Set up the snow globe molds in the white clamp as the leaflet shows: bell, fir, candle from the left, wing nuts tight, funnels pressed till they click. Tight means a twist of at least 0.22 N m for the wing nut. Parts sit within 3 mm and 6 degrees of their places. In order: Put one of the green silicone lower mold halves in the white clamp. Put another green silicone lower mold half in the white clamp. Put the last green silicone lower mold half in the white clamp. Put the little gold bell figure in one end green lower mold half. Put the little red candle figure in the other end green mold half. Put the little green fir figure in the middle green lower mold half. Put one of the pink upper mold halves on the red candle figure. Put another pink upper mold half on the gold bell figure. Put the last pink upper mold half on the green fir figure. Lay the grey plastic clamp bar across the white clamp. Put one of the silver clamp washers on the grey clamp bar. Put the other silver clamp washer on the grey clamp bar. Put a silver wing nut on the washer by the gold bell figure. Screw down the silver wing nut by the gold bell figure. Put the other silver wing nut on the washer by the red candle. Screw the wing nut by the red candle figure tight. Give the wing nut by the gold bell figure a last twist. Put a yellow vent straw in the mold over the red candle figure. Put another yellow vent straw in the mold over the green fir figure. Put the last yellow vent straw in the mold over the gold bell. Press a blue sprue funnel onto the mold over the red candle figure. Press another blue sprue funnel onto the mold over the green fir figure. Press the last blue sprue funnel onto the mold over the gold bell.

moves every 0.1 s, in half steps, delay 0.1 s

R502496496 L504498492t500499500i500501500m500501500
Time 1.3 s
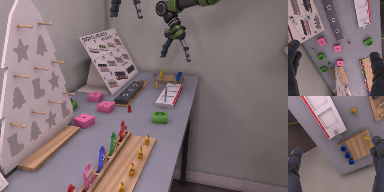C521 R540568560500600500424500564126t500425646i512574647m488574647e589481519 L482516524500600500576500435126t500575645i512426647m488426647e515429468

L505510497504504502500t500491500i500509500m500509500
L504530502510512503500t500488500i500512500m500512500
L503554508515524504500t500489500i500511500m500511500
L502572513521532505500t500489500i500511500m500511500e521606478
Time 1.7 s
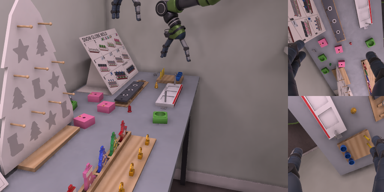C521 R540568560500600500424500564126t500425646i512574647m488574647e589481519 L482519525499600502574502433112t500566646i512436647m488436647e516430468

L506588513525540507500t500489500i500511500m500511500e526624474
L510596510529548509500t500489500i500511500m500511500e530628469
L517598503530556511500t500489500i500511500m500511500
L522596497530562511500t500489500i500511500m500511500
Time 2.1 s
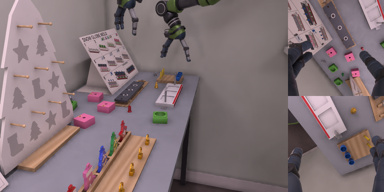C521 R540568560500600500424500564126t500425646i512574647m488574647e589481519 L482533528498599515557514419088t500553646i512448647m488448647e519448465

L528590485531570513500t500499500i500501500m500501500
L534582471529576514500t500490500i500507500m500507500
L542576456525582514500t500497500i500504500m500504500
L548566440521586517500
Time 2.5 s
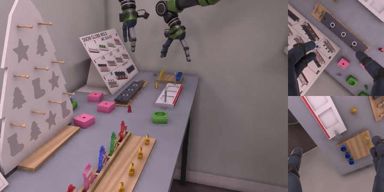C521 R540568560500600500424500564126t500425646i512574647m488574647e589481519 L487548527501595531522530407072t500545646i512455647m488455647e527471455

L555558425515590519500t500493499i500506499m500506499
L558554413512592521500t500482496i500513498m500513498
L562556403508594521500t500494499i500505499m500505499
L562560398502596520500t500506500i500497500m500497500
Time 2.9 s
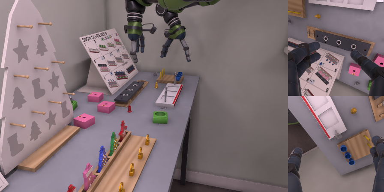C521 R540568560500600500424500564126t500425646i512574647m488574647e589481519 L495558516509592537473538412050t500533644i512465646m488465646e539490439

L562568393496596522500t500511502i500493501m500493501
L558574391493594525500
L554578389488590525500
L548578391487588526500
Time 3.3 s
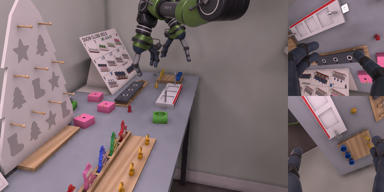C521 R540568560500600500424500564126t500425646i512574647m488574647e588481519 L505569499516594529428531438064t500541646i512460646m488460646e551502421

L541574395484582526500
L535568397481576525500
L530556403481570525500
L523546408480562524500
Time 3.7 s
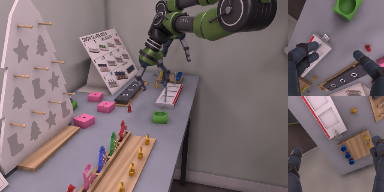C521 R540568560500600500424500564126t500425646i512574647m488574647e588481519 L511581482512598514405515474065t500542646i512460647m488460647e561507406

L516532418483554521500
L513522428484544519500
L508514445489532515500
hold
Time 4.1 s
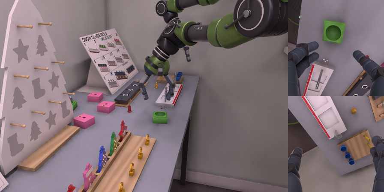C521 R540568560500600500424500564126t500425646i512574647m488574647e588480519 L514586469503600502400503502065t500542646i512460647m488460647e567508394

hold
hold
hold
hold
hold
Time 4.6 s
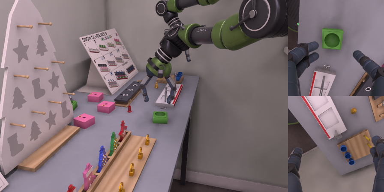C521 R540568560500600500424500564126t500425646i512574647m488574647e588480519 L514587467500600500400500507065t500542646i512460647m488460647e569508391

R503498498 L502498496
L504498495
hold
hold
hold
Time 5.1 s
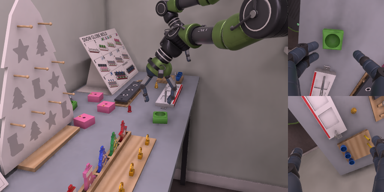C521 R540568560500600500424500564126t500425646i512574647m488574647e588480519 L514587466500600500400500507065t500542646i512460647m488460647e569508390

L505514497
L511530495
L513546494
L513556494
L508558494
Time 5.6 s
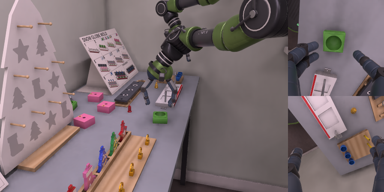C521 R540568560500600500424500564126t500425646i512574647m488574647e588480519 L515590466500600500400500507065t500542646i512460647m488460647e569508391

L505556497
L503550498
L503542498
L503528498
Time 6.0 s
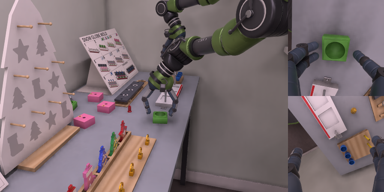C521 R540568560500600500424500564126t500425646i512574647m488574647e588480519 L516599465500600500400500507065t500542646i512460647m488460647e568508393

L502514499
hold
hold
hold
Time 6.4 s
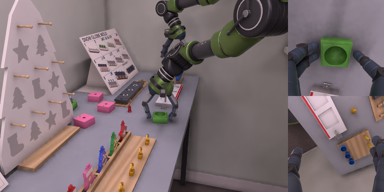C521 R540568560500600500424500564126t500425646i512574647m488574647e588480519 L516603465500600500400500507065t500542646i512460647m488460647e567508394

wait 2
R503502505511494512500 Lt500492500i500508500m500508500
R508506511520484522500 Lt500488500i500512500m500512500
R532510514528464529500 Lt500488500
R560508512530446525500 L502492499t500493498i500506499m500506499
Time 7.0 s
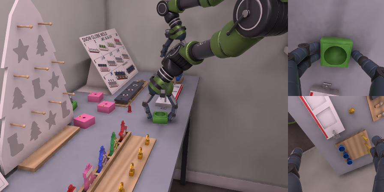C521 R540568561496600504422494562126t500425646i512574647m488574647e592485517 L516603466500600500400500507054t500536646i512465647m488465647e567508394

R592508509521430509500 L502472499t500482495i500513497m500513497
R609510506511422492500 L502448499t500471489i500522494m500522494
R625512508497420475500 L500414500t500470488i500524493m500524493
R631516509488422465500 L500384500t500468488i500527492m500527492
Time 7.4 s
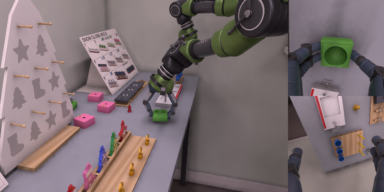C521 R551570564483598512407480532126t500425646i512574647m488574647e607498505 L516600466500600500400500507048t500532645i512467647m488467647e568508393

R635518511486420466500 L502362513t500469489
R634518513490418475500 L504356534500502500500t500470489
R634518513494414485500 L511384575500506500500
R630518514499414491500 L518422617499508498500
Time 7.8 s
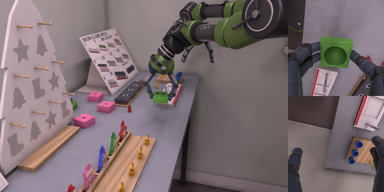C521 R572573565496600502401497489126t500425646i512574647m488574647e615502501 L516581467500600500400500507047t500532644i512467646m488467646e570508389

R620516514499418496500 L520460647499510498500
R605516514500426497500 L522482663499510498500
R583512510502442499500 L521496669500510500500
R562508508502456499500 L523504665500510500500
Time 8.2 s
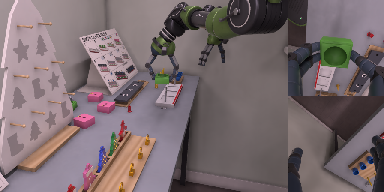C521 R591576568499600499415499447126t500425646i512574647m488574647e628506491 L519571488500600500401500512047t500532644i512467646m488467646e564507404

R538504502503474500500 L521528642502510499500
L516552611502508499500
R508500497 L510564566
L506562533
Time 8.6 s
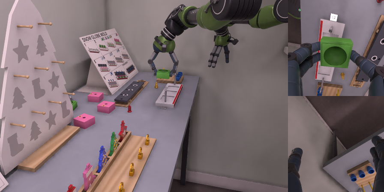C521 R599577569499600499427499431126t500425646i512574647m488574647e633508486 L522575512500600499402501517047t500532644i512467646m488467646e559501427

L503542508503502500500
hold
hold
L499502496
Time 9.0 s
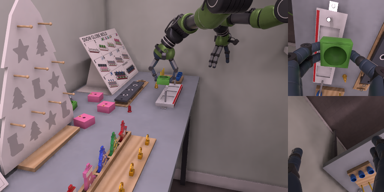C521 R599577569499600500428499431126t500425646i512574647m488574647e633508485 L522583516500600500402500519047t500532644i512467646m488467646e558498434

hold
hold
hold
hold
hold
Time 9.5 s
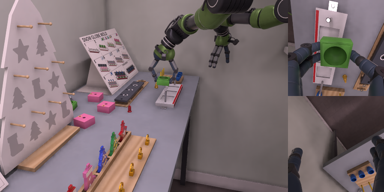C521 R599577569499600500427499431126t500425646i512574647m488574647e633508485 L522584516500600500402500519047t500532644i512467646m488467646e558498434

R501496494 L498498497
hold
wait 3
L500496497
hold
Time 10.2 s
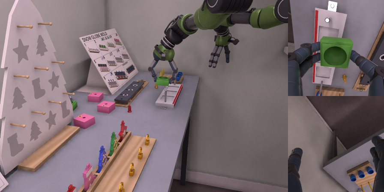C521 R599577569499600500427499431126t500425646i512574647m488574647e634508485 L522584516500600500402500519047t500532644i512467646m488467646e558498434

R500496497e498510501 Le500510497
Re498518501 Lt500470490e500520497
Re500524500 Le501528494
Re500530500 Le501534492
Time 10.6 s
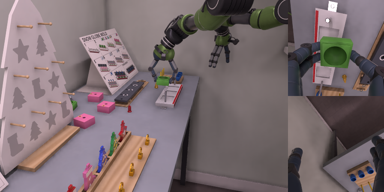C521 R599577569499600500427499431126t500425646i512574647m488574647e634509485 L522583516500600500402500519047t500532644i512467646m488467646e558499433

Re500534500 Le501538492
Re500540500 Le501544492
Re498544501 Le501548492
Re498548501 L500496497e501552492
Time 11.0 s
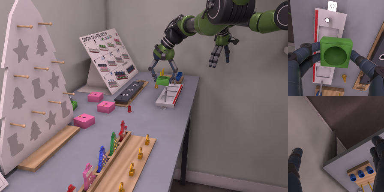C521 R599577569499600500427499431126t500425646i512574647m488574647e634514485 L522583516500600500402500519047t500532644i512467646m488467646e559505431

Re498552501 Le501556492
Re498554504 Le501558494
Re496556505 Le501558494
Re496556505 Le500558497
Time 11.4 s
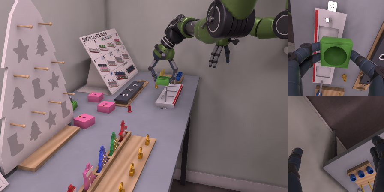C521 R599577569499600500427499431126t500425646i512574647m488574647e634522484 L522583516500600500402500519047t500532644i512467646m488467646e559514430

Re496556508 Le500558497
Re494556509 Le500558500
Re492556510 Le498556501
Re492556510 Le500556503
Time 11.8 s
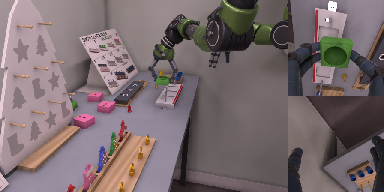C521 R599577569499600500427499431126t500425646i512574647m488574647e634531485 L522583516500600500402500519047t500532644i512467646m488467646e559523429

Re492556513 Le498556504
Re490556514 Le499556506
Re490556514 L502500499e497554507
Re489554515 Le499554508
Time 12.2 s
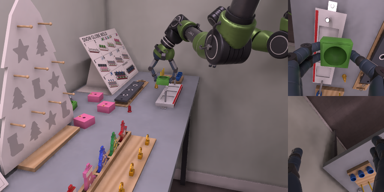C521 R599577569499600500427499431126t500425646i512574647m488574647e633539486 L522583516500600500402500519047t500532644i512467646m488467646e559532429

Re489552515 Le497550510
Re490546514 Le497544510
Re490538514 Le499536508
R499500498e491530511 Lt500471491i500528491m500528491e497528507
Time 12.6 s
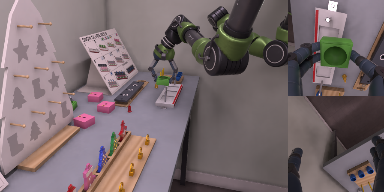C521 R599576569499600500427499431126t500425646i512574647m488574647e632548488 L522583516500600500402500519047t500532644i512467646m488467646e559541430

Re492524510
L499500498
hold
hold
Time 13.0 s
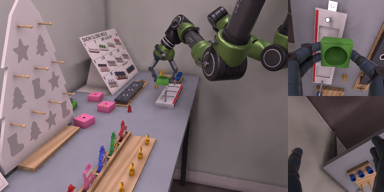C521 R599577569499600500427499431126t500425646i512574647m488574647e631552490 L522583516500600500402500519047t500532645i512468646m488468646e559545430

hold
L512512511500502500500
L527526528500506500500
L543544548500510500500
L550556558500514500500
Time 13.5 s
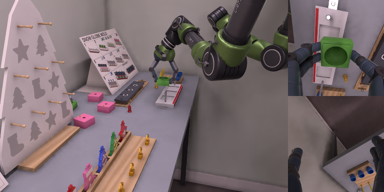C521 R599577569499600500427499431126t500425646i512574647m488574647e631552490 L523585518500600500402500520047t500532645i512468646m488468646e559545432

L546558551500512500500
L534554537
L520536518503506500500
hold
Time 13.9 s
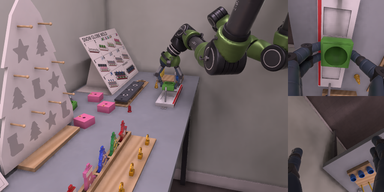C521 R599577569499600500427499431126t500425646i512574647m488574647e631552490 L530594527500600499403500526047t500532645i512468646m488468646e561542437

L504506499
hold
hold
L503500508499498498500
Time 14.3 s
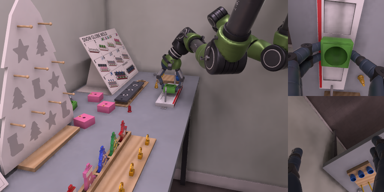C521 R599577569499600500427499431126t500425646i512574647m488574647e631552490 L531596528500600500404500527047t500532645i512468646m488468646e561542437

L505498514
L507498517
L508500514499500498500
L504508509
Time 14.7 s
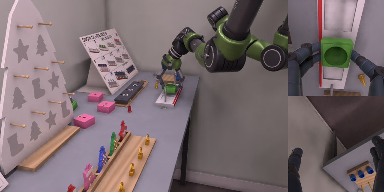C521 R599577569499600500427499431126t500425646i512574647m488574647e631552490 L532597529501600500404501527047t500532645i512468646m488468646e561541439

L502520503
L502524499
L500522497
hold
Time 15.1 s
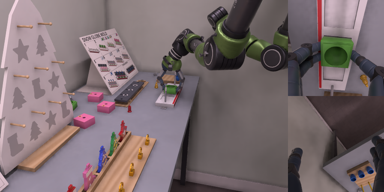C521 R599577569499600500427499431126t500425646i512574647m488574647e631552490 L533599531501600499404501527047t500532645i512468646m488468646e561540441

L500508497
hold
hold
hold
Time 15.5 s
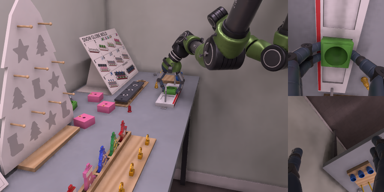C521 R599577569499600500427499431126t500425646i512574647m488574647e631552490 L532601531501600499404501527047t500533645i512468646m488468646e561540441

Lt500484496i500514497m500514497
L500504497t500501500i500501500m500501500
R500498497 Lt500502500i500499500m500499500
L500502497t500502500i500497500m500497500
L499500498t500503500i500496500m500496500
L499496498t500507500i500493500m500493500
L500488497t500508501
L500478497t500508501
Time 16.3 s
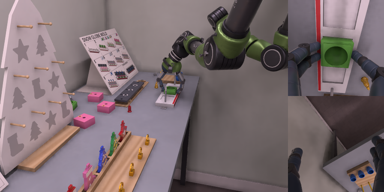C521 R599577569499600500427499431126t500425646i512574647m488574647e631552490 L533601531501600499404501527059t500539645i512462646m488463646e561540441

L499460496t500503501
L499442496t500499500
L495414493
L487394485500502500500t500499500
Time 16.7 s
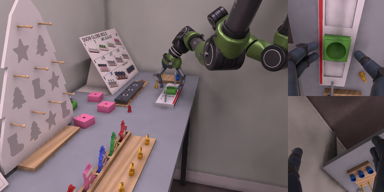C521 R599577569499600500427499431126t500425646i512574647m488574647e631552490 L532594531501600499404501527066t500543646i512460646m488460646e561540441

L461398459500506500500
L432418428500512500500
L407450402500516500500
L391472386500520500500
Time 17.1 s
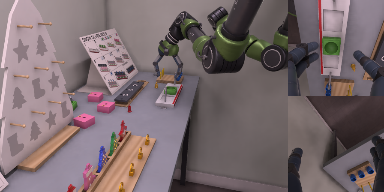C521 R599577569499600500427499431126t500425646i512574647m488574647e631552490 L526579524501600500405501530065t500542646i512460646m488460646e560541438

L386488380501520502500
L386496380501520502500
L395506388500520503500
L408516403500518503500
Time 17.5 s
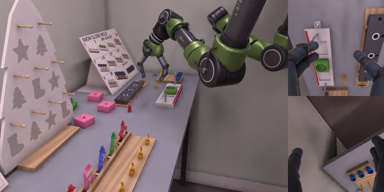C521 R599577569499600500427499431126t500425646i512574647m488574647e631552490 L508577506501600500409501541065t500543646i512460646m488460646e556547424

L435530431
L460538457
L482532478
L493518490500502500500
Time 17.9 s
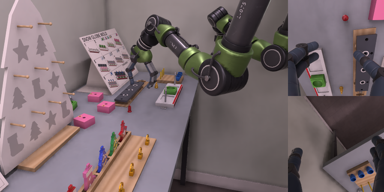C521 R599577569499600500427499431126t500425646i512574647m488574647e631552490 L498582496500600500412500547065t500543646i512460646m488460646e555550416

L499506496
hold
hold
hold
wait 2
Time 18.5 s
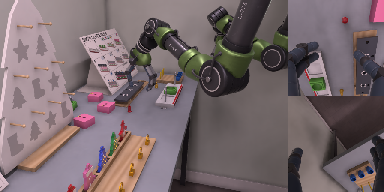C521 R599577569499600500427499431126t500425646i512574647m488574647e631552490 L497584495500600500412500547065t500543646i512460646m488460646e555550415

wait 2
Re496506505 L502498499e500506503
R502496499 Le498512504
Re492520510 L502496499e496520508
Re492528513 Le494526509
Re489534515 Le494534512
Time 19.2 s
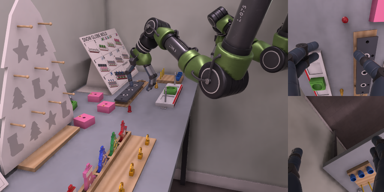C521 R599577569499600500427499431126t500425646i512574647m488574647e630554490 L497583495500600500412500547065t500543646i512460646m488460646e555552415

Re487540519 Le492540513
R500498497e485544520 Le491544516
Re486544522 Le490544517
Re485540520 Le490540517
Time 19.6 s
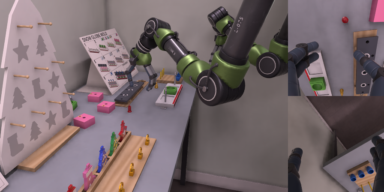C521 R599577569499600500427499431126t500425646i512574647m488574647e629560492 L497583495500600500412500547065t500543646i512460646m488460646e554557417

Re487534519 L500500497e490534514
R500500497e490526514 Le494526512
Re492518510
hold
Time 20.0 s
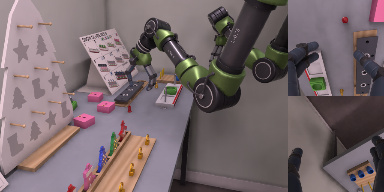C521 R599577569499600500427499431126t500425646i512574647m488574647e627566495 L497583495500600500412500547065t500543646i512460646m488460646e553563419

hold
hold
L497500500
L477502499500496500500
L452506497500492500500
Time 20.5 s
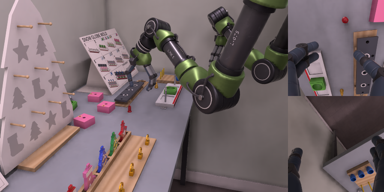C521 R599577569499600500427499431126t500425646i512574647m488574647e626567496 L497583495500600500412500547065t500543646i512460646m488460646e552565419

L415510494500488500500
L385514493500484500500
L357518491501480502500
L339520490501478502500
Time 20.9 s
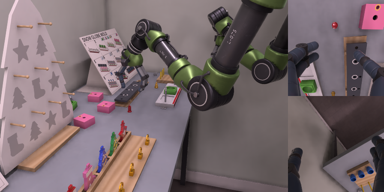C521 R599577569499600500427499431126t500425646i512574647m488574647e626567496 L486585495501600500409501542065t500542646i512460646m488460646e547563422

L329520490501476502500
L327520490501476502500
L327520490501474502500
L328520489501476502500
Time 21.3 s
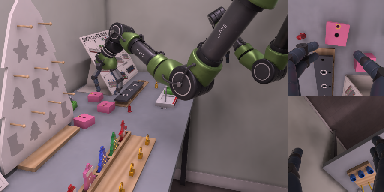C521 R599577569499600500427499431126t500425646i512574647m488574647e627567496 L460588494501600500405501531065t500542646i512460646m488460646e534556428

L338518489500476503500
L354514490501480504500
L384510491501484504500
L415506494502488503500
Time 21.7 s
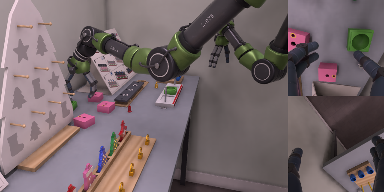C521 R599577569499600500427499431126t500425646i512574647m488574647e627567496 L434592492501600499402501518065t500542646i512460646m488460646e517543434

L449504497501492502500
hold
L492498499
hold
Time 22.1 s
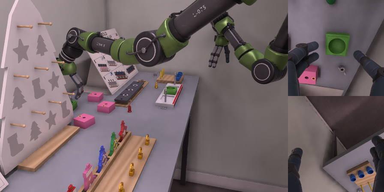C521 R599577569499600500427499431126t500425646i512574647m488574647e627567496 L423593492501600500401501513065t500542646i512460646m488460646e509534437

hold
hold
L502512499
L502528499
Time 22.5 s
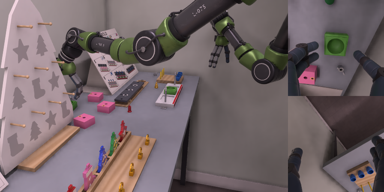C521 R599577569499600500427499431126t500425646i512574647m488574647e627567496 L423593492500600500401500513065t500542646i512460646m488460646e509534437

L502540499
L502544499
L502544499
L503538498
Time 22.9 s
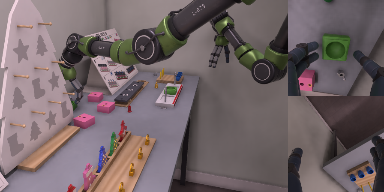C521 R599577569499600500427499431126t500425646i512574647m488574647e627567496 L423599492500600500401500513065t500542646i512460646m488460646e509533437

L503526498
hold
hold
hold
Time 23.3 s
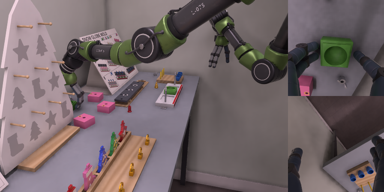C521 R599577569499600500427499431126t500425646i512574647m488574647e627567496 L423603492500600500401500513065t500542646i512460646m488460646e508532438

hold
Lt500492500i500509501m500509501
Lt500488500i500512501m500512501
Lt500488500
Lt500496499i500502499m500502499
Lt500486496i500510497m500510497
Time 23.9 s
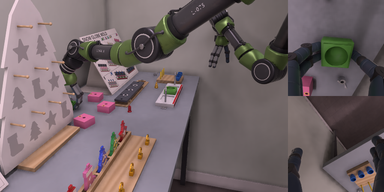C521 R599577569499600500427499431126t500425646i512574647m488574647e627567496 L423604492500600500401500513050t500535646i512467647m488467647e508532438

Lt500474491i500519494m500519494
Lt500470489i500524493m500524493
hold
L502496499t500470489i500527492m500527492
L502494499
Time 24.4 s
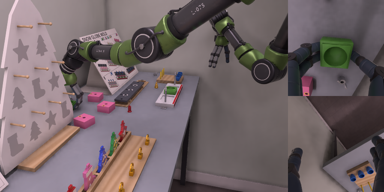C521 R599577569499600500427499431126t500425646i512574647m488574647e627567496 L423604492500600500401500513047t500532644i512467646m488467646e508532438

L500482497
L500460497
L502430496
L503396498
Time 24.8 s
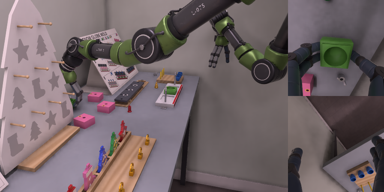C521 R599577569499600500427499431126t500425646i512574647m488574647e627567496 L422600492500600500401500513047t500532644i512467646m488467646e508533437

L524380503
L556376510500502500500
L599402519500504500500
L633438526500506500500
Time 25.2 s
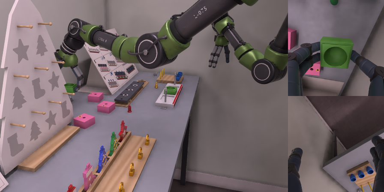C521 R599577569499600500427499431126t500425646i512574647m488574647e627567496 L427583493499600500401499513047t500532644i512467646m488467646e511536437

L657470529499506498500
L668488531499506498500
L672496533499506498500
L672500533499506498500
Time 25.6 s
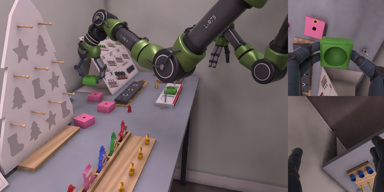C521 R599577569499600500427499431126t500425646i512574647m488574647e627567496 L450577498499600500401499516047t500532644i512467646m488467646e524547436

L672500533499506498500
L672500533499508498500
L672500533
L674500532499508498500
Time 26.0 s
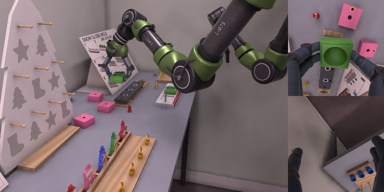C521 R599577569499600500427499431126t500425646i512574647m488574647e627567496 L477577503499600500402499520047t500532644i512467646m488467646e538555434

L674500532
L674500532499506498500
L668506531499506498500
L661514531499506498500
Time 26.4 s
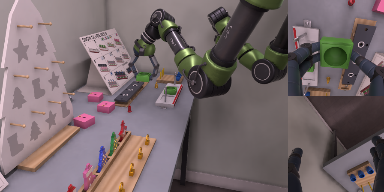C521 R599577569499600500427499431126t500425646i512574647m488574647e626567496 L504577509499600500403499523047t500532644i512467646m488467646e550559433

L638534526499506498500
L600554518
L563572510502502499500
L531580503502502499500
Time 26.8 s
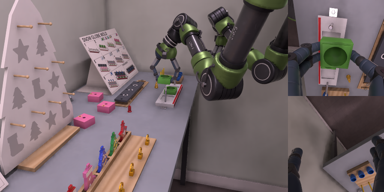C521 R599577569499600500427499431126t500425646i512574647m488574647e626567496 L525583513499600499403499526047t500532644i512467646m488467646e559561432

L514578500
L503570498
L502552499
L500530497
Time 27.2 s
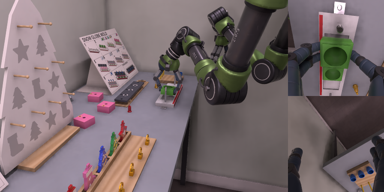C521 R599577569499600500427499431126t500425646i512574647m488574647e626567496 L527595514500600500404500526047t500532644i512467646m488467646e561563428

L500514497
hold
hold
hold
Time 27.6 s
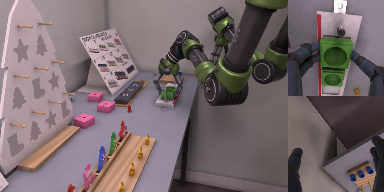C521 R599577569499600500427499431126t500425646i512574647m488574647e626567496 L527598514500600500404500526047t500532644i512467646m488467646e561563427

hold
L499502498500500497500
L499508498499502496500
L499510498
L499512498
L500510497
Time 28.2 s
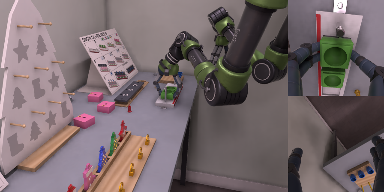C521 R599577569499600500427499431126t500425646i512574647m488574647e626567496 L527599514501600500404501527047t500532644i512467646m488467646e561563427

L500510497
hold
hold
hold
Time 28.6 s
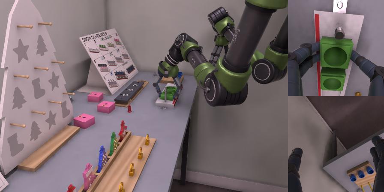C521 R599577569499600500427499431126t500425646i512574647m488574647e626567496 L527601514501600500404502527047t500532644i512467646m488467646e561563427

R489500491513508501500t500508500i500492500m500492500 L500504497t500485496i500514497m500514497
R474500484528518502500t500512500i500488500m500488500 Lt500499500i500501500m500501500
R453502472547532511500t500511500i500489500m500489500 Lt500501500i500499500m500499500
R439504462557540521500t500510499i500490499m500490499 L500502497t500502500i500497500m500497500
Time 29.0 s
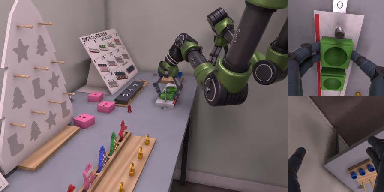C521 R597577568499600508424504435113t500434646i512564647m488564647e627567494 L527601514501600500404502527049t500533644i512467646m488467646e561563426

R430508456560548536500t500511500i500489500m500489500 L500500497t500503500i500496500m500496500
R429508455554550550500t500511500i500489500m500489500 L500498497t500507500i500493500m500493500
R434508458543550565500t500512500i500488500m500488500 L500490497t500509501i500492500m500493500
R442506463530548574500t500511500i500489500m500489500 L500478497t500509501i500495500
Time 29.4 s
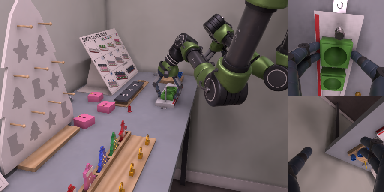C521 R585578562486591540409505459088t500446646i512552647m488552647e632570483 L527601514502600499404502527059t500537644i512462646m488462646e561563427

R453506467517548581500t500501500i500499500m500499500 L500462497t500504501i500499500m500498500
R459506473504548583500t500509500i500493500m500493500 L499446496500498500500t500500501
R467504477493550581500t500503500i500497500m500497500 L493424483500496500500m500501500
R469502480483550580500t500504500i500496500m500496500 L482412464500492500500t500499500
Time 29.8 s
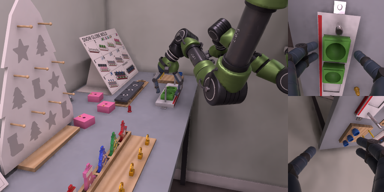C521 R577579558463575555407467482072t500455646i512545647m488545647e640570476 L527595513502600500404502527067t500543646i512459646m488458646e561563427

R473502482475552576500t500507499i500494499m500494499 L464420428500486500500
R474502484468552573500t500518497i500486498m500486498 L448442395500480500500
R477502484462554571500t500505500i500496500m500496500 L435464369498476501500
R478502486457554567500t500495501i500503501m500503501 L430476358498474501500
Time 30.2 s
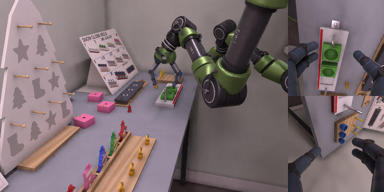C521 R572580555450564558428432514051t500467644i512535646m488535646e644570472 L521583502502600500402501519066t500542645i512459646m488459646e559564425

R478500486452556563500i500507501m500507501 L429484354498472501500
R478500486449556560500t500493500 L429486354498472501500
R476500487444556556500 L429488354498470501500
R476500487441554551500 L429488354498472501500
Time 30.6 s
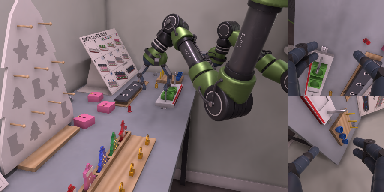C521 R568580553446561558464421550065t500458646i512540647m488540647e644570472 L510580480501600500400501505066t500542645i512459646m488459646e559567413

R476500487436554548500 L429488354500472503500
R474500487433554540500 L431488356500472503500
R470500485428554533500 L437488368500474503500
R467500484425552526500 L445490383497476502500
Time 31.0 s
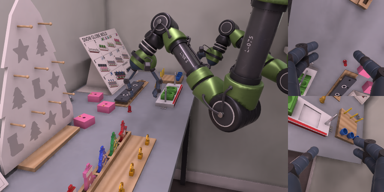C521 R564580551447567552503440580066t500458645i512541647m488541647e641570474 L499578457501600501401501489066t500542645i512459646m488459646e560569402

R461500483421552516500 L455492407497482502500
R456500482420550505500 L466494431498486501500
R445500477421550492500 L480496458498492501500
R436502474422550479500
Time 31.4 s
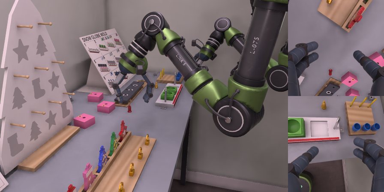C521 R558581549454582535532479592066t500458645i512541647m488541647e636570481 L492577443500600501402500479066t500542645i512459646m488459646e562570398

R428502470430550466500
R420502466439552455500
R419502461452556448500
R421504460462562449500
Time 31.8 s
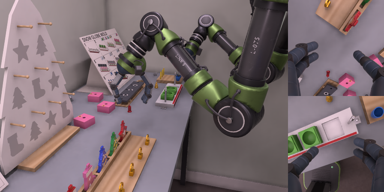C521 R547582544478597511556504583066t500458645i512541647m488541647e624567494 L491577441500600500402500478066t500542645i512459646m488459646e562570398

R428504463475570464500
R436502464486578480500
R448502471495572493500
R462502478499558498500
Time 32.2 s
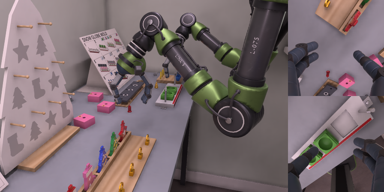C521 R535583538500600500583500555066t500458645i512541647m488541647e612563499 L491577441500600500402500478066t500542645i512459646m488459646e562570397

R478500486501536502500 L502498499
R488500494501520502500
hold
hold
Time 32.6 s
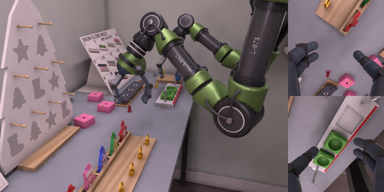C521 R531583536500600500593500537066t500458645i512541647m488541647e612564496 L491577441500600500402500478066t500542645i512459646m488459646e562570398

R502498499
hold
hold
hold
R503500500
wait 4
B504506506
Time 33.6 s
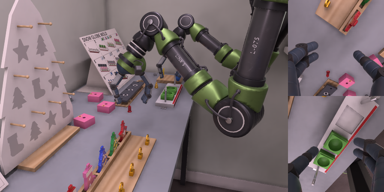C521 R531584536500600500593500536066t500458645i512541647m488541647e612564496 L491577441500600500402500478066t500542645i512459646m488459646e562570398

B510518515
B516531526
R491500494 B522541534
B526549541
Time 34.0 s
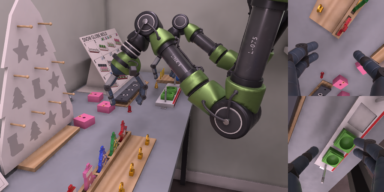C521 R521584530499600500592501540066t500458645i512541647m488541647e602564493 L484577434499600499403499474066t500542645i512459646m488459646e556570392

B528554545
B528555547
B527552545
B525547541
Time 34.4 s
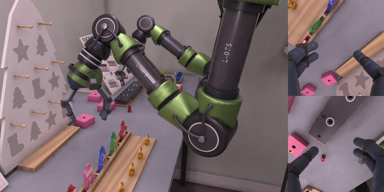C521 R483584506500600500586500552066t500458645i512541647m488541647e570564480 L459577405500600500408500462066t500542645i512459646m488459646e537570374

B521539534
B515529525
B508516514
hold
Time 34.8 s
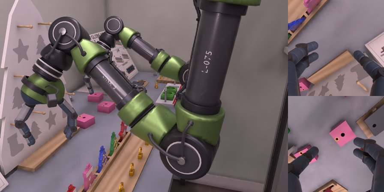C521 R457584483500600501580499560066t500458645i512541647m488541647e546564467 L444578381500600500412500453066t500542645i512459646m488459646e525570359

hold
hold
hold
hold
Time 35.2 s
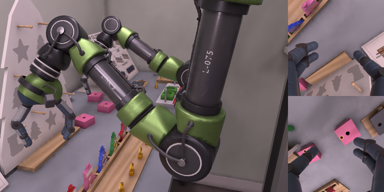C521 R457583482499600500579500561066t500458645i512541647m488541647e545564466 L444577380500600500412499452066t500542645i512459646m488459646e524570357

hold
hold
hold
R504498501
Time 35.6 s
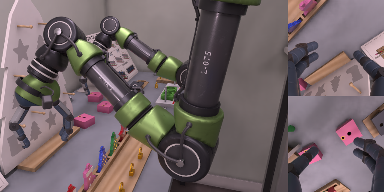C521 R456584482500600500579500561066t500458645i512541647m488541647e544564466 L443577379500600500412500452066t500542645i512459646m488459646e524570357

hold
hold
R483502500501490504500
R461504498501478510500
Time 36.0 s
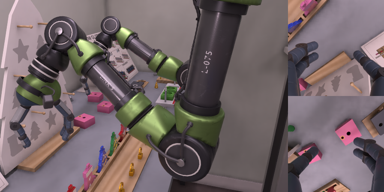C521 R456584482500600500579500561066t500458645i512541647m488541647e544564466 L443577380500600500412500452066t500542645i512459646m488459646e524570357

R430508499503460516500
R404510499505446521500
R375514500509432526500
R355516497513422532500
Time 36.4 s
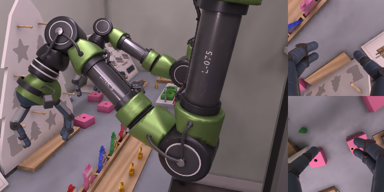C521 R445585482491600501564504577066t500458645i512541647m488541647e539561468 L444577380500600500412500452066t500542645i512459646m488459646e524570357

R347518491516418535500
R347518480520420533500
R369518458518434528500
R393518435513452521500
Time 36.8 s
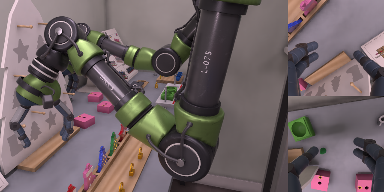C521 R420589481474597503525504597066t500458645i512541647m488541647e523552471 L443577380500600500412500452066t500542645i512459646m488459646e524570357

R425518418509470514500
R447516413
R466512421504492505500
R477510434
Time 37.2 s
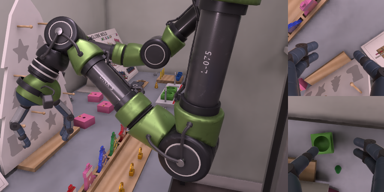C521 R407591468467594502508500600066t500458645i512541647m488541647e513544468 L443577380500600500412500452066t500542645i512459646m488459646e524570357

R489506455
hold
hold
R501498497
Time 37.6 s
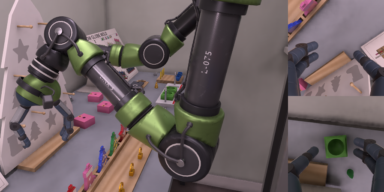C521 R405593461466594503507500600066t500458645i512541647m488541647e511543465 L443577379500600500412500452066t500542645i512459646m488459646e524570357

hold
hold
R502512499
R502526499500502500500
R502538499
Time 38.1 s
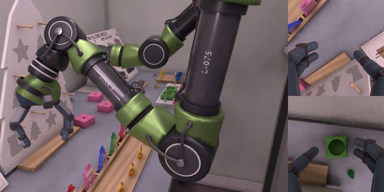C521 R405594461466594503507500600066t500458645i512541647m488541647e511543464 L443577380500600500412500452066t500542645i512459646m488459646e524570357

R503544501
R503542501
R503538501
R502524499
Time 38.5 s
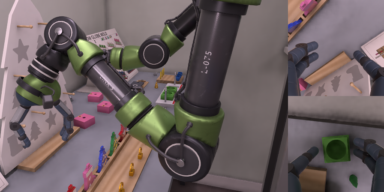C521 R405600461466594503508500600066t500458645i512541647m488541647e511543464 L443577380500600500412500452066t500542645i512459646m488459646e524570357

R502512499
hold
hold
hold
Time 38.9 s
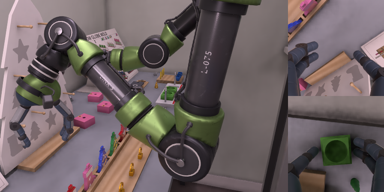C521 R405603461466594503508500600066t500458645i512541647m488541647e511543464 L443577380500600500412500452066t500542645i512459646m488459646e524570357

Rt500504500i500496500m500496500
Rt500512500i500488500m500488500
Rt500512500i500488500m500488500
Rt500504500i500497500m500497500
Rt500512497i500491498m500491498
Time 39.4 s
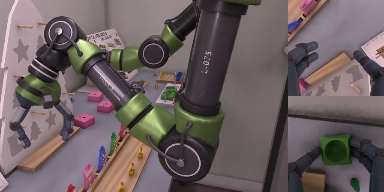C521 R405603461466594503508500600051t500465646i512533647m488533647e511543464 L443577380500600500412500452066t500542645i512459646m488459646e524570357

Rt500524492i500482495m500482495
Rt500531488i500476493m500476493
R503496501t500529489i500476493m500476493
R503492501t500531489i500473492m500473492
R503486501
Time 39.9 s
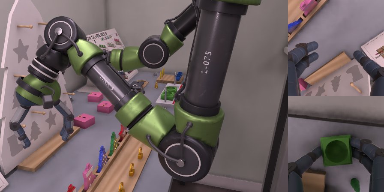C521 R405603461466594503508500600047t500468644i512533646m488533646e511543464 L443577380500600500412500452066t500542645i512459646m488459646e524570357

R503478501
R503470503
R505462509
R509456520
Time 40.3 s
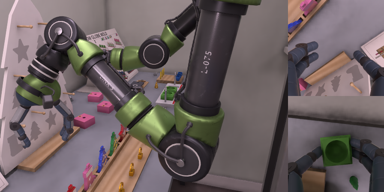C521 R405601461466594503508500600047t500468644i512533646m488533646e511543464 L443577380500600500412500452066t500542645i512459646m488459646e524570357

R514456535
R521458556
R531462572
R544468586
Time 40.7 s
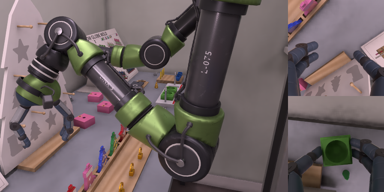C521 R406594466466594503508500600047t500468644i512533646m488533646e512544466 L443577379500600500412500452066t500542645i512459646m488459646e524570357

R557474593
R558472577499506498500
R557472556497512497500
R566476545496522495500
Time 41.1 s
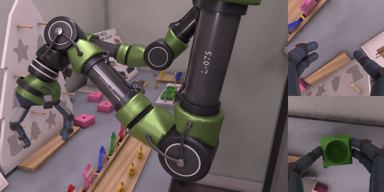C521 R414589480466594503508500600047t500469644i512533646m488533646e517547472 L443577380500600500412500452066t500542645i512459646m488459646e524570357

R586486549496534493500
R609494560495544491500
R629500568494552489500
R639500573494556489500
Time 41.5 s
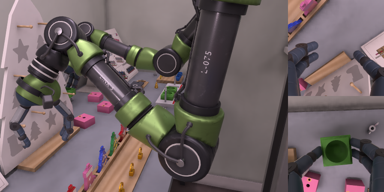C521 R426587488469595506524502597047t500469644i512533646m488533646e526554473 L443577380500600500412500452066t500542645i512459646m488459646e524570357

R644502575494560489500
R645502577497560491500
R645502577497560492500
R645502577499560492500
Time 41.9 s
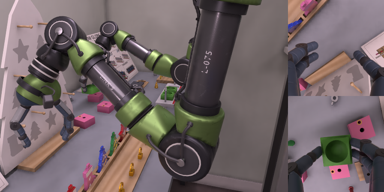C521 R448587500477597511553503585047t500469644i512533646m488533646e543562472 L444577380500600500412500452066t500542645i512459646m488459646e524570357

R644502575500560494500
R645502577502562493500
R645504577502562495500
R645504577505562496500
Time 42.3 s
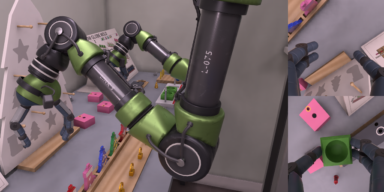C521 R471588513485598516577501564047t500469644i512533646m488533646e558567468 L444577380500600500412500452066t500542645i512459646m488459646e524570357

R645504577505560496500
R645502577508560497500
R645502577508560497500t500530490
R645504577510562499500
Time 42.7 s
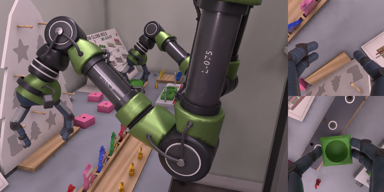C521 R494588525493597522594499535047t500469644i512533646m488533646e569569462 L444577380500600500412500452066t500542645i512459646m488459646e524570357

R645504577512562498500
R645504577513560500500
R642504576513558500500
R627514569513552502500
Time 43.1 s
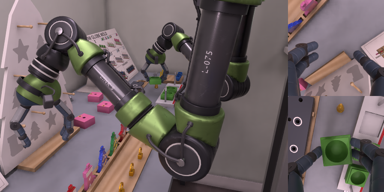C521 R516589537501596527600498502047t500468644i512533646m488533646e575570456 L444577380500600500412500452066t500542645i512459646m488459646e524570357

R608524556513544500500
R575536540510530499500
R546542522506518500500
R521532512
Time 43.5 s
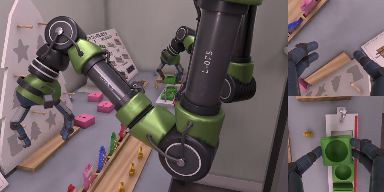C521 R534592547507595532597500477047t500468644i512533646m488533646e578570451 L444577380500600500412500452066t500542645i512459646m488459646e524570357

hold
R504506501
R502502499
hold
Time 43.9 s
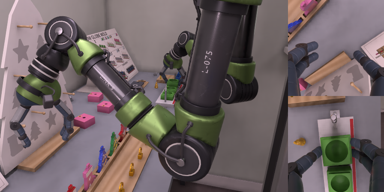C521 R537596549509594533596501473047t500468644i512533646m488533646e578570449 L443577380500600500412500452066t500542645i512459646m488459646e524570357

hold
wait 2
R503504501501502496500
R503510503500504494500
R503512503
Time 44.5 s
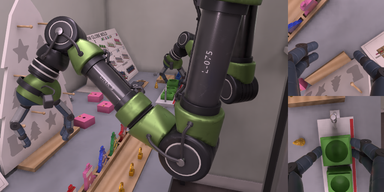C521 R537597549509594533596500473047t500468644i512533646m488533646e578570449 L444577380500600500412500452066t500542645i512459646m488459646e524570357

R503512501
R502512499
R501514497
hold
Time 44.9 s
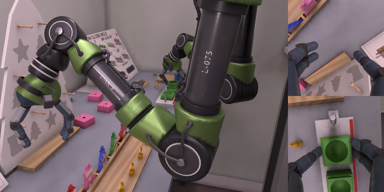C521 R537599549512594533596498472047t500468644i512533646m488533646e578570449 L444577380500600500412500452066t500542645i512459646m488459646e524570357

hold
R502506499
hold
hold
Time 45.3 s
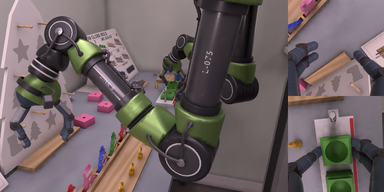C521 R537600549512594533596498472047t500468644i512533646m488533646e579570449 L443577380500600500412500452066t500542645i512459646m488459646e524570357

R502498499
R502492499
hold
R502492499
hold
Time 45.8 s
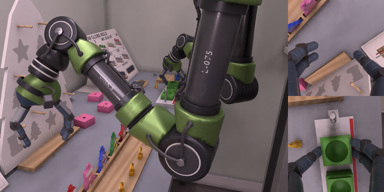C521 R537599549512594533596498472047t500468644i512533646m488533646e578570449 L443577380500600500412500452066t500542645i512459646m488459646e523570358

hold
hold
hold
R502498499498500501500
R502500499
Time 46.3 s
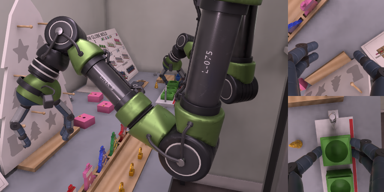C521 R537599549512594533596498472047t500468644i512533646m488533646e578570449 L444577380500600500412500452066t500542645i512459646m488459646e524570357

R502506499
R501512497
hold
R501508497
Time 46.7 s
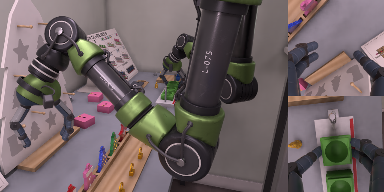C521 R537599549512594532596498472047t500468644i512533646m488533646e578570449 L444577380500600500412500452066t500542645i512459646m488459646e524570357

R502506499
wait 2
R502498499
R502492499t500529491i500473492m500472491
hold
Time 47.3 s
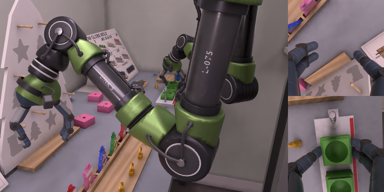C521 R537600549512594532596498472047t500468644i512533646m488533646e578570449 L443577380500600500412500452066t500542645i512459646m488459646e524570357

hold
hold
hold
R502496499
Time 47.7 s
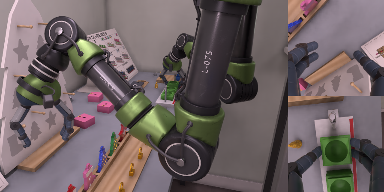C521 R537599549512594532596498472047t500468644i512532646m488532646e578570449 L444577380500600500412500452066t500542645i512459646m488459646e524570358

hold
R502498499501500502500
R501500497501500504500
R503504497
R501510497
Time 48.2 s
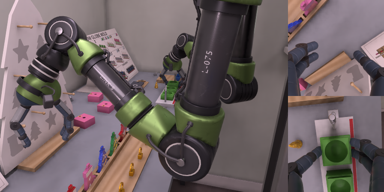C521 R537599549511594532596498472047t500468644i512532646m488532646e578570449 L444577380500600500412500452066t500542645i512459646m488459646e524570357

hold
hold
R502506499
hold
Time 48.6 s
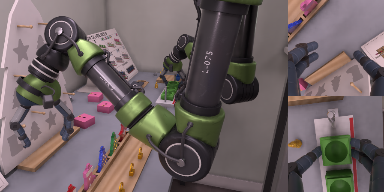C521 R537600549510594533596499472047t500468644i512532646m488532646e579570448 L444577380500600500412500452066t500542645i512459646m488459646e524570357

hold
R502498499
R502494499
hold
R502494499
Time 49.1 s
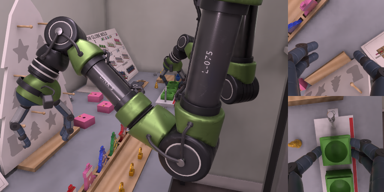C521 R537599549510594533596499472047t500468645i512532646m488532646e579570448 L443577380500600500412500452066t500542645i512459646m488459646e524570357

hold
hold
hold
R500498500
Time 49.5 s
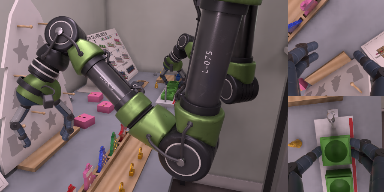C521 R538599549510594532596499472047t500467645i512532646m488532646e579570449 L444577380500600500412500452066t500542645i512459646m488459646e524570358

hold
hold
hold
R499498498
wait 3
R501498496
R502498493499500503500
hold
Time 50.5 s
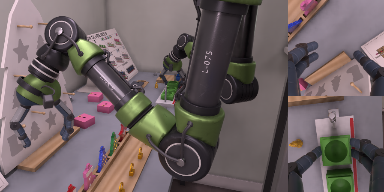C521 R537599549510594532596499472047t500467645i512532646m488532646e578570449 L444577380500600500412500452066t500542645i512459646m488459646e524570357

R501500496
R501504497
R501510497
R501510497
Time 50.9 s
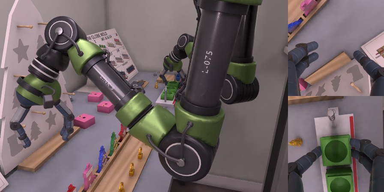C521 R537599548509594532596500472047t500467645i512532646m488532646e579570448 L444577380500600500412500452066t500542645i512459646m488459646e524570357

hold
hold
hold
R502498499
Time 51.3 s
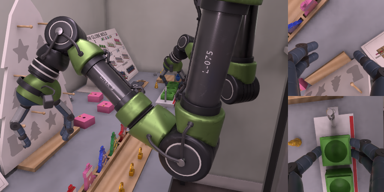C521 R537600548510594532596500472047t500467645i512532646m488532646e579570448 L444577380500600500412500452066t500542645i512459646m488459646e524570357

hold
hold
hold
R502498499500500500500
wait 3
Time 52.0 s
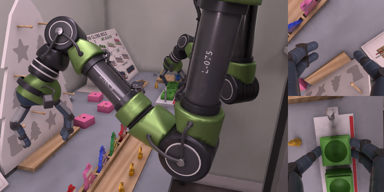C521 R537600548510594531596500472047t500467645i512532646m488532646e579570448 L444577380500600500412500452066t500542645i512459646m488459646e524570357

Rt500522494i500481495m500481495
R499502498t500507499i500494499m500494499
R499504498t500499500i500501500m500501500
Rt500498500i500502500m500502500
Rt500497500i500503500m500503500
Rt500496500i500504500m500504500
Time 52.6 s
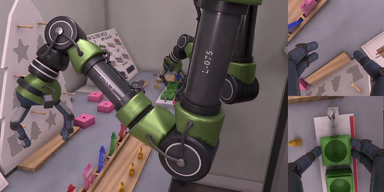C521 R537600548510594532596500472051t500465645i512534646m488533646e579570448 L444577380500600500412500452066t500542645i512459646m488459646e524570357

Rt500493500i500507500m500508501
Rm500509501
Rm500510501
Rm500510501
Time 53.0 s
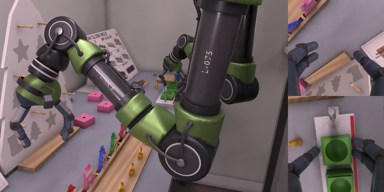C521 R537600548510594531596499472061t500459645i512539646m488536645e579570448 L443577380500600500412500452066t500542645i512459646m488459646e524570357

Rt500500501
Rm500507502
R502500499503500501500m500501501
R502496499m500496500
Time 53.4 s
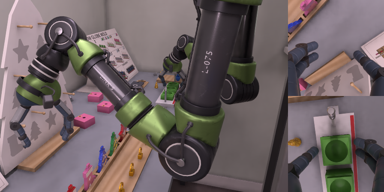C521 R537600548510594531596499472068t500458646i512541646m488546647e579570448 L444577380500600500412500452066t500542645i512459646m488459646e524570357

R501492497
R501484497
R500476500498500501500m500498500
R497460503496500499500
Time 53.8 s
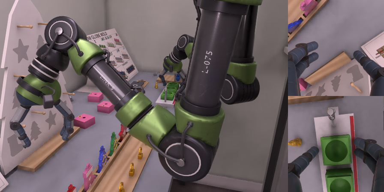C521 R537599548510594532596500472066t500458646i512541646m488542647e579570448 L444577380500600500412500452066t500542645i512459646m488459646e524570357

R484448510489498499500
R455450524472496497500
R425460540454492497500
R404476552441490495500
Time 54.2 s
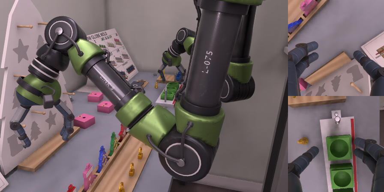C521 R535593549510596527596498473066t500458646i512541646m488541647e576570455 L444577380500600500412500452066t500542645i512459646m488459646e524570357

R402490555439490495500
R421504542450490496500
R446512527464494500500
R470510512
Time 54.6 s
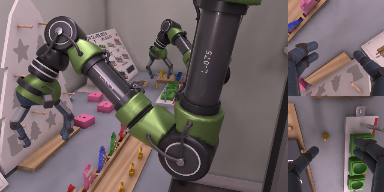C521 R520591557512599497597488480066t500458646i512541646m488541647e564565482 L443577380500600500412500452066t500542645i512459646m488459646e524570357

hold
hold
hold
hold
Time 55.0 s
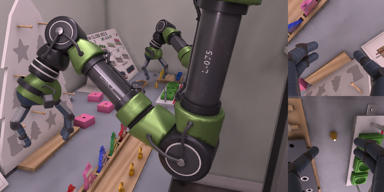C521 R516593559512599489597486482066t500458646i512541646m488541647e561563487 L444577380500600500412500452066t500542645i512459646m488459646e524570357

hold
R504516499500498500500t500505500i500495501m500495500
R504532499t500512500i500488501m500488500
R504544499m500488500
R504544499t500512500i500488500m500488500
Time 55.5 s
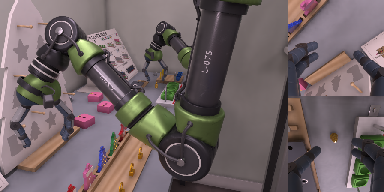C521 R516596559512599489598486483053t500465646i512535647m488535647e561563487 L444577380500600500412500452066t500542645i512459646m488459646e524570357

R502532499t500513500i500487500m500488500
Rt500513500i500487500m500487500
Rt500504499i500496499m500497499
R501500497t500514495i500489497m500488497
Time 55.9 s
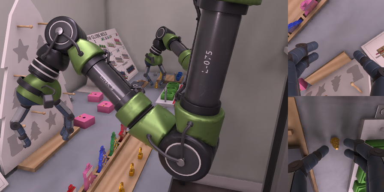C521 R516601559512599489598486483024t500479646i512521647m488521647e562563486 L444577380500600500412500452066t500542645i512459646m488459646e524570357

Rt500503499i500497499m500497499
Rt500513495i500489497m500489497
Rt500497502i500500501m500500501
Rt500504499i500496499m500496499
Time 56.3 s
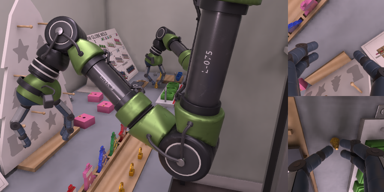C521 R516601559512599489598486483008t500488643i512513645m488514645e562564486 L444577380500600500412500452066t500542645i512459646m488459646e524570357

R501498497t500494503i500504502m500504502
Rm500502501
hold
hold
Rt500504500i500495500m500496500
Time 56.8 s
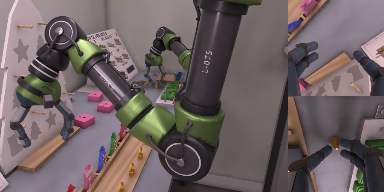C521 R516601559512599489598486483015t500483645i512516646m488515646e562564486 L444577380500600500412500452066t500542645i512459646m488459646e524570357

Ri500495500
Ri500495500
Rt500504500i500495500m500496500
Rt500504500i500495500m500496500
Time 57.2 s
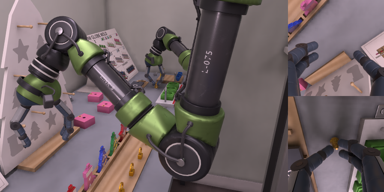C521 R516601559512599489598486483007t500487645i512511647m488512646e562564486 L444577380500600500412500452066t500542645i512459646m488459646e524570357

Rt500504500i500495500
Rt500499500i500500499m500496500
R501498497i500500499m500496500
Rm500496500
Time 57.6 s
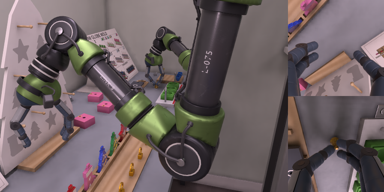C521 R516601559512599489598486483003t500489646i512510647m488508646e562564486 L444577380500600500412500452066t500542645i512459646m488459646e524570357

Rt500503500i500497500m500501500
hold
hold
Rt500502499i500497499
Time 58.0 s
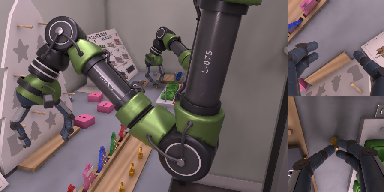C521 R516601559512599489598486483001t500490646i512509647m488507646e562564486 L444577380500600500412500452066t500542645i512459646m488459646e524570357

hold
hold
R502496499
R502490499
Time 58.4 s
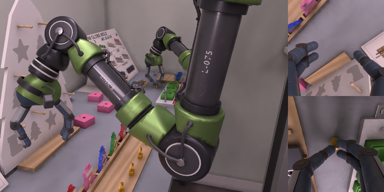C521 R516601559512599489598486483001t500490645i512509647m488508646e562564486 L444577380500600500412500452066t500542645i512459646m488459646e524570357

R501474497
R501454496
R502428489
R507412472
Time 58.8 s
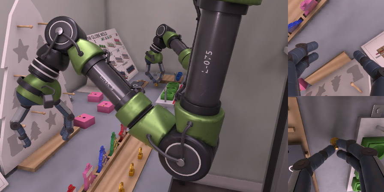C521 R516597558512599489598486483001t500490645i512509647m488508646e562563486 L444577380500600500412500452066t500542645i512459646m488459646e524570357

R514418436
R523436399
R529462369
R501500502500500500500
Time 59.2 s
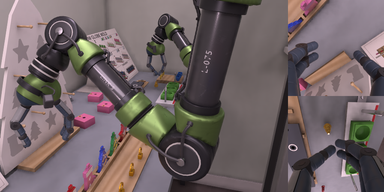C521 R519585549512599489598487483000t500491645i512507646m488508646e563564483 L444577380500600500412500452066t500542645i512459646m488459646e524570357

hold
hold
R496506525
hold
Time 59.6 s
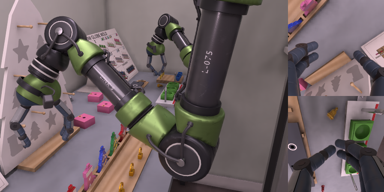C521 R518586551512599489598486483000t500491645i512507646m488508646e563564483 L443577380500600500412500452066t500542645i512459646m488459646e524570357

hold
R503498497502502499500
R504506507509510490500t500499500i500501500m500501500
R508516518519522481500t500495500i500506500m500505500
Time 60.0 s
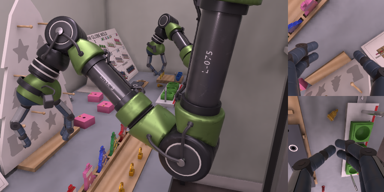C521 R518586551512599490598486483000t500491645i512507646m488508646e562564484 L444577380500600500412500452066t500542645i512459646m488459646e524570357

R512528530534534469500t500491500i500510500m500509500
R515536539547542463500t500490500i500511500m500510500
R519540544560540458500t500493501
R519540544566534458500
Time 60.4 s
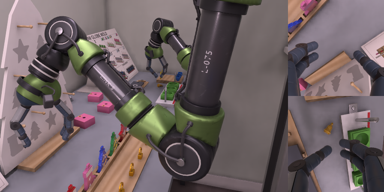C521 R520590557527596503590476462016t500482645i512516646m488516646e562565481 L444577380500600500412500452066t500542645i512459646m488459646e524570357

R517534538562524464500
R514526529552514472500
R508516518534506482500
R505508509520502491500
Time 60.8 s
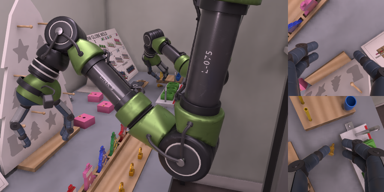C521 R523596564546585526578475443021t500480646i512519646m488519646e562567474 L444577380500600500412500452066t500542645i512459646m488459646e524570357

R503502503
hold
hold
hold
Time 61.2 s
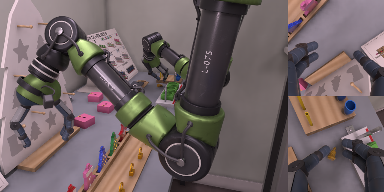C521 R523596565548582531577477441021t500480646i512519646m488519646e563567472 L444577380500600500412500452066t500542645i512459646m488459646e524570357

R502512499500502500500
R501526502500504500500
R501536502
R500536500
R502530499
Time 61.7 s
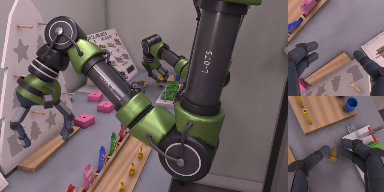C521 R524600565549582530577476440021t500480646i512519646m488519646e563567471 L444577380500600500412500452066t500542645i512459646m488459646e524570357

R501522497
R502512499
hold
hold
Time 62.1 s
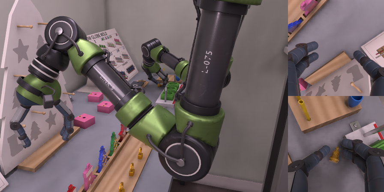C521 R523604565549582530576477440021t500481646i512519646m488519646e563568471 L444577380500600500412500452066t500542645i512459646m488459646e524570357

hold
Rt500505500i500496500m500496500
hold
Rt500505500m500496500
Rt500505500i500496500m500496500
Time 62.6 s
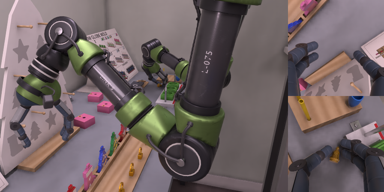C521 R523604565549582530577477440013t500485645i512516646m488516646e563568471 L444577380500600500412500452066t500542645i512459646m488459646e524570357

Rt500504500i500496500m500496500
Rt500504500i500496500m500496500
Rt500505500i500496500m500495500
Rt500499500i500496500m500501500
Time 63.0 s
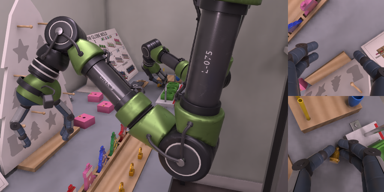C521 R524604565549582530576477440006t500489645i512512646m488513647e563568471 L444577380500600500412500452066t500542645i512459646m488459646e524570357

Ri500496501m500501500
Ri500496500
Ri500495500
Rt500503499i500499499m500497499
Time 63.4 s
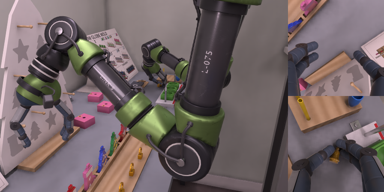C521 R523604565549582530576476440005t500488645i512508647m488514647e563568471 L444577380500600500412500452066t500542645i512459646m488459646e524570357

Ri500500499
hold
Rm500497499
hold
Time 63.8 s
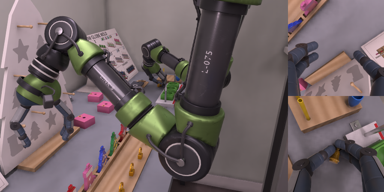C521 R524604565549582530576476440003t500490645i512507646m488513647e563568471 L444577380500600500412500452066t500542645i512459646m488459646e524570357

hold
hold
hold
hold
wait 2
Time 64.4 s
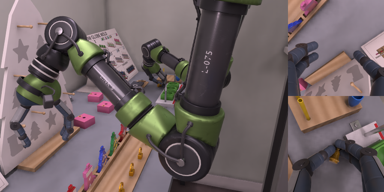C521 R523604565549582530576476440003t500490645i512507646m488513647e563568471 L444577380500600500412500452066t500542645i512459646m488459646e524570357

R501496497
R501492497
R498490494500498500500
R494488489497492499500
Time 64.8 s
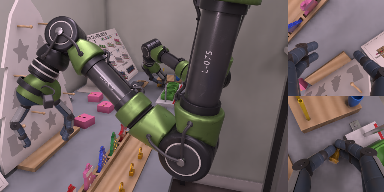C521 R523604565549582530576477440002t500490645i512507646m488513647e563568471 L444577380500600500412500452066t500542645i512459646m488459646e524570357

R487490475497480499500
R478492461497470499500
R472496448497460499500
R506498506500506500500t500503501i500497501m500497501
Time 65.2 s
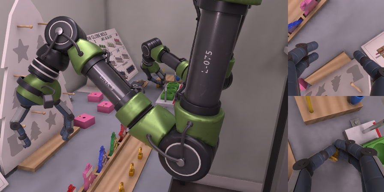C521 R521602561546582534582475449000t500491644i512507646m488511646e564568469 L444577380500600500412500452066t500542645i512459646m488459646e524570357

hold
Rt500503501m500496501
Rm500495500
Rt500503499i500497499m500497499
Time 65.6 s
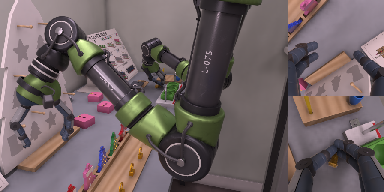C521 R522603563548582532580475445000t500494646i512505647m488508647e564568469 L443577380500600500412500452066t500542645i512459646m488459646e524570357

R502496499501502502500
R505494502499512504500t500499499i500501499m500502499
R507494508498520507500t500492500i500508500m500508500
R508492512499528509500t500487500i500513500m500511500
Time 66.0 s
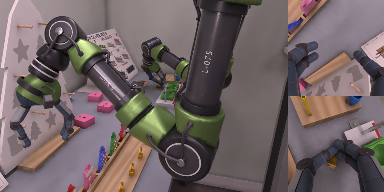C521 R523602563548583530578476443000t500494645i512505646m488507646e564568470 L444577380500600500412500452066t500542645i512459646m488459646e524570357

R510492511498528507500
R509494508499520504500
hold
hold
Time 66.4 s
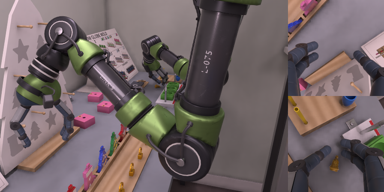C521 R524601565548585523571478433017t500482645i512517647m488517646e562567473 L443577380500600500412500452066t500542645i512459646m488459646e524570357

hold
hold
R498496494494500513500
R495494491486502526500
R492492490481502536500
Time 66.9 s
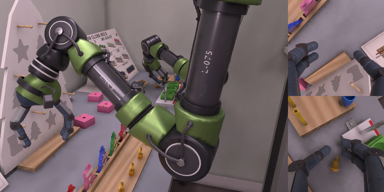C521 R524601565547585522570479432018t500482645i512517647m488517646e562567473 L444577380500600500412500452066t500542645i512459646m488459646e524570357

R492492488479500539500
R492492488480500541500
R492492488481500543500
R492498488485500537500
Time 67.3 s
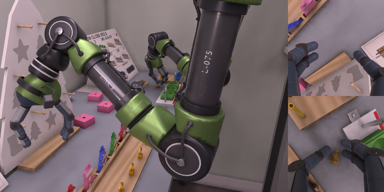C521 R522601563529595512573486434018t500482645i512517647m488517646e564567474 L444577380500600500412500452066t500542645i512459646m488459646e524570357

R495506491489500529500
R497514492
R499520496497500510500
R501520497
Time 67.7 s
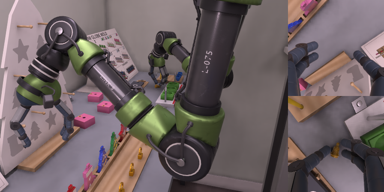C521 R520601562513599505575494434018t500482645i512517647m488517646e566568473 L444577380500600500412500452066t500542645i512459646m488459646e524570357

R501516497
hold
R501504497
hold
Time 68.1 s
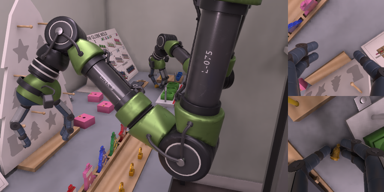C521 R520604561511599505575495434018t500482645i512517647m488517646e567568473 L444577380500600500412500452066t500542645i512459646m488459646e524570357

hold
hold
R502498499
Rt500499501
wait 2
Rt500505500i500495500m500496500
hold
Rt500506500i500495500
Rt500505500i500494500m500496500
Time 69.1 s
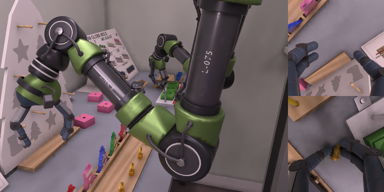C521 R520604561511599505575495434013t500485646i512514647m488515646e567568473 L444577380500600500412500452066t500542645i512459646m488459646e524570357

Rt500505500i500494500m500496500
Rt500501500i500494500m500501500
Ri500494500m500501500
Rt500504498i500498499m500497499
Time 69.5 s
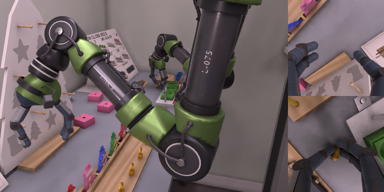C521 R520604561511599505575495434005t500488646i512508647m488513647e567568473 L444577380500600500412500452066t500542645i512459646m488459646e524570357

Rm500495499
Ri500500499
hold
hold
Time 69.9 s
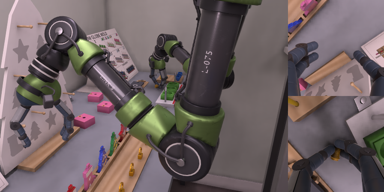C521 R520604561511599505575495434003t500489645i512506646m488514647e567568473 L444577380500600500412500452066t500542645i512459646m488459646e524570357

R499498498m500495498
R499496498
R499494498
R502492499
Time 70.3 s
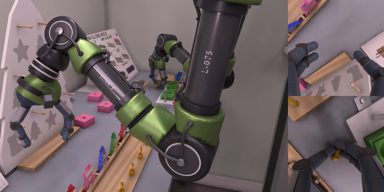C521 R520604561511599505575495434003t500489645i512506646m488513647e567568473 L444577380500600500412500452066t500542645i512459646m488459646e524570357

R502488499
R502486499
hold
hold
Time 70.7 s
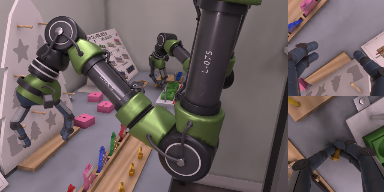C521 R520603561511599505575495434003t500489645i512506646m488513647e567568473 L444577380500600500412500452066t500542645i512459646m488459646e524570357

R501496497
hold
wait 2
Rt500503500i500501500
hold
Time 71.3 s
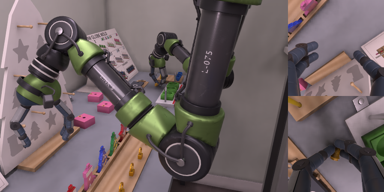C521 R520602561511599505575495434003t500489645i512506646m488513647e566568473 L444577380500600500412500452066t500542645i512459646m488459646e524570357

hold
Rt500503499i500501500
Ri500501500
hold
Ri500501500
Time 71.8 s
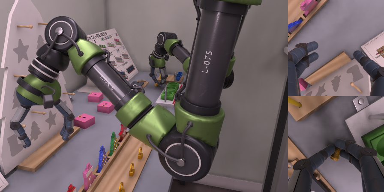C521 R520602561511599505575495434003t500489646i512507646m488513647e566568473 L444577380500600500412500452066t500542645i512459646m488459646e524570357

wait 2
R495490487500490500500
R491484474498478501500
R481484451499458503500
R475490433499440503500
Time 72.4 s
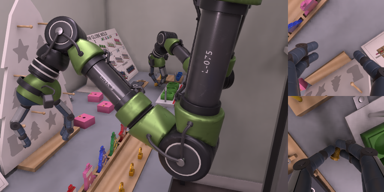C521 R519601559511599505579495440004t500489646i512508646m488513647e567568473 L444577380500600500412500452066t500542645i512459646m488459646e524570357

R466494414499426503500
R463496405499418503500
R459496400498412501500
R459498398500410500500
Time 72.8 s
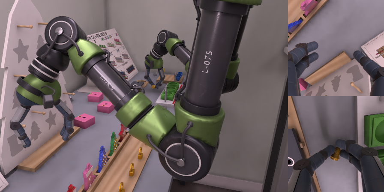C521 R514600546507599508597495475004t500489646i512508646m488513647e569569467 L444577380500600500412500452066t500542645i512459646m488459646e524570357

R461500404500416500500
R466500412500424500500
R474498429500438500500
R480498448500454500500
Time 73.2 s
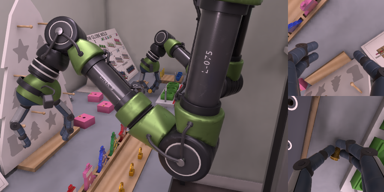C521 R508600532503599511598494520004t500490646i512508646m488513647e571570462 L444577380500600500412500452066t500542645i512459646m488459646e524570357

R489498468500472500500
hold
hold
hold
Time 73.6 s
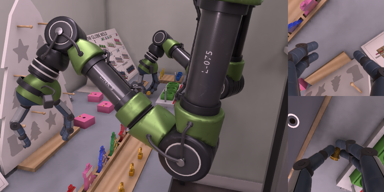C521 R506600526502599512593494535004t500490646i512508646m488513647e572570461 L443577380500600500412500452066t500542645i512459646m488459646e524570357

hold
Ri500501500
hold
hold
Ri500501500
Ri500501500
hold
Ri500501500
Ri500501500
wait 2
R501500496514500497500i500503500
R499500492528500495500
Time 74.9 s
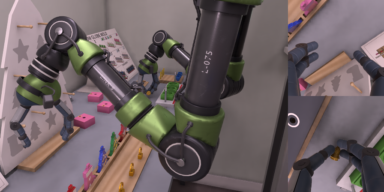C521 R506600526502599512593494535005t500490646i512510646m488513647e572570461 L444577380500600500412500452066t500542645i512459646m488459646e524570357

R500500487540500493500i500503500
R500500487546500493500i500504500
R500500487548500492500i500504501
R500500487548500492500i500504501
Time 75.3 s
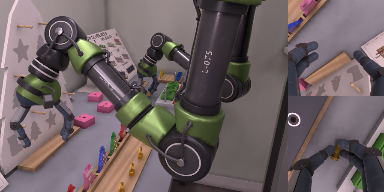C521 R505600525505595532593484533007t500490646i512514646m488513647e576570455 L444577380500600500412500452066t500542645i512459646m488459646e524570357

R500500487548500492500
R500502487548500492500
R500502487548498492500
R500504487548498492500
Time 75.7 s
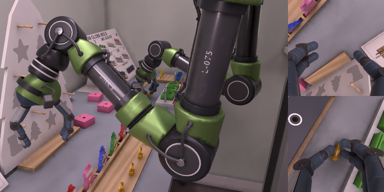C521 R505601524510583555592471527008t500490646i512517647m488513647e583570449 L443577380500600500412500452066t500542645i512459646m488459646e524570357

R500504487550498491500
R499506485548500492500
R499506485548500492500
R499506485549500494500
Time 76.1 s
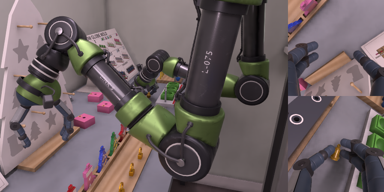C521 R505601523513565575590461518008t500490646i512517647m488513647e591569447 L444577380500600500412500452066t500542645i512459646m488459646e524570357

R499508485548498492500
R497508486546498493500
R499504490534498495500
hold
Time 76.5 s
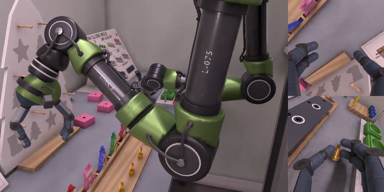C521 R505602521515543589588454507008t500490646i512517647m488513647e595568449 L444577380500600500412500452066t500542645i512459646m488459646e524570357

R501500497
hold
hold
hold
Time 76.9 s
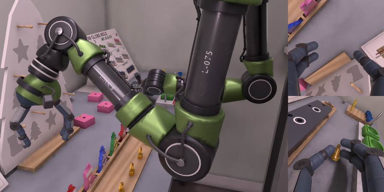C521 R505602521515538591588453505008t500490646i512517647m488513647e596568450 L443577380500600500412500452066t500542645i512459646m488459646e524570357

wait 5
R502502499
R502504499
R502506499
hold
R501504497
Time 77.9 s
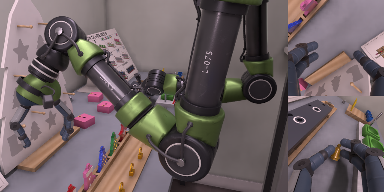C521 R505602521515538591588453505008t500490646i512517647m488514647e596568450 L444577380500600500412500452066t500542645i512459646m488459646e524570357

hold
R502502493
R502502493
R501502491
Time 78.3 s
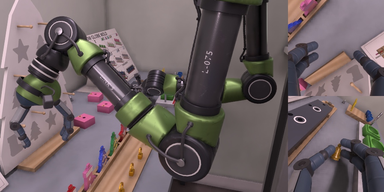C521 R505602520515538591588453505008t500491645i512517647m488514647e595568450 L443577380500600500412500452066t500542645i512459646m488459646e524570358

hold
R502502493
R502502493
R502502493
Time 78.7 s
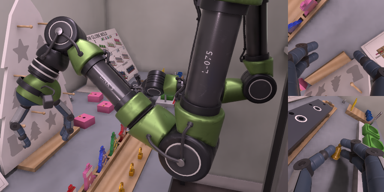C521 R504602519515538591588453505008t500490645i512517647m488514647e596568450 L443577380500600500412500452066t500542645i512459646m488459646e523570358

R502502493
R502504493
R502504493
Ri500503500
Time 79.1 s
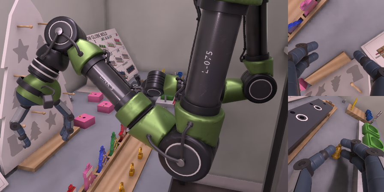C521 R504603518515538591588453505008t500490645i512517647m488514647e596568451 L443577380500600500412500452066t500542645i512459646m488459646e523570358

Ri500503500
R501502497i500503500
Ri500503500
Ri500504500
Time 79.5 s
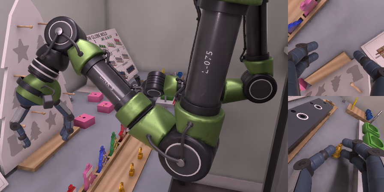C521 R504603518515538591588453505009t500491645i512520647m488514647e596568451 L443577380500600500412500452066t500542645i512459646m488459646e523570358

Ri500504500
hold
hold
R501502497
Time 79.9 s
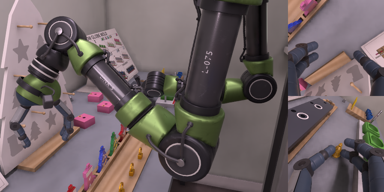C521 R504603518515538591588453505011t500491645i512524647m488514647e596568451 L443577380500600500412500452066t500542645i512459646m488459646e523570358

hold
R502502495
hold
hold
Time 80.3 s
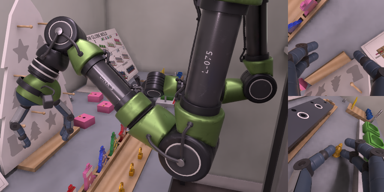C521 R504603517515538591588453505011t500491645i512524647m488514647e596568451 L443577380500600500412500452066t500542645i512459646m488459646e523570358

hold
Ri500504501m500496499
Rt500501500i500501500m500499500
Rt500499500m500501500
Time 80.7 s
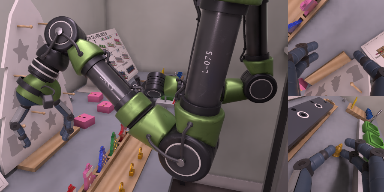C521 R504603517515538591588453505012t500491645i512525647m488514647e596568451 L443577380500600500412500452066t500542645i512459646m488459646e524570357

Rt500498500i500501500m500502500
Rt500496500i500503500m500503500
Rt500495500i500505500m500504500
Rt500490500i500502500m500504500
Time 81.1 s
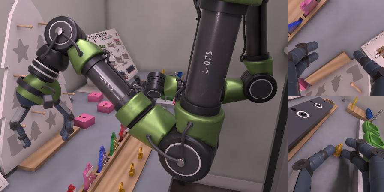C521 R504603517515538591588453505015t500489646i512527647m488516647e596568451 L443577380500600500412500452066t500542645i512459646m488459646e524570357

Ri500498500
Ri500495499
Ri500493499
Ri500493499m500500499
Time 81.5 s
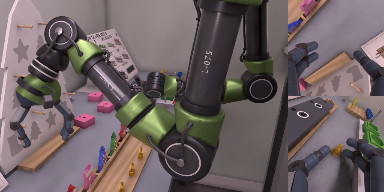C521 R504603517515538591588453505027t500479646i512527647m488520647e596568451 L443577380500600500412500452066t500542645i512459646m488459646e524570357

Ri500495500
hold
R501496497
R501492496
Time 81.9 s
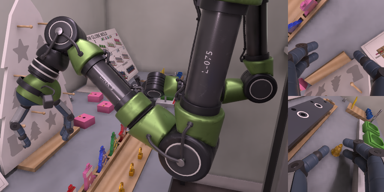C521 R504603517515538591588453505024t500479646i512521647m488520646e596568451 L443577380500600500412500452066t500542645i512459646m488459646e524570357

R499484490
R499474484
R497456478
R498444475498502501500
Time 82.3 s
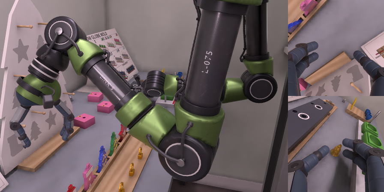C521 R504602516515538591588453505024t500479646i512520647m488520646e596568451 L443577380500600500412500452066t500542645i512459646m488459646e524570357

R499452484485512501500
R498468494470522504500
R499482504449534507500
R499488511436540509500
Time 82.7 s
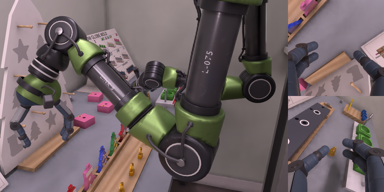C521 R504595513519544588588454504024t500479646i512520647m488520646e594568452 L444577380500600500412500452066t500542645i512459646m488459646e524570357

R501488515426542513500
R503488516422542514500
R505490520420538519500
R506490519417532522500
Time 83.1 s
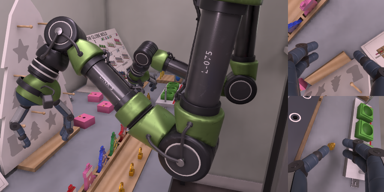C521 R504594514533573560591460500024t500479646i512520647m488520646e580570453 L443577380500600500412500452066t500542645i512459646m488459646e524570357

R507490521417524528500
R509490520420518532500
R509492520431510532500
R510494516446506529500
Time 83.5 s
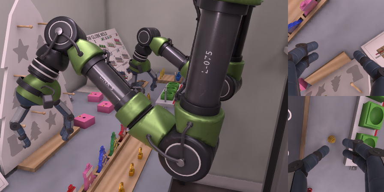C521 R505594517527595516596472501024t500479646i512520647m488520646e570570459 L443577380500600500412500452066t500542645i512459646m488459646e524570357

R508496510467502522500
R503496503483500512500
hold
hold
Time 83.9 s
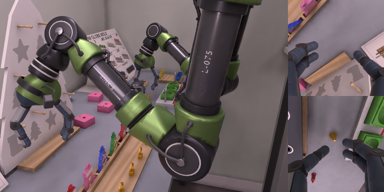C521 R506593518515599493599486504024t500479646i512520647m488520646e568569464 L444577380500600500412500452066t500542645i512459646m488459646e524570357

hold
hold
R504516501t500501500i500499500
R505532502t500509497i500493498m500494498
R505544502t500504500i500497500m500497500
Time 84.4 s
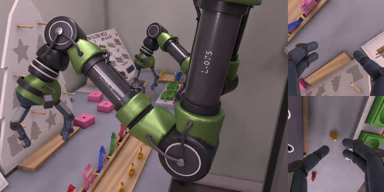C521 R505593518514599492599486504024t500479646i512520647m488520646e568569464 L444577380500600500412500452066t500542645i512459646m488459646e524570357

R503542501t500507498i500494499m500495499
R502530499t500515493i500488495m500488496
R502516499t500502500i500498500m500499500
Rt500495503i500503502m500502502
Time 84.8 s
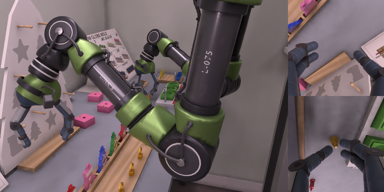C521 R506600519514599492599486504008t500488643i512513645m488514645e569569462 L444577380500600500412500452066t500542645i512459646m488459646e524570357

Rt500489505i500507503m500506503
Ri500504502
Rt500498500i500501500
hold
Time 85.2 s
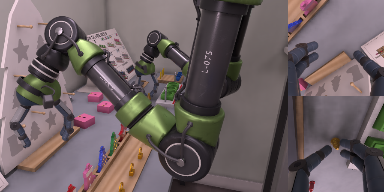C521 R506601519514599492599486504016t500483646i512516647m488515646e570569462 L444577380500600500412500452066t500542645i512459646m488459646e524570357

hold
R503498497
hold
hold
R504500499
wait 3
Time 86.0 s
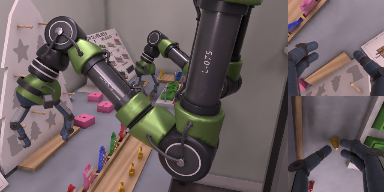C521 R506601518514599492599486504015t500483645i512516646m488516646e570570462 L444577380500600500412500452066t500542645i512459646m488459646e524570357

Rt500504500i500496500m500496500
Ri500495500m500495500
Rt500504500
Rt500504500i500495500m500495500
Rt500504500i500495500m500495500
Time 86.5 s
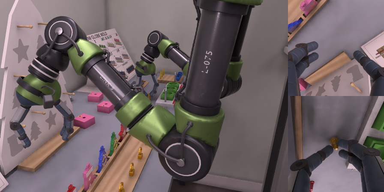C521 R506601518514599492599486504007t500487645i512511647m488511647e570570462 L444577380500600500412500452066t500542645i512459646m488459646e524570357

Rt500504500i500495500m500495500
Rt500499500i500500499m500495500
Rt500501499i500498499m500500499
hold
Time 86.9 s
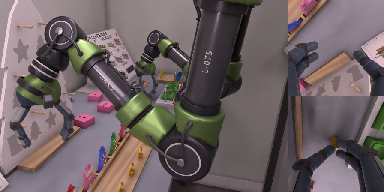C521 R506601518514599492599486504002t500488646i512510647m488506647e570570462 L444577380500600500412500452066t500542645i512459646m488459646e524570357

Rt500503499i500497499m500501499
hold
hold
Rt500502500
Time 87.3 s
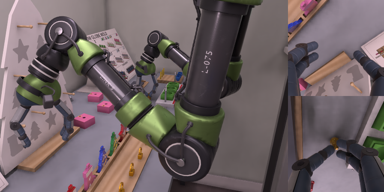C521 R506601518514599492599486504002t500489645i512509647m488507646e570570462 L444577380500600500412500452066t500542645i512459646m488459646e524570357

R502496499
hold
hold
R500496500
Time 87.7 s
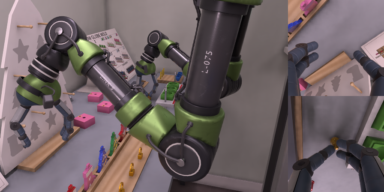C521 R506601518514599492599486504001t500490645i512509647m488507646e570570462 L444577380500600500412500452066t500542645i512459646m488459646e524570357

hold
R499496498
R501496497
R501494497
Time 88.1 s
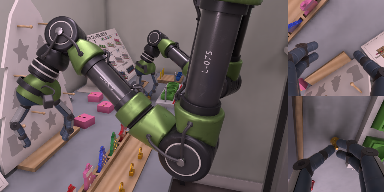C521 R506600518514599492599486504001t500490645i512509647m488507646e570569462 L444577380500600500412500452066t500542645i512459646m488459646e524570357

R502492499
R502490499
R502488499
hold
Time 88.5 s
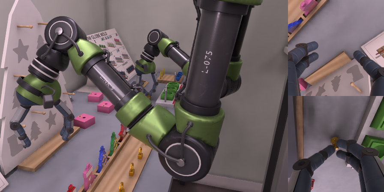C521 R506599518514599492599486504001t500490645i512509647m488507646e570569462 L444577380500600500412500452066t500542645i512459646m488459646e524570357

hold
hold
hold
R502480499
R504460499500502500500
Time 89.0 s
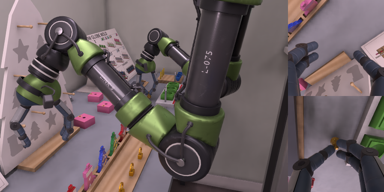C521 R506598518514599492599486504001t500490645i512509647m488507646e570569462 L444577380500600500412500452066t500542645i512459646m488459646e524570357

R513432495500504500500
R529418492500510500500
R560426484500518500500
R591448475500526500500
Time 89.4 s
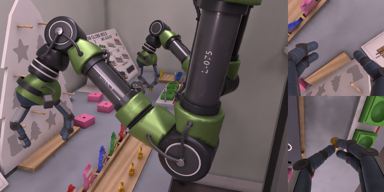C521 R509589518514599492599486501001t500490645i512509647m488507646e569569464 L443577380500600500412500452066t500542645i512459646m488459646e524570357

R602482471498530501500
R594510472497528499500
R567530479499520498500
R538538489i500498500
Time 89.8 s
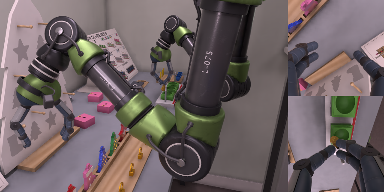C521 R523586514512599489598487486000t500491645i512508646m488507646e575570456 L444577380500600500412500452066t500542645i512459646m488459646e524570357

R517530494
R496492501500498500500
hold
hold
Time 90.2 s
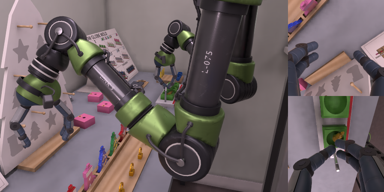C521 R526589513512599489598486484000t500491645i512507646m488507646e578570451 L443577380500600500412500452066t500542645i512459646m488459646e524570357

hold
hold
Rt500499500i500501500m500501501
Rt500487504i500513504m500513505
Rt500470507i500536507m500527507
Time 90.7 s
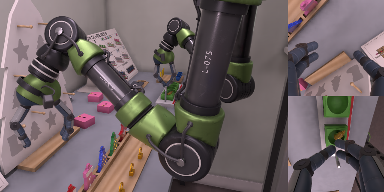C521 R525587513512599489598486484000t500491645i512507646m488507646e577570453 L444577380500600500412500452066t500542645i512459646m488459646e524570357

Rt500452505i500547505m500552504
Rt500452499i500548499m500554497
Rt500462494i500532496
Rt500477494i500524494m500523494
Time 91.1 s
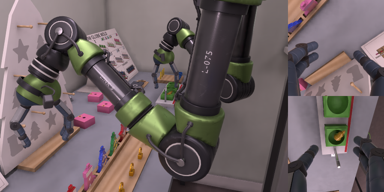C521 R525587513512599489598486484085t500448652i512549653m488551653e577570453 L444577380500600500412500452066t500542645i512459646m488459646e524570357

hold
Rt500495498i500509497
Rt500504499i500498498m500495499
Rt500511499i500490499m500488499
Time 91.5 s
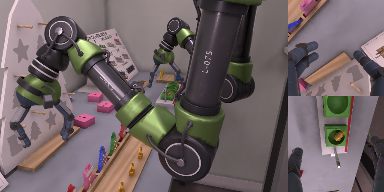C521 R525587513512599489598486484126t500425646i512572647m488574647e577570453 L444577380500600500412500452066t500542645i512459646m488459646e524570357

Rt500511500i500489500
Rt500511500i500489500m500489500
Rt500512500i500489500m500488500
Rt500511500i500489500m500487500
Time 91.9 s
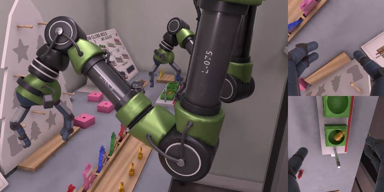C521 R525587513512599489598486484107t500437646i512561647m488561646e577570453 L444577380500600500412500452066t500542645i512459646m488459646e524570357

Rt500511500i500489500m500488500
Rt500511498i500489498m500488496
Rt500511495i500489495m500488492
Rt500512489i500488489m500487486
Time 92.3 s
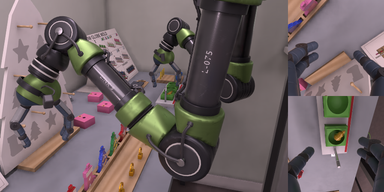C521 R525587513512599489598486484079t500451645i512548647m488546646e577570453 L444577380500600500412500452066t500542645i512459646m488459646e524570357

Rt500513485i500487485m500488487
Rt500512488i500489488m500489491
Rt500511493i500490493m500497496
Rt500504498i500497498m500496499
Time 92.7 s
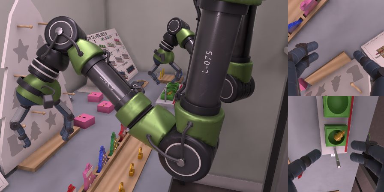C521 R525587513512599489598486484047t500467632i512532632m488530631e577570453 L444577380500600500412500452066t500542645i512459646m488459646e524570357

Rt500504500i500496500m500497500
Rt500503499i500498500m500496500
Rt500501500i500499500m500499500
Rt500503499i500498500m500498500
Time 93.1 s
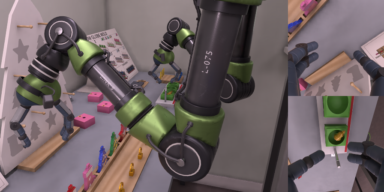C521 R525587513512599489598486484035t500473629i512526630m488526630e577570453 L444577380500600500412500452066t500542645i512459646m488459646e524570357

R502500499501496502500t500500501i500499500m500499500
R503500501502486506500
R506500504505474509500
R508502506506464513500
R508502506509458514500
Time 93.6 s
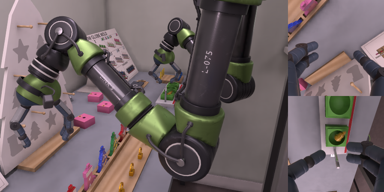C521 R525587514510599490599489490034t500473630i512525630m488525630e577570453 L443577380500600500412500452066t500542645i512459646m488459646e524570357

R509502508509456514500
R509502508508456512500
R509502508510456511500
R509504508510456511500
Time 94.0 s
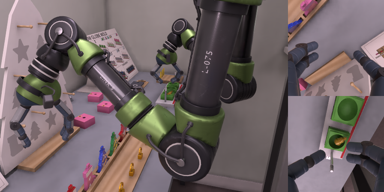C521 R526588515505600497599496513034t500473630i512525630m488525630e578570451 L444577380500600500412500452066t500542645i512459646m488459646e524570357

R509504508512456511500
R509504508512456511500
R509506508517458511500
R509510508516462509500
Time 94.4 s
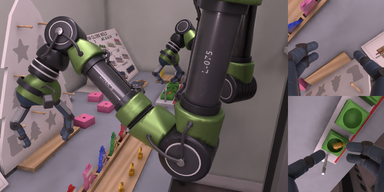C521 R527589517499600503593500536034t500473630i512525630m488525630e578570451 L444577380500600500412500452066t500542645i512459646m488459646e524570357

R508518504510472505500
R504524501503480501500
R502528499
R502526499
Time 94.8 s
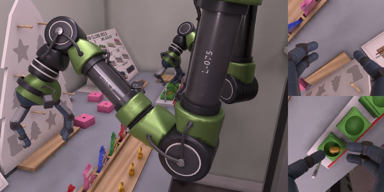C521 R528591518494599509585501552034t500473630i512525630m488525630e578570449 L444577380500600500412500452066t500542645i512459646m488459646e524570357

R502518499
hold
hold
hold
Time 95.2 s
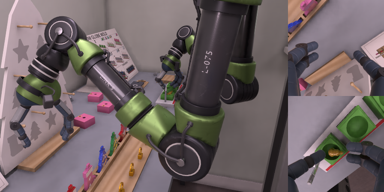C521 R528594518494599508584501554034t500473630i512525630m488525630e579570449 L443577380500600500412500452066t500542645i512459646m488459646e524570357

R500504500
R497510499
R496514499
R495514498
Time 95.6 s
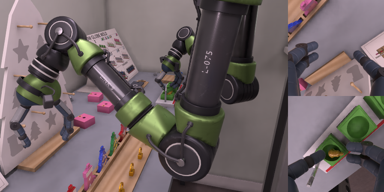C521 R528596518494599508584501554034t500473630i512525630m488525630e579570449 L444577380500600500412500452066t500542645i512459646m488459646e524570357

R496512499
R497510499
R499508498
R499506498
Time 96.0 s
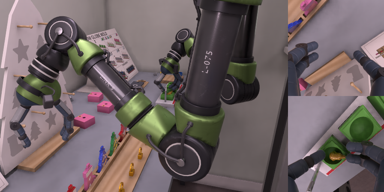C521 R527598518494599508584501554034t500473630i512525630m488525630e579570448 L444577380500600500412500452066t500542645i512459646m488459646e524570357

hold
hold
R501500497
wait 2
R499498498
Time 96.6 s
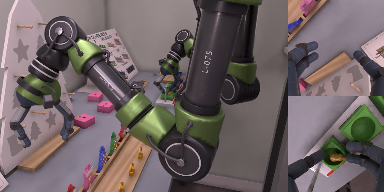C521 R527598518494599508584501554034t500473630i512525630m488525630e579570448 L444577380500600500412500452066t500542645i512459646m488459646e524570357

R499498496
R499496496
hold
R499496496
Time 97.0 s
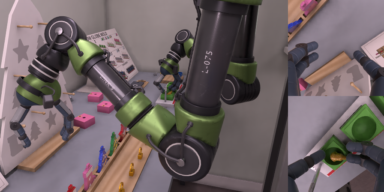C521 R527598517494599508584501554034t500473630i512525630m488525630e579570448 L444577380500600500412500452066t500542645i512459646m488459646e524570357

R499496496
R499496496
R499494496
R499494496
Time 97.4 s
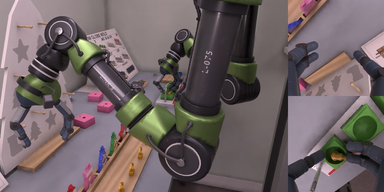C521 R526598517494599508584501554034t500473630i512525630m488525630e579570448 L444577380500600500412500452066t500542645i512459646m488459646e524570357

R496494495
hold
R496496495
R496496495
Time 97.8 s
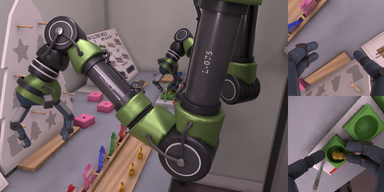C521 R526597516494599508584501554034t500473630i512525630m488525630e579570448 L444577380500600500412500452066t500542645i512459646m488459646e524570357

R496494495
R496494495
R496496495m500501500
R496496495
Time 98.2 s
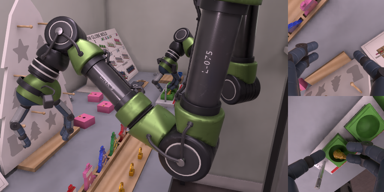C521 R525596516494599508584501554034t500473630i512525630m488525630e580570448 L444577380500600500412500452066t500542645i512459646m488459646e524570357

R498496494
R498496494
R496496495
hold
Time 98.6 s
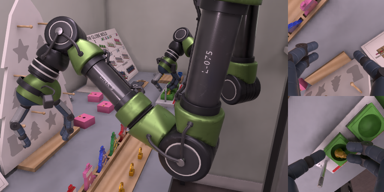C521 R524596515494599508584501554035t500473630i512525630m488525630e580570448 L444577380500600500412500452066t500542645i512459646m488459646e524570357

R497498497
R499498496
hold
hold
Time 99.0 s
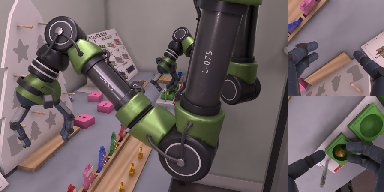C521 R524596515494599508584501554035t500473630i512525630m488525630e580570448 L444577380500600500412500452066t500542645i512459646m488459646e524570357

hold
R502496499
R503492501
R503484501
R503478501
R502474499
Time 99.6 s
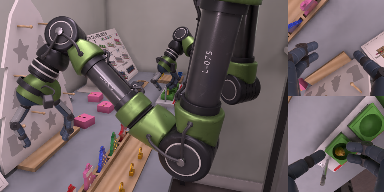C521 R524595515494599508584501554035t500473630i512525630m488525630e580570448 L444577380500600500412500452066t500542645i512459646m488459646e524570357

R502472499
R500476500
R500480500
hold
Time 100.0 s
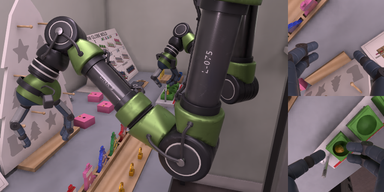C521 R524591515494599508584501554035t500473630i512525630m488525630e579570450 L444577380500600500412500452066t500542645i512459646m488459646e524570357

hold
hold
hold
Rm500500501
Rt500494506i500505506m500505506
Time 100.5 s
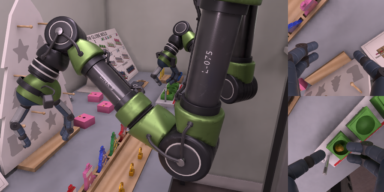C521 R524589515494599508584501554035t500473630i512525630m488525630e578570450 L444577380500600500412500452066t500542645i512459646m488459646e524570357

Rt500479515i500520515m500520515
Rt500462516i500538517m500537516
Rt500462510i500542510m500541510
hold
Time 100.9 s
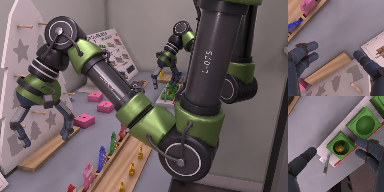C521 R524589515494599508584501554088t500447646i512552647m488552647e578570450 L444577380500600500412500452066t500542645i512459646m488459646e524570357

Rt500485499m500515499
Rt500493499i500504499m500505499
hold
R502498499499502498500t500504500i500496500m500496500
R504498501492514496500t500512500i500488500m500488500
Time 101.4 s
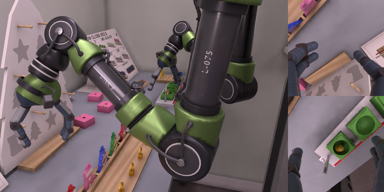C521 R524589515494599508584501554126t500425646i512574647m488574647e578570450 L444577380500600500412500452066t500542645i512459646m488459646e524570357

R505498502484528491500
R506498504476540487500t500510499i500490499m500490499
R506498504472548486500t500510499i500490499m500490499
R508498504470552485500t500511500i500489500m500489500
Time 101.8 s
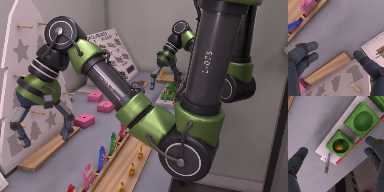C521 R524589515498600502590500544107t500437646i512561647m488562647e577570453 L444577380500600500412500452066t500542645i512459646m488459646e524570357

R508498504468556486500t500511500i500488500m500488500
R510498503468556486500t500512500i500487500m500487500
R510498505466556486500t500511500i500488500m500488500
R508498506466556488500t500511500i500488500m500488500
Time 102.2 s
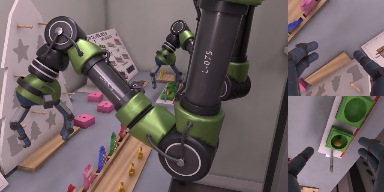C521 R525589515505599484599498516081t500450646i512548647m488548647e575570457 L443577380500600500412500452066t500542645i512459646m488459646e524570357

R510500505466556488500t500512500i500488500m500488500
R510500505468556488500t500512500i500488500m500488500
R510498503468554488500t500512500i500488500m500488500
R510498503471550491500t500512500i500488500m500488500
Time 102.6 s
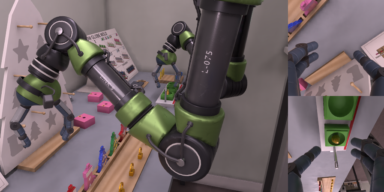C521 R527589516503593465599491486053t500464646i512534647m488534647e574570461 L444577380500600500412500452066t500542645i512459646m488459646e524570357

R507498502474542492500t500513500i500488500m500488500
R505500502484528495500t500513500i500488500m500488500
R504500501490516497500t500504500i500499500m500498500
Rt500509497i500493498m500493498
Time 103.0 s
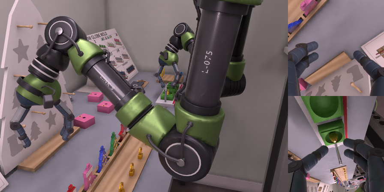C521 R528589516497587451592483465025t500479646i512520647m488521647e573570462 L444577380500600500412500452066t500542645i512459646m488459646e524570357

Rt500504500i500496500m500496500
Rt500509497i500493498m500494498
Rt500517492i500487495m500487495
R501500497t500502500i500499500m500499500
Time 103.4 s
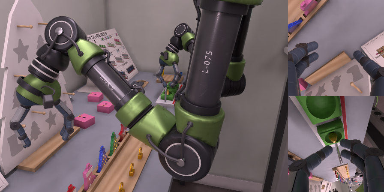C521 R528589516496586450591482462012t500486645i512515646m488515646e573570462 L444577380500600500412500452066t500542645i512459646m488459646e524570357

R498508494t500507497i500494498m500493498
R497518491t500490505i500505503m500505503
R499522490
R499522490
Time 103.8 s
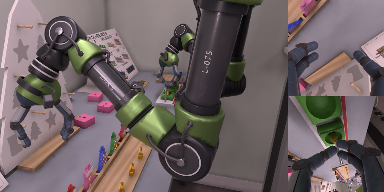C521 R527590516496586450591482462000t500493642i512509644m488509644e574570462 L444577380500600500412500452066t500542645i512459646m488459646e524570357

R499518492
R499516492
R500510494
hold
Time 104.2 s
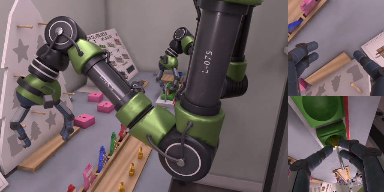C521 R527594515497586450591482462010t500485645i512513646m488513646e574570460 L444577380500600500412500452066t500542645i512459646m488459646e524570357

hold
hold
Rt500504500i500497500m500497500
Ri500496500m500496500
Rt500505500
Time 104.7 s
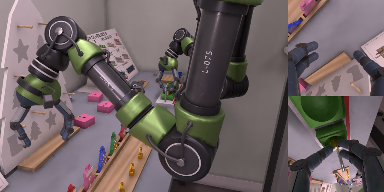C521 R527594514497586450591482462008t500487645i512512646m488513646e575570459 L444577380500600500412500452066t500542645i512459646m488459646e524570357

Rt500505500i500496500m500496500
Rt500505500i500496500m500496500
Rt500499500i500501500m500496500
Rm500496501
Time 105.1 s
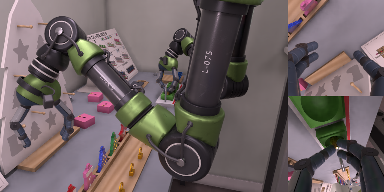C521 R527594514496586450591482462001t500491646i512510647m488508646e574570459 L444577380500600500412500452066t500542645i512459646m488459646e524570357

Rt500503499i500498499m500501500
hold
Rm500502499
Ri500497499
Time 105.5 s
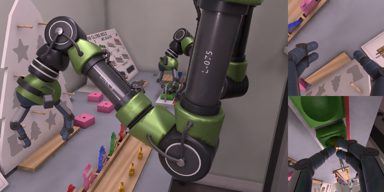C521 R527594514496586450591482462000t500492646i512511647m488507646e575570459 L444577380500600500412500452066t500542645i512459646m488459646e524570357

hold
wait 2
R499496498502500499500
R499496498508498497500
R499496496517498494500
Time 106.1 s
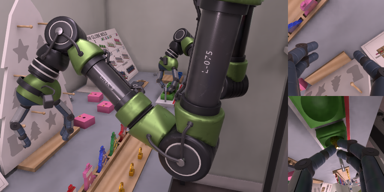C521 R527594514497586450591482462000t500492646i512511647m488508646e574570459 L444577380500600500412500452066t500542645i512459646m488459646e524570357

R500496494525498492500
R499498492530498490500
R497498492532498489500
R497500492533498486500
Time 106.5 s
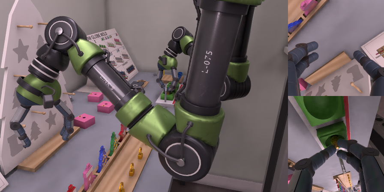C521 R527594514500591460590482461000t500492646i512511647m488508646e576570456 L444577380500600500412500452066t500542645i512459646m488459646e524570357

R498500494530498488500
R498500494526498491500
hold
hold
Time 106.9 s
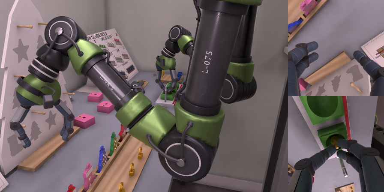C521 R526594513507597475590483459000t500492646i512511647m488508646e578570451 L444577380500600500412500452066t500542645i512459646m488459646e524570357

hold
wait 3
R502500499
R502502499
hold
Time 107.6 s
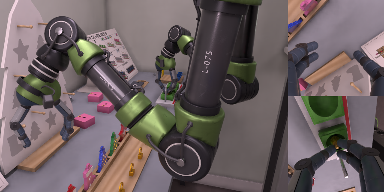C521 R526594513508597479590484459000t500492646i512511647m488508646e579570450 L443577380500600500412500452066t500542645i512459646m488459646e524570357

hold
hold
Rt500501499i500498499
Rt500501500i500499500
Rt500499500i500501500m500501500
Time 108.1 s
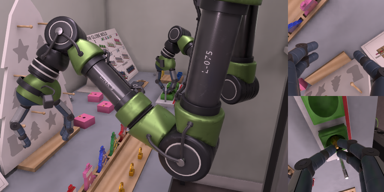C521 R526595513508597479590484459000t500492646i512511647m488508646e579570449 L444577380500600500412500452066t500542645i512459646m488459646e524570357

Rt500498500i500502500m500503500
Rt500496500i500504500m500504500
Rt500496500i500504500
Rt500495500i500502500
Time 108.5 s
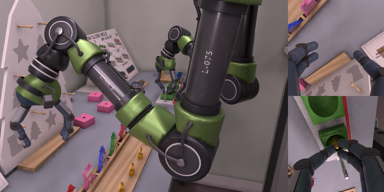C521 R526595513508597479590484459004t500490646i512512647m488510646e579570449 L444577380500600500412500452066t500542645i512459646m488459646e524570357

Rt500497500i500500499m500502501
Rt500497500i500499500
R501498497
R501496497
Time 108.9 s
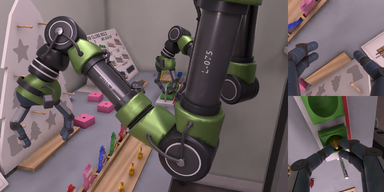C521 R526595513508597479590484459009t500487645i512514646m488513647e579570449 L444577380500600500412500452066t500542645i512459646m488459646e524570357

R501492497
R502486499
R502470499
R502456499
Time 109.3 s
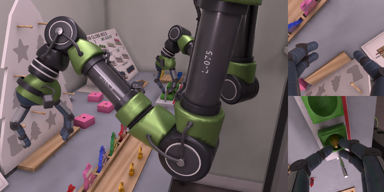C521 R526594513508597479590484459011t500485645i512514647m488513647e579570450 L443577380500600500412500452066t500542645i512459646m488459646e524570357

R502452499
R502456499t500501500
R502470499
hold
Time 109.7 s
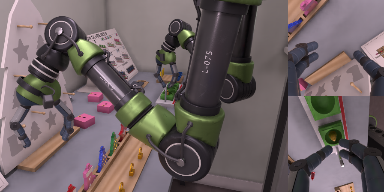C521 R526587513508598479590484459011t500485645i512514647m488513647e578570452 L444577380500600500412500452066t500542645i512459646m488459646e524570357

hold
hold
R501498497
hold
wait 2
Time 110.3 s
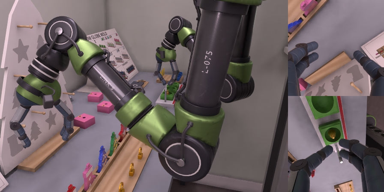C521 R526585513508597479590484459010t500486645i512514647m488513647e577570453 L444577380500600500412500452066t500542645i512459646m488459646e524570357

R499480496500498500500t500495500i500505500m500506500
R491460492500494500500
R468450475503480501500t500495500m500505500
R441454457503462503500
R412470433502442506500
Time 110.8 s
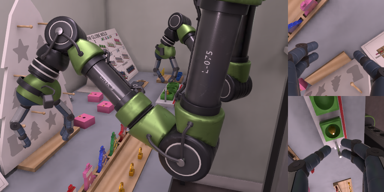C521 R525581512509598480591484462019t500481645i512518647m488518647e576570456 L444577380500600500412500452066t500542645i512459646m488459646e524570357

R391482417502428506500
R377492407500420506500
R371498402500418506500
R373510402498418505500
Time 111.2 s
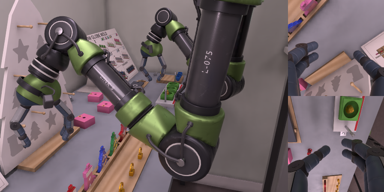C521 R509577501513598485599486495021t500480645i512519647m488519647e571570460 L444577380500600500412500452066t500542645i512459646m488459646e524570357

R382526407498424505500
R410554429497440503500
R441578452499462503500
R473584476499480503500
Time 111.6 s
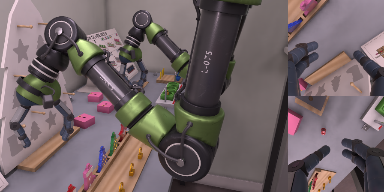C521 R490581487516598491592488536021t500480645i512519647m488519647e562569462 L443577380500600500412500452066t500542645i512459646m488459646e524570357

R490572489
R499546496
R500524500
hold
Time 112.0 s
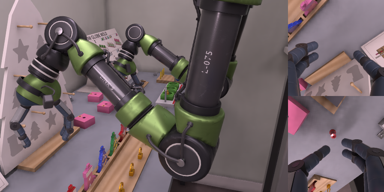C521 R487592484517598492589489544021t500480645i512519647m488519647e564569461 L444577380500600500412500452066t500542645i512459646m488459646e524570357

hold
R502500499
hold
R502502499
R502516499
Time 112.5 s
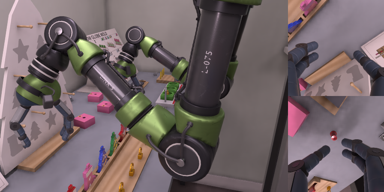C521 R487593484516598492589489544021t500480645i512519647m488519647e565569460 L443577380500600500412500452066t500542645i512459646m488459646e524570357

R502532499
R502542499
R502544499
R502532499
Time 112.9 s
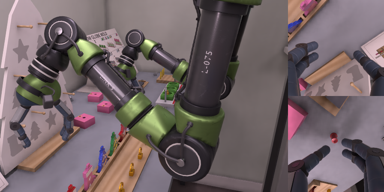C521 R487597484516598492589489544021t500480645i512519647m488519647e566569460 L443577380500600500412500452066t500542645i512459646m488459646e524570357

hold
hold
hold
hold
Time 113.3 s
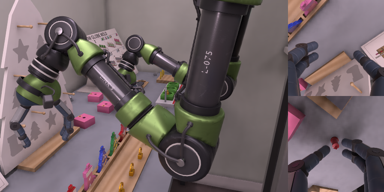C521 R487601484516598492589489544021t500480645i512519647m488519647e567569459 L443577380500600500412500452066t500542645i512459646m488459646e524570357

Rt500504500i500495500m500495500
Rt500505500i500494500m500494500
Rt500505500
Rt500505500i500494500m500494500
Rt500505500i500494500m500494500
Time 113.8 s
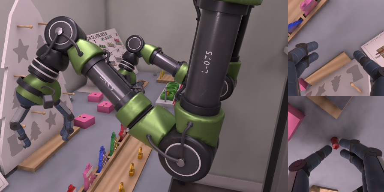C521 R487602484516598492589489544012t500484645i512514647m488514647e567569459 L443577380500600500412500452066t500542645i512459646m488459646e524570357

Rt500505500i500494500m500494500
Rt500500499i500499499m500494500
Rt500502499i500496498m500498499
hold
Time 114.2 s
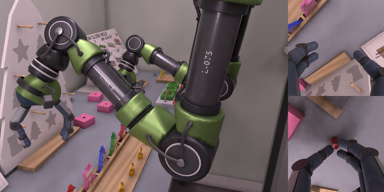C521 R487601484516598492589489544005t500487646i512512648m488508647e567569459 L443577380500600500412500452066t500542645i512459646m488459646e524570357

hold
hold
R502496499
R502490499
R502470499
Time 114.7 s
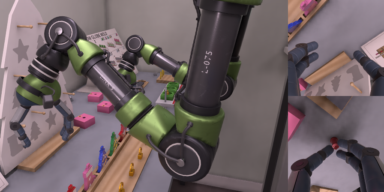C521 R487602484516598492589489544005t500487646i512511647m488507646e567569459 L443577380500600500412500452066t500542645i512459646m488459646e524570357

R503448501
R510418511500506500500
R522402528500514500500
R549414562501530502500
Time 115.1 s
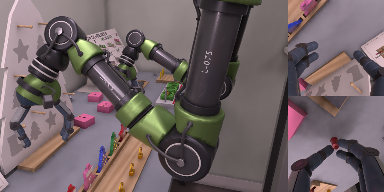C521 R487595484516598492589489544005t500487646i512511647m488507646e566569460 L443577380500600500412500452066t500542645i512459646m488459646e524570357

R577442594503544501500
R598470619503556501500
R605486629503562501500
R609496632503564501500
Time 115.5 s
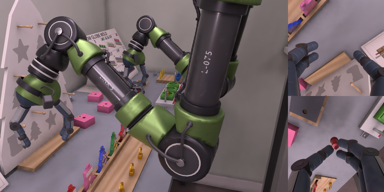C521 R496584497513599489596490525005t500487646i512511647m488507646e567569462 L443577380500600500412500452066t500542645i512459646m488459646e524570357

R609498634502564499500
R610500636502564499500
R610500636499564498500
R609500634499564498500
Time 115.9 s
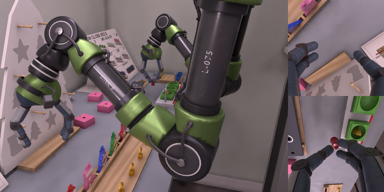C521 R513583518508599486599491490005t500487646i512511647m488507646e570569463 L444577380500600500412500452066t500542645i512459646m488459646e524570357

R609502632499562498500
R598514619499556498500
R583526601499548498500
R559540568499532498500
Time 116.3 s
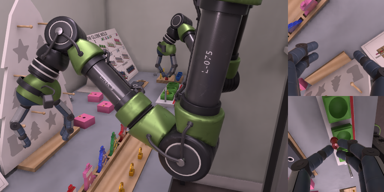C521 R529584539502598482590490458005t500487646i512511647m488507646e570569470 L444577380500600500412500452066t500542645i512459646m488459646e524570357

R534546539501520497500
R516536516
R506522504
hold
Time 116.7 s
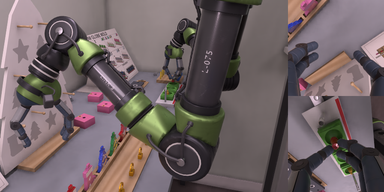C521 R536590547501598481583489445005t500487646i512511647m488507646e572568472 L444577380500600500412500452066t500542645i512459646m488459646e524570357

hold
hold
hold
R499504498
R499510496501498497500
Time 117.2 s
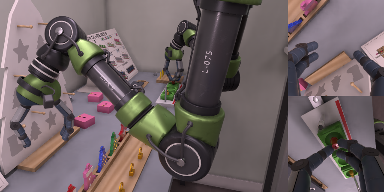C521 R537591548501598482582489444005t500487646i512511647m488507646e572568471 L444577380500600500412500452066t500542645i512459646m488459646e524570357

R499514496
R501514497
R502514499
R502514499
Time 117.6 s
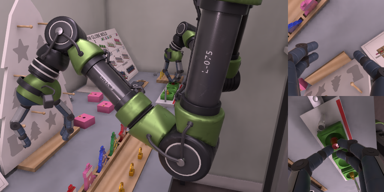C521 R536593547502598482583488445005t500487646i512511647m488507646e572569471 L444577380500600500412500452066t500542645i512459646m488459646e524570357

hold
R501506497
hold
hold
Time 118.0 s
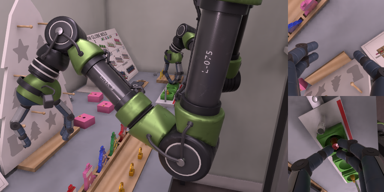C521 R536595548502598482583488445005t500487646i512511647m488507646e572569470 L444577380500600500412500452066t500542645i512459646m488459646e524570357

hold
Rt500501500i500498500
Rt500499500i500499500
Rt500498500i500501500m500502500
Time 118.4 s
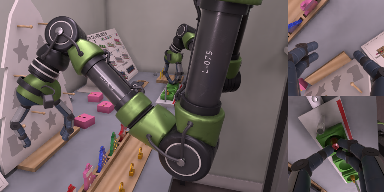C521 R536595547502598483583489445005t500488645i512512648m488507646e572569470 L444577380500600500412500452066t500542645i512459646m488459646e524570357

Rt500497500i500503499m500503500
Rt500496500i500504499m500504500
Ri500504500
Rt500495501i500504501
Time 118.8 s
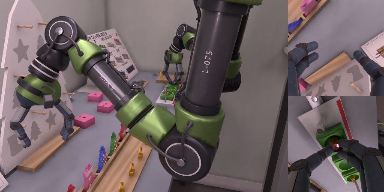C521 R536595547502598483583488445007t500487645i512513646m488510646e572569470 L444577380500600500412500452066t500542645i512459646m488459646e524570357

Rt500495501
R500498500t500494501i500504501
R500496500t500494502i500505502
R500494500t500493502
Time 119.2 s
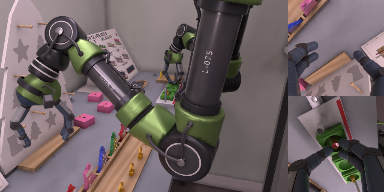C521 R536595547502598483583488445010t500486644i512514646m488511646e572569470 L444577380500600500412500452066t500542645i512459646m488459646e524570357

R499490498i500505502
R501478497t500493502
R501462497
R502452499t500500501i500499499m500502500
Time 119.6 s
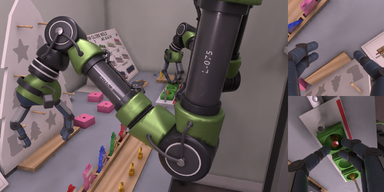C521 R536593547502598483583488445018t500480646i512518648m488511646e572569470 L444577380500600500412500452066t500542645i512459646m488459646e524570357

R502452499t500504499i500497498m500503500
R502462499t500505499
R501476497t500504499i500498499
hold
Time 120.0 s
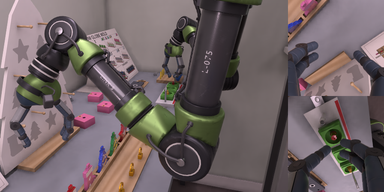C521 R536587548502598483583489445015t500482646i512516647m488514646e571568473 L444577380500600500412500452066t500542645i512459646m488459646e524570357

Ri500499500
Rm500501500
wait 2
R485500486500496500500t500497500i500503500m500504500
R465502472500490500500
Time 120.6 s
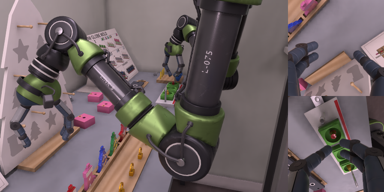C521 R536586547502598483583488445014t500484646i512515646m488515646e571568474 L444577380500600500412500452066t500542645i512459646m488459646e524570357

R435504452500482500500
R412504435503476501500
R392506419503470501500
R377506407501466502500
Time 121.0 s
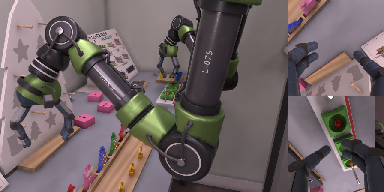C521 R528586542504598483587488452020t500481646i512518646m488518646e570568471 L444577380500600500412500452066t500542645i512459646m488459646e524570357

R369506401501464502500
R366508400501462502500
R366508398501462502500
R366508398499460503500
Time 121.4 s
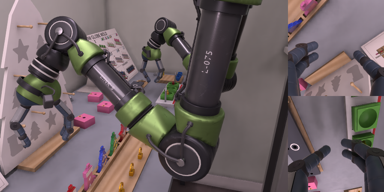C521 R508588527507599485594489469020t500481646i512518646m488518646e567569467 L444577380500600500412500452066t500542645i512459646m488459646e524570357

R364508399499462503500
R364508399499462503500
R364508399499462503500
R364508399499462503500
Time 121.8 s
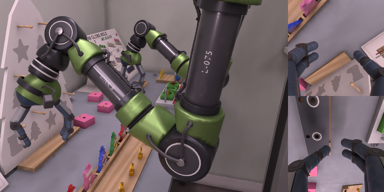C521 R487589511510599487599489490020t500481646i512518646m488518646e560568468 L444577380500600500412500452066t500542645i512459646m488459646e524570357

R364508399499462503500
R364508399498462501500
R364508399498460501500
R364506399498462501500
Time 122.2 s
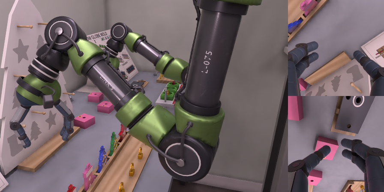C521 R465591496512599489599489511020t500481646i512518646m488518646e548565468 L443577380500600500412500452066t500542645i512459646m488459646e524570357

R364506399498462501500
R364506401496462501500
R375506407496464501500
R390504419496468501500
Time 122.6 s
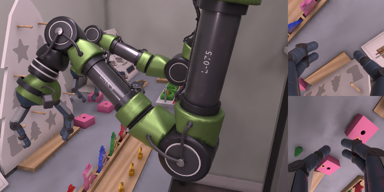C521 R444592480515598491594488531020t500481646i512518646m488518646e532558467 L443577380500600500412500452066t500542645i512459646m488459646e524570357

R413504437498476501500
R435502452499482503500
R462500471
hold
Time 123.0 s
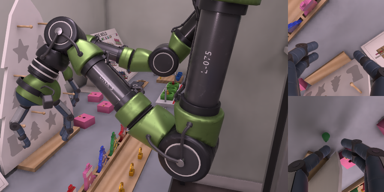C521 R428593468517598492588488545020t500481646i512518646m488518646e518549465 L443577380500600500412500452066t500542645i512459646m488459646e524570357

hold
hold
hold
R499516503
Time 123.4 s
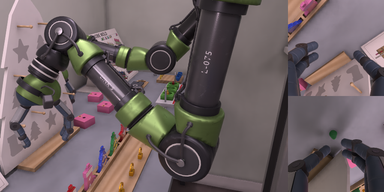C521 R426593466516598492587489547020t500481646i512518646m488518646e517548465 L444577380500600500412500452066t500542645i512459646m488459646e524570357

R499532504
R499544504
R501544502
R503532501
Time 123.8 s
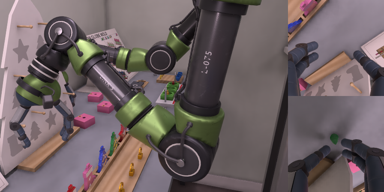C521 R425598467516598492587489547020t500481646i512518646m488518646e517548465 L443577380500600500412500452066t500542645i512459646m488459646e524570357

hold
hold
hold
hold
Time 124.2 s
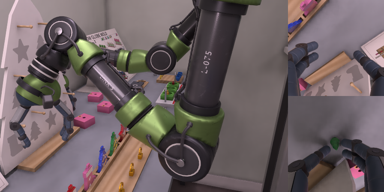C521 R425602467516598492587489547020t500481646i512518646m488518646e517548465 L443577380500600500412500452066t500542645i512459646m488459646e524570357

Rt500505500i500496500m500497500
Ri500495500m500496500
Rt500505500
Rt500506500i500495500m500496500
Rt500505500i500495500m500496500
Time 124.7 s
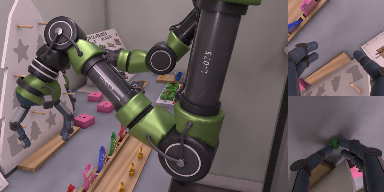C521 R425602467516598492587489547011t500486646i512514647m488515646e517548465 L443577380500600500412500452066t500542645i512459646m488459646e524570357

Rt500506500i500495500m500496500
Rt500500499i500500499m500496501
Rt500500499i500500499m500496500
Rm500495500
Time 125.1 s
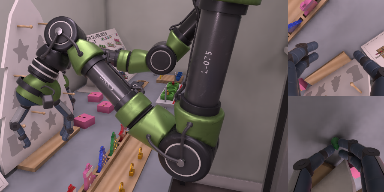C521 R425601467516598492587489547006t500489646i512513647m488511647e517548465 L443577380500600500412500452066t500542645i512459646m488459646e524570357

Rm500494500
Rt500501500m500499500
Rt500502499
Ri500498499m500501499
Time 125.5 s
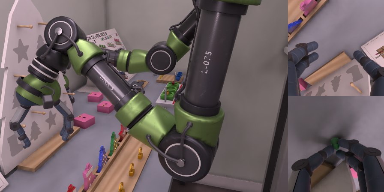C521 R425602467516598492587489547004t500488645i512513647m488506647e517548465 L443577380500600500412500452066t500542645i512459646m488459646e524570357

hold
hold
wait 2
Rt500501500i500499500
Rt500500501i500500501
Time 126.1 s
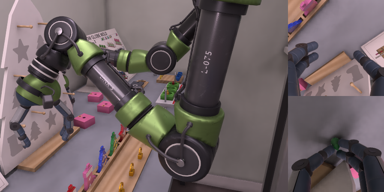C521 R425602467516598492587489547004t500489645i512513646m488507646e517548465 L443577380500600500412500452066t500542645i512459646m488459646e524570357

Rt500498500i500502500m500502500
Rt500497500i500503500m500503500
Rt500496499i500504499m500504500
Rt500497500i500502500m500506500
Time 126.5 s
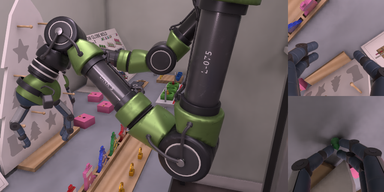C521 R425602467516598492587489547006t500487645i512514647m488508646e517548465 L443577380500600500412500452066t500542645i512459646m488459646e524570357

Rt500498500i500499500m500506501
Rt500498500i500499500
hold
Rt500499500
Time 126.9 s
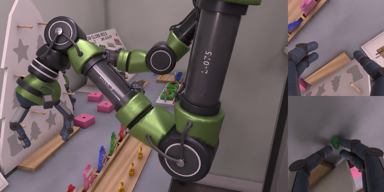C521 R425602467516598492587489547014t500484645i512515646m488515647e517548465 L443577380500600500412500452066t500542645i512459646m488459646e524570357

hold
hold
hold
R504498501
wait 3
Rt500503500i500496500m500496500
Rt500504500m500495500
Ri500495500m500495500
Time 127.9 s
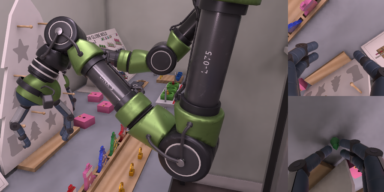C521 R426602467516598492587489547012t500485645i512514646m488514647e517549465 L443577380500600500412500452066t500542645i512459646m488459646e524570357

Rt500504500i500495500m500494500
Rt500504500i500495500m500494500
Rt500499500i500501500m500494500
Rt500501499i500498499m500499499
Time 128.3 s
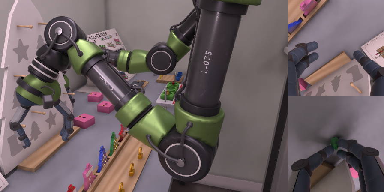C521 R426601467516598492587489547004t500488646i512511647m488507647e517549465 L443577380500600500412500452066t500542645i512459646m488459646e524570357

hold
Rt500503499i500496499m500500499
hold
hold
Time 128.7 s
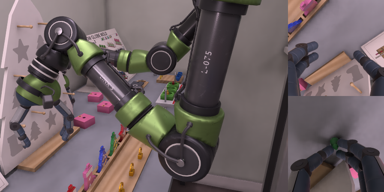C521 R426602467516598492587489547004t500488645i512511647m488506646e517549465 L443577380500600500412500452066t500542645i512459646m488459646e524570357

R502496499t500502500
R502490499
R504472501
R510454503
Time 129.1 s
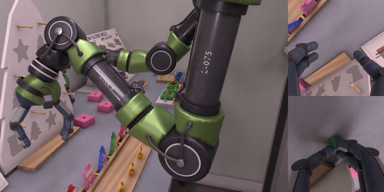C521 R426601467516598492587489547003t500488645i512511647m488506646e517549465 L443577380500600500412500452066t500542645i512459646m488459646e524570357

R531438517500506500500
R558434533500514500500
R590448554500522500500
R619468569500530500500
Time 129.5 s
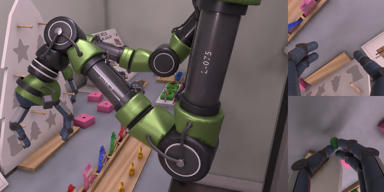C521 R431592470516598492589490544003t500488646i512511647m488505646e520551465 L443577379500600500412500452066t500542645i512459646m488459646e524570357

R635486579500532500500
R642494582500534500500
R644496582502536499500
R644496582502536499500
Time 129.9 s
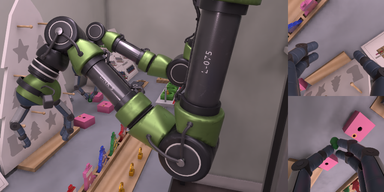C521 R451589482513599489596491528003t500488646i512511647m488505646e536560467 L444577380500600500412500452066t500542645i512459646m488459646e524570357

R644496582502536499500
R645498584499534498500
R645498584499534498500
R645498584499536498500
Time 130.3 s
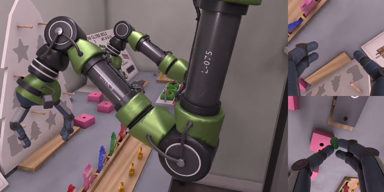C521 R473589496510599487599491509003t500488646i512511647m488505646e553566467 L444577380500600500412500452066t500542645i512459646m488459646e524570357

R644498582499536498500
R644498582499536498500
R644498582499534498500
R642498582499534498500
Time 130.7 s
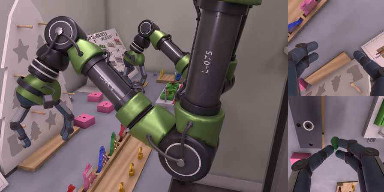C521 R495588509507599485599491489003t500488646i512511647m488505646e565569464 L444577380500600500412500452066t500542645i512459646m488459646e524570357

R642498582499534498500
R640498581499534498500
R631500574499532496500
R616504566499528496500
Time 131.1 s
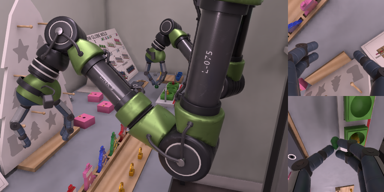C521 R517588522504598482595491471003t500488646i512511647m488505646e572570461 L444577380500600500412500452066t500542645i512459646m488459646e524570357

R587514551501522496500
R558522535501514497500
R532520519
R515512507
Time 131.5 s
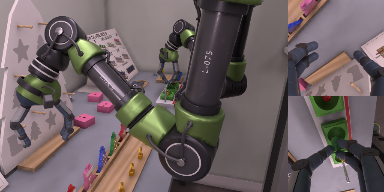C521 R530590530503598482591489460003t500488646i512511647m488505646e574570461 L444577380500600500412500452066t500542645i512459646m488459646e524570357

hold
hold
hold
R503504497503502509500
R506510494506502517500
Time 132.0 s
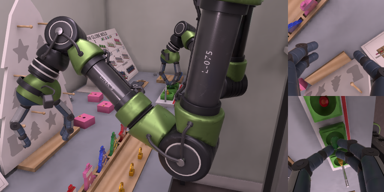C521 R532591530504598482591489460003t500488646i512511647m488505646e574570460 L444577380500600500412500452066t500542645i512459646m488459646e524570357

R506516494
R505518496
R502518499502500506500
R502518499
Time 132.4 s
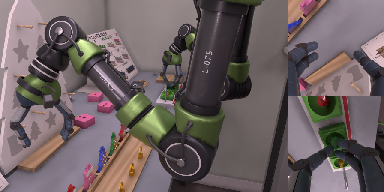C521 R532593530497599484591496459003t500488646i512511647m488505646e576570456 L444577380500600500412500452066t500542645i512459646m488459646e524570357

hold
R501506497
hold
hold
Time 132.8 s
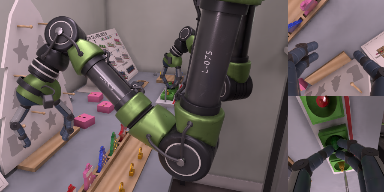C521 R532595530495599485591498459003t500488645i512511647m488505646e576570455 L444577380500600500412500452066t500542645i512459646m488459646e524570357

Ri500498499
Rt500501500i500499500
Rt500499500i500501500m500501500
Rt500497500i500502500m500503500
Rt500496500i500504500m500504500
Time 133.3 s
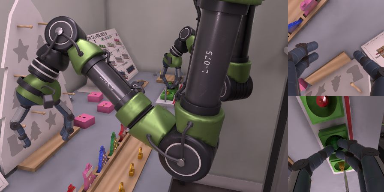C521 R532596530495599485591498459003t500488645i512511647m488506646e576570454 L444577380500600500412500452066t500542645i512459646m488459646e524570357

Rt500496500
Rt500496501
Rt500495501i500505501
Rt500494501i500506501m500502500
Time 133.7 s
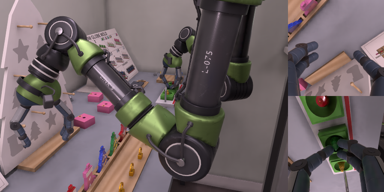C521 R532596530495599484591498459005t500487644i512511646m488508645e576570454 L444577380500600500412500452066t500542645i512459646m488459646e524570357

R502498499t500494502i500507502
R502496499t500493502i500508502m500502501
R502492499m500502501
R502486499t500492503i500510503m500501501
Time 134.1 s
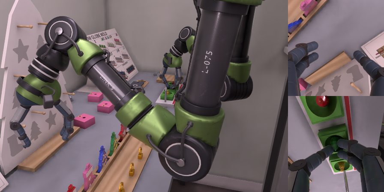C521 R532596530495599484591498459006t500486644i512511646m488510645e576570454 L444577380500600500412500452066t500542645i512459646m488459646e524570357

R502470499t500492503
R502456499t500494502i500508502
R502450499t500503500i500498500m500502500
R501454497t500505499i500495499m500503500
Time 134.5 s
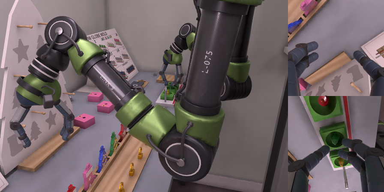C521 R532591530495599485591498459019t500479647i512520648m488511646e576570456 L444577380500600500412500452066t500542645i512459646m488459646e524570357

Ri500495498
R501482497t500503499
Ri500498499
R502496499
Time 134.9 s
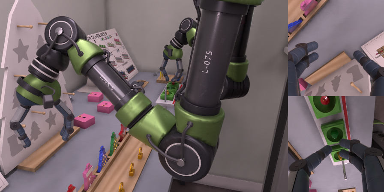C521 R532586530495599485591498459013t500484646i512515647m488513646e575570458 L444577380500600500412500452066t500542645i512459646m488459646e524570357

hold
hold
R499480496t500496500i500504500m500505500
R493460492500498500500t500488500i500513500m500513500
R471448472503492497500t500480500i500521500m500521500
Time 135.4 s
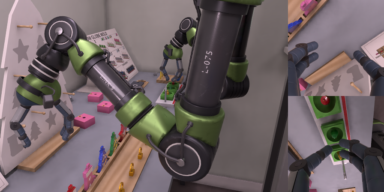C521 R532586530495599484591498459013t500484646i512514646m488514646e575570459 L444577380500600500412500452066t500542645i512459646m488459646e524570357

R446448449505486496500t500477500i500523500m500524500
R418464422506478494500i500517500
R400478405508472493500m500510500
R390490394508468493500
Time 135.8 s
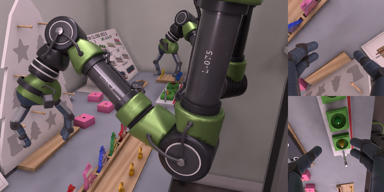C521 R525578524498599486593497464058t500461646i512537647m488537647e574570460 L444577380500600500412500452066t500542645i512459646m488459646e524570357

R384496390508468493500
R383498388508466493500
R381498388508466491500
R381500388508466491500
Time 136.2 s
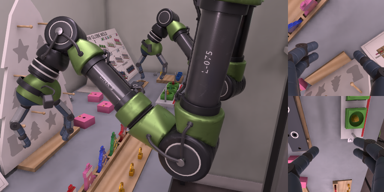C521 R507577507505600492598493481065t500458646i512541647m488541647e572570459 L443577380500600500412500452066t500542645i512459646m488459646e524570357

R381500386508468491500
R381500386506468492500
R381498386505466490500
R381498386502466489500
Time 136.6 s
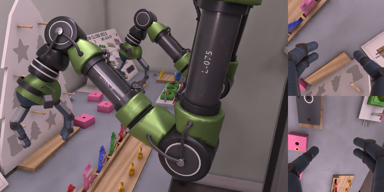C521 R489577490512599498599488498065t500458646i512541647m488541647e564569461 L443577380500600500412500452066t500542645i512459646m488459646e524570358

R381498388502466489500
R381502388502468489500
R387510393502468489500
R406534412503474490500
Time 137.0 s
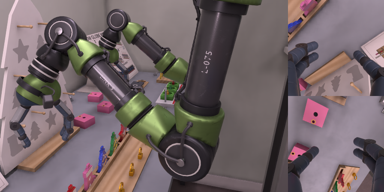C521 R470577472519598503597480516065t500458646i512541647m488541647e548565460 L443577380500600500412500452066t500542645i512459646m488459646e524570357

R431556433502480493500
R461566460
R481560481
R496542495
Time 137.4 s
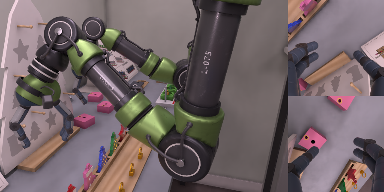C521 R457584460524597507593475528065t500458646i512541647m488541647e538562457 L443577379500600500412500452066t500542645i512459646m488459646e524570357

hold
hold
hold
hold
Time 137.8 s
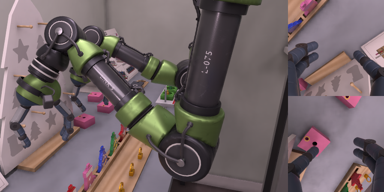C521 R456590459524597507593475528065t500458646i512541647m488541647e540563456 L444577380500600500412500452066t500542645i512459646m488459646e524570357

hold
R500512500
R501526502
R501534502
R503536501
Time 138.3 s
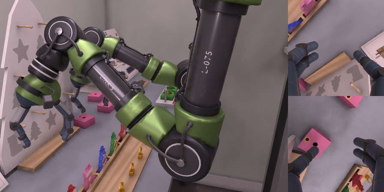C521 R456591459524597507593475528065t500458646i512541647m488541647e540563456 L443577380500600500412500452066t500542645i512459646m488459646e524570357

R510528505
R518518511
R527510516
R535508522500500500500
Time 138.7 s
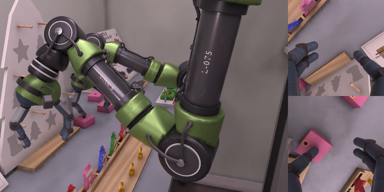C521 R456595460523597507593476529066t500457645i512541647m488541647e542564457 L443577379500600500412500452066t500542645i512459646m488459646e524570357

R538506525
R537498521t500503500
R526482514
R515470507
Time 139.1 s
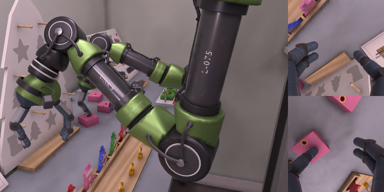C521 R461596463522597507593477529066t500457646i512541647m488541647e547565457 L443577380500600500412500452066t500542645i512459646m488459646e524570357

R508462504t500501500
R503460501
R503472501t500499500
hold
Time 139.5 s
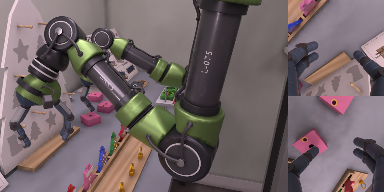C521 R463591464523597507593476529065t500459645i512541647m488541647e546565458 L443577380500600500412500452066t500542645i512459646m488459646e524570357

hold
hold
hold
R500500513497486503500
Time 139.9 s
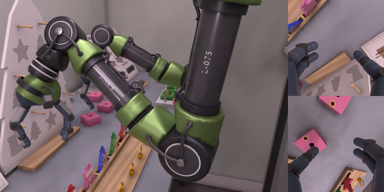C521 R463589464523597507593476529065t500458645i512541647m488541647e546565458 L443577380500600500412500452066t500542645i512459646m488459646e524570357

R501502527491472505500
R502506548486452509500
R502508563484436514500
R503510575482424517500
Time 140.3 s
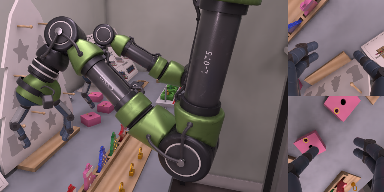C521 R463590469519598506587480545065t500458645i512541647m488541647e546565459 L443577380500600500412500452066t500542645i512459646m488459646e524570357

R502512580481418519500
R500512580484418520500
R501510576488422519500
R501508563491434516500
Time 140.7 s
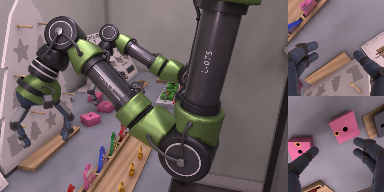C521 R463592481507600502561493579065t500458645i512541647m488541647e546564465 L443577380500600500412500452066t500542645i512459646m488459646e524570357

R502506548494450513500
R499502528496468508500
hold
R501500504
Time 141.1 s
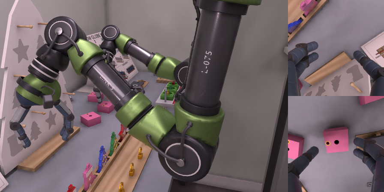C521 R462593489501600500538500593065t500458645i512541647m488541647e544563470 L443577380500600500412500452066t500542645i512459646m488459646e524570357

hold
hold
hold
R502512499
R502526499
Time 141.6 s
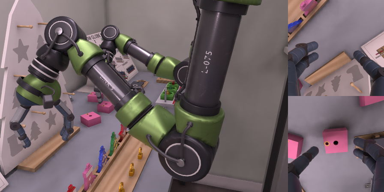C521 R462593489500600500536500593065t500458645i512541647m488541647e543563470 L443577380500600500412500452066t500542645i512459646m488459646e524570357

R502540499
R502546499501500502500
R502544499
R502538499
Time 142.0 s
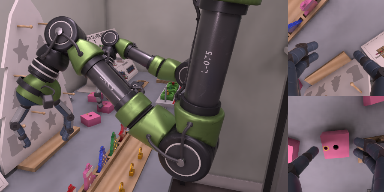C521 R462599489500600500536500593065t500458645i512541647m488541647e544563470 L443577380500600500412500452066t500542645i512459646m488459646e524570357

R502526499
hold
R502504499
hold
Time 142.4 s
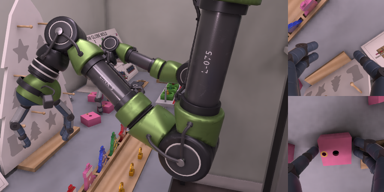C521 R462604489500600500536500593065t500458645i512541647m488541647e546564469 L443577380500600500412500452066t500542645i512459646m488459646e524570357

hold
Rt500508500i500492500m500492500
Rt500512500i500488500m500488500
Rt500512500i500488500m500488500
Rt500508499i500494499m500494499
Rt500518495i500487497m500487497
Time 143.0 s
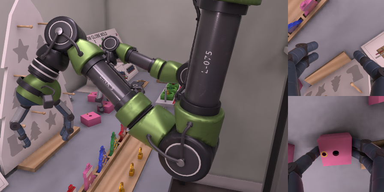C521 R462604489500600500536500593050t500466646i512533647m488533647e546564469 L443577380500600500412500452066t500542645i512459646m488459646e524570357

Rt500529489i500478493m500478493
R502498499t500531488i500476493m500476493
R502496499t500532488i500473492m500473492
R502484499t500531489
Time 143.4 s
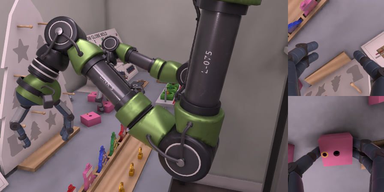C521 R462604489500600500536500593047t500468644i512533646m488533646e546564469 L443577380500600500412500452066t500542645i512459646m488459646e524570357

R503464501t500530489i500472492
R511440509500506500500
R528420520500516500500
R556422540500530500500
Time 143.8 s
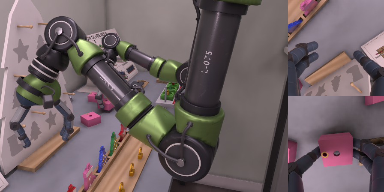C521 R462599489500600500537500593047t500469644i512533646m488533646e545564469 L443577380500600500412500452066t500542645i512459646m488459646e524570357

R587442563500548500500
R613466582500562500500
R627482594499570498500
R630488597499574498500
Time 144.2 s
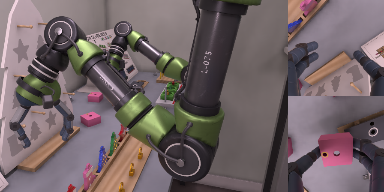C521 R473589498499600500556500583047t500469644i512533646m488533646e552566470 L443577380500600500412500452066t500542645i512459646m488459646e524570357

R633492598499574498500
R633492598500574500500
R633492598502574499500
R633492598502574499500
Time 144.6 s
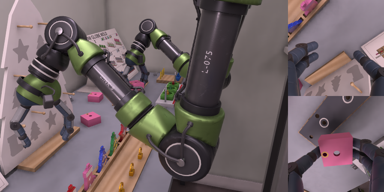C521 R494588514499600499584501554047t500469644i512533646m488533646e564568467 L444577380500600500412500452066t500542645i512459646m488459646e524570357

R633492598501574497500
R631494599501574497500
R631494599501574497500
R623496593501570497500
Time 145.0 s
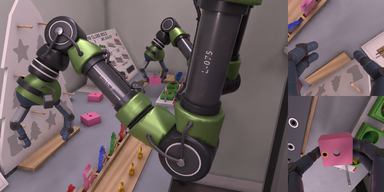C521 R515587529499600499599501516047t500469644i512533646m488533646e570569465 L444577380500600500412500452066t500542645i512459646m488459646e524570357

R611498583501562497500
R588508565501550497500
R562520544502534499500
R539524527502520499500
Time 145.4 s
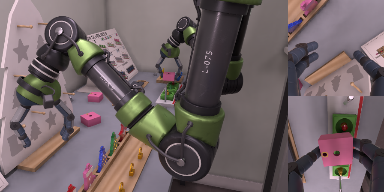C521 R532587543499600499598500481047t500469644i512533646m488533646e573569466 L444577380500600500412500452066t500542645i512459646m488459646e524570357

hold
hold
hold
hold
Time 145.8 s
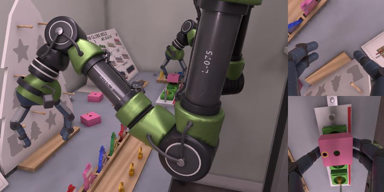C521 R537590547500600500596500472047t500469644i512533646m488533646e573569466 L444577380500600500412500452066t500542645i512459646m488459646e524570357

hold
R499502504501500497500
R499506509501500496500
R499508511
R501510508499502496500
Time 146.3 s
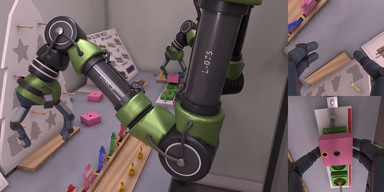C521 R537591548501600500596499472047t500469644i512533646m488533646e573569466 L444577380500600500412500452066t500542645i512459646m488459646e524570357

R501514504
R501516502
R502518499
R501516497
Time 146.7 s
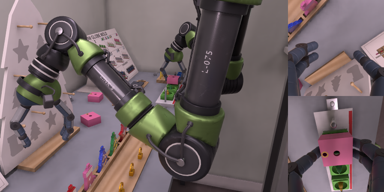C521 R537593549502600499596497472047t500469644i512533646m488533646e573569467 L444577380500600500412500452066t500542645i512459646m488459646e524570357

R501512497
hold
hold
hold
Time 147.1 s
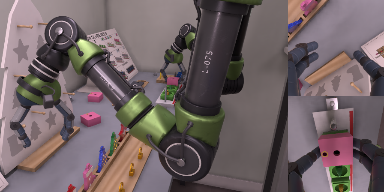C521 R537594549502600499596498471047t500469644i512533647m488533646e573569466 L444577380500600500412500452066t500542645i512459646m488459646e524570357

R501498497
R501492497
hold
hold
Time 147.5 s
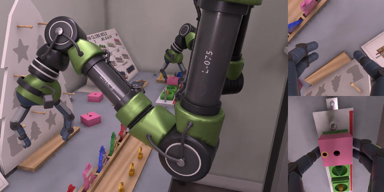C521 R537594549502600499596498472047t500468644i512533646m488533646e573569466 L444577380500600500412500452066t500542645i512459646m488459646e524570357

hold
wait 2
R501496497502498499500
hold
R501502496
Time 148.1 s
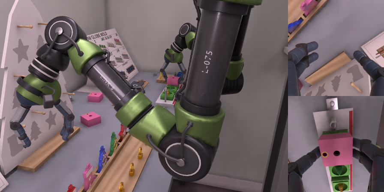C521 R537594549503600500596497472047t500468644i512533646m488533646e573569466 L444577380500600500412500452066t500542645i512459646m488459646e524570357

R501508496
R501508497
hold
hold
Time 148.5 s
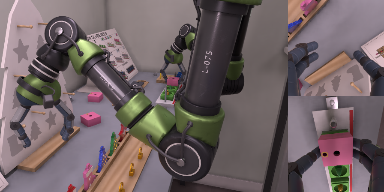C521 R537595548503600500596497472047t500468644i512533646m488533646e573569466 L444577380500600500412500452066t500542645i512459646m488459646e524570357

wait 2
R501500497t500515496i500485497m500485497
Rt500501500i500499500m500499500
Rt500499500i500501500m500501500
Rt500498500i500503500m500503500
R500498500t500497500i500504500m500504500
R500494500t500493500i500507500m500507500
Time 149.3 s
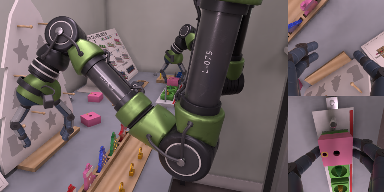C521 R537595548503600500596497472053t500466644i512535647m488535647e573569465 L444577380500600500412500452066t500542645i512459646m488459646e524570357

R502486499t500492501
R501476497t500494501i500504500m500503500
R501460496500498500500i500501500m500501500
R496448493500492500500
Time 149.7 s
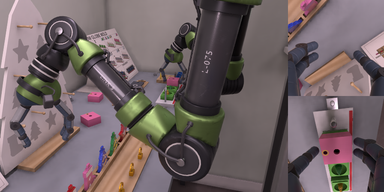C521 R537593548503600500596497472066t500458645i512541647m488541647e573569466 L444577380500600500412500452066t500542645i512459646m488459646e524570357

R485444482500470500500
R473450469498444501500
R460464457501424504500
R453480449507414508500
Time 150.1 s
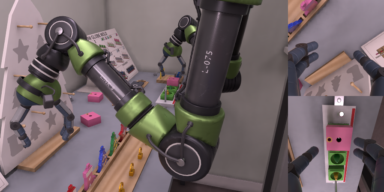C521 R534585545503600501599497490066t500458645i512541647m488541647e572569469 L444577380500600500412500452066t500542645i512459646m488459646e524570357

R448492442518412515500
R444496435527414524500
R442498429536416530500
R439498426538416531500
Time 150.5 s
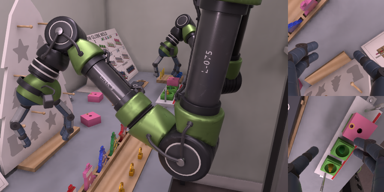C521 R525583537492599510593504537066t500458645i512541647m488541647e572569467 L444577380500600500412500452066t500542645i512459646m488459646e524570357

R439500426544418529500
R439500428547418526500
R442502429551420520500
R445500432556422515500
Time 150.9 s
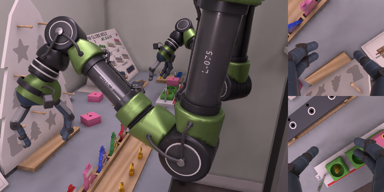C521 R515583526469592525566502575066t500458645i512541647m488541647e576570456 L444577380500600500412500452066t500542645i512459646m488459646e524570357

R449500437558424510500
R453500444561424505500
R458502451563426498500
R461502454565426493500
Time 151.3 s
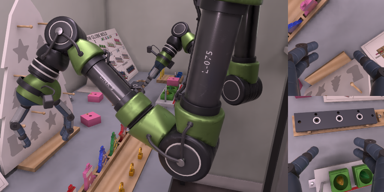C521 R506583516452580536531477592066t500458645i512541647m488541647e581570447 L444577380500600500412500452066t500542645i512459646m488459646e524570357

R465500459565428486500
R468500462564428482500
R471498465562428479500
R474500469561428475500
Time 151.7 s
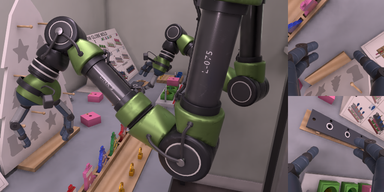C521 R500584510442570542492444582066t500458645i512541647m488541647e586569444 L444577380500600500412500452066t500542645i512459646m488459646e524570357

R475500470560428471500
R476498472561430469500
R476498472560430467500
R476498472560432465500
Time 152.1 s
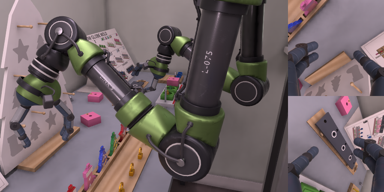C521 R496584506436565540455425549066t500458645i512541647m488541647e588569446 L443577380500600500412500452066t500542645i512459646m488459646e524570358

R476498472557430463500
R476498472557430462500
R475498470556430460500
R473498471553430458500
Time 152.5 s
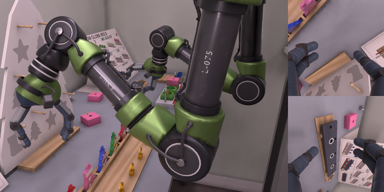C521 R492583501434566536430429503066t500458645i512541647m488541647e588569449 L443577380500600500412500452066t500542645i512459646m488459646e524570357

R471498470550430455500
R467498467548430454500
R464498464544430449500
R461496460539430447500
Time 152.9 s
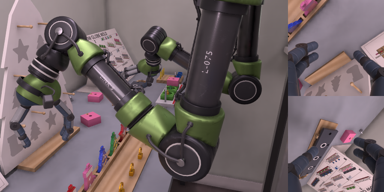C521 R487584496438572530423453457066t500458645i512541647m488541647e585570452 L443577380500600500412500452066t500542645i512459646m488459646e524570357

R457496455533430442500
R452496451528428440500
R444496447521428438500
R438496443515426438500
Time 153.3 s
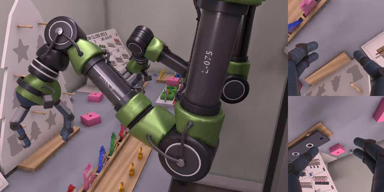C521 R480583489453585523438486423066t500458645i512541647m488541647e575570455 L443577380500600500412500452066t500542645i512459646m488459646e524570357

R434496438506426439500
R432496437498424439500
R431496435490424440500
R433496434487422443500
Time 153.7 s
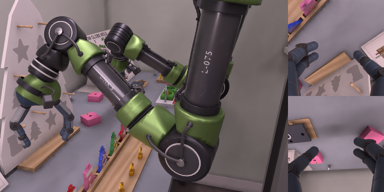C521 R470584479477597512473505404066t500458645i512541647m488541647e558568455 L443577380500600500412500452066t500542645i512459646m488459646e524570357

R438496437489418455500
R444496441492414469500
R450498445494408483500
R453502449497406492500
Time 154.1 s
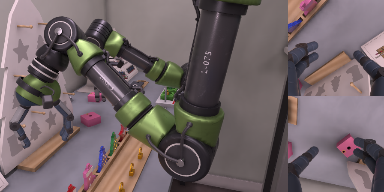C521 R460583469499600501518501402066t500458645i512541647m488541647e543564454 L443577380500600500412500452066t500542645i512459646m488459646e524570357

R457518454497412499500
R460538459499422503500
R473552471499446503500
R486552484
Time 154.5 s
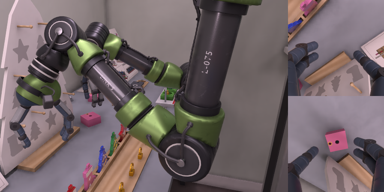C521 R453587462502600500561499421066t500458645i512541647m488541647e542564453 L443577379500600500412500452066t500542645i512459646m488459646e524570357

R497540492
R501522497499496503500
hold
hold
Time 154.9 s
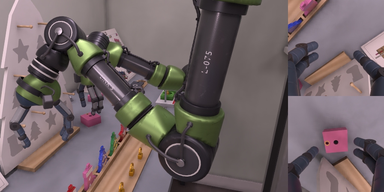C521 R452593460501600500568499427066t500458645i512541647m488541647e545565453 L443577380500600500412500452066t500542645i512459646m488459646e524570357

hold
hold
R503512501
R503526501
R503540501
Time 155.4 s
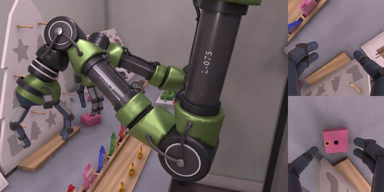C521 R452594460500600500568500427066t500458645i512541647m488541647e545565453 L443577380500600500412500452066t500542645i512459646m488459646e524570357

R503546501
R503546501
R503540501
R503526501
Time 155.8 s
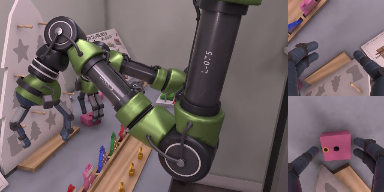C521 R452601461500600500568499427066t500458645i512541647m488541647e547565453 L443577380500600500412500452066t500542645i512459646m488459646e524570357

hold
R502504499501500502500
hold
hold
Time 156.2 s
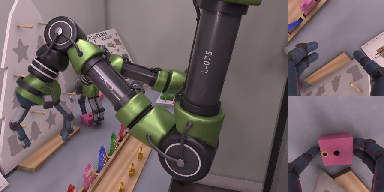C521 R452604461500600500568500427066t500458645i512541647m488541647e548566453 L443577380500600500412500452066t500542645i512459646m488459646e524570357

R502498499
Rt500504500i500496500m500496500 L502496499
Rt500512500i500488500m500488500 L502486499
Rt500512500i500488500m500488500 L502472499
R502496499t500504500i500497500m500497500 L502456499
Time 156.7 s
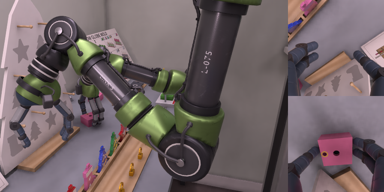C521 R452604461500600500568500427059t500461646i512538647m488538647e548566453 L443577379500600500412500452066t500542645i512459646m488459646e523570358

R502492499500498500500t500513497i500491498m500491498 L501446497
R507480496500494500500t500525492i500482495m500481495 L501448497
R514466491500488500500t500532488i500475493m500475493 L501456497
R529454480500478500500t500530489 L502470499
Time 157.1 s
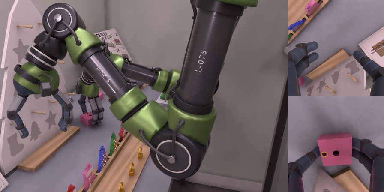C521 R452603460500600500569500427048t500467645i512533647m488533646e548566453 L443570379500600500412500452066t500542645i512459646m488459646e519569360

R544444468500464500500t500531488i500473492m500472492
R559438457500452500500t500530489
R567434450500444500500
R566436452500444500500
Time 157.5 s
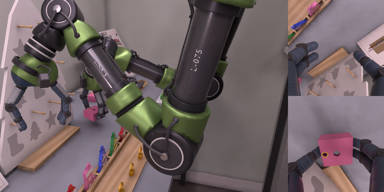C521 R457595456500600500580500439047t500469644i512533646m488533646e553567453 L443566379500600500412500452066t500542645i512459646m488459646e516569361

R559442457500448500500
R547454465500458500500
R538468474499468498500
R524480483
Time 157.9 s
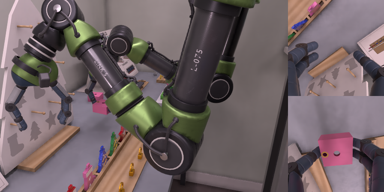C521 R467586449499600500593501465047t500469644i512533646m488533646e560569453 L443566379500600500412500452066t500542645i512459646m488459646e516569361

hold
R505494496500496500500
hold
hold
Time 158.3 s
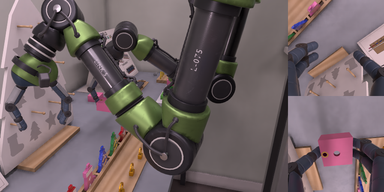C521 R470583447500600500596500472047t500469644i512533646m488533646e562569453 L443566379500600500412500452066t500542645i512459646m488459646e516569361

hold
B500497499
B501489495
B502478490
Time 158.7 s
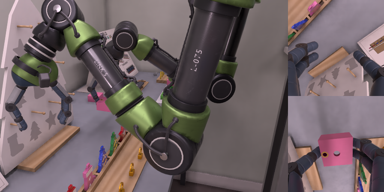C521 R470583448500600501596500473047t500469644i512533646m488533646e562569453 L443566380500600500412500452066t500542645i512459646m488459646e516569361

R505500507 B502466484
B502455479
R507500506498500501500 B503446475
R505498502 B504440473
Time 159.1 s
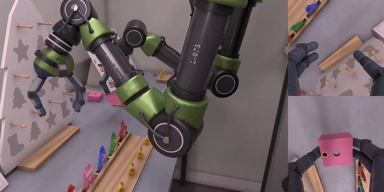C521 R478583468500600501595500468047t500469644i512533646m488533646e569569466 L448566402500600500410500457066t500542645i512459646m488459646e520568376

B503436471
B503435469
B503435469
B503437471
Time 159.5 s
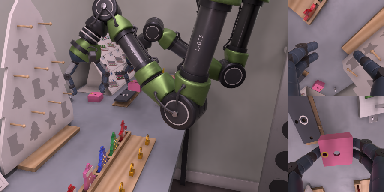C521 R495583501500600500591500459047t500469644i512533646m488533646e585569491 L460566438500600500406500465066t500542645i512459646m488459646e528569406

B503441473
B503448476
B503457480
B502468485
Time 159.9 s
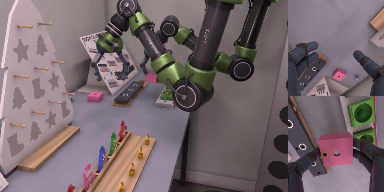C521 R513583530500600500588500453047t500469644i512533646m488533646e602569513 L473566469500600499404500472066t500542645i512459646m488459646e539569433

B501479490
B500491495
hold
hold
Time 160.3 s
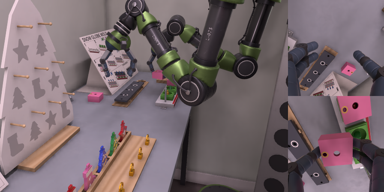C521 R519583538500600500587500450047t500469644i512533646m488533646e610569521 L477566479500600499403500475066t500542645i512459646m488459646e543569443

hold
hold
hold
hold
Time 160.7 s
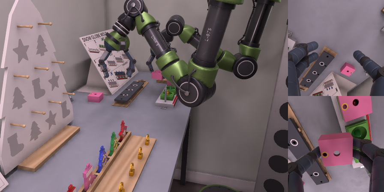C521 R519583537500600500587500450047t500469644i512533646m488533646e609569521 L477566478500600500403500475066t500542645i512459646m488459646e543569443

hold
hold
R508500478500494500500
R515502457500490500500
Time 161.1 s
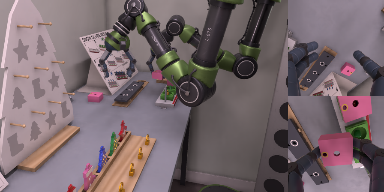C521 R519583537500600500587500450047t500469644i512533646m488533646e610569521 L477566478500600500403500475066t500542645i512459646m488459646e543569443

R524506427500482500500
R531508404500476500500
R536512391500472500500
R535516392500470500500
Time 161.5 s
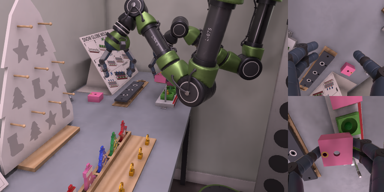C521 R522584526500600500591500459047t500469644i512533646m488533646e613569519 L477566478500600500403500475066t500542645i512459646m488459646e543569443

R528524415499476498500
R520530442497484499500
R511524469
hold
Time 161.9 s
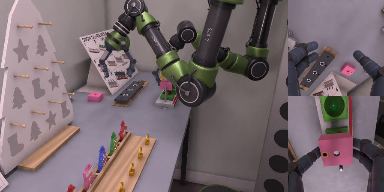C521 R526588513500600501596500471047t500469644i512533646m488533646e619570519 L477566478500600500403500475066t500542645i512459646m488459646e543569443

R503506493
hold
hold
hold
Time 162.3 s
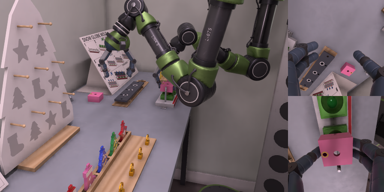C521 R527590512500600500596500471047t500469644i512533646m488533646e621570519 L477566478500600500403500475066t500542645i512459646m488459646e543569443

R503502505
R504506509499498498500
R505510511
R504512509499498498500
R504514507
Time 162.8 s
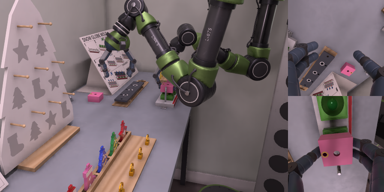C521 R527591513501600499596499472047t500469644i512533646m488533646e621570519 L477566478500600500403500475066t500542645i512459646m488459646e543569443

R502516503
R501518502
R502518499
R502514499
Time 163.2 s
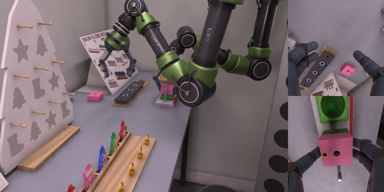C521 R527594514501600499596498472047t500469644i512533646m488533646e622570519 L477566478500600500403500475066t500542645i512459646m488459646e543569443

hold
hold
hold
Rt500523494i500479495m500478495 L490510514500504500500
R503502501t500508499i500493499m500492499 L477520531500510500500
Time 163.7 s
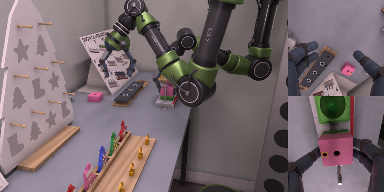C521 R527595514501600499596498472047t500469644i512533646m488533646e623570519 L477566478500600500403500475066t500542645i512459646m488459646e543568443

Rt500499500i500501500m500501500 L459536555500518500500
R502500499t500498500i500502500m500502500 L444550575500526500500
R502498499t500497500i500503500m500503500 L431564592500532500500
R502496499t500497500i500504500m500504500 L421572603501536502500
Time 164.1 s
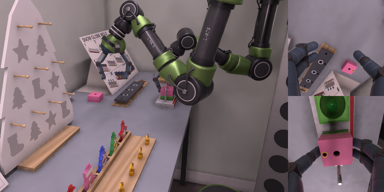C521 R527595514501600499596499472051t500466645i512535647m488535647e623570519 L471571485500600499402500482066t500542645i512459646m488459646e541568445

R502488499t500492500i500507500m500507500 L417576611503538501500
R503478501i500505500m500505500 L415576612503538501500
R504460502t500495501m500503500 L421570606503534501500
R508446512500504500500 L430564595504530502500
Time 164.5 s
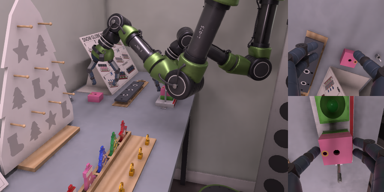C521 R527594514501600499596499472063t500460645i512540647m488540647e623570519 L458583502501600499400501502066t500542645i512459646m488459646e534565452

R519440537500514500500 L445550576504526502500
R536444570502526499500 L459536555502520503500
R552456607502540499500 L476520532
R566470631502548499500
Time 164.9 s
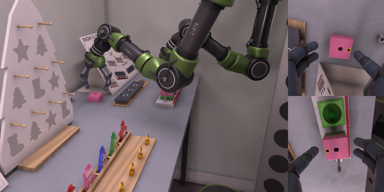C521 R529585519501600499594499467066t500458646i512541646m488541647e621570519 L448592515501600500401501517066t500542645i512459646m488459646e527562458

R572478644502554499500 L497502507
R576484651503556501500
R576484654503556501500
R576486654503558501500
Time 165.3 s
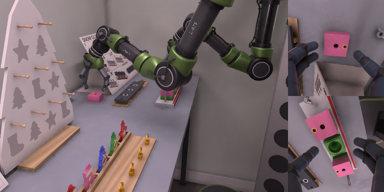C521 R539581540501600499582499443066t500458646i512541646m488541647e626570519 L447593517500600500402500520066t500542645i512459646m488459646e526561459

R576486654504558500500
R575486649504556500500
R569488639504552500500
R563490623502546499500
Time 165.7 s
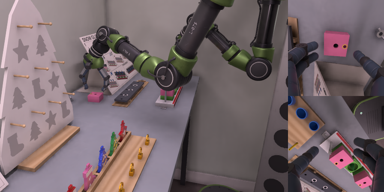C521 R550579564500600499560499420066t500458646i512541646m488541647e626570518 L446593517500600500402500520066t500542645i512459646m488459646e526561459

R550492599502536499500
R538492573502526499500
R523494542502516499500
R511496521
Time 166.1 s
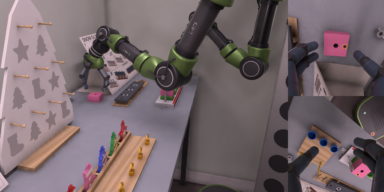C521 R559578582500600499542499409066t500458646i512541646m488541647e622570521 L446593517500600500402500520066t500542645i512459646m488459646e526561459

hold
hold
hold
hold
L501512497
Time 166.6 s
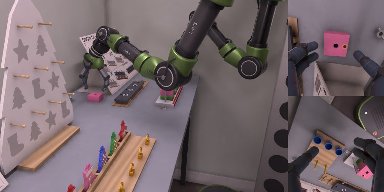C521 R560577584500600500538500408066t500458646i512541646m488541647e621570522 L446593517500600500402500520066t500542645i512459646m488459646e526561459

L500526493
L500540493
L501546494
L501544497
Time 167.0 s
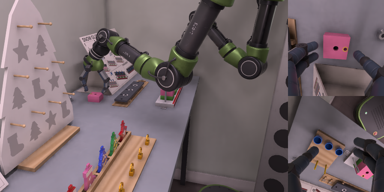C521 R560577585500600500538500408066t500458646i512541646m488541647e621570522 L446596517500600500402500519066t500542645i512459646m488459646e527562458

L503540498
L502526499
hold
hold
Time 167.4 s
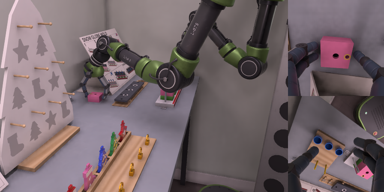C521 R560577585500600500538500408066t500458646i512541646m488541647e621570522 L446603516500600500402500520066t500542645i512459646m488459646e528562457

L502500499
hold
hold
Lt500492500i500508500m500509500
Lt500488500i500512500m500512500
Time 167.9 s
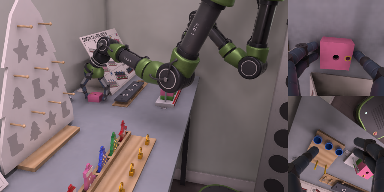C521 R560577585500600500538500408066t500458646i512541646m488541647e621570522 L446604517500600500402500520066t500542645i512459646m488459646e528562457

Lt500488500i500512500m500512500
Lt500492499i500506500m500506500
Lt500482495i500513497m500514497
Lt500470489i500522494m500523494
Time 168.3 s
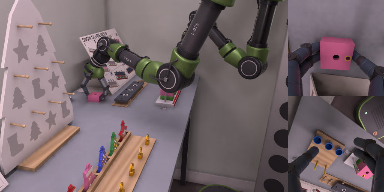C521 R560577585500600500538500408066t500458646i512541646m488541647e621570522 L446604517500600500402500520050t500534646i512467647m488467647e528562457

Lt500469488i500524493m500525493
L502496499t500468488i500527492m500527492
L502484499t500469489m500528492
L502464499
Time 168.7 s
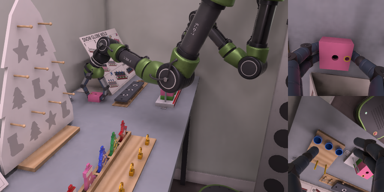C521 R560577585500600500538500408066t500458646i512541646m488541647e621570522 L446604517500600500402500520047t500531644i512467646m488467647e528562457

L504436500
L510406501
L537398505
L577410512500502500500
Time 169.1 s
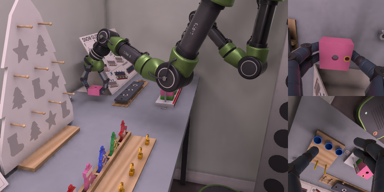C521 R560577585500600500538500408066t500458646i512541646m488541647e621570522 L447594517499600500402500520047t500531644i512467646m488467647e527562458

L616436520
L643464526499504498500
L656482528499504498500
L662494529501504497500
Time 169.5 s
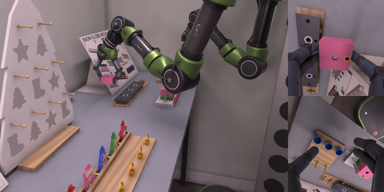C521 R560577585500600500538500408066t500458646i512541646m488541647e621570522 L464584520499600500402499521047t500531644i512467646m488467647e533563458

L663498528501504497500
L663500528499504498500
L663500528499504498500
L663500528499506498500
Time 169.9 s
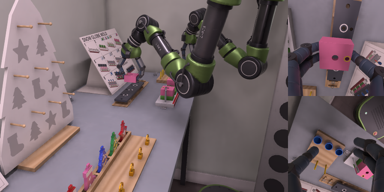C521 R560577585500600500538500408066t500458646i512541646m488541647e621570522 L490583525500600500403500523047t500531644i512467646m488467647e543567454

L663502528
L662500529502504499500
L653506527502504499500
L639514524
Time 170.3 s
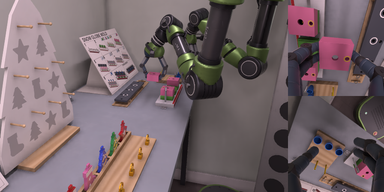C521 R560577585500600500538500408066t500458646i512541646m488541647e621570522 L515583530500600500403499525047t500531644i512467646m488467647e550568451

L610526519499504498500
L573536510
L541534504
L517524501
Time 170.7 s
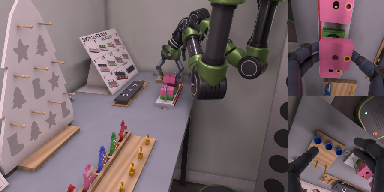C521 R560577585500600500538500408066t500458646i512541646m488541647e621570522 L532587533500600500404500527047t500531644i512467646m488467647e555568451

hold
hold
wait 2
L499502491501500497500
L496506486
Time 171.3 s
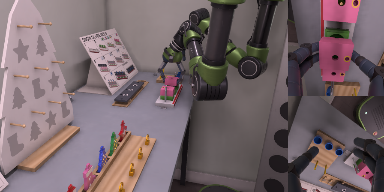C521 R560577585500600500538500408066t500458646i512541646m488541647e621570522 L533590533500600500404500527047t500531644i512467646m488467647e555568450

L495510484500500496500
L496512486
L498516489
L498518494
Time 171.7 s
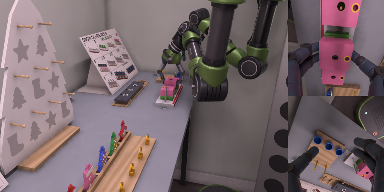C521 R560577585500600500538500408066t500458646i512541646m488541647e621570522 L532591532502600500404502527047t500531644i512467646m488467647e555569448

L501520497
L501518497
hold
hold
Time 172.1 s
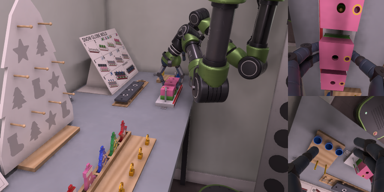C521 R560577585500600500538500408066t500458646i512541646m488541647e621570522 L532594531502600500404502527047t500531644i512467646m488467647e555569446

L502502499
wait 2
Lt500477493i500521494m500522494
L500502500t500492499i500507499m500508499
Lt500501500i500499500m500499500
L500500500t500502500i500498500m500498500
L501498497t500503500i500497500m500497500
L501494497t500504500i500496500m500496500
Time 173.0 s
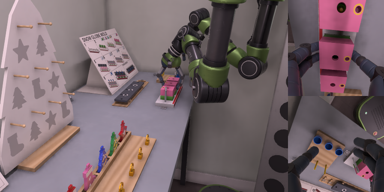C521 R560577585500600500538500408066t500458646i512541646m488541647e621570522 L532595531502600500404502527052t500534645i512465647m488465647e555569446

L501488497t500508500i500493500m500493500
L499478498t500507501i500495500m500495500
L497462499i500497500
L488448500
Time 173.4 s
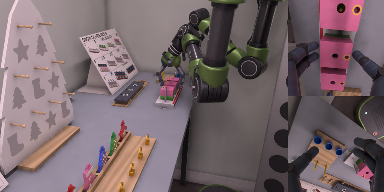C521 R560577585500600500538500408066t500458646i512541646m488541647e621570522 L532593531502600500404502527065t500541645i512459647m488459647e555569446

L456444502
L420448504
L380464506499500503500
L355480508
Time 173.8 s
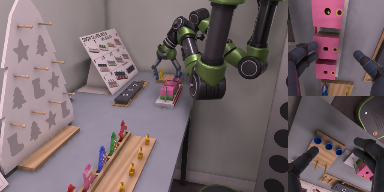C521 R560577585500600500538500408066t500458646i512541646m488541647e621570522 L525585532503600500404503527066t500542646i512459647m488459647e553568450

L339492509
L337500510502500503500
L351512509
L373526506
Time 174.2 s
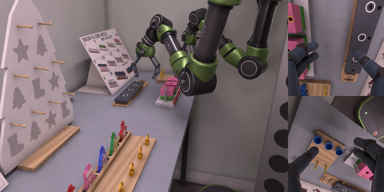C521 R560577585500600500538500408066t500458646i512541646m488541647e621570522 L500584534502600500404502527066t500542646i512459647m488459647e547566457

L414540503
L451546501
L480536499
L494522499
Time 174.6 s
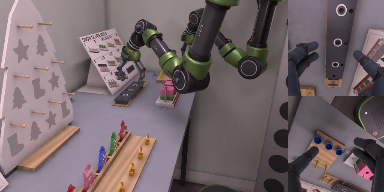C521 R560577585500600500538500408066t500458646i512541646m488541647e621570522 L486590534501600500404501527066t500542646i512459647m488459647e541565459

L499508498501502502500
hold
hold
hold
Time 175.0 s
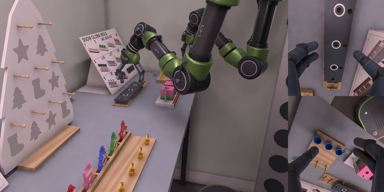C521 R560577585500600500538500408066t500458646i512541646m488541647e621570522 L485591534500600500404500528066t500542646i512459647m488459647e541565458

L501512497498498501500
L500528496
L500542496
L501546497
L501544497
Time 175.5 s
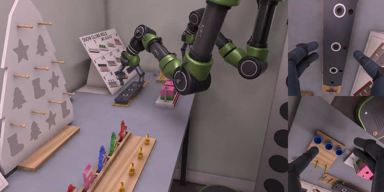C521 R560577585500600500538500408066t500458646i512541646m488541647e621570522 L485595534500600500404500527066t500542646i512459647m488459647e542565458

L502538499
L502526499
hold
hold
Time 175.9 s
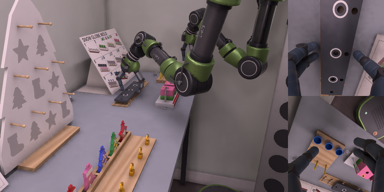C521 R560577585500600500538500408066t500458646i512541646m488541647e621570522 L485601534500600499404500527066t500542646i512459647m488459647e543566456

hold
hold
Lt500496500i500504500m500504500
Lt500488500i500512500m500512500
Lt500488500i500512500m500512500
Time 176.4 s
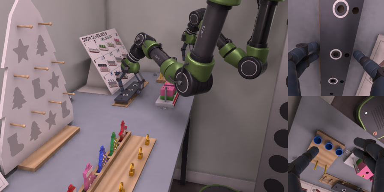C521 R560577585500600500538500408066t500458646i512541646m488541647e621570522 L485602534500600500404500527065t500542646i512459647m488459647e543566456

Lt500497500i500503500m500503500
Lt500486497i500510498m500510498
Lt500474491i500519495m500519495
Lt500467488i500525493m500525493
L501496497t500469489
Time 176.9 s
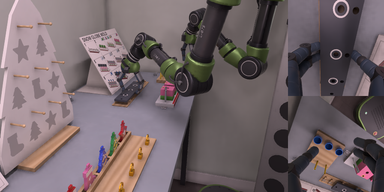C521 R560577585500600500538500408066t500458646i512541646m488541647e621570522 L485602534500600500404500527052t500535645i512465647m488465647e543566456

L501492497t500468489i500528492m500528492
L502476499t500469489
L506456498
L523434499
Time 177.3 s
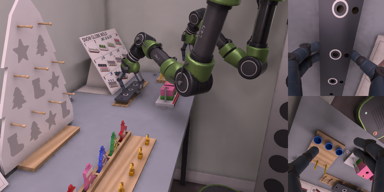C521 R560577585500600500538500408066t500458646i512541646m488541647e621570522 L485601534500600499404500527051t500534645i512465647m488465647e543566456

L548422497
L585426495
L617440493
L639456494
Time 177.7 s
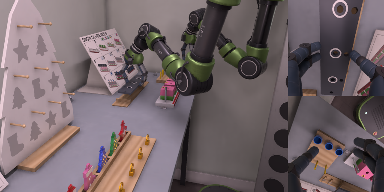C521 R560577585500600500538500408066t500458646i512541646m488541647e621570522 L491591534500600500404500527051t500534645i512465647m488465647e544566457

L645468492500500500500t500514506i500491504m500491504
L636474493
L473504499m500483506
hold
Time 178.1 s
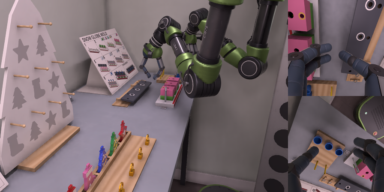C521 R560577585500600500538500408066t500458646i512541646m488541647e621570522 L513584533499600500404499527023t500520643i512479645m488479645e550567454

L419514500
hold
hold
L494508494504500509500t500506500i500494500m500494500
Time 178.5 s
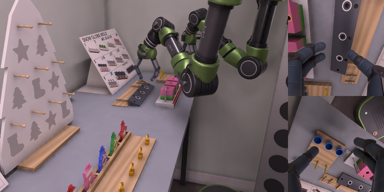C521 R560577585500600500538499408066t500458646i512541646m488541647e621570522 L504586534500600500404500527039t500529645i512472647m488472647e548567455

L490520492505500518500t500513500i500487500m500487500
L481536489508500528500
L475542487510500534500
L477540486510500534500t500504500
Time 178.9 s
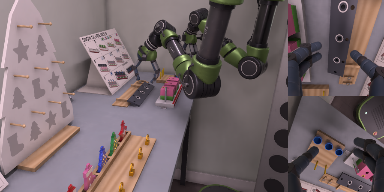C521 R560577585500600500538500408066t500458646i512541646m488541647e621570522 L502589533492600502404492527058t500538645i512463647m488463647e549568452

L482532488510500530500
L490520492i500499500m500499500
L494510494
hold
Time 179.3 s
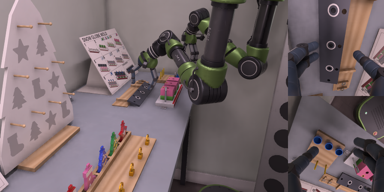C521 R560577585500600500538500408066t500458646i512541646m488541647e621570522 L499594531476597507407476526065t500542645i512460647m488460647e552569444

hold
hold
hold
L506514498501502502500
L509530499499502503500
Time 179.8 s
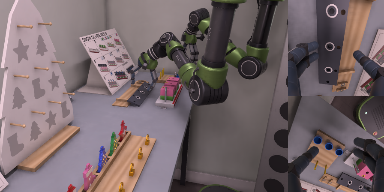C521 R560577585500600500538500408066t500458646i512541646m488541647e621570522 L498595531475597507407474526065t500542645i512460647m488459647e553569443

L508540497
L506540498
L502534499
L502526499
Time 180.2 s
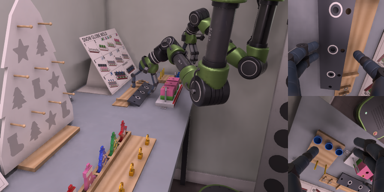C521 R560577585500600500538500408066t500458646i512541646m488541647e621570522 L499600531474596507408473527065t500542645i512460647m488459647e553569442

L501516497
L501510497
hold
Li500498500
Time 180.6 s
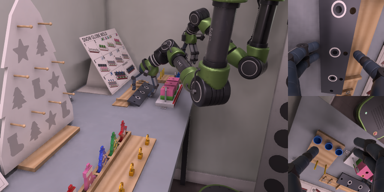C521 R560577584500600500538500408066t500458646i512541646m488541647e621570522 L499602531474596507407473527064t500542645i512461646m488461646e553569441

Li500497501m500497501
hold
Lt500496500i500503501m500503501
Lt500495500i500505500m500505500
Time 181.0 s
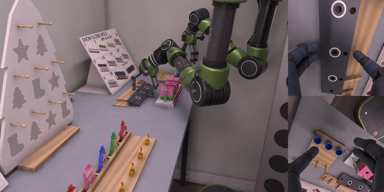C521 R560577585500600500538500408066t500458646i512541646m488541647e621570522 L499602531475597507407474527064t500542645i512460646m488460646e553569441

Lt500495500
Lt500495500i500505500m500505500
Lt500495500i500500501m500505501
Lt500499500m500500501
Lt500489497i500509499m500508499
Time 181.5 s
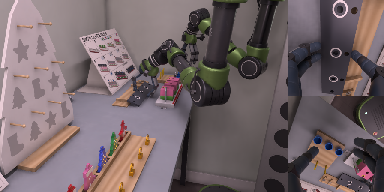C521 R560577585500600500538500408066t500458646i512541646m488541647e621570522 L499603531475597507407474527054t500536646i512464646m488465646e553570441

Lt500476493i500519496m500518496
Lt500467488i500526493m500526493
Lt500469489i500525494m500525494
Lt500469489i500526493m500526493
Lt500470490
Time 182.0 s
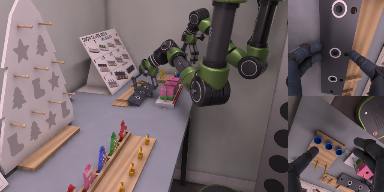C521 R560577585500600500538500408066t500458646i512541646m488541647e621570522 L499603531475596507407474527050t500533644i512466646m488466646e553569441

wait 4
L501506497
L501504497
L501502497t500471490i500523495m500523495
L501502497
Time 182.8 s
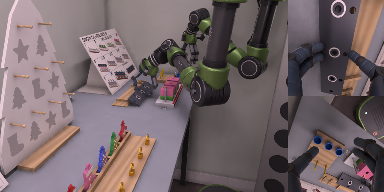C521 R560577585500600500538500408066t500458646i512541646m488541647e621570522 L499602531475596507407474527045t500531644i512469645m488469645e553569441

L501498497t500471490i500523495m500523495
L501492497
L502488496
L502484496t500474491i500525492m500525492
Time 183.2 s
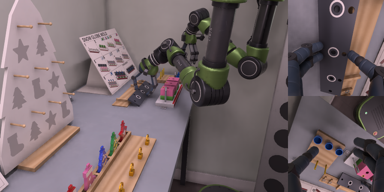C521 R560577585500600500538500408066t500458646i512541646m488541647e621570522 L499601531475596507407474527044t500529643i512467647m488467647e553570442

L501484497
hold
hold
L502496499
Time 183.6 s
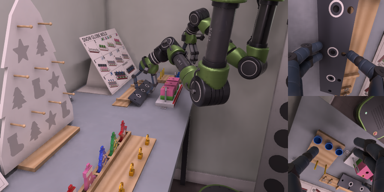C521 R560577585500600500538500408066t500458646i512541646m488541647e621570522 L499600531474596507408473527044t500528643i512467647m488467647e553570441

L502496499
hold
L499496498
L494490499498500494500
L487482501497500488500
L474484505495500477500
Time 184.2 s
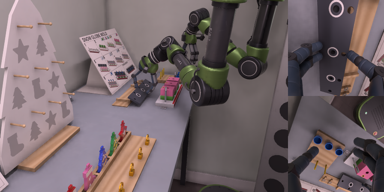C521 R560577585500600500538500408066t500458646i512541646m488541647e621570522 L499599531475597507407475527044t500528643i512467647m488467647e553569442

L463490509492500469500
L456498509491500463500
L453500512489500462500
L453500512488500460500
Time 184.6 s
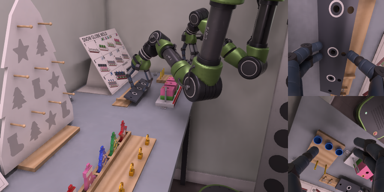C521 R560577585500600500538500408066t500458646i512541646m488541647e621570522 L493598533492600502404491528044t500528643i512467647m488467647e549568449

L454500510488500460500
L458502508491500463500
L464502507492500469500
L474502505496500479500
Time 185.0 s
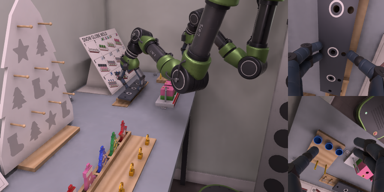C521 R560577585500600500538500408066t500458646i512541646m488541647e621570522 L487599534513599496405514528045t500529643i512467647m488467647e540565459

hold
hold
hold
hold
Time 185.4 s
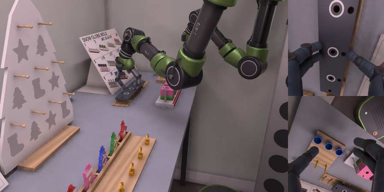C521 R560577585500600500538500408066t500458646i512541646m488541647e621570522 L484599535520598495406521527045t500529643i512467647m488467647e536562463

L501500497
L501502497
L501508497
L502510499
L502510499
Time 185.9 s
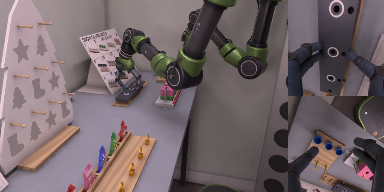C521 R560577585500600500538500408066t500458646i512541646m488541647e621570522 L484600535520598495406521527045t500529643i512467647m488467647e536563463

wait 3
Lt500480494i500519495m500519495
Lt500493499i500507499m500507499
Lt500501500i500499500m500499500
Lt500502500i500498500m500498500
Lt500503500i500496500m500496500
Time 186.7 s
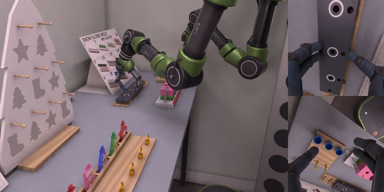C521 R560577585500600500538500408066t500458646i512541646m488541647e621570522 L484601535520598495406521527047t500530643i512465647m488465647e536563463

Lt500504500i500495500m500495500
Lt500512501i500490500m500490500
Lt500512502i500489500m500489500
Li500492499m500493499
Lt500505501i500499500m500499500
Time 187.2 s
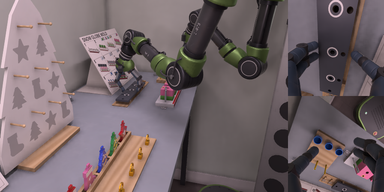C521 R560577585500600500538500408066t500458646i512541646m488541647e621570522 L484601535520598495406521527065t500540644i512457647m488457647e536563463

Li500502500
L503498498m500502500
L505498497
L507500496499500503500
L508500495502500506500
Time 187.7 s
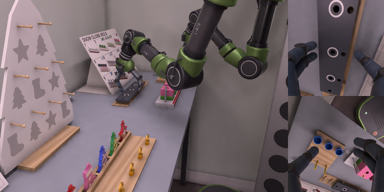C521 R560577585500600500538500408066t500458646i512541646m488541647e621570522 L485601535520598495406521527071t500544645i512456647m488456647e536563462

L511502495504500514500
L509502496506500520500
L508502497506500524500
L505502497506500524500
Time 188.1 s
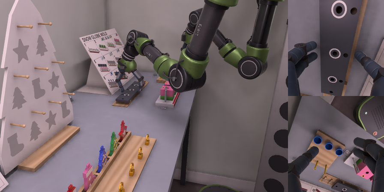C521 R560577585500600500538500408066t500458646i512541646m488541647e621570522 L486601534514599496405515528071t500544645i512456647m488457647e539564460

L503502498507500522500
L503502498505500516500
L502502499504500509500
L502500499502500506500
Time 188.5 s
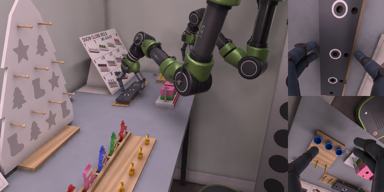C521 R560577585500600500538500408066t500458646i512541646m488541647e621570522 L486602534502600500404502528071t500544645i512456647m488457647e543566456

hold
hold
hold
Lt500496500i500504500m500504500
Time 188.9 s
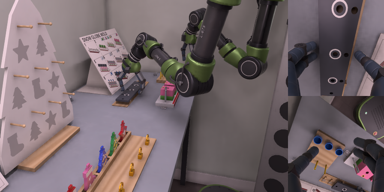C521 R560577585500600500538500408066t500458646i512541646m488541647e621570522 L486602534500600500404500528071t500544645i512456647m488457647e543566455

L501500497t500488500i500512500m500512500
Lt500488500m500512500
Lt500488500i500512500m500512500
Lt500496499i500503499m500503499
Lt500483495i500512497m500512497
Lt500472490i500521494m500521494
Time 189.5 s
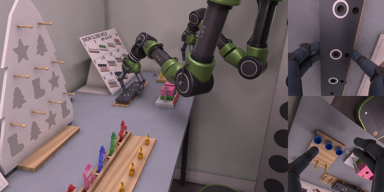C521 R560577585500600500538500408066t500458646i512541646m488541647e621570522 L486602534500600500404500528054t500536646i512465647m488465647e543566455

Lt500469489i500524494m500524494
Lt500468489i500527493m500527493
L502496499m500528493
L502490499
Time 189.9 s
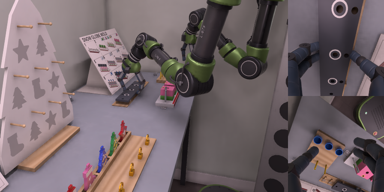C521 R560577585500600500538500408066t500458646i512541646m488541647e621570522 L486602534500600500404500528051t500533644i512465647m488465646e543566455

L502476499
L506456498
L522436498
L547422496
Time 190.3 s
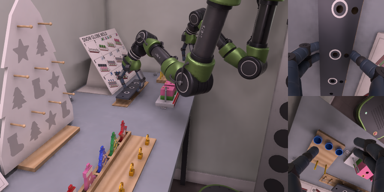C521 R560577585500600500538500408066t500458646i512541646m488541647e621570522 L487598534500600500404500528051t500533644i512465647m488465646e543566456

L582428494
L614442493
L636456493
L642464491
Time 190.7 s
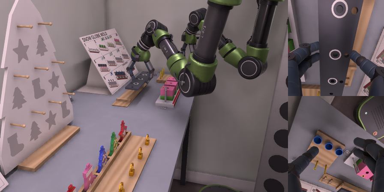C521 R560577585500600500538500408066t500458646i512541646m488541647e621570522 L499588534499600500404499528051t500533644i512465647m488465646e546566456

L633472492499498498500
L619480492
L592488495
L568498494
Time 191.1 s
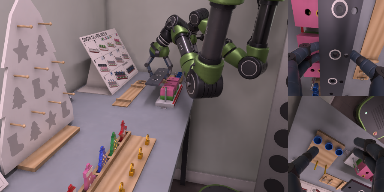C521 R560577585500600500538500408066t500458646i512541646m488541647e621570522 L520583533499600500404499527051t500533644i512465647m488465646e552568453

L540500496
hold
hold
hold
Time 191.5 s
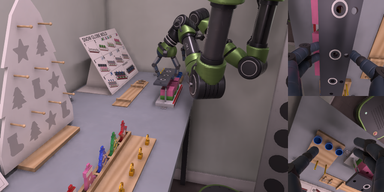C521 R560577585500600500538500408066t500458646i512541646m488541647e621570522 L526584532500600500404500527051t500533644i512465647m488465646e553568452

L502498499
hold
L503498498
L516500495
L528502492501502497500
L534502490
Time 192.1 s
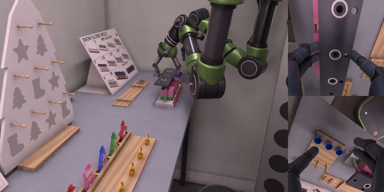C521 R560577585500600500538500408066t500458646i512541646m488541647e621570522 L528584532500600500404500527051t500533644i512465647m488465646e554568452

L530502490
L521504491
L510506493
L505512497
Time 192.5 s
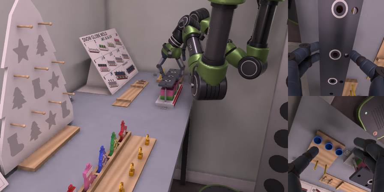C521 R560577585500600500538500408066t500458646i512541646m488541647e621570522 L532584531501600500404501528051t500533644i512465647m488465646e555568450

L502516499
L502520499
L501522497
L501522497
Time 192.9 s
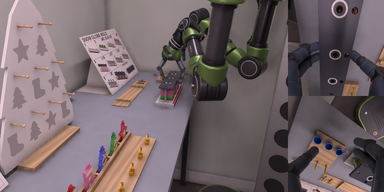C521 R560577585500600500538500408066t500458646i512541646m488541647e621570522 L532587531501600500404501528051t500533644i512465647m488465646e555568449

L501520497
L501514497
L501508497
hold
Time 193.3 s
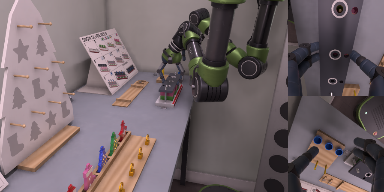C521 R560577585500600500538500408066t500458646i512541646m488541647e621570522 L532590531501600500404501528051t500533644i512465647m488465646e555569447

hold
Rt500504500i500496500m500496500 L501502497t500477493i500521495m500521495
Rt500512500i500488500m500488500 Lt500492499i500507499m500507499
Ri500488500m500488500 Lt500501500i500499500m500499500
R498500497t500512500i500488500m500488500 L500500500t500502500i500498500m500498500
R482502498500506500500t500513500i500488500m500488500 L500498500t500503500i500497500m500497500
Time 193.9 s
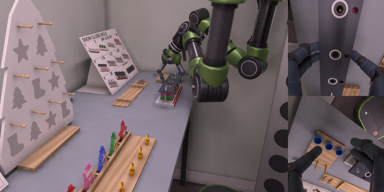C521 R560577585500600500538500408049t500467646i512533647m488533647e621570522 L532591531501600500404501528053t500535645i512464647m488464646e555569447

R459506496500512500500t500513500i500488500m500488500 L500494500t500503500i500496500m500496500
R428512496500522500500t500511500i500488500m500488500 L501488497t500508500i500494500m500494500
R400518493500530500500t500508497i500494498m500493498 L500478496t500506501i500496500m500496500
R376524492498540501500t500503500i500497500m500497500 L493468490t500505501
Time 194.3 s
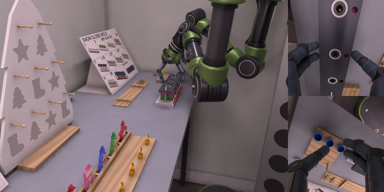C521 R555578584500600499533499406022t500481646i512520647m488520647e618570524 L532590531501600500404501528062t500539645i512460647m488460646e555569447

R358528490498546501500t500507498i500495499m500495499 L481460479500498500500
R346528490498548501500t500514495i500489497m500489497 L458462458500494500500
R343528490500548500500t500501500i500499500m500499500 L435468433500490500500
R343528490500548500500t500495502i500502501m500502501 L412478409498488501500
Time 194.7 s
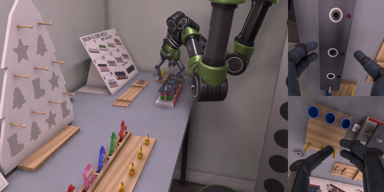C521 R534583583500600498511498401007t500489644i512513645m488513646e603567530 L529585529501600500404501527069t500544645i512458647m488458646e554569448

R346530490500548500500 L398484394498486501500
R362534489498544501500 L391486387499486503500
R383538492499538503500 L389488384499486503500
R420544494501526502500 L389488384499486503500
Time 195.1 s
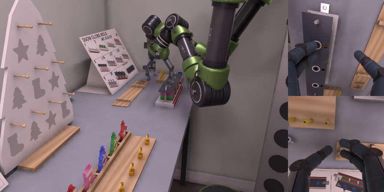C521 R509588582500600497485498401012t500485645i512515646m488514646e583559536 L514582514501600500402501520069t500544645i512458647m488458646e554570439

R455544496501516502500 L389488384499484503500
R481532496 L389488384499484503500
R494518499 L387486385499484503500
L387488385498486501500
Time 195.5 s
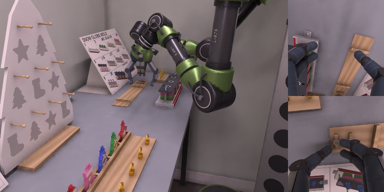C521 R499595581500600498473498404013t500484646i512515646m488514646e575554537 L496580495501600500401501512069t500544645i512458647m488458646e555570433

L388488386498486501500
L395490394499486503500
L408490405499488503500
R502498499 L427490424499490503500
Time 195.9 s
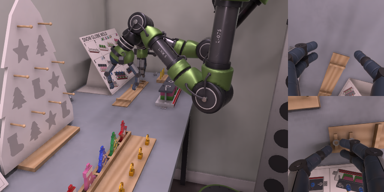C521 R499596581499600498473498404013t500484646i512515646m488514646e575554537 L479578478501600501400501504069t500544645i512458647m488458646e554570434

L447492444
L468494466498496501500
hold
L496498493498498501500
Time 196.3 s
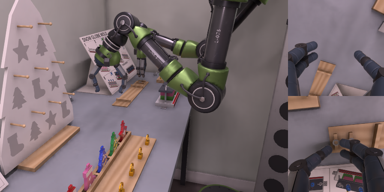C521 R499596581499600498473498404013t500484646i512515646m488514646e575554537 L469577467501600501400501500069t500544645i512458647m488458646e550570435

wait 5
L503500501
hold
hold
R501514502 L503498501
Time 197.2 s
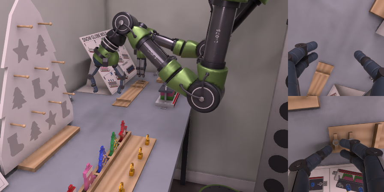C521 R499596581499600498473498404013t500484646i512515646m488514646e575554537 L468577466500600500400500499069t500544645i512458647m488458646e550570435

R501530502
R501538502
R503538501
R503530501
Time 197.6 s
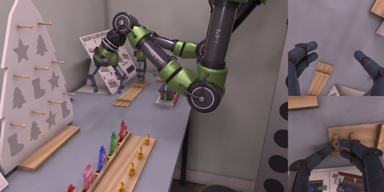C521 R498599581499600498473498404013t500484646i512515646m488514646e575554537 L468577467500600500400500499069t500544645i512458647m488458646e550570435

R503520501
hold
R502504499
hold
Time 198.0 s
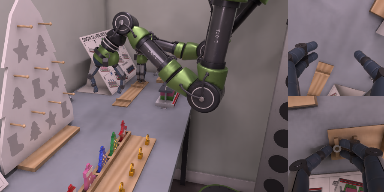C521 R499603582499600498473498404013t500484646i512515646m488514646e575555537 L468577467500600500400500499069t500544645i512458647m488458646e550570435

hold
Rt500504500i500496500m500496500
Rt500505500
Rt500505500i500496500m500496500
Rt500501500i500499500m500499500
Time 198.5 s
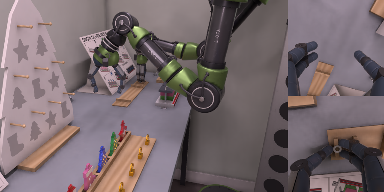C521 R498604581499600498473498404009t500487646i512513647m488513647e575555537 L468577467500600500400500499069t500544645i512458647m488458646e550570435

Rt500504498i500498499m500498499
hold
Rt500505498i500497499m500496499
R503500501
hold
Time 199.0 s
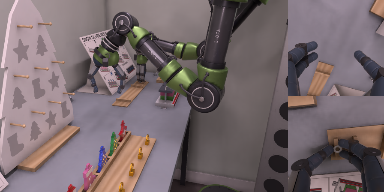C521 R498604581499600498473498404008t500487646i512513646m488513646e575555537 L468577467500600500400500499069t500544645i512458647m488458646e550570435

hold
R503498501
R503496501
R503492501
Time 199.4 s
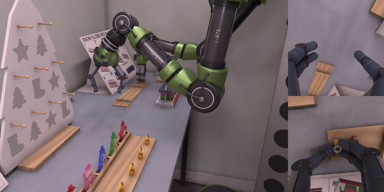C521 R498604581499600498473498404008t500487646i512513647m488512647e575555537 L468577467500600500400500499069t500544645i512458647m488458646e550570435

R503490501
R502486499
R502482499
R502466499
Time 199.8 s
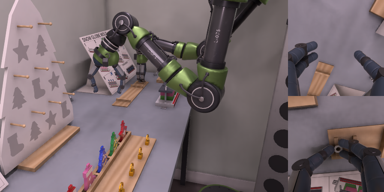C521 R499603582499600498473498404006t500489645i512513647m488512647e575555537 L468577467500600500400500499069t500544645i512458647m488458646e550570435

R508448497500496500500
R529430486500488500500
R555422471500476500500i500499500
R497512502500502500500t500502502i500497501m500497501
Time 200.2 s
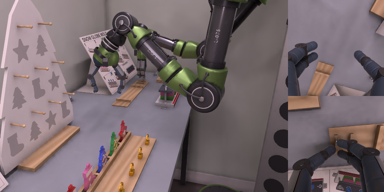C521 R500596581499600498475498403001t500491644i512510646m488509646e576555536 L468577467500600500400500499069t500544645i512458647m488458646e550570435

Ri500497501
Rt500503501i500496501m500496501
Rt500501500i500499500m500499500
Rt500504498i500496499m500496499
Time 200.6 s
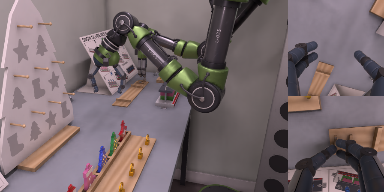C521 R499597581500600498474498403000t500493646i512508647m488507647e575555537 L468577467500600500400500499069t500544645i512458647m488458646e550570435

hold
Rt500504499i500497499
Rt500503499m500498499
Rt500498500i500502500m500502500
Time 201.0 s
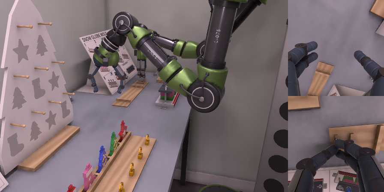C521 R499597581499600498474498404000t500495645i512505646m488505647e575554537 L468577467500600500400500499069t500544645i512458647m488458646e550570435

Rt500491500i500508500m500508500
Rt500488500i500510500m500511500
Ri500509500
hold
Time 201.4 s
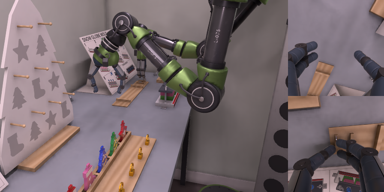C521 R499597581499600498474498404004t500489645i512511646m488510647e575554537 L468577467500600500400500499069t500544645i512458647m488458646e550570435

hold
hold
R503498498
R508498497503502501500
R511498495504504500500
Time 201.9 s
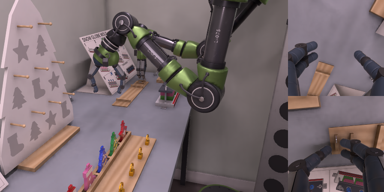C521 R499597581499600498474498404015t500483645i512516646m488516647e575554537 L468577467500600500400500499069t500544645i512458647m488458646e550570435

R516500492504504500500
R518504491
R516512495
R509516496
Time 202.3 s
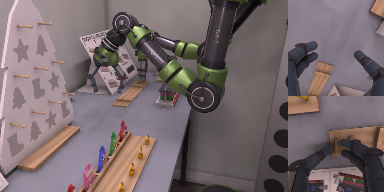C521 R501598580499600500472500404015t500483645i512516646m488516647e577556536 L468577467500600500400500499069t500544645i512458647m488458646e550570435

R504518500
R502518499
R502516499
R502512499
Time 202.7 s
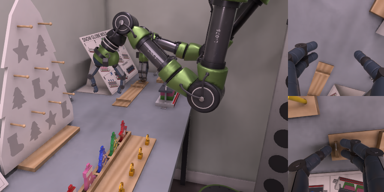C521 R502600580500600500472500404015t500483645i512516646m488516647e578556535 L468577467500600500400500499069t500544645i512458647m488458646e550570435

hold
hold
R503500501
R503500501
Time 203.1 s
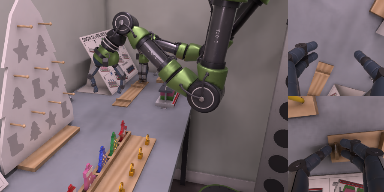C521 R502602580500600500472500404015t500483645i512516646m488516647e578556535 L468577467500600500400500499069t500544645i512458647m488458646e550570435

hold
hold
R504498500
hold
R504496500
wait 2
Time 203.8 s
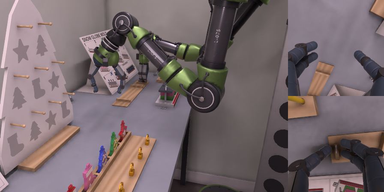C521 R502602580500600500472500404015t500483645i512516646m488516647e578557535 L468577467500600500400500499069t500544645i512458647m488458646e550570435

hold
Rt500503500i500496500m500495500
Rt500504500i500495500
Rt500504500m500495500
Rt500504500i500495500m500494500
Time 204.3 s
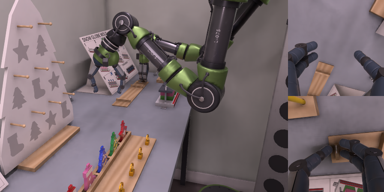C521 R502602580500600500472500404011t500485645i512514647m488513647e578557535 L468577467500600500400500499069t500544645i512458647m488458646e550570435

Rt500504500i500495500m500495500
Rt500504500i500495500m500494500
Rt500504500i500495500m500495500
Rt500504500i500496500
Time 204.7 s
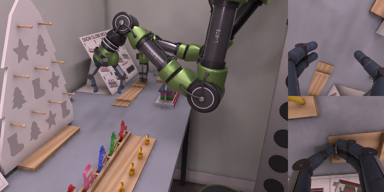C521 R502602580500600500472500404001t500490645i512508647m488508647e578557535 L468577467500600500400500499069t500544645i512458647m488458646e550570435

Rt500501500i500499500m500497499
Rt500501499i500499499m500497498
Rt500503499i500497499m500495498
Rt500503499
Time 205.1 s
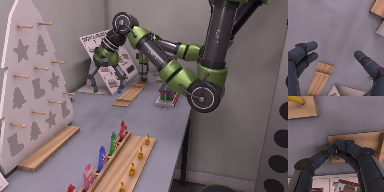C521 R502602580500600500472500404000t500492645i512506647m488507647e578557535 L468577467500600500400500499069t500544645i512458647m488458646e550570435

Rm500497499
hold
hold
R503498501
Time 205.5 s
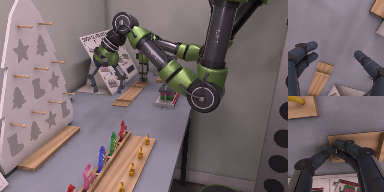C521 R502602580500600500472500404000t500492645i512506647m488506647e578557535 L468577467500600500400500499069t500544645i512458647m488458646e550570435

R503496501
R502492499
R502488499
R502484499501494502500
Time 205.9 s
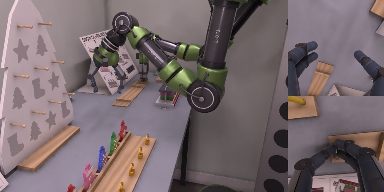C521 R502601580500600500472500404000t500492645i512506647m488506647e578557535 L468577467500600500400500499069t500544645i512458647m488458646e550570435

R500484500504484502500
R498490501507468503500
R497494499510454505500
R496496500512442507500
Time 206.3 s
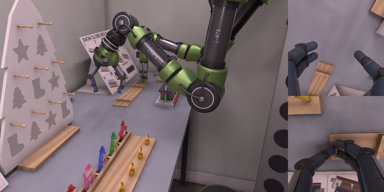C521 R502599580499600502482502402000t500492645i512506647m488506647e580557534 L468577467500600500400500499069t500544645i512458647m488458646e550570435

R496498500513438506500
R494498502513436506500
R494498502515436505500
R496500500517436504500
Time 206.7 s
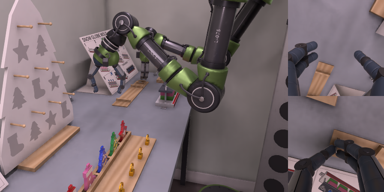C521 R500599581494600507515508402000t500492645i512506647m488506647e586561532 L468577467500600500400500499069t500544645i512458647m488458646e550570435

R496498500517436504500
R496498500518436502500
R494498502517436501500
R494498502519436500500
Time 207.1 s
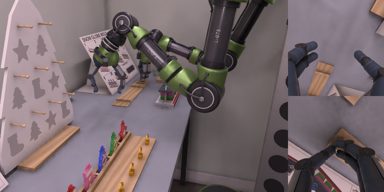C521 R499599581490599514548517414000t500492645i512506647m488506647e593564530 L468577467500600500400500499069t500544645i512458647m488458646e550570435

R494500502519438500500
R496500500519440500500
R497500502518446498500
R498504501512462500500
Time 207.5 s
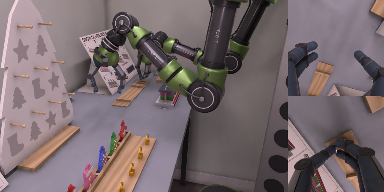C521 R498599581485597519574524437000t500492645i512506647m488506647e598566529 L468577467500600500400500499069t500544645i512458647m488458646e550570435

R500510500507478500500
hold
hold
hold
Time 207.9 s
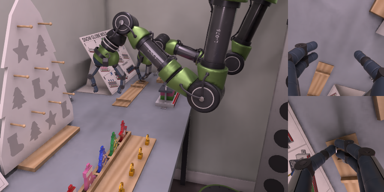C521 R497600581483596521582526449000t500492645i512506647m488506647e600567529 L468577467500600500400500499069t500544645i512458647m488458646e550570435

hold
R503502501
R501506502
R501508502
hold
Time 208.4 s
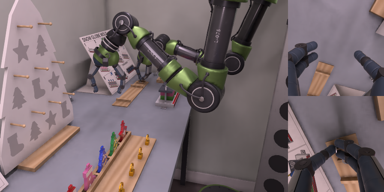C521 R497601581483596521582526449000t500492645i512506647m488506647e601567529 L468577467500600500400500499069t500544645i512458647m488458646e550570435

hold
R502500499
hold
hold
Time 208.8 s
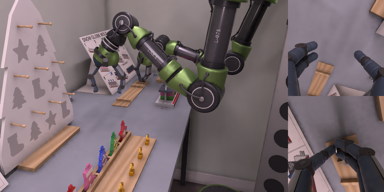C521 R497602582483596521582526449000t500492645i512506647m488506647e601567529 L468577467500600500400500499069t500544645i512458647m488458646e550570435

R503498501t500501500i500498500m500499500
Rt500501500i500499500m500501500
Rt500498500i500502500m500502500
R502496503t500497500i500503500m500503500
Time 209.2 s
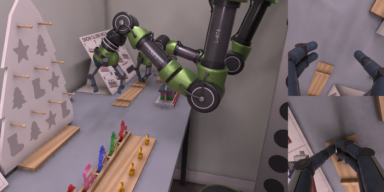C521 R497602582482596521582526449000t500492646i512506647m488506647e601567529 L468577467500600500400500499069t500544645i512458647m488458646e550570435

Rt500496500i500505500m500504500
Rt500494500i500508500m500508500
R503498501t500496500m500508500
Ri500504500m500508500
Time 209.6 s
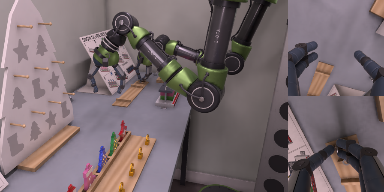C521 R497601582482596521582526449005t500488646i512510647m488510647e601567529 L468577467500600500400500499069t500544645i512458647m488458646e550570435

Rm500504500
Rm500500499
Rm500498500
Ri500500499
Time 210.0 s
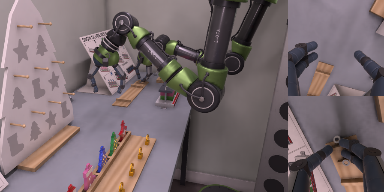C521 R498601582483596521582526449012t500485646i512514647m488516647e601567529 L468577467500600500400500499069t500544645i512458647m488458646e550570435

hold
R502496499
R502492499
R502482499
R502472499
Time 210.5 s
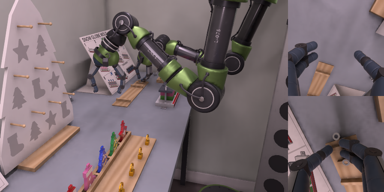C521 R498601582483596521582526449011t500485646i512514646m488514647e601567529 L468577467500600500400500499069t500544645i512458647m488458646e550570435

R502470499
hold
hold
hold
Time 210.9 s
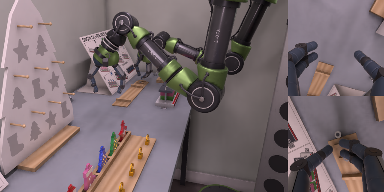C521 R498597582482596521582526449011t500485646i512514646m488514647e600566529 L468577467500600500400500499069t500544645i512458647m488458646e550570435

hold
R507496493491514497500t500496500i500504500m500504500
R512494485481526496500t500487500i500512500m500512500
R518492476471542492500t500480500i500520500m500520500
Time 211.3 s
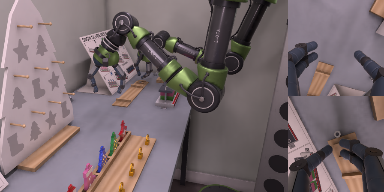C521 R498597581484597519580524446015t500484646i512515646m488516647e600566529 L468577467500600500400500499069t500544645i512458647m488458646e550570435

R521490470467550490500t500474500i500526500m500526500
R524490468467556486500t500473500i500528500m500528500
R523488466465558482500t500472499i500529500m500529499
R523490466465558480500t500472499i500525500m500526499
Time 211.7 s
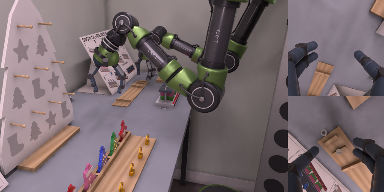C521 R501596576493600505564509423072t500455646i512544647m488544647e595565530 L468577467500600500400500499069t500544645i512458647m488458646e550570435

R523492469469556477500t500477500i500525500m500524500
R519504474476544482500i500516500m500516500
R516518480483532485500t500491500i500510500m500510500
R510530489i500503500
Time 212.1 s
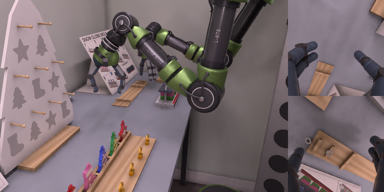C521 R505596571502599490539490409126t500428646i512572647m488572647e589562532 L468577467500600500400500499069t500544645i512458647m488458646e550570435

R506534494
R503530498
R502522499500502500500
R503516501
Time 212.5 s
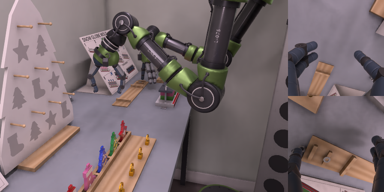C521 R505601570505599487534486407126t500424646i512574647m488574647e588562532 L468577467500600500400500499069t500544645i512458647m488458646e550570435

R504510502
R504506507
R505504508
R506504513
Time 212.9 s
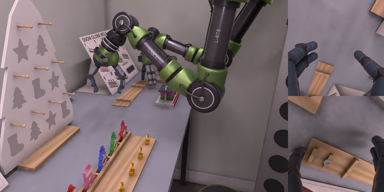C521 R506602571505599487533486407126t500424646i512574647m488574647e588562532 L468577467500600500400500499069t500544645i512458647m488458646e550570435

R507502515
R509502518
R510502520
R512502523t500501499
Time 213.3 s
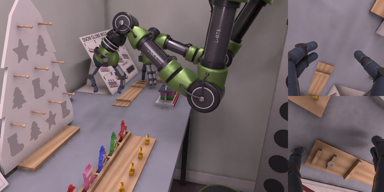C521 R506603573504599487534487407126t500424646i512574647m488574647e589562533 L468577467500600500400500499069t500544645i512458647m488458646e550570435

R512502523
R512502523
R511500521
R508492516
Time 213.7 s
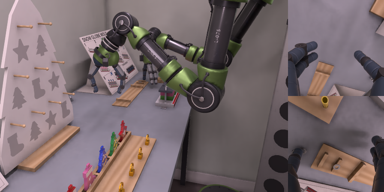C521 R508603577505599487534487407126t500426645i512574647m488574647e589562534 L468577467500600500400500499069t500544645i512458647m488458646e550570435

R507484510
R503474505
R501466502
R502460499t500499501
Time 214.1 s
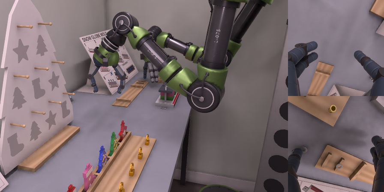C521 R508600579505599487533486407126t500426645i512574647m488574647e589562535 L468577467500600500400500499069t500544645i512458647m488458646e550570435

R502458499
R502468499
hold
hold
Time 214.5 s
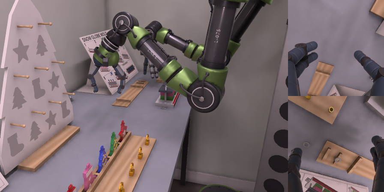C521 R508595578504599487533486407126t500424646i512574647m488574647e588561535 L468577467500600500400500499069t500544645i512458647m488458646e550570435

hold
hold
hold
R502498499
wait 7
R496500512504496502500t500505500i500496500m500496500
R489502526508490505500t500512500i500488500m500488500
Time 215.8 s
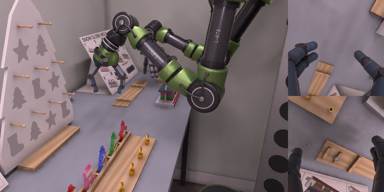C521 R508594578505599487533486407126t500425646i512574647m488574647e587561536 L468577467500600500400500499069t500544645i512458647m488458646e550570435

R481504544513484506500
R475506554517482508500t500510499i500490499m500490499
R473508561520480509500t500510499i500491499m500490499
R473510561520480509500t500511499i500490499m500489499
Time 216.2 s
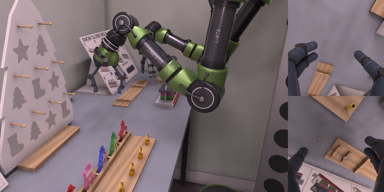C521 R505595585503600494541493409105t500438646i512560647m488561647e587560537 L468577467500600500400500499069t500544645i512458647m488458646e550570435

R478518547515484509500t500511500i500489500m500488500
R486528533512488507500t500512499i500488499m500488499
R492532517t500513495i500488495m500487494
R498532508t500513490i500488490m500487489
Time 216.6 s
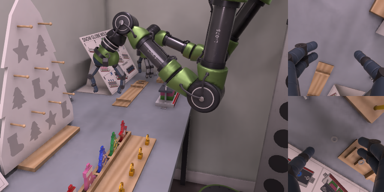C521 R501599593499600502549502413078t500452645i512547646m488547646e586560538 L468577467500600500400500499069t500544645i512458647m488458646e550570435

R499522503t500514485i500487485m500487485
Rt500512488i500488488m500489489
Rt500511493i500489493m500489494
Rt500510498i500490498m500490499
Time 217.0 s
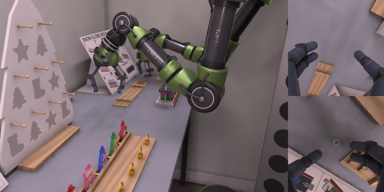C521 R501602594498600503550503413044t500469631i512530631m488530631e587560538 L468577467500600500400500499069t500544645i512458647m488458646e550570435

Rt500506500i500495500m500495500
Rt500505500i500495500m500495500
Rt500503498i500498499m500497499
R502508499t500502500i500498500m500498500
R503520498t500504498i500498499m500498499
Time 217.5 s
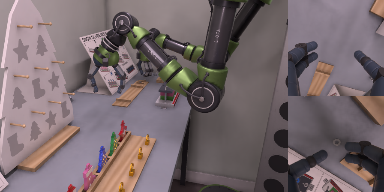C521 R501602594498600503550503413027t500477629i512522630m488522631e587560538 L468577467500600500400500499069t500544645i512458647m488458646e550570435

R503530498t500500501i500499500m500499500
R503532498
R502528499
R502522499m500501500
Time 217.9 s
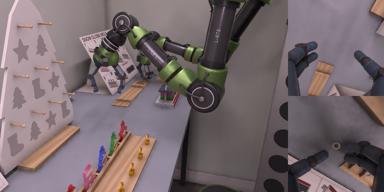C521 R501607593498600503550503413025t500478629i512521630m488520630e587561538 L468577467500600500400500499069t500544645i512458647m488458646e550570435

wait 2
R502502499
hold
Rm500501501
hold
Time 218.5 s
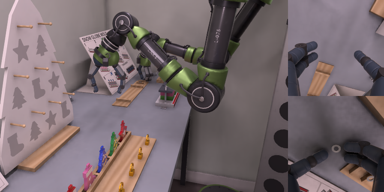C521 R501609594498600503550503413026t500478629i512521630m488521631e588561538 L468577467500600500400500499069t500544645i512458647m488458646e550570435

Rt500503500i500497501m500498501
Rt500505500i500496500m500495500
Ri500495500
Rt500505500i500495500m500495500
Rt500505500i500495500m500495500
Rt500505500i500495500m500495500
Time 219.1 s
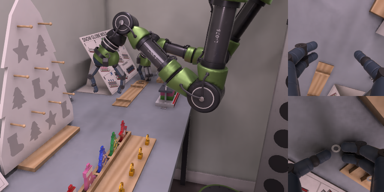C521 R501609593498600503550503413015t500484629i512516631m488516631e588561538 L468577467500600500400500499069t500544645i512458647m488458646e550570435

Rt500505500i500495500m500495500
Rt500505500i500495500m500495500
Rt500505500i500495500m500495500
Rt500500501i500499500m500495500
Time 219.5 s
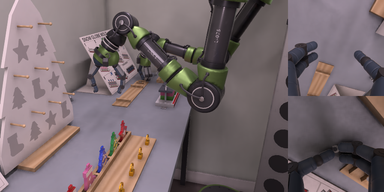C521 R501609593498600503550503413005t500489629i512512631m488511631e588561538 L468577467500600500400500499069t500544645i512458647m488458646e550570435

Rt500499500i500499499m500495500
Rt500501500m500497500
R502504499t500503498i500497498m500500499
Rt500505498i500496498m500500498
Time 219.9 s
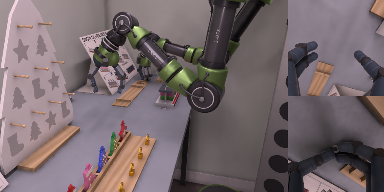C521 R501609593498600503550504413002t500489629i512512631m488506631e588561538 L468577467500600500400500499069t500544645i512458647m488458646e550570435

Rt500504498
hold
R503502498
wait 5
R502498499
R502496499
R502490499
R502486499
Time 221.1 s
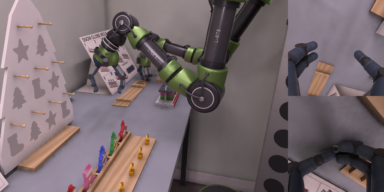C521 R501609593498600503550503413002t500490629i512512631m488506629e588561538 L468577467500600500400500499069t500544645i512458647m488458646e550570435

R503480501
R503478501
R503482501
R502488499
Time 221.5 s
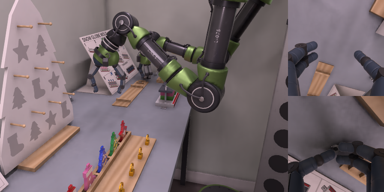C521 R501606593498600503550503413002t500490629i512512631m488506629e588561538 L468577467500600500400500499069t500544645i512458647m488458646e550570435

hold
hold
hold
R502478499
R502454499
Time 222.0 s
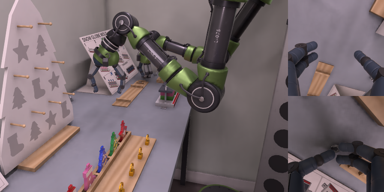C521 R501605593498600503550503413002t500490629i512512631m488506629e587561538 L468577467500600500400500499069t500544645i512458647m488458646e550570435

R500422500
R503396498
R514376489
R532372472
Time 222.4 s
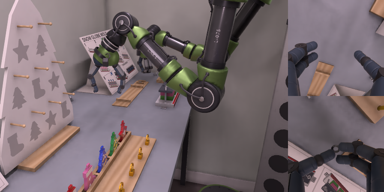C521 R501596593498600503550504413002t500490629i512512631m488506629e586560538 L468577467500600500400500499069t500544645i512458647m488458646e550570435

R561398446499502498500
R589434421499504498500
R608468402499506498500
R619488392499506498500
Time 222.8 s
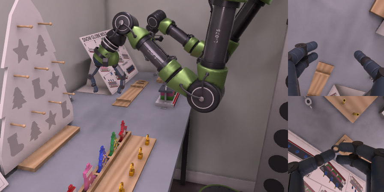C521 R508579587498600503549504413002t500490629i512512631m488506629e588561536 L468577467500600500400500499069t500544645i512458647m488458646e550570435

R620496391499508498500
R619502392
R609512403499506498500
R594522418
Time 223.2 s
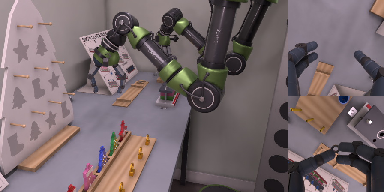C521 R526577570498600503546504411002t500490629i512512631m488506629e604568527 L468577467500600500400500499069t500544645i512458647m488458646e550570435

R567534442499504498500
R541540464
R520532483
hold
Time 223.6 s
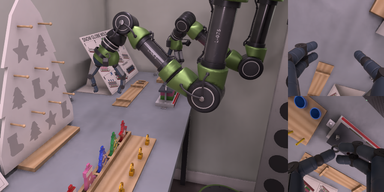C521 R538581559498600503544504410002t500490629i512512631m488506629e618570521 L468577467500600500400500499069t500544645i512458647m488458646e550570435

hold
hold
hold
hold
R503506505
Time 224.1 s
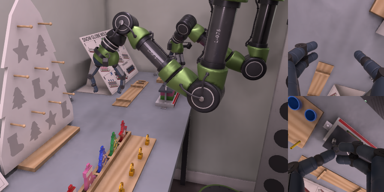C521 R539584559499600503544503410002t500490629i512512631m488506629e620570520 L468577467500600500400500499069t500544645i512458647m488458646e550570435

R505510508
R505514508
R506514506
R504514502
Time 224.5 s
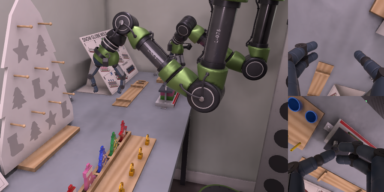C521 R540585560499600503544503410002t500490629i512512631m488506629e621570520 L468577467500600500400500499069t500544645i512458647m488458646e550570435

R503512501
R500508500
hold
R502502499
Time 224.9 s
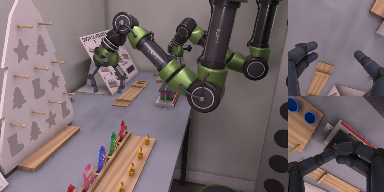C521 R540587560499600503544503410002t500490629i512512631m488506629e622570520 L468577467500600500400500499069t500544645i512458647m488458646e550570435

hold
hold
R503500501
hold
R500502500
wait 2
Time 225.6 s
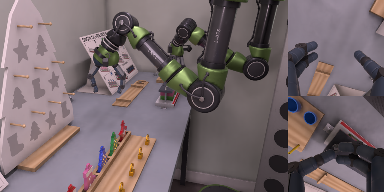C521 R540588560499600503544503410002t500490629i512512631m488506629e623570520 L468577467500600500400500499069t500544645i512458647m488458646e550570435

R502500499
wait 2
R502500499t500502499i500497498
Rt500499500i500499500
Rt500498500i500502500m500502500
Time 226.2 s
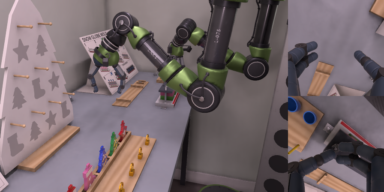C521 R540588560499600503544503410002t500490629i512512631m488506629e623570520 L468577467500600500400500499069t500544645i512458647m488458646e550570435

Rt500497500i500503500m500503500
Rt500494500i500506500m500507500
Rt500490500i500509499m500512501
Rt500491500i500506499m500511501
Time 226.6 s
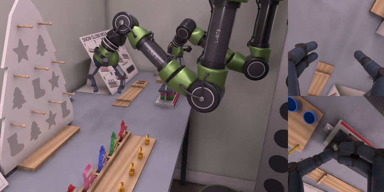C521 R540588560499600503544503410008t500487629i512515631m488509629e623570520 L468577467500600500400500499069t500544645i512458647m488458646e550570435

Rm500508501
Rm500504501
hold
hold
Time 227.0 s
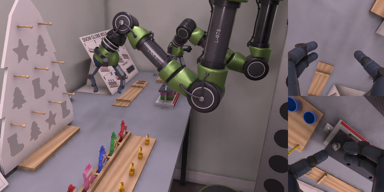C521 R540588560499600503544503410025t500478629i512521630m488520630e623570520 L468577467500600500400500499069t500544645i512458647m488458646e550570435

R502496499
R502494499
R502490499
R502486499
R503478501
R503472501
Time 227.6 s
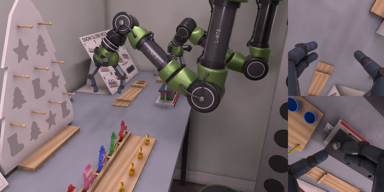C521 R540587560499600503544503410025t500478629i512521630m488520630e622570520 L468577467500600500400500499069t500544645i512458647m488458646e550570435

R502466499
R502470499
R502480499
hold
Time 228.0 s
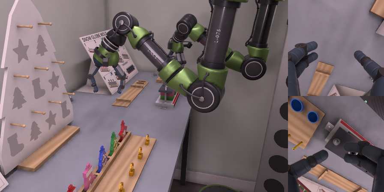C521 R540582560498600503544503410025t500478629i512521630m488520630e620570520 L468577467500600500400500499069t500544645i512458647m488458646e550570435

hold
hold
hold
Rt500498502i500502502m500503502
Rt500486511i500513511m500514511
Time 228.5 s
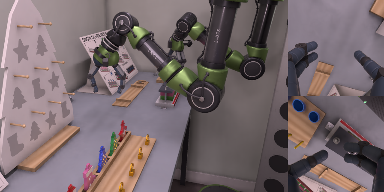C521 R540581560499600503544503410025t500478629i512521630m488520630e619570521 L468577467500600500400500499069t500544645i512458647m488458646e550570435

Rt500467517i500533517m500533517
Rt500455514i500541514m500541514
Rt500461506i500537506m500536506
Rt500477500
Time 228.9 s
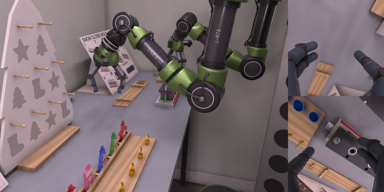C521 R540581560499600503544503410097t500441647i512555648m488555648e619570521 L468577467500600500400500499069t500544645i512458647m488458646e550570435

Rt500490499i500514499m500513499
Rt500496499i500507499m500507499
hold
R492498503500504500500t500508500i500490500m500490500
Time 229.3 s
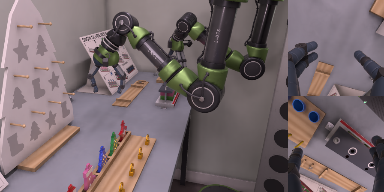C521 R540581560499600503544503410126t500425646i512574647m488573647e619570521 L468577467500600500400500499069t500544645i512458647m488458646e550570435

R474500507500514500500t500512500i500488500m500488500
R448500515498526501500t500512500i500489500m500489500
R420504523497540499500t500510499i500490499m500490499
R393504533496552500500t500511499i500489499m500490499
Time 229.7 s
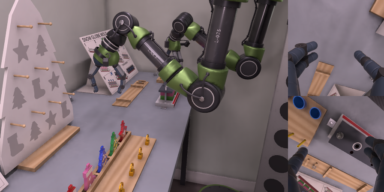C521 R535581561499600503536503407107t500437646i512562647m488561647e615570522 L468577467500600500400500499069t500544645i512458647m488458646e550570435

R371506540496564500500t500511500i500489500m500489500
R356506546496570500500t500512500i500488500m500488500
R350508547496574500500t500513500i500487500m500488500
R365522542496566500500t500512500i500488500m500488500
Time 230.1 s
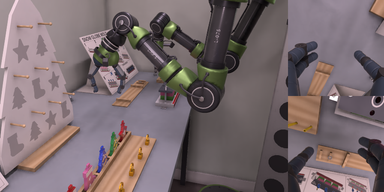C521 R514583568500600500502500400080t500450646i512548647m488548647e594565528 L468577467500600500400500499069t500544645i512458647m488458646e550570435

R395546532497552499500t500512500i500488500m500488500
R433564522497536499500t500512500i500488500m500488500
R465568513t500512500i500488500m500488500
R487554506t500512500i500488500m500488500
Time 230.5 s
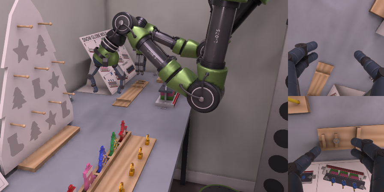C521 R497590573501600498474498403052t500465646i512534647m488534647e574555533 L468577467500600500400500499069t500544645i512458647m488458646e550570435

Rt500512500i500488500m500488500
Rt500512500i500488500m500488500
R502504499501500502500t500502500i500499500m500499500
Rt500505499i500496499m500496499
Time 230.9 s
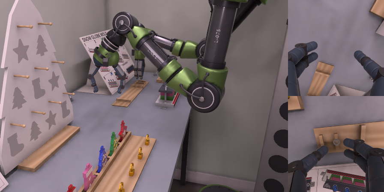C521 R496596573500600497472498404024t500479646i512520647m488521647e573554534 L468577467500600500400500499069t500544645i512458647m488458646e550570435

Rt500502500i500498500m500498500
Rt500505499i500496499m500496499
R502506499t500501500i500498500m500498500
R502520499t500501500
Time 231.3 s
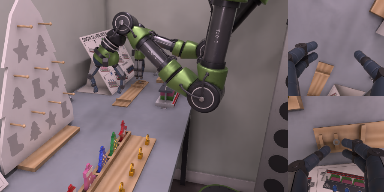C521 R496596573500600498472498404019t500482645i512518646m488518646e574554534 L468577467500600500400500499069t500544645i512458647m488458646e550570435

R502532499t500504499i500497499m500497499
R502536499t500499500i500501500m500501500
R503532501t500503499i500498499m500498499
R503526501t500500501i500499501m500499501
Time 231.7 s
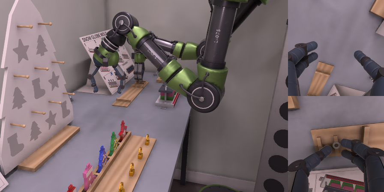C521 R496601573500600498472498404017t500483645i512517646m488517646e574554534 L468577467500600500400500499069t500544645i512458647m488458646e550570435

R503516501t500501500i500500501m500500501
Rt500503499i500498500m500498500
Rt500500501i500499500m500499500
R502500499t500503499i500497499m500497499
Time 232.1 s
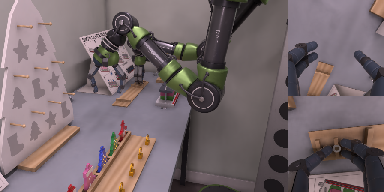C521 R496603573500600498472498404014t500485644i512516646m488516646e574555533 L468577467500600500400500499069t500544645i512458647m488458646e550570435

Rt500499501i500499500m500499500
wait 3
R503500501
Rt500499500
hold
hold
Rt500498501
Rt500502501i500497501m500497501
Rt500504500i500496500m500496500
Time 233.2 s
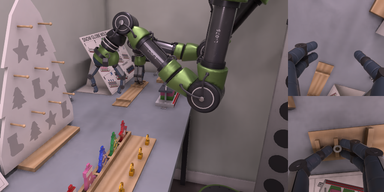C521 R496603573500600498472498404013t500485645i512515646m488515646e574555533 L468577467500600500400500499069t500544645i512458647m488458646e550570435

Ri500495500m500495500
Rt500505500i500494500m500494500
R502500499t500502499i500498499m500498499
Rt500503498i500497498m500497498
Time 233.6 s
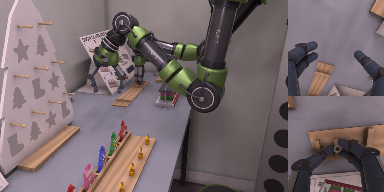C521 R496603573500600498472498404007t500487646i512512648m488512648e574555533 L468577467500600500400500499069t500544645i512458647m488458646e550570435

Rt500502498
Rt500502499
hold
hold
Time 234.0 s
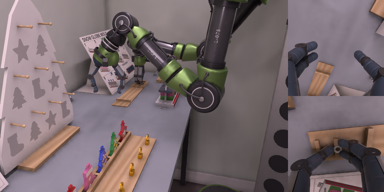C521 R496604573500600498472498404007t500488645i512512646m488512646e574555533 L468577467500600500400500499069t500544645i512458647m488458646e550570435

hold
hold
hold
R504498502
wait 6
R503496501
hold
R501494502
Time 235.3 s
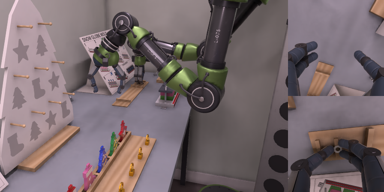C521 R496603573500600498472498404007t500488645i512512646m488513646e575555533 L468577467500600500400500499069t500544645i512458647m488458646e550570435

R501494502
R501492502
hold
hold
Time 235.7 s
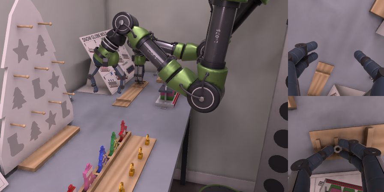C521 R496603573500600498472498404007t500488645i512512646m488513646e574555534 L468577467500600500400500499069t500544645i512458647m488458646e550570435

hold
hold
R503476498
R505452492500496500500
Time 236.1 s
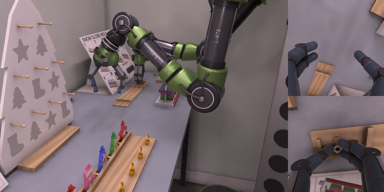C521 R496602573500600498472498404007t500488645i512512646m488512646e574555534 L468577467500600500400500499069t500544645i512458647m488458646e550570435

R514426470500486500500
R524418442500470500500
R539430401500452500500
R551450369500434500500
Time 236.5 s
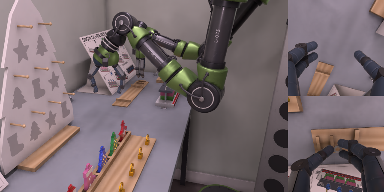C521 R498592568499600498481498402007t500488645i512512646m488512646e576556532 L468577467500600500400500499069t500544645i512458647m488458646e550570435

R561466348500424500500
R565474339500418500500
R564478337499418498500
R564478337499418498500
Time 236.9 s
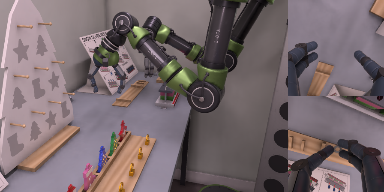C521 R507586545500600498522499402007t500488645i512511646m488512646e588563523 L468577466500600500400500499069t500544645i512458647m488458646e550570435

R564478337499418498500
R564480342499418498500
R560482354497424499500
R552486371497434499500
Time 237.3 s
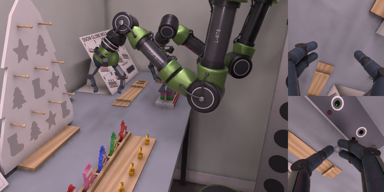C521 R517583519501600499562499421007t500488645i512511646m488512646e601567517 L468577467500600500400500499069t500544645i512458647m488458646e550570435

R540492400497448499500
R529500427497462499500
R518504458
hold
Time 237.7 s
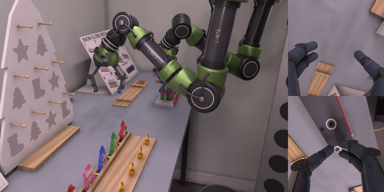C521 R523581504502600499581498442007t500488645i512511646m488512646e607568515 L468577467500600500400500499069t500544645i512458647m488458646e550570435

hold
hold
Ri500499500
hold
hold
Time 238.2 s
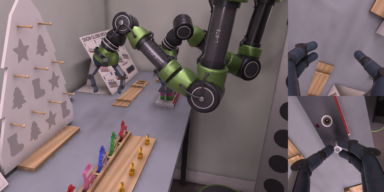C521 R523582502502600498583497444007t500488645i512511646m488512646e608569515 L468577467500600500400500499069t500544645i512458647m488458646e550570435

R503504501
R504510502
R504514502
R504514502
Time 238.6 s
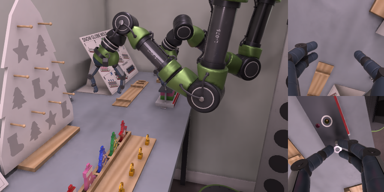C521 R523582502502600498583497444007t500488645i512512646m488512646e609569515 L468577467500600500400500499069t500544645i512458647m488458646e550570435

R503514501
R503512501
hold
R502504499
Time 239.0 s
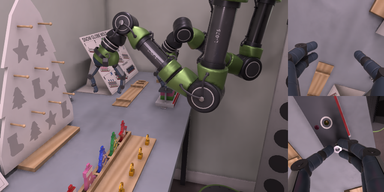C521 R524585502502600498583497444007t500488645i512512646m488512646e610569515 L468577467500600500400500499069t500544645i512458647m488458646e550570435

R502502499
R503502501
hold
hold
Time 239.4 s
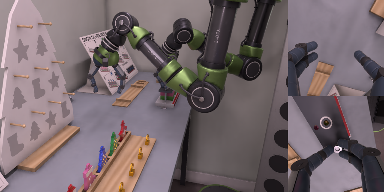C521 R524586502502600498583497444007t500488645i512512646m488512646e610569515 L468577467500600500400500499069t500544645i512458647m488458646e550570435

R501500502
hold
hold
R502500499
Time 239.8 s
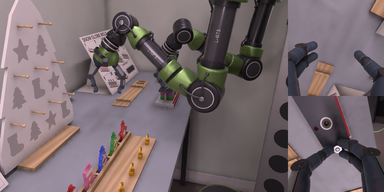C521 R524586503502600498583497444007t500488645i512512646m488512646e611569515 L468577467500600500400500499069t500544645i512458647m488458646e550570435

hold
R502502499
hold
hold
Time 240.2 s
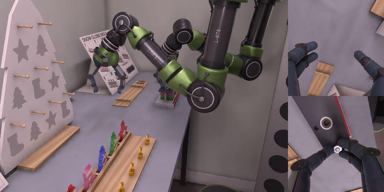C521 R523586502502600498583497444007t500488645i512512646m488512646e611569515 L468577467500600500400500499069t500544645i512458647m488458646e550570435

hold
Rm500499500
Rt500501500i500499500
Rt500499500i500501500m500501500
Rt500498500i500502500m500502500
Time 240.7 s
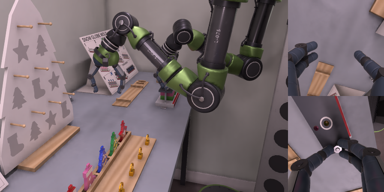C521 R523586502502600498583497444007t500487645i512512646m488512646e611569515 L468577467500600500400500499069t500544645i512458647m488458646e550570435

hold
hold
Rt500499500i500501500
R503496501t500499500i500501500
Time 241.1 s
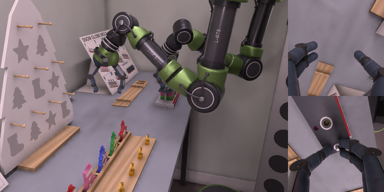C521 R523586502502600498583497444011t500486645i512513646m488514646e611569515 L468577467500600500400500499069t500544645i512458647m488458646e550570435

Rt500499500i500501500
R503492501i500501500m500501500
R502488499t500499500
R502482499
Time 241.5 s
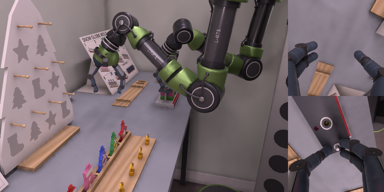C521 R524586503502600498583497444012t500485645i512514646m488515646e611569515 L468577467500600500400500499069t500544645i512458647m488458646e550570435

R502474499
R503468501
R503466501
R503474501
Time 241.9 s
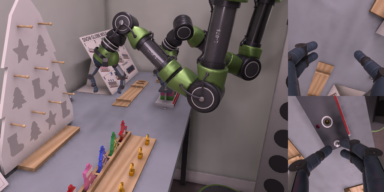C521 R523582502502600498583497444013t500484645i512515646m488515647e609569515 L468577467500600500400500499069t500544645i512458647m488458646e550570435

hold
hold
hold
hold
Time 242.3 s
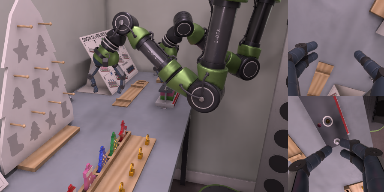C521 R523579502502600498583497444013t500484645i512515646m488515647e607568514 L468577467500600500400500499069t500544645i512458647m488458646e550570435

L488504515500494500500t500496500i500504500m500504500
L470510531500488500500t500488500i500512500m500512500
L445520555500480500500t500488500i500512500m500512500
R503500501 L426528574500474500500t500488500i500512500m500512500
L409536592502466499500t500488500i500512500m500512500
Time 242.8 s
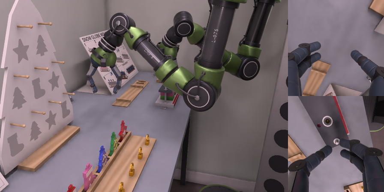C521 R524579502502600498583497444013t500484645i512515646m488515647e607568514 L464579470501600500400501494052t500535646i512466647m488466646e546569438

L397540605502462499500t500492500i500508500m500508500
L391542611502460499500t500492498i500506499m500506499
L388542613500458500500t500497500i500503500m500502500
L386542614501458502500t500493498i500505499m500505499
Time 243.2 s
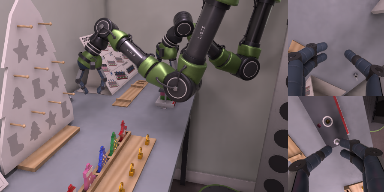C521 R524579502502600498583497444013t500484645i512515646m488515647e607568514 L448585486502600500403502474030t500524645i512476647m488476646e531565448

L386542612501458502500t500484494i500513496m500513496
L395538603501462502500t500498500i500502500m500502500
L408532593501466502500t500491497i500508498m500508498
L428524573501472502500t500509504i500495503m500495503
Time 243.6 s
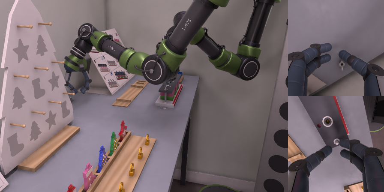C521 R524579503502600498583497444013t500484645i512515646m488515647e608568514 L430593503503600501412503453010t500513642i512485644m488485644e513554462

L448518553501480502500i500496502
L470510531t500508503m500495502
L486504516501494502500
Li500499500
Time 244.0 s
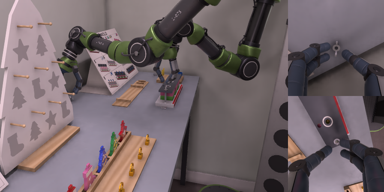C521 R524579503502600498583497444013t500484645i512515646m488515647e608568514 L420596513503600501418503442022t500520645i512481647m488481647e503543471

hold
hold
hold
L501512497500498500500
L501526494
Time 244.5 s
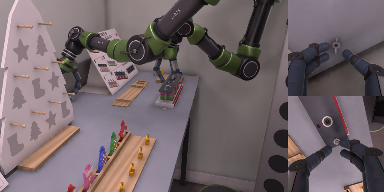C521 R524579502502600498583497444013t500484645i512515646m488515647e608568514 L419597514502600501419502441023t500521645i512480647m488480647e502542472

L501536494
L502538496
L503532498
L502524499
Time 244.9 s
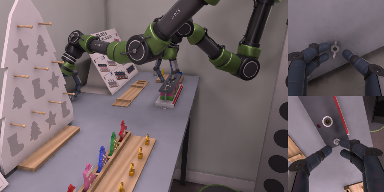C521 R524579502502600498583497444013t500484645i512515646m488515647e608568514 L419602513502600501419503441024t500521645i512480647m488480647e502542472

L503514501
L503506501
hold
hold
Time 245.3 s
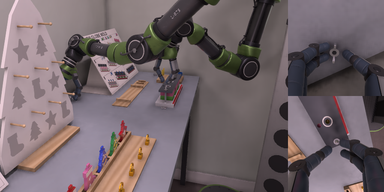C521 R524579502502600498583497444013t500484645i512515646m488515647e608568514 L419605513502600501420502441023t500521645i512480647m488480647e502542472

Lt500496500i500505500m500505500
hold
Lt500496500i500505500m500505500
Lt500496500i500506500m500506500
Lt500496500i500506500m500505500
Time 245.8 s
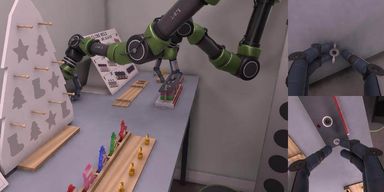C521 R524579502502600498583497444013t500484645i512515646m488515647e608568514 L419605513502600501419502441016t500518645i512484647m488484647e502542472

Lt500496501i500506500m500506500
Lt500501500i500501499m500506499
Lt500499500i500502499m500501499
Lt500494498i500505498m500504498
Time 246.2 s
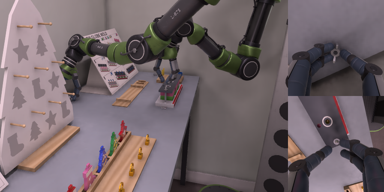C521 R524579502502600498583497444013t500484645i512515646m488515647e608568514 L419604513502600501419502441010t500516646i512488647m488489647e502542472

Lt500489496i500509497m500506497
Lt500486494i500511496m500510496
hold
Li500511496
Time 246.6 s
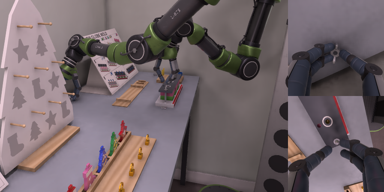C521 R524579502502600498583497444013t500484645i512515646m488515647e608568514 L419605513502600501419502441008t500514645i512489647m488489646e502542472

hold
Lt500489496
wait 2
R509498518500506500500 L503498498
R519498537500512500500 L502494499
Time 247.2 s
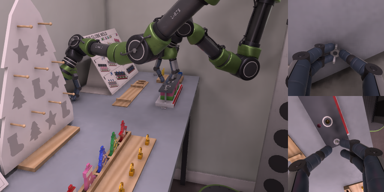C521 R524579503502600498583497444013t500484645i512515646m488515647e608568514 L419605513502600501419502441007t500514645i512489647m488490646e502542472

R531498566500522500500 L502490499
R542496587501530502500 L504482500
R553496611503538501500 L518472498500504500500
R561494627503544501500 L537464498500508500500
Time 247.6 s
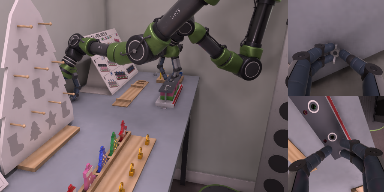C521 R528579513502600498575497434013t500484645i512515646m488515647e611569516 L419603513502600501419503441007t500514645i512489647m488490646e502542472

R566496638502548499500 L569462493500518500500
R569496644502550499500 L602464491500526500500
R568496646503550501500 L632466486499536498500
R568496646504550500500 L652466485499542498500
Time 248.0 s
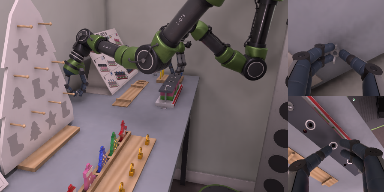C521 R538579535501600498556497417013t500484645i512515646m488515647e618570519 L430598513502600501414502449007t500514645i512489647m488490646e509549468

R568494646504550500500 L663466483499544498500
R568494646504552500500 L668468484499546498500
R567496645503552501500 L668468484500546496500
R565496641503550501500 L670468483500546496500
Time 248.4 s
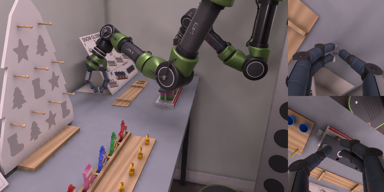C521 R548578558500600498531498405013t500484645i512515646m488515647e622570520 L455593510502600500404502471007t500514645i512489647m488490646e527561459

R560496630503544501500 L670466483500546496500
R554496613504538500500 L670466483500546496500
R543496589504530500500 L670466483500546496500
R531496566503524498500 L667468482500546496500
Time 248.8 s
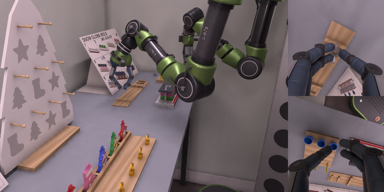C521 R557577578500600499507499400013t500484645i512515646m488515647e619570522 L481588508503600499400503495007t500514645i512489647m488490646e543568449

R519498540 L667468482500548496500
R510498520502508499500 L664468482500546496500
L654470484501542497500
L636476486501538497500
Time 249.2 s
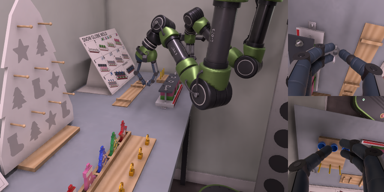C521 R560577585500600499499499400013t500484645i512515646m488515647e617570524 L507583506504600498402504520007t500514645i512489647m488490646e553570437

L607486488500530496500
L578496492500522496500
L547500496
L525502498501506497500
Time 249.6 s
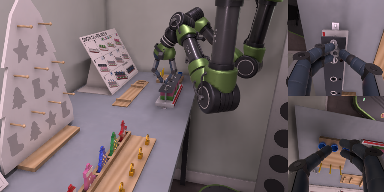C521 R560577585500600500499500400013t500484645i512515646m488515647e617570524 L524580504505600497407505536007t500514645i512490647m488490646e557570429

hold
hold
hold
hold
hold
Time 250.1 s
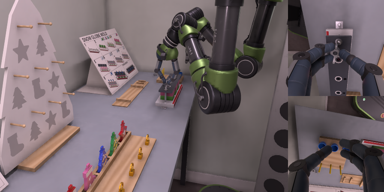C521 R560577585500600500499500400013t500484645i512515646m488515647e617570524 L526581504506600498407506537007t500514645i512490647m488490646e557570428

hold
R498498497
hold
hold
R501500497
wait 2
L496502493
R502498499 L491504489498500501500
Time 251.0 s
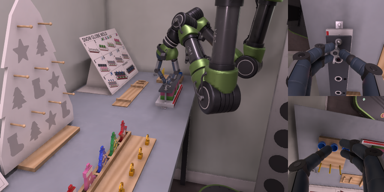C521 R560577585500600500499500400013t500484645i512515646m488515647e617570524 L526581504506600498407506537007t500514645i512490647m488490646e557570428

L489506486
L491508489
L495510492498500501500
L497512495
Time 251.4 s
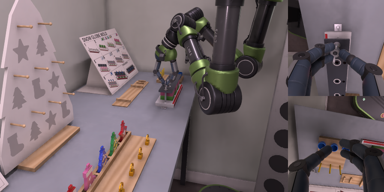C521 R560577585500600500499500400013t500484645i512515646m488515647e617570524 L524582502505600497407506537007t500514645i512490647m488490646e557570427

L501512497
L501512497
L502512499
L502512499
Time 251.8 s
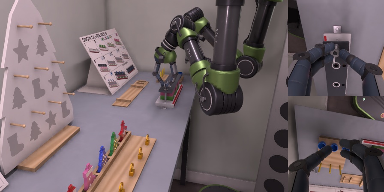C521 R560577585500600500499500400013t500484645i512515646m488515647e617570524 L524584502505600496407506537007t500514645i512490647m488490646e558570426

hold
hold
L502502499
hold
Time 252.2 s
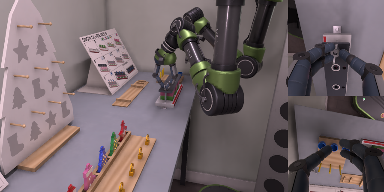C521 R560577585500600500499500400013t500484645i512515646m488515647e617570524 L524585502505600496407506537007t500514645i512490647m488490646e558570425

hold
L502498499t500491497i500508497m500507497
Lt500497499i500503499m500502499
L503496498t500501500i500499500m500499500
L508494497t500502500i500498500m500498500
L515494493501500502500t500503500i500497500m500497500
L524494489502500503500t500504500i500496500m500495500
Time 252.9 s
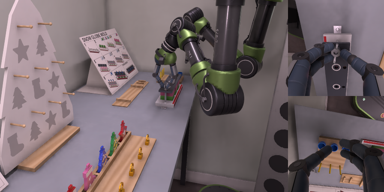C521 R560577585500600500499500400013t500484645i512515646m488515647e617570524 L524585502505600496407506537011t500517645i512488647m488489646e558570425

L533496485503500505500t500512500i500486500m500486500
L540498484505500504500t500520499i500479500m500479500
L543498482505500504500t500528497i500473499m500473500
L541500483503500505500t500534495i500472499m500471500
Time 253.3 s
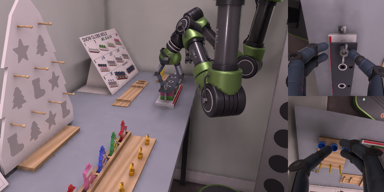C521 R560577585500600500499500400013t500484645i512515646m488515647e617570524 L529584500503600498407503537045t500536646i512473647m488473647e558569421

L535500487503500505500t500538493i500471499m500471500
L527500490t500522499i500476500m500476500
L521498499t500504502
L522498508t500493504
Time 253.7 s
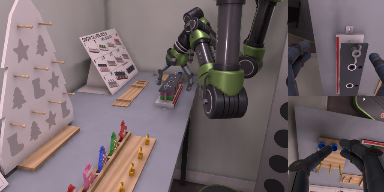C521 R560577585500600500499500400013t500484645i512515646m488515647e617570524 L534584498500600500407500537115t500573642i512441647m488441647e558569416

L529498515t500492503
L536500515
L547500503
L552500485
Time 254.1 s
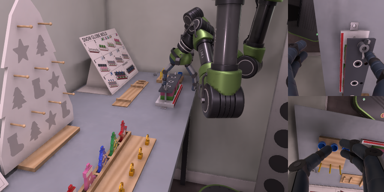C521 R560577585500600500499500400013t500484645i512515646m488515647e617570524 L538584500500600500407500537110t500565645i512437647m488437647e556569417

L540500460
L520500442t500497501
L487500439t500496501
L457500449t500496501
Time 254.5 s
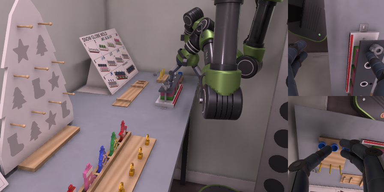C521 R560577585500600500499500400013t500484645i512515646m488515647e617570524 L544584495500600500407500538111t500565645i512437647m488437647e554568413

L439500480
L438500511t500501500
L455500541
L481500560501500502500t500505499
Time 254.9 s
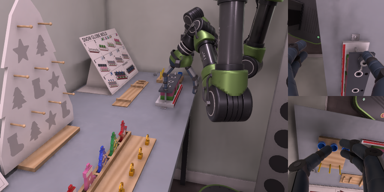C521 R560577584500600500499500400013t500484645i512515646m488515647e617570524 L535584492501600500407501537105t500560646i512437647m488437647e558567408

L515500560t500505499
L544500546t500505499
L560498516t500503499
L564498485
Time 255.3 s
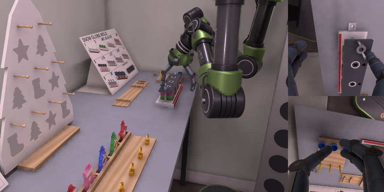C521 R560577585500600500499500400013t500484645i512515646m488515647e617570524 L537585501500600500407500537112t500566645i512437647m488437647e557569417

L546500456
L520500439t500497501
L487500439t500496501
L458500446t500495502
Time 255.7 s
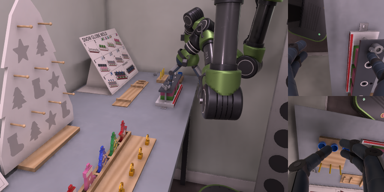C521 R560577585500600500499500400013t500484645i512515646m488515647e617570524 L544584496500600501408499539112t500567645i512437647m488437647e554568413

L440500477
L437500510
L455500541t500502499
L481500560
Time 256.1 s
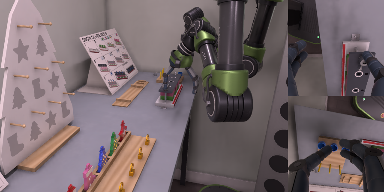C521 R560577584500600500499500400013t500484645i512515646m488515647e617570524 L535585492500600500407500538106t500560647i512437647m488437647e558567408

L515500560t500504498
L544500546t500505499
L560500516t500503499
L564498485
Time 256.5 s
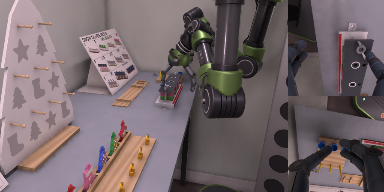C521 R560577585500600500499500400013t500484645i512515646m488515647e617570524 L537585501500600500407500537111t500566645i512437647m488437647e557569417

L546498456
L520498439t500497501
L487500439t500496502
L458502446t500495502
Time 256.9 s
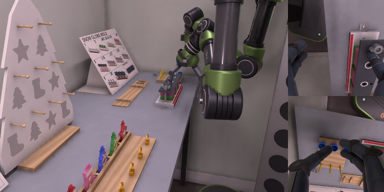C521 R560577585500600500499500400013t500484645i512515646m488515647e617570524 L544585496500600501408500539112t500566645i512437647m488437647e554568413

L440502477
L437500510
L455500541t500502499
L481500560
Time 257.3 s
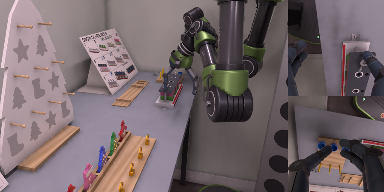C521 R560577584500600500499500400013t500484645i512515646m488515647e617570524 L535585492500600500407500538106t500560647i512437647m488437647e558567407

L515500560t500504498
L544498546t500505499
L560498516t500503499
L564498485
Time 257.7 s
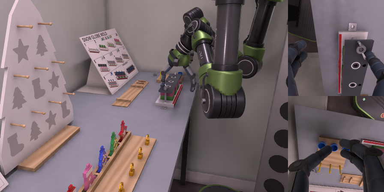C521 R560577585500600500499500400013t500484645i512515646m488515647e617570524 L537585500500600500407500537111t500566645i512437647m488437647e557569417

L546500456
L520500439
L487500439t500496501
L458500446t500495502
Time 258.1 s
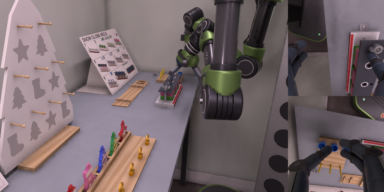C521 R560577585500600500499500400013t500484645i512515646m488515647e617570524 L544585496500600501408500539112t500567644i512437647m488437647e554568412

L440500477
L436500508
L457500533
L479500542t500504499
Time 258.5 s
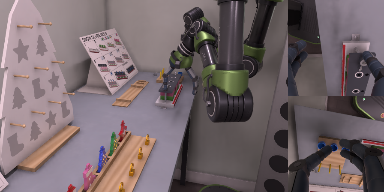C521 R560577584500600500499500400013t500484645i512515646m488515647e617570524 L535585492500600500407500538106t500560647i512437647m488437647e558567407

L501500538
L510500527t500504499
Lt500504499
L507498507t500503499
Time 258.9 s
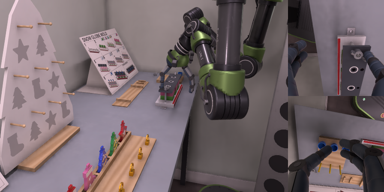C521 R560577585500600500499500400013t500484645i512515646m488515647e617570524 L534585497500600500407500537109t500563646i512437647m488437647e558568414

L505498504t500502499
hold
hold
hold
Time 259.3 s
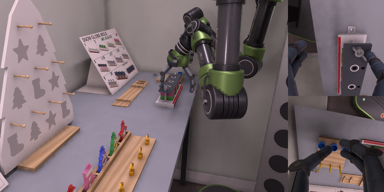C521 R560577585500600500499500400013t500484645i512515646m488515647e617570524 L535585498500600500407500537111t500566645i512437647m488437647e557568415

R485506503498502501500t500497500i500503500m500503500 L500498496t500499500
R465512508497504502500t500488500i500512500m500511500 L495496492
R437522517494508502500t500480500i500520500m500519500 L493490490
R415528524494510502500t500475500i500526500m500525500 L492482491t500499501
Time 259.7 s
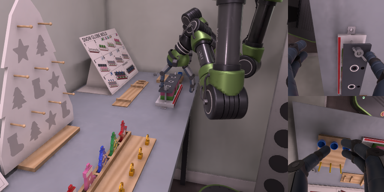C521 R557578585500600499498499400025t500478645i512520646m488520647e616569525 L534585498500600500407500537111t500565645i512437647m488437647e557568415

R394536531491514501500t500473500i500528500m500528500 L496470493
R379542533489516502500t500472500i500529500m500529500 L495464496
R370546534489516502500t500474500i500528500m500529500 L480470491500494500500t500499500
R370546534489516502500t500476500i500525500m500525500 L456480483500486500500
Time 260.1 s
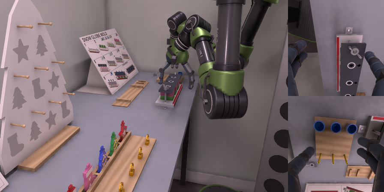C521 R540585590499600493490493401090t500446646i512553647m488553647e605567532 L533581497500600500407500537110t500565646i512437647m488437647e558568416

R380542532491516504500i500516499m500517499 L423488473500474500500
R394536528492514503500t500491499i500508499 L393492464500464500500
R417528523494512502500 L368494454498456501500
R440520517496508500500 L350494449498450501500
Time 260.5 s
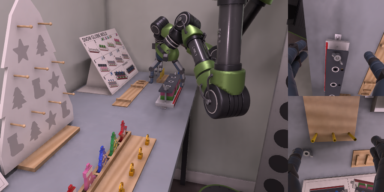C521 R521592595498599488482488402126t500426645i512573647m488574647e590561540 L521579493501600500403501524109t500564645i512437647m488437647e560569418

R463510509t500499500 L341492446499448503500
R482504505499502503500 L338492445499446503500
L348492446499450503500
L364494452499456503500
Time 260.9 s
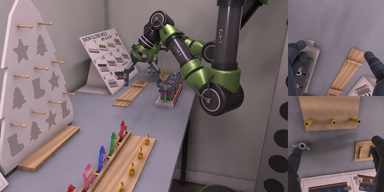C521 R515594597498599486479486403126t500425645i512573647m488574647e584557544 L496578485501600501400501496109t500564645i512437647m488437647e559570428

R502498499 L391494461499464503500
L419496471499474503500
L452496481498484501500
hold
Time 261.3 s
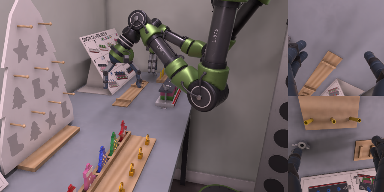C521 R515594597497599487479486403126t500425645i512573647m488574647e584558544 L479577479501600501403501477109t500564645i512437647m488437647e552570436

L492498495498496501500
hold
hold
hold
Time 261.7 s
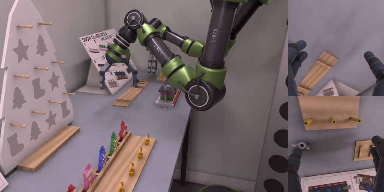C521 R515594597497599487479486403126t500425645i512573647m488574647e584558544 L477577478500600500403500475109t500564645i512437647m488437647e550570437

R500514504
R500526507
R502536506
R501534502
R499526498
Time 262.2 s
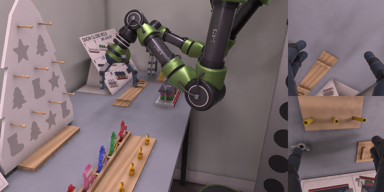C521 R514597598497599486479486403126t500425645i512573647m488574647e584558544 L477577478500600500403500475109t500564645i512437647m488437647e550570437

R494516494
R487508487
R481504481
R472500475
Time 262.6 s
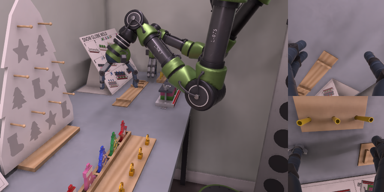C521 R514600597497599487479486403126t500424645i512573647m488574647e584558543 L477577478500600500403500475109t500564645i512437647m488437647e550570437

R467500471
R466500470t500502501
R466500470
R471496474
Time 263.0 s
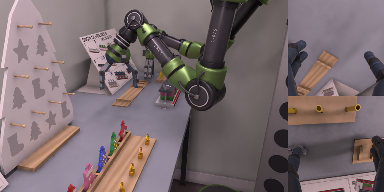C521 R509600593497599487479487403126t500424645i512573647m488574647e582557542 L477577478500600500403500475109t500564645i512437647m488437647e550570437

R477490479t500503501
R486480485
R493472493t500502501
R499462498t500499500
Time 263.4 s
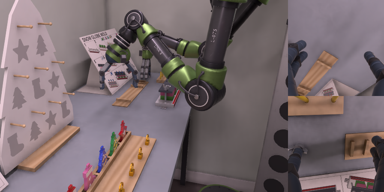C521 R505599590497599487479487403126t500426646i512573647m488574647e579555542 L477577478500600500403500475109t500564645i512437647m488437647e550570437

R502460499
R502468499
hold
hold
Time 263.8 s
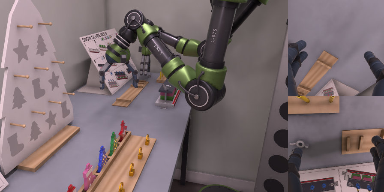C521 R504594589497599487479486403126t500425646i512573647m488574647e578555542 L477577478500600500403500475109t500564645i512437647m488437647e550570437

hold
hold
R505500511501488502500t500504500i500496500m500496500
R507502522504472502500t500512500i500488500m500488500
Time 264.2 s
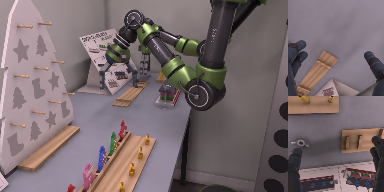C521 R504593589497599487480486403126t500425646i512573647m488574647e578555542 L477577478500600500403500475109t500564645i512437647m488437647e550570437

R512506537507454503500i500488500m500488500
R514508548509438503500t500511500i500489500m500489500
R517510556512428504500t500511500i500489500m500489500
R517510560512422504500t500511500i500489500m500489500
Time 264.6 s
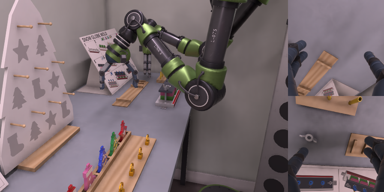C521 R505594595499599489505489401104t500438646i512560647m488560647e580556543 L477577478500600500403500475109t500564645i512437647m488437647e550570437

R517510560511422502500t500511500i500489500m500489500
R516508558511426502500t500510500i500489500m500489500
R513506549510438501500t500511500i500489500m500489500
R509504537508452502500t500511500i500488500m500489500
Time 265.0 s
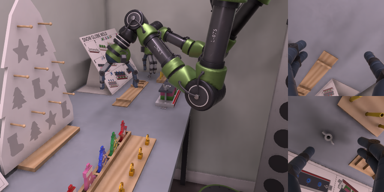C521 R508596605501600495545495411078t500451646i512547647m488547647e585558545 L477577478500600500403500475109t500564645i512437647m488437647e550570437

R507502522506470501500t500511500i500488500m500488500
Rt500511500i500488500m500488500
Rt500512500i500488500m500488500
Rt500513500i500488500m500488500
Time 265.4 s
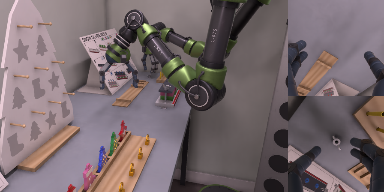C521 R509596609502600498560497420052t500464646i512533647m488534647e587558546 L477577478500600500403500475109t500564645i512437647m488437647e550570437

Rt500513500i500489500m500488500
Rt500509497i500493498m500493498
R502500499t500504500i500496500m500496500
R502510499t500508497i500494498m500494498
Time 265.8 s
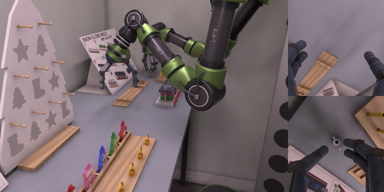C521 R509597609502600498560498420026t500478645i512521646m488522646e587558546 L477577478500600500403500475109t500564645i512437647m488437647e550570437

R502524499t500500501i500500501m500500501
R502536499t500506498i500495499m500495499
R502540499t500497501i500501501m500501501
R502534499t500498501
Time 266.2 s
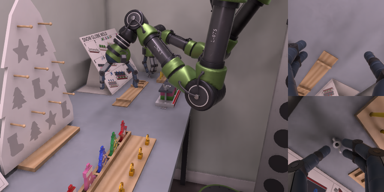C521 R509600609502600498560497420019t500482644i512518646m488519646e587559546 L477577478500600500403500475109t500564645i512437647m488437647e550570437

R502526499
R502516499
hold
hold
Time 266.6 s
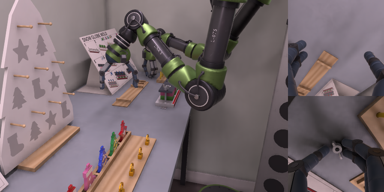C521 R509605609502600498560497420023t500479645i512519647m488520647e588559545 L477577478500600500403500475109t500564645i512437647m488437647e550570437

hold
Rt500504500i500495500m500495500
hold
Rt500504500i500495500m500494500
Rt500504500i500495500m500494500
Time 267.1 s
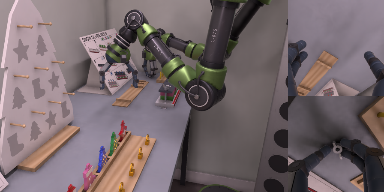C521 R509605609501600498560498420016t500482645i512516647m488516647e588559545 L477577478500600500403500475109t500564645i512437647m488437647e550570437

Rt500504500i500495500m500494500
Rt500504500i500495500m500494500
Rt500499500i500495500m500499499
Ri500494500m500500499
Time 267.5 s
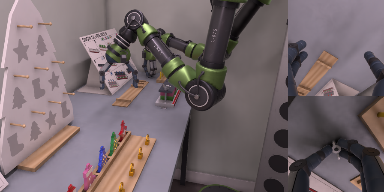C521 R509605609501600498560498420010t500484646i512511647m488512648e588559545 L477577478500600500403500475109t500564645i512437647m488437647e550570437

Rt500504498i500497498m500495498
Rt500510497i500495497m500491497
Rt500515495i500492496m500488496
Rt500514495
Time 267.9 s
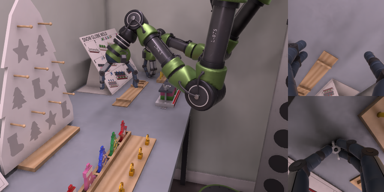C521 R509605609501600498560498420008t500485645i512509646m488511647e588559545 L477577478500600500403500475109t500564645i512437647m488437647e550570437

hold
hold
R502498499
R502494499
R502488499
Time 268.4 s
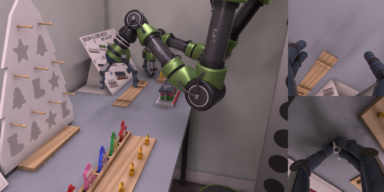C521 R509605609501600498560498420006t500486645i512509646m488511647e588559545 L477577478500600500403500475109t500564645i512437647m488437647e550570437

R502480499t500507497i500495498m500491497
R501464497
R503448493
R514426477499502498500t500508497
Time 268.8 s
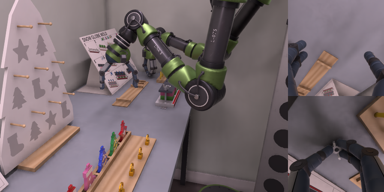C521 R509602609501600498560498420007t500486645i512509646m488511647e588559545 L477577478500600500403500475109t500564645i512437647m488437647e550570437

R528414455499508498500
R549422421497514499500
R567438390497518499500t500509497i500494497m500490496
R579456368496522498500t500511496i500493497m500489496
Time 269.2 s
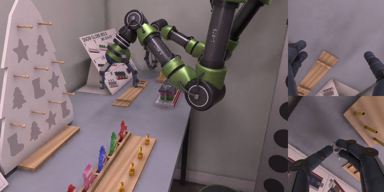C521 R512591603502600498557497418007t500486645i512509646m488511647e589560543 L477577478500600500403500475109t500564645i512437647m488437647e550570437

R585464362496524498500t500512495i500492496m500488495
R585468359496524498500i500492497
R585470362496524498500
R580474370496522498500
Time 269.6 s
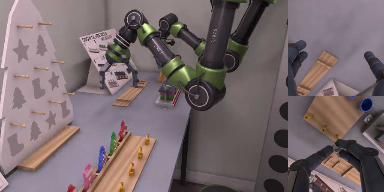C521 R524584582501600496547496412006t500487645i512509646m488511647e600566532 L477577478500600500403500475109t500564645i512437647m488437647e550570437

R573478384496520498500
R557488408496516498500
R542496432498512497500
R524502460i500496498m500486494
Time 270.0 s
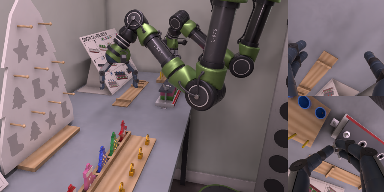C521 R536580564501600495537495407005t500487644i512507645m488512647e611569524 L477577478500600500403500475109t500564645i512437647m488437647e550570438

R513502480
hold
hold
hold
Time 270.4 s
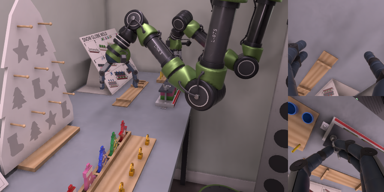C521 R539581559502600495534494406004t500487644i512506645m488512647e613569523 L477577478500600500403500475109t500564645i512437647m488437647e549570438

hold
R508498505504500507500
R514498510510500512500
R516498511511500514500
R515500509513500513500
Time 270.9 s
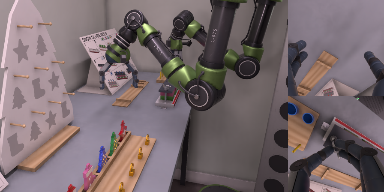C521 R539581559500600496534497406004t500487644i512506645m488512647e615570522 L477577478500600500403500475109t500564645i512437647m488437647e549570438

R512508507
R507516503
R503518501
R502516499
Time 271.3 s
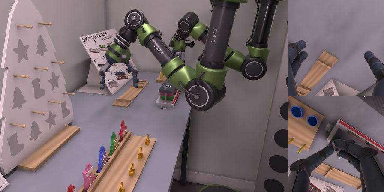C521 R541582561494600502534503406004t500487644i512506645m488512647e621570520 L477577478500600500403500475109t500564645i512437647m488437647e549570438

R502510499
R502508499
R502508499
R502508499
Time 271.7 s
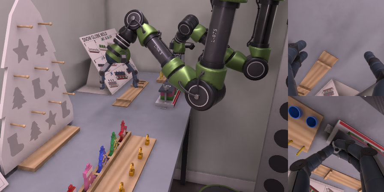C521 R541584561494600502534504406004t500487644i512506645m488512647e622570520 L477577478500600500403500475109t500564645i512437647m488437647e549570438

Rt500510496m500485493
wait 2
Rt500505498i500498499m500493497
R502500499t500501500i500500501m500500501
R502498496t500499500i500502500m500502500
R503496493t500497500i500503500m500503500
R505496485499500498500t500496500i500505500m500504500
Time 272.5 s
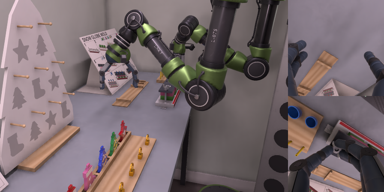C521 R541585561494600502534504406007t500486645i512507646m488513648e623570520 L477577478500600500403500475109t500564645i512437647m488437647e549570438

R505496475498500497500t500492500i500513501m500510500
R507496467497500495500t500482500i500522501m500516499
R510498460498500494500t500472499i500527501m500522499
R511498457498500494500t500464497i500529500m500526499
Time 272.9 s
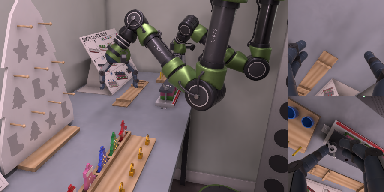C521 R542584558496600501534503406027t500475645i512518646m488521647e623570520 L477577478500600500403500475109t500564645i512437647m488437647e549570438

R509500459498500494500t500463496i500529500m500528500
R509498466497500495500t500475500i500528500m500528500
R508500476t500491502
R513498487t500501502
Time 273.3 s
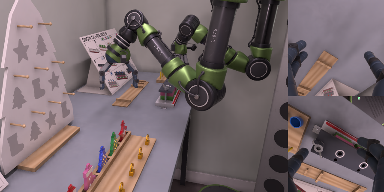C521 R543584552499600500534501406100t500434643i512552647m488552647e624570519 L477577478500600500403500475109t500564645i512437647m488437647e549570438

R520500494499500498500
R529498498
R539498494
R544500479
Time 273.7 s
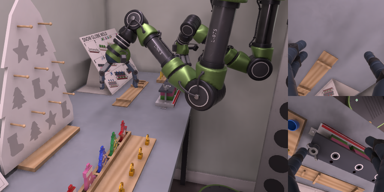C521 R546584550500600500534500406110t500435645i512562647m488563647e626570519 L477577478500600500403500475109t500564645i512437647m488437647e549570438

R539500461
R515500445t500502501
R486500442
R457500459t500504502
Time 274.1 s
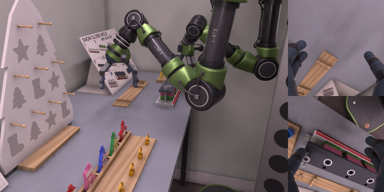C521 R551584545500600500534500406112t500433644i512562647m488563647e632570518 L477577478500600500403500475109t500564645i512437647m488437647e549570438

R440500481t500505502
R439500516
R453498542
R486498559t500499499
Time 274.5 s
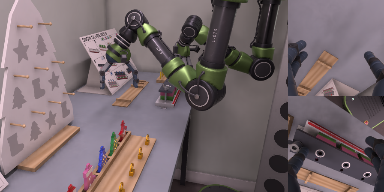C521 R544584541500600500533500406107t500439647i512562647m488563647e625570519 L477577478500600500403500475109t500564645i512437647m488437647e549570438

R519498562t500496499
R547498543t500495498
R566500517t500494499
R563500483t500495499
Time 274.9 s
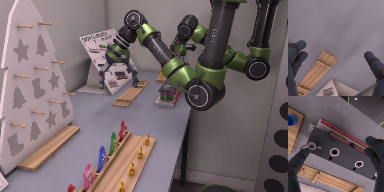C521 R543584550500600499534499406106t500439646i512562647m488563647e624570519 L477577478500600500403500475109t500564645i512437647m488437647e549570438

R550500456t500497499
R516500440
R486500438t500502500
R456500457t500504501
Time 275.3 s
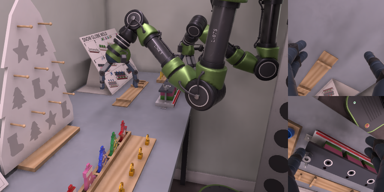C521 R551584546500600500534500406114t500431644i512562647m488563647e632570518 L477577478500600500403500475109t500564645i512437647m488437647e549570438

R440500481t500506501
R435500514
R451500542
R484500560t500499500
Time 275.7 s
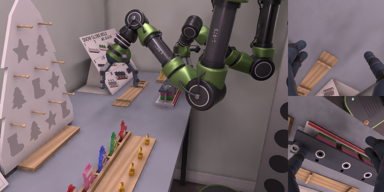C521 R544585541500600500533500406107t500438645i512562647m488563647e625570519 L477577478500600500403500475109t500564645i512437647m488437647e549570438

R519498562t500497500
R549498542t500496500
R565498515t500495500
R562500481
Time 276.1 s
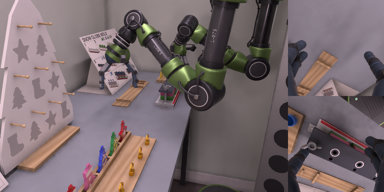C521 R543585550500600499534499406107t500438646i512562647m488563647e624570519 L477577478500600500403500475109t500564645i512437647m488437647e549570438

R547500455
R516500440
R484500439t500502500
R456500457t500504501
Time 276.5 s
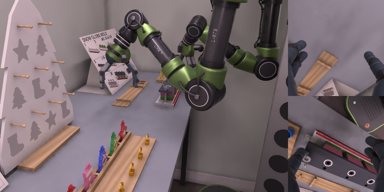C521 R551585546500600500534500406114t500432645i512562647m488563647e632570518 L477577478500600500403500475109t500564645i512437647m488437647e549570438

R440500481t500505501
R435500514t500505501
R452500543t500501500
R486500559t500499499
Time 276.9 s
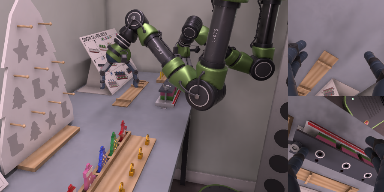C521 R544585541500600500533500406107t500438646i512562647m488563647e625570519 L477577478500600500403500475109t500564645i512437647m488437647e549570438

R519498562t500496499
R549498542
R566498517t500495499
R563500483t500495499
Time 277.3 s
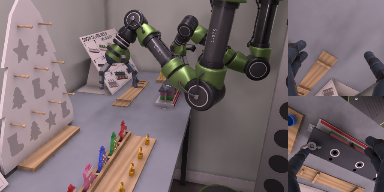C521 R543585550500600499534499406107t500438646i512562647m488563647e624570519 L477577478500600500403500475109t500564645i512437647m488437647e549570438

R547500455t500497499
R516500440
R484500439t500502500
R457500456t500504501
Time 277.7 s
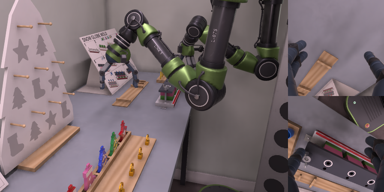C521 R551585546500600500534500406114t500431644i512562647m488563647e633570518 L477577478500600500403500475109t500564645i512437647m488437647e549570438

R440500481t500506502
R434500512t500506502
R448500541
R478500550
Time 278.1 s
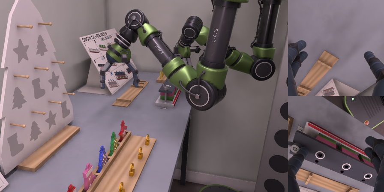C521 R544585541500600500533500405107t500438646i512562647m488563647e625570519 L477577478500600500403500475109t500564645i512437647m488437647e549570438

R506498546t500497499
R523498533t500496499
R527498520t500495499
Rt500495499
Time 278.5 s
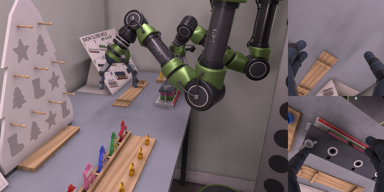C521 R542585548500600499534499406106t500439646i512562647m488563647e623570519 L477577478500600500403500475109t500564645i512437647m488437647e549570438

R512500504t500495499
hold
Rt500498499
hold
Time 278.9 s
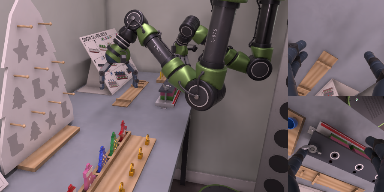C521 R544585549500600499534499406111t500435645i512562647m488563647e625570519 L477577478500600500403500475109t500564645i512437647m488437647e549570438

hold
hold
R500482500t500501500
R500468496
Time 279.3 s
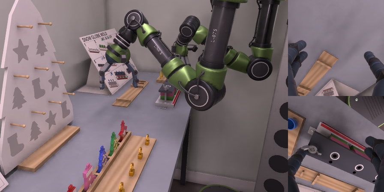C521 R544585550500600499534499406111t500434645i512562647m488563647e625570519 L477577478500600500403500475109t500564645i512437647m488437647e549570438

R514464481
R531474463
R539494458t500501501
R534510464
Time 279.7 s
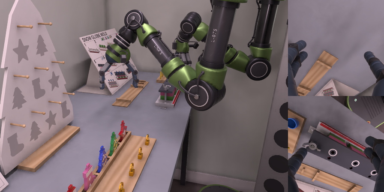C521 R546581547500600499534499406110t500435645i512562647m488563647e624570519 L477577478500600500403500475109t500564645i512437647m488437647e549570438

R524524478
R512530490
R507524496
hold
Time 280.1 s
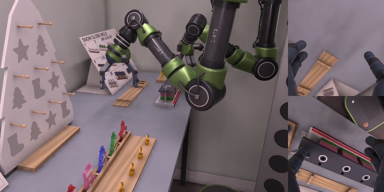C521 R550584543500600500534500406109t500436646i512562647m488563647e631570519 L477577478500600500403500475109t500564645i512437647m488437647e549570438

hold
hold
hold
R491500494500502500500
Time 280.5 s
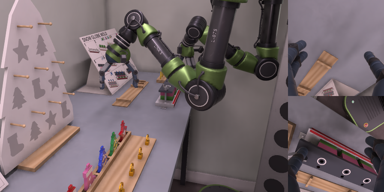C521 R550585543500600499534499406109t500436646i512562647m488563647e632570518 L477577478500600500403500475109t500564645i512437647m488437647e549570438

R481500489500506500500
R472500487501508502500
R467498490501510502500
R469498496500510500500
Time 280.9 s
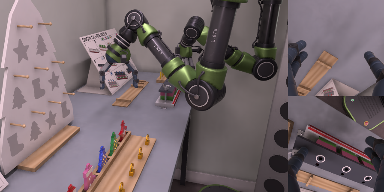C521 R547585542500600500531500405108t500437646i512562647m488563647e629570519 L477577478500600500403500475109t500564645i512437647m488437647e549570438

R468498502500508500500
R468498509500508500500
R472498516501508502500t500496499
R478498521501508502500t500494498
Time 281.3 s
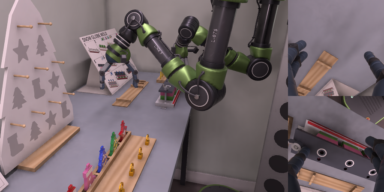C521 R543585542500600500525500403105t500440647i512562647m488563647e624570519 L477577478500600500403500475109t500564645i512437647m488437647e549570438

R485498524500508500500
R491498527500508500500t500492498
R498500530500508500500
R505500530501508502500t500487497
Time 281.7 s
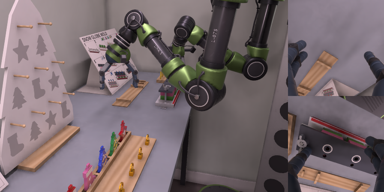C521 R540585545500600499521499402102t500443647i512562647m488563647e619570520 L477577478500600500403500475109t500564645i512437647m488437647e549570438

R513500527501510502500t500485496
R519500521500510500500t500483496
R523500516502510499500t500482496
R522500512502510499500t500483495
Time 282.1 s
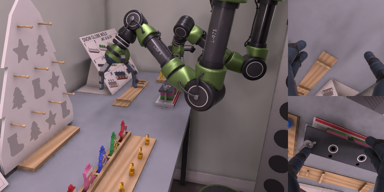C521 R540585547499600499518499402105t500440646i512562647m488563647e619570520 L477577478500600500403500475109t500564645i512437647m488437647e549570438

R521500510t500485495
hold
R518500510t500486495
hold
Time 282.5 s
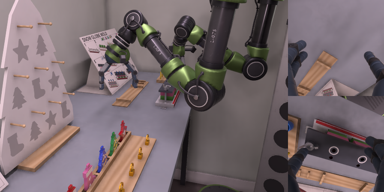C521 R541585548499600499517500401109t500436646i512562647m488563647e620570520 L477577478500600500403500475109t500564645i512437647m488437647e549570438

hold
hold
hold
R515498512502496499500
R516498514502482499500
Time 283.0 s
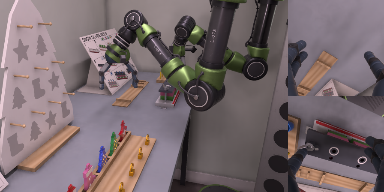C521 R541585548499600499518499402110t500435645i512562647m488563647e621570520 L477577478500600500403500475109t500564645i512437647m488437647e549570438

R513498513502470499500
R509500506500468500500t500494498
R503498501500474500500t500506503
R502500499t500511504
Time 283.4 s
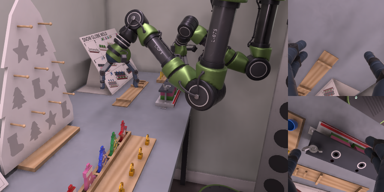C521 R543585550500600500531500405121t500424641i512562647m488563647e624570519 L478577479500600500403500475109t500564645i512437647m488437647e550570438

R512498500500498500500t500511504
R523500499501508502500t500507502
R527498497501514502500
R526500495500518500500
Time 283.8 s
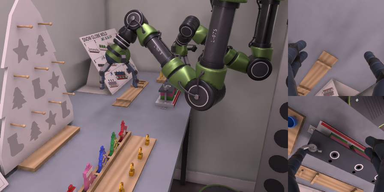C521 R544585549500600500536500407111t500434645i512562647m488563647e625570519 L477577478500600500403500475109t500564645i512437647m488437647e549570438

R526500493502520499500t500504501
R523498492501520497500t500506501
R521498491
R520498494501514497500t500510502
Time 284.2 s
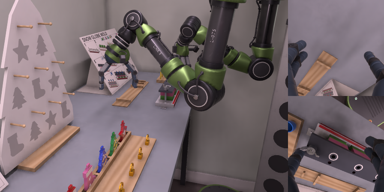C521 R545585548499600500530500405115t500430644i512562647m488563647e627570519 L477577478500600500403500475109t500564645i512437647m488437647e549570437

Rt500511503
Rt500513503
Rt500515504
Rt500516504
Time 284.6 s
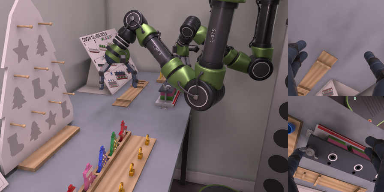C521 R545585548500600499528500404116t500429643i512562647m488563647e627570519 L477577478500600500403500475109t500564645i512437647m488437647e550570437

Rt500518504
Rt500518504
R517498496t500519504
R510498501t500520504
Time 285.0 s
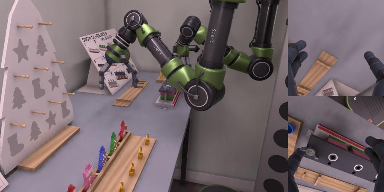C521 R546585548500600500528500404115t500430644i512562647m488563647e627570519 L477577478500600500403500475109t500564645i512437647m488437647e550570437

R502498506t500521504
R492498505t500522503
R483496504500510500500
R484490501
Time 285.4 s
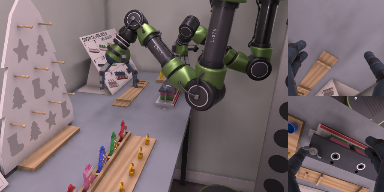C521 R544585550500600500527500404108t500437646i512562647m488563647e625570519 L477577478500600500403500475109t500564645i512437647m488437647e550570437

R487482499
R493470500t500510502
R497464495500500500500t500505501
R497470481500492500500t500492500
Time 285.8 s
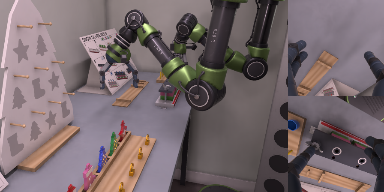C521 R542582550500600500524500403094t500451648i512562647m488563647e621570520 L477577478500600500403500475109t500564645i512437647m488437647e550570438

R494482458500480500500t500486498
R489490428500464500500t500487498
R485494400500450500500t500491498
R481496372500436500500t500496499
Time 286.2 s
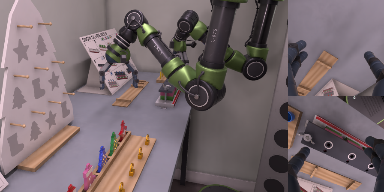C521 R541579543500600500536500407107t500439646i512562647m488563647e619570520 L477577478500600500403500475109t500564645i512437647m488437647e549570438

R478498352500426500500
R476498342498420501500
R477496339498418501500
R477496350498424501500
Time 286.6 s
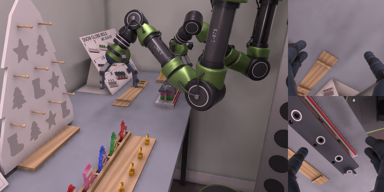C521 R537579520500600501569500428109t500436646i512562647m488563647e621570519 L477577478500600500403500475109t500564645i512437647m488437647e549570438

R482498369497434499500
R486498397497448499500
R491498423497462499500
R494498454498476501500
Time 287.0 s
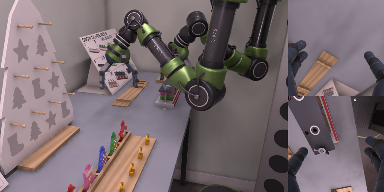C521 R534579500500600501590500456109t500436646i512562647m488563647e618570517 L477577478500600500403500475109t500564645i512437647m488437647e549570438

hold
hold
hold
hold
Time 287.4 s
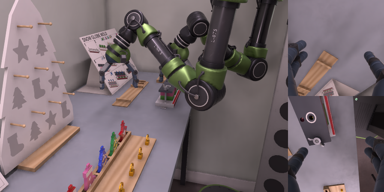C521 R533579496500600500593500463109t500436646i512562647m488563647e617570516 L477577478500600500403500475109t500564645i512437647m488437647e549570438

hold
R516502499
R532504498
R549508499
R558510498
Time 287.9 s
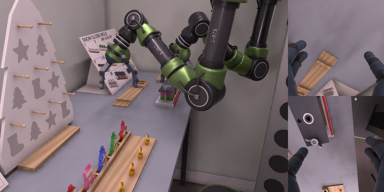C521 R536579496500600500593500463109t500436646i512562647m488563647e618570517 L477577478500600500403500475109t500564645i512437647m488437647e549570438

R549516499
R535524499
R519530500
R509530499
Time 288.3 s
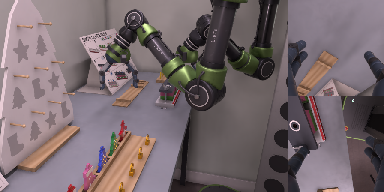C521 R543582496500600500593500463109t500436646i512562647m488563647e626570520 L477577478500600500403500475109t500564645i512437647m488437647e549570438

R504522500
hold
hold
hold
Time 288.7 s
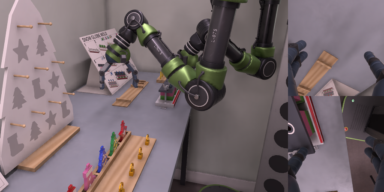C521 R543585496500600500593500463109t500436646i512562647m488563647e629570521 L477577478500600500403500475109t500564645i512437647m488437647e549570438

hold
R498498494500494500500
R496498491498488501500
R490498488498482501500
R486498490500480500500
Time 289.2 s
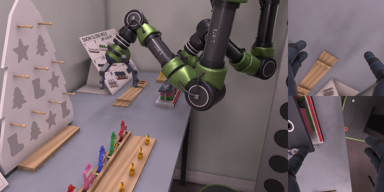C521 R543585495500600500594500466109t500437646i512562647m488563647e628570521 L477577478500600500403500475109t500564645i512437647m488437647e549570438

R482498490498478501500
R475500490498476501500
R470500494498474501500t500495499
R466502496498472501500t500492499
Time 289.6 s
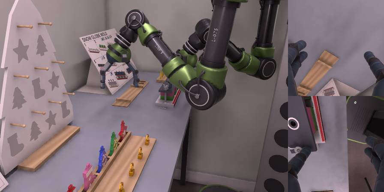C521 R542585497500600500596501473102t500443647i512562647m488563647e628570521 L478577479500600500403500475109t500564645i512437647m488437647e549570438

R468502499499472498500t500487498
R471504502499474498500t500482497
R476504506499478498500t500476495
R480504506497482499500t500471494
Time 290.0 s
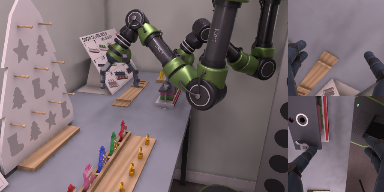C521 R539584498499600501598501483091t500454649i512562647m488563647e627570520 L478577478500600500403500475109t500564645i512437647m488437647e550570438

R482506505497486499500t500466492
Rt500462490
Rt500458488
Rt500455486
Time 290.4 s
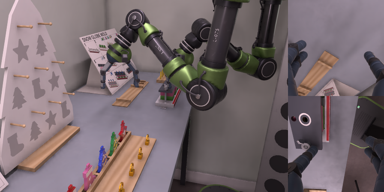C521 R539584498500600500599500488090t500455648i512562647m488563647e627570520 L478577478500600500403500475109t500564645i512437647m488437647e549570438

Rt500452484
Rt500451484
R477504498t500452484
hold
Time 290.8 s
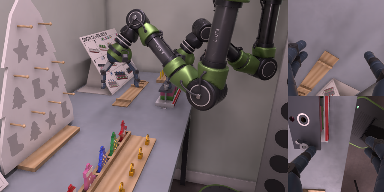C521 R540585498500600500599500489093t500452648i512562647m488563647e628570520 L478577478500600500403500475109t500564645i512437647m488437647e549570438

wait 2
R479504475500526500500 L491504482500494500500
R481504453500554500500 L489504462500488500500
R486504438500578500500 L484504432500478500500
R488504434498586501500 L481504408500470500500
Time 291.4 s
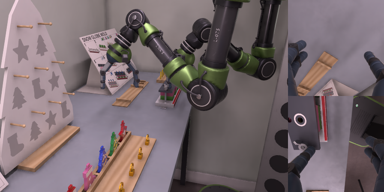C521 R540585496501600500597500477096t500449648i512562647m488563647e626570520 L478577476500600500404500472109t500564645i512437647m488437647e550570437

R487502447499588503500t500460484 L480502384500462500500
R487500461498584504500 L478502371500458500500
R488496482499560503500 L481500374500460500500
R488496496499534503500t500475488 L485500388497464499500
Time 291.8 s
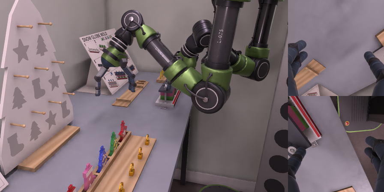C521 R540586487501600500575499434115t500431644i512562647m488563647e617570515 L475577460500600501411500455109t500564645i512437647m488437647e553570434

R481496503t500479489 L490500414497472499500
R473496506t500481490 L495498437497478499500
R466496506t500482491 L498500463498486501500
R466498506t500482491
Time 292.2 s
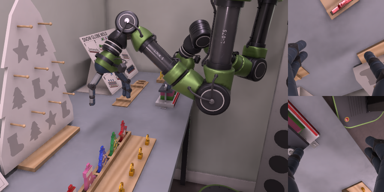C521 R538585485501600499565499424116t500429644i512562647m488563647e614569513 L473577444500600501420500441109t500564645i512437647m488437647e554570433

R466498506t500481492 L496502493
R467500505t500480492
R469500503t500479492
Rt500478491
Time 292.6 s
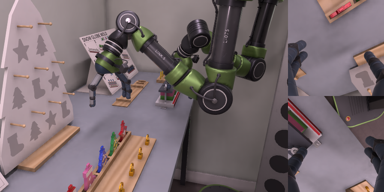C521 R537585486501600500562500421110t500436645i512562647m488563647e612569512 L473577442499600500422500438109t500564645i512437647m488437647e555570433

hold
R475502502
hold
Rt500475490
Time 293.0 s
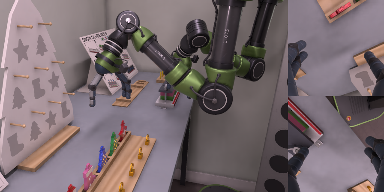C521 R536585486501600501561500421107t500438646i512562647m488563647e611569511 L473577442499600500422499438109t500564645i512437647m488437647e555570433

Rt500474490
Rt500473490
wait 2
Rt500472489 L494504502
L489506502
L488508503
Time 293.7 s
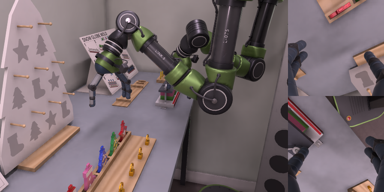C521 R536585486501600501561500420108t500438646i512562647m488563647e611569511 L473577441499600500422499438109t500564645i512437647m488437647e555570433

hold
Rt500472489
Rt500471488
hold
Rt500471488
hold
R478500500t500470488
R484500498
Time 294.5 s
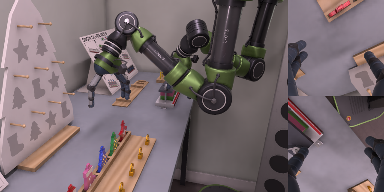C521 R536585486501600501561500420108t500437646i512562647m488563647e611569511 L472577442499600500422499438109t500564645i512437647m488437647e554570433

R493500497
R501500502t500471487
R507496503
R506488506t500475488
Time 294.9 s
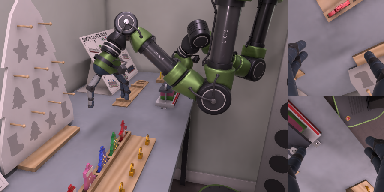C521 R537585485501600500562500421113t500432645i512562647m488563647e612569512 L472578441499600500422500438109t500564645i512437647m488437647e554570433

R504476507t500477489 L498500501
R502462506t500479490
R499458506t500482491
Rt500513506
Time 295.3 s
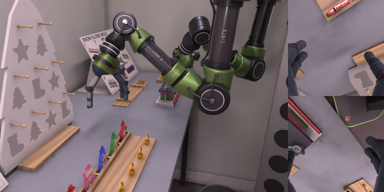C521 R537582486500600499564499423126t500412636i512562647m488563647e612569512 L471578442500600500422500438109t500564645i512437647m488437647e554570433

Rt500523510
Rt500522509
Rt500513505
R503498501t500506502
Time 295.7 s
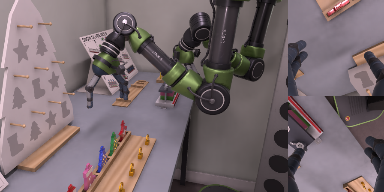C521 R538579486500600500565500424113t500432645i512562647m488563647e611569511 L471578442500600500422500438109t500564645i512437647m488437647e554570433

hold
Rt500501500
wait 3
R501500523500504500500t500506500i500494500m500494500
R497502550498508501500t500511500i500489500m500489500
R492504586497514499500t500511500i500489500m500489500
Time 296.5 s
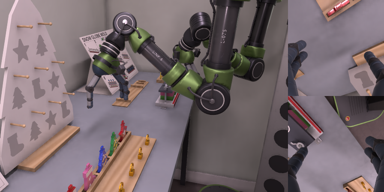C521 R538579486500600500564500423108t500437646i512562647m488562647e611569511 L471578442500600500422500438109t500564645i512437647m488437647e554570433

R486504614499520498500t500511500i500489500m500489500
R481504641498524497500t500511500i500489500m500489500
R480506656498526497500t500511500i500488500m500489500
R479506666498528497500t500511500i500488500m500489500
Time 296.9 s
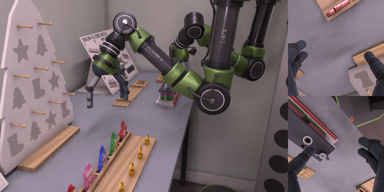C521 R535580502501600498557498418080t500450646i512548647m488548647e613569515 L471578442500600500422500438109t500564645i512437647m488437647e554570433

R478506669498528497500t500511500i500488500m500488500
R478506672499528498500t500512500i500488500m500488500
R476506673501528497500t500512500i500488500m500488500
R477506674501528497500t500512500i500488500m500488500
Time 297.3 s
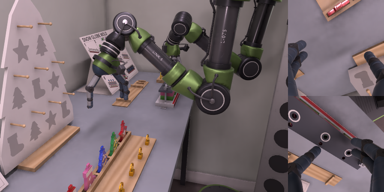C521 R531581528503600496544495410053t500464646i512534647m488535647e611569519 L471578442500600500422500438109t500564645i512437647m488437647e554570433

R477506674501528497500t500513500i500487500m500487500
R477506674500528496500t500513500i500487500m500487500
R478506672500528496500t500504499i500497499m500496499
R479506659500526496500t500514494i500489496m500489496
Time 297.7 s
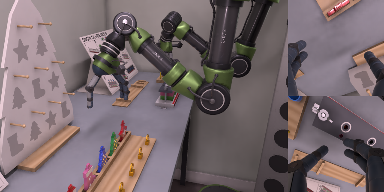C521 R527582556504600494530493405024t500479646i512520647m488521647e603568524 L471578442500600500422500438109t500564645i512437647m488437647e554570433

R481508643501524497500t500503499i500497499m500497499
R485514610502518499500t500513495i500489497m500489497
R490520576502512499500t500518491i500485494m500485494
R497516543t500498501i500501501m500501501
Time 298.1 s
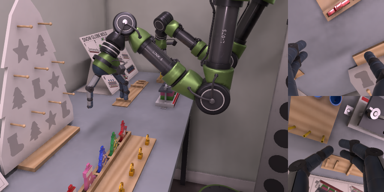C521 R523584579506600492516491402008t500487643i512513645m488513645e594564533 L471578442500600500422500438109t500564645i512437647m488437647e554570433

R499510520t500503500i500497500m500497500
R500502507501502502500t500488506i500508504m500508504
R501500502t500493504
hold
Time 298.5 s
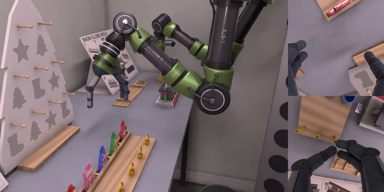C521 R523586584506600493514492401000t500493642i512508644m488509644e593563535 L471578442500600500422500438109t500564645i512437647m488437647e554570433

Ri500503501
R502502499
R502514499t500499500
R500528500
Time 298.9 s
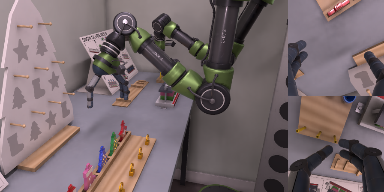C521 R523586584505600493513492401010t500486645i512513646m488514646e593563535 L471578442500600500422500438109t500564645i512437647m488437647e554570433

R500536500
R500538500
R502532499
R502526499
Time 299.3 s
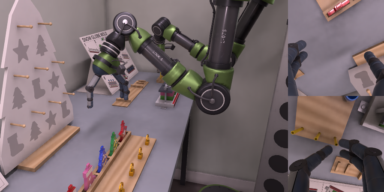C521 R522591584505600492513492401011t500485645i512514646m488514646e594564534 L471578442500600500422500438109t500564645i512437647m488437647e554570433

R503516501500500500500
hold
hold
R502500499
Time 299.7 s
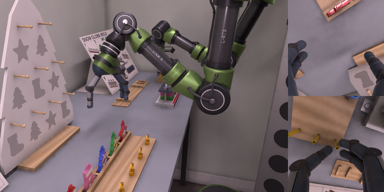C521 R522595585505600492513492401011t500485645i512514646m488514646e595564534 L471578442500600500422500438109t500564645i512437647m488437647e554570433

hold
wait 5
Rt500504500i500496500m500496500
hold
Rt500504500i500495500m500496500
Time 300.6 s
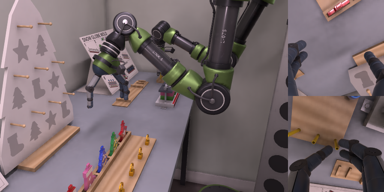C521 R522595584505600492513492401009t500486645i512512646m488512646e595564534 L471578442500600500422500438109t500564645i512437647m488437647e554570433

Rt500505500i500495500m500496500
Ri500495500m500496500
Rt500505500i500495500m500496500
Rt500501500i500499500m500498500
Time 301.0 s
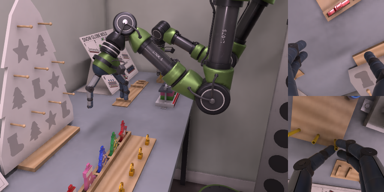C521 R522595584505600492513492401000t500491646i512508647m488508646e595564534 L471578442500600500422500438109t500564645i512437647m488437647e554570433

Rt500501499i500499499m500501500
R502500499
Ri500498499
hold
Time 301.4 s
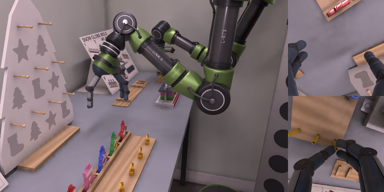C521 R522595584505600492513492401000t500491645i512508647m488508646e595564534 L471578442500600500422500438109t500564645i512437647m488437647e554570433

hold
R502494499
R502490499
R502482499
R502476499
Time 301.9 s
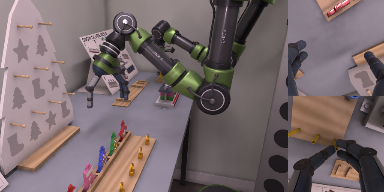C521 R522594584505600492513492401000t500491645i512508647m488508646e595564534 L471578442500600500422500438109t500564645i512437647m488437647e554570433

R502470499
R502464499
R502456499
R502446496500498500500
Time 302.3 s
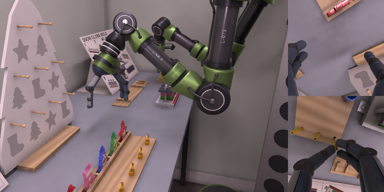C521 R522590584505600493513492401000t500491645i512508647m488508646e594564534 L471578442500600500422500438109t500564645i512437647m488437647e554570433

R506436480500490500500
R512430456500478500500
R521438422502460499500
R529454393502446499500
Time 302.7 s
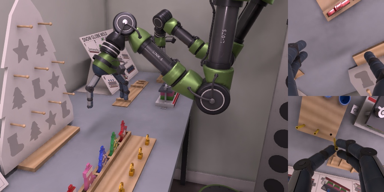C521 R523580581506600493520492402000t500491645i512508647m488508646e592563535 L471578442500600500422500438109t500564645i512437647m488437647e554570433

R533470374500438500500
R534480368500434500500
R532488379499440498500
R526496397499446498500
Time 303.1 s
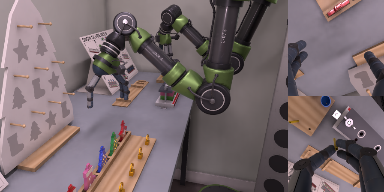C521 R528575561508600497551493414000t500491645i512508647m488508646e599566528 L471578442500600500422500438109t500564645i512437647m488437647e554570433

R520508425497460499500
R513516451497474499500
R509516473
hold
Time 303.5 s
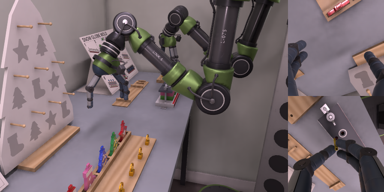C521 R531576550509600498568492427000t500491645i512508647m488508646e606568523 L471578442500600500422500438109t500564645i512437647m488437647e554570433

hold
hold
hold
R503504501
R501510502499500498500
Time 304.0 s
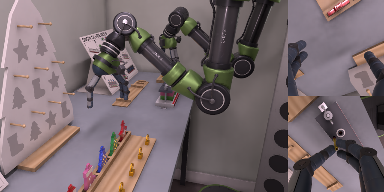C521 R531577549509600497569492428000t500491645i512508647m488508646e608569523 L471578442500600500422500438109t500564645i512437647m488437647e554570433

R501514502
R503514501
R503514501
R502514499
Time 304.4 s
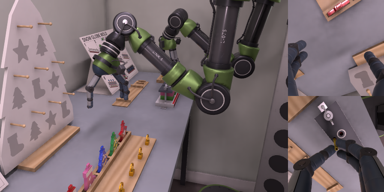C521 R531579549510599497569491428000t500491645i512508647m488508646e608569523 L471578442500600500422500438109t500564645i512437647m488437647e554570433

R502510499
R502506499
hold
hold
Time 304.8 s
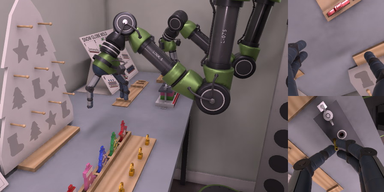C521 R531581549510599497569491428000t500491645i512508647m488508646e609569522 L471578442500600500422500438109t500564645i512437647m488437647e554570433

hold
R503504501
R503508501
R503512501
R502512499
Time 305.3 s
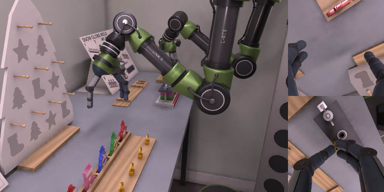C521 R531582549510599497569491428000t500491645i512508647m488508646e610569522 L471578442500600500422500438109t500564645i512437647m488437647e554570433

R502508499
hold
hold
hold
hold
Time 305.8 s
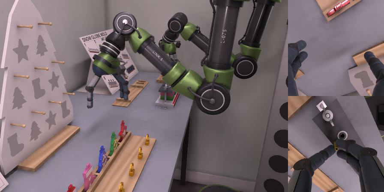C521 R531583549510599497569491428000t500491645i512508647m488508646e611569522 L471578442500600500422500438109t500564645i512437647m488437647e554570433

R503496501502500499500t500501500i500499500
Rt500499500i500501500m500501500
R502494499t500497500i500502500m500503500
R502494499t500496500i500504500m500504500
R502490499t500495500i500505500m500505500
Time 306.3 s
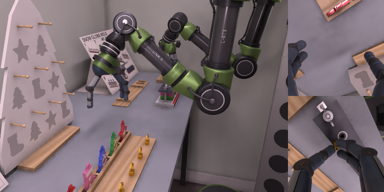C521 R531583549511599498569491428001t500490645i512509647m488509646e610569522 L471578442500600500422500438109t500564645i512437647m488437647e554570433

R502484499
R502476499
R502468499
R503462501
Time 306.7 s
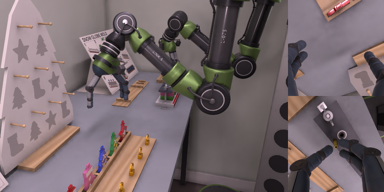C521 R531580549511599498569491428011t500485645i512514647m488513646e609569522 L471578442500600500422500438109t500564645i512437647m488437647e554570433

R503460501
R503460501
R502472499
R502484499
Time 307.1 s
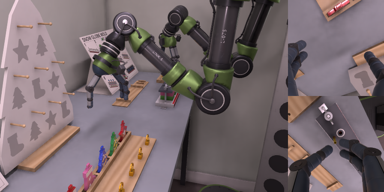C521 R531575549510599498569491428011t500485645i512514647m488514646e606568523 L471578442500600500422500438109t500564645i512437647m488437647e554570433

hold
hold
hold
hold
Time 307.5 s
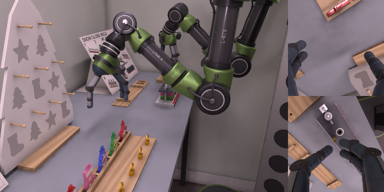C521 R531573549511599498569491428011t500485645i512514647m488514646e605568523 L471578442500600500422500438109t500564645i512437647m488437647e554570433

R501504516500506500500
R497510535500514500500
R495518563501524502500
R492524584501532502500
R491530608501542502500
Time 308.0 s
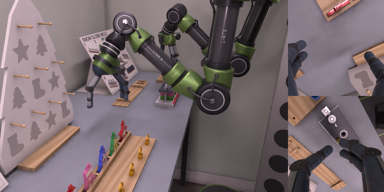C521 R530574553510599497564491424011t500485645i512514647m488514646e604568524 L471578442500600500422500438109t500564645i512437647m488437647e554570433

R488534625501548502500
R487538635502554503500
R487540635502554503500
R489536624501550502500
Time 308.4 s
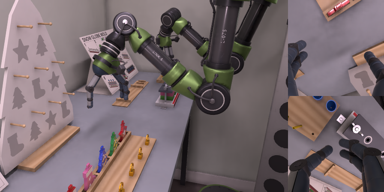C521 R528579571509599494544491411011t500485645i512514647m488514646e600566530 L471578442500600500422500438109t500564645i512437647m488437647e554570433

R490530606501542502500
R492522584501532502500
R494516561503524501500
R498510537
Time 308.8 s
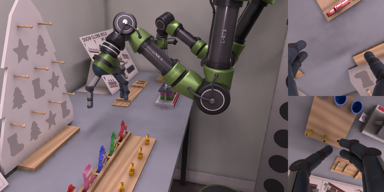C521 R526585589506600492521491403011t500485645i512514647m488514646e594563537 L471578442500600500422500438109t500564645i512437647m488437647e554570433

hold
R500500507501504502500
R501498502
hold
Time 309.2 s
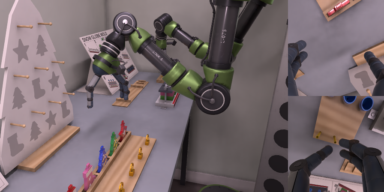C521 R525586594506600493514492401011t500485645i512514647m488514646e593562539 L471578442500600500422500438109t500564645i512437647m488437647e554570433

R502498499500500500500
R502502499
R502514499
R501528497
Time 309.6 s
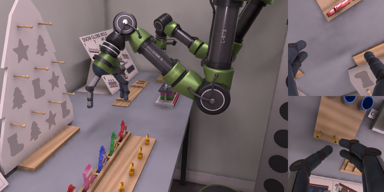C521 R525586594506600493514492401011t500485645i512514647m488514646e593562539 L471578442500600500422500438109t500564645i512437647m488437647e554570433

R501536497
R501538497
R502532499
R502526499
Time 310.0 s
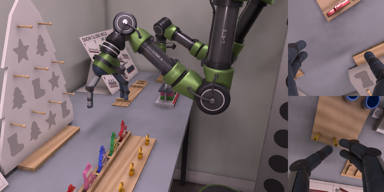C521 R525592594506600493514492401011t500485645i512514647m488514646e594563538 L471578442500600500422500438109t500564645i512437647m488437647e554570433

R502516499
hold
hold
hold
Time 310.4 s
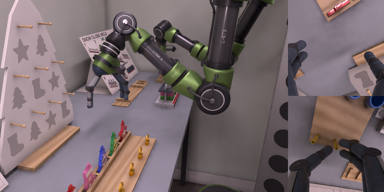C521 R525595594506600493514492401011t500485645i512514647m488514646e595563537 L471578442500600500422500438109t500564645i512437647m488437647e554570433

hold
Rt500505500i500494499m500495500
hold
Ri500494499
Rt500505500i500495500m500495500
Rt500505500i500496500m500495500
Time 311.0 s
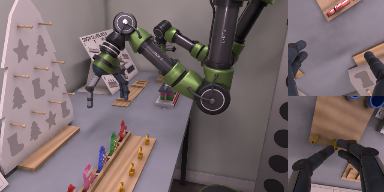C521 R525595594506600493514492401002t500489645i512509646m488510646e595564537 L471578442500600500422500438109t500564645i512437647m488437647e554570433

Rt500499500i500501500m500495500
Rt500500499i500499499m500500499
hold
Rt500503499i500497499m500501499
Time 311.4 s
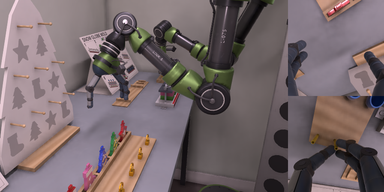C521 R525595594506600493514492401000t500490646i512509647m488505646e595564537 L471578442500600500422500438109t500564645i512437647m488437647e554570433

hold
Rm500499501
Rt500502500
hold
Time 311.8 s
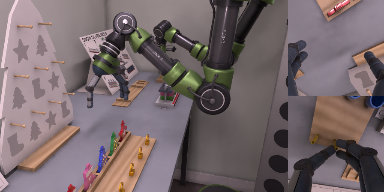C521 R525595594506600493514492401000t500492645i512508647m488506646e595564537 L471578442500600500422500438109t500564645i512437647m488437647e554570433

R503496501
R503492501
R503486501
R502480499
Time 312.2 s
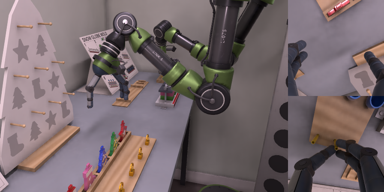C521 R525594594506600493514492401000t500492646i512508647m488506647e595563537 L471578442500600500422500438109t500564645i512437647m488437647e554570433

R502474499
R500468500
R500458500
R502448499
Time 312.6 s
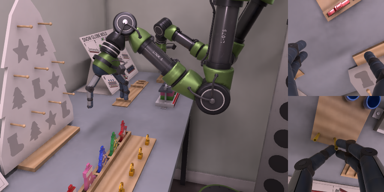C521 R525591594506600493514492401000t500492646i512508647m488506647e594563538 L471578442500600500422500438109t500564645i512437647m488437647e554570433

R502428499
R502402499
R502386482500494500500
R502380451500482500500
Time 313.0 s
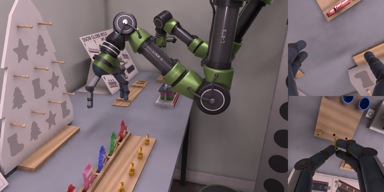C521 R525581594506600493514492401000t500492646i512508647m488506647e591562540 L471578442500600500422500438109t500564645i512437647m488437647e554570433

R505402411500466500500
R504436374500452500500
R506470351500444500500
R506490339500438500500
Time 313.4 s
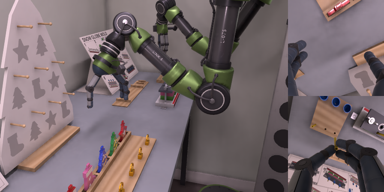C521 R525565583506600494528493404000t500492646i512508647m488506647e588561538 L471578442500600500422500438109t500564645i512437647m488437647e554570433

R505498335500436500500
R505500335499436498500
R506504336499438498500
R506512344497440499500
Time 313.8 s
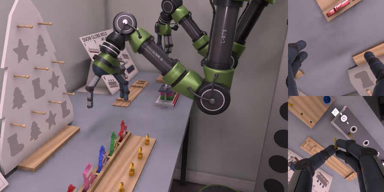C521 R526563558508600498558494419000t500492646i512508647m488506647e593564528 L471578442500600500422500438109t500564645i512437647m488437647e554570433

R506530365497448499500
R504554400497460499500
R505568437497476499500
R504568469497488499500
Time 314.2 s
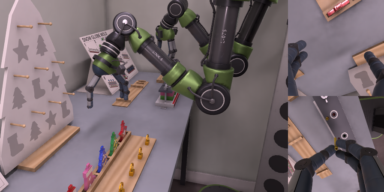C521 R526567535509600500579493440000t500492646i512508647m488506647e600567521 L471578442500600500422500438109t500564645i512437647m488437647e554570433

R503554486
hold
hold
hold
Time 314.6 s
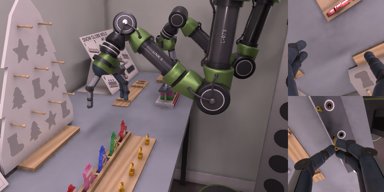C521 R527576532510600499582492444000t500492646i512508647m488506647e607568520 L471578442500600500422500438109t500564645i512437647m488437647e554570433

hold
hold
R503506501500500504500
R503510501502500506500
R503512501502500506500
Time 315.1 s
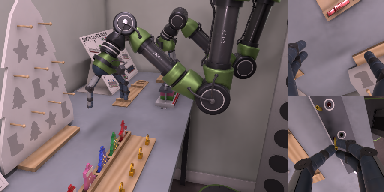C521 R527577531509600499582492444000t500492646i512508647m488506647e608569520 L471578442500600500422500438109t500564645i512437647m488437647e554570433

R503512501
R503514501
R500514500
hold
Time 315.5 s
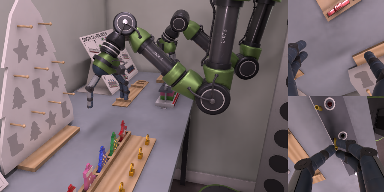C521 R527579532506600500583495444000t500492646i512508647m488506647e610569520 L471578442500600500422500438109t500564645i512437647m488437647e554570433

hold
hold
R503500501
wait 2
R503504501
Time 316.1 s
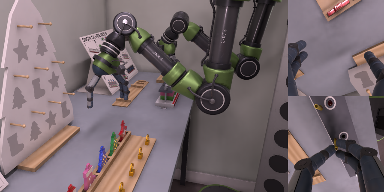C521 R526581532506600500583495444000t500492646i512508647m488506647e611569520 L471578442500600500422500438109t500564645i512437647m488437647e554570433

R502508499
R502512499
R502512499
R504510500
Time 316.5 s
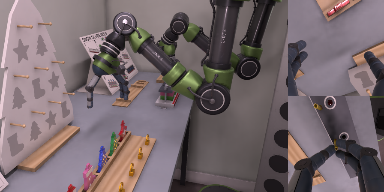C521 R526582532506600500583495444000t500492646i512508647m488506647e612569520 L471578442500600500422500438109t500564645i512437647m488437647e554570433

hold
hold
hold
hold
R500498500t500501500i500498500
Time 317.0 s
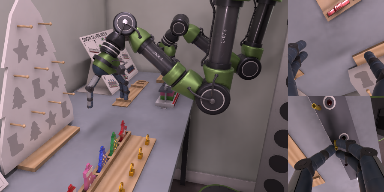C521 R527583532506600500583495444000t500492646i512508647m488506647e613569520 L471578442500600500422500438109t500564645i512437647m488437647e554570433

R500496500t500501500i500499500
Rt500498500i500502500m500502500
R503496501t500497500i500503500m500503500
R503494501t500495500i500504500m500505500
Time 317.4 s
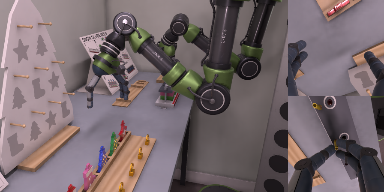C521 R526583532506600500583495444000t500491646i512509647m488506647e612569520 L471578442500600500422500438109t500564645i512437647m488437647e554570433

R503490501t500494500i500506500m500507500
R502482499i500503500m500506500
R502476499
R502468499t500499500
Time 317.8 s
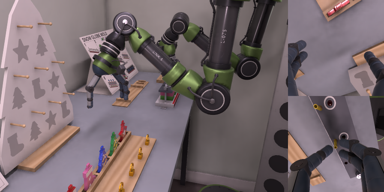C521 R527581532506600500583495444011t500485646i512514647m488513646e612569520 L471578442500600500422500438109t500564645i512437647m488437647e554570433

R503462501
R503458501
R503460501
R502472499
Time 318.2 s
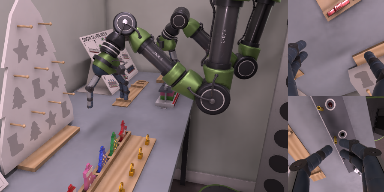C521 R527575532506600500583495444012t500485646i512514647m488514647e609569520 L471578442500600500422500438109t500564645i512437647m488437647e554570433

R502484499
hold
hold
hold
R503500519500508500500
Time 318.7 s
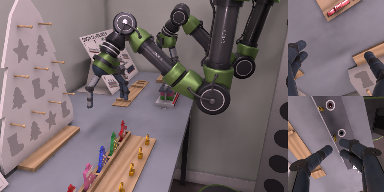C521 R526573532506600500583495444012t500485646i512514647m488514647e606568520 L471578442500600500422500438109t500564645i512437647m488437647e554570433

R503500541500516500500
R503502572500530500500
R505504597498540501500
R506508623498550501500
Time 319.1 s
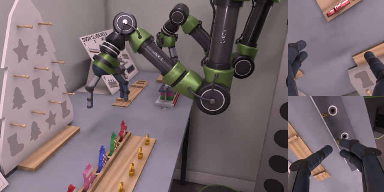C521 R527573537506600499578495438012t500485646i512514647m488514647e605568521 L471578442500600500422500438109t500564645i512437647m488437647e554570433

R507508643500558500500
R506508656500564500500
R506508660500566500500
R507508662500568500500
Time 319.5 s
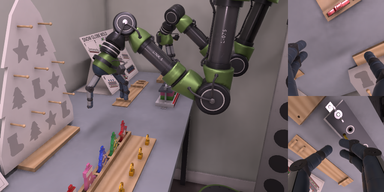C521 R527574557506600496557494418012t500485646i512514647m488514647e602567526 L471578442500600500422500438109t500564645i512437647m488437647e554570433

R508510664501568497500
R507510662501568497500
R508512657501566497500
R507526636501556497500
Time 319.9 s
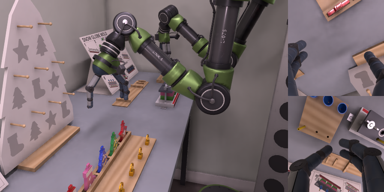C521 R527576583505600493523492403012t500485646i512514647m488514647e594564535 L471578442500600500422500438109t500564645i512437647m488437647e554570433

R506540608501546497500
R505550571502530499500
R503550538
R503536515
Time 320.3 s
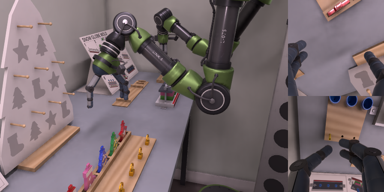C521 R528581602504600491496491400012t500484646i512514647m488514647e589560544 L471578442500600500422500438109t500564645i512437647m488437647e554570433

hold
hold
hold
R502500499500500500500
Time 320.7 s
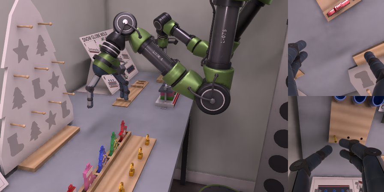C521 R528586604504600492493492401012t500485646i512514647m488514647e590560544 L471578442500600500422500438109t500564645i512437647m488437647e555570433

hold
R502500499
R502512499
R501526497
R501536497
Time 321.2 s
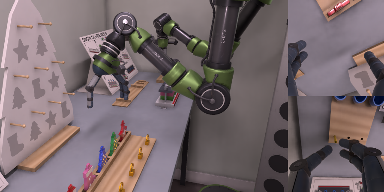C521 R528587604504600492493492401012t500485646i512514647m488514647e590560544 L471578442500600500422500438109t500564645i512437647m488437647e554570433

R501538497
R502534499
R502526499
R502516499
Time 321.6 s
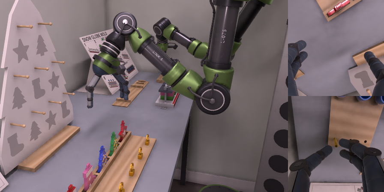C521 R528593604504600492493492401012t500485646i512514647m488514647e591561543 L471578442500600500422500438109t500564645i512437647m488437647e554570433

hold
hold
R502500499
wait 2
Rt500506500i500494500m500495500
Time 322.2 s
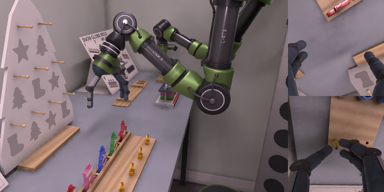C521 R528595604504600492493492401012t500485646i512514647m488514647e592561542 L471578442500600500422500438109t500564645i512437647m488437647e554570433

hold
Rt500506500i500494500m500495500
Rt500506500i500493500m500495500
Rt500505500m500495500
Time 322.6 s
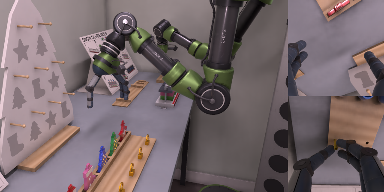C521 R528595604504600492493492401001t500490646i512509647m488509647e592561542 L471578442500600500422500438109t500564645i512437647m488437647e554570433

Rt500502499i500497499m500499500
hold
hold
hold
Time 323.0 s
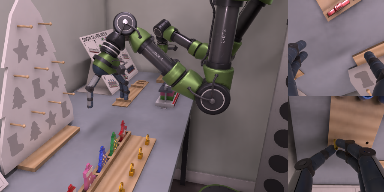C521 R528595604504600492493492401000t500491646i512508648m488507647e592561542 L471578442500600500422500438109t500564645i512437647m488437647e554570433

hold
R503494501
R503490501
R502482499
R502476499
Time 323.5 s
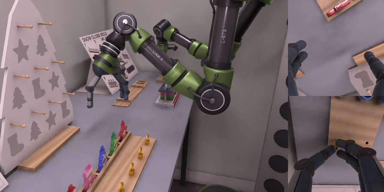C521 R528594604504600492493492401000t500491646i512508647m488508647e592561542 L471578442500600500422500438109t500564645i512437647m488437647e554570433

R502470499
R502464499
R502454499
R502438499
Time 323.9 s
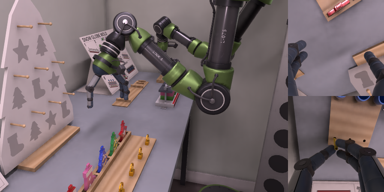C521 R528590604504600492493492401000t500491646i512508647m488508647e591561543 L471578442500600500422500438109t500564645i512437647m488437647e554570433

R502414499
R500390493500498500500
R499382465500486500500
R496390431500472500500
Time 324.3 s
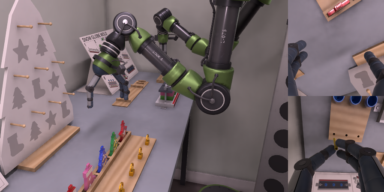C521 R528578604504600492493492401000t500491646i512508647m488508647e588559545 L471578442500600500422500438109t500564645i512437647m488437647e554570433

R493422390500456500500
R491456358500446500500
R491482339502438499500
R491494335501434502500
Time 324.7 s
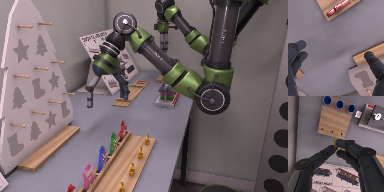C521 R527564590505600493513493401000t500491646i512508647m488508647e586559541 L471578442500600500422500438109t500564645i512437647m488437647e554570433

R490498333500432500500
R490500333500432500500
R490500333499432498500
R490500333499434498500
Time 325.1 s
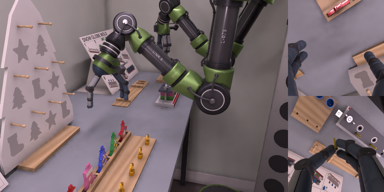C521 R525563563507600497547494412000t500491646i512508647m488508647e591563530 L471578442500600500422500438109t500564645i512437647m488437647e554570433

R488500331497432499500
R490502333497434499500
R490508337497434499500
R492518348496440498500
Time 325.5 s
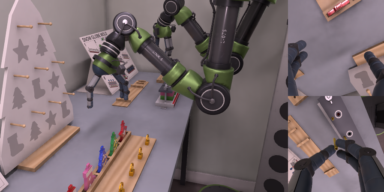C521 R523563537508600500576494435000t500491646i512508647m488508647e595565521 L471578442500600500422500438109t500564645i512437647m488437647e554570433

R494540380496452498500
R496562417497468499500
R498570453497482499500
R500564478
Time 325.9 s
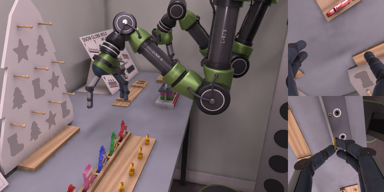C521 R522568517509600502591492459000t500491646i512508647m488508647e598566516 L471578442500600500422500438109t500564645i512437647m488437647e554570433

R502542492
hold
R502508499
hold
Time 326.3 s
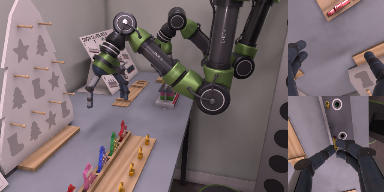C521 R521576514509600501592492462000t500491646i512508647m488508647e603568516 L471578442500600500422500438109t500564645i512437647m488437647e554570433

hold
hold
R503506501502500499500
R503510501501500497500
R503512501
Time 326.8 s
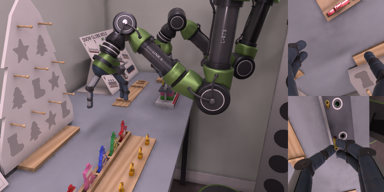C521 R521577514509600501592492462000t500491646i512508647m488508647e604568516 L471578442500600500422500438109t500564645i512437647m488437647e554570433

R502512499
R503512501
R503514501
hold
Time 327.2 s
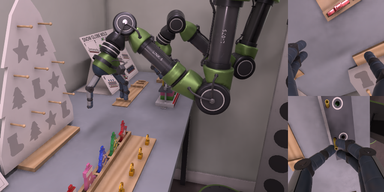C521 R521579514511599502592491462000t500491646i512508647m488508647e604568516 L471578442500600500422500438109t500564645i512437647m488437647e554570433

hold
hold
hold
R502504499
R502508499
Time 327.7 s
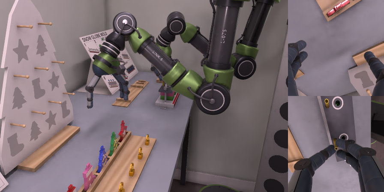C521 R521581514511599502592491462000t500491646i512508647m488508647e605568517 L471578442500600500422500438109t500564645i512437647m488437647e554570433

R502512499
R503512501
hold
R503504501
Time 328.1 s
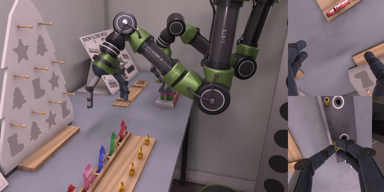C521 R521582514511599502592491462000t500491646i512508647m488508647e606568517 L471578442500600500422500438109t500564645i512437647m488437647e554570433

hold
hold
hold
Rt500501500i500499499
R503498501t500499500i500499500
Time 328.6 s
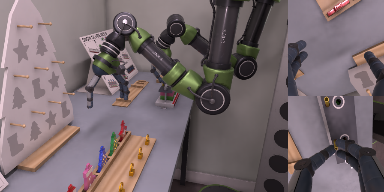C521 R521583514511599502592491462000t500491646i512508647m488508647e606568517 L471578442500600500422500438109t500564645i512437647m488437647e554570433

R503496501t500498500i500502500m500502500
Rt500497500i500503500m500503500
R502494499t500496500i500504500m500505500
R502490499t500495500i500506500m500505500
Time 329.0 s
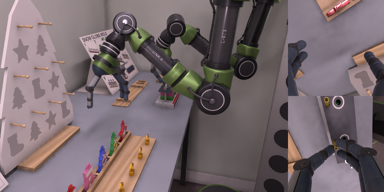C521 R521583514511599502592491462002t500489646i512509648m488509647e606568517 L471578442500600500422500438109t500564645i512437647m488437647e554570433

R502482499m500504500
R503474501i500503499
R503466501i500501499
R503462501
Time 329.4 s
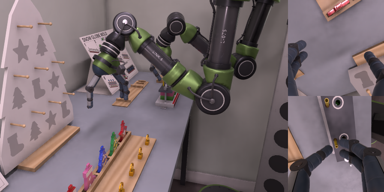C521 R521580514511599502592491462012t500485646i512514647m488513647e605568517 L471578442500600500422500438109t500564645i512437647m488437647e554570433

R503460501
R503462501
R503472501
hold
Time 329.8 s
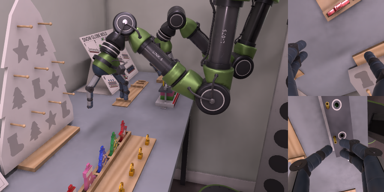C521 R521575514511599502592491462012t500485646i512514647m488514647e602567516 L471578442500600500422500438109t500564645i512437647m488437647e554570433

hold
hold
hold
R510492515501504502500t500496500i500504500m500504500
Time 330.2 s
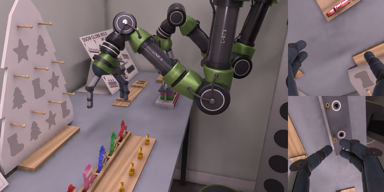C521 R521573514511599502592491462012t500485646i512514647m488514647e600567516 L471578442500600500422500438109t500564645i512437647m488437647e554570433

R517488537502510503500t500491500i500509500m500509500
R531488570503520505500i500508500
R542492599503528505500
R553494626503534508500
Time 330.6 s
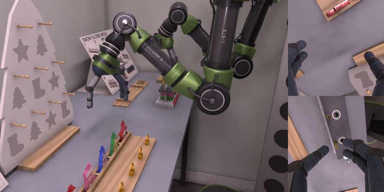C521 R524571521509600502590493456027t500477646i512522647m488521647e602567517 L471578442500600500422500438109t500564645i512437647m488437647e554570433

R560498645503540508500
R564498654504542509500
R568500656505544508500
R568498656505544508500
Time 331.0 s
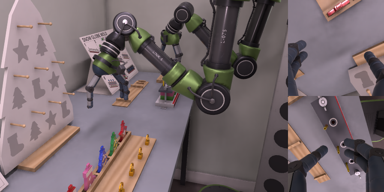C521 R532571543505600501578497438030t500476646i512523647m488523647e609569521 L471578442500600500422500438109t500564645i512437647m488437647e554570433

R566502657504544509500
R565518651503542508500
R559540638503540508500
R545572602503528505500
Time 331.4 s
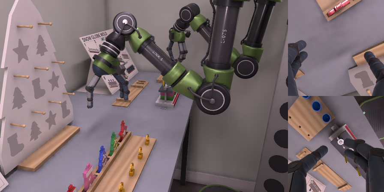C521 R542572567500600501562501421030t500476646i512523647m488523647e614569524 L471578442500600500422500438109t500564645i512437647m488437647e554570433

R529594563502518503500
R514594529
R507578510
R504550502
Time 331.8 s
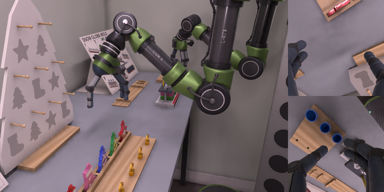C521 R547585578499600502553502415030t500476646i512523647m488523647e620570521 L471578442500600500422500438109t500564645i512437647m488437647e554570433

R502526499
hold
hold
hold
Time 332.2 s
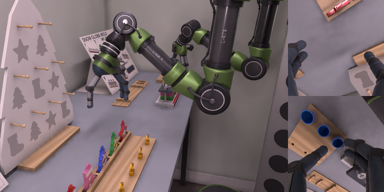C521 R547590578499600502553503415030t500476646i512523647m488523647e623570520 L471578442500600500422500438109t500564645i512437647m488437647e554570433

hold
R502516499
R502532499
R502544499
R502544499
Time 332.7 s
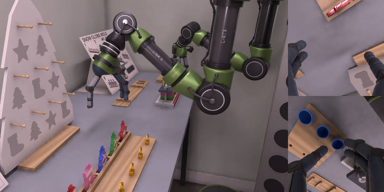C521 R547593578499600502553503415030t500476646i512523647m488523647e624570519 L471578442500600500422500438109t500564645i512437647m488437647e554570433

R502532499
hold
hold
hold
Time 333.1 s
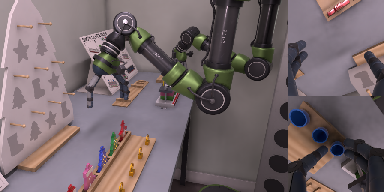C521 R547598578499600502553503415030t500476646i512523647m488523647e626570518 L471578442500600500422500438109t500564645i512437647m488437647e554570433

hold
Rt500505500i500496500m500495500
Rt500506500i500495500
Rt500506500i500495500m500495500
Rt500506500i500495500m500495500
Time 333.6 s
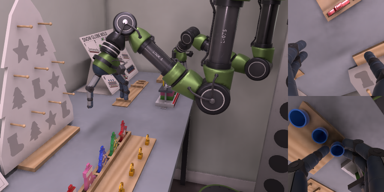C521 R547598578499600502553503415022t500480646i512520647m488519647e626570518 L471578442500600500422500438109t500564645i512437647m488437647e554570433

Rt500506500i500495500m500495500
Rt500502499i500499499m500499499
Rt500506497i500496498m500496498
Rt500510495i500493497m500493497
Rt500512495i500491497m500491497
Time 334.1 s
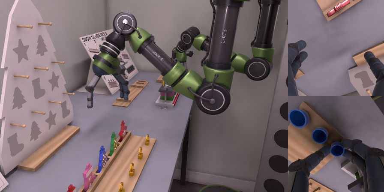C521 R547598578499600502553503415018t500483646i512518646m488518647e626570518 L471578442500600500422500438109t500564645i512437647m488437647e554570433

Rt500510496
hold
hold
R502494499
R502490499
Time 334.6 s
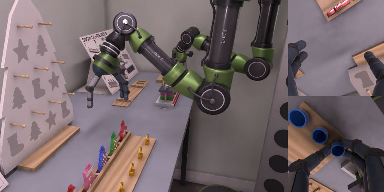C521 R547598578499600502553503415016t500484645i512518646m488517647e626570518 L471578442500600500422500438109t500564645i512437647m488437647e554570433

R500480500
R502470499
R500454500
R502440499
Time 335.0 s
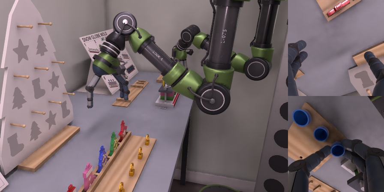C521 R547595578499600502553503415016t500484645i512518646m488517647e625570518 L471578442500600500422500438109t500564645i512437647m488437647e554570433

R502414499
R499394491
R488388460499500498500
R477400424496500498500
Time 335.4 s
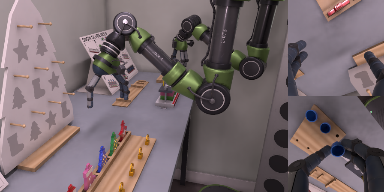C521 R546582578498600503553503415016t500484645i512518646m488517647e621570521 L471578442500600500422500438109t500564645i512437647m488437647e554570433

R465432387495500496500
R459468367492500495500
R461506373492500495500
R467536393
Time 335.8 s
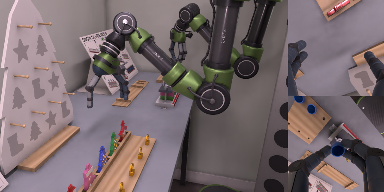C521 R541572561500600500553500415016t500484645i512518646m488517647e614569523 L471578442500600500422500438109t500564645i512437647m488437647e554570433

R479552430
R491554460496500498500
R498540482
hold
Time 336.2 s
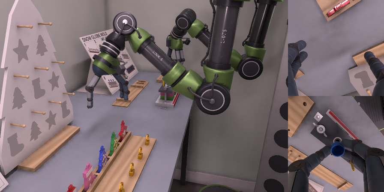C521 R537579550502600498553498415016t500484645i512518646m488517647e616570521 L471578442500600500422500438109t500564645i512437647m488437647e554570433

hold
hold
hold
hold
R500504500500508500500
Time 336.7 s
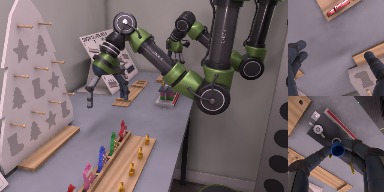C521 R537581549502600498553497415016t500484645i512518646m488517647e617570521 L471578442500600500422500438109t500564645i512437647m488437647e554570433

R500510500502514499500
R498514501502514499500
R500514500t500508498i500490497m500491497
R500514500
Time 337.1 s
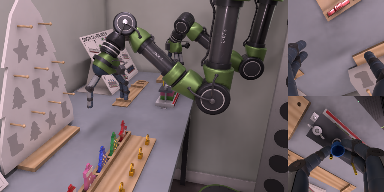C521 R537582549503600498548497412016t500484645i512518646m488517646e617570521 L471578442500600500422500438109t500564645i512437647m488437647e554570433

R502514499
R502514499
R502514499
hold
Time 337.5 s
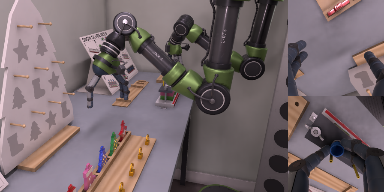C521 R537585549503600498547497412016t500483646i512517646m488516646e618570520 L471578442500600500422500438109t500564645i512437647m488437647e554570433

hold
hold
R501502502t500507497i500494498m500494498
R501500502t500502499i500498499m500498499
R501498502t500499500i500501500m500501500
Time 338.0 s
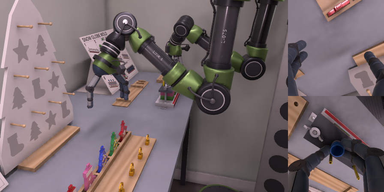C521 R537585549503600498547497412016t500483645i512517646m488516646e618570520 L471578442500600500422500438109t500564645i512437647m488437647e554570433

R502494499t500497500i500502500m500502500
R502490499t500496500i500502500m500503500
R502484499t500495500i500503500m500504500
R503474501t500495500i500504500m500504500
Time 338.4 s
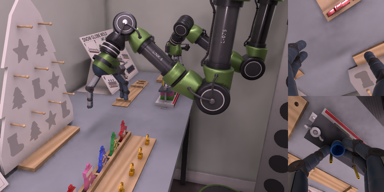C521 R537585549503600498547497412021t500481645i512520647m488519646e618570520 L471578442500600500422500438109t500564645i512437647m488437647e554570433

R504466502i500503500
R506464513i500501500
R512466530501500502500
R521476558501498502500
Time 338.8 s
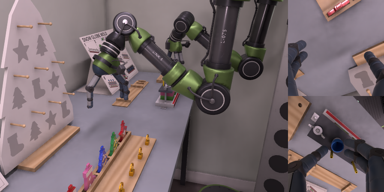C521 R537580550502600498547497412029t500476645i512523647m488522647e616570521 L471578442500600500422500438109t500564645i512437647m488437647e554570433

R529484586502496503500
R538492611505494504500
R545498628505494504500
R549506638505494504500
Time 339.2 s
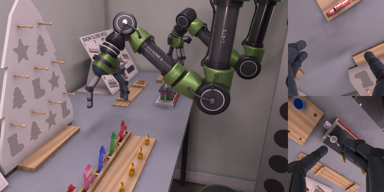C521 R541577561501600499549498413030t500476645i512523647m488523647e616570522 L471578442500600500422500438109t500564645i512437647m488437647e554570433

R549516635505494504500
R540540610505494504500
R529560579
R518568543
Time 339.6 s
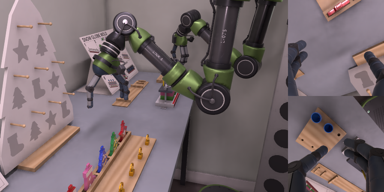C521 R547580582499600501552501414030t500476645i512523647m488523647e617570524 L471578442500600500422500438109t500564645i512437647m488437647e554570433

R509560521
R504540507503500501500
hold
hold
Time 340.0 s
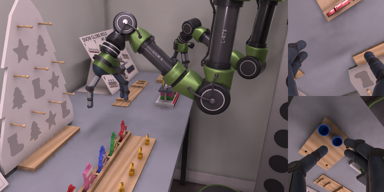C521 R549589588499600501553502415030t500476645i512523647m488523647e620570522 L471578442500600500422500438109t500564645i512437647m488437647e554570433

hold
hold
hold
R501516497
R501532497
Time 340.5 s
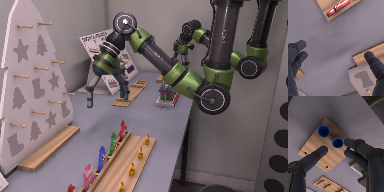C521 R549590588499600502552503415030t500476645i512523647m488523647e621570522 L471578442500600500422500438109t500564645i512437647m488437647e554570433

R501544497
R502544499
R502532499
hold
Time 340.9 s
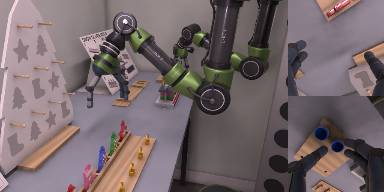C521 R549596588499600502552502415030t500476645i512523647m488523647e622570521 L471578442500600500422500438109t500564645i512437647m488437647e554570433

hold
hold
hold
Rt500504500i500496500m500496500
Ri500495500m500495500
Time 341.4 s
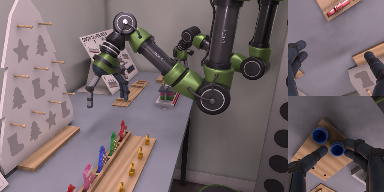C521 R549598588499600502552503415030t500476645i512523647m488523647e623570520 L471578442500600500422500438109t500564645i512437647m488437647e554570433

Rt500504500i500495500
Rt500504500i500495500m500495500
Rt500504500i500495500m500495500
Rt500502500i500495500m500495500
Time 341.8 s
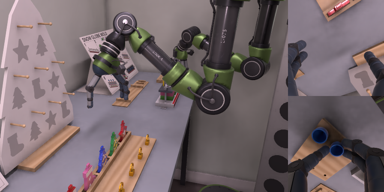C521 R549598588499600502552503415021t500480645i512518647m488518647e623570520 L471578442500600500422500438109t500564645i512437647m488437647e554570433

Rt500502499i500498499m500498499
Rt500506498i500495498m500496498
Rt500511496i500493497m500493497
Ri500492497
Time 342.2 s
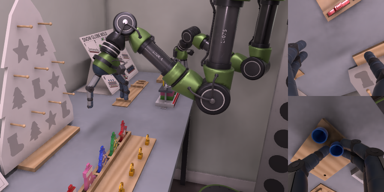C521 R549598588499600502552503415018t500481645i512516647m488516646e623570520 L471578442500600500422500438109t500564645i512437647m488437647e554570433

Rt500511496i500491497m500492497
hold
hold
R502494499
R502490499
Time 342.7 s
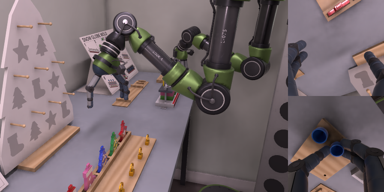C521 R549598588499600502552503415017t500482645i512516647m488516646e623570520 L471578442500600500422500438109t500564645i512437647m488437647e554570433

R502480499
R502470499
R502454499
R502438499
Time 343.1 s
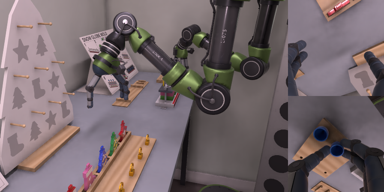C521 R549595588499600502552503415017t500482645i512516647m488516646e623570520 L471578442500600500422500438109t500564645i512437647m488437647e554570433

R501414497
R498392489
R487388458499498498500
R477400420
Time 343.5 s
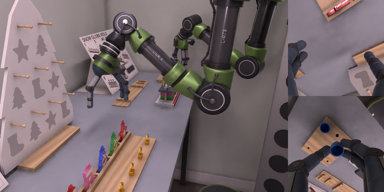C521 R549582587498600503552503415017t500482645i512516647m488516646e619570523 L471578442500600500422500438109t500564645i512437647m488437647e554570433

R466432381496498498500
R460464357496500498500
R454486344493500497500
R453496340
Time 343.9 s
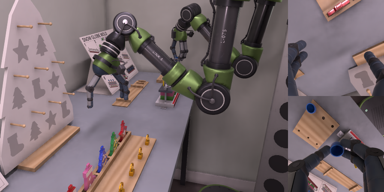C521 R544571569499600502553502415017t500482645i512516647m488516646e614569524 L471578442500600500422500438109t500564645i512437647m488437647e554570433

R453500340493500497500
R454504344
R460522361
R468542385496500498500
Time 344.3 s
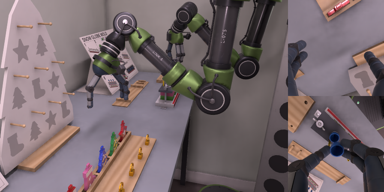C521 R536571544501600499553499415017t500482645i512516647m488516646e612569521 L471578442500600500422500438109t500564645i512437647m488437647e554570433

R480554425
R490556459
R498540482
hold
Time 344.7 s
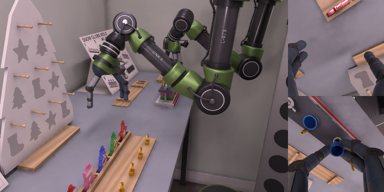C521 R533579532502600498553498415017t500482645i512516647m488516646e613569519 L471578442500600500422500438109t500564645i512437647m488437647e554570433

hold
hold
hold
hold
R502502499501510502500
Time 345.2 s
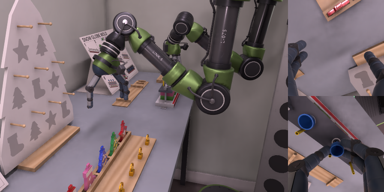C521 R532581532502600498553497415017t500482645i512516647m488516646e614569519 L471578442500600500422500438109t500564645i512437647m488437647e554570433

R502506499504520502500
R502508499507524503500
R501508497506522501500
R502510499
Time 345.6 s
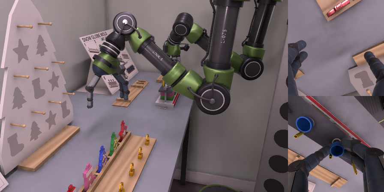C521 R532582532501600500545499411017t500482645i512516647m488516646e614569519 L471578442500600500422500438109t500564645i512437647m488437647e554570433

R502510499
R502512499
R502512499
R503514501
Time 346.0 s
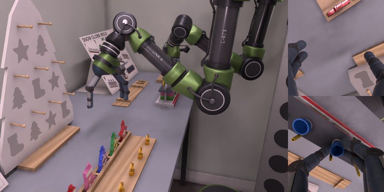C521 R532584532501600501541500409017t500482645i512516647m488516646e614569519 L471578442500600500422500438109t500564645i512437647m488437647e554570433

R503512501
R503508501
Rt500509497i500490496
hold
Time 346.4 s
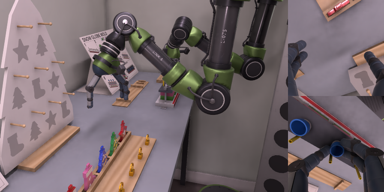C521 R532585532501600501541500409016t500482645i512516646m488516646e615570519 L471578442500600500422500438109t500564645i512437647m488437647e554570433

hold
Rt500505499i500495499m500496499
R502500499t500501500i500500501m500500501
R502498499t500498500i500502500m500502500
R502494499t500497500i500503500m500503500
R503490501t500496500i500504500m500504500
R503484501
R503476501i500504500m500503500
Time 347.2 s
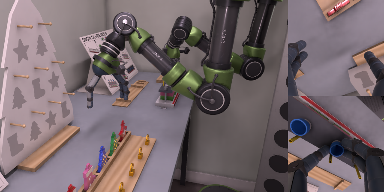C521 R532585532501600501541500409023t500479645i512519647m488519646e615570519 L471578442500600500422500438109t500564645i512437647m488437647e554570433

R503466501t500499500
R504454502t500499500m500502500
R504446509501504502500t500499500
R513444535501510502500
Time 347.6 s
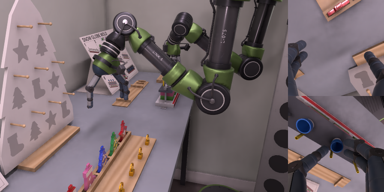C521 R533580532501600501541500409028t500477645i512523647m488522647e613569519 L471578442500600500422500438109t500564645i512437647m488437647e554570433

R522448564501520502500
R534462600503530501500
R541478626502538499500
R546492642502544499500
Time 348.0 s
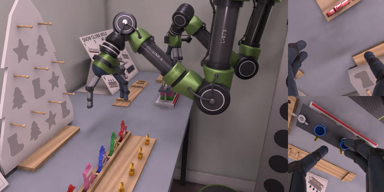C521 R535572540500600501533501406029t500476645i512523647m488523647e609569520 L471578442500600500422500438109t500564645i512437647m488437647e554570433

R549498649502546499500
R550500651503548501500
R550500651503548501500
R550498651503546501500
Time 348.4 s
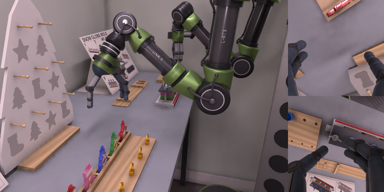C521 R542571563500600501509501400029t500476645i512523647m488523647e608568524 L471578442500600500422500438109t500564645i512437647m488437647e554570433

R549502649503546501500
R545524640503542501500
R542552623503538501500
R529578586503526501500
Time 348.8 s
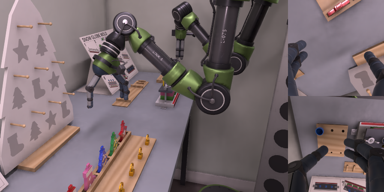C521 R549572586500600501484501401029t500476645i512523647m488523647e605567531 L471578442500600500422500438109t500564645i512437647m488437647e554570433

R518594550503516501500
R509588521
R504572507
R502544499
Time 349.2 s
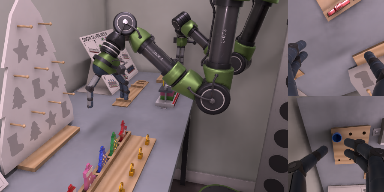C521 R552585598500600502473502404029t500476645i512523647m488523647e608568532 L471578442500600500422500438109t500564645i512437647m488437647e554570433

R502522499
hold
hold
hold
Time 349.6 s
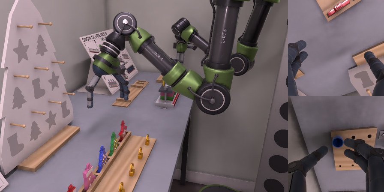C521 R552590598500600502472502404029t500476645i512523647m488523647e610568530 L471578442500600500422500438109t500564645i512437647m488437647e554570433

hold
R502516499
R501532497
R501544497
R502544499
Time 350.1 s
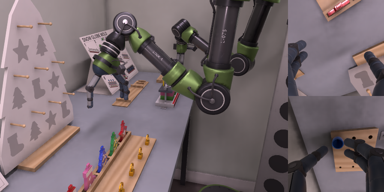C521 R553592598500600502472502404029t500476645i512523647m488523647e611568530 L471578442500600500422500438109t500564645i512437647m488437647e554570433

R502532499
hold
hold
hold
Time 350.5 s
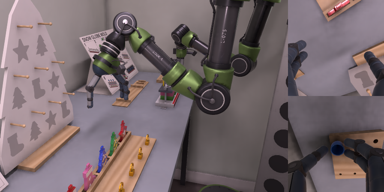C521 R552598598500600502472502404029t500476645i512523647m488523647e612569528 L471578442500600500422500438109t500564645i512437647m488437647e554570433

hold
Rt500504500i500495500m500496500
Ri500494500m500495500
Rt500504500m500495500
Rt500504500i500494500m500495500
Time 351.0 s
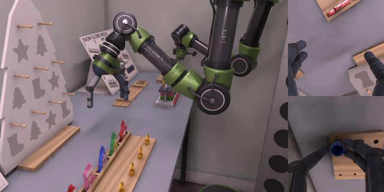C521 R552598597500600503472502404024t500479645i512520647m488520647e612569528 L471578442500600500422500438109t500564645i512437647m488437647e554570433

Rt500504500i500494500m500495500
Rt500499500i500499500m500499500
Rt500504498i500496498m500497498
Rt500508497i500494497m500494497
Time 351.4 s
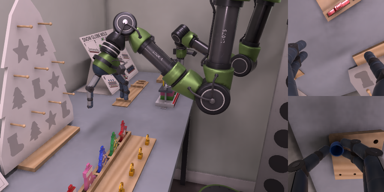C521 R552598597500600502472502404020t500480646i512517648m488517647e612569528 L471578442500600500422500438109t500564645i512437647m488437647e554570433

Rt500511496i500492497m500492497
Ri500492497
hold
hold
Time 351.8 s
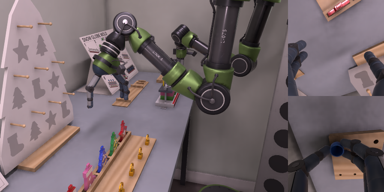C521 R552598597500600502472502404017t500482645i512516647m488517646e612569528 L471578442500600500422500438109t500564645i512437647m488437647e554570433

R502494499
R502490499
R502480499
R502470499
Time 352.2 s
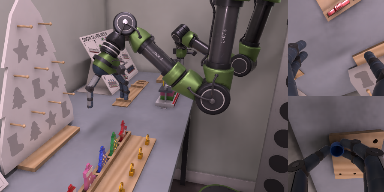C521 R552598597500600503472502404017t500482645i512516647m488517646e612569528 L471578442500600500422500438109t500564645i512437647m488437647e554570433

R502454499
R502438499
R501410497
R498388489499496498500
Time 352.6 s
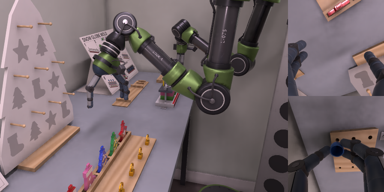C521 R553590597500600503473503404017t500482645i512516647m488517646e611568530 L471578442500600500422500438109t500564645i512437647m488437647e554570433

R488388455499484498500
R476402418499470498500
R465436380498456497500
R459464355496448498500
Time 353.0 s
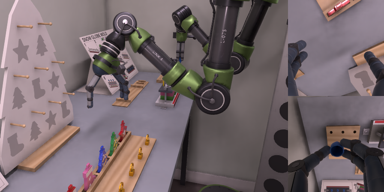C521 R550574590501600503482503402017t500482645i512516647m488517646e606567532 L471578442500600500422500438109t500564645i512437647m488437647e554570433

R454486341496444498500
R453496335494442499500
R453500335494440499500
R453502335494440499500
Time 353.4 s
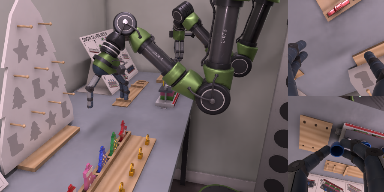C521 R543571566501600502512502401017t500482645i512516647m488517646e607568526 L471578442500600500422500438109t500564645i512437647m488437647e554570433

R451502336494440499500
R450502335496440500500
R452502333494440502500
R452504338494442502500
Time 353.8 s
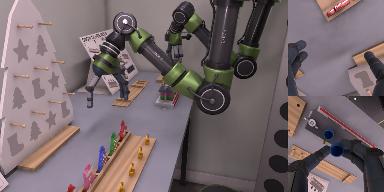C521 R535571540502600501543500410017t500482645i512516646m488517646e609569521 L471578442500600500422500438109t500564645i512437647m488437647e554570433

R460520357493448500500
R468540385496458500500
R479554423496472500500
R490556459
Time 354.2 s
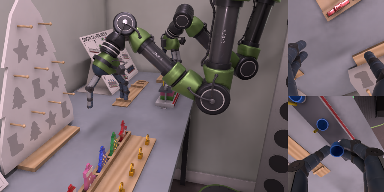C521 R528574518502600499566498425017t500482645i512516646m488517646e607568517 L471578442500600500422500438109t500564645i512437647m488437647e554570433

R498542482
hold
hold
hold
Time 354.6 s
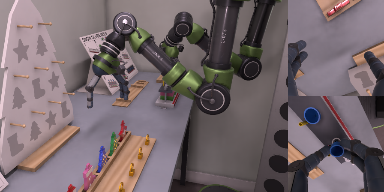C521 R527581515502600498569497428017t500482645i512516646m488517646e611569517 L471578442500600500422500438109t500564645i512437647m488437647e554570433

hold
hold
R502502499502510503500
R502506499505518504500
R503508498507522503500
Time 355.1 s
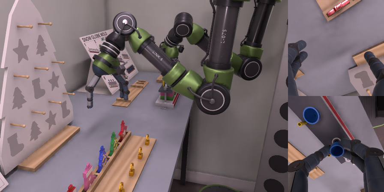C521 R527581514501600498567498426017t500482645i512516646m488517646e611569517 L471578442500600500422500438109t500564645i512437647m488437647e554570433

R502508499507520503500
R502510499504514502500
R502512499
R502512499
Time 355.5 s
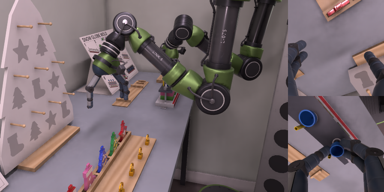C521 R527583514500600501560501420017t500482645i512516646m488517646e611569516 L471578442500600500422500438109t500564645i512437647m488437647e554570433

R502512499
R503512501
R503512501
hold
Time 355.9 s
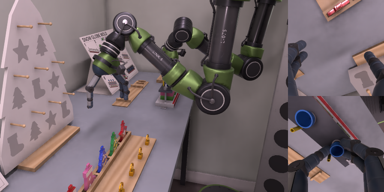C521 R527585514500600501559501419017t500482645i512516646m488517646e612569516 L471578442500600500422500438109t500564645i512437647m488437647e554570433

hold
R502504499
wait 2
R502502499t500506498i500494498m500493498
R502500499t500502499i500498499m500498499
R502498499t500499500i500501500m500501500
R502494499t500498500i500502500m500502500
R502490499t500497500i500503500m500503500
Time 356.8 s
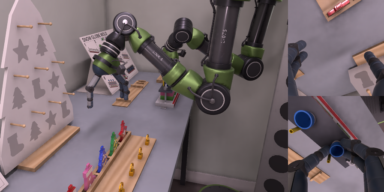C521 R527585514500600501559501419018t500481644i512517646m488517646e612569517 L471578442500600500422500438109t500564645i512437647m488437647e554570433

R502484499t500497500i500504500m500504500
R502474499i500503500m500503500
R503464501i500504500m500503500
R505452504500502500500t500499501
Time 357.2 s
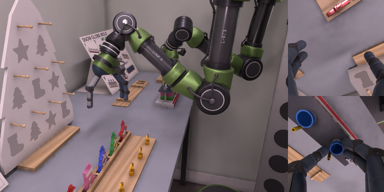C521 R527583514500600501559501419025t500478645i512520647m488521646e611569516 L471578442500600500422500438109t500564645i512437647m488437647e554570433

R508442512500504500500t500498501
R521440539500510500500
R535444573500518500500
R552458607500528500500
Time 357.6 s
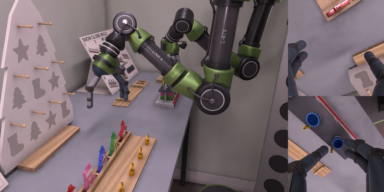C521 R528575516500600501557501418029t500477645i512523647m488523646e608568516 L471578442500600500422500438109t500564645i512437647m488437647e554570433

R566472631500534500500
R572482644500538500500
R575486649500540500500
R576488651500540500500
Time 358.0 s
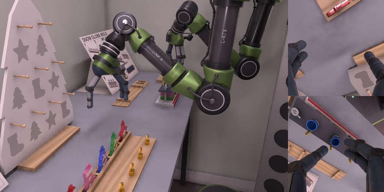C521 R537570535500600501543501410029t500476645i512523647m488523646e611569519 L471578442500600500422500438109t500564645i512437647m488437647e554570433

R576490651502540499500
R576490651502540499500
R575490649502540499500
R569490639502536499500
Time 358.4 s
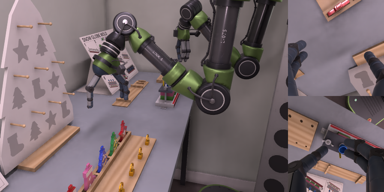C521 R548568558500600500523500403029t500476646i512523647m488523646e614569522 L471578442500600500422500438109t500564645i512437647m488437647e554570433

R562490625502532499500
R550492599502526499500
R538494573502520499500
R524496544
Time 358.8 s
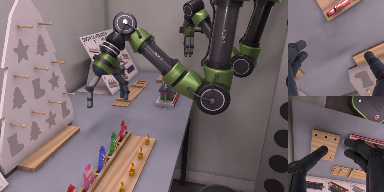C521 R558566579500600499504499400029t500476646i512523647m488523646e612569527 L471578442500600500422500438109t500564645i512437647m488437647e554570433

hold
hold
hold
hold
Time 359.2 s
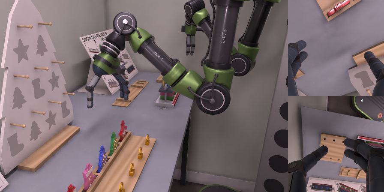C521 R560566584500600500499500400029t500476646i512523647m488523646e611569529 L471578442500600500422500438109t500564645i512437647m488437647e554570433

hold
hold
hold
hold
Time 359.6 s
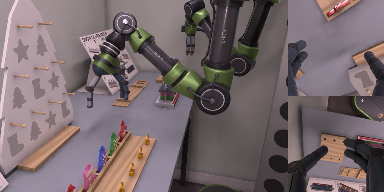C521 R560566584500600500499500400029t500476646i512523647m488523646e611569529 L471578442500600500422500438109t500564645i512437647m488437647e554570433

hold
hold
hold
hold
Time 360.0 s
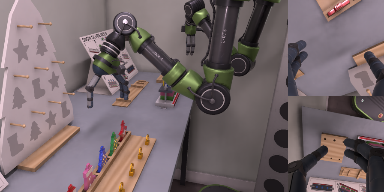C521 R560566584500600500499500400029t500476646i512523647m488523646e611569529 L471578442500600500422500438109t500564645i512437647m488437647e554570433

done
